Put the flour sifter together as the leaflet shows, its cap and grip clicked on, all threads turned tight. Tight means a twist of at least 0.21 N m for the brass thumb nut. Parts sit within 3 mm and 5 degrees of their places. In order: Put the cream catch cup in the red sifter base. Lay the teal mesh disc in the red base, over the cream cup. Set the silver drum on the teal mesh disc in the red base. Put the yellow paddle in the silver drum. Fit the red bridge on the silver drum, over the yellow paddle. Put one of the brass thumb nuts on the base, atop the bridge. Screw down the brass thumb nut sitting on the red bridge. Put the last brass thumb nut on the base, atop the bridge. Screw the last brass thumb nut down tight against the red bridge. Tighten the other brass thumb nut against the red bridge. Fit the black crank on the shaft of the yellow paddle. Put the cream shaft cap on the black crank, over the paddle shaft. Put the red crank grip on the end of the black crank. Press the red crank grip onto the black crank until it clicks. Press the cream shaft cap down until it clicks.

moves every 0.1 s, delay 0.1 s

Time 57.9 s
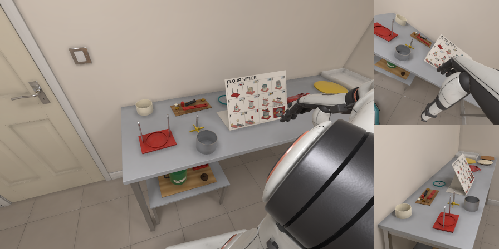C542 R603606360500600500481500598137t521485675i530648677m506649678r482650673l460647646e533532266

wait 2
Ri501500500m501500500r500485502l500497502
Ri503500500m502500500r501441491l502469509
Ri503500500m503500500r502417458l509424494
Rr503432425l510415454
Rr502471436l506448436
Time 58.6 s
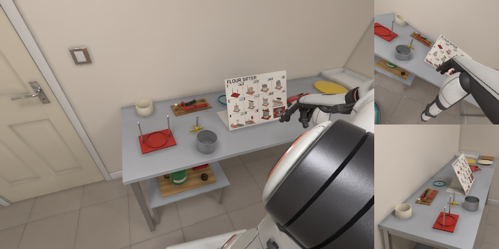C542 R603606360500600500481500598137t521485675i533648677m509649678r484561628l468567636e533532266

Rr501495468l501487452
Rl500502483
Rr501500497l501500495
Rl501500497 B504500500
Rl501500497 B515502500
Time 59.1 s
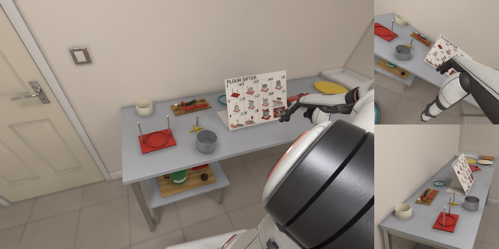C541 R603606361500600500481500598137t521484675i533648677m509649678r486557594l470554588e533532266

R499500501 B530503500
Rl500501498 B543504500
B552505500
B556506500
B557506500
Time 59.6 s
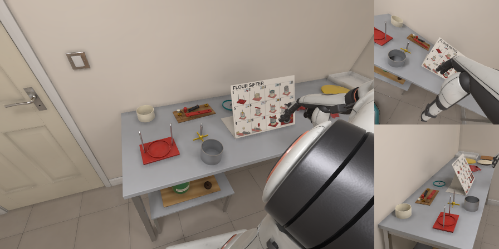C541 R603606360500600500481500598137t521484675i533648677m509649678r486557594l469555585e533532266

B554506500
B546505500
B535503500
B520502500
hold
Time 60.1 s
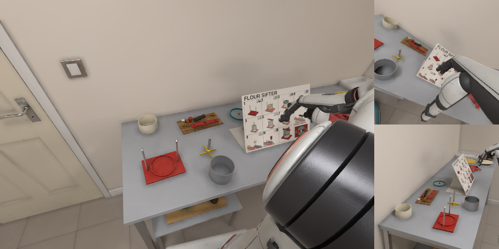C542 R603607360500600499481501598137t521484675i533648677m509649678r486557594l469555585e533532265

hold
hold
hold
hold
hold
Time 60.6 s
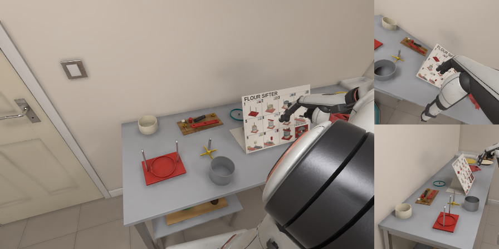C542 R603606360500600500481500598137t521484675i533648677m509649678r486557594l469555585e533532266

hold
R498492501t500501500i501497501m500499500
R494485503t500505501i501493501m500495500
R482481508t500505501
R470481515t500505501m500495500
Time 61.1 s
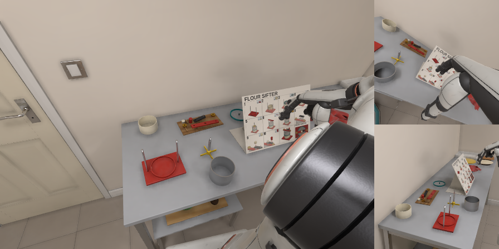C542 R597600363500600500481500598133t521489676i534641678m509645678r486557594l469555585e531532264

R460486520500499500500t500505501m500499500
R456494523500498500500t500510502i499497501m500496500r499501498l501501498
R454500524500496500500t500502500i500499500m500499500r499500500l501500500
R455503524501494501500t500498499i500501500m500498500r500500501
R454506524501493501500t500495499i500502499
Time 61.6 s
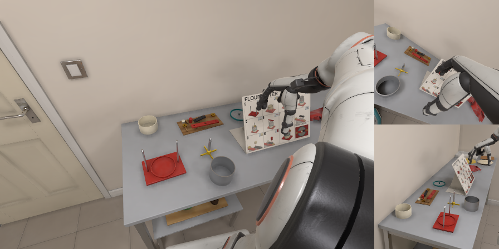C542 R576598375500600499476502597126t521494677i534640678m509642678r486557593l470555585e529532260

R454508523501492501500
R454509523501491501500
R456510523502491501500
R455511524502491501500
R455512524501492501500
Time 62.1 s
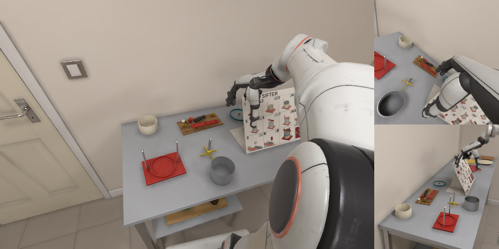C542 R551603388501600499460501592129t521492677i534641678m509641678r486557594l470555585e533532263

R456512524501492501500
R456513523501491501500
R457513523501492501500
R456514523502492501500
R457514523502491501500
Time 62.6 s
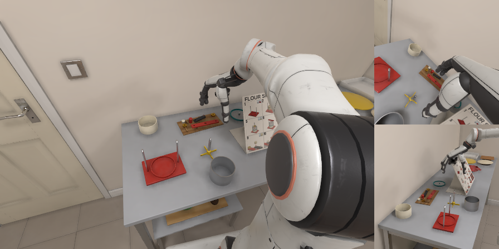C542 R526611401501600499446502584129t521492677i534641678m509641678r486557594l470555585e535532274

R456514523501491501500
R457514523501492502500
R456515523501492502500
R457515523501492501500
R457516522501492501500
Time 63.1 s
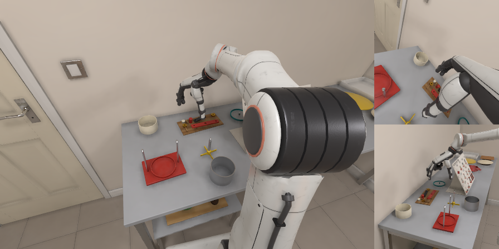C542 R502619414501600498433502575129t521492677i534641678m509641678r486557594l470555585e533535291

R458516522502492501500
R457516523502491501500
R458516522501491501500
R458517522501492501500
R458517522501492502500
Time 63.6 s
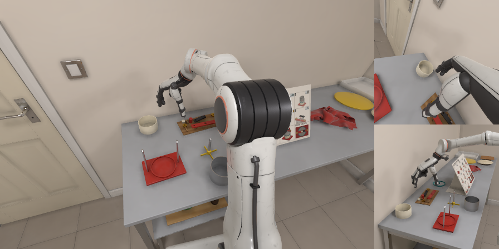C542 R476629427502600499421502561129t521492677i534641678m509641678r486557594l470555585e526544310

R458517522501492502500
R458519522501492501500
R459521521501493501500
R460523521502494501500
R463526521502495502500
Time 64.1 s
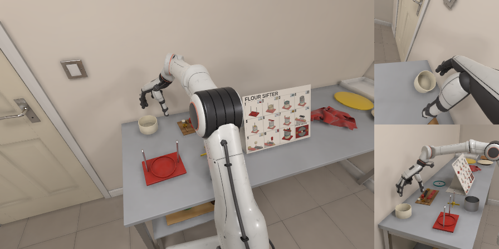C542 R455639438502600499414502551129t521492677i534641678m509641678r486557594l470555585e515559328

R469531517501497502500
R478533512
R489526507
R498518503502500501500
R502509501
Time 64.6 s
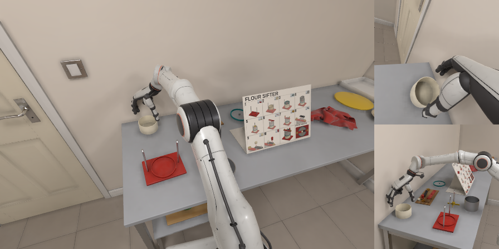C542 R444654443501600499413501548129t521492677i534641678m509641678r486557594l470555585e509572336

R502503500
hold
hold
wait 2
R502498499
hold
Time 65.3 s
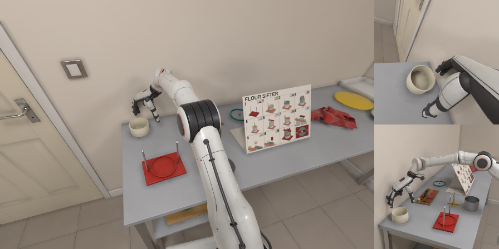C542 R444654444501600500413501549129t521492677i534641678m509641678r486557594l470555585e510571336

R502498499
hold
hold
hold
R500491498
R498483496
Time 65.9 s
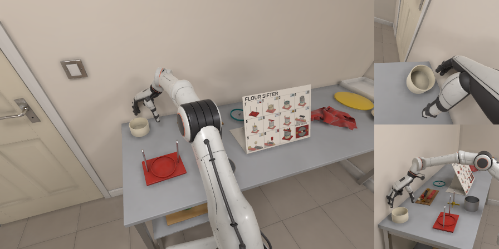C542 R444653443501600500413501549129t521492677i534641678m509641678r486557594l470555585e510571335

R489478490
R479481484
R474496485
R475513489
R485521494
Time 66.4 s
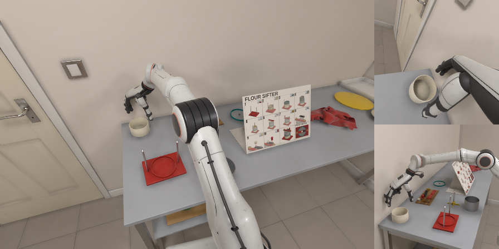C542 R433649438501600500413501549129t521492677i533641678m509641678r486557594l470555585e506568332

R495517498
R501508500500500501500
hold
hold
R502505500
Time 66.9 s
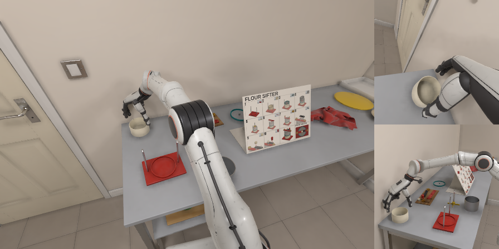C542 R432654437501600500413501548129t521492677i534641678m509641678r486557594l470555585e505570333

R502512500
R502518500
R501520499
R501517499
R501511499
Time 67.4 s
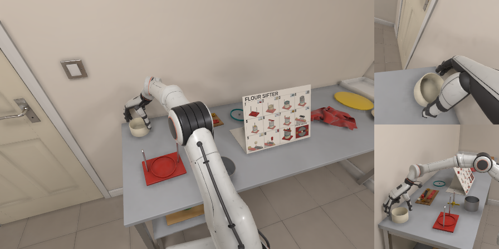C542 R432664437501600499413501548129t521492677i534641678m509641678r486557594l470555585e504572334

hold
R501500499
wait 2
Rt500505500i500494500m500495500
hold
Rt500505500i500494500m500495500
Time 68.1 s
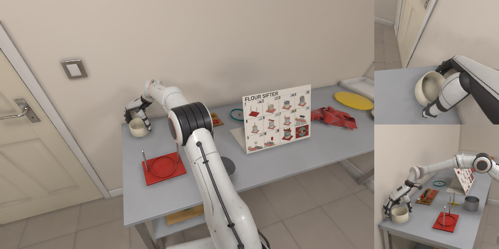C542 R432665437501600500413501549120t521496677i533636678m509637678r486557594l470555585e504573334

Rt500504500i500494500m500495500
Rt500505500i500494500m500495500
Rt500504500i500494500m500495500
Rt500504500i500494500m500495500
Rt500498500i500494500m500495500
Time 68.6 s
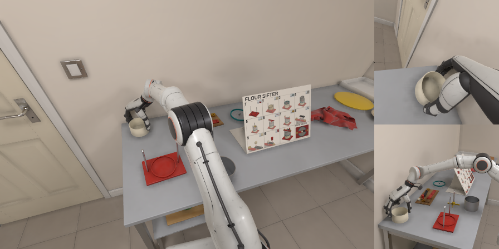C542 R432665437501600500413501549107t521501677i533628678m509630678r486557594l470555585e504573334

Ri500499500m500495500
Rm500495500
Rm500495500
Rt500501500i500498500m501500500
Rt500506501i500496501m500499500r500500498l500500499
Rt500510501i500494501m500497500r500500496l500500496
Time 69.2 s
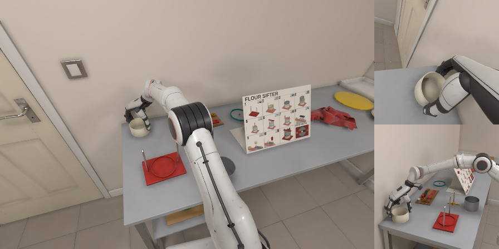C542 R432665437501600500413501549105t521499677i534625678m509625678r486557594l470555585e504573334

Rt500511501i500494500m500495499r500500496l501500496
Rr500500496l501501496
R501496499r500500496l501501496
R501490499m500496500r500500496
R503480496r500501496l501501497
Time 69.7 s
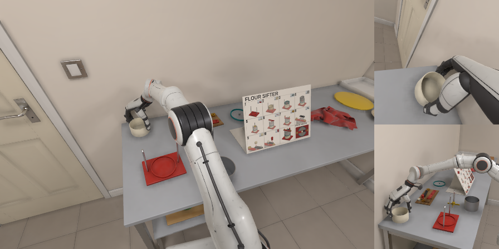C542 R432663437501600499413501549103t521500677i534625678m509624678r486557586l470556578e504572334

R507472491r500501496l500501497
R513468480
R521470468r499501496l500501497
R526474460
R528480457
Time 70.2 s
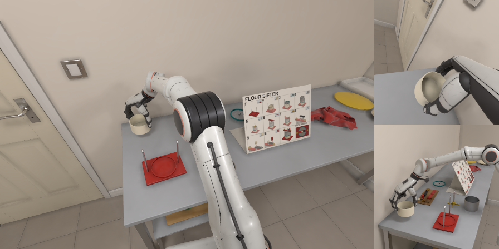C542 R440649425500600501413499549103t521500677i534625678m509624678r486558581l470558574e511555321

R530485455t501509501r500502499l500501499
R531488455
R531492454
R531494454r499502499
R530497454
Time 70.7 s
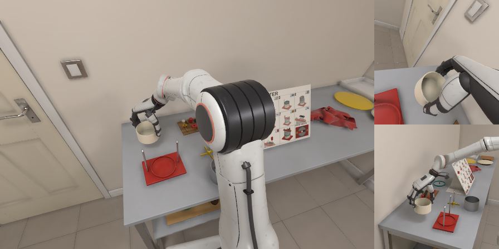C542 R456643400499600501413499549103t522500677i534625678m509624678r486560580l469559573e522539299

R531500453
R530505454
R528510455498499499500
R524517460
R519525468
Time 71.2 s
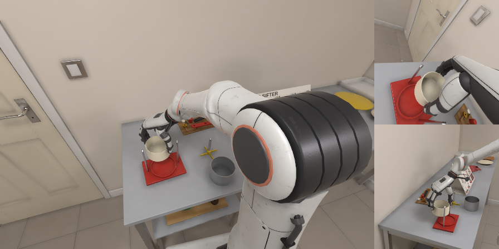C542 R471647377500600501413499548103t522500677i534625678m509624678r485561580l469559573e530532279

R512527479
R505522491
R502514498
hold
R501500500
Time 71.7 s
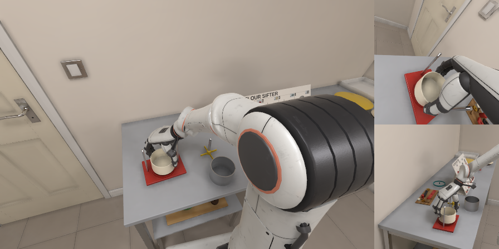C542 R474658371500600500412501548103t522500677i534625678m509624678r485561580l469559573e530533279

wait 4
R500499499
hold
hold
hold
R499502500
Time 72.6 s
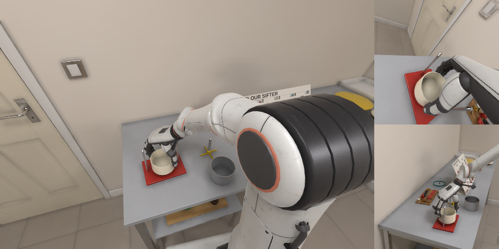C542 R474657371501600499412501548103t522500677i534625678m509624678r485561580l469559573e530533279

R498505501
R499507501
R500506500501500500500
R501504499
hold
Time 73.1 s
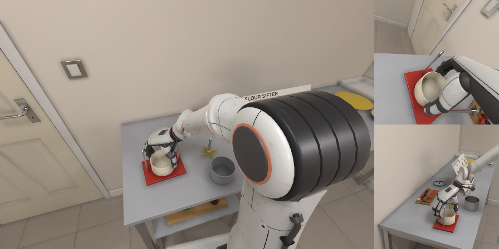C542 R473661371501600500412501548103t522500677i534625678m509624678r485561580l469559573e529533282

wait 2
Rt500505500i500497500m500498500
Rt500499500i500499500m500499500
Ri500501500m500501500
Rt500499500i500502500m500502500
Rt500499500i500503500m500503500
Rt500498500i500503500m500503500
Rt500492500i500512500m500513500r500497504l501498503
Rt500488499i499512501m500518500r501496505l501496505
Rt500490499i500515500m500517500r500500507l501498507
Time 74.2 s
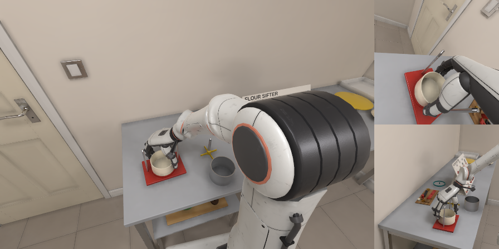C542 R473661371501600500412501548122t521492677i534635678m509635678r486559582l469558574e529533282

Rr500499505l501499505
Ri500505499
Rt500501500r500500503l500500502
Rr500500503l500500503
Rr500500503
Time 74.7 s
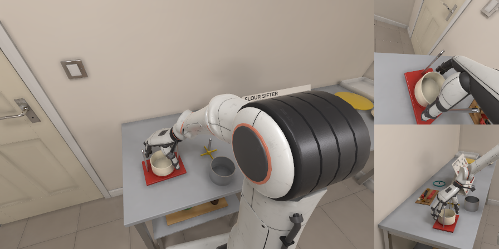C542 R473661371501600500412501548137t522486675i534647678m509647678r486558589l469556581e529533282

Rr500500503l501500502
Rt500499500r500500503l501500502
Rr500499502
hold
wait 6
R500495499
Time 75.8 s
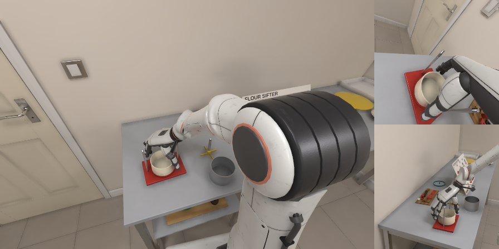C542 R473661371501600500412501548137t521485675i534647677m509647678r486557594l470555585e529533282

R500488499
R503478502
R508468505500502500500
R516464512500505500500
R524464521500508500500
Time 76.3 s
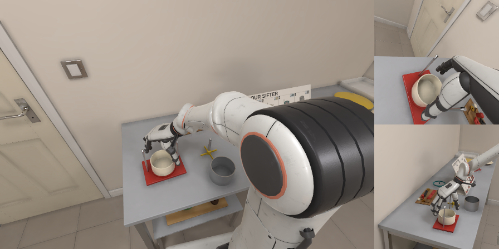C542 R475650373501600501413500550137t521485675i534648677m509647678r486557594l470556585e532532275

R530469527499512500500
R534475530499516499500
R535480532500518499500
R535485532500518499500
R536488533500518499500
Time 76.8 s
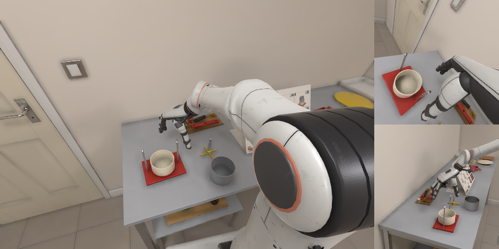C542 R492636389500600500430500571137t521485675i534648677m509647678r486557594l470556585e533532275

R535490533501518499500
R536492534501519499500
R535494533501519499500
R535496534501518499500
R536497534501518499500
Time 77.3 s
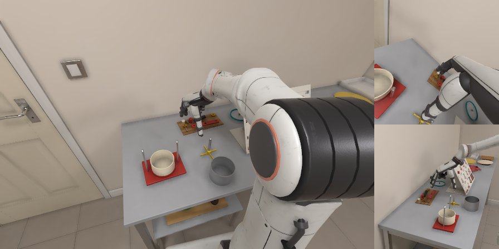C542 R511631407500600499459501591137t521485675i534648677m509647678r486557594l470556585e534533283

R537498534501519499500
R536499534501518499500
R536501533501518499500
R536503533501518499500
R536504533502518499500
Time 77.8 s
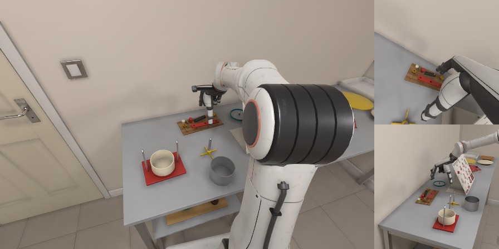C542 R533631428499600498496502600137t521485675i534648677m509647678r486557594l470556585e535537296

R536505532502518498500
R537505532501519498500
R536507532501519499500
R536508531501518499500
R538510531501518498500
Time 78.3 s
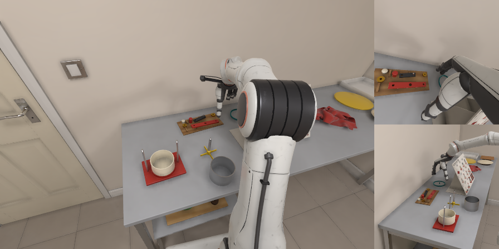C542 R552635445499600498531502595137t521485675i534648677m509647678r486557594l470556585e538545313

R537511531501518498500
R535513530501518499500
R536515529501518499500
R536518528501518498500
R536523527501518498500
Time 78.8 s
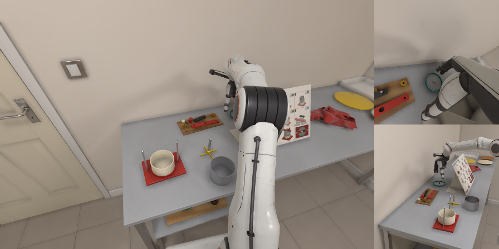C542 R571641460499600498558502581137t521485675i534648677m509647678r486557594l470556585e543561332

R536528526501516499500
R532533522501512499500
R524537516501507499500
R514535510501503499500
R506527504
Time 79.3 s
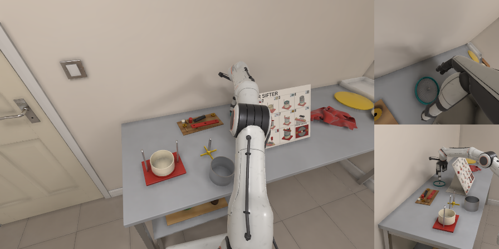C542 R587658471499600498575502566137t521485675i534648677m509647678r486557594l470556585e548584345

R501516501
R499506499501500499500
hold
hold
hold
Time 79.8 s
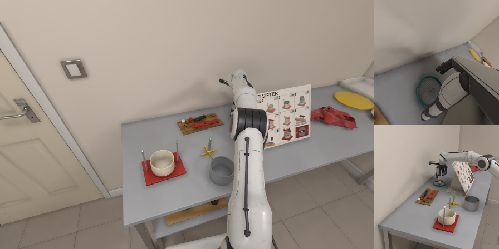C542 R587664472500600499575500566137t521485675i534648677m509647678r486557594l470556585e548585346

hold
hold
R499499499
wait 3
R501502496
R502507494500501500500
R501512495
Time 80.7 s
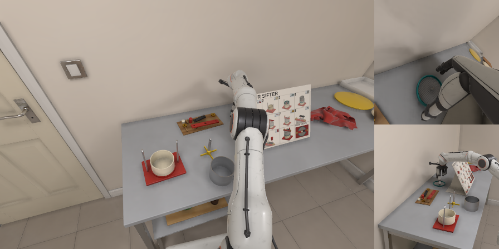C542 R588667471500600499576501565137t521485675i534648677m509647678r486557594l470556585e548584346

R500516498
R500514499
R500509499
hold
hold
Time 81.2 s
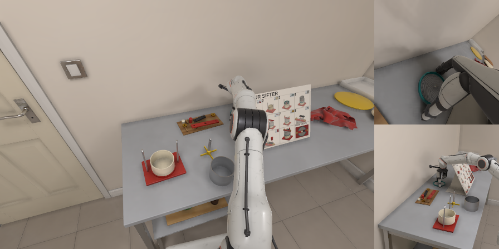C542 R588672471500600499576501565137t521485675i534648677m509647678r486557594l470556585e548585346

R500499499
hold
Rt500507501i500497501m500498500
Rt500509501i500495501m500496500
Rt500508501m500496500
Rt500506500i500497500m500496500
Rt500505500i500497499m500496500
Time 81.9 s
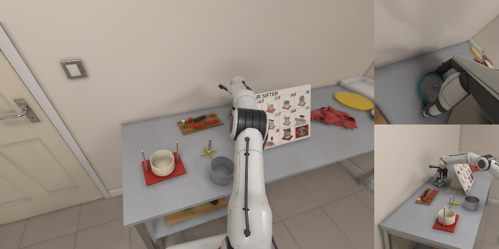C542 R588673471500600499576501565126t522496677i534642679m509643678r486557594l470556585e548585346

Rt500504500i500497500m500495500
Rt500505500i500496500m500495500
Rt500505500i500495500m500495500
Rt500505500m500495500
Rt500502500i500501500m500499500
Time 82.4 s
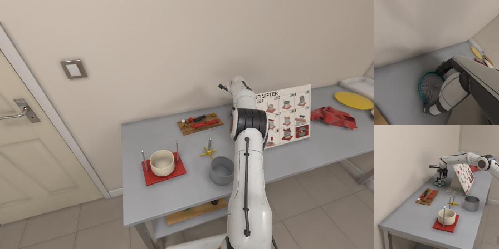C542 R588673471500600499576501565115t522501676i534637678m509637678r486557594l470556585e548585346

Rt500507501i500500501m500499500r500501498l500500498
Rt500511501i500497501m500497500r500500496l501500496
R499498499t500511501i500495501m500495500r500500496
R499493499m500494500r500500496l501501496
R499486498r500500496l501501496
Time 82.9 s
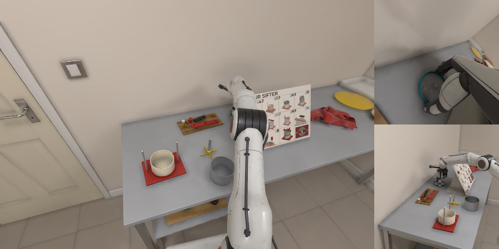C542 R588672471500600499576501565114t522503677i534637678m509637678r486557590l470556581e548585346

R497476496500499500500r500500496
R492469494500498500500r500501496l500501497
R483463488500496500500r500501496l500501497
R475461482500493500500
R469462478500488500500r499501497l500501497
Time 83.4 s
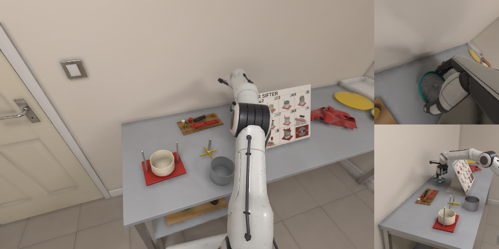C542 R583658467500600499573500569114t522503677i534637678m509637678r487558583l470558575e545571339

R466466475499485500500
R464470472499484500500
R463473471499482501500r500502498l500501499
R462475470499482501500
R462477470499482501500
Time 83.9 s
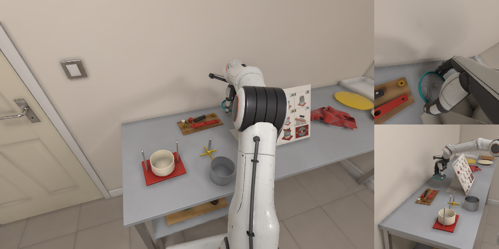C542 R564641454501600500549500587114t522503677i534637678m509637678r486559580l469559573e540550320

R461479469499482501500r499502499
R461481468499482502500
R461482467499482502500
R461483467499481501500
R461485467499481501500
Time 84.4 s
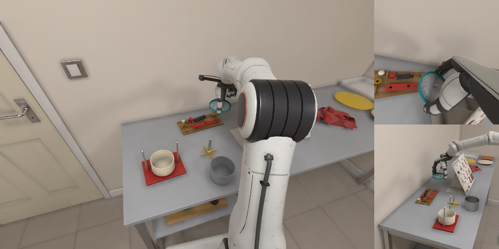C542 R543630437501600500517500599114t522503677i534637678m509637678r485561579l469559572e536539301

R461486466499482501500
R461487465499482502500
R462489465498482502500
R461490465498482501500
R461491464499482501500
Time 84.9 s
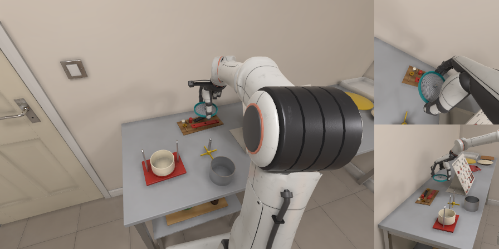C542 R521624419501600500483500598114t522503677i534637678m509637678r485561579l469559572e534533284

R461492463499481502500
R462493463499481502500
R463495463498482501500
R463497462498482501500
R463499462498482501500
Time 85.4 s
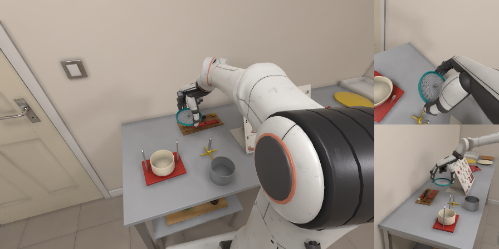C542 R498620397501600501447500585114t522503677i534637678m509637678r485561579l469559572e534532271

R464501462498482501500
R464504461499481502500
R465509462499481502500
R468516464498483501500
R472524468498485501500
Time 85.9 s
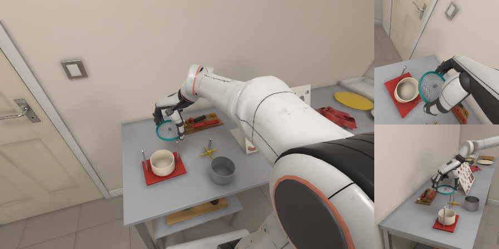C542 R481623378501600501424500565114t522503677i534637678m509637678r485561579l469559572e535532264

R482536478499487501500
R492544489499490502500
R498546497499494502500
R500542500499497501500
R500530501
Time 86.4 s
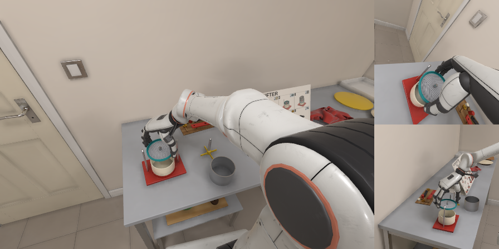C542 R474644370501600500413501549114t522503677i534637678m509637678r485561579l469559572e533532272

R501520500
R501509500
hold
hold
hold
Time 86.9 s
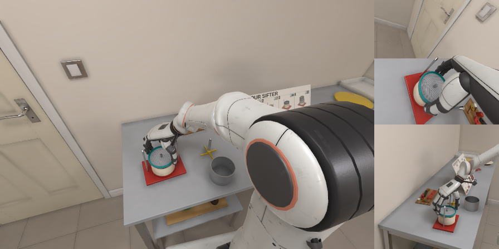C542 R474652370500600499413501549114t522503677i534637678m509637678r485561579l469559572e531532275

hold
hold
R501499500
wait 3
R502502499
R502506499
R502507499
R501507499
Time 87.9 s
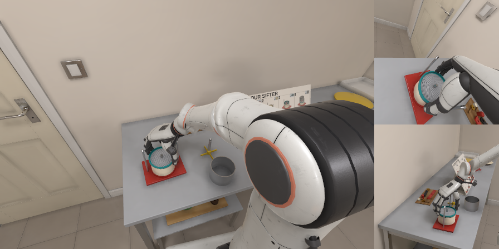C542 R474654370500600499413501549114t522503677i534637678m509637678r485561579l469559572e531532276

hold
Rt501510501i498496501
R501499500
hold
Rt501507500i500497500m500495500
Rt500502500i500499500m500498500
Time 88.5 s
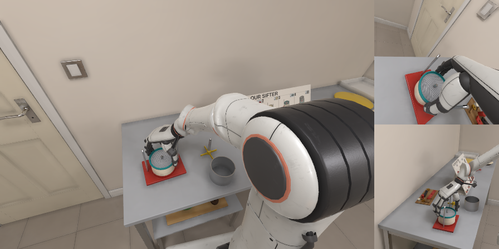C542 R474655370500600499413501549114t522503677i533638679m509637678r485561579l469559572e531532277

Rt500499500i500501500m500501500
Ri500502500m500502500
Rt500499500i500502500m500502500
Rt500498500i500502500m500503500
Rt500494500i500504500m500504500r500499502l500499502
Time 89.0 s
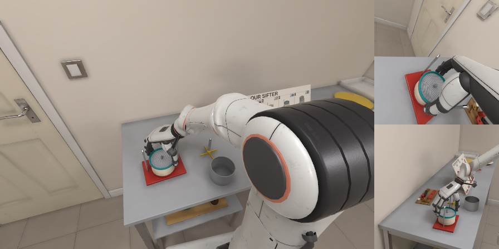C542 R474655370500600499413501549119t522500677i533641678m509640678r485561579l469559572e531532277

Rt499492500i500503500m500502500l500500504
Ri501500500r500497508l500499505
Ri500497500m500499500r500498505l501497508
R501499499t500499500r501496506
R501492499r500498505l501499503
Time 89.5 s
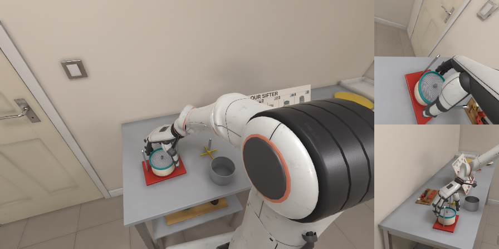C542 R474655370500600499413501549128t521492677i533641678m509642678r486557587l469556581e531532277

R502483499l501500502
R507472500r500500503l501500502
R513463500r500501502
R523459499r500501502l501499502
R532460499r500501502
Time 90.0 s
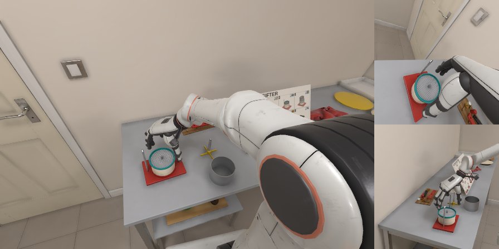C542 R482637370500600500413500549128t521492677i533641678m509641678r486557593l470555585e534532267

R539463498
R544468497
R548476495
R550485494
R552495493
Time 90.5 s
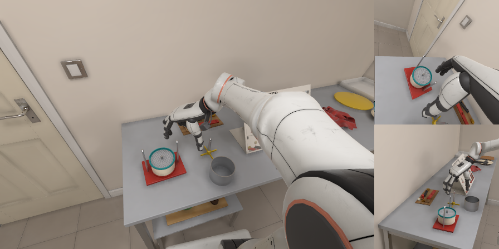C542 R504624368499600500413499549128t522492677i533641678m509641678r486557594l470555585e534532256

R552505492
R550515491
R549522491
R545529492
R541534492
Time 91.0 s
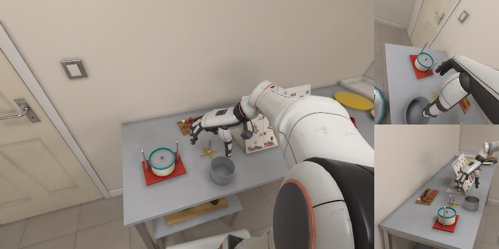C542 R530632364498600500413499549128t521492677i533641678m509641678r486557594l470555585e532532260

R534539493
R524538495
R514533497
R505521499
R500511499500499499500
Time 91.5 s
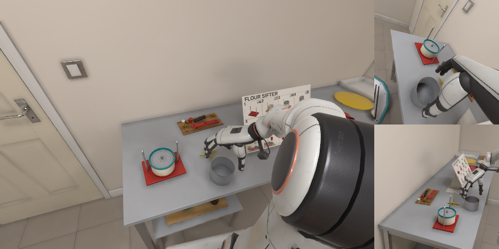C542 R541650361499600499413500549128t521492677i533641678m509641678r486557594l470555585e536532270

hold
hold
hold
R500504499
R500510498
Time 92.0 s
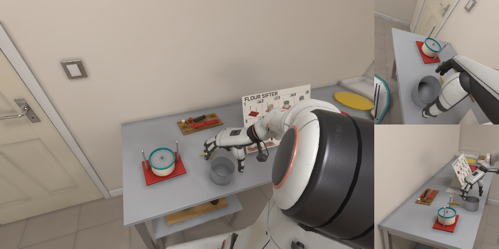C542 R541652361500600499412500548128t521492677i533641678m509641678r486557594l470555585e536532271

R500515499
R500518499
R500515499
R500510499
R500504500
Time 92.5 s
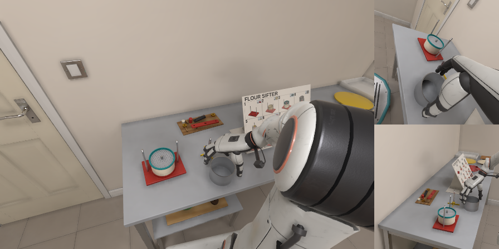C542 R541660360499600499412500548128t521492677i533641678m509641678r486557594l470555585e538532276

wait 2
Rt500503500i500498500m500497500
Rt500505500i500496500m500495500
Rm500495500
Rt500504500i501496500m500495500
Rt500504500i501496500m500495500
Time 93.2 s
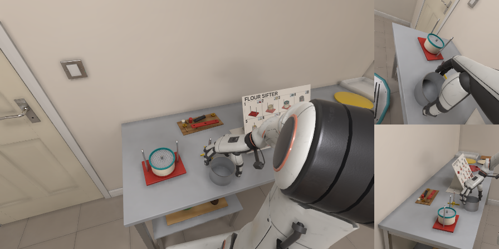C542 R541660361500600499412500548119t522497677i533637678m509636678r486557594l470555585e538532276

Rt500504500m500495500
Rt500504500i500497500m500495500
Rt500504500i500497500m500495500
Rt500504500i500496500m500495500
Rt500499500i500496500m501500500
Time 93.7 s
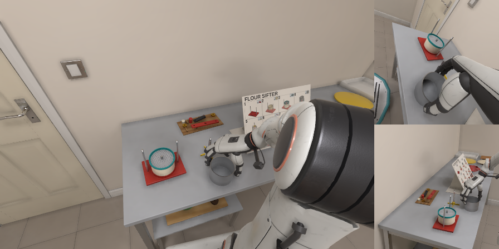C542 R541660361500600499412500548106t522501677i534629678m509629678r486557594l470555585e538532276

Ri500496500
Rt499501500i500501500m500499500
Rt500508500i499500500m500497500r500500499l500501498
Rt500513501i499497500m500494500r500500496l501500496
R501499500t501515501i499494501m500492500r500500496l501500496
R500494500r500500496l501501496
R499486500i500493500m500491499r500500496l501501496
R497476500t500513500r500500496
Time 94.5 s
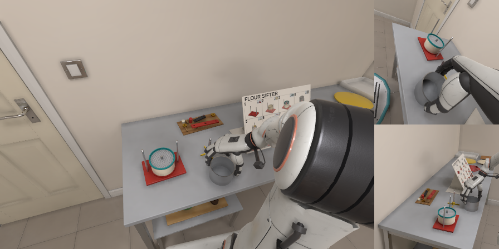C542 R541658361499600499412500548103t522504677i533629679m509629678r486557589l470556580e538532274

R493468499r500501496l500501497
R485460500t500514500r499501496l500501497
R478455500
R473455501m500493500r499501496l500501497
R469457501
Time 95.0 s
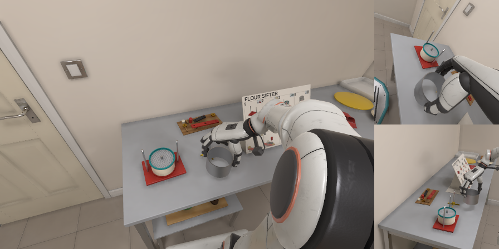C542 R534638361500600500412500548102t522504677i534628678m509628678r486557583l470558575e532532260

R465460503
R462463503r500502499l500501499
R460467503
R458469504
R455474506r500502499
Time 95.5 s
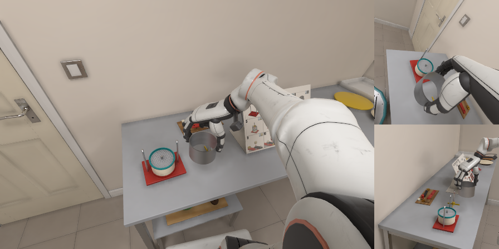C542 R513618363501600499412501548102t522504677i534628678m509628678r486559580l469559573e533533251

R452477507
R451484508
R451492509
R453505510
R458519511
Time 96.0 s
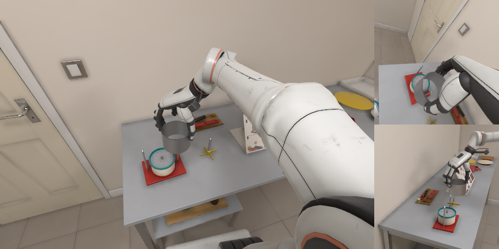C542 R484610368502600498412502548102t522504677i534628678m509628678r486561579l469559573e536532257

R469535509
R481545506
R492547503
R499543501
R502531500
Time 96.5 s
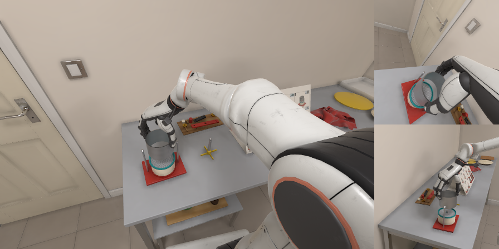C542 R473630370501600498412502548102t522504677i534628678m509628678r486561579l469559573e534532267

R503521500
R502510500
hold
hold
hold
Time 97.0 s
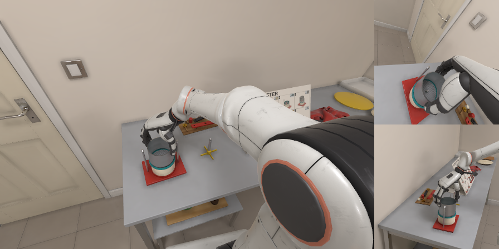C542 R473637371500600499412500548102t522504677i534628678m509628678r486561579l469559573e533532269

hold
R501501500501500500500
R501503499502500499500
R501506499
R500507499
R500505499
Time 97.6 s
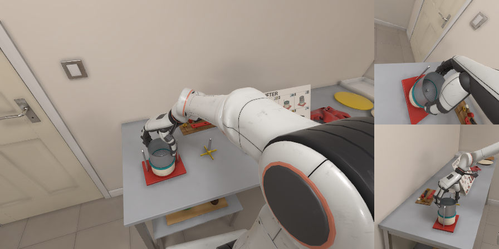C542 R474640371501600501412500548102t522504677i534628678m509628678r486561579l469559573e533532269

hold
hold
Rt500510501i500495501m500494500
Rt500503500i500498500m500498500
Rt500499500i500501500m500501500
Rt500499500
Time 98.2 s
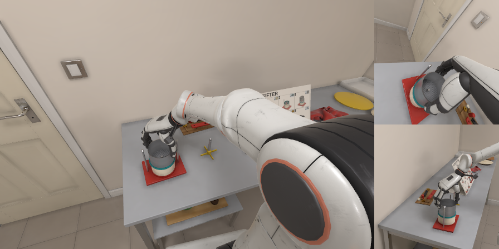C542 R474641371501600501412500548104t522503677i534628678m509628678r486561579l469559573e533532269

Rt500499500i500502500m500502500
Rt500498500i500503500m500503500
Rt500495500i500506500m500506500r500499502l500499502
Rt500492500i500508500m500509500l500500504
Rt500494500r500497508l501497507
Rr500498506l501499504
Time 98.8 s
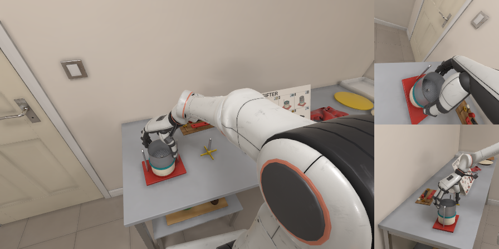C542 R474640371501600501412500548122t522495677i534637678m509638678r486560582l468559575e533532269

R501498500l501498506
R501492500r500500503l501498504
R501483499l501498504
R501471499r500500503l501500502
R501462500r500500503l500500502
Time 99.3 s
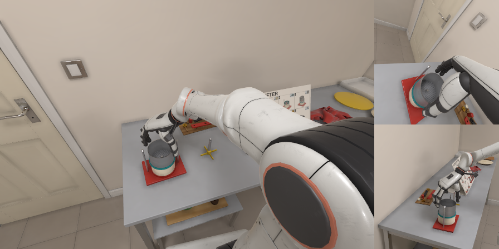C542 R474633370501600501412500548125t522493677i534639678m509639678r486558590l470555583e534532266

R500457500r500500503
R500456500r500500503
R500455500
R501459500
R501467500
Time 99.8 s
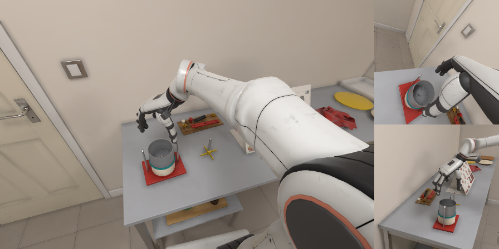C542 R473612371501600501412500548125t522493677i534639678m509639678r486558594l469555585e536532261

R501479500
R500489500
hold
hold
hold
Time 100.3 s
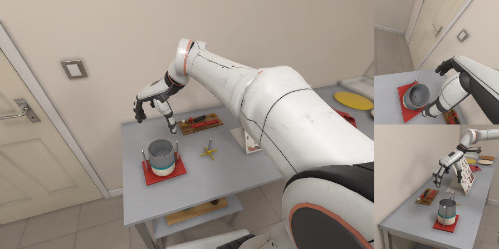C542 R473604371501600501412500548125t522493677i534639678m509639678r486558594l469555585e536532260

hold
Rt500499500i498502500m499491499
Rt500496500i494505500m498461489
Rt500493499i490507499m498432459
Rt500493499i490506498m501439437
Rt500495499i496504499m500468449
Ri497502499m501492472
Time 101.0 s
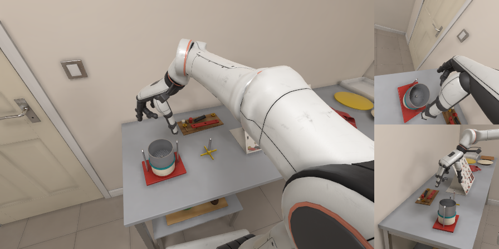C542 R473604371501600501412500548099t521485675i523647677m507565624r486558594l469555585e536532261

Rm501498490
Rm501500494
hold
Rm500500499
R501502499
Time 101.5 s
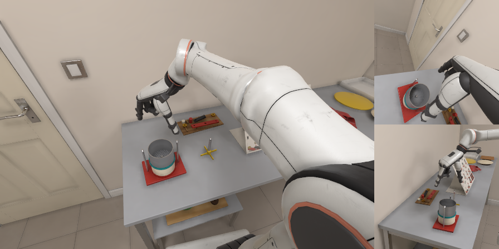C542 R473604371501600501412500548100t521484675i522648676m509562605r486558594l469555585e536532261

R501507499e500508499
R501514500e500516499
R501521500e500520500
R501525500e500520500
R501524500e500520500
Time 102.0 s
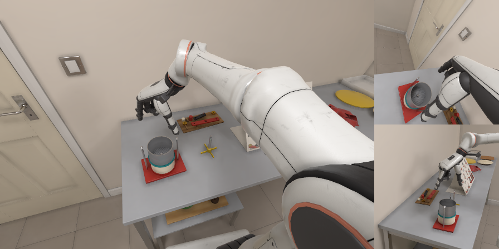C542 R473605371501600501412500548100t521484675i522648676m509562606r486558594l469555585e536533261

R501519500e500520499
R501518499e500520499
R500518499e500520499
R500520500e500521500
R501518500e500521500
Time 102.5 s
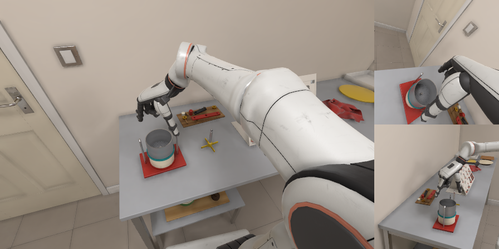C542 R473606371501600501412500548100t521484675i522648676m509562606r486558594l469555585e536532261

R501515500e500521499
R501508500e500515499
hold
hold
hold
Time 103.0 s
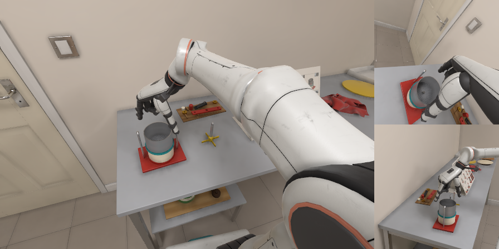C542 R473604371501600501412500548100t521484675i522648676m509562606r486558594l469555585e536532260

hold
hold
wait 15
R503493500t500502501i499492502
R507486502t500508502i499486502
R514483505500502500500t500512501i500484501
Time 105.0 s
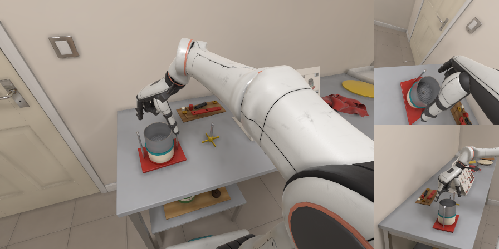C542 R474602371501600501412500548096t522485675i521643678m509562606r486558594l469555585e536532260

R521486508500504500500t500513501i500489500
R526489510500507500500i500490500
R528493510500509500500i500488500
R528497510500510500500t500503498i500489500
R528500511500510499500t500509499i500489500
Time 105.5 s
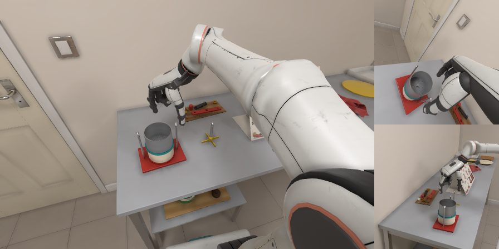C542 R486596376500600501418500558070t522500677i521621678m509562606r486558594l469555585e536532258

R528502511499509499500t500511500i500488500
R528503511500509499500t500512500i500488500
R528504511500510500500t500512500i500488500
R528504510500510500500t500511500i500487500
R528505511500510499500t500511500i500487500
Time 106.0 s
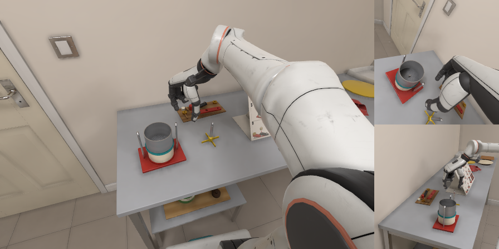C542 R503598383500600500432500574041t522519677i522600678m509562605r486558594l469555585e534532258

R526506511500509499500t499511500i500488500
R527508510500509499500t500511500i500494500
R527508510500510499500t500511500i500497500
R526509510500510499500t500512500
R526511511501510499500t500507500i500498500
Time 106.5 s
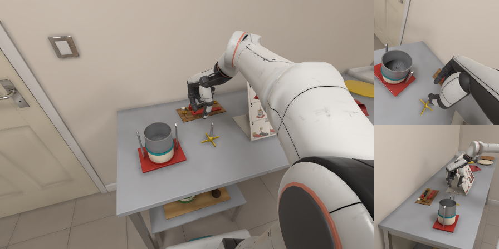C542 R516602388500600499445501584020t522535677i522590679m509562605r486558594l469555585e534532261

R525513510501509500500t500502499i500495498m500500499r500500499l501500499
R523514509500508500500t500502500i500500499m499500500r500499500l501500500
R521518508500506499500t500502500i500499500m499500500
R517521507501504499500t500507499i500496499m500500498r499500498l500501498
R509520503t500511497i501490497m501500495r500500496l501500496
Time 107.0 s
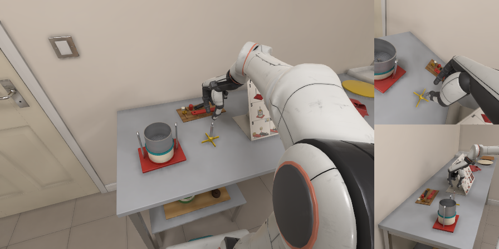C542 R530612394500600499459501591010t522543676i522586678m508562605r486557593l470555584e534532265

R503516501500501499500t500502500i500503500m500500501r500500501l500500501
R500509499i499507502m500500503l500500502
R500503499
hold
hold
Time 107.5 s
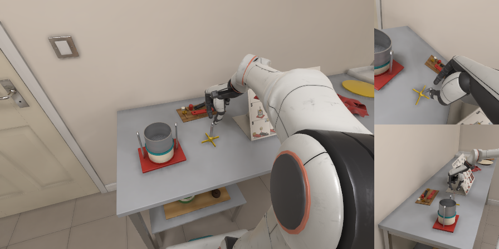C542 R531617394500600499459501591009t521545676i522588678m509562606r486557594l470556585e534532266

R500504499
R500509499
R500514499
R501516499
R501513499
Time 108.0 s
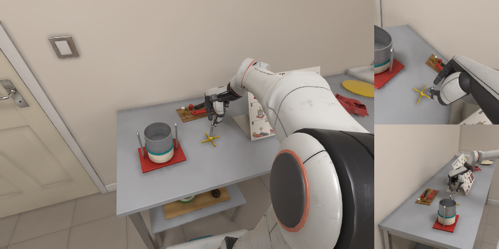C542 R531621394500600499459501591009t521545676i522588678m509562606r486557594l470556585e534532267

R500509500
R500504500
hold
hold
hold
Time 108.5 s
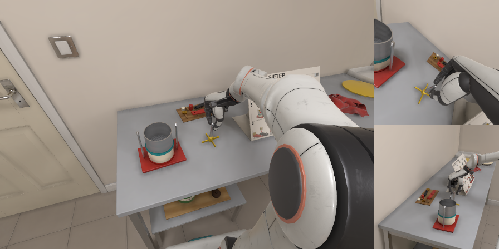C542 R531625394500600499459501591009t521545676i522588678m509562606r486557594l470556585e534532268

Rt500502500i500497500
Rt500504500i500495500
Rt500504500i500495500
Rt500504500i501495500
Rt500503500i501495500
Rt500503500i501495500
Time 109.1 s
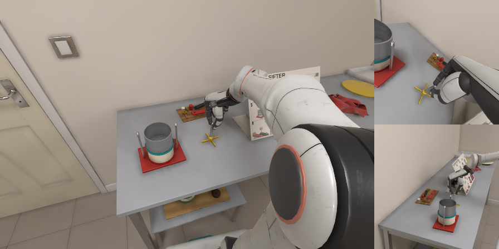C542 R531625394500600499459501591001t522550676i523582678m509562606r486557594l470556585e534532267

Rt500504500i500499500
Rt500502500i500497499
Rt500505498i501493497m500500497r500501497l500500498
Rt500507497i501490496m500499495r500500496l501501496
R500498499t500505498i501494498r500500496
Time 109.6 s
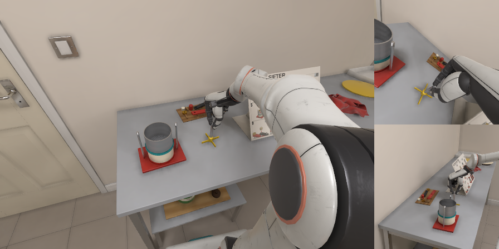C542 R531625394500600499459501591000t522551676i523578677m509562603r486557591l470556582e534532267

R500493499t501506498m500500495r500500496l501501496
R499486500m500500495r500500496l500501497
R496476500t501506499r500500496l500501497
R490468500t501507498i501494498m500500496r499501496l500501497
R482460500t501508498i501493498m500500496r499501496l500501497
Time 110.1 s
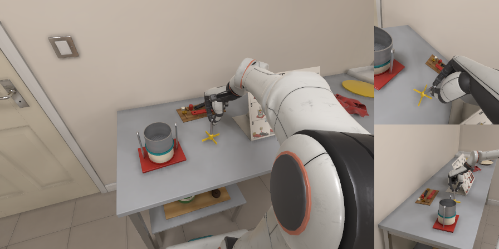C542 R529615394500600499460501591000t522552676i523578678m509562596r486558585l470558577e534532265

R474456500500501500500
R469455499m500501496r500501497l500501497
R467458497500501500500
R465460496500501500500m500501497r500502498
R462461494500501501500
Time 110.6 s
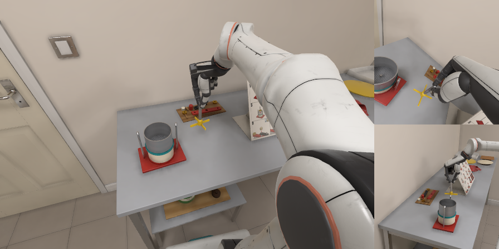C542 R512592393501600500461501592000t522552676i523577678m509563591r486559581l469559573e534532261

R461464490500501501500
R460468486500501500500m500501499r499502499l500500499
R458472480500502500500
R458478476
R459488471500501501500
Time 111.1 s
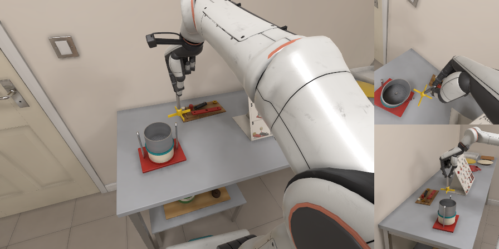C542 R489575385502600500464501593000t522552676i523577678m509564589r485561580l468559572e537532259

R460499469
R468513472499500501500
R478523479499500501500
R490524489
R498518496
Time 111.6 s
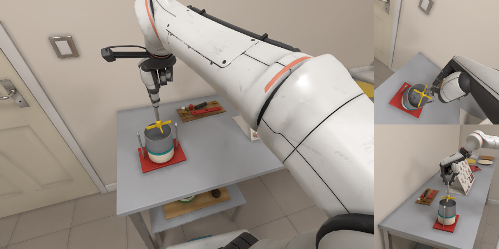C542 R474582372502600500465501594000t522552676i523577678m509564589r485561580l468559572e541533254

R501509500
R501503500
hold
hold
R499500501500502500500
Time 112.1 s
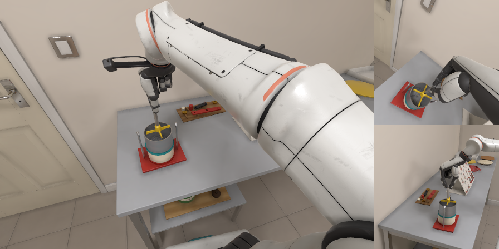C542 R473585372501600499466501594000t522552676i523577678m509564589r485561580l468559572e541533254

R498501503500504500500
R498506502500503500500
R500512501500502500500
R501521500
R501527500
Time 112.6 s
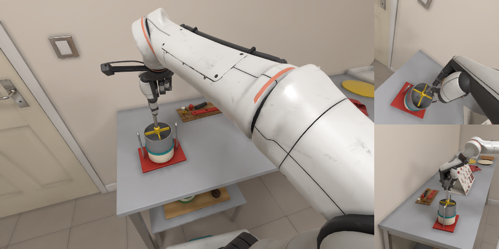C542 R472591373501600499470501595000t522552676i523577678m509564589r485561580l468559572e541533255

R501525499
R501519499
R501510499
hold
hold
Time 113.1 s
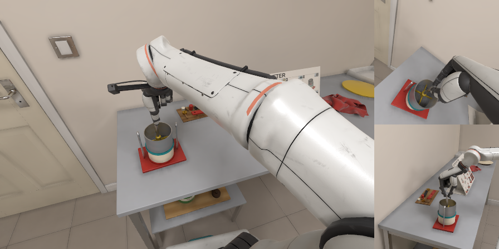C542 R473600373501600499470501595000t522552676i523577678m509564589r485561580l468559572e541533255

R502502500
R502506501
R502508500
R502508499
R503507498
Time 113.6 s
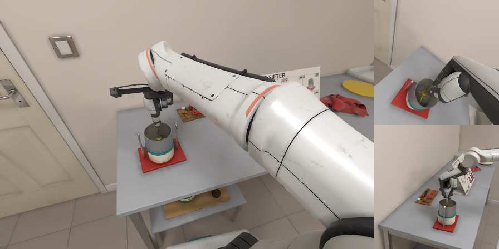C542 R473603373501600499470501595000t522552676i523577678m509564589r485561580l468559572e541533254

R503507497
R502504498
hold
hold
Rt501506499i500496499
Rt500502500i500499500
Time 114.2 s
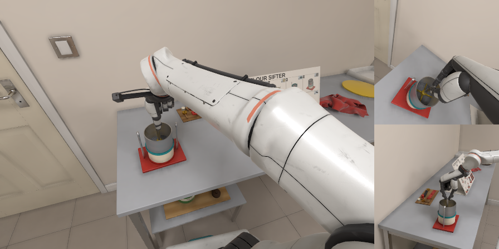C542 R474605372501600499470501595000t522552676i523577678m509564589r485561580l468559572e542533254

Rt500499500i500501500
Ri500501500
Rt500498500i500502500
Rt500498500i499503500
R501500500t500495500i499508500m500499502r500499502l500499502
Ri499508500m500501505r500500505
Rt500498500m500500507r500497508l501497507
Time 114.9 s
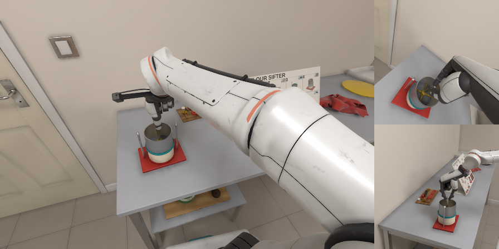C542 R474605372501600499470501595007t521546677i522585678m509564592r485561582l468558574e542533254

Rm500496508r500499504l501499504
Rm499498509r501496506l502498507
R500494499m499499507r501497505l501499506
R500488499m500500503l501499505
R501480500t500499500m500500503r500500503
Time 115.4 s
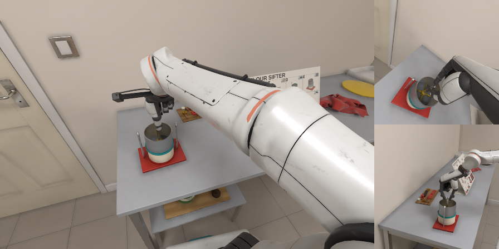C542 R474604372501600499470501595008t521546677i522588678m509561603r486556591l469555583e542533254

R501476500l501500501
R501479500r500501502
R500486499
R500493500
hold
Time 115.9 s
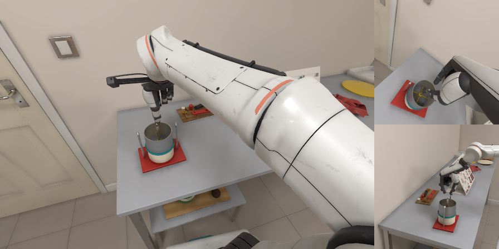C542 R473594372501600499470501595009t521545677i522587678m509561605r486557594l470555584e542533254

R501499500
hold
Ri500501500
Rt500494501i500509502m500500506
Rt499476504i501527504m498507532
Rt500456502i504544502m497540561
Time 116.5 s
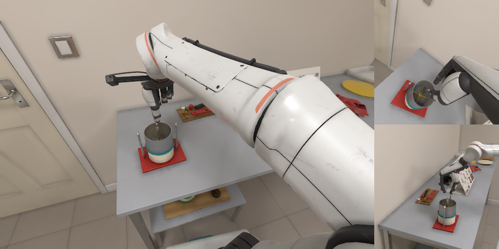C542 R474594372501600499470501595023t521536679i522600681m508561618r486557594l470555584e542533254

Rt501451498i508545498m499572561
Rt501464495i505529496m502574535
Ri507516497m502543508
Ri505506498m502520499
hold
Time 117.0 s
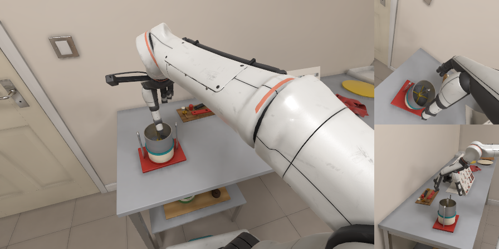C542 R474594372501600499470501595137t522485676i532644679m509643678r486557594l470555584e542533254

R501498500t500502501i501502499m500496500
R502493502t500508501i500496499m500487500
R505487506t500511501i500493499m500487500
R510486514t500513501m500488501
R515489521i500492499m500487500
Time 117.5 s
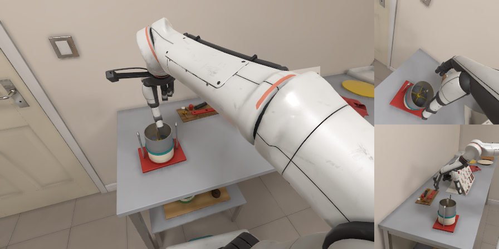C542 R475590374501600499470501595121t522493676i533636678m509635678r486557594l470555584e541532255

R519495525i500489500m500488500
R519501526501499501500t499503498i500488500m500488500
R519505527501499501500t500509499i500488500m500488500
R519507526t500511500i500489500m500488500
R518509525501500501500t500512500i500488500m500488500
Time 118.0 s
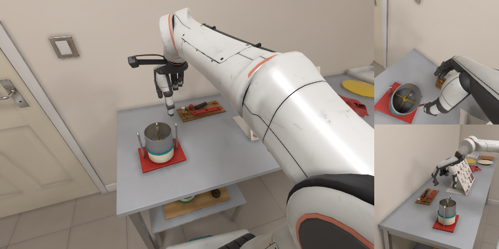C542 R484590388500600499468501595089t521507676i533619678m509614678r486557594l470555584e536532262

R518511525501499501500t500512500i500488500m500488500
R518512525t500511500i500488500m500488500
R518513525501500501500t500511500i500488500m500495500
R517514523t500511500i500494500m500495500
R517514524501499501500t500511500i500494500
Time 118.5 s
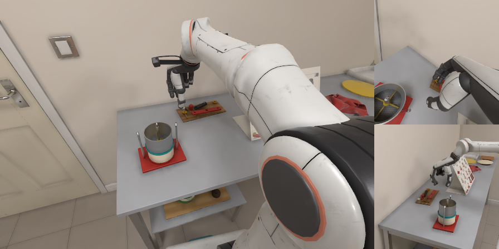C542 R494597402498600499467500595053t521524677i533599678m509598678r486557594l470555584e533532272

R516514523t500511500
R517515523t500501500m500498500r499500500
R516515522501500501500t500504499i500496499m500497499r499501497l500501498
R516516522501499501500t500503500i501500500m501500500r499500500l500500501
R516517523i500499500m500499500l501500500
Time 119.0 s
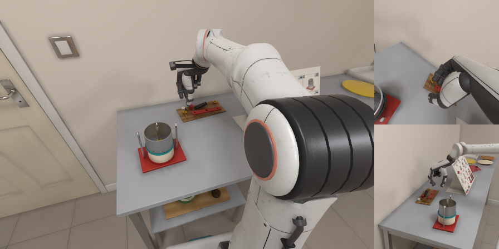C542 R503605415497600499466500594038t522535676i533594678m509594677r486557592l470556583e532533285

R516516522500500501500t500500501i500501500m500502500r500500501l500499501
R516517522500500501500t500501500
R516517522501499501500i500501500m500501500
R516517522l501500500
R516517521501500501500
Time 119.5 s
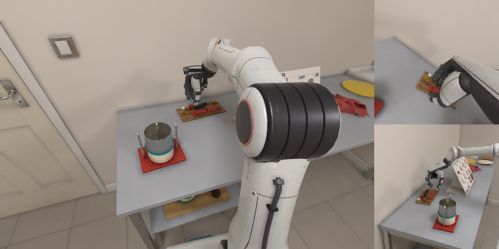C542 R511615428495600498464500593037t522537677i534595678m509595678r486557593l469555585e534537298

R515517521501500501500
R515518521501499501500
R515520520
R514520518
R512522517
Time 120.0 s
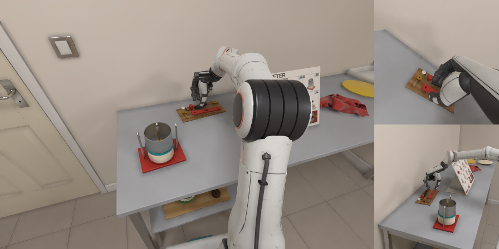C542 R519626440494600498463499593036t522537677i534595678m509595678r486557593l470555585e536544311

R510525514
R506523507
R502518502
R500509499
hold
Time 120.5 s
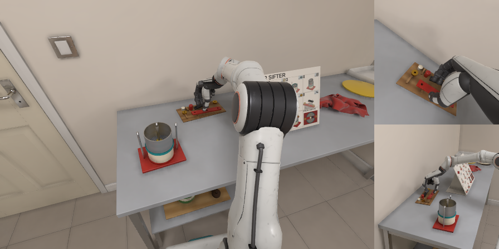C542 R523638445493600499463499593036t522538677i534595678m509595678r486557593l470555585e537547316

hold
hold
hold
hold
R500503499
R501507499499500500500
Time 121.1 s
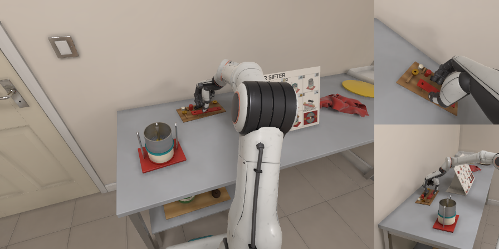C542 R523639445494600499463499593036t522538677i534595678m509595678r486557593l470555585e537547316

R501512499
R500515499
R500513499
R500508499
R500503499
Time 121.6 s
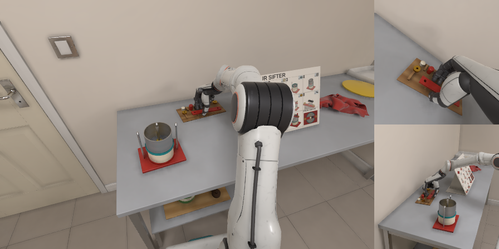C542 R523645445494600498463499593036t522538677i534595678m509595678r486557593l470555585e538549318

R500501499
hold
Rm500501501
Rt500503500i500498500m500498501
Rt500505500i500496500m500496500
Ri500495500m500495500
Rt499504500i500495500m500494500
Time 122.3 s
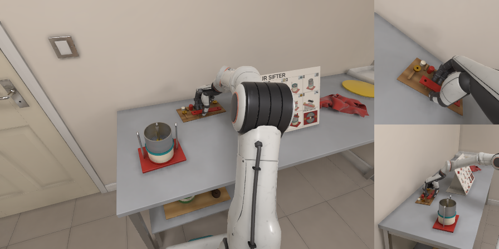C542 R523645445494600499463499593030t522541677i534592678m509592678r486557593l470555585e538549318

Rt499504500i500495500m500495500
Rt500499500i500495500m500500499
Rt500503499i500499500m500498499
Rt501510497i499497498m500495498r500500497l500501497
Rt501516496i499495498m499493498r500500496l501500496
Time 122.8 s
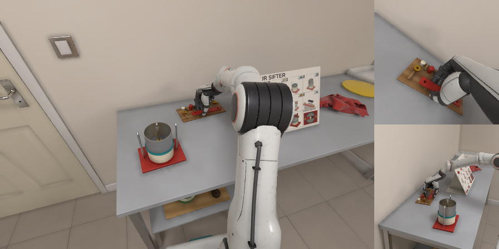C542 R523646444494600498463499593025t521542677i534588678m509588678r486557593l470556584e538549318

Rt501516496i499494498m499493498r500500496l501501496
R500498499r500500496l501501496
R500492499r500501496
R500485500t501514496m500492497r500501496l501501497
R500475500r500501496l500501497
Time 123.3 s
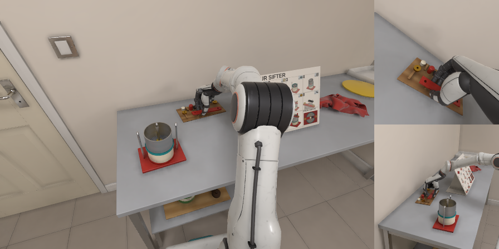C542 R523644444494600498463499593023t521544676i534588678m509588678r486557586l470557578e538548318

R500469499
R500469499r500501496l500501497
R500478499
R500489499r500501497l500501497
R500496499
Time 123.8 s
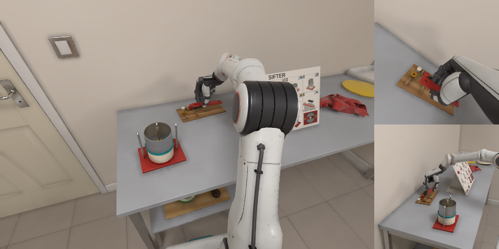C542 R523630445494600498463499593023t521544676i534588678m509588678r486559581l469559573e537546315

Rr499502499
hold
R500498499
R499491498
R497483495
R492474488
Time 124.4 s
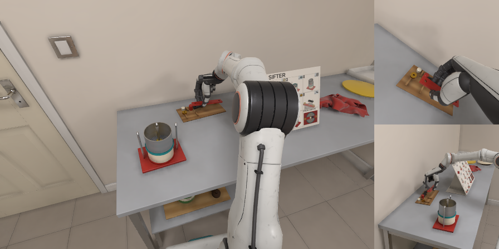C542 R522627444493600498463499593023t521544676i534588678m509588678r486560580l469559572e537546314

R485468480501500499500
R480467472
R476468466501501498500
R474471464
R473473463500500498500
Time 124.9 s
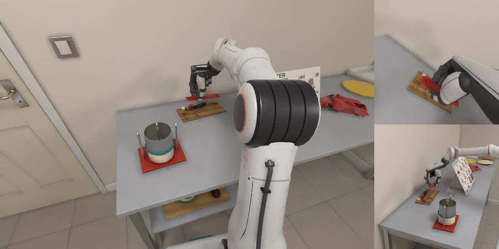C542 R512612431496600501464498593023t521544676i534588678m509588678r486560580l469559572e533537296

R473475463500500498500
R473475462500500498500
R473477461500500498500
R472479461500500498500
R471479460500500498500
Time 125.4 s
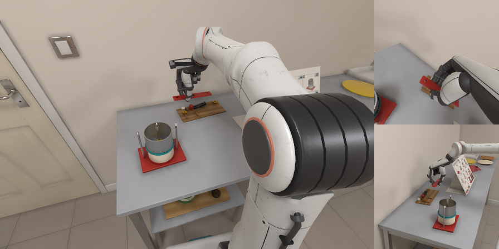C542 R497599411499600503465497594023t521544676i534588678m509588678r486560580l469559572e532532276

R472480460500500499500
R472482459500500499500
R471484459500501498500
R470487459500501498500
R470491458500500498500
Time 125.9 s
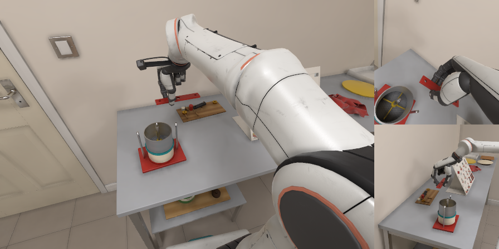C542 R480589387503600505466496594023t521544676i534588678m509588678r486560580l469559572e537532260

R470497458
R470503460500500499500
R476514468
R484522478
R492523489
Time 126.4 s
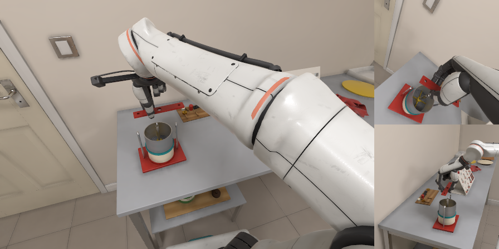C542 R466594369505600507466495594023t521544676i534588678m509588678r486560580l469559572e544533254

R498516497
R500509500
hold
R501499500
hold
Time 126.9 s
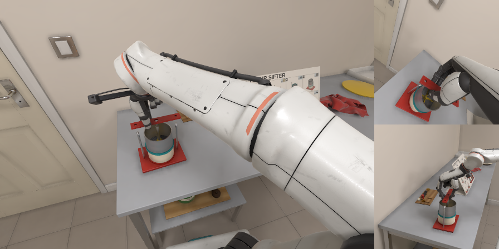C542 R465599368505600506466496594023t521544676i534588678m509588678r486560580l469559572e544533254

hold
hold
R500502501
R500506501
R500510501
R501511500
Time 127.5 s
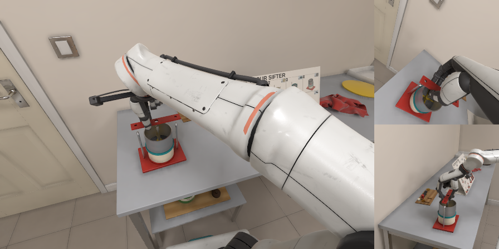C542 R465601368505600506466496594023t521544676i534588678m509588678r486560580l469559572e544533255

R501511500
R501508500
R501506499
R501505499t502513496i499493498r500501499
R501506499
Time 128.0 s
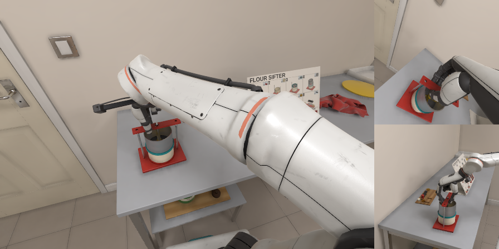C542 R465606368505600506466496594023t522544676i534588678m509588678r486560580l469559572e544533255

R501507499
R501507499
R501507500
R501504500
hold
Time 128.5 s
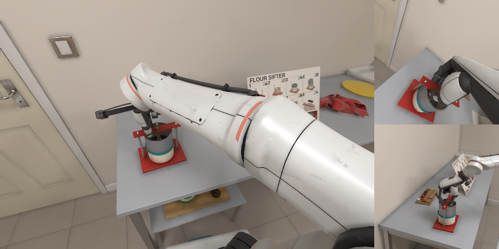C542 R465609368505600506466496594023t522544676i534588678m509588678r486561579l469559572e543533255

hold
Rt501510498i499495499m499494498
Rt500504499i500498499m500498499
Rt500499500i500501500m500501500
Rt500499500i500502500
R501500500t500499500i500502500m500502500
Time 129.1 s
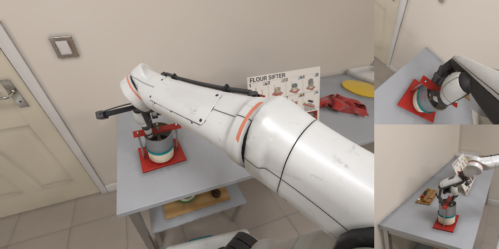C542 R465609368505600506466496594027t521541676i533589677m509589678r486561579l469559572e544533255

Rt500498500i500503500m500503500
Rt500495500i500506501m500506500r500499502l500499502
Rt500496500i500508501m500506500
Ri500508501r500497508l501497507
Rr500498506l501498505
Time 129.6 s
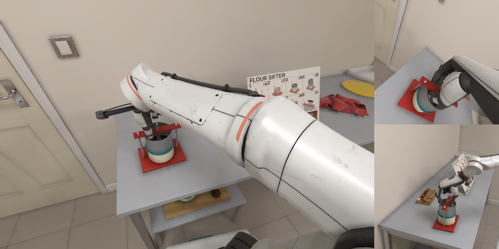C542 R465610368505600506466496594038t521537676i533597678m509596678r486558585l469556577e543533255

R501499500i500503500l502497505
R501493500r500500503l501499506
R500485500i501500500
R500481499i500497500r500500503l500501504
R500483499r500500503
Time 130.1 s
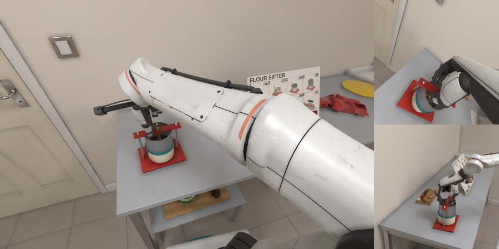C542 R465604368505600506466496594039t521537676i534598678m509597678r486558590l470555584e544533255

R501490500r500500503
Rr500500503
Rr500499502
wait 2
Rt500494502i500508502m499494496
Rt500479503i497525503m498476480
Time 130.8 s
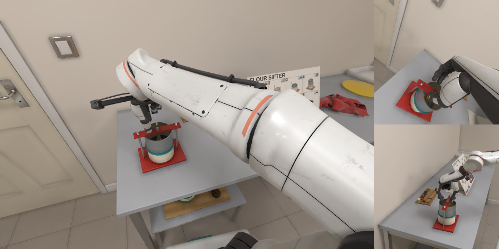C542 R465602368505600506466496594040t521535677i533598679m509595677r486557594l470556585e544533255

Rt500462501i493537501m499465453
Rt500457497i493540496m501475439
Rt500469496i491526495m502492454
hold
Rm500501493
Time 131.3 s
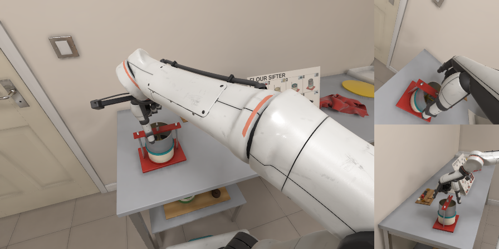C542 R465602368505600506466496594099t521485675i522648676m509562608r486557594l470556585e544533255

hold
R501498500t500507502i500498501
R502492502t500512502i500493502
R503485506500499500500t500515501i500488502
R508483514500497500500i500490500
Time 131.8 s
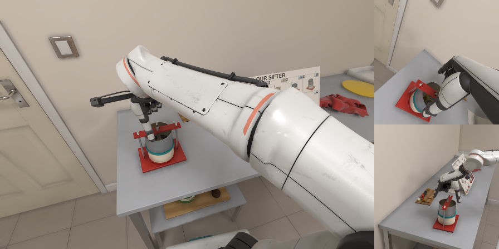C542 R466599369505600506465496594082t521497677i521637680m509562605r486557594l470556585e543533255

R512487523500495500500t500508499i500494498
R514493528499493501500t500510500
R515498530499492501500t500512500i500495499
R515502530500491501500t500512500i500490500
R514505529500491500500t500510500i500487500
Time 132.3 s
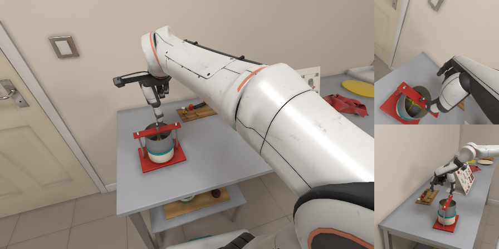C542 R472596384503600505453498588060t521513677i522626678m509562605r486557594l470556585e537532261

R515508529500490500500t500509500i500487500
R514510529500490501500t500509500i500487500
R514510528500490501500t500509500i500488500
R514511528500490501500t500509500i500488500
R514513528500491501500t500509500i500488500
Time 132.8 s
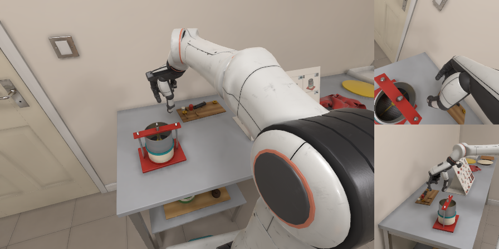C542 R480601400502600503436498577035t521528677i522605678m509562605r486557594l470556585e532532275

R513514527500491500500t500510500i500490500
R513514526500490500500t500503500i499495500
R513514527500490500500t500504500i499497500
R513514526500491501500t500502499i500497499r500500499
R512515526500491501500t501508498i501492498m500500497r500501497l501500497
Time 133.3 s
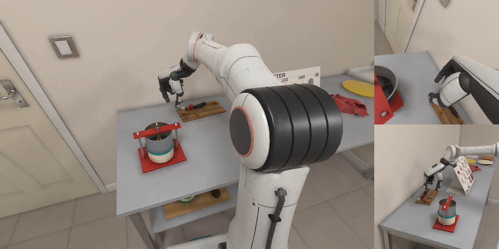C542 R486609415501600502423499564021t521536677i521596678m509562605r486557594l470556585e530536294

R512516526500490500500t500501500i500499500m500500501r500501500l501500500
R512516526500490500500t500505499i500496499m500500499r500500499l500500499
R512516525500491500500t500508498i501492498m500500496r500500496l500501497
R512516525499491500500t500498501i500502501m500500501r500500501l500500501
R511517525499490500500i499506502
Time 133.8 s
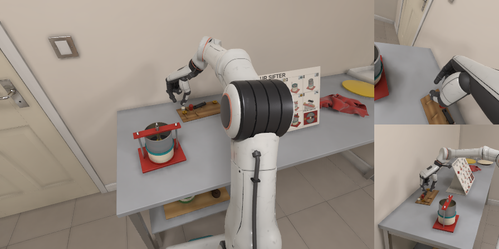C542 R493620431500600501412500547013t522542676i522591677m509561603r486557592l470556583e531546314

R511518525500490500500l500500502
R510519524500491500500l500500501
R510520522500493500500
R509524519500495500500
R507525516500497500500
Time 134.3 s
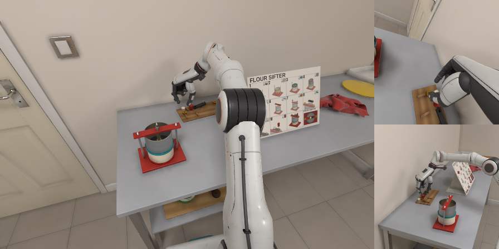C542 R498631442500600500406501534019t521538677i522595678m509561605r486557594l469556585e533561332

R504522509
R502517503
R501509499501500500500
hold
R500499499
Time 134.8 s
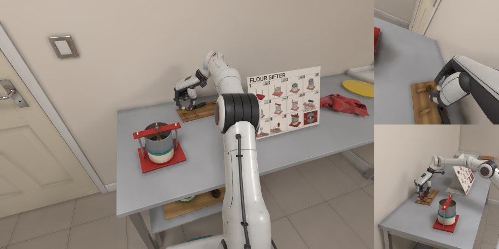C542 R499639445500600500405500533019t521538677i522595678m509561605r486557594l469556585e533565336

hold
R500500499
R500507498
R500514497
R500516498
R500514499
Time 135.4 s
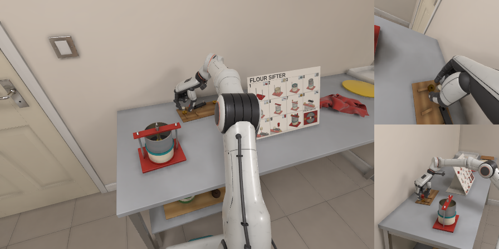C542 R499643444501600500405501533019t521538677i522595678m509561605r486557594l469556585e533565336

R500508499
hold
hold
Rt500506500i500495500
hold
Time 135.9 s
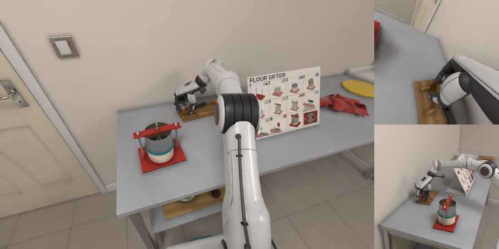C542 R499646444500600500405500533016t522541677i522594679m509561605r486557594l469556585e533566336

Rt500506500i500494500
Rt500505500i501493500
Rt500505500i501493500
Rt500502499i500496499
Rt500506498i500493497m500500498r500500498l501500498
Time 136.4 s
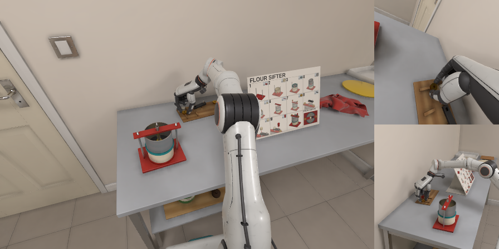C542 R499646444500600500405500533010t522544677i522590679m509561605r486557594l469556585e533565336

Rt500510497i501489497m500499495r500500496l501501496
R501497499t501511497i502489497r500500496
R501491499m500500495r500500496l501501496
R500481498t500509497i501491497m500500495r500500496l501501497
R500471495500502500500t500506498i501494498r500500496l500501497
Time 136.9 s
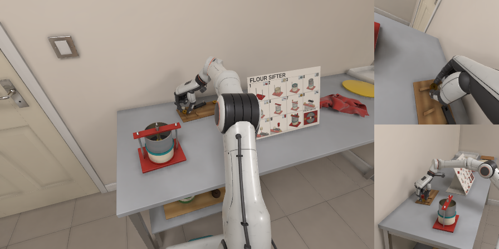C542 R499641444500600500406500533009t522545676i522589678m509561597r486557587l470557579e533565335

R499463491500506500500t500505499i500495499m500500496r499501496l500500497
R498460486500511500500m500501497l500500497
R497459482500515500500t500506499m500502498r499502498
R497461479500517500500t500507498i501493498m500501499
R497463477500518500500t500508498i501492498m500501498r500502498l500501499
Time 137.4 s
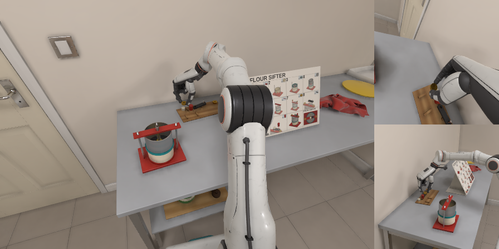C542 R498620435500600500417500556010t522545677i522589678m509563594r486559583l469558575e532550320

R496464475500518500500t500509498i501491498m500501497r500501497l500501498
R496465473500518499500t500510497i501490497m500501497r500501497l500501498
R497466472500519499500t501511497i502489497m500500497r500501498
R496468470500518499500r500501498l500501499
R496470468500518500500t500511497
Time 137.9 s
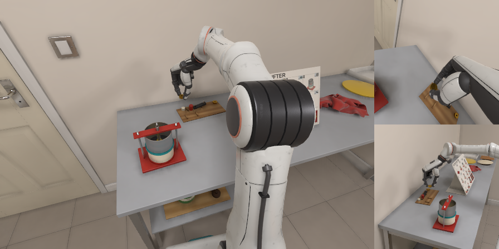C542 R496603422500600500439500580010t522545676i522588678m510564590r486560580l469559573e531537296

R496472467500518500500
R496474465500518499500
R496477463499518499500
R496481461499518499500
R496486459499518499500
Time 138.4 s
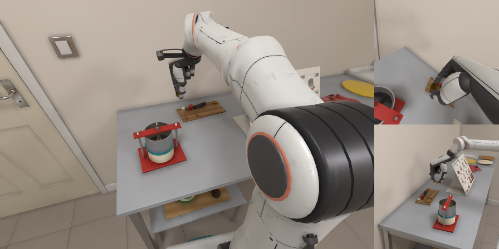C542 R493591403500600501471499596010t522545676i522589678m510563589r486561580l468560572e533532272

R496491458499518499500
R497499458499518499500
R497509459499517499500
R498519465498514500500
R498528474498510500500
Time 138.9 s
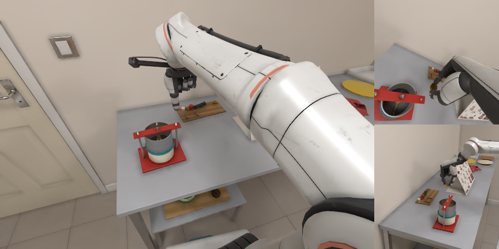C542 R491592381500600501503499600010t522545676i522589678m510563589r486561580l468560572e540533254

R499529485498505499500
R500524494
R501514499
R501506500t500507498i501493498
Rt500505499i500495499m500500501r500500501l501499501
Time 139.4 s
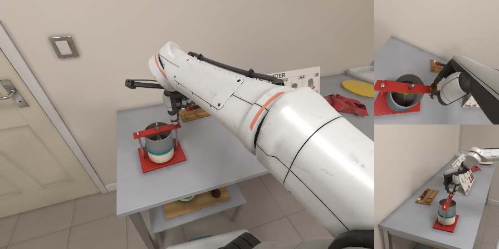C542 R491603377501600500508500600010t522545676i522589678m510563589r486561580l468560572e542533252

Rm500500503r500499503l501499502
Rm499499504l501498503
R501501499r500499503
R501503499
R501504499m500500502l501500501
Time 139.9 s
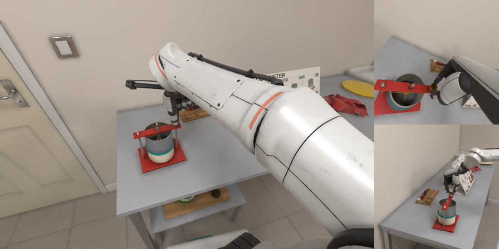C542 R491604377501600500507500600010t522545677i521590679m509562593r486559584l469558576e542533252

R501505499501500500500
R501506499
R501505499
R501503500
hold
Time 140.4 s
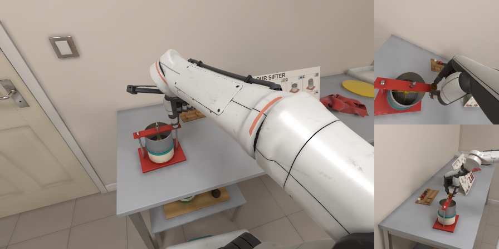C542 R491606377501600500507499600010t522545677i521590679m509562594r486559584l470558576e542533252

R501501500
hold
Ri501493498
Rt500503499i501497499
Rt500501500i500501500
Rt500499500
Rt500498500i499502500
Rt500497500i499502500
Rt500497500i499503500
Rt500492500i500508500m500500503r500499503l500499502
Rt500492500l501497504
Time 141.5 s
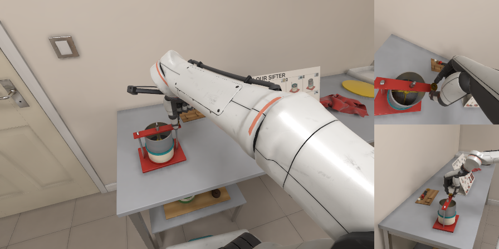C542 R491607377501600500507500600018t521539677i521595679m509562595r486559585l469557577e542533252

Rm500500503l501497504
Rm500500503r500500503l501498504
Ri500500499m500500503
Rm500500503r500500503l500500502
R498500500m500500503r500500503l500501502
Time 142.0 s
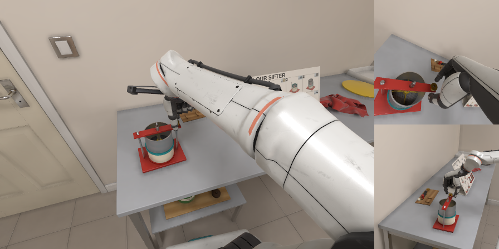C542 R491607377501600500507500600026t521534677i522599678m509562601r486558590l470554582e542533252

R495500500m500500503
R492500500499500500500m500500503r500500503l500501502
R491500500m500500503r500499502
R494500500
R498500500
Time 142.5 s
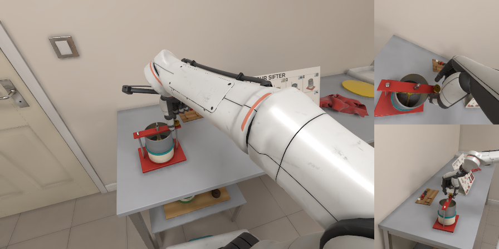C542 R488607377501600499507500600026t521534677i522600678m509562605r486557594l469555585e541533254

hold
hold
R494500490500501501500
R490500482
R500499487
R514499497
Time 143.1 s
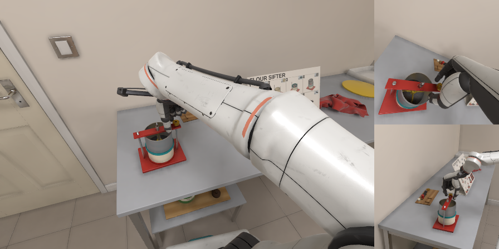C542 R486607373501600500508500600026t521534677i522600678m509562605r486557594l469555585e544533252

R521500501
R524500499i499498500
R525500495
R520499495i500493500
R507499507i500494500
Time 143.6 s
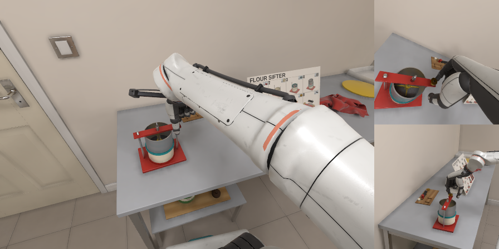C542 R496607372500600500508500600027t521534677i521601678m509562605r486557594l469555585e544535246

R493500518i500499500
R480501516
R471500506
R474499492i500501500
R484499483
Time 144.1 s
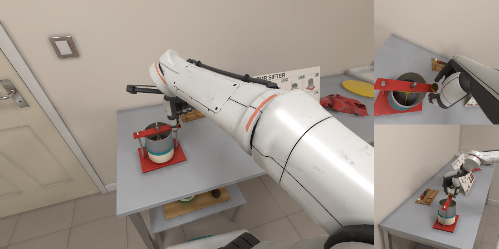C542 R487607377501600499508501600026t521533677i522598678m509562605r486557594l469555585e542533254

R500499487
R514499496
R522500500
R525500499
R525500495i499494499
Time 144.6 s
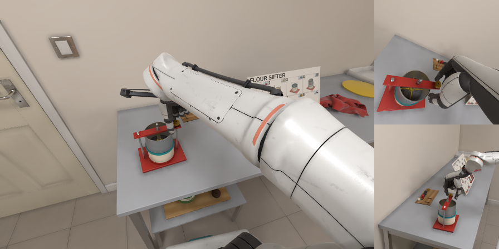C542 R491607373500600500508500600029t521533677i522605679m509562605r486557594l469555585e544534248

R520500495i499493499
R507499507
R493500518i500499500
R480501516i500501500
R472500505
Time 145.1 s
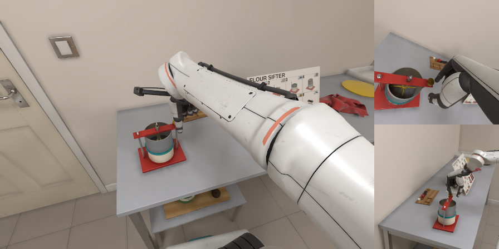C542 R494607376500600499508501600026t521533677i521598678m509562605r486557594l469555585e542533252

R474499491
R484499483
R500499488
R514499497
R522500500
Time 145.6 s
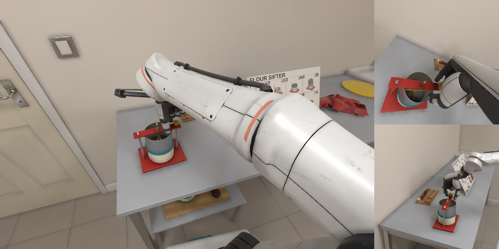C542 R486607373501600500508500600026t521533677i521600678m509562605r486557594l469555585e544533251

R525500498
R525500495i500494499
R520500495i500493499
R507500507i500494499
R493500518i500499500
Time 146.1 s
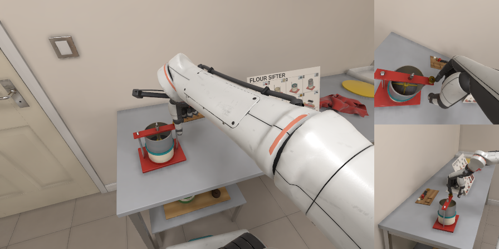C541 R497607372500600500508500600026t521533677i521599678m509562605r486557594l469555585e544534247

R480500516i500501500
R472500505
R474500492
R484499483
R500499488
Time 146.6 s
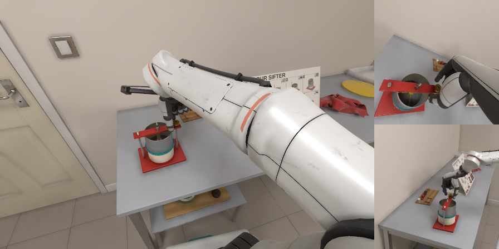C542 R485607374501600499508501600026t521533677i522599678m509562605r486557594l469555585e543533253

R514499497
R522500500
R525500498
R525500495i499495500
R520500495i500493499
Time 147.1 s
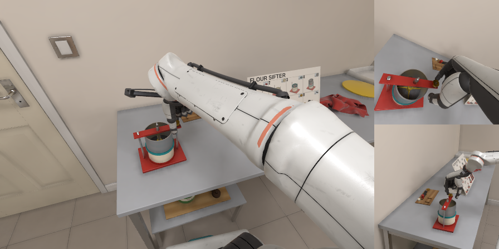C542 R493607372500600500508500600028t521533677i521604678m509562605r486557594l469555585e544534247

R507499507i500494500
R493500518i500499500
R480501516
R472500506i500501500
R474499491
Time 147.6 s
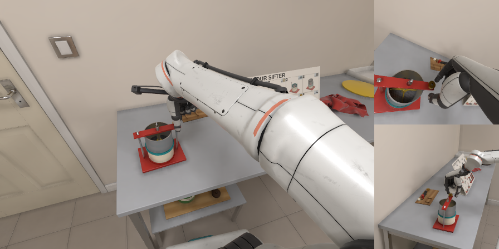C542 R491607377501600499508501600026t521533677i521599678m509562605r486557594l469555585e541533254

R484499483
R500499488
R514499497
R522500500
R525500498
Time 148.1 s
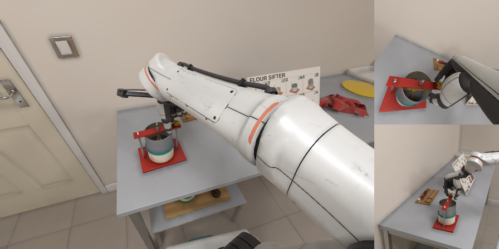C542 R489607373501600500508500600028t521533677i522604679m509562605r486557594l469555585e544534250

R525500495i499495499
R520500495i500493499
R508500507i500494499
R494500518i500499500
R479500516i500501500
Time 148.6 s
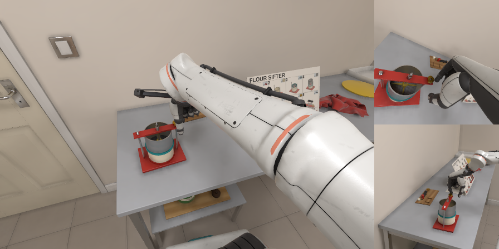C542 R495607376500600499508501600025t521533677i521598678m509562605r486557594l469555585e542534249

R471500505
R475500491
R484499483
R500499488
R514499497
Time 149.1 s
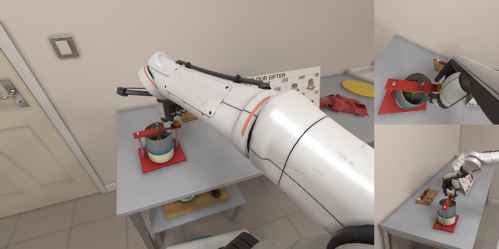C542 R485607373501600500508500600026t521533677i522599678m509562605r486557594l469555585e543533252

R522500500
R525500498
R524500495i499495499
R520500495i500493499
R507499507i500494499
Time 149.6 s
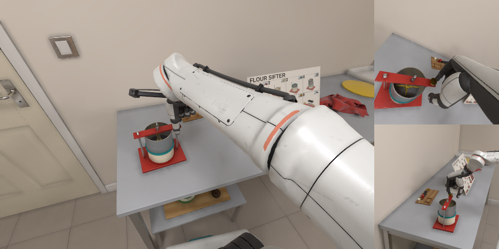C542 R495607372500600500508500600027t521533677i521601678m509562605r486557594l469555585e544535246

R494500518i500499500
R480501516
R472500507
R480499501
hold
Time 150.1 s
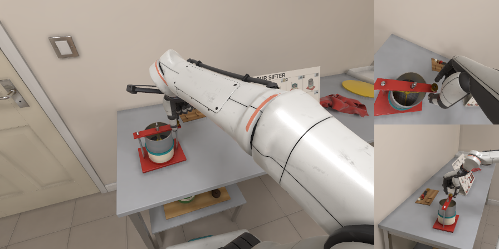C542 R488607377501600499508501600026t521533677i522599678m509562605r486557594l469555585e541533255

hold
hold
R494500490
R490501481
R500500486500499500500
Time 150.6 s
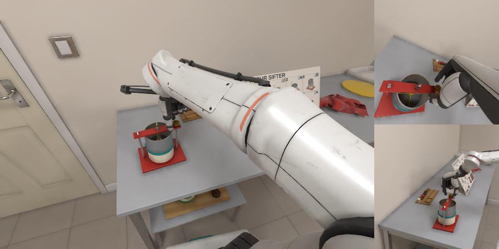C542 R485607374501600499508500600026t521533677i522599678m509562605r486557594l469555585e543533253

R514500497
R522500501
R525500499
R525500495
R520500495i500493499
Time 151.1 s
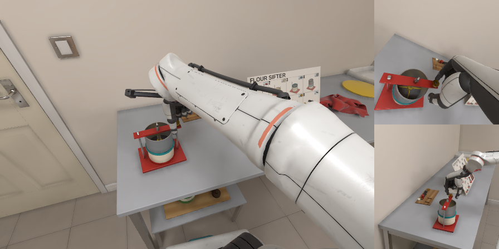C542 R493607372500600499507501600029t521533677i521604679m509562605r486557594l469555585e544534247

R507499506i500493499
R494500518i500499500
R480501516
R471500505
R474499491
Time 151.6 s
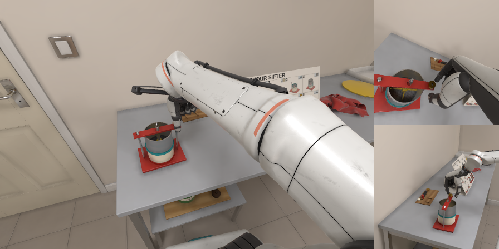C542 R491607377501600499508501600026t521533677i522599678m509562605r486557594l469555585e541533253

R484499483
R500499488
R514499497
R522500500
R525500498i499499500
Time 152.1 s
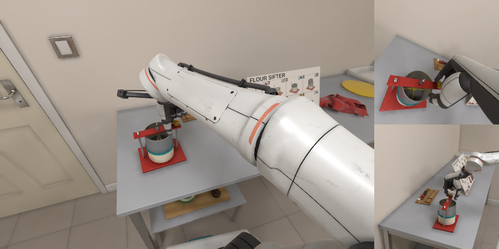C542 R488607373501600500507500600027t521533677i522602678m509562605r486557594l469555585e544534250

R525500495i499494499
R520500495i500492499
R508500507i500493499
R494500518i500499500
R479500516i500501500
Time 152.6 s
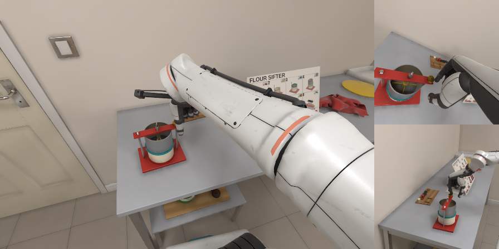C541 R496607374500600499507501600025t521533677i521598678m509562605r486557594l469555585e542534249

R471500505
R474500491
R484499483
R500499488
R515499497
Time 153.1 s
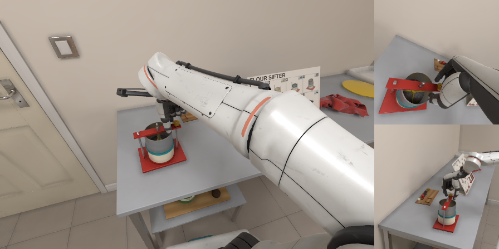C542 R485607373501600500508500600026t521533677i522599678m509562605r486557594l469555585e543533252

R522500500
R524500498
R525500495i499494499
R521500495i499492499
R508499507i500492499
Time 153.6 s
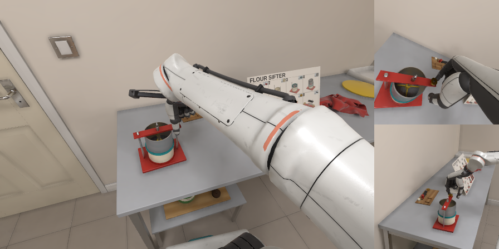C542 R495607372500600499507501600027t521534677i521601678m509562605r486557594l469555585e544535245

R493500518i500498500
R479501516i500501500
R472500505
R475499491
R484499483
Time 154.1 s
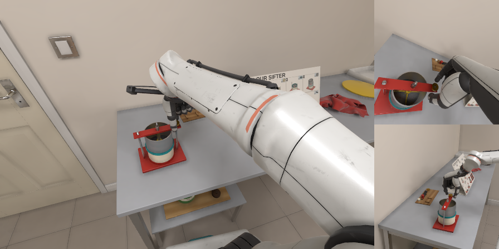C542 R487607376501600499508501600026t521534677i521599678m509562605r486557594l469555585e542533254

R500499488
R514499497
R522500501
R525500499
R525500495
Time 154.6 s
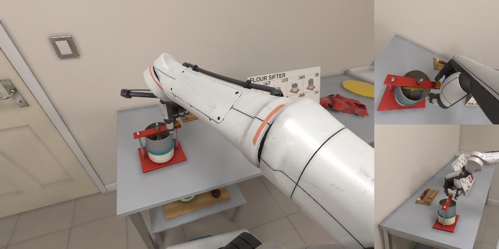C542 R491607373501600500507500600029t521533677i521605679m509562605r486557594l469555585e544534248

R521500495i500493499
R507499506i500493500
R493500517i500498500
R479501516i500501500
R472500506
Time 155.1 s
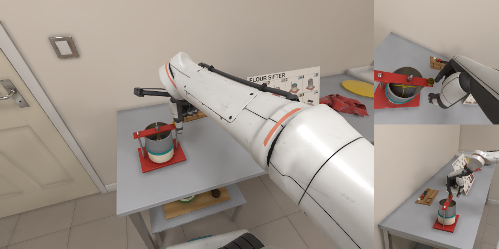C542 R494607376500600499508501600025t521533677i521598678m509562605r486557594l469555585e542533252

R475499492
R484499483
R500499487
R514499496
R522500501
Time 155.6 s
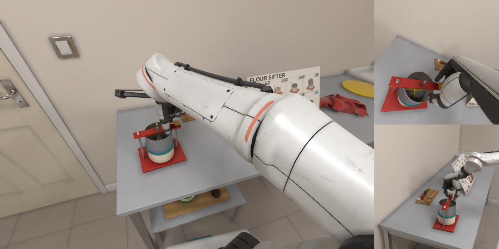C542 R486607372501600500508500600026t521533677i522599678m509562605r486557594l469555585e544533251

R525500499i499498500
R525500495i499494499
R520500495i500492499
R507500507i500493499
R494500518i500499500
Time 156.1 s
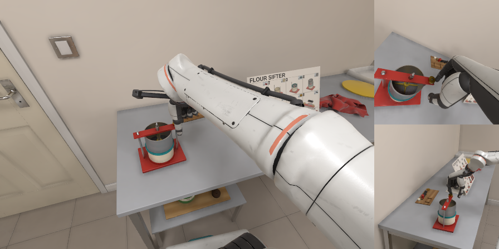C541 R497607372500600499507501600026t521533677i521599678m509562605r486557594l469555585e544534247

R480501516i500501500
R471500505
R474499491
R484499483
R500499488
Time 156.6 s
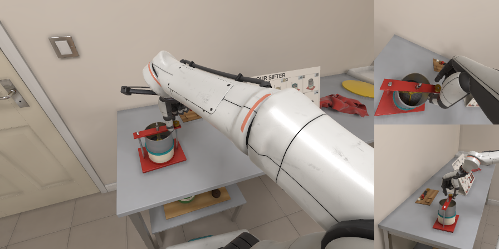C542 R485607374501600499508501600026t521533677i521599678m509562605r486557594l469555585e543533253

R514499497
R522500500
R525500499i499499500
R526500495
R521500495i500492499
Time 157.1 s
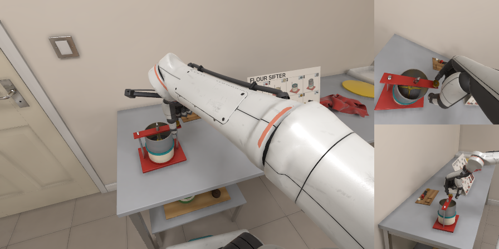C542 R493607372500600499507501600029t521534677i521604679m509562605r486557594l469555585e544534247

R507499506i500493499
R493500518i500499500
R480501516
R473500507
R480499501
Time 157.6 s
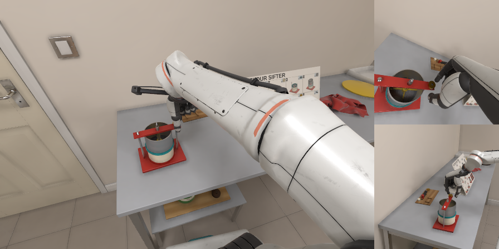C542 R491607377501600499508501600026t521533677i522599678m509562605r486557594l469555585e541533254

hold
hold
hold
R494500490
R490500482
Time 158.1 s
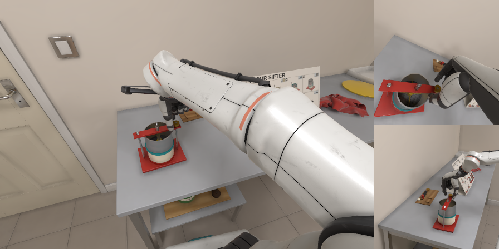C542 R486607375501600499508501600026t521533677i522599678m509562605r486557594l469555585e542533254

R500499487
R514499497
R522500501
R525500499
R525500495
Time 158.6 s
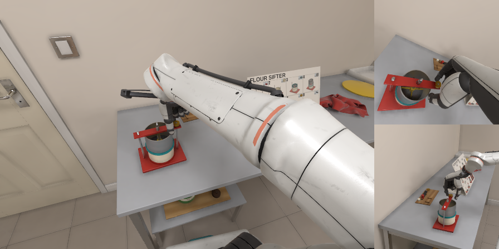C542 R492607373500600500507500600029t521533677i521605679m509562605r486557594l469555585e544534248

R520500495i500493499
R507499506i500493499
R493500518i500499500
R479501516
R473500507
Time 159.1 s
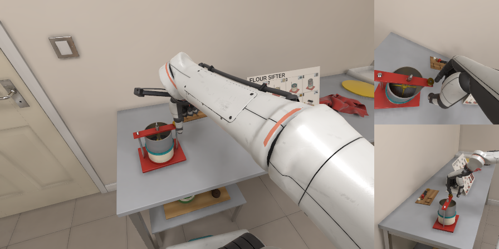C542 R492608377501600499508501600026t521533677i522598678m509562605r486557594l469555585e542533252

R481499501
R494499500
hold
hold
R502493501t500503500i500497500
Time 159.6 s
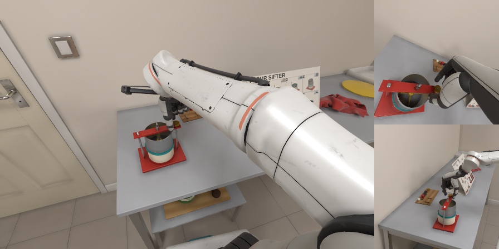C542 R487607377501600499508501600026t521533677i522599678m509562605r486557594l469555585e541533255

R504485505t500502500
R511481515t500506499i500494499m500500498r500500498l501500498
R518481527t500501500i500499500m499500500r499500500l501500500
R523487535t500504499i500496499m499500500r500500499l500500499
R526494541500499500500t500500501i500501500m500500501r500500501l500500501
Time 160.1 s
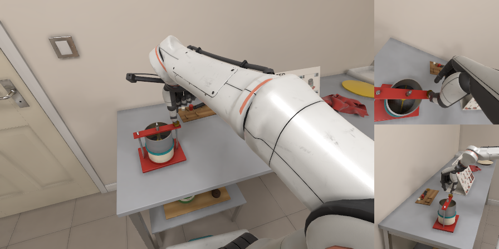C542 R493599386501600499507501600020t522537676i522595678m509562604r486557593l470555584e537532260

R527501542t500502500i500498500
R528505543501499500500t500505499i500495499m500500497r500501498l501501498
R528508543502499500500t500499500i499501500m500500501r500500501l501500500
R527510542502499500500r500500501l500500501
R526511541502499500500
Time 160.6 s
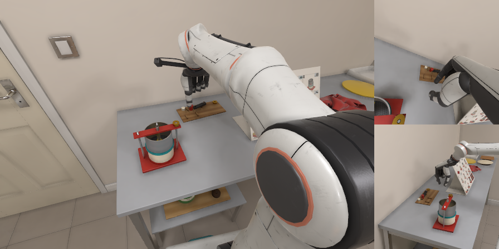C542 R507602409500600498505502600016t522540676i522593677m509561604r486557593l470556584e532532277

R526513542502499500500
R526514542501499500500
R526515541501499500500
R526516541502499499500
R525516540502499499500
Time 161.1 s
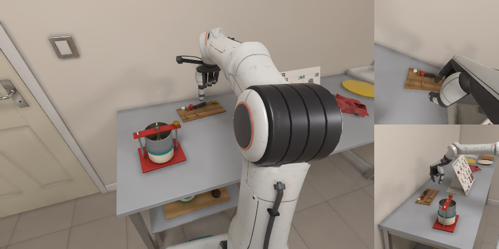C542 R522609432500600498502502600019t521538677i521595678m509562606r486557594l470556585e533538299

R524517540502499500500
R524518540502499500500
R525519539502499500500
R524520539502499500500
R524523538502499500500
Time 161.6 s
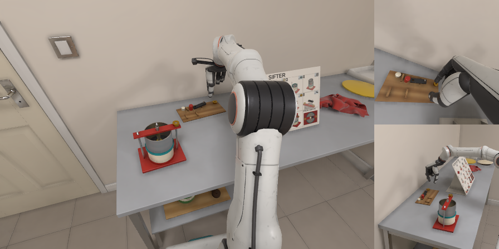C542 R535619454500600498500502600019t521538677i521595678m509562606r486557594l470556585e537550321

R521525536501499500500
R518529530
R513532522502500500500
R506526511
R501519503
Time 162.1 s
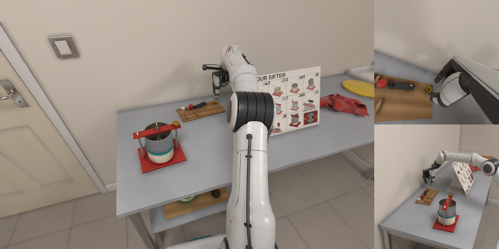C542 R545636470500600498498502600019t521538677i521595678m509562606r486557594l470556585e541565335

R499508499
hold
hold
hold
hold
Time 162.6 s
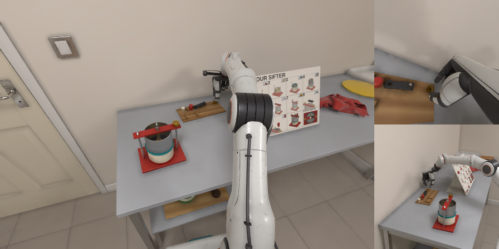C542 R545639470500600499499501600019t521538677i521595678m509562606r486557594l470556585e541565335

hold
R499499499
hold
R499499499
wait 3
R500507498
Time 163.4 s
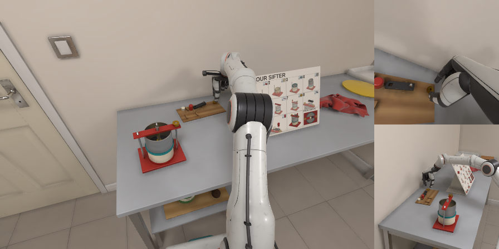C542 R545639470500600499499501600019t521538677i521595678m509562606r486557594l470556585e541565335

R500515498
R500518499
R500514499500499500500
R500507499
hold
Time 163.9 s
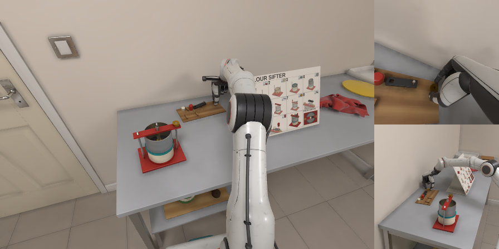C542 R545646470500600499498501600020t521538677i521595678m509562606r486557594l470556585e541565335

hold
Rt500503500i500498500
Rt500505500i500496500
Rt500505500
Rt500505500i500496500
Rt500504500i500495500
Rt499504500i500495500
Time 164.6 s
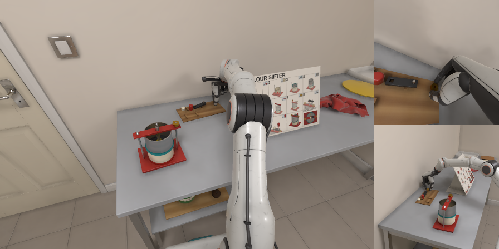C542 R545646470500600499498501600012t522544677i522592678m509562606r486557594l470556585e541565335

Rt500504500i501494500
Rt500502499i500496499
Rt501505498i501493498m500500497r500500498l501500498
Rt501509497i501490496m500499495r500500496l501500496
R500499498t501510497i502490497r500500496
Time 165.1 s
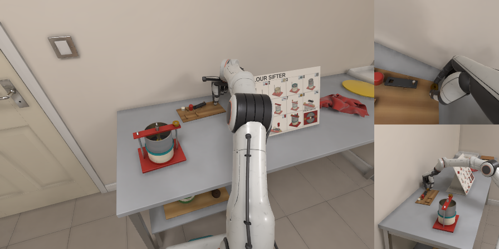C542 R545646470500600499498501600009t522545676i522589678m509562603r486557592l470556583e541565335

R500493498m500500495r500500496l501501496
R500486498m500500495r500500496l501501496
R497476495t500509498m500500495r500500496
R492471489m500500496r499501496l500501497
R483468480500498500500m500500496r499501496l500501497
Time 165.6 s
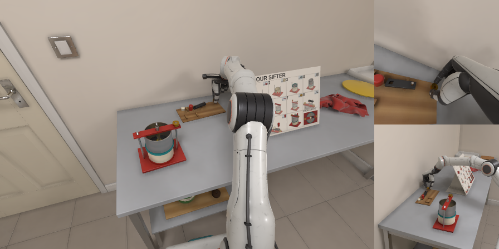C542 R544639469500600500498500600008t522546676i522589678m509561596r486557586l470557578e540562332

R476468472500495500500m500500496r500501496l500501497
R472470466500493500500m500501496r500501496l500501497
R470473463499492500500
R470476463499491500500m500502498r499502498l500501498
R470477463499491500500
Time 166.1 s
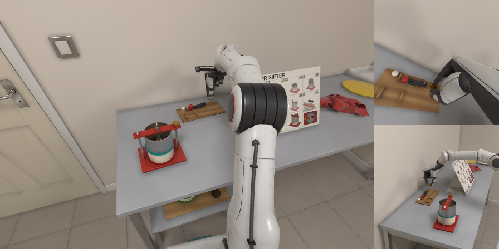C542 R530624453500600500487500599009t522546676i522589678m510562590r486558580l469559573e535546315

R468477462498490500500
R468478461498490500500r500502499
R468479461499490501500
R469480461499491501500
R469481462498491500500
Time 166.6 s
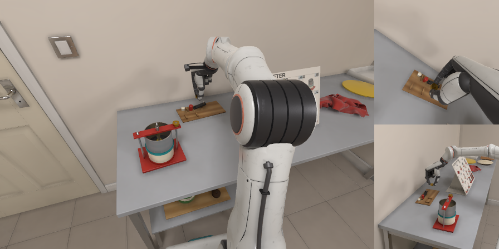C542 R513612432501600501470499595009t522546676i522589678m510564589r486561579l469559572e532537297

R469481462498490500500
R468481461499490501500
R468482461499490501500
R468482461498491501500
R469483461498491500500
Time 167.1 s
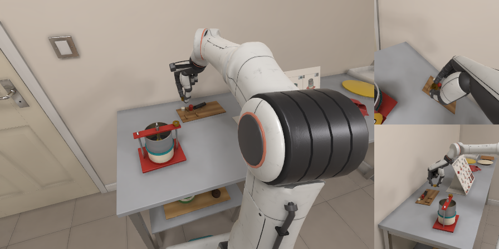C542 R495602412501600500453500588009t522546676i522589678m510564589r486561579l469559572e532533281

R468484460499490500500
R468485460499490501500
R468487460499490501500
R468488460499491501500
R467490460498491501500
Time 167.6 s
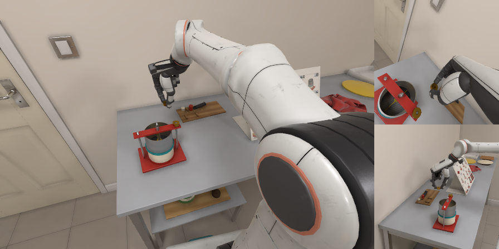C542 R475594388501600501437500578009t522546676i522589678m510564589r486561579l469559572e534532267

R467493460498491500500
R467499459499493500500
R468505460499495501500
R474514467499497501500
R482522478
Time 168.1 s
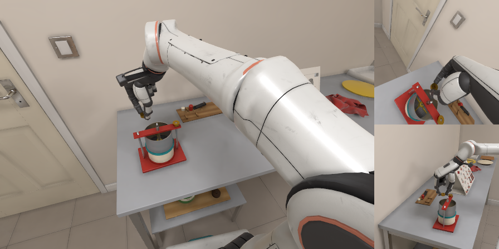C542 R459594369501600500429501570009t522546676i522589678m510564589r486561579l469559572e539532259

R491523489
R498517497
R501509500
R501502500
hold
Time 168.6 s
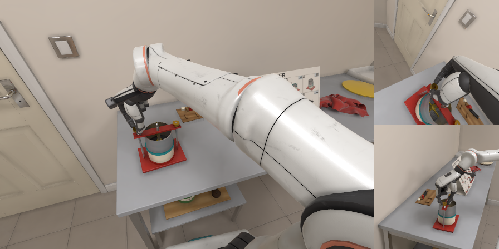C542 R456603364501600499429501570009t522546676i522589678m510564589r486561579l469559572e539532259

hold
Rt502509498
hold
R502499501
hold
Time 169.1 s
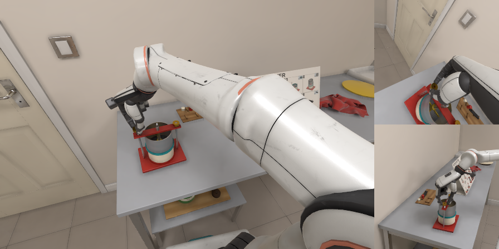C542 R456603365501600499429501570009t524546676i522589678m510564589r486561579l469559572e539532259

hold
Rt499509498
hold
R501500499
R501501499501500499500
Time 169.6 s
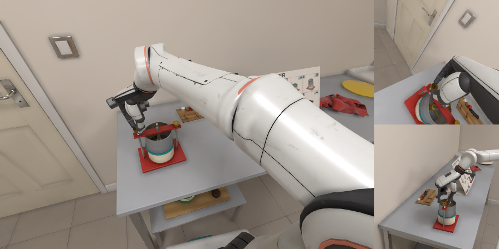C542 R456603365501600499429501570009t523546677i522589678m510564589r486561579l469559572e539532259

R500502498502500498500
R500503499
R501505499
R501507499
R501507500
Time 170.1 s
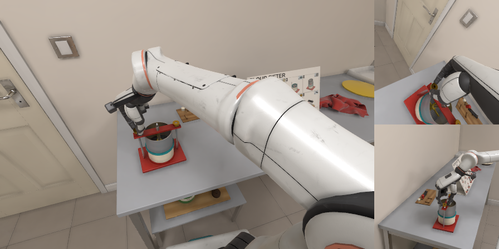C542 R456606364503600501429501570009t523546677i522589678m510564589r486561579l469559572e540532258

R501503500
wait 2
Rt499505499i500495499
Rt500501500i500500501
Rt500499500i500501500
Rt500498500i500501500
Rt500498500i500502499
Rt500497500i500503500
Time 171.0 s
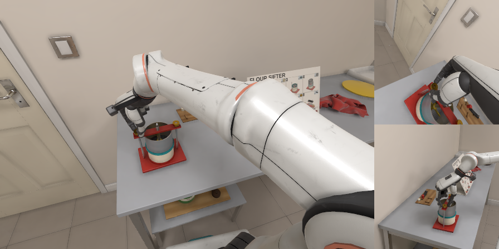C542 R456607364503600501429501570013t523544677i522591678m510564589r486561579l469559572e540532258

Rt500491500i500509500m500499506r500498505l501498505
Rt499491500i499507500m499499508l500498505
Rm499500508r500497509l501498508
Rm499500508r500498507l501499506
Rm500499507r500500505l500500504
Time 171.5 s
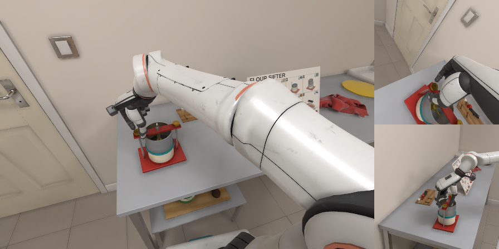C542 R456607364503600501429501570026t522534677i521600678m509562601r486557590l470556581e540532258

Ri500499500r500500503l500500502
R499500499m500500503r500500503l500500502
R497500496499500501500
R496500495r500500502l501499502
R496500494499500502500m500500501
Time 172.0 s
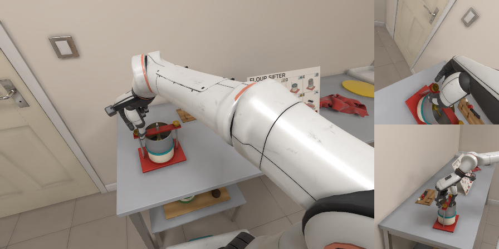C542 R455607363502600500429501570026t522534677i521600678m509562604r486558593l469556584e540532259

R497500495
hold
hold
hold
R504499489
R507499480
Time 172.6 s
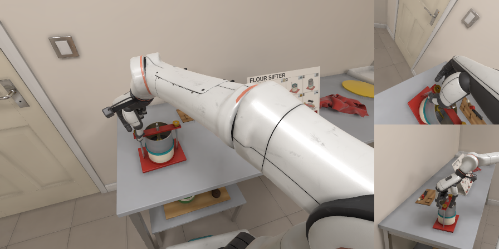C542 R454607361501600499429501570026t522534677i521600678m509561605r486557594l470555585e541532257

R510499490
R511500508
R514500517
R517499518
R520500515i499494499
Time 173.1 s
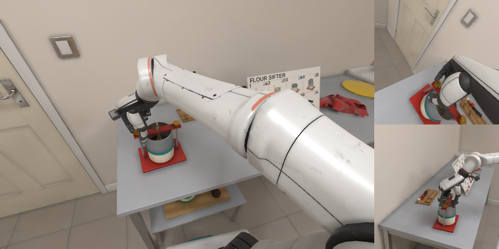C542 R460607362500600500428501570028t522534677i521605679m509561605r486557594l470555585e541533255

R517500512i500492499
R500500509
R482499506i500499500
R475500494i500501500
R478500481
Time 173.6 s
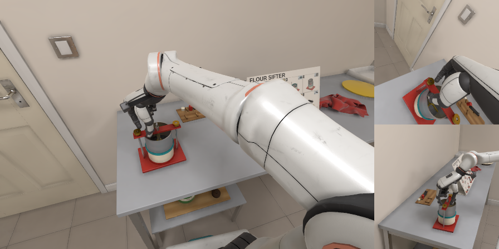C542 R457607365501600499429501570025t522534677i522598678m509561605r486557594l470555585e539532259

R490499474
R503498476
R510499492
R511500508
R513500516
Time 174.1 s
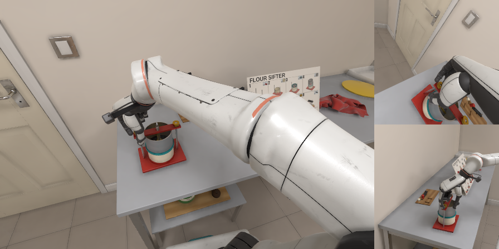C541 R456607358500600500429500570025t522534677i522599678m509561605r486557594l470555585e543533254

R518500518
R521500516
R517500513i499493499
R500499509i499494499
R483500506i500498500
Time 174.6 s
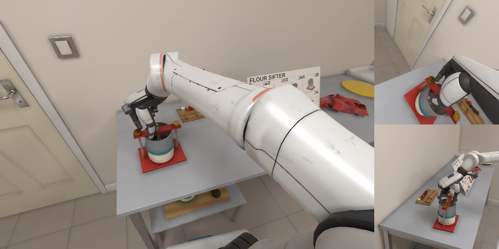C542 R463607366500600499429501570025t522534677i521599678m509561605r486557594l470555585e540532257

R475500494i501500500
R478500481i500501500
R490498474
R503499476
R510499491
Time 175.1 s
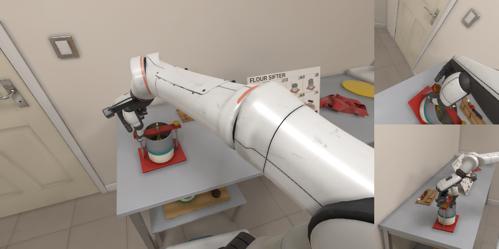C542 R454607359501600500429501570025t522534677i521599678m509561605r486557594l470555585e543533255

R512499508
R514500517
R517500518
R520500516i499494500
R517500512i500492499
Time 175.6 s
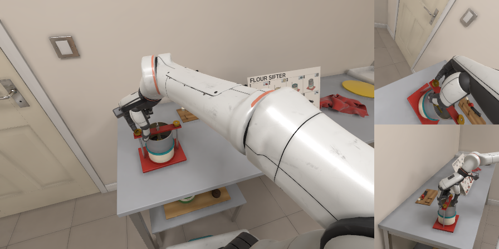C542 R461607363500600499428501570028t522534677i521604678m509561605r486557594l470555585e541532255

R500500509
R483499506i500499500
R475500494i500501500
R478500481
R490499474
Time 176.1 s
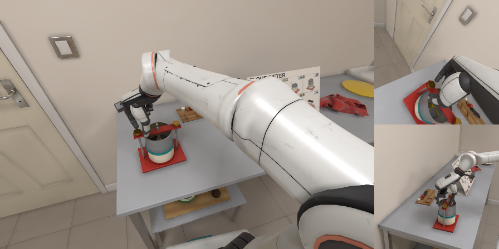C542 R456607364501600499429502570025t522534677i521599678m509561605r486557594l470555585e540532258

R503498476
R510499492
R512500508
R514500517
R518500519i499499500
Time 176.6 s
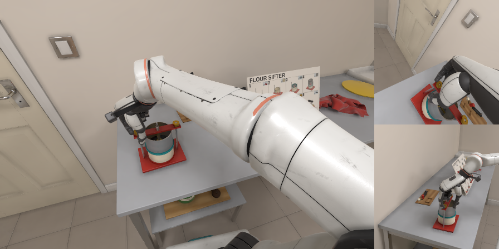C542 R458607360500600500428500570028t522534677i522604678m509561605r486557594l470555585e542533255

R520500516i499495500
R517500512i500493499
R500499509i500495499
R483500506i500499500
R475500494
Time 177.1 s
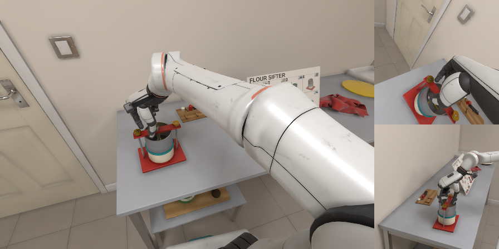C542 R460607367500600499429501570025t522534677i522598678m509561605r486557594l470555585e539532258

R478500481
R490498474
R503499476
R510499492
R512500508
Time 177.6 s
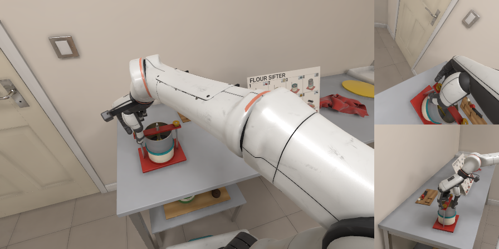C541 R455607357501600500429501570025t522534677i522599678m509561605r486557594l470555585e543533254

R513500516
R518500518
R520500516i499495499
R517500512i499493499
R500499509i500494499
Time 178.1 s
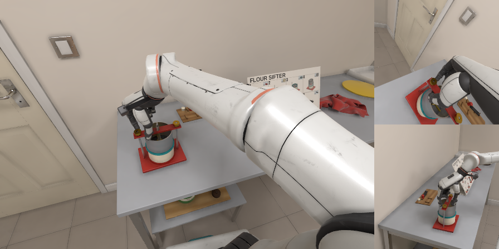C542 R463607364500600499429501570026t522534677i521601678m509561605r486557594l470555585e540532255

R482499506i500499500
R475500494
R478500481
R490499474
R503499476
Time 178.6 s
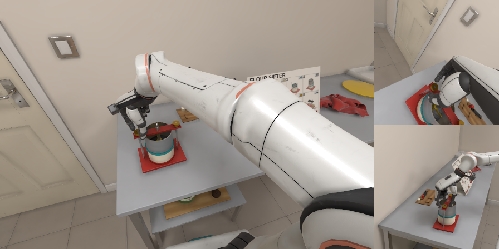C542 R454607361501600499429501570025t522534677i521599678m509561605r486557594l470555585e541532257

R510499492
R512499508
R514500516
R518500518
R520500516
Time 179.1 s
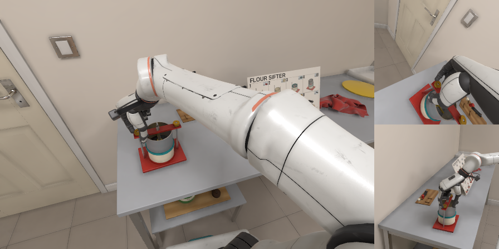C542 R459607361500600500428500570028t522534677i522605679m509561605r486557594l470555585e542533255

R517500512i500492499
R500500509i500494499
R482500506i500499500
R475500494i500501500
R478499483
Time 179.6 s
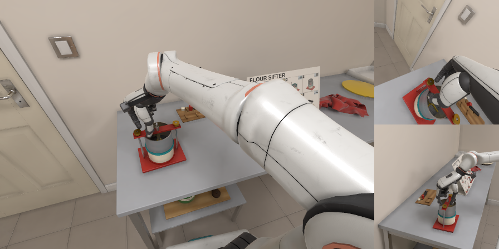C542 R457607365501600499429502570025t522534677i522599678m509561605r486557594l470555585e539532259

R487498486
hold
hold
hold
R505501488
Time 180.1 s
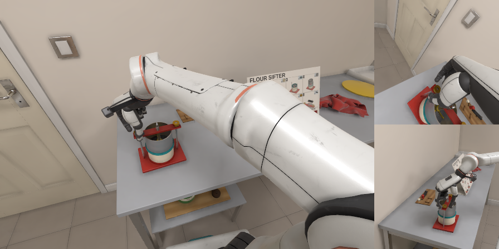C542 R453607362501600500429501570025t522534677i522599678m509561605r486557594l470555585e540532258

R508501480
R510500491
R511500508
R514500516
R517500518
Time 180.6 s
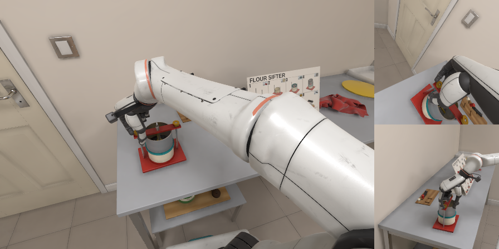C542 R458607360500600500429500570027t522534677i522602679m509561605r486557594l470555585e542533255

R520500516i499494499
R517500512i499492499
R500499509
R482500505i500499500
R475500494i500501500
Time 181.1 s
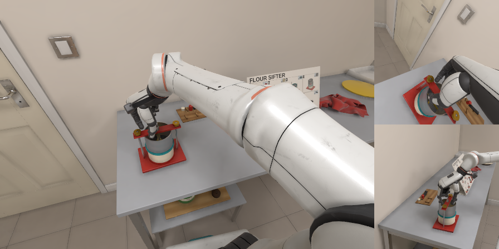C542 R462607366500600499429501570025t522534677i521598678m509561605r486557594l470555585e539532258

R477500482
R490499474
R503499475
R510498491
R512499508
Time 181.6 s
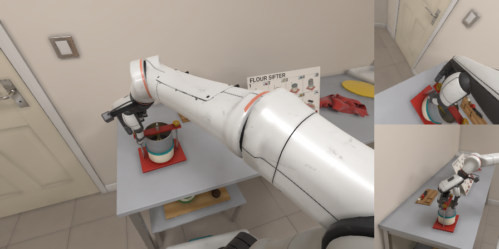C541 R456607357501600500429500570025t522534677i521599678m509561605r486557594l470555585e543533254

R514500517
R518500518
R520500516i500494499
R517500512i500492499
R500500509
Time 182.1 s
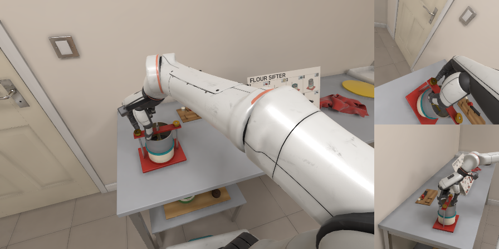C542 R463607364500600499429501570026t522534677i521600678m509561605r486557594l470555585e540532255

R483500506i500499500
R475500494i500501500
R477499481
R490499475
R504499477
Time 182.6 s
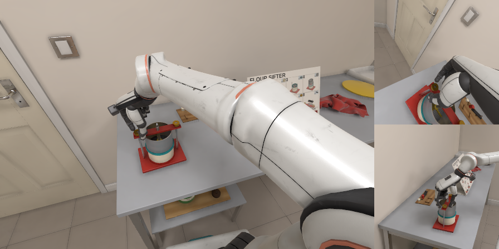C542 R454608360501600500429501570025t522534677i522599678m509561605r486557594l470555585e541532257

R510499491
R511499507
R514500516
R518500518
R520500516
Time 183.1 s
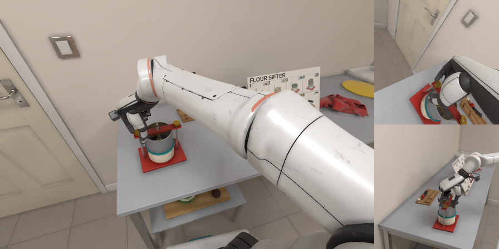C542 R459607361500600500428500570028t522534677i522605679m509561605r486557594l470555585e542533255

R517500513i499492499
R500499509
R483500506i500499500
R475500494
R478500481
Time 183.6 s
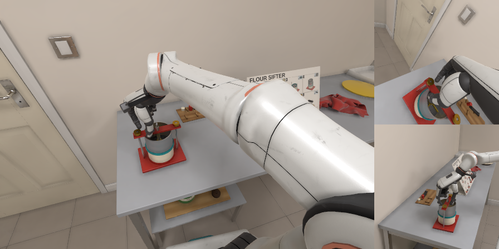C542 R459608366501600499429501570025t522534677i521599678m509561605r486557594l470555585e539532259

R490499474
R503499476
R510498492
R512499508
R514500516
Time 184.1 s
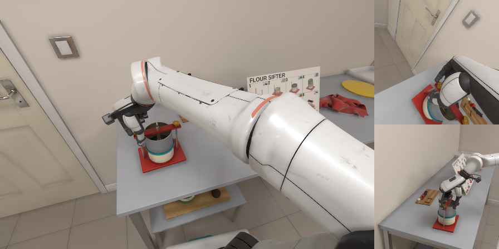C541 R456607358500600500429500570025t522534677i522599678m509561605r486557594l470555585e543533254

R518500519
R520500516
R517500512i500493499
R500500509i500494499
R482500506i500499500
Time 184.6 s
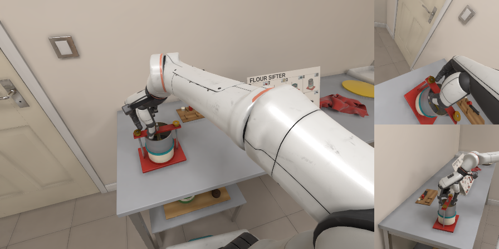C542 R464607366500600499429501570025t522534677i522599678m509561605r486557594l470555585e540532257

R475500494
R478499481
R491499474
R503499476
R510499492
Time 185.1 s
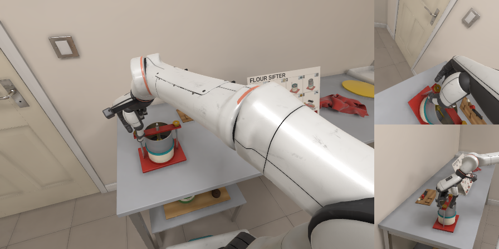C542 R455607357501600500429501570025t522534677i522599678m509561605r486557594l470555585e543533255

R512499508
R514500516
R518500518
R520500516i499494499
R517500513i499492499
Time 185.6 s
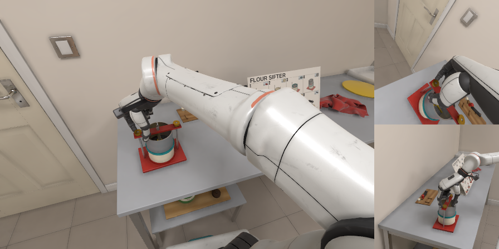C542 R461607363500600500428501570028t522534677i521604679m509561605r486557594l470555585e541532255

R500500509
R483500505i500499500
R475500494i500501500
R478499482
R490499475
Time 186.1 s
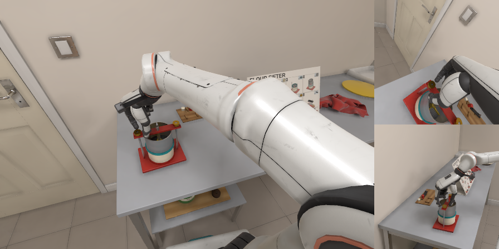C542 R455607363501600499429501570025t522534677i521599678m509561605r486557594l470555585e540532258

R503499476
R510499491
R512499508
R514500516
R518500518
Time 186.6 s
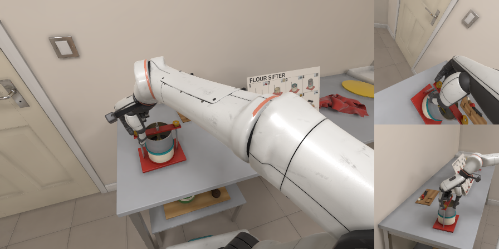C542 R458607360500600500429500570027t522534677i522603678m509561605r486557594l470555585e542533255

R520500516i500494499
R517500513i500492499
R500499509
R482500505i500499500
R475500494
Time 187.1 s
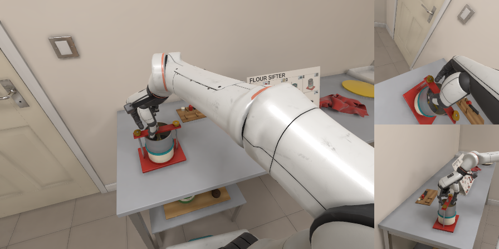C542 R461607366500600499429501570025t522534677i521598678m509561605r486557594l470555585e539532258

R478500484i500501500
R487498486
hold
hold
hold
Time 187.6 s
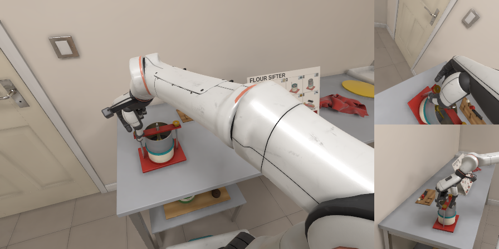C542 R454607362501600500429501570025t522534677i522599678m509561605r486557594l470555585e540532258

R505500491
R508500484
R510498493
R510499507
R512500514
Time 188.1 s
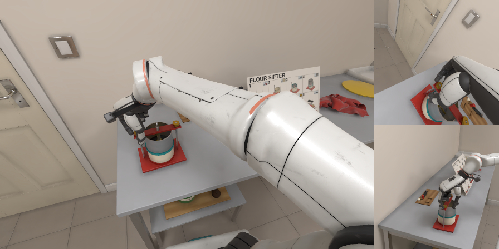C542 R457607360500600500429500570026t522534677i522601678m509561605r486557594l470555585e542533255

R515500514
R517500513i499495500
R513500511
R500499508i500494500
R486499505i500499500
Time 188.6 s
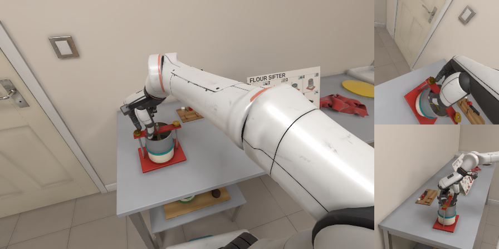C542 R462607365500600499429501570025t522534677i521599678m509561605r486557594l470555585e540532257

R479500495
R481500484i500501500
R492499478
R502499480
R508499493
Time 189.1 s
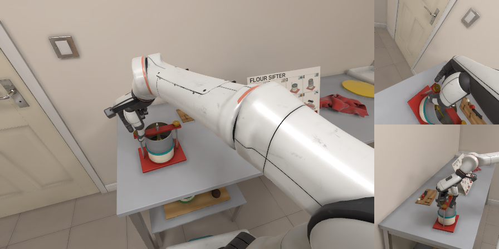C542 R455607358501600500429501570025t522534677i522599678m509561605r486557594l470555585e542533255

R510499507
R513500514
R515500515500500500500i499499499
R517500513i499496499
R514499511i499494499
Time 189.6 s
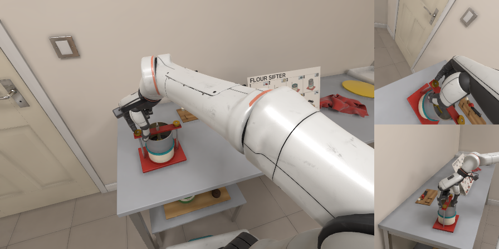C542 R461607364500600500429500570026t522534677i521601678m509561605r486557594l470555585e541532255

R500499508i500496499
R486500505i500499500
R479500495
R480499485
R489499487
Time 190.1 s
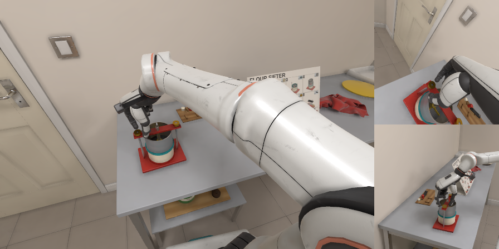C542 R456607364501600499429501570025t522534677i521599678m509561605r486557594l470555585e540532258

hold
hold
hold
R505501504
R508502507
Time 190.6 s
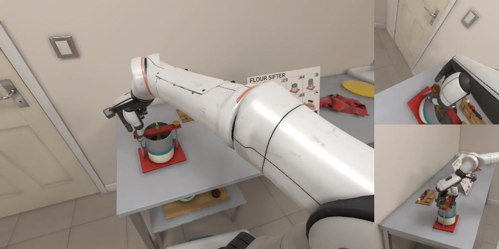C542 R454607362501600500429501570026t522534677i521599678m509561605r486557594l470555585e540532258

R506502506500499500500
R502500502500498500500
hold
hold
hold
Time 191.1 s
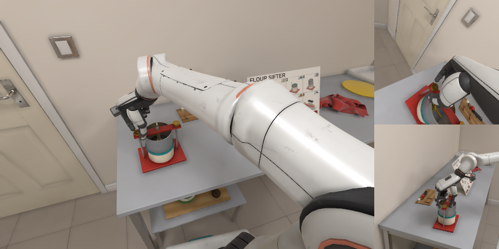C542 R456608364501600500428501569026t522534677i521599678m509561605r486557594l470555585e539532259

Rt500506500i500494500
hold
Rt500506500i500494500
Rt499505500i500494500
Rt499505500i500494500
Rt499505500i500494500
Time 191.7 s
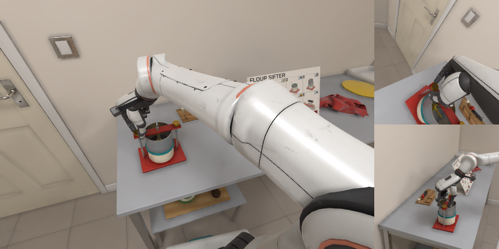C542 R456608364501600500428501569012t521543677i522590678m509561605r486557594l470555585e539532259

Rt500505500i500493500
Rt501507498i501492498
Rt502519494i503480493m500500496r500500497l500501497
Rt504531488i506469487r500500496l501500496
R501499500500503500500t504534487i506467486m500500495r500500496l501501496
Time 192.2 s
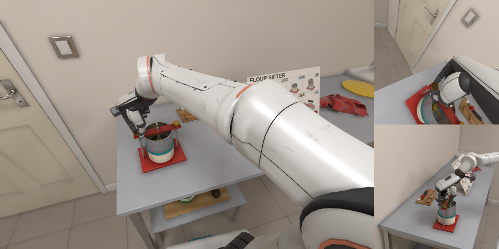C542 R456608364501600500428501569007t521546676i523587678m509562602r486557590l470556581e539532259

R500499501500509500500t504535487i506466486m500500495r500500496l501501496
R500499501500514500500r500500496
R500498501500517500500m500500496r500501496l500501497
R500499501500519500500m500500496r499501496l500501497
R500499501501520500500
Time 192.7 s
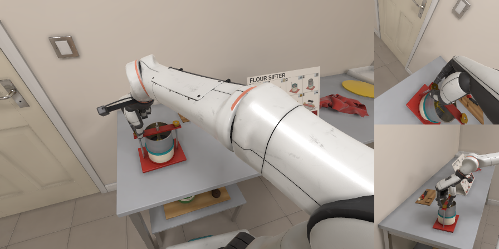C542 R456608365500600499448501586008t521545677i522586678m509562596r486558585l470558577e541532258

R501499500501521499500m500500496r499501496l500501497
R501499500500523499500
R500499500500527499500m500501496r500501497l500501497
R501499500501531499500t504536486r500502498
R501499501501532499500
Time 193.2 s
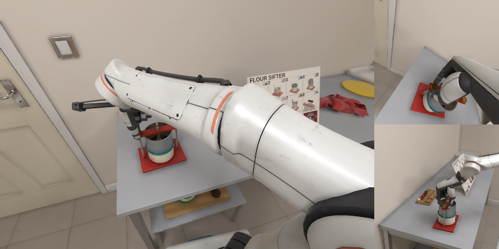C542 R456608364500600499494501600008t521545677i523586678m509563590r486559580l469559572e539532262

R500499501500530499500
R500498501500522499500
R500498501500511499500
hold
Rt508536486i505467486m500501499r500501499
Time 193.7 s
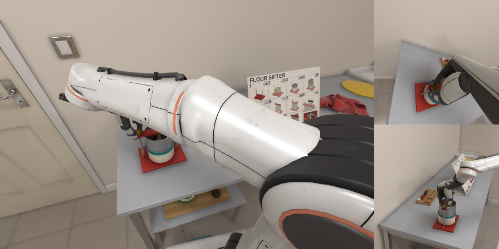C542 R456608365501600500527500596008t518545677i523586678m509563590r486560580l469559572e533532268

R502499500
hold
Rt510535487
Rt506518495i494483493
Rt502500500i499501500
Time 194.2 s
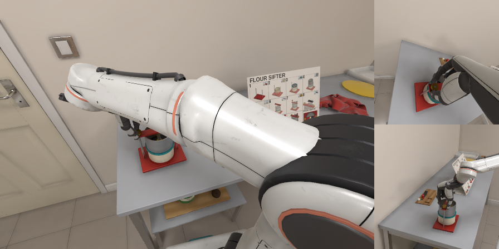C542 R456608364501600500527500596007t516546676i533583678m509564589r486561579l469559572e533532268

Rt502499500i500502500
Rt502499500i502502500
Rt502499500i501502500
Rt502498500i500503500m500500501r500500501l500500501
Rt503494500i496508501m500499507r500499502l500499502
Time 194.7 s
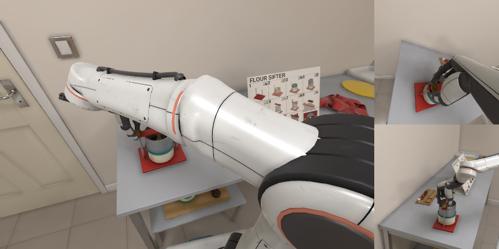C542 R456608365501600500527500596014t518541677i533587678m509564590r486561580l468559572e533532268

R501499500t504494500i494508501m500499508r500497509l501497508
Rt503497500i493506500m500500508r500498506l501498505
Rm499500508r500496506l501498507
R501500499500497500500i496501499m499499507r500498505l501499506
R502500499500491500500t500501500i496500500m500499505
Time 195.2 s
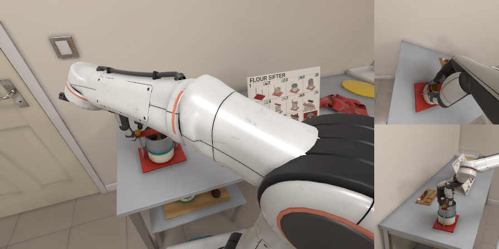C542 R456608365501600500525500597021t521537677i525595678m509563602r486556589l469556582e533532267

R502499499500487500500i498500500r500500503
R503498499500486501500i498500500m500500502r500501502
R502499499500482501500r500501502
R502499499500474500500
R502500500500470500500
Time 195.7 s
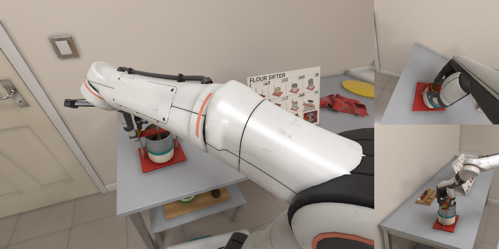C542 R456608364502600499484501599020t521538677i522596678m509562605r486557593l470556584e539532262

R501499500500472501500
R501498500500475502500
R501499500500478502500
R501499501500479501500
R501499501500480501500
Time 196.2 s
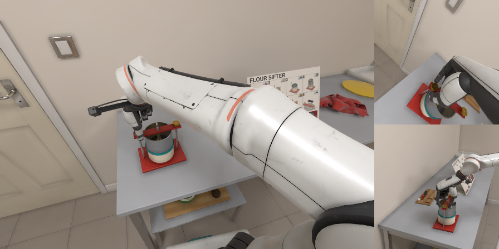C542 R456608364502600500446501584020t521538677i522596678m509562605r486557593l470556584e541532258

R501499500500482501500
R501498500500485501500
R501499500500490501500
R501499500500495501500
hold
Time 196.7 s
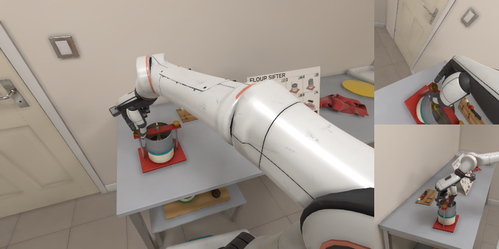C542 R456608365501600500427500569020t521538677i521596678m509562605r486557593l470556584e539532259

hold
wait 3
R501501499
Ri500499500
hold
hold
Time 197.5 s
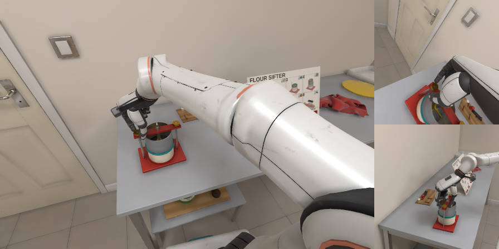C542 R456608364501600500428500569020t521538677i522595678m509562605r486557593l470556584e539532259

Rt500505500i500494500
Rm499500500
Rt500505500i501494500
Rt500504500i501494500
Rt500504500i500499500
Rt500500499i500497499
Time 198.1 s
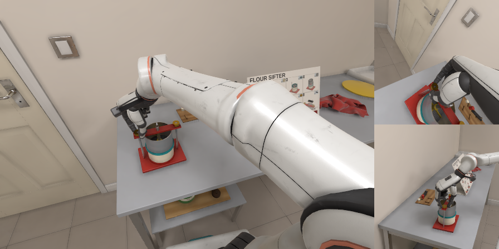C542 R456608364500600500428500569011t521544677i523590679m508562605r486557593l470556584e539532259

Rt501512496i502485495m500500498r500500498l500500499
Rt502524492i503473490m501500495r500500496l501500496
R501499499t503533488i505465486r500500496
Rt504533488m501500495r500500496l501501496
R501499499500503500500m500500496r500500496l501501496
R501499499500509500500m500500496r500500496
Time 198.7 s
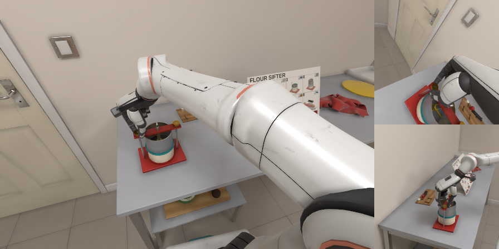C542 R456608364501600500429500570008t521546676i522587678m509562599r486557587l470557579e540532258

R500500499500514500500m500500496r499501496l500501497
R500500499500517500500m500500496r499501496l500501497
R501500499500519500500m500500496r500501496l500501497
R501500499500521500500m500500496r500501497l500501497
R501499499500522499500m500500496r500502498
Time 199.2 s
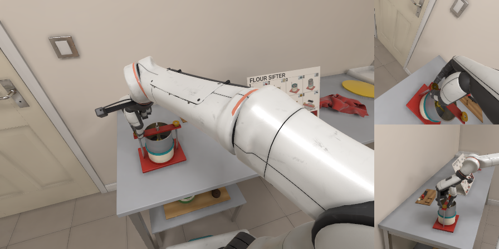C542 R456609364500600500451500587008t520546676i522587678m509563593r486558582l470558574e541532258

R501499499500524499500
R501499499500527499500m500501498r499502499l500501499
R501499500500531499500
R500499500500532499500r499502499
R500498500500531499500
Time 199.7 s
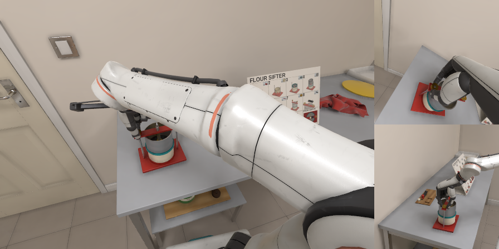C542 R456608364500600500505500600008t520546676i523587678m509564589r486560580l469560572e537532264

R500498500500523500500
R501498500500511499500
hold
Rt508532488
hold
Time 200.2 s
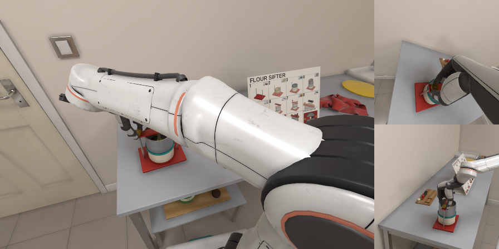C542 R456608364501600500526500597008t518546676i523587678m509564589r485561580l469560572e533532267

Rt504517495i502483494
Rt499500500i500500501
Rt499499500i500501500
R501499500t499499500i500501500
Rt500499499i500501499
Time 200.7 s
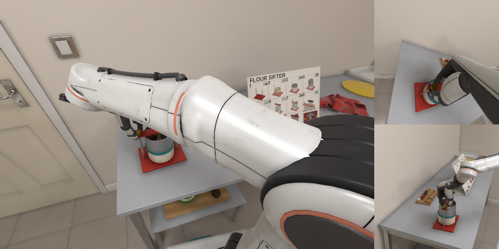C542 R456608364501600500526500597012t518543676i523589679m509564589r485561580l469560572e533532267

Rt500498499i500502499
Rt501494500i499506500m500499506r500497504l501497503
Rt502495501r501495505l500498504
Rm500499505r500498508l501497508
Rt502500501m499499509r500499506l501500505
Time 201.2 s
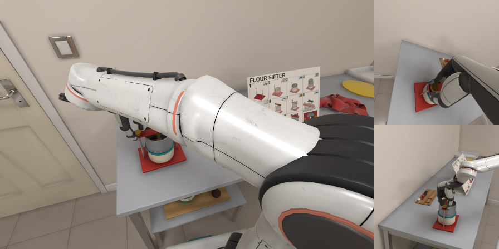C542 R456608364501600500526500597020t520537676i522595678m509562595r486557585l469557577e533532268

R501499499500493500500i499500500r500499505l501500503
R501499499500479500500m500500507r500500503l500500502
R502499499500469501500r500500503l500500502
R502499500500465501500m500501503r500500503l500500502
R502499500500466501500r500500503l501500502
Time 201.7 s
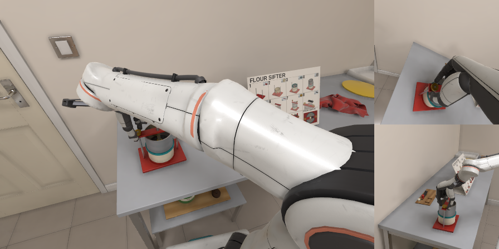C542 R456608364502600499485501599019t521538677i521596678m509562604r486556592l469557582e539532262

R502499500500470501500r500501502
R501499500500474502500l501499502
R501499500500476502500
R502499500500478501500
R502499500500481501500
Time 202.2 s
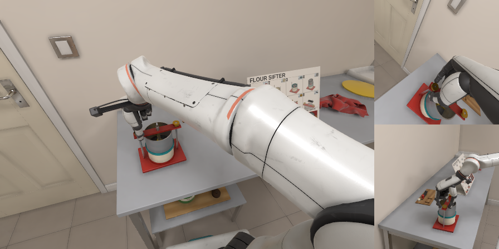C542 R456608364502600500442501582020t521538677i521596678m509562605r486557594l470556584e540532258

R501498501500487501500
hold
hold
R501500499500500501500
hold
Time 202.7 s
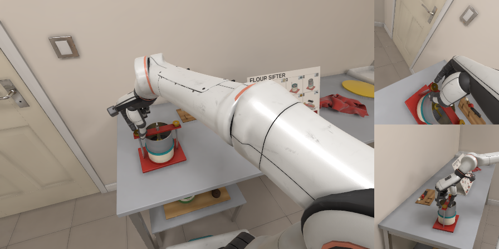C542 R456608364501600500430501572020t521538677i521596678m509562605r486557594l470556584e540532258

hold
Rt500506500i500494500
hold
Rt500506500i500493500
Rt500505500i500493500
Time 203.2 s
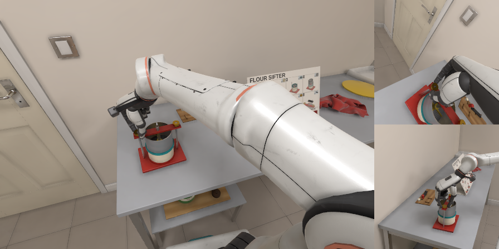C542 R456608364501600500430500571011t521544677i522590679m509562606r486557594l470556584e540532258

Rt500505500i500496500
Rt501511497i502488496m500500498r500500498l500500499
Rt502523492i504476491m500499495r500500496l500500496
Rt504535486i507465485r500500496l501500496
R501499500500502500500i506466486m500500495r500500496l501501496
R500499500500507500500t504535487i507465486m500500495r500500496l501501496
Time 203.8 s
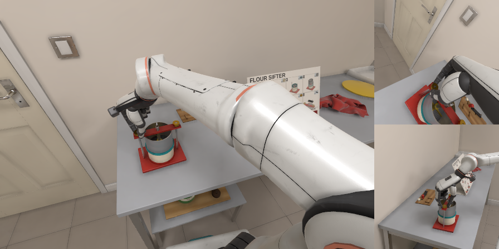C542 R456608364501600500430500572007t521547677i522587678m509562601r486557590l470556581e540532258

R500500499500512500500r500500496
R501500499500516500500m500500496r500501496l500501497
R501499500500518500500m500500496r500501496l500501497
R501499500500518500500
R501499500500518500500m500500496r499501496l500501497
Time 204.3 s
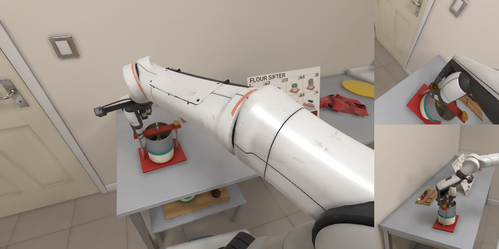C542 R456608364500600499452501588007t519546677i522587678m509562594r486558584l470558575e541532258

R501500500500517499500
R501499500500513499500t507535487m500501497r499502498l500501498
hold
Ri506466486m500501498r500502499
hold
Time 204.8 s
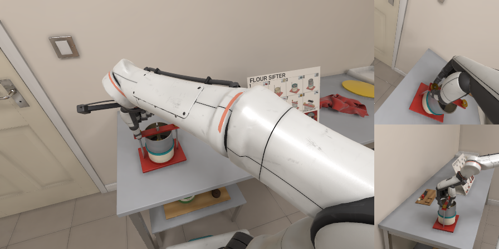C542 R456608364501600500472501596007t519547677i525586679m510563590r486560580l469559572e541532259

hold
Rt511535486i494468485r500501499
R499499499500503500500t515535486i492469485
R501500500500509500500t517534487
R503499501500515500500t516535486i504467486
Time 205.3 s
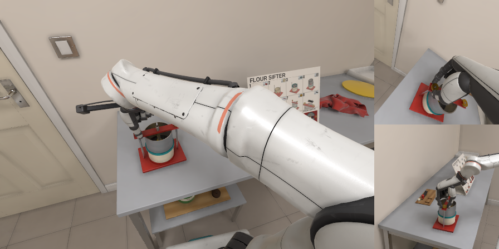C542 R456608364501600500475500597007t518546677i523586678m510564589r486561580l469559572e541532260

R502499500500519500500t511536486i506468487
R501499499500516500500
R501499500500508499500
R500499500t509536486i503467486
hold
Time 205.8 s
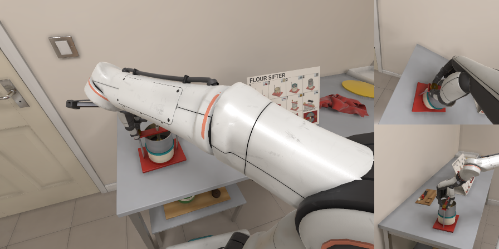C542 R456608364501600500499500600008t523546677i529586679m510564589r486561579l469559572e538532263

Ri499466485
Ri494465484
R498500500500503500500t509536485i497465484
R501499500500511500500t513536486i504468487
R501499500500516500500
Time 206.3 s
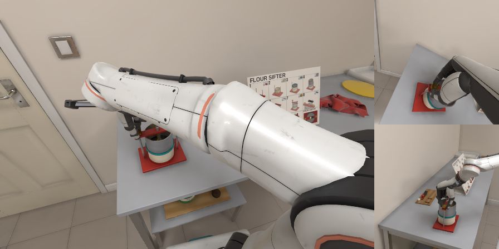C542 R456608364501600500507500600008t520546677i525586678m510564589r486561579l469559572e537532264

R501499500500518500500
R500499500499515500500i501467486
R500499500499508500500t516536486
Ri498466485
Rt517536485i495466483
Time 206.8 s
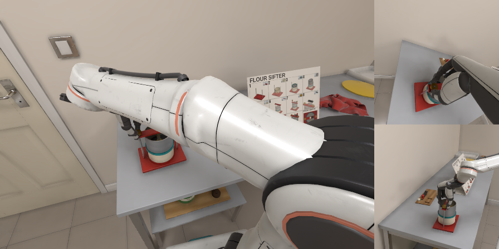C542 R456608364501600500527500596007t520546677i534584679m510564589r486561579l469559572e533532267

hold
Rt511521494i499479493
Rt504503500i507495500
Rt504500500i509500500
Ri505501500
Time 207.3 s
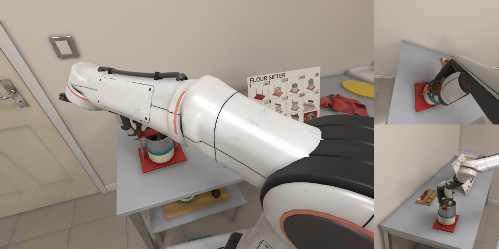C542 R456608364501600500526500597009t517544677i529586679m510564589r486561579l469559572e533532267

Rt502499500i502502500
Rt501498500i501502500
Rt502493500i496508500m500499507r500500504l501498505
Ri494508500m500499508r500498505l500498505
Rt502497500i493506500m499500508r500497510l501498508
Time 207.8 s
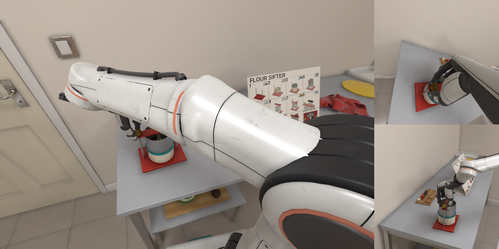C542 R456608364501600500526500596017t520539677i530592679m510563593r486560582l469558575e533532268

Rm499500508
R502499500500494500500i496500499m500499508r499500505l500500504
R502499500500481500500i496500499m500499506r500500503l500500502
R503499500500470500500i498500500r500500503l500500502
R503499499500466501500i499500500l501500502
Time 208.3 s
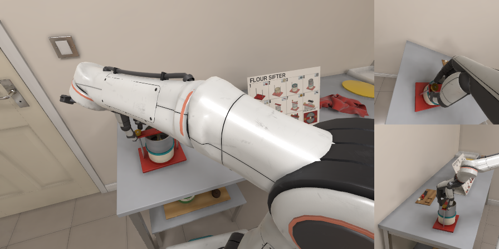C542 R456608364502600499508501600020t521537677i522595678m509561605r486558592l469556582e537532264

R502499499500466501500r500499502l501499502
R501499500500469501500
R501499500500472502500
R501499500500475502500
R501499501501478501500
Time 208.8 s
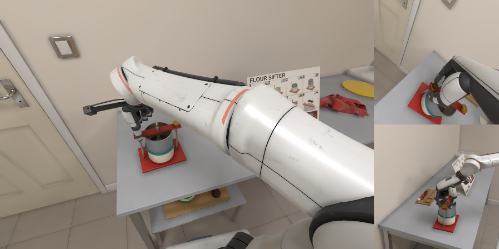C542 R456608364502600499450502587020t521537677i522596678m509561605r486557594l470555585e541532258

R501499501500482501500
R501499500500486501500
R501499500500493501500
hold
hold
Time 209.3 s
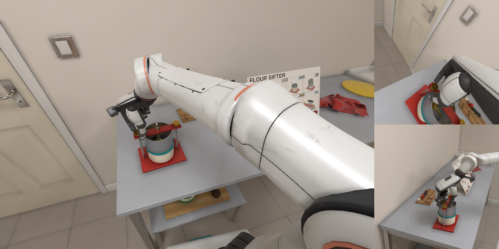C542 R456608364501600500430501571020t521538677i522596678m509561605r486557594l470555585e539532259

Rt500502500i499498500
Rt500506500i499495500
Ri500495500
Rt500505500i501494500
Rt500505500i501494500
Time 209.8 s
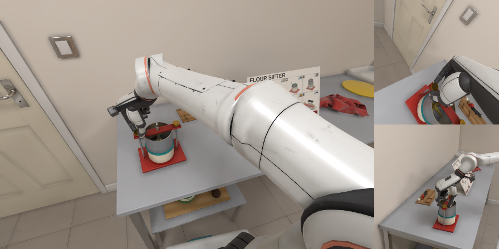C542 R456608364501600499430501572011t522544677i522590679m509561605r486557594l470555585e539532259

Rt500505500i500494500
Rt500504499i500495499r500500499
Rt501516495i502483494m500500497r500501497l500501497
Rt503529489i505471488m500499495r500500496l501500496
Rt504534487i506467486m500500495r500500496l501501496
Rt504535487i506466486m500500495r500500496l501501496
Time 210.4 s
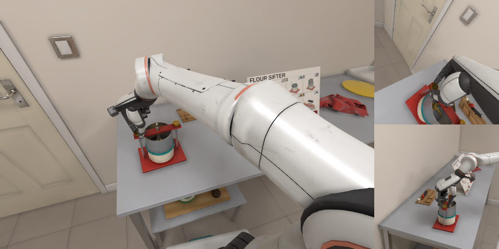C542 R456608364501600499430501572007t521546676i522587678m509561602r486557591l470556581e539532259

R501498500500504501500t504534487m500500495r500500496l501501496
R500498500500509501500m500500496r500501496
R500499499500513500500m500500496r500501496l500501497
R500499499500516500500m500500496r499501496l500501497
R500499500500518500500t507534487m500500496r499501496l500501497
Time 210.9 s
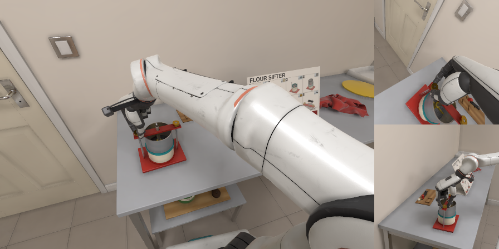C542 R456608364500600499445501583007t518547676i525587678m509562594r486558584l470558575e541532258

R501499500501519499500t509534487m500501496r499501497l500501497
R501499500501518499500
R501499500500516499500t513534487m500502498r500502498l500501499
R502498501500511499500
Rt517534487r500502499
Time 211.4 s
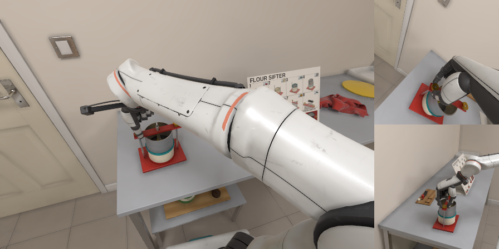C542 R456608364500600500470500595007t513547676i526586678m509563589r486560580l469559572e541532259

hold
Rt519535487
hold
R502499500500501500500
R502499500500506500500t519536486
R502499500500513500500
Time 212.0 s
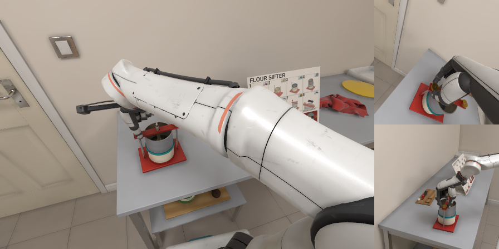C542 R456608364500600500474500597008t515546676i526587678m509564589r486561580l469559572e541532260

R502499500500518500500t521536486
R500499500500519500500
R498499500500513500500
Ri502469487
R498499500499502500500
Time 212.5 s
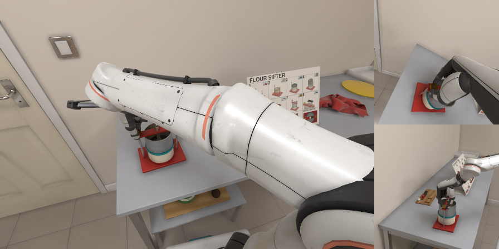C542 R456608365500600500498500600008t523545677i522586678m509564589r486561580l469559572e539532262

R499499500
Rt512536486i505470488
hold
R500499499500506500500
R500499499500514500500
R500499499500518500500
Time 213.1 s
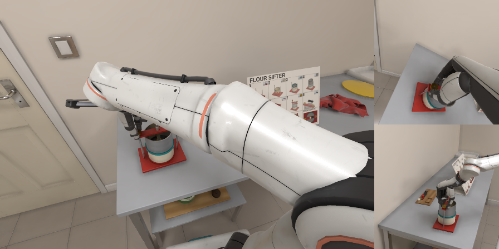C542 R456608364501600500504500600009t522545677i522586678m509564589r486561580l469559572e537532264

R500499499500519500500
R500499499499514500500
hold
Rt517536486
hold
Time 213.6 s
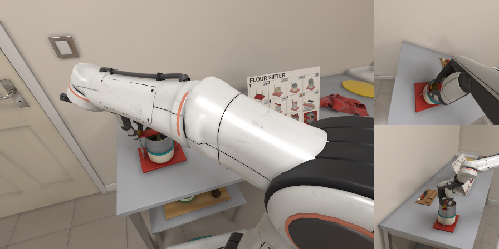C542 R456608364500600500525500597009t518545677i522587678m509564589r486561580l469559572e534532267

Rt515531489i504473490
Rt507513497i502488497
Rt500499500i500501500
Rt500499500i500501500
Rt501499500i500502500
Rt501498500i500502500
Rt501496500i499504500m500500501r500500501l500500501
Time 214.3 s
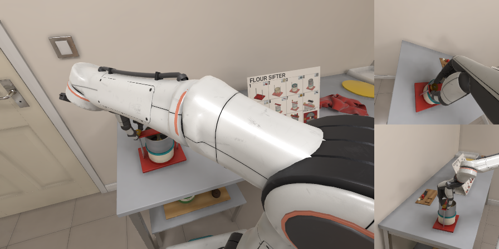C542 R456608364500600500526500597013t518543677i522590679m509564589r486561580l469559572e533532267

Rt502490499i499509499m500501505r500498506l500500504
Rt502492500i499507500m500500507r500498505l501497507
Rt502496500i500504500m500499506r500498509l501498504
R501499500m500498509l501496505
R502493500r500499507l501499506
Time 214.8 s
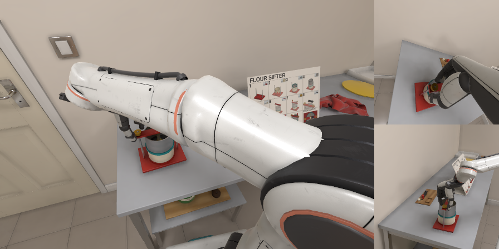C542 R456608364501600499526500597025t520534677i521599678m509562600r486558590l469555580e533532267

R502485500m500499507r500500503l501499505
R503476500500497500500t501500500m499500503r500500502
R505471501500493500500m499500503l500500501
R510470503500488500500
R515473505500483500500m500500501
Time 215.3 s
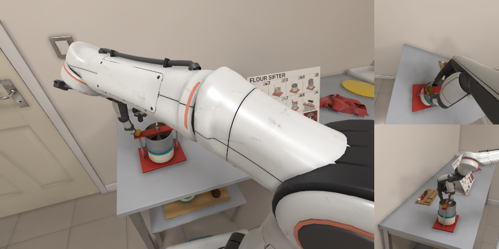C542 R458596365501600499516500599025t521534677i521599678m509561605r486557593l470555584e537532264

R520477506500481500500
R523481507501481500500
R525486508501482501500
R527490509500482501500
R528496510500482500500
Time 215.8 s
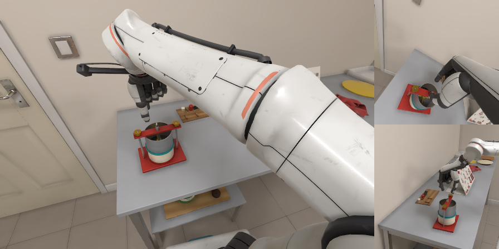C542 R470587369500600499480501598025t521534677i521599678m509561605r486557593l470555584e543533255

R528501510500481500500
R527506510500482500500
R526509509501482500500
R524513509501482500500
R522517508500482501500
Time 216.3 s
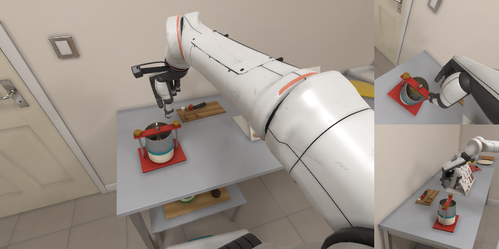C542 R485591375500600500444500583025t521534677i521599678m509561605r486557593l470555584e539533252

R519521507500483500500
R516525505500484500500
R510525503500489500500
R505524501500494500500
R502521500
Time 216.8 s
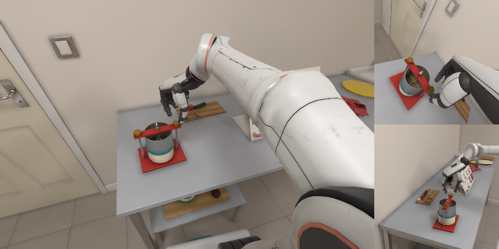C542 R491605377500600499428500569025t521534677i521599678m509561605r486557593l470555584e536532256

R502516500
R501508499
hold
hold
R500500500
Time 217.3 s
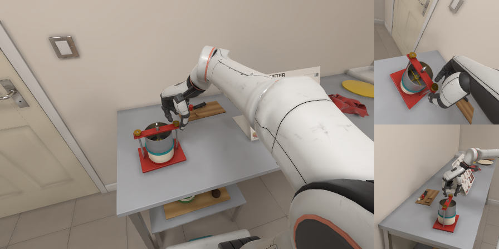C542 R491608377500600500428500569025t521534677i521599678m509561605r486557593l470555584e536532257

Rt500502500i500497500
Rt500505500i500494500
Ri500494500
Rt500504500i500493500
Rt500504500i500493500
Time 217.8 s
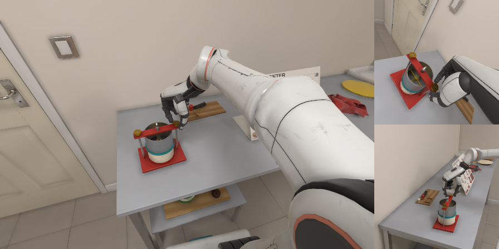C542 R491608377500600500428500569016t522540677i522591679m509561605r486557593l470555584e536532257

Rt500504500i500493500
Rt500504500i501493499
Rt500504500i500498499
Rt501509497i502487496m500500499r500500499l501500499
Rt502521493i504475492m500500496r500500496l501501497
Rt503533488i506464486m500499495l501501496
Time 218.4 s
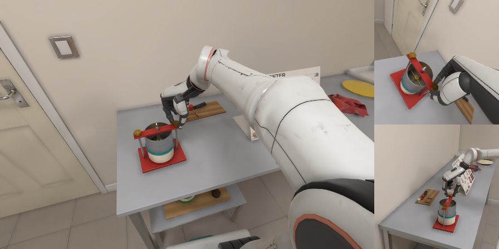C542 R491608377500600500428500569010t522544676i522587678m509562604r486557592l470556583e536532257

R501499499500506500500t503533488i506464485m500500495r500500496l501501496
R502499499500514500500m500500495r500500496l501501497
R502499500500520499500m500500496r500500496l500501497
R503499500500523499500m500500496r500501496l500501497
R503499499501523499500m500500496r500501496l500501497
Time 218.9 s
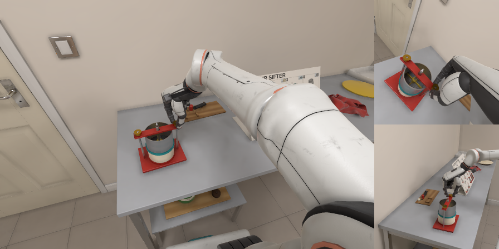C542 R491608377500600499449501586008t521545676i522586678m509562597r486558585l470558577e538533252

R503499499501522499500m500500496r499501496l500501497
R502499499500523499500m500500496r499501496l500501497
R502499499500523499500t507532489m500501496l500501497
R502499499500525499500r500502498
R503499499500527499500t510532489m500502498
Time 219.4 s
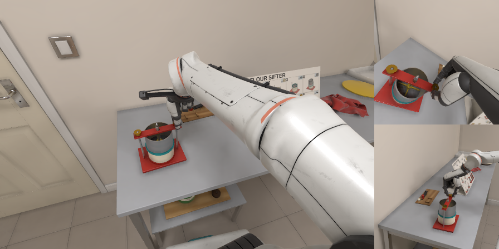C542 R491608377500600499490501599007t517546676i522586678m509563590r486559580l469559573e541533251

R503499499500528499500
R502499499500527499500
R502499499500518499500
Rt512532488i506466486r499501499
hold
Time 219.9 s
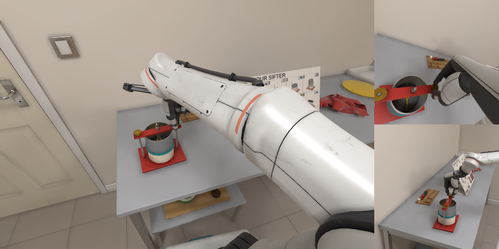C542 R491608377500600500526500597008t517546676i522585678m509564589r486560580l469559572e541532255

hold
Rt507520494i504479493
Rt501503499i501496499
Rt500499500i500501500
Rt500499500i499501500
R501499499t500498500i499501500
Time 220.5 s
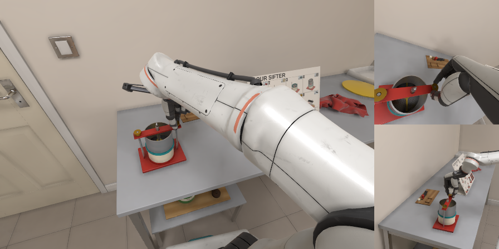C542 R491608377500600500526500597012t518543676i522588679m509564589r485561579l469559572e541532256

Rt500498500i499501500
Rt501493500i499507499m500498504r501498503l501498503
Rt502495501i499508499m500499505r500499505l500498505
Rt503497500m500498510r501496507l501496505
Rt502500500i500501500m500500507r500498508l501498506
R501499500500496500500t502500500m500501506r500499506l501500505
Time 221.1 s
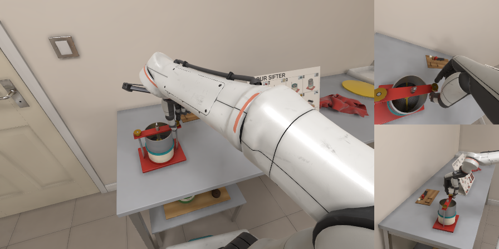C542 R491608377500600499526500597021t520538676i521597678m509562598r486557586l469556578e541532256

R501500500500486500500m499501505r499501505l501500505
R501500499500477500500m499500503r500500503
R501499499500473500500m500500503r500500503l500500502
R501499500500473501500m500500503l500500502
R501499500500476501500l500500501
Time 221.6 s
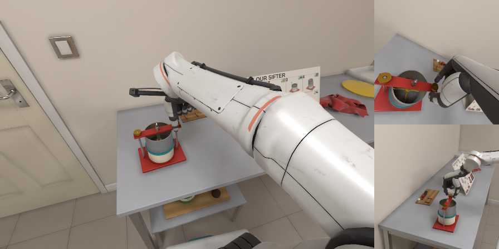C542 R491608377502600499491501600021t521537676i521596678m509562603r486557593l470555584e541533251

R501499500500477501500
R500499500500477502500
R500499500500477502500
R501499500500478501500
R501499500500478501500
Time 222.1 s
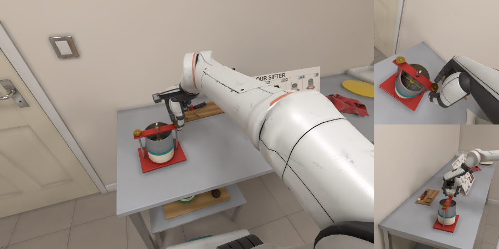C542 R491608377501600499449501586021t521537676i521596678m509562605r486557594l469555585e538533252

R500500500500480501500
R500500500500484501500
hold
R501499500
hold
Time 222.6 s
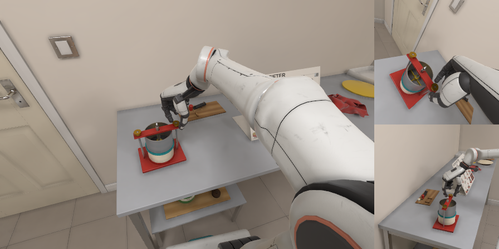C542 R491608377500600500428500569021t521537676i521596678m509562605r486557594l469555585e536532257

hold
Rt500504500i500496500
Ri500495500
Rt500504500i500495500
Rt500504500i500495500
Ri500495500
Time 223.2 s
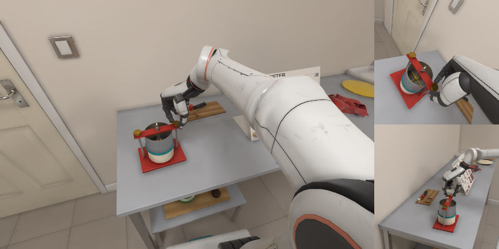C542 R491608377500600500428501569013t521542676i522590678m509562605r486557594l469555585e536532257

Rt500503500i500495500
Rt500504500i500499500
Rt501509498i502489497m500500499r500500499l501500499
Rt502521493i504477492m500499495r500500496l501501496
Rt503532488i506466486
R500499500500502500500t503532488m500500495r500500496l501501496
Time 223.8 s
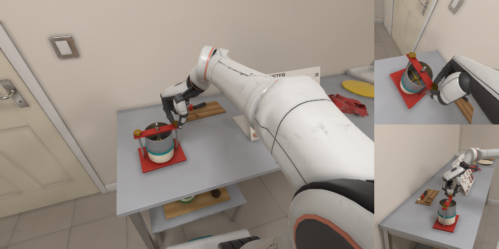C542 R491608377500600500428501569007t522546676i524587678m509562601r486557591l470556581e536532257

R500499500500509500500t503533488i504466486m500500495r500500496l501501496
R500499499500517501500m500500496r500500496
R499500497499521501500t507533487m500500496r500501496l500501497
R496501494499522500500t506531488i486472487m500500496r500501496l500501497
R497499495499521499500
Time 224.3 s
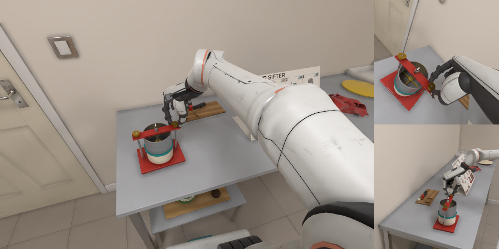C542 R492608378500600499450500587001t516549675i543581678m509562595r486558585l470558576e538533251

R499499498500521499500m500500496r499501496l500501497
R499499499500522500500t513526491i501469486m500501497
R499498498500523500500
R498498498500525499500t511526491m500502498r500502498l500501499
R497498498500526499500t511527490i501470486
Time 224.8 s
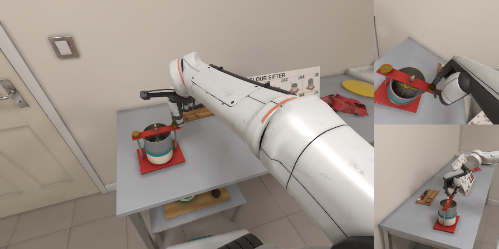C542 R492608377500600499491501600000t511553673i528579677m509563590r486559581l469559573e541533251

R496499499500526499500
R496498499500522499500
R497497499500511500500t517526491i503474488r499501499
R497498499500503500500
hold
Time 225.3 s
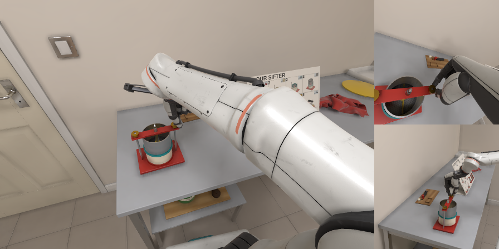C542 R492608377500600500526500596000t508556673i524576675m509564589r485561579l469560572e541533255

hold
hold
hold
Rt509521491i505475489
Rt508520492
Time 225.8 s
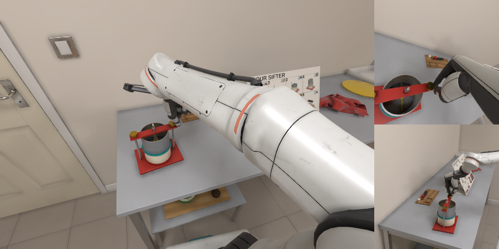C542 R492608377501600500527500596000t516562672i524573675m509564589r485561579l469560572e540532256

Rt509521492
Rt509522491i505474488
Rt509523491
R498499499t506493504i499505502m500498512r501497510l501496509
Rt508505500i501493497m500498514r501497512l502496510
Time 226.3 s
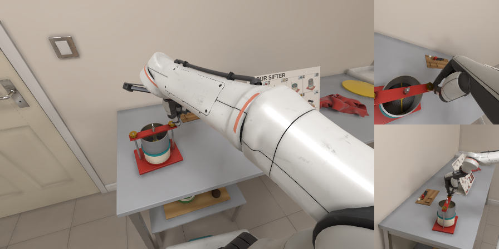C542 R491608377501600500527500596000t517564672i524573676m509563592r486560582l469558574e540532256

Rt506505499i501492497m500499510r500498509
Rt504494501i500502499
Rt503478503i498518502m500500503r500500503l500500502
Rt503470503i498526502r500500503l500500503
Rt504471503i498521502m500500503
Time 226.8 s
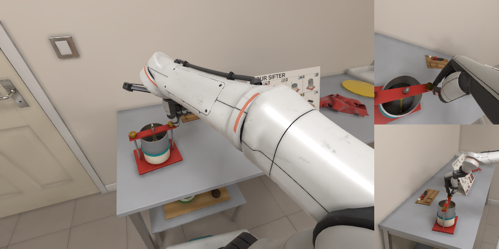C542 R491608377500600500526500596009t519546675i522589678m509562604r486558593l470556584e540532256

Rt503483501
Rt500496500
Rt499502500
hold
hold
R501498500t500501500
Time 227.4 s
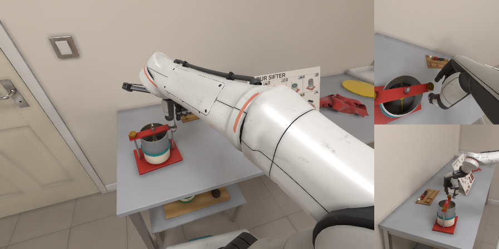C542 R491608377500600500526500596026t521534676i522599678m509562606r486558594l470556585e541532256

R501494500
R502490499
R502489499
R502491500
R501495500
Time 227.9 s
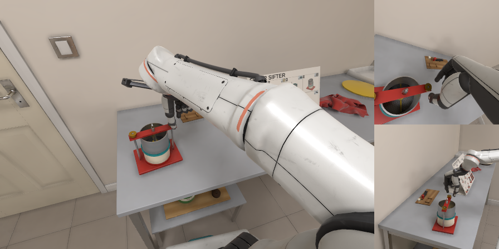C542 R492604377500600500526500596026t521534676i522599678m509562606r486558594l470556585e541532255

hold
hold
R501492500
R501484500
R501474500500498500500
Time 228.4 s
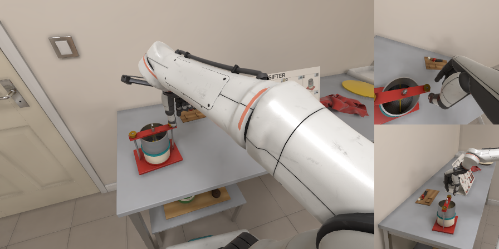C542 R492600377500600500526500596026t521534676i522599678m509562606r486558594l470556585e541533255

R500469500500494500500t500501500
R500464500500489500500
R501465499500485500500
R500465500500483500500
R496465501500482500500
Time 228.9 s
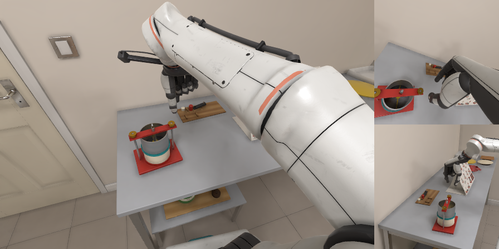C542 R491582377501600500504500600025t521535676i522599678m509562606r486558594l470556585e541533253

R489469502500482501500
R482475504500483501500
R476488506500483500500
R472502506500482500500
R478517504500482501500
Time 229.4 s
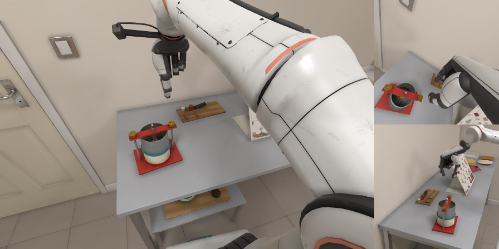C542 R481572380502600500471501596025t521535676i522599678m509562606r486558594l470556585e538532259

R487528502500483502500
R499533499500483502500
R508533496500483501500
R514532494500482501500
R517532494500483501500
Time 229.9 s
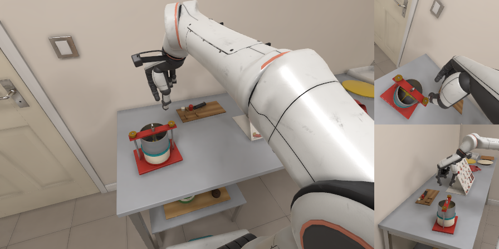C542 R480589379501600500440501580025t521535676i522599678m509562606r486558594l470556585e537532258

R517531495500486501500
R515530495500488500500
R510527496499493500500
R506523498499497500500
R503518499
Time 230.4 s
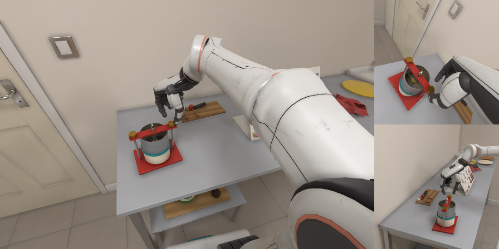C542 R486604377500600499427500568025t521535676i522599678m509562606r486558594l470556585e536532258

R501514499
R500508499
hold
hold
R501499500
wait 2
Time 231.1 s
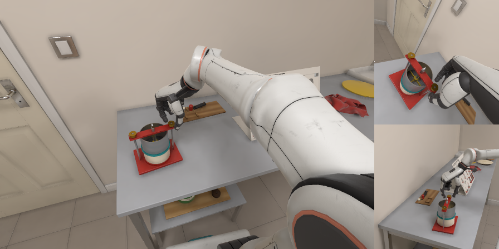C542 R486608377500600499427501568025t521535676i522599678m509562606r486558594l470556585e536532258

hold
R500499500
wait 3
Rt500503500i499496500
hold
Rt500503500i500495500
Rt500503500i500495500
R501500500i500495500
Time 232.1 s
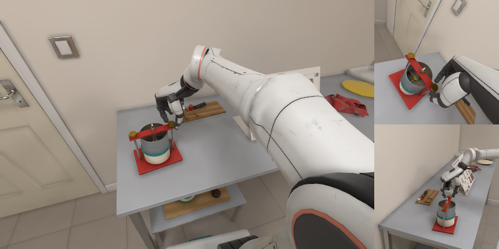C542 R486608377500600499427501568018t521539676i521594678m509562606r486558594l470556585e536532258

Rt500503500i500495500
Rt500503500i501495500
Ri501495500
Rt500503500i501495500
Rt500499500i500499499
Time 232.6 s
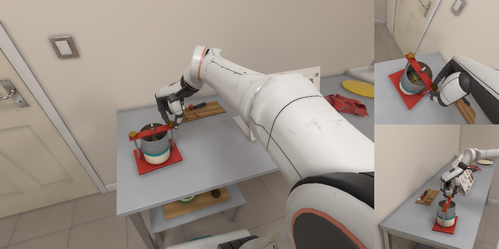C542 R486608377500600499427501568012t522542676i522587679m509562606r486558594l470556585e536532258

Rt501511497i502487496m500500498r500500498l500500498
Rt502524493i504475491m500499495r500500496l501500496
Rt503533488i506467486r500500496
Ri505468486m500500495r500500496l501501496
R500499499500503500500t505532489i500467486m500500495r500500496l501501496
R497500495499509500500t505531489i490470486m500500496r500501496
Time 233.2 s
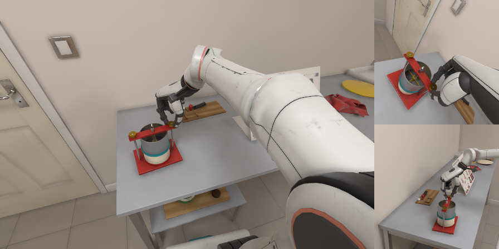C542 R487608378501600500428500569007t520544676i540582678m509562599r486558588l470556580e536532257

R497499495500513500500i489472487m500500496r500501496l500501497
R498499497499516501500m500500496r500501496l500501497
R498499496499517500500i487475488m500500496r499501496l500501497
R500499499500518500500i494472487m500500496r499501496l500501497
R500498498500516500500t513526491i497472487m500501497
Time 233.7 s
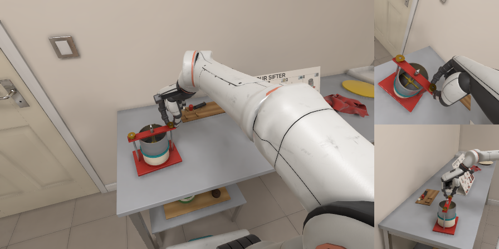C542 R486608377501600499451501587001t511549674i529580677m509562592r486559582l469558575e539533253

R500498498500514500500i503471487m500502498r500502498l500501498
R498498498500510500500t511528491i505469486m500502498
hold
Rt508528491
hold
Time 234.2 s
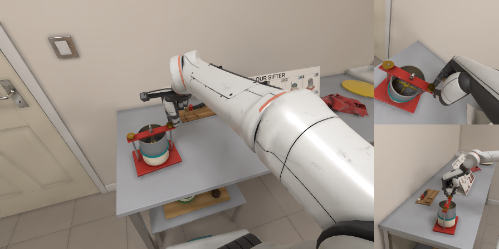C542 R487608378501600499468501595000t513551674i525576676m509564589r486560579l469559572e539533252

hold
Rt504514496i502485494
Rt500499500i500499500
Ri500501500
Rt502498500i500501499
Rt503498500i500500499
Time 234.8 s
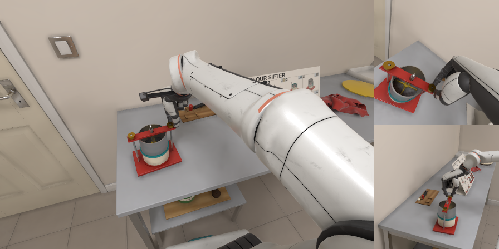C542 R487608378501600499468501595001t510549674i525579677m509564589r486561579l469559572e540533252

Rt504497500i500501499
Rt508491501i499510500m500499506r500500504l501498504
Rt512486502i498517501r500498505l500498504
Rt513487502i497515502m500498511r500497510l501497508
Rt511492501i498507501m499500506l500499505
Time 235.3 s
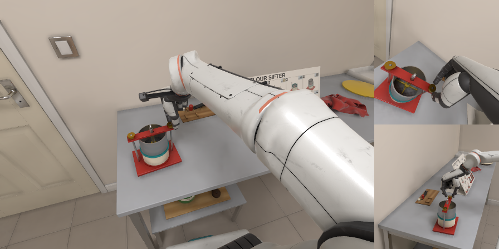C542 R486608377501600499467501594021t519536676i523593677m509563594r486559584l469557576e540533252

Rt502500501m500500503r500500505l501500504
Rt498504500m500500503r500500503l501500502
Rt496504500m500500503r500500503l501500502
Rm500500503l500500502
Rt499501500m500500503r500500502l500500502
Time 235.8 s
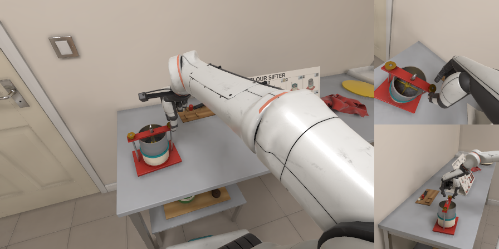C542 R486608377501600499467501594023t521536677i522597678m509562603r486558593l469556583e540533252

Rm500500503
R499499497l501499501
R497500493
R497500493500498500500
R498499496500493500500
R500499499500487500500
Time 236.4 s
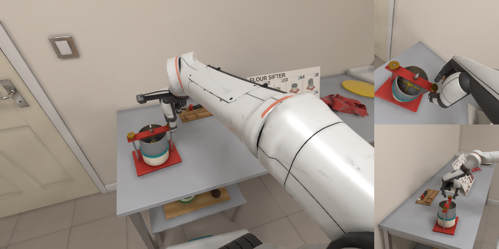C542 R485608375501600499465501594022t521536677i522597678m509562605r486557594l470555584e541533251

R501500500500484501500
R501500500500482501500
R501499500500481501500
R501499500499483500500
R501500500499485500500
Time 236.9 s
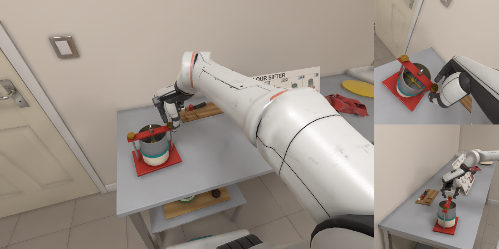C542 R485608375501600500434501576022t521536677i522597678m509562605r486557594l470555584e538532254

R500500500500489501500
R500499499500495501500
R501499499
hold
hold
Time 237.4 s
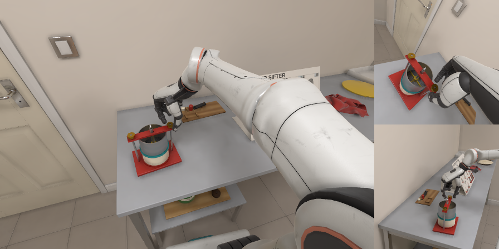C542 R485608375500600500427500569022t521536677i522597678m509562605r486557594l470555584e537532256

hold
Rt500502500i500499500
Rt500505500i500496500
hold
Rt500504500i500496500
Rt500504500i500496500
Rt500504500i500496500
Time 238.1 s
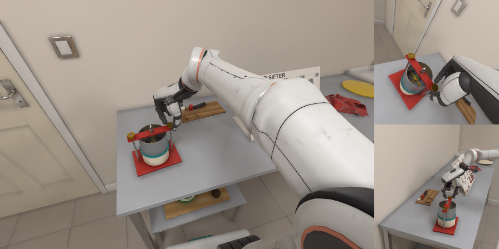C542 R485608375500600500427500569014t522542677i522592678m509562605r486557594l470555584e537532256

Rt499500500i500496500
Rt500498500i500496500
Ri500496500
Rt500499500i500495500
Rt500506499i500495499r500500499
Rt501519495i502483494m500500497r500500496l500501497
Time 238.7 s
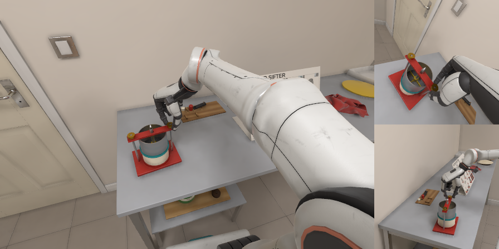C542 R485608375500600500427500569011t521542677i522587678m509562605r486557594l470555584e537532256

Rt503531490i505472489m500499495l501500496
Rt503533488i506468486m500500495r500500496l501501496
R501499500500501500500t503534488i506468486m500500495r500500496l501501496
R501499500500506500500m500500496r500500496
R501500499500512500500m500500496r500501496l500501497
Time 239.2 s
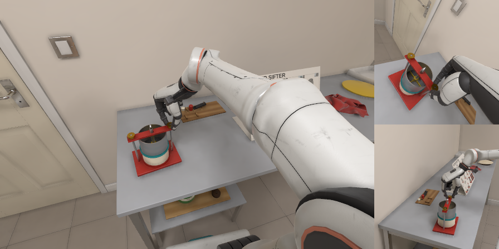C542 R485608375500600499430500572008t521544676i523585678m509562598r486557587l470557578e537532255

R501500499500516500500m500500496r500501496l500501497
R501500500500518500500t505533488m500500496r499501496l500501497
R502500500500518499500t507533488m500500496r499501496l500501497
R502500500500518499500t508533488m500501496
R501500500501516499500i505469487r500502498l500501498
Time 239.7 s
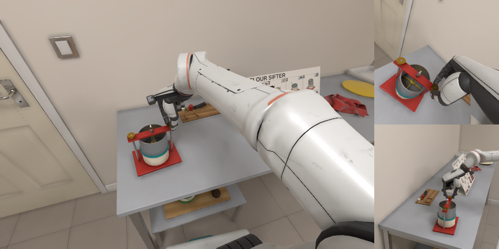C542 R485608375500600499457501590008t518545676i523585678m510562591r486559581l469559573e540533251

R501499500501513499500t508533488m500502498r500502498
hold
R501500500500502500500
Rt510533488i501468486r499501499
hold
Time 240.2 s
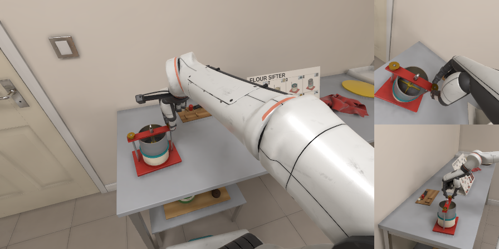C542 R485608375500600500468500595008t519545676i529584678m510564589r485561580l469559572e541533250

Rt511533488
hold
R499500499500504500500
R499500499500510500500t511534488
R499500499500516500500
R500500500500518500500t514534487
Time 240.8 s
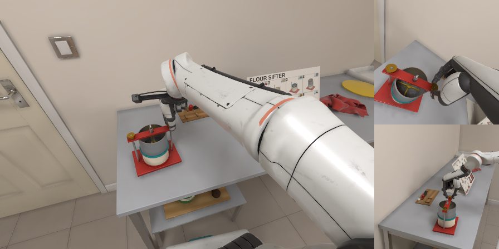C542 R485608375500600500485500599007t517546676i530584678m510564589r485561579l469559572e542533251

R500500500500515500500
Rt517534487
hold
hold
R499500500499507500500t517534487
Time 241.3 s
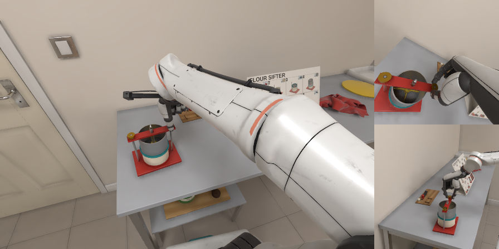C542 R485608375500600500494500600008t519545676i530584678m510564589r485561579l469559572e542533252

R499500500499515500500
R499500500500518500500t518535486
R498500500500518499500
R498500500500512499500
Rt516535486
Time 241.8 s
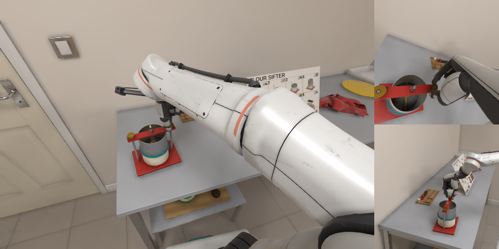C542 R486608375501600500521500598008t522545676i530584678m510564589r485561579l469559572e541532256

hold
hold
Rt508518495i498481493
Rt499500500i500499500
Rt499499500i501501500
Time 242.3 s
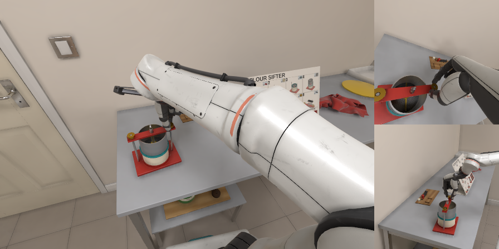C542 R485608375501600500522500598011t522543677i529585678m510564589r485561579l469559572e541532257

R499500500t500499500i502501500
Rt501499500i501502500
Rt501498500i500502500
Rt501494500i497507500m500498506r500498505l501498504
Rt500495500i496507500m499499508l500498504
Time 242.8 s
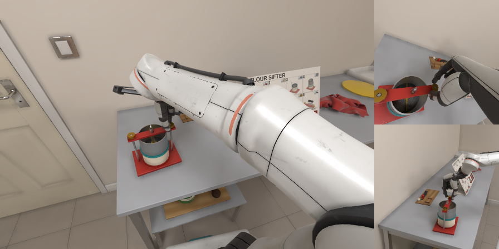C542 R485608375501600500522500598016t522539677i529589678m510563591r485560581l469559573e541532257

Ri495505500m499500508r501496506l501497508
Rt499500500i496502500m499500508r500499507l500499505
R501500500500494500500t499501500i496501500m500499507r500499506l501500504
R500500499499484500500i498501500m500500503r500501505l501500502
R501499499499477501500i498500500m500500503r500500503l501500502
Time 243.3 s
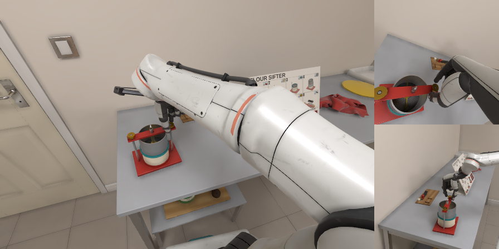C542 R485608375502600499506501600021t521537677i523595678m509562603r486557591l470556582e541533255

R501499499500474501500r500500503l500500502
R501499499501474501500l500500502
R501499499501476501500m500500501
R501498500500477501500l501499501
R501499500500478501500
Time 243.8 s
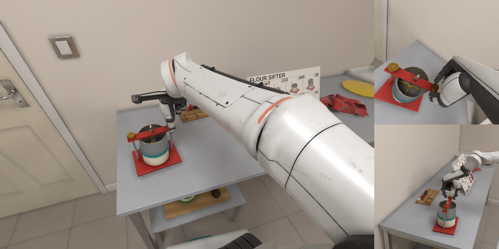C542 R485608375502600499464502593020t521537677i522595679m509562605r486557594l469556584e541533251

R501499500500478501500
R501499500500478501500
R501499500500479501500
R501499500500482501500
R501499500500487501500
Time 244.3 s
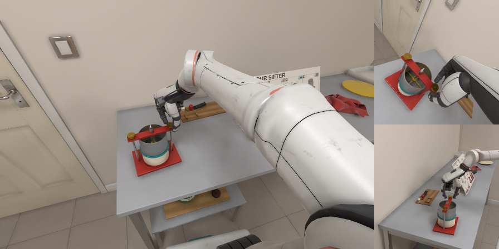C542 R485608375501600500429501571020t521537677i522595679m509562605r486557594l470555584e537532255

R501499500499494501500
hold
hold
Rt500504500i500496500
Rt500506500i500493500
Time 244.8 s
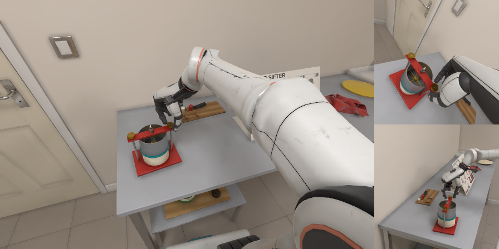C542 R485608375501600499427501569019t521538677i522595679m509562605r486557594l470555584e537532256

Rt500506500i500493500
Rt500505500i500493500
Rt500505500i501493500
Rt500506498i501493498
Rt501518494i503481493m500500497r500501496l500501497
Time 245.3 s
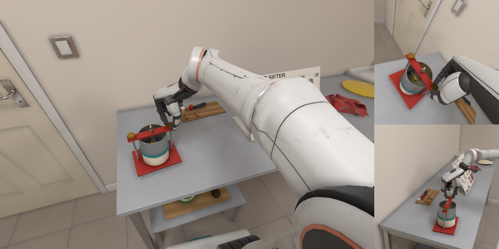C542 R485608375500600499427501569009t522544677i522587679m509562605r486557594l470555584e537532256

Rt503530489i505469487m500499495r500500496l501501496
Rt503534487i506466485m500500495r500500496
R500499499500501501500t503535487i506466485m500500495r500500496l501501496
R500499499500506501500t503534487m500500496r500500496
R500499499500512500500t505534487m500500496r500501496l500501497
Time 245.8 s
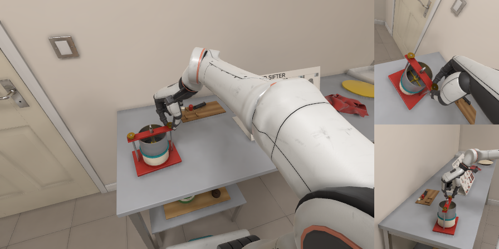C542 R485608375500600499430500572007t518545676i529584678m509562598r486557587l470557578e537532255

R499499499500516499500t508534487m500500496r500501496l500501497
R499499499500518500500t510534488m500500496r500501496l500501497
R500499499500518500500t512534488m500500496r499501496l500501497
R500499499500517499500t515534487i498468486m500500496r499501497l500501497
R500499500500516499500
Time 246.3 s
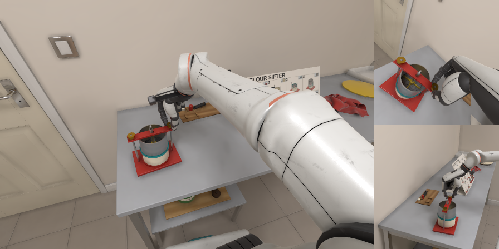C542 R485608375500600499456501590005t514547676i530584678m509562591r486559581l469559573e540533251

R500499500501513499500t518534487m500502498r500502498
R500499500501508499500
hold
R500499500t517535487r500501499
hold
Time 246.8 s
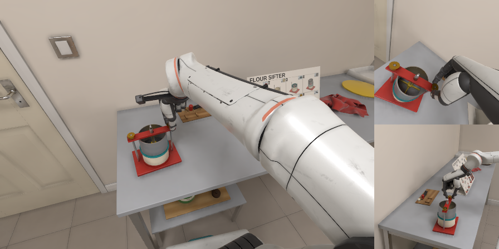C542 R485608375501600500468500595008t518546676i527585678m509564589r486561580l469559572e541533250

R500499500500501500500
R500499500499507500500
R500500500499514500500t515535486
R499499500500518500500
R499499499501518500500
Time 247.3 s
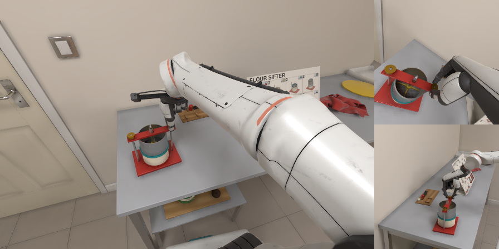C542 R485608375500600499484501599008t521545676i526585678m509564589r486561579l469559572e542533251

R499499500501512500500
hold
Rt514535486
hold
R499499500499502500500
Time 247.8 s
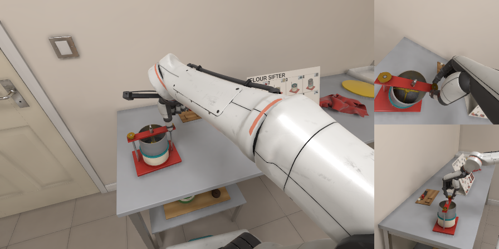C542 R485608375501600500495500600008t522545676i526585678m509564589r486561579l469559572e542533252

R499499500499507500500
R498499500500513500500
R498499500500518500500
R499499500500518500500t514536486i502467486
R499499500500512500500
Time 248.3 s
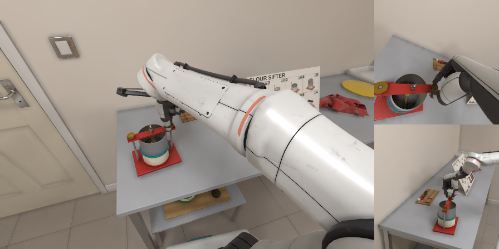C542 R485608375500600500518500598009t524545677i526585678m509564589r486561579l469559572e541532256

hold
hold
Rt508527491i502475491
Rt502509498i500491498
Rt500499500i501500500
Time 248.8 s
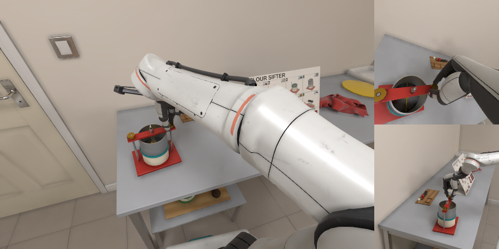C542 R485608375500600500522500598010t525544677i523586679m509564589r486561579l469559572e541532256

Rt500499500i501501500
Rt501499500i501501500
Rt501498500i500502500
Rt500495499i499505499m500499502r500499502l500499502
Rt498493500i498508499m500501505
Rt497494500i498506499m500500507r500497508l501497507
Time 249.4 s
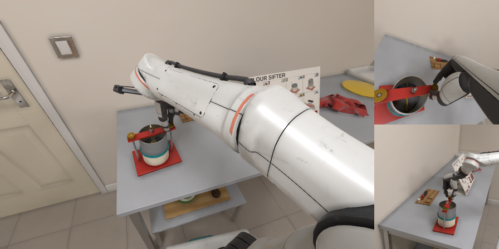C542 R485608375500600500522500598017t525540676i524591678m509564591r486560581l469558573e541532257

Rt497499500m500496508r500498506l501498505
R501500500500498500500i499500500m500498509l501497505
R500500500500490500500t499502500m500499507r500500503l501498504
R500500499500480500500m500501505
R501499499500475500500r500500503l501500502
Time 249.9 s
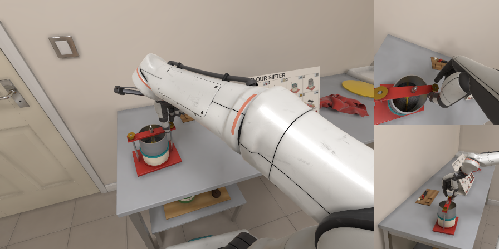C542 R485608375501600499511501599020t522537677i522596678m509561603r486558589l470554581e542533254

R502498499500474501500r500500503l500501502
R502499499500474501500
R501499500500476501500r500500503l500501502
R501499500500478501500m500500501
R501499500501479501500
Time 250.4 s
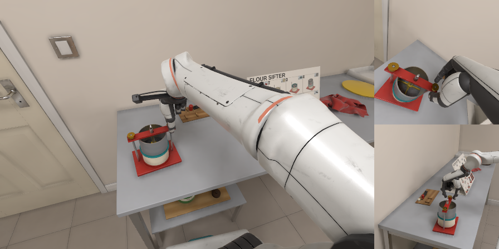C542 R485608375501600499464502593020t521538677i522596678m509562605r486558593l470555584e540533251

R501499500500479501500
R501499500500478501500
R501499500500480501500
R501499500500484501500
R501499500499490501500
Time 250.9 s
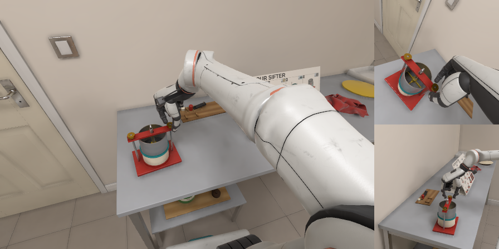C542 R485608375501600500431501572020t521538677i522596678m509561605r486558594l470555585e537532255

hold
hold
hold
Rt500503500i500497500
Rt500505500i500495500
Ri500495500
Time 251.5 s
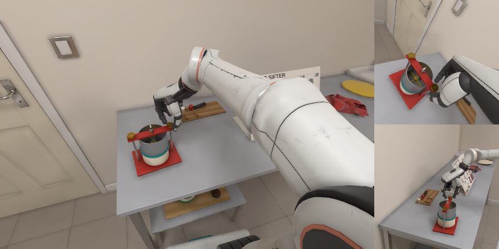C542 R485608375500600499427501568018t522539677i522595678m509561605r486558594l470555585e537532256

Rt500504500i500495500
Rt500504500i500495500
Rt500499500i500494500
Rt500501500i500498500
Rt501513496i502487496m500500498r500500498l501500498
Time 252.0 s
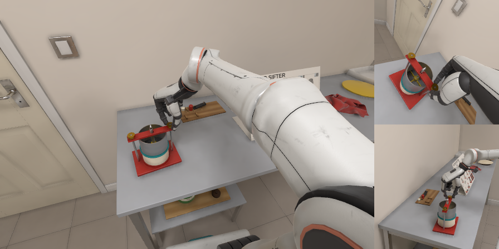C542 R485608375500600499427501568011t522543677i522588679m509562605r486558594l470555585e537532256

Rt502526492i504476491m500499495r499500496l501501496
Rt502525492r499500496
R501499500500501500500t502526492i504476491m500500495r500500496l501501496
R500499499500506500500t502529490i505473489m500500495r500500496l501501497
R500499499500512500500t503532488i506470487r500501496l501501497
R500499500500516500500t504534487i506469487m500500496r500501496l500501497
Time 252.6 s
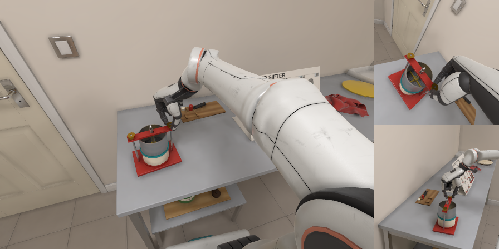C542 R485608375500600499432501573008t521545676i523586678m509561598r486558587l470557578e537532254

R500499499500518500500i504469487m500500496r500501496l500501497
R500499499501518500500m500500496r500501496l500501497
R500499499501517500500t510532488m500501496r500501496l500501497
R500499500501515500500
R500499501500512499500t514532488m500502498r499502498l500501498
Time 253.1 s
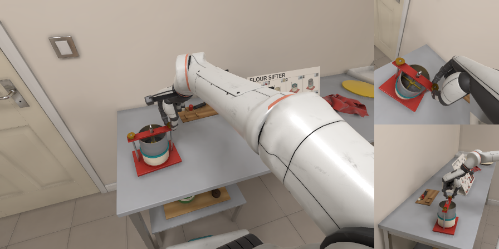C542 R485608375500600500462500592006t515547675i528585678m509562591r486559581l469559573e540533250

R500499501500507499500
hold
Rt515533488m500501499r500501499
R500499500500500500500
R500499500500502500500
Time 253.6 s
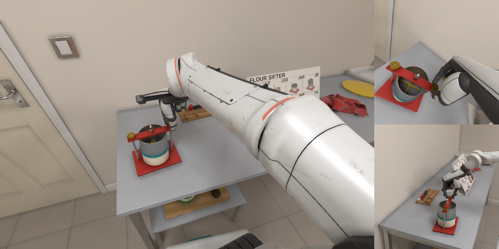C542 R485608375500600500468501595007t517546676i528585678m509564589r486561579l469560572e541533250

R500499500500507500500t516533487
R500499500500514500500
R500499500500518500500t518533487
R500499501500518499500
R500499501500511499500
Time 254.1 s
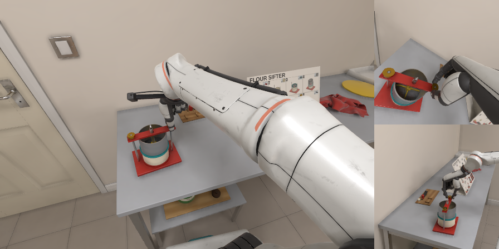C542 R485608375500600500491500600007t518546676i528585678m509564589r486561579l469560572e542533252

R500499501500504500500
Rt519534487
hold
R499499500500502499500
R499499500500508500500
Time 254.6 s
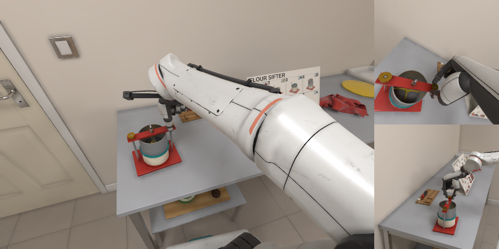C542 R485608375501600500495500600008t521545676i528585678m509564589r486561579l469560572e542533252

R499499500499514500500
R499499501499518500500
R499499501500518500500t516535486
R499499500500512500500
hold
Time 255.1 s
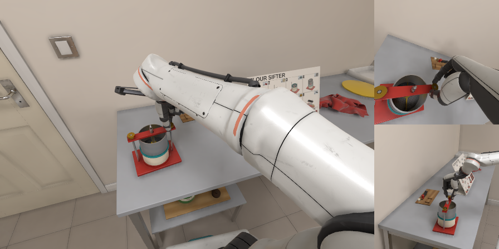C542 R485608375500600500522500598008t526546676i528585678m509564589r486561579l469560572e541532256

hold
Rt509526491i499475490
Rt503509498i499492498
Rt500499500i501500500
Rt501499500i503501500
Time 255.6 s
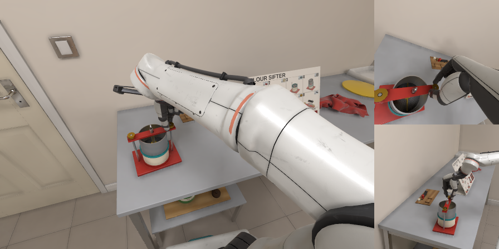C542 R485608375501600499521501598009t526545677i526586678m509564589r486561579l469560572e541532257

Rt500498500i501502500
Rt500498500i500502500
Rt499494500i499506500m500499502r500499502l500499502
R501500500t497493500i497506500m500499508
Rt497495500i496505500m500499508r500497508l501497507
Rt497499500i496503500m499500509r500498506l502496506
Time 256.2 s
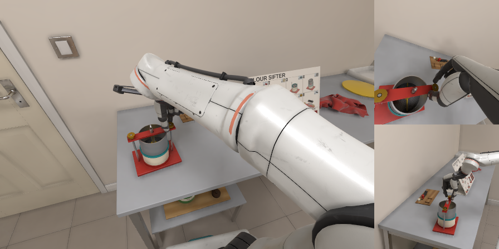C542 R485608375500600499522501598020t523537677i525593678m509563596r486559583l469558575e541532257

R501499500500498500500t498501500m499499508r500496506l501498507
R500499499500489500500i498501500m500498506r500498505l501499505
R500500499500480500500m500500503l500501504
R501500499500475500500m500500502r500500503l500500503
R501499499500474501500r500501502
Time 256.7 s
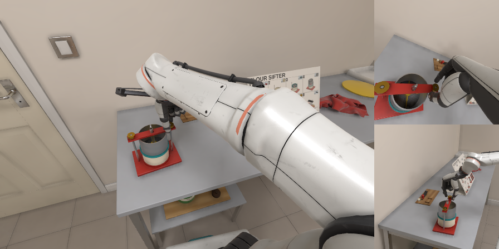C542 R485608375501600499501501600020t522538677i522596678m509562604r486556591l470556583e542533253

R501499499500475501500r500501502
R501499500501476501500l501500500
R501499500501478501500
R502499500500478501500
R502499500500478501500
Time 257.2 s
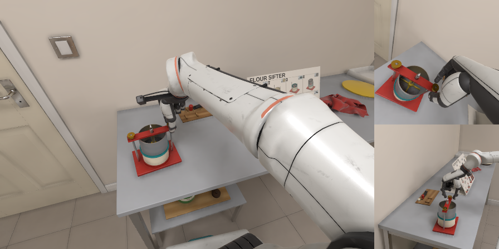C542 R485608375502600499457501590020t522538677i522596678m509561605r486557593l470556585e540533251

R501499500500479501500
R501499500500480501500
R501499500499483501500
R500499500499490501500
hold
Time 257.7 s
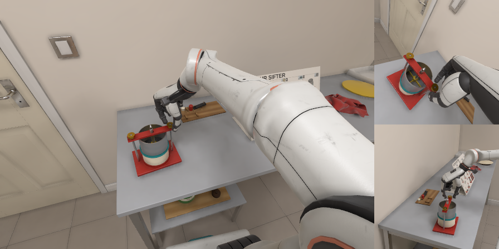C542 R485608375501600500427501568020t522538677i522596678m509561605r486557593l470556585e537532256

hold
hold
Rt500505500i500495500
hold
Rt500505500i500494500
Rt500504500i500494500
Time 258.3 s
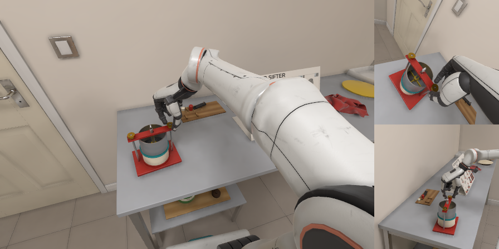C542 R485608375501600499427501568014t522542677i522591678m509561605r486557593l470556585e537532256

Rt499499500i500494500
Ri500494500
Rt500507498i501494498
Rt502520494i503482493m500500497r500501497l500500497
Rt503532490i505471488m500500495r500500496l501500496
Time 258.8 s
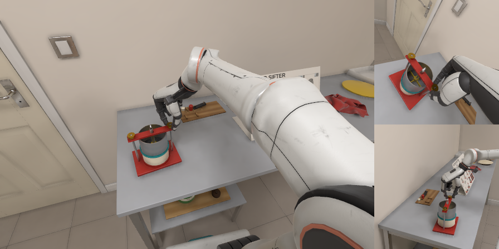C542 R485608375501600499427501568009t521543676i522585678m509562605r486557593l470556584e537532256

Rt503534488i506467486r500500496
R501499500500503500500m500500495r500500496l501501496
R501499500500509501500m500500496r500500496
R501499500501514500500m500500496r500501496l501501497
R500499500501517500500t505533488m500500496r499501496l500501497
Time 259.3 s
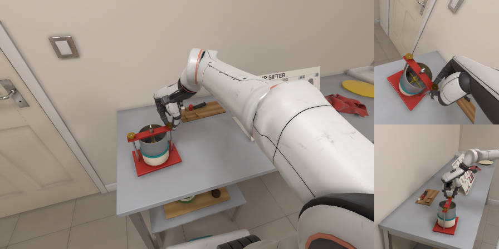C542 R485608375500600499436501577008t519544676i523585678m509562597r486557586l470557578e538532254

R501499500500518500500
R501500500500519500500m500500496r499501496l500501497
R501499500500517499500t508534488i505469487m500500496l500501497
R501499500501515499500
R501499500501510500500t510533488m500501497r500502498l500501498
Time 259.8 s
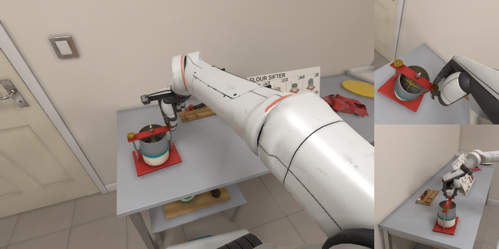C542 R485608375500600499464501593008t517545676i524584678m509562591r486558581l469559573e541533251

R501499500
hold
R501499500500501499500t512534488m500501499r500502499
hold
Rt513534488
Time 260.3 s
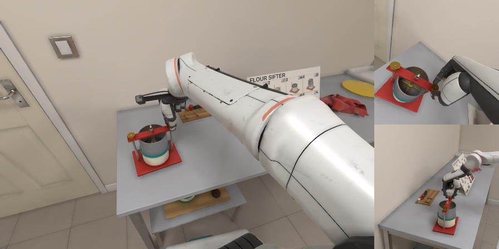C542 R485608375501600500467500595008t516545676i525584678m509564589r486561579l469559572e541533251

hold
R501500500500504500500
R501500500499511500500t514534488
R501499500500517500500
R502499501500520500500t516534487
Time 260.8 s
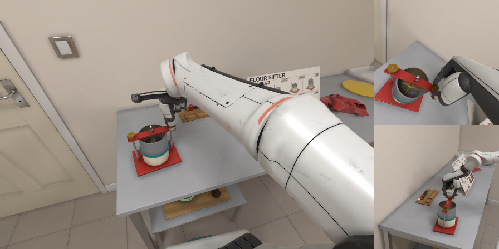C542 R485608375500600499481501598009t515545676i525584678m509564589r486561579l469559572e542533251

R502499501500516500500
Rt507531488
hold
Rt501530489
hold
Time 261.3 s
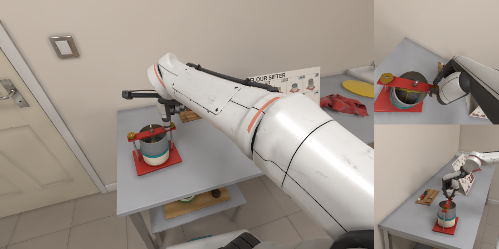C542 R485608375500600499494501600005t528548676i525583678m509564589r486561579l469559572e542533252

R503499499500504499500
R503499499500511499500
R503499500500516500500
R503499500500519500500
R504500500500516499500
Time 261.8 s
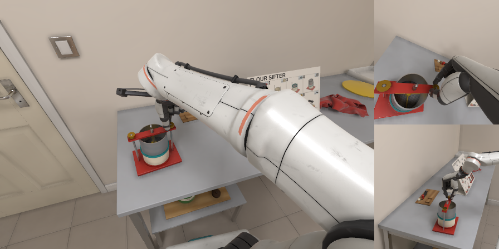C542 R484608375500600499515501599006t523547676i525584678m509564589r486561579l469559572e542532256

hold
hold
R504499499500501500500
hold
Rt504516495i501484494
Rt499500500i500499500
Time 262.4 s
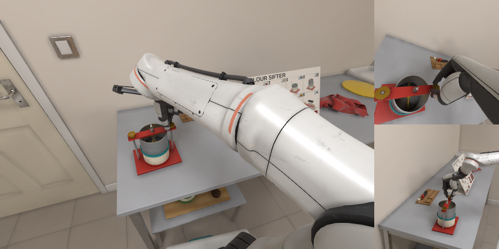C542 R484608375500600499521501598006t523547676i525584678m509564589r486561579l469559572e541532257

Rt500499500i500501500
R503500499t499499500i500501500
Rt499499500i500501500
R502500499t499498500i500502500
Rt498493500i498508500m500498506r500498505l501498505
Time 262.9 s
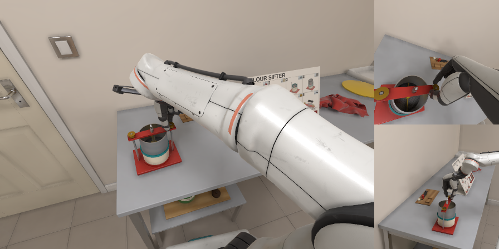C542 R485608375501600500522500598011t523544677i525587678m509564589r486561579l469559572e541532257

Rt498492500i497510500m500497510l500498505
Rt499496500m500498512r500497509l501498508
Ri498502500m500500508r500499506l501499506
R501500500500497500500i499499500m499501506r499500505l500500504
R502500500500492500500r500500503l500500502
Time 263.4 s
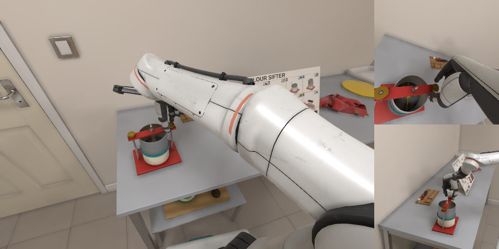C542 R485608375501600499521500598021t521537677i522597678m509561602r486558589l469556581e541532257

R502499499500489500500m500500503r500500503l500500502
R502499499500488500500
R502499500500484501500r500499502l501499502
R502500500500478501500
R501499499500476501500r500499501
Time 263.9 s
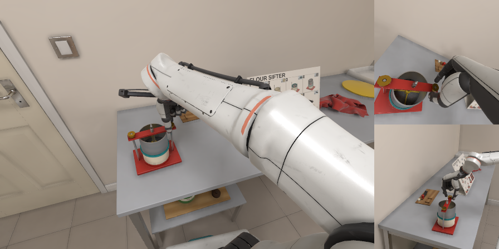C542 R485608375501600499496501600020t521537677i522596678m509561605r486558593l469556584e542533252

R501499499500476501500
R501499500500478501500
R501499500501479501500
R500499500500479501500
R501499500500479501500
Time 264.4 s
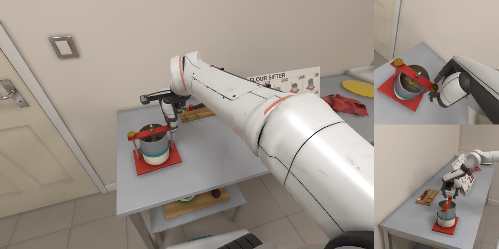C542 R486608375501600500454501589020t521537677i522596678m509561605r486557593l470555584e539533251

R501500500500480501500
R501500499500481501500
R500500500499487501500
hold
hold
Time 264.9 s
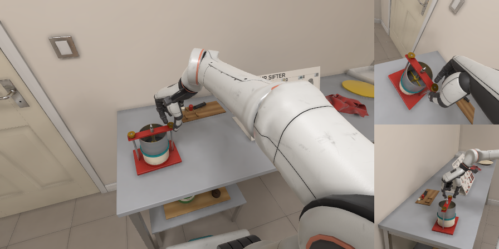C542 R485608375500600499429501570020t521537677i522596678m509561605r486557593l470555584e537532256

R501499499500500500500
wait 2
Rt500505500i500494500
hold
Ri500493499
Rt500504500i501493500
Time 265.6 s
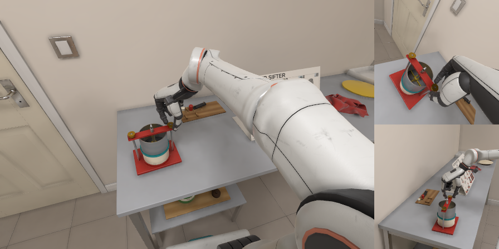C542 R485608375500600499429501570013t522541677i522590678m509561605r486557593l470555584e537532256

Rt500499500
Rt500505499i500495499
Rt501518495i502483494m500500496r500501497l500501497
Rt503531490i505472488m500499495r500500496l501501496
R501500500500503500500t504534487i506469486m500500495r500500496
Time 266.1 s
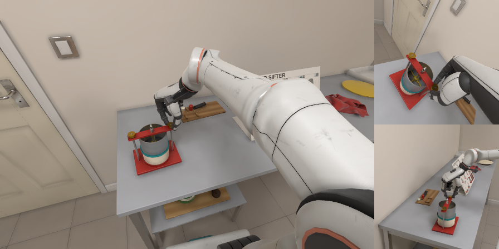C542 R485608375500600499429501570009t522544676i523586678m509561602r486558591l470556582e537532256

R502499500500509500500t503535487i505468486m500500495r500500496l501501496
R502499500500515500500t503531489i503472489m500500495r500500496
R502499501501518500500t503533488i505469487m500500496r500501496l501501497
R503499501501518499500m500500496r500501496l500501497
R502500500500518499500m500500496r499501496l500501497
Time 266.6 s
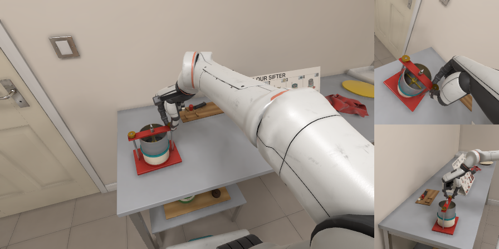C542 R486608375500600500453500588006t525546676i536583678m509562594r486558584l470558576e539533251

R499500499500517500500i494470487m500500496r499501496l500501497
R499499499500514500500
R498499499500509500500t504534487i489471486m500502498r500502498l500501498
Rt506534487i485471485m500502498r500502498
Ri492472486m500502498
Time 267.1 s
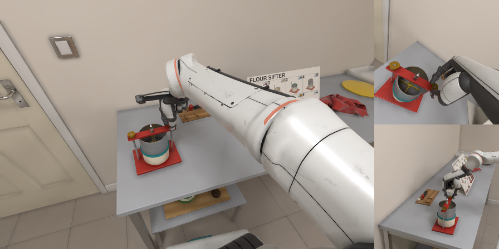C541 R485608375499600500471500596003t520548675i525580677m509563590r486560580l469560573e542533250

Rt511531488i503475489r499501499
Rt499528489i505474488
hold
Rt497514496i500486495
Rt502500500i502499500r501500500
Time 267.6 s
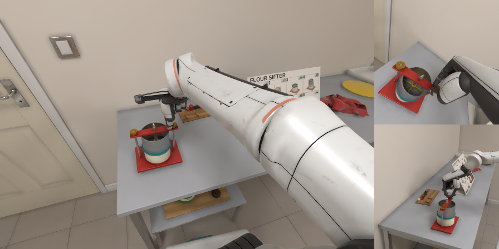C542 R485608375500600500470500595000t526553675i523579676m509564589r485561580l469560573e542533250

Rt502499500i502501500
Rt500498500i501501500
Rt500498499i501501499r499500500
Rt499497500i500502500r499500500
R503500500t496489501i498511501m500498506r499500504l501497503
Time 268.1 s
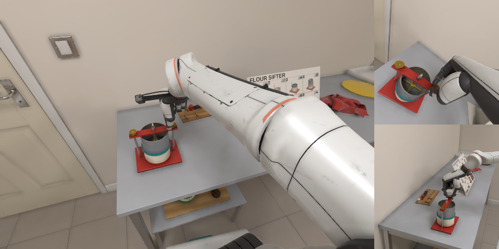C542 R485608375500600500470500595003t529549675i526583677m509564589r486560580l469560573e541533250

Rt493486501i498515501m500497510r500498505l500498504
Rt492486501i497515500m500499512r501496506l501497508
Rt496495501i497506500m499500509r500498507l500499505
Rt499500501i498500501m499501506r500499506
Rr500501505l501500502
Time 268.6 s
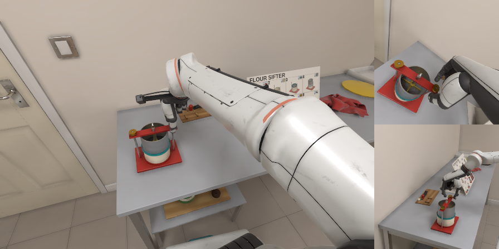C542 R486608375500600500470500595024t521535677i522599678m509562603r486557590l469556580e541533250

Rm500500502r500500503l501500502
Rr500500503l501500502
Rl500500502
hold
R501499500l501499502
R503499501
R506500501499499500500
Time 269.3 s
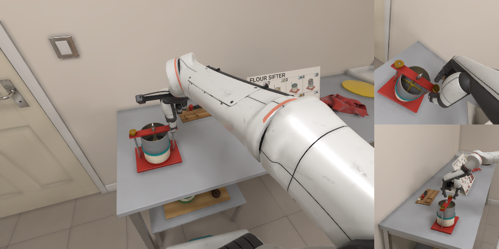C542 R486608375500600500470500595023t522536677i522597679m509561605r486557594l470555584e541533250

R505500500499494500500
R502500500500488500500
R500499500500482500500
R501499500500480500500
R501499500500481500500
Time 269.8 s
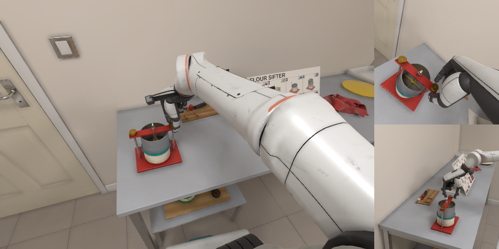C542 R487608375501600499450501587023t522536677i522597679m509561605r486557594l470555585e539533252

R501500500500484501500
R501500500500491501500
hold
R500499500
hold
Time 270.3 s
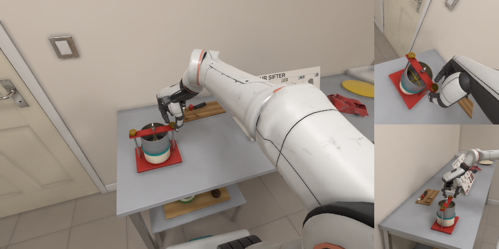C542 R487608375500600500435500576023t522536677i522597679m509561605r486557594l470555585e537532254

Rt500503500i499496500
Rt500505500i500494500
Rt500505500i500493500
Rt499505500i500493500
Rt499505500i500493500
Rt500501500i501493500
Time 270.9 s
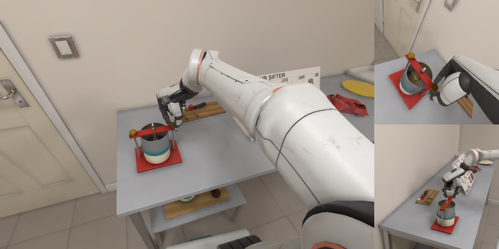C542 R487608375500600500435500576013t521542677i522589679m509562605r486557594l470555585e537532254

Rt501506498i501492497r500500499l500500499
Rt502519494i503480493m500500496r500501496l500501497
Rt503532489i505469487r500500496l501500496
Rt503534488i506466486m500500495r500500496l501501496
Rt503534488m500500495r500500496l501501496
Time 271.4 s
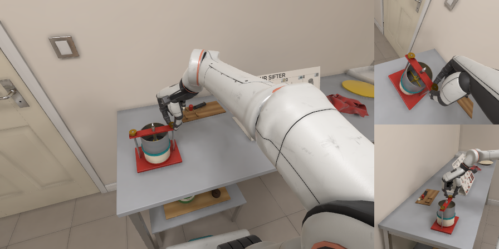C542 R487608375500600500435500576009t522544676i522586678m509562602r486557590l470556581e537532254

R502499500500506500500t503531490i506469488r500500496l501501496
R502499500500512500500t503534488i506466486m500500496r500501496l500501497
R501499500500516500500m500500496r499501496l500501497
R501500500500518500500t505533487m500500496r499501496l500501497
R501500500500518499500m500500496r499501496l500501497
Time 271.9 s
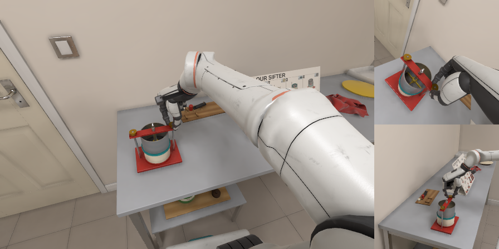C542 R487608375500600499451501587007t520545676i529583678m509562595r486558584l470558576e539533251

R502500500500517499500t507533488m500500496l500501497
R502499501500516499500t508532488m500501497r500502498l500501498
R503499501500514499500
Rt510532488m500502499r500502499
R503499501501502499500
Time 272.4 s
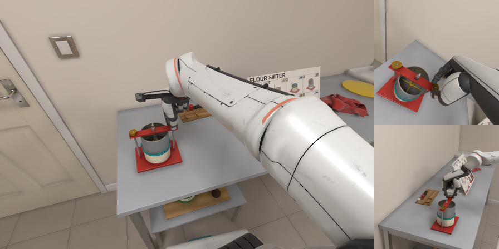C542 R487608375499600499478501597005t518546676i530583678m509563590r486560580l469559572e542533250

Rt512532488
Rt513533488
R504499502499502499500
R504500501499508499500t513533487i498469485
R504500501500514499500
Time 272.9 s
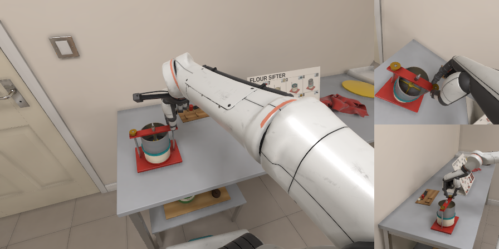C542 R487608375500600499483501599006t520546676i530582678m509564589r486560580l469559572e542533251

R504499501500517499500t514533487
R504499501500518500500
R505499501500512499500
Rt506529489i501473488
hold
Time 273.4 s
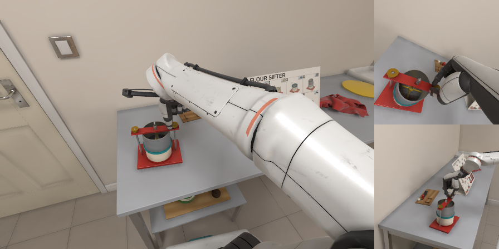C542 R487608376500600500505500600000t526551675i526578676m509564589r486560580l469559572e542533253

hold
Ri504474489
hold
Rt505518493i503483493
Rt501504499i500496499
Rt499499500i499501500
Rt499498500i499501500
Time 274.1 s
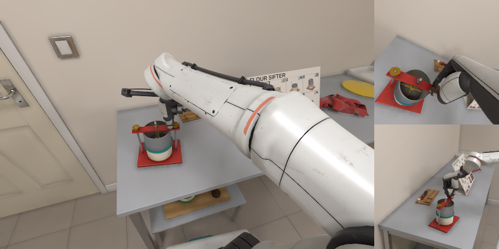C542 R487608376500600500505500600000t525551675i523580677m509564589r486560580l469559572e542533253

Rt500498500i500502499
Rt500497500
Rt499492500i499508500m500500503r500499502l500499502
Rt497487501i498516501m500496506r500496505l501496504
Rt497488501i498519501m500499506r500498508l501497507
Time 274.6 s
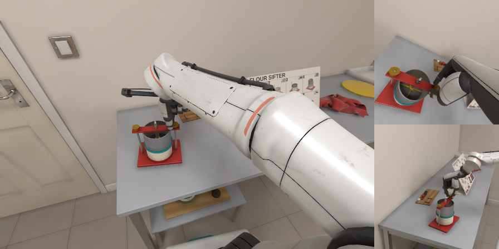C542 R487608376501600500506500600013t524542676i522590677m509563593r486558582l469557574e542533253

Ri499512501m500499509r500499505l501499504
Ri500502500m500500507r500500503l501500503
Rt499499500i500497500m500499507r500500503l501500502
Rm500500503l500500502
Rm500500503r500500503l500500502
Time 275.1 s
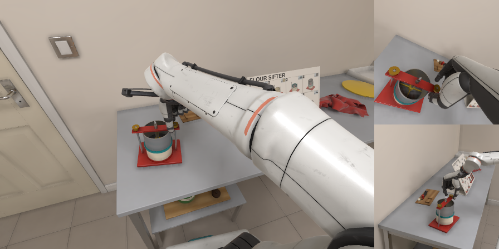C542 R487608375501600499506501600024t522535676i522599678m509561603r486558590l470556580e542533253

R500498500r500500503l500500502
R500495500r500500503l501500503
R499491500r500500503
R499489500l501500502
R500490500
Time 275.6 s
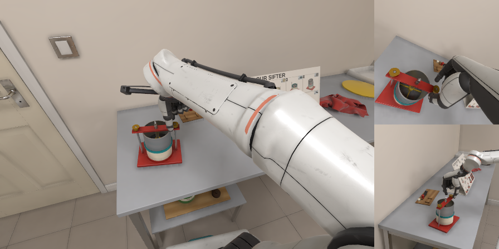C542 R487605376501600499506500600024t522535676i522599678m509561605r486557594l470556584e542533253

R500495500500499500500
hold
hold
R502492502
R503485506t500504500i500496500
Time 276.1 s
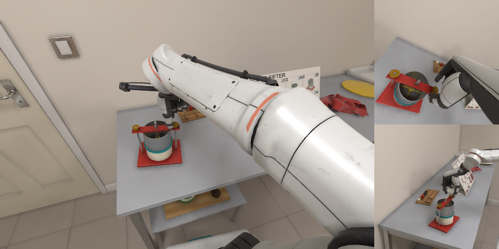C542 R487601376501600500505500600024t522535676i522599678m509561605r486557594l470556585e542533253

R508481519500499500500
R513483532500498499500i500495500
R516491542500496498500r500500499
R517500546501494497500t500512498i501487497m500501498r500500497l500500498
R518508548501493496500t500499500i500499500m499501501r499500500l500500501
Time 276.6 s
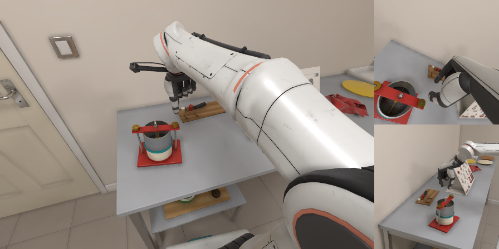C542 R494597396504600499497501600009t522544675i522587677m509562604r486557592l470556583e535532265

R519512548501493496500t500508498i501491498m500500499r500500498l500500499
R519515548502493497500t500495501i499506501m500500502r500500501l500500501
R518517545503493497500m500500501
R517519544503493497500
R517520544502493497500
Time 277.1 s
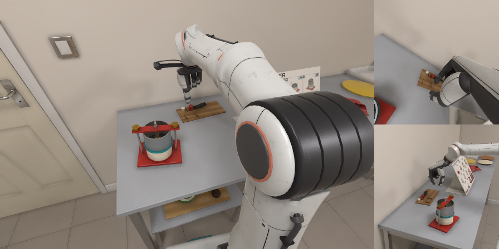C542 R503605419510599500485501599016t522540676i522592677m509562606r486557593l469555584e530534286

R518522544502493496500
R517523543503493496500
R517524542503493497500
R517525540503493497500
R517529540503493497500
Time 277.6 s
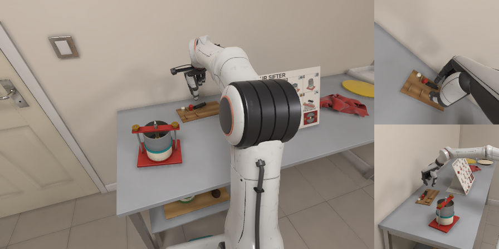C542 R513618443517599504471501596017t522540676i522593678m509562606r486557594l469555585e529542308

R515531537503494498500
R512533530503496498500
R509534522503497499500
R505530512
R502521504
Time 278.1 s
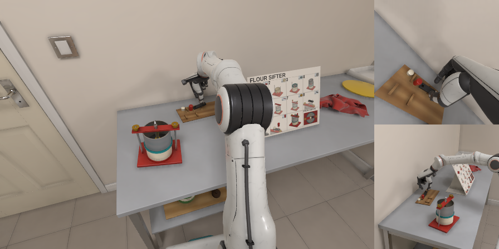C542 R519636458519598507464500593017t522540676i522593678m509562606r486557594l469555585e531552322

R499509499
R500502499
R500499499
R500500499
hold
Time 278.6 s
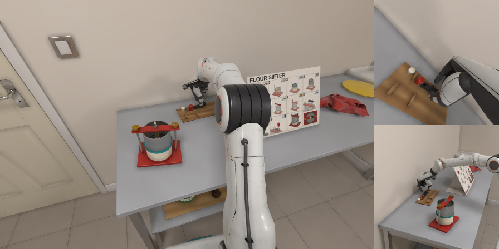C542 R519639458519598508464499593017t522540676i522593678m509562606r486557594l469555585e531552323

hold
hold
R499499498
Rm499500500
hold
hold
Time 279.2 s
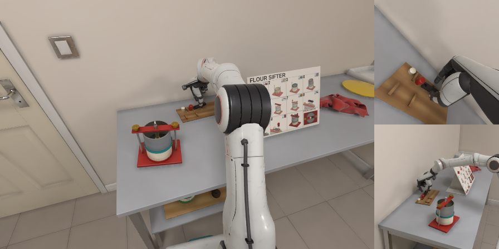C542 R519639458519598508464499593017t522539676i522593678m508562606r486557594l469555585e530552322

R501501500499500499500
R500505500498501498500i501500500
R500511500
R500515499499500500500m499500500
R501513499
R501509499
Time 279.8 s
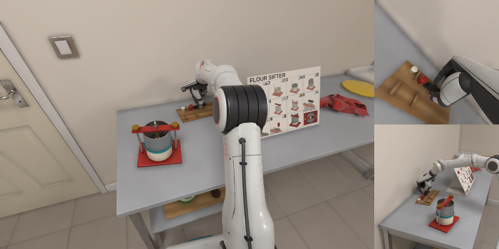C542 R519644458520598505465502594017t522539676i523592678m508562606r486557594l469555585e530554325

R500504499
Rm499499500
hold
Ri500501501
Rt500502501m499500499
Rt500504500i501498500
Rt499505500i501496500
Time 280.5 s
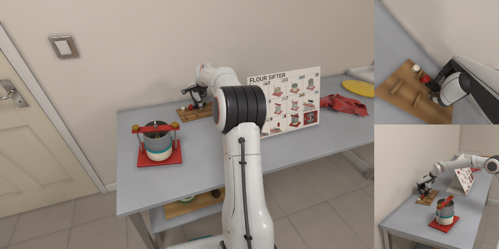C542 R519646458520598506465502594015t522540677i524592678m507562606r486557594l469555585e530554325

Rt499505500i501496500m499500500
Rt500504500i501497500
Rt500504500i501495500m499500500
Rt500505500i501495500m499500500
Ri500495500
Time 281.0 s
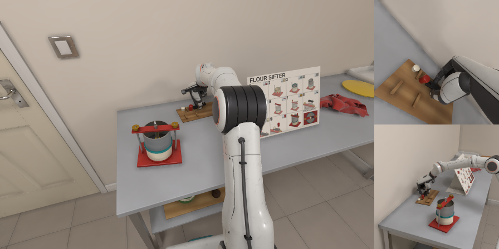C542 R519646458520598506465501594007t521547677i526588679m506562605r486557594l469555585e530554325

Rt500502499i499497498m501500500
Rt501506498i499493497m502500497r500500497l501500498
Rt502510496i500490496m502500495r500500496l501501496
Rt502510497i500491497r500500496
R501499499m501500495r500500496l501501496
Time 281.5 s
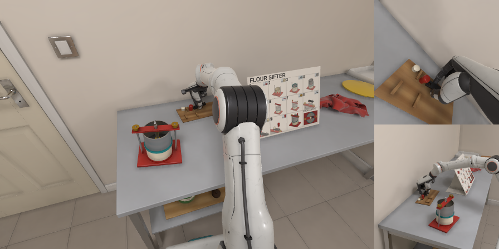C542 R519646458520598506465502594005t521549676i525587678m508562601r486557590l470556581e530554325

R501494499i500491498m501500496r500500496l501501497
R501487498t501507498i500492498m501500496r500501496l501501497
R499477496t501504499i499495499m500500496r500501496l500501497
R496470491t501503499i499496499m501500496l500501497
R492465482500501501500m500501498r499502498
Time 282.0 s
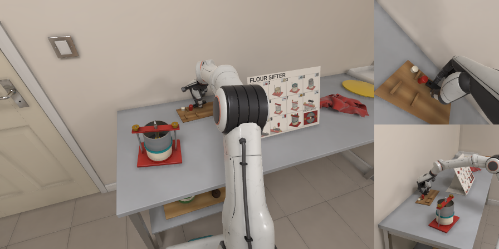C542 R518639457520598506465502594006t521548676i523587678m509562595r486558584l470558576e530552322

R488462473499503502500t500504499
R485464466499504502500l500499501
R483467463498504503500t500506499i500494499
R483469462498503503500i500493498m500500499r500501499l500500499
R482470461498503503500t500507498i501492498m500501498r500501498
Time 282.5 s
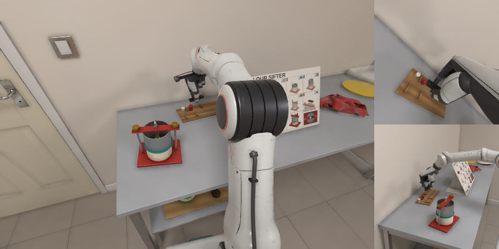C542 R511620441516599504470501595006t521548676i522587678m509563593r486560583l469557576e529540304

R482471460498504503500t500508498i501491497m500501497r500501497l500501497
R482472461498504503500t501510497i502491497
R482473460498504503500m500500498r500501498l501501499
R481473459498504503500l501501499
R482474459498504503500t501509498
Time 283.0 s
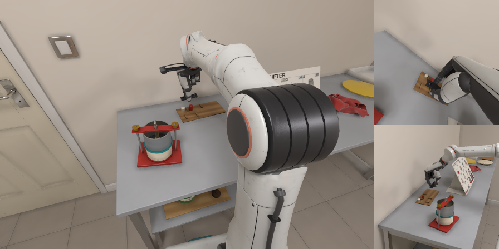C542 R500605420511599502477500597006t520548676i523587678m509564590r486561580l469559573e530533284

R481474459498504503500
R481475458498503503500
R481477458498503503500
R480480457498504504500
R479483456498504504500
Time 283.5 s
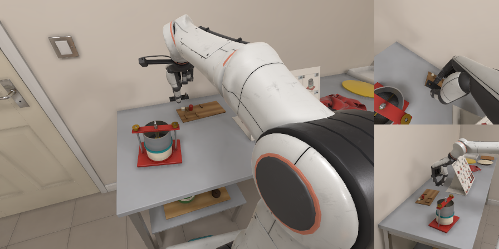C542 R488591395504600501485500599006t520548676i523587678m509564589r486561580l469560572e534532266

R478490455498503503500
R478498456498503502500
R482511464499502502500
R488520475
R493522486498500501500
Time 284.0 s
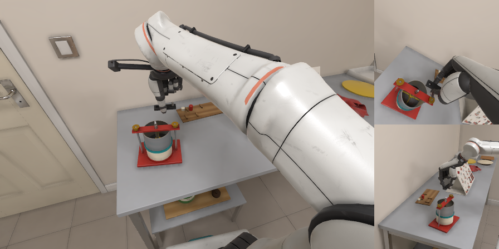C542 R478592376501600501490499599006t520548676i523587678m509564589r486561580l469560572e542533254

R498517496
R500509500
Rt500506498i500494498
Rt500505499i500495499m500500501r499500501l500499501
Rt501503499i500496499m500500502r500499502l501499502
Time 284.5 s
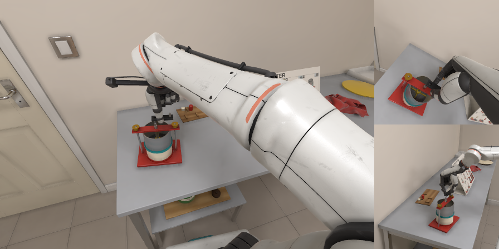C542 R477598374500600499490501599006t519548676i523587678m509564589r486561580l469560572e542533254

Rm500499504r500499503l501499503
Rr500499503
R501500500m500500503l501499502
hold
hold
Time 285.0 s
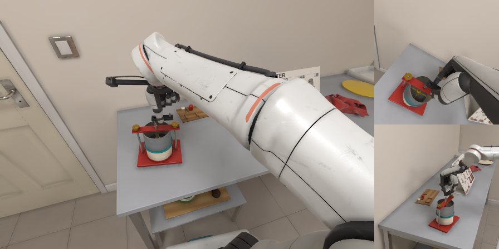C542 R477598374500600499490501599007t520547676i522587678m509563594r486560584l470557576e542533254

R501499500
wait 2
R500501500501500499500
R499503500502500498500
R499507499
R500510499
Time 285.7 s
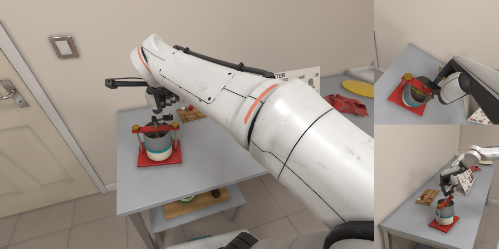C542 R477599374502600501490499599007t520547676i522587678m509563594r486560584l470557576e542533255

R501509500
R501506500
R501506500
R501507500
R501505500
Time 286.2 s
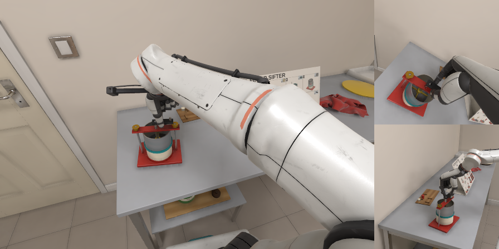C542 R477604374502600501490499599007t520547676i522587678m509563594r486560584l470557576e542533255

hold
hold
Rt500503499i500497499m500500501
Rt500501500i500499500m500500501
Rt500499500i500501500m500500499
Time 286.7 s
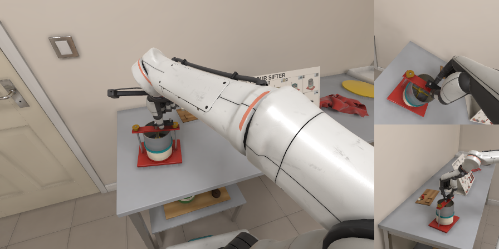C542 R477605374502600501490499599007t519547676i522587678m509563595r486560584l470557576e542533255

Rt500499500i500501500m500500499
Rt500498500i500502500
Rt500497500i499503500
Rt500495500i499504500m500500501
Rt501495500m500498505r500499503l500498503
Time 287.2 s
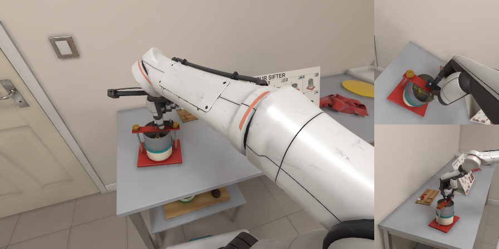C542 R477605374502600501490499599012t519544676i522590678m509563594r486560584l470557576e542533255

Rt502497500m500499507l501497504
Rm500500507l501498504
R500498499m499501506r500500503
R500492499m499500503l501500503
R501485501m500500503r500500503
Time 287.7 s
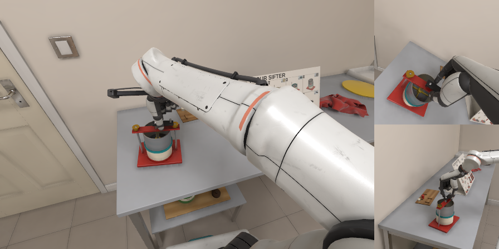C542 R477604374502600501490499599016t521540676i522593678m509562603r486559588l470555581e542533255

R504477510m500500502r500500503l500500502
R506475521500499500500r500500503l500501502
R509482536500497500500r500499502
R511493546500496500500r500499502
R513504549500496501500
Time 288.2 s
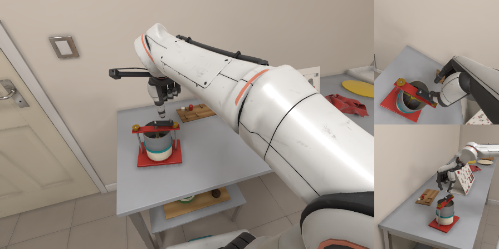C542 R479594386502600501487500599016t521540676i522593678m509561605r486558593l470555584e536532264

R513510549500496501500r500499501
R513516549501496500500
R513519548501495500500
R513521546501495501500
R513523545502496501500
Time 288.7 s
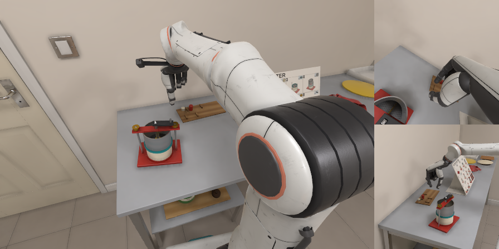C542 R486601412502600499478502597016t521540676i522593678m509561605r486557594l470555584e529534285

R512525544502496501500
R512526544501496501500
R512527543501496501500
R511529541501495501500
R511531541502495500500m499500501
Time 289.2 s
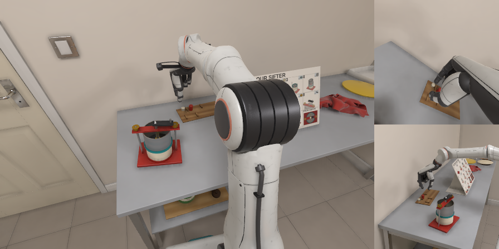C542 R492616436500600498469502595016t521540676i522593678m509561605r486557594l470555584e527543308

R510532538502496500500
R508535532
R505536524501499501500i501500500
R503530513
R502521504
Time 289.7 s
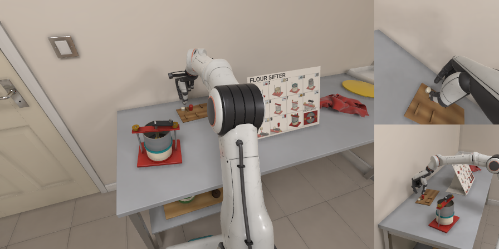C542 R496635454501600498464502593016t521540676i523593678m508561606r486557594l470555584e527554324

R500510498
Rm499500500
R500499499
hold
R500501499
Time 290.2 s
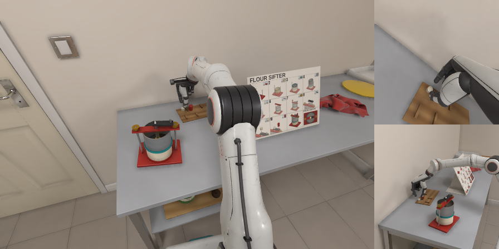C542 R496639454500600499464501593016t521540676i523593678m507561606r486557594l470555584e527554324

R500507499m499500500
R500514498
R500517499i501500500m498500500
R501514499
R501507499501500500500i501500500
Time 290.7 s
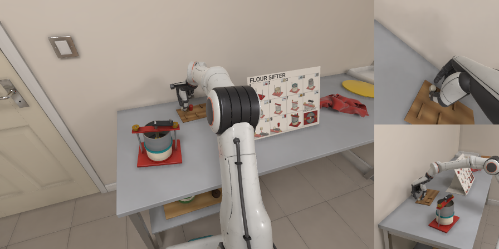C542 R496646454500600499464501593016t521540676i525593678m506561606r486557594l470555584e526555325

hold
Rm499500500
hold
Ri500501500m498500500
Ri500501500
Ri501501500
Rm498500500
Ri501501500
hold
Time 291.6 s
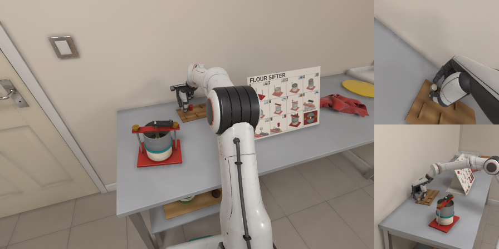C542 R496646454500600500464500593016t521540676i528593678m503562606r486557594l470555584e526555325

R500499498m498500500
Ri500501500
Rt500504500i500499500
Ri501500500
Rt500504500
Rt500504500
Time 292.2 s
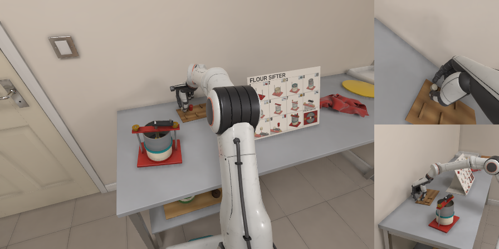C542 R496646453500600500464500593012t521544676i530592678m502561606r486557594l470555584e526554325

hold
Rt500504500
Rt500504500i499501500
hold
Rt500504500i499505500
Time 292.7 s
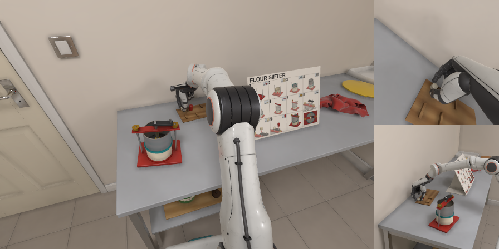C542 R496646453500600500464500593007t521549676i530593678m502561606r486557594l470555584e526555325

Ri499505500
Rt500503500i499505500
Rt500504500i499505500
Ri499505500
Rt500504500i500505500
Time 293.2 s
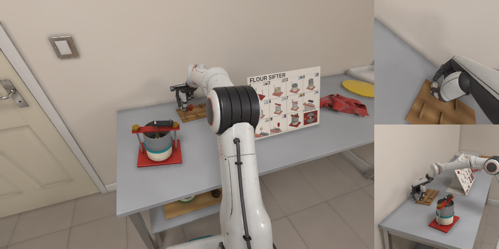C542 R496646453500600500464501593006t522554677i530601678m502561606r486557594l470555584e526555325

Rt500503500i500505500
Rt499503500i499504500r499500500
Rt500501500i499504500
Rt500501499i499499500m500500499r500500499
Rt501505498i500494499m500500496r500500496l501501497
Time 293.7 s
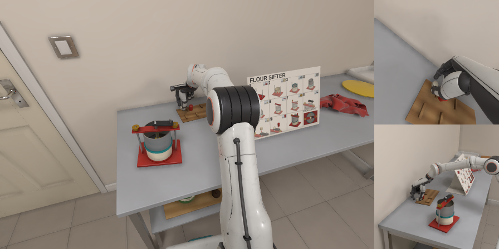C542 R496646453500600500464501593006t521558677i529608678m501561606r485557594l470555584e526555325

Rt501507497i501491499m500499495r500500496l501501496
Ri500493499m500499495r500500496l501501496
Rt499492502i497506501m501501503r500500503l500499503
Rt499495501i496503500m502501503r500500503l500499503
Rt500501499i497498499m503501499r500501499l501500500
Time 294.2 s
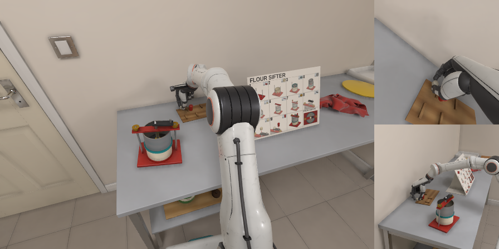C542 R496646453500600500464500593004t522559675i528605678m502561603r485557592l470556583e526555325

Rt501507498i498492499m503499495r500500496l501501496
Ri498493499m503500495r500500496
Rt500502500i498498500m502500496r500501496l501501497
Rt500503499i498497499m502500496r500501496l501501497
R501496500i499497500m501500496r500501496l500501497
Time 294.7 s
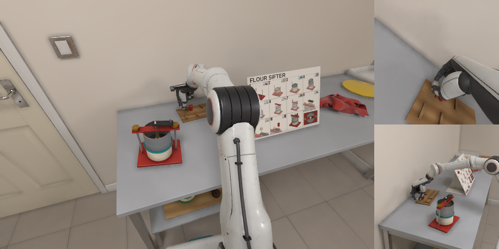C542 R496646453500600500464500593000t522561675i524602677m507561597r486558587l470557578e526554325

R501490500t500504499i500496500m501500496r500501496l500501497
R500481497m501500496r500501496l500501497
R498473492t500504499i500495499m501501497r500501496l500501497
R496467484t500505499i500494499m500501497r500501497
R494462474i499494499m501502498r500502498l500501498
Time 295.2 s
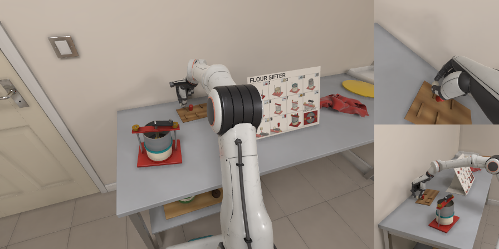C542 R496637451500600500464500593000t521561675i523601678m509562591r486559581l469559573e527550320

R492461467t500506498
R490463463t500507498i500494499r499502499
R489464461
R489465461i501493499
R489466460t500507498
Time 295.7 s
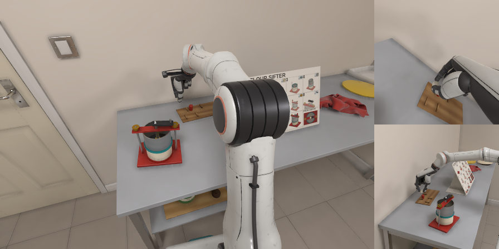C542 R491617433500600501464499593000t521562676i522601678m510563589r485561579l469560572e527539300

R488468460
R488468458
R488469458
R487470458
R487472457
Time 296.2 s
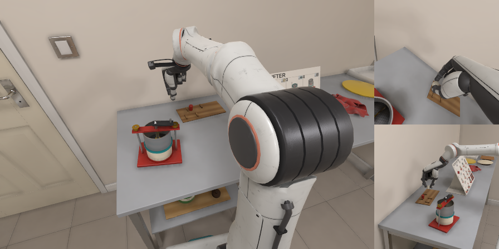C542 R484599411500600501464499593000t520562676i522601678m510563589r485561579l469560572e530533280

R487475455
R486477453
R486483452
R485490450
R487502456t500507497i501492499
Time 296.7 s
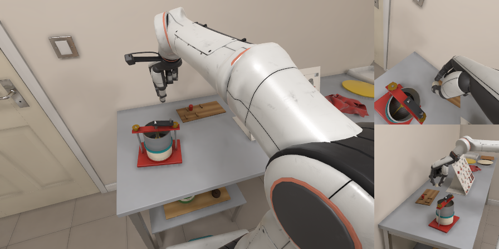C542 R475588384500600501464499593000t520562676i522601678m510563589r485561579l469560572e537532261

R490516466
R494523479
R498520492
R500513498
hold
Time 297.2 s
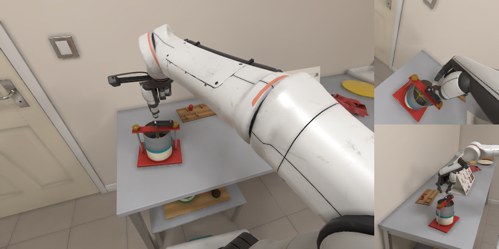C542 R472596374501600500464500593000t519562675i523601678m510563589r485561579l469560572e541533255

hold
hold
R500500499500502500500
R500500499500505501500
R500499497500509501500
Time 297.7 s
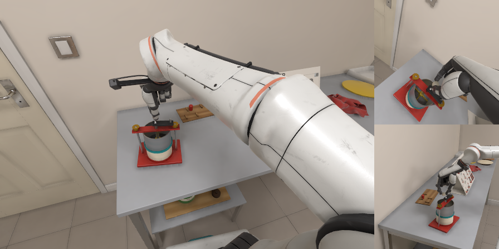C542 R472597373500600500466500594000t519562675i523601678m510563589r485561579l469560572e541533255

R500499496500512501500
R500499495500515501500
R499500495500516500500
R499499495500515500500
R499499495500513501500
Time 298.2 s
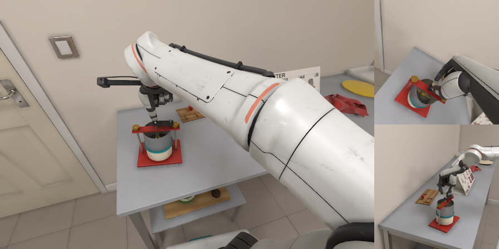C542 R471597371498600500494500600000t519562675i523601678m510563589r485561579l469560572e543533255

R500499496500510500500
R500500498500506500500
R500500499500503500500
hold
Rt499507498
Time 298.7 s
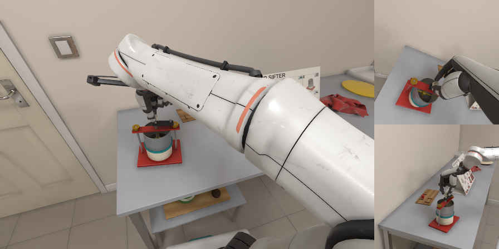C542 R471596370498600501505499600000t519562675i523601678m510563589r485561579l469560572e543533256

hold
hold
Rt501508498
R501500500
hold
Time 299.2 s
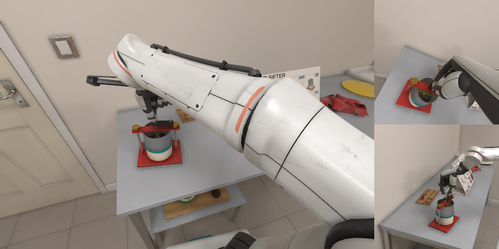C542 R471596370498600501505499600000t517562676i523600678m510563589r485561579l469560572e543532256

R502500500t502509497
hold
hold
hold
R500500499498500500500
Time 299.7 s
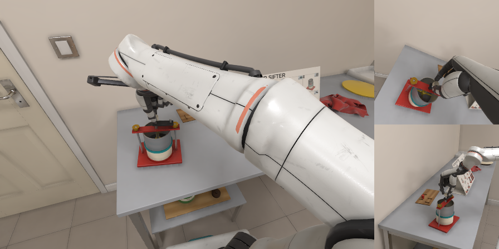C542 R471597370498600501505499600000t518562676i523601678m510563589r485561579l469560572e543533256

R499501499497500500500
R500503500497500500500
R501504500
R501505500
R500505500
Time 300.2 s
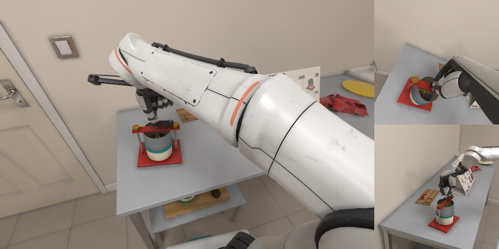C542 R471598370498600497505503600000t518562676i523601678m510563589r485561579l469560572e541532258

R500504499
R501501499
hold
hold
Rt502496500i499504500
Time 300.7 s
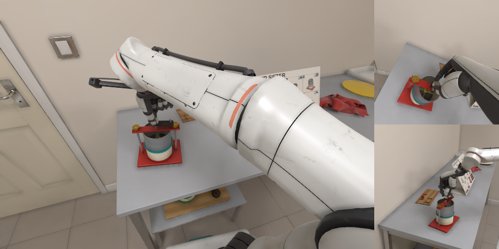C542 R471600369498600497505503600000t518562676i523601678m510563589r485561579l469560572e541532258

Rt504498500i499503500
Rt504498500i499503500
Rt501496500i500503500
Rt500498500i502503500
Rt499498499
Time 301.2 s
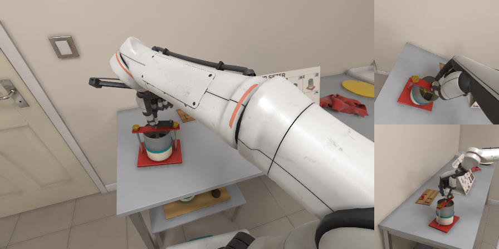C542 R471600369498600497505503600005t521558676i522606678m510563589r485561579l469560572e541532258

Rt500498500i502503500
Rt500497500i502503500
Rt499496500i502503500
Rt499496500i502503500
Rt499496500i502502500
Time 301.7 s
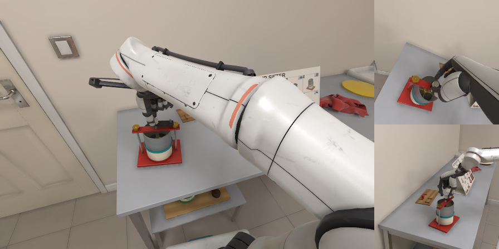C542 R471600369498600497505503600011t521554675i526610678m510563589r485561579l469560572e541532258

Rt499494501i502501500
R501498500t499494501i502500500
R501491500t499494501i502500500
R501483500t499495500
R501480500t499495500i501500500
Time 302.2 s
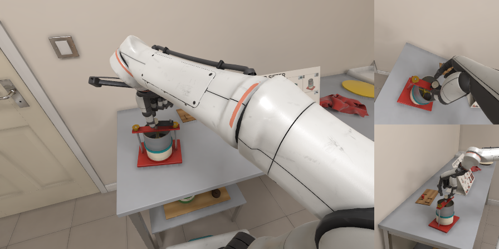C542 R471597369498600497505503600020t519546676i529611678m510563589r485561579l469560572e542532258

R501481499
R500488500
R500496500
hold
hold
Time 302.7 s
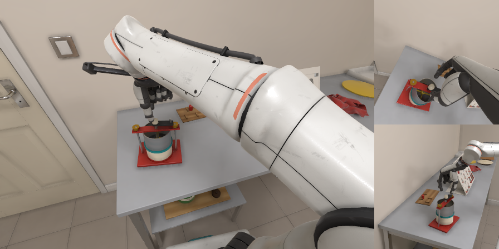C542 R470591369498600497505503600024t518542676i530611678m510563589r485561579l469560572e541532258

hold
Rt500494501i501506501m499498505
Rt500477503i501515502m498496529r500499502l501499501
Rt502461502i503529500m498521569l501498503
Rt503457499i503528498m499566577r501499507l501496505
Rt503470497i502516498m501578551r501497511l500499507
Rt502483497m502553517l500499505
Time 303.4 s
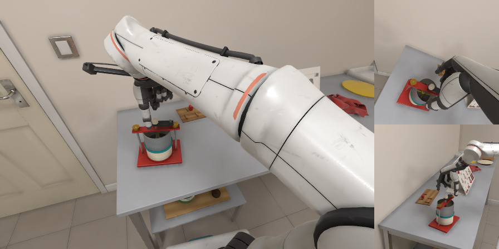C542 R470591369498600497505503600105t520498678i533644678m507604672r486559585l469556576e541532258

Rt501490498i501503499m501524501r499501505l501500503
Rm501515500r499500503l501500502
Ri500503499m500511500l501500502
Rl500500502
Rl500500502
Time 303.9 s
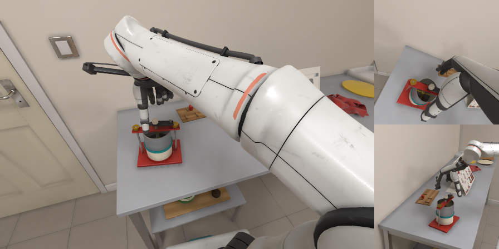C542 R470591369498600497505503600137t522484675i533649677m509649678r486557594l469556583e541532258

Rl500500502
hold
Rl501499501
Rl501499501
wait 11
R502492502t499509501i500492501m500496500
R504485507t499515501i500486501m500491500
R509484518t500516501i500486501m500488500
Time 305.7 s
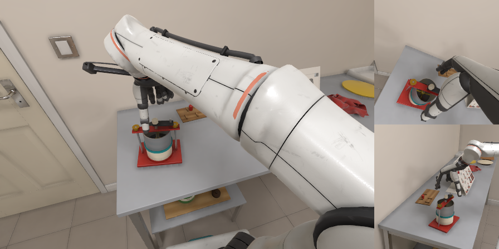C542 R471589370498600497505503600134t521490676i533643678m509647678r486557594l470555585e541532258

R514488528t500513500i500488500m500488500
R516495534t500513500i500488500m500488500
R516502535501499500500t500514500i500488500m500488500
R516508535t500514500i500488500m500488500
R517511535t500511500i500488500m500488500
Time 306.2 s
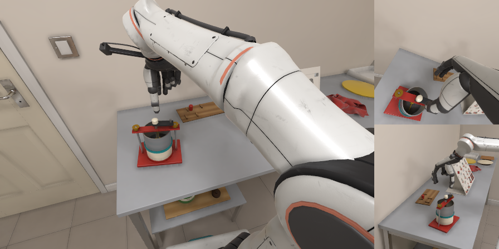C542 R478586387498600496504504600089t521513677i533621678m509626678r486557594l470555585e534532267

R516513535501500499500t500510500i500488500m500488500
R515515534502499499500t500509500i500488500m500488500
R515516532t500508500i500488500m500488500
R515517532t500508500i500488500m500488500
R515518532502500500500t500509500i500495500m500488500
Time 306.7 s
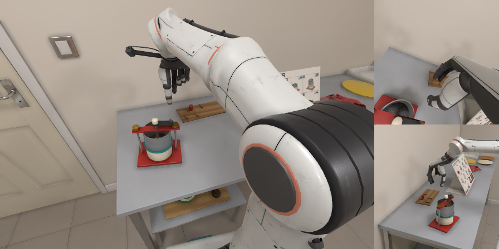C542 R486594406499600497502503600054t521529677i533601678m509606678r486557594l470555585e529533279

R514519532502499500500t500508500i500496500m500495500
R514519532t500503500m500495500
R515519531t500498500i500499500m500499500
R514519530501499500500t500502499i500498499m500497499r500500499l500500499
R514519530t500502500i500499500m500498500r501500500l501500500
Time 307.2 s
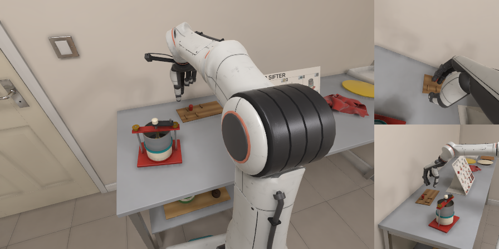C542 R494605423499600497501503600040t521535677i533596678m509597678r486557594l470555585e527536293

R514521531502499499500i500499500m500499500r500500499l501500500
R513521529t500505499i500497499m500498499r500500497l500500498
R514521529t500501500i501500500m501500500r499500500l500500501
R514522529502499500500t500499500i500501500r500500501l500500501
R513524528i500502501m500501501r500500502
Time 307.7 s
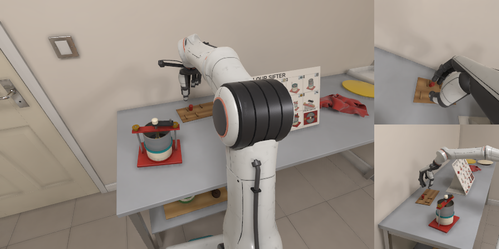C542 R503618442500600498499502600035t521539676i534594678m509595678r486557593l470555584e527543309

R512525526
R511529523
R508531517
R504526509
R501519502
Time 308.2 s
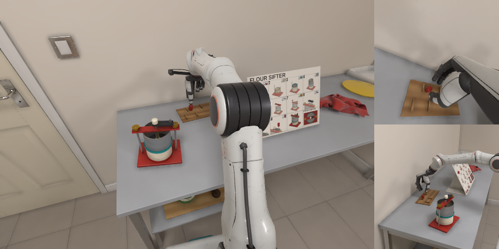C542 R508633453500600498499502600037t521538676i534595678m509596678r486557594l470555585e527550320

R499509499
hold
R500499499
hold
R500500499
R500503499
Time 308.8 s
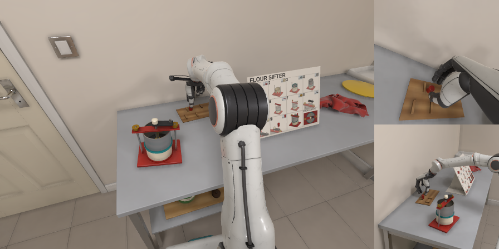C542 R508637453500600499499501600037t521538676i534595678m509596678r486557594l470555585e527550320

R501508499500499499500
R501514499
R501516499
R500513499
R500507499
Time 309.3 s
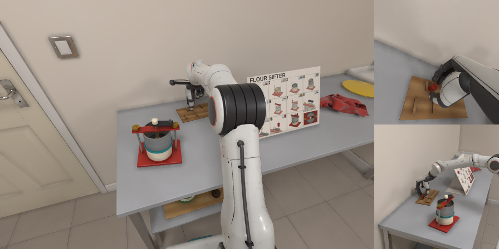C542 R508643453501600499498501600037t521538676i534595678m509596678r486557594l470555585e527551321

R500503499
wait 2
R501499499
Rt500502501i500497500m500497500
Rt500504501i500494500m500495500
Rt500505500m500495500
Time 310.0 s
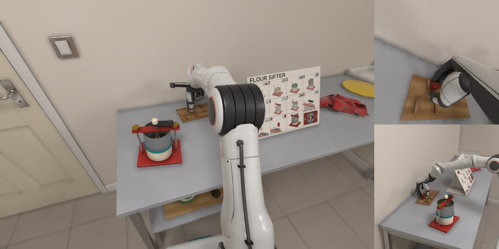C542 R508645453501600499498501600034t521538677i534593678m509594678r486557594l470555585e527551322

Rt500506500i500494500m500494500
Rt500506500i500494500m500495500
Rt500505500i500494500m500494500
Rt500505500i500494500m500494500
Rt500506500i500494500m500494500
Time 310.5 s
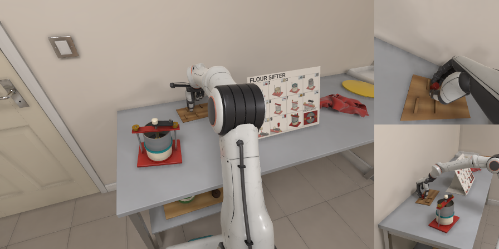C542 R508645453501600499498501600016t521547677i534584679m509584678r486557594l470555585e527551322

Rt500501499i500499499m500494499
Rt500505499i499497499m500498499
Rt501509497i499496498m500498498r500500497l500500497
Rt501510497r500500496l501500496
R500498499m500497498r500500496l501501496
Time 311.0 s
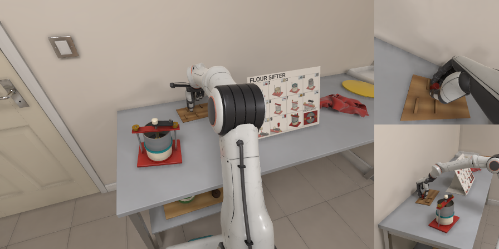C542 R508645453501600499498501600013t521548677i534582678m509582678r486557591l470556582e527551322

R500493499i499495499r500500496l501501496
R500486499r500500496l501501496
R500477496r500501496
R498470490i499495498r500501496l500501497
R495464480r500501496l500501497
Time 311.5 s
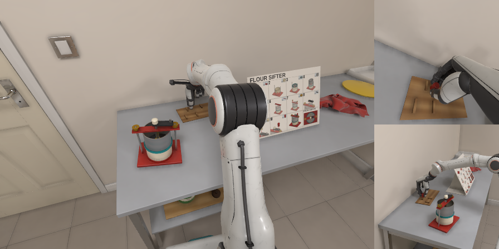C542 R508638452501600499498501600013t521548676i534582679m509582678r486557585l470557577e527549318

R493462471500499500500t501509498m499496498r499501496l500501497
R491461466500498500500l500501497
R490463464499498500500t501510497i499494498m500495498r499502498
R490465462499498500500t501511497l500501499
R490466461499498500500r500502499
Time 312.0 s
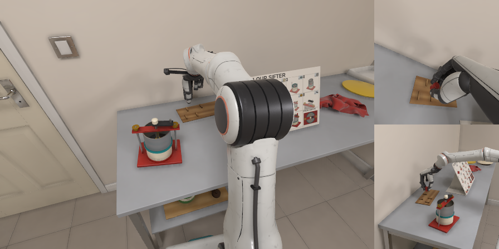C542 R503618436501600500496500600012t521549676i534582678m509582677r486559581l469559573e528538299

R490467460r500502499
R490467460498498500500
R490468459
R489469458499498500500
R489470457499498500500
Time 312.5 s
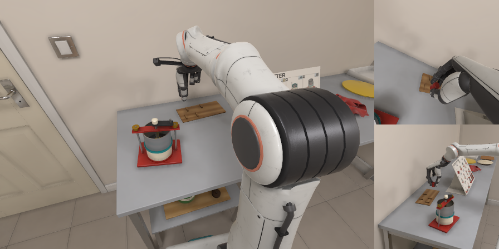C542 R497600414501600500493500600012t521549676i534582678m509582678r486561580l469559573e531532278

R489472456498498500500
R489475455498498500500
R488478454498498500500
R488485453498498500500
R488494453499498500500
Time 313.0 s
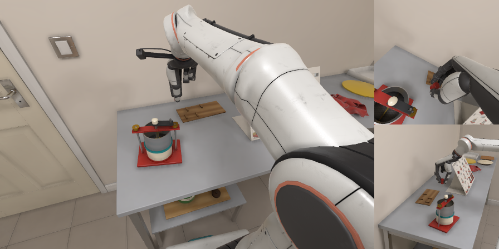C542 R490587390500600500490500599012t521549676i534582678m509582678r486561580l469559572e537532259

R490509460
R492520471
R496522485
R499517496t502510497
R500509500
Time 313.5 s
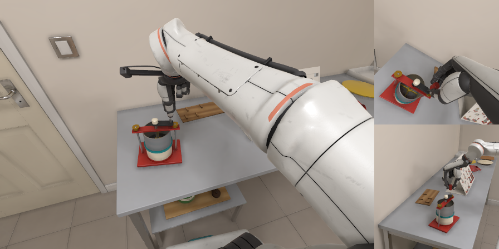C542 R486593375501600500488500599012t521549676i534582678m509582678r486561580l469559573e543533250

hold
hold
hold
R501501499
R501503499501500501500
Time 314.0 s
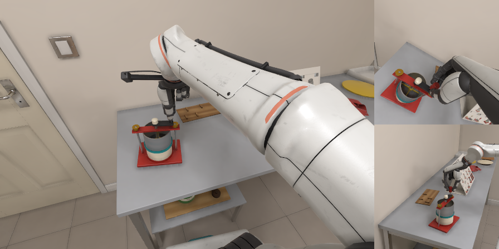C542 R486595375501600499488501599012t522549676i534582678m509582678r486561580l469559572e542533250

R501505500502500501500
R501506500
R500507500
R500507500
R501507500
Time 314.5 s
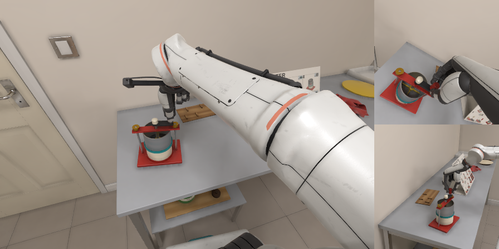C542 R486599375500600501488499599012t522549676i534582678m509582678r486561580l469559572e543534250

R501505499
R501503499
hold
hold
R500503500t502514497i498492498m499494498
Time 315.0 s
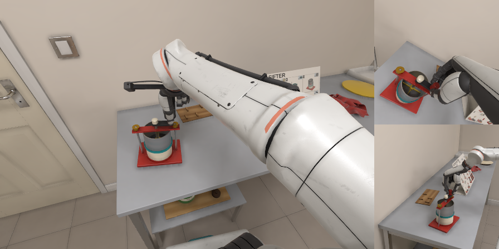C542 R486600375500600501488499599012t522549676i534582678m509582678r486561580l469559573e543534249

R500506500t504525492i497487495m499489495r500499501l501499501
R501508500t505536486i496481493m499484493r500500501
R501508500m499484492
R501510500t504535485i496482493m499485493r500501499l500501499
R500512500
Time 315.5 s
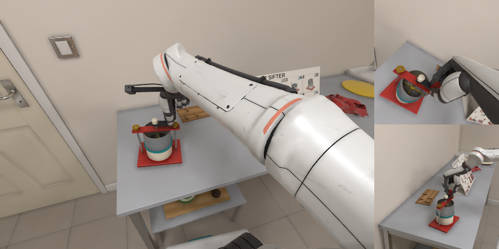C541 R486602375499600502488498599008t523551676i535580678m508579676r486561580l469559573e543534250

R501514500m500487494
R501516500t503535485i496483493m500486493
R501516499
hold
R500516499
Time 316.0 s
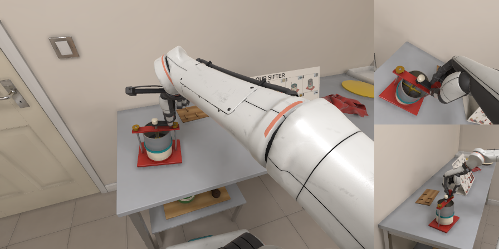C541 R486603375498600503488497599008t523550676i535579677m509579676r486561580l469560572e543534249

hold
R500515499
R500510499
R500505499
R500500499
R500495499
R500495500
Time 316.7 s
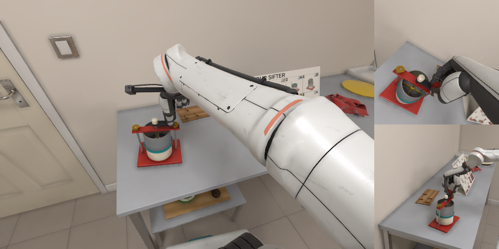C542 R486601375500600501488499599008t523551676i535580678m509579676r486561580l469560572e543534249

Rt502528489i496486494m499489495r499501498l500500499
Rt501524491i496488495m499491496
Rr500500499
hold
R501502499
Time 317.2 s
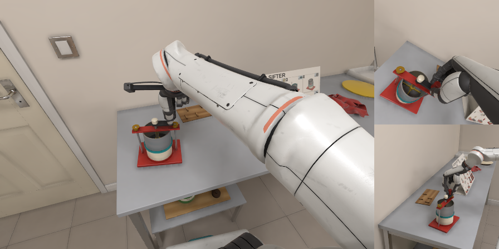C542 R486601375500600501488499599008t523551676i534581678m508580676r486561579l468560571e543534250

R501504500
R501503500
hold
hold
hold
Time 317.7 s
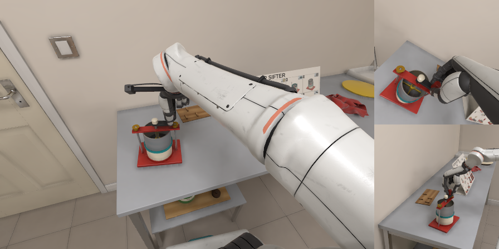C542 R486602375500600501488499599008t523551676i534581678m508580676r486561579l468560571e543534249

hold
hold
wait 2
Rt500513496i498492498m500494498
Rt500501500i500499500m500499500
Rt500499500i500501500m500501500
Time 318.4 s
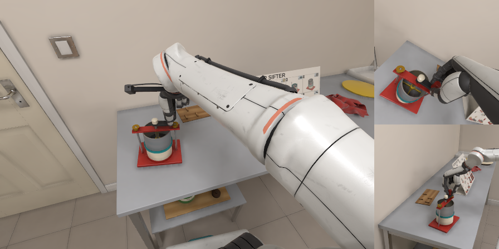C542 R486602375500600501488499599009t523550676i534582678m508580677r486561579l468560571e543534249

Rt500499500i500502500m500502500
Rt500499499i500502499m500502499
Rt500499500i500503500m500503500
Rt499493500i500509500m500509501r500499502l500499502
Rt499489500i499512500m501514501r500497509l501497507
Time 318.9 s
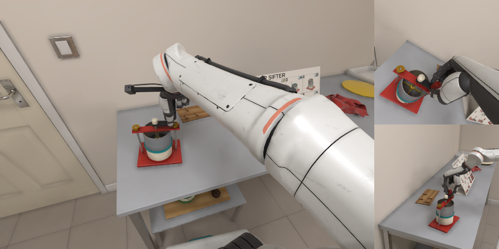C542 R486602375500600501488499599016t523547676i535585678m508583677r486561579l468560571e543534249

Rt499491500i499509500r500498506l501498505
Rm501505500r500498509l501498507
Rt500499500r500499507l501500505
Rr500499506
R501498500r500500503l501500502
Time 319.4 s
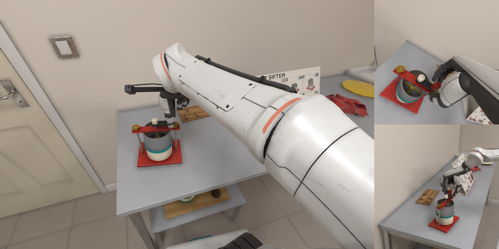C542 R486602375500600501488499599038t521537676i534596678m509596677r486557592l469557582e543534249

R501496499499500500500l500500502
R500494499l500499502
R500494499499500499500
R501495499l501499501
R501497499499500500500
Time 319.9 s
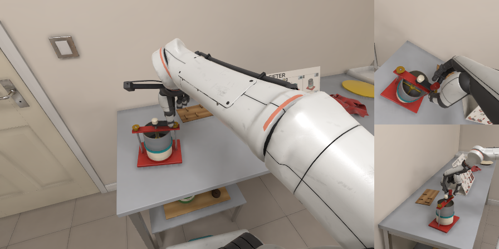C542 R486600374501600500488500599038t521537676i534596678m509596677r486557593l469556584e543533250

hold
hold
R501501501
R501502501
hold
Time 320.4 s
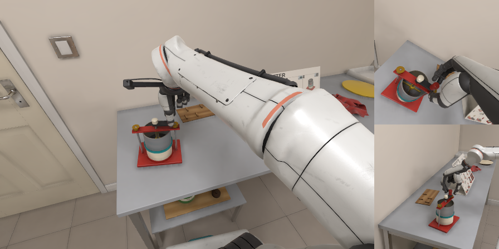C542 R486600374500600499488501599038t521537676i534596678m509596677r486557593l470555584e542533250

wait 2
Rt500504500i500496500m500496500
hold
Rt500504500i500495500m500496500
Rt500503500i500495500m500496500
Rt500503500i500495500m500496500
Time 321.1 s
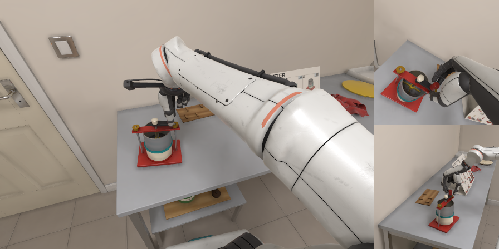C542 R486600374500600499488501599029t522541676i534591678m509591677r486557593l470555584e542533250

Rt500503500i500495500m500496500
Rt500503500i500495500m500496500
Rt499503500i500495500m500496500
Rt499503500i500495500m500496500
Rt500504500i500495500m500496500
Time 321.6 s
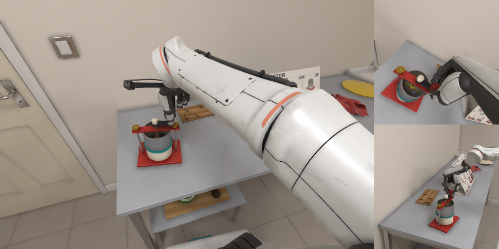C542 R486600374500600499488501599017t521546676i534583678m509585677r486557593l470555584e542533250

Rt500499500i500500499m500496500
Rt500501500i499498499m499500500
Rt502518495i498491497m499494497r500500498l500500498
Rt504535487i497483494m499487493r500500496l501500496
Rt505539483i496480492m499483491r500500496
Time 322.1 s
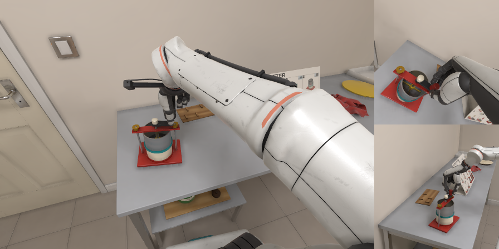C542 R486600374500600499488501599012t521548676i534581678m508582677r486557592l470555583e542533250

Ri495479492m499482491r500500496l501501496
R501502500t504536485r500500496l501501496
R501505500i495478491r500500496
R500508500r499501496l500501497
R500511500t505540482i496476490m499480490r499501496l500501497
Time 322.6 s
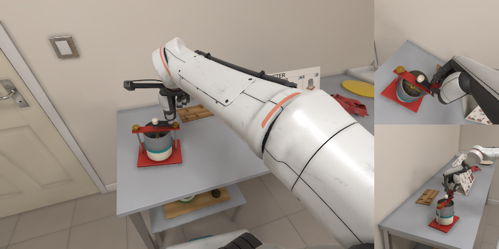C541 R486601375500600500488500599009t521551675i533581678m508581677r486557585l470557577e542533251

R501514500t505541481r499501496l500501497
R501517499t506542481r500501497l500501497
R501520500t506541481i494479491r500502498
R501522500
R501523500r499502499l500501499
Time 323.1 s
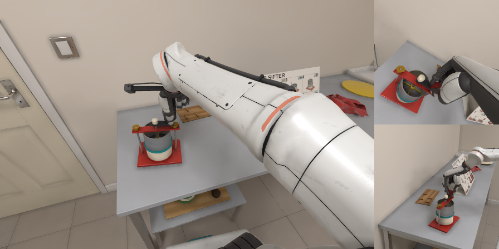C541 R486602375499600501488499599006t521551675i536577677m507579675r486559581l469558573e542534250

hold
hold
R501519500
R501514499
R501509499
R501503499
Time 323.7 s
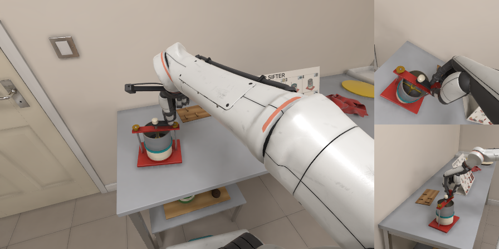C541 R486601375499600501488499599007t521551675i536578677m507579676r485560580l469559572e543534250

R501499500
R501496500
R501496499
Rt505535485i494482492m501485492r500502498
Rt504528489i495485494m501488494
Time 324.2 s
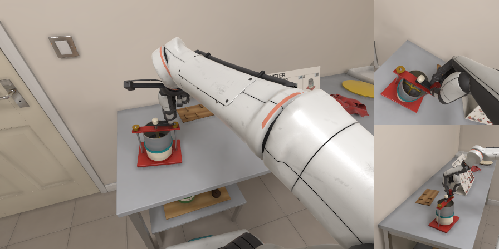C542 R486600374500600499488501599007t521551675i535579678m508580676r485561580l469559572e543533250

R501499500r500501499
hold
hold
R500501501500498500500
R500502502500497500500
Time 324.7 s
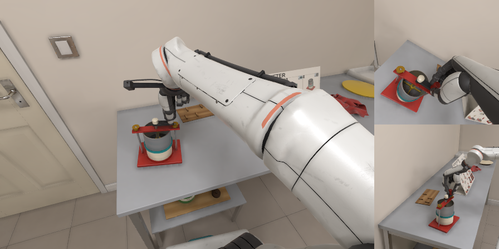C542 R486600374500600499488501599008t522551675i535579678m509580676r486561579l469559572e542533250

R501502502500496500500
R501502501500497500500
R501502500500498500500t503530488i495484493m499486493
Rt503528489i495485494m499487494
hold
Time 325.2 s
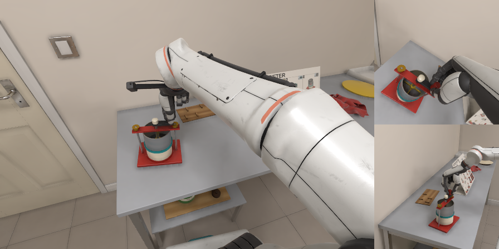C542 R486601375501600499483501598008t521551675i535579678m508580676r486561579l469559572e542533251

Rt503530488i496483493m500486493
Rt503525491i497486495m500489495
Rt501508498i499495499m500496499
Rt500499500i499501500m500501500
R501501500500500500500t500499500i499502500
Rt500499500i499502500m500502500
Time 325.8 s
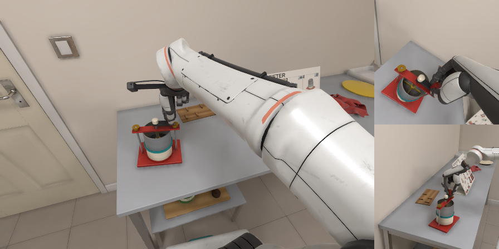C542 R486601375500600499483501598011t521549676i535581678m507581677r486561579l469559572e542533251

Rt500499500i500502500m500502500
Rt500495499i500507499m500506500r500499502l500499502
Rt500488500i500515499m501514501l501496504
Ri499513500m501511501r500497508l500499506
Rt500494501i499506501r500498505l502497506
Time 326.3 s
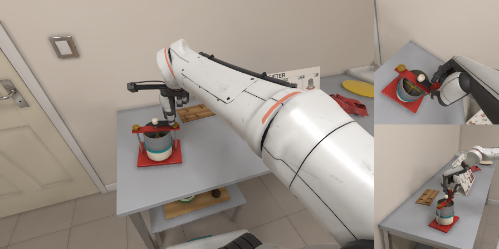C542 R486601375500600499483501598032t521540676i534593677m508593677r486560581l469557575e542533251

Rr500498509l501499507
Ri500499500r500499507l501499506
R500499500t500501500r500499506
Rl501500502
R501498500
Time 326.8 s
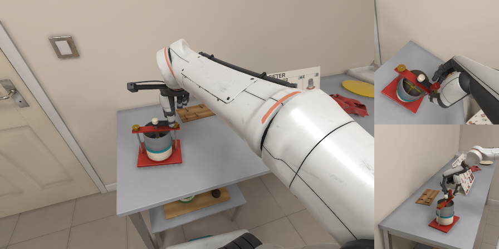C542 R486601375500600499483501598037t521537676i534596678m508595678r486557593l469555584e542533251

R501492499
R499484499
R492475498500501500500
R484472496500502500500
R474484495500503500500
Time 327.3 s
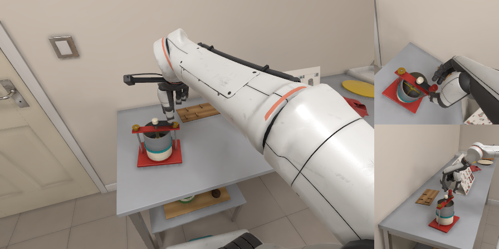C542 R484593375500600499484501599037t521537676i534596678m508595678r486557594l470555584e542533252

R468501495500503500500
R476515496
R488521498500501500500
R498520499
R501515499
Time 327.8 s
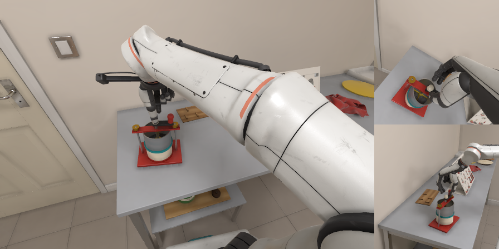C542 R472597373501600500488501599037t521537676i534596678m508595678r486557594l470555584e541532256

R501507500
R501502500
hold
hold
Rt500502500i500497500m500498500
Rt500504500i500495500m500496500
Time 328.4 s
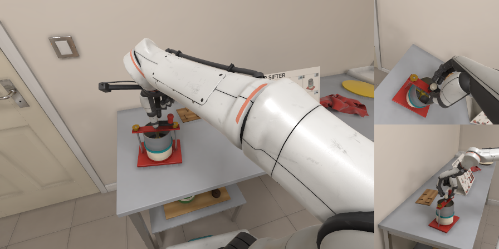C542 R472600373501600500488500599036t521538676i534595678m508595678r486557594l470555584e541532256

Ri500495500m500496500
Rt500504500i500495500m501496500
Rt500503500i500495500m501496500
Rt500503500i500495500m500496500
Rt500503500i500495500m500495500
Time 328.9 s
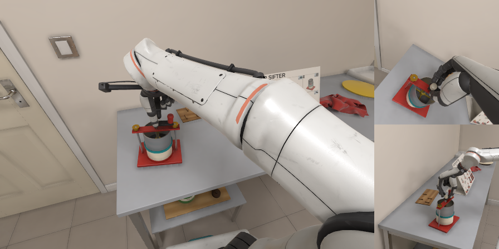C542 R472600373501600500488500599024t521543676i534587678m509589678r486557594l470555584e541532256

Rt500504500i500497500m500495500
Rt500504500i500500499m500495500
Rt500504500m500495500
Rt500501500i500498500m499500500
Rt501516495i498489498m499493497r500500498l500501498
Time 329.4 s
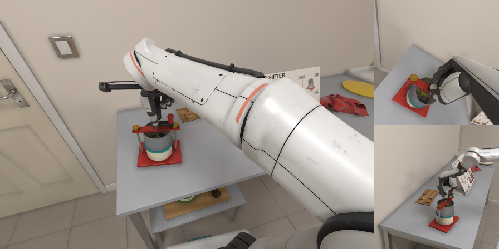C542 R472600373501600500488500599017t522547677i534586678m509583678r486557594l470555584e541532256

Rt503529489i497483495m499487493r500500496l501500496
Rt503531488i497483494m499486493r500500496l501501496
Rt503530488i497482493m499485493r500500496l501501496
R501503500t503529489r500500496l501501496
R501506500r500501496
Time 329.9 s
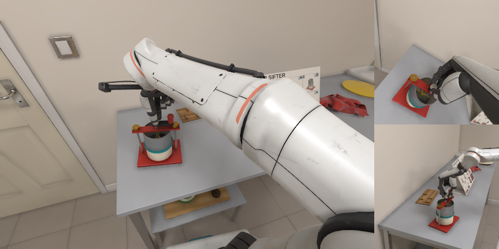C542 R472600373501600500488500599011t521550675i534583678m508581677r486557588l470557579e541532256

R501508499t503531488i496481493r500501496l500501497
R501511499499500500500t504536485i495479492m500485493r500501496l500501497
R501514499t505540482i495477491m500483491r499501496l500501497
R501517500t506542480m500481490l500501497
R501519500r499502498
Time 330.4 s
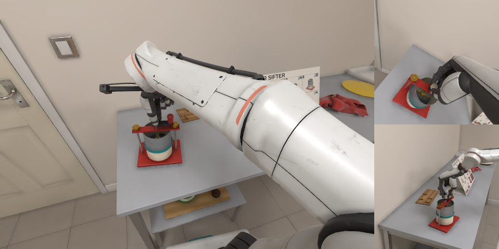C541 R472602373500600501487499599010t521550675i535583678m508580676r486558581l469558573e541532257

R501520499t505542481r500502498l500501499
R501520499
Rr500502499
hold
hold
R500513499
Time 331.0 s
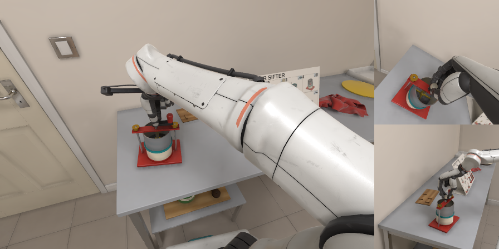C541 R472602374500600502487498599010t521550675i535582678m509579675r486561580l469559572e541533256

R500507499
R500501499
R500496499
R501495499
R501496499
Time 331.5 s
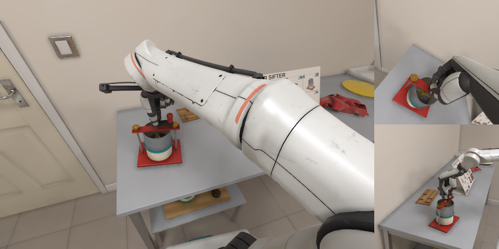C542 R472601373501600500488501599010t521550676i535583678m509580676r486561580l469559572e541532256

hold
hold
R501500499500501500500
R501500499500502500500
R500501499499503500500
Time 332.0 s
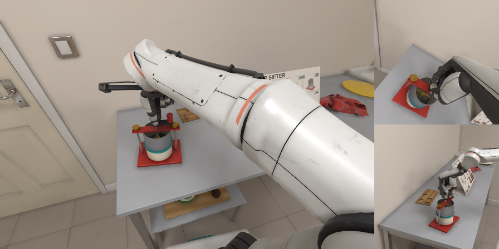C542 R472601373500600500489500599010t521550676i535583678m509580676r486561580l469559572e542532256

hold
R501501500499501500500
hold
hold
R500500499500500500500
hold
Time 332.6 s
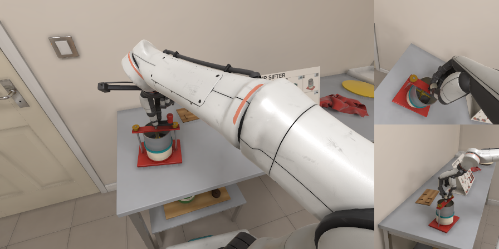C542 R472601373500600499492501600010t521550676i535583678m509580676r486561580l469559572e541532257

hold
Rt504533487i495483493m499486493
Rt501511497i498494498m499495498
Rt500499500i500501500m500501500
Rt500499500
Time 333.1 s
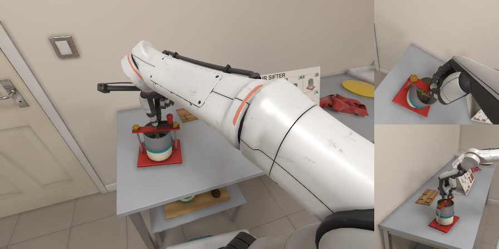C542 R472601373501600500491500600013t521548676i535584678m509580676r486561580l469559572e541532257

Rt500499500i500502500m501502500
Rt500499499m500503500
Rt500495500i500506500m500507501r500499502l500499502
Rt500490500i500512499m500515501r500500505l500499504
Rt500489500i499513499m500519501r500499506l500498504
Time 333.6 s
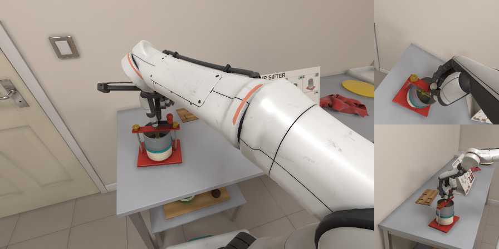C542 R472601373501600499492501600027t521542676i535592678m509589677r486560582l469558574e541532257

R501499500t500493501i498507500m500510501r500495506l502496505
Rm500502501r500496506l501497505
Rr500499507l501500503
R501498500i500499500l501500503
R501492499r500500503l501500503
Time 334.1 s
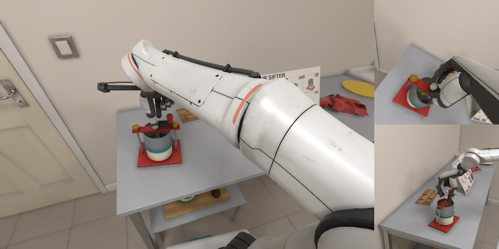C542 R472601373501600499491501600043t521535677i533599678m509598678r486557592l470556581e541532257

R501484499r500500501
R501472499l500500502
R503462496
R508457488
R513459479
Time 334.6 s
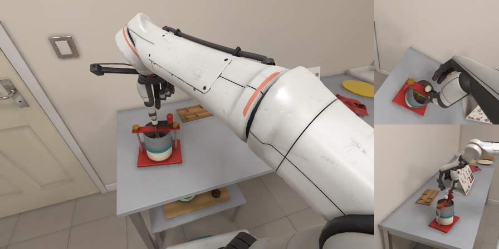C542 R474582369500600500492500600042t521535677i534598678m509598678r486557594l470555584e543533255

R516473471
R517490467
R513506476
R507512488
R502511496
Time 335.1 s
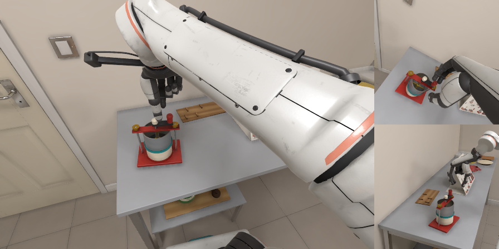C542 R480581358500600500491500600042t521535677i534598678m509598678r486557594l470555584e551536245

hold
hold
R501500500500500500500
R501500500
hold
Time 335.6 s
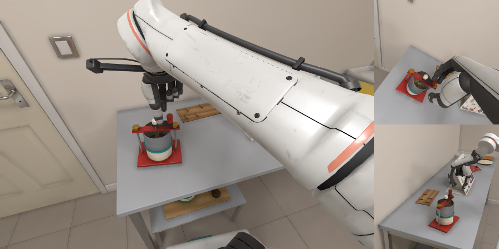C542 R480581357500600500491500600042t521535677i534598678m509598678r486557594l470555584e551536245

hold
hold
hold
hold
hold
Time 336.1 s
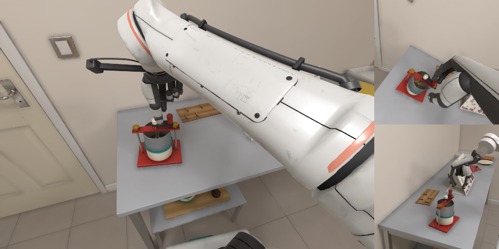C542 R480581357500600500491500600042t521535677i534598678m509598678r486557594l470555584e551536245

done
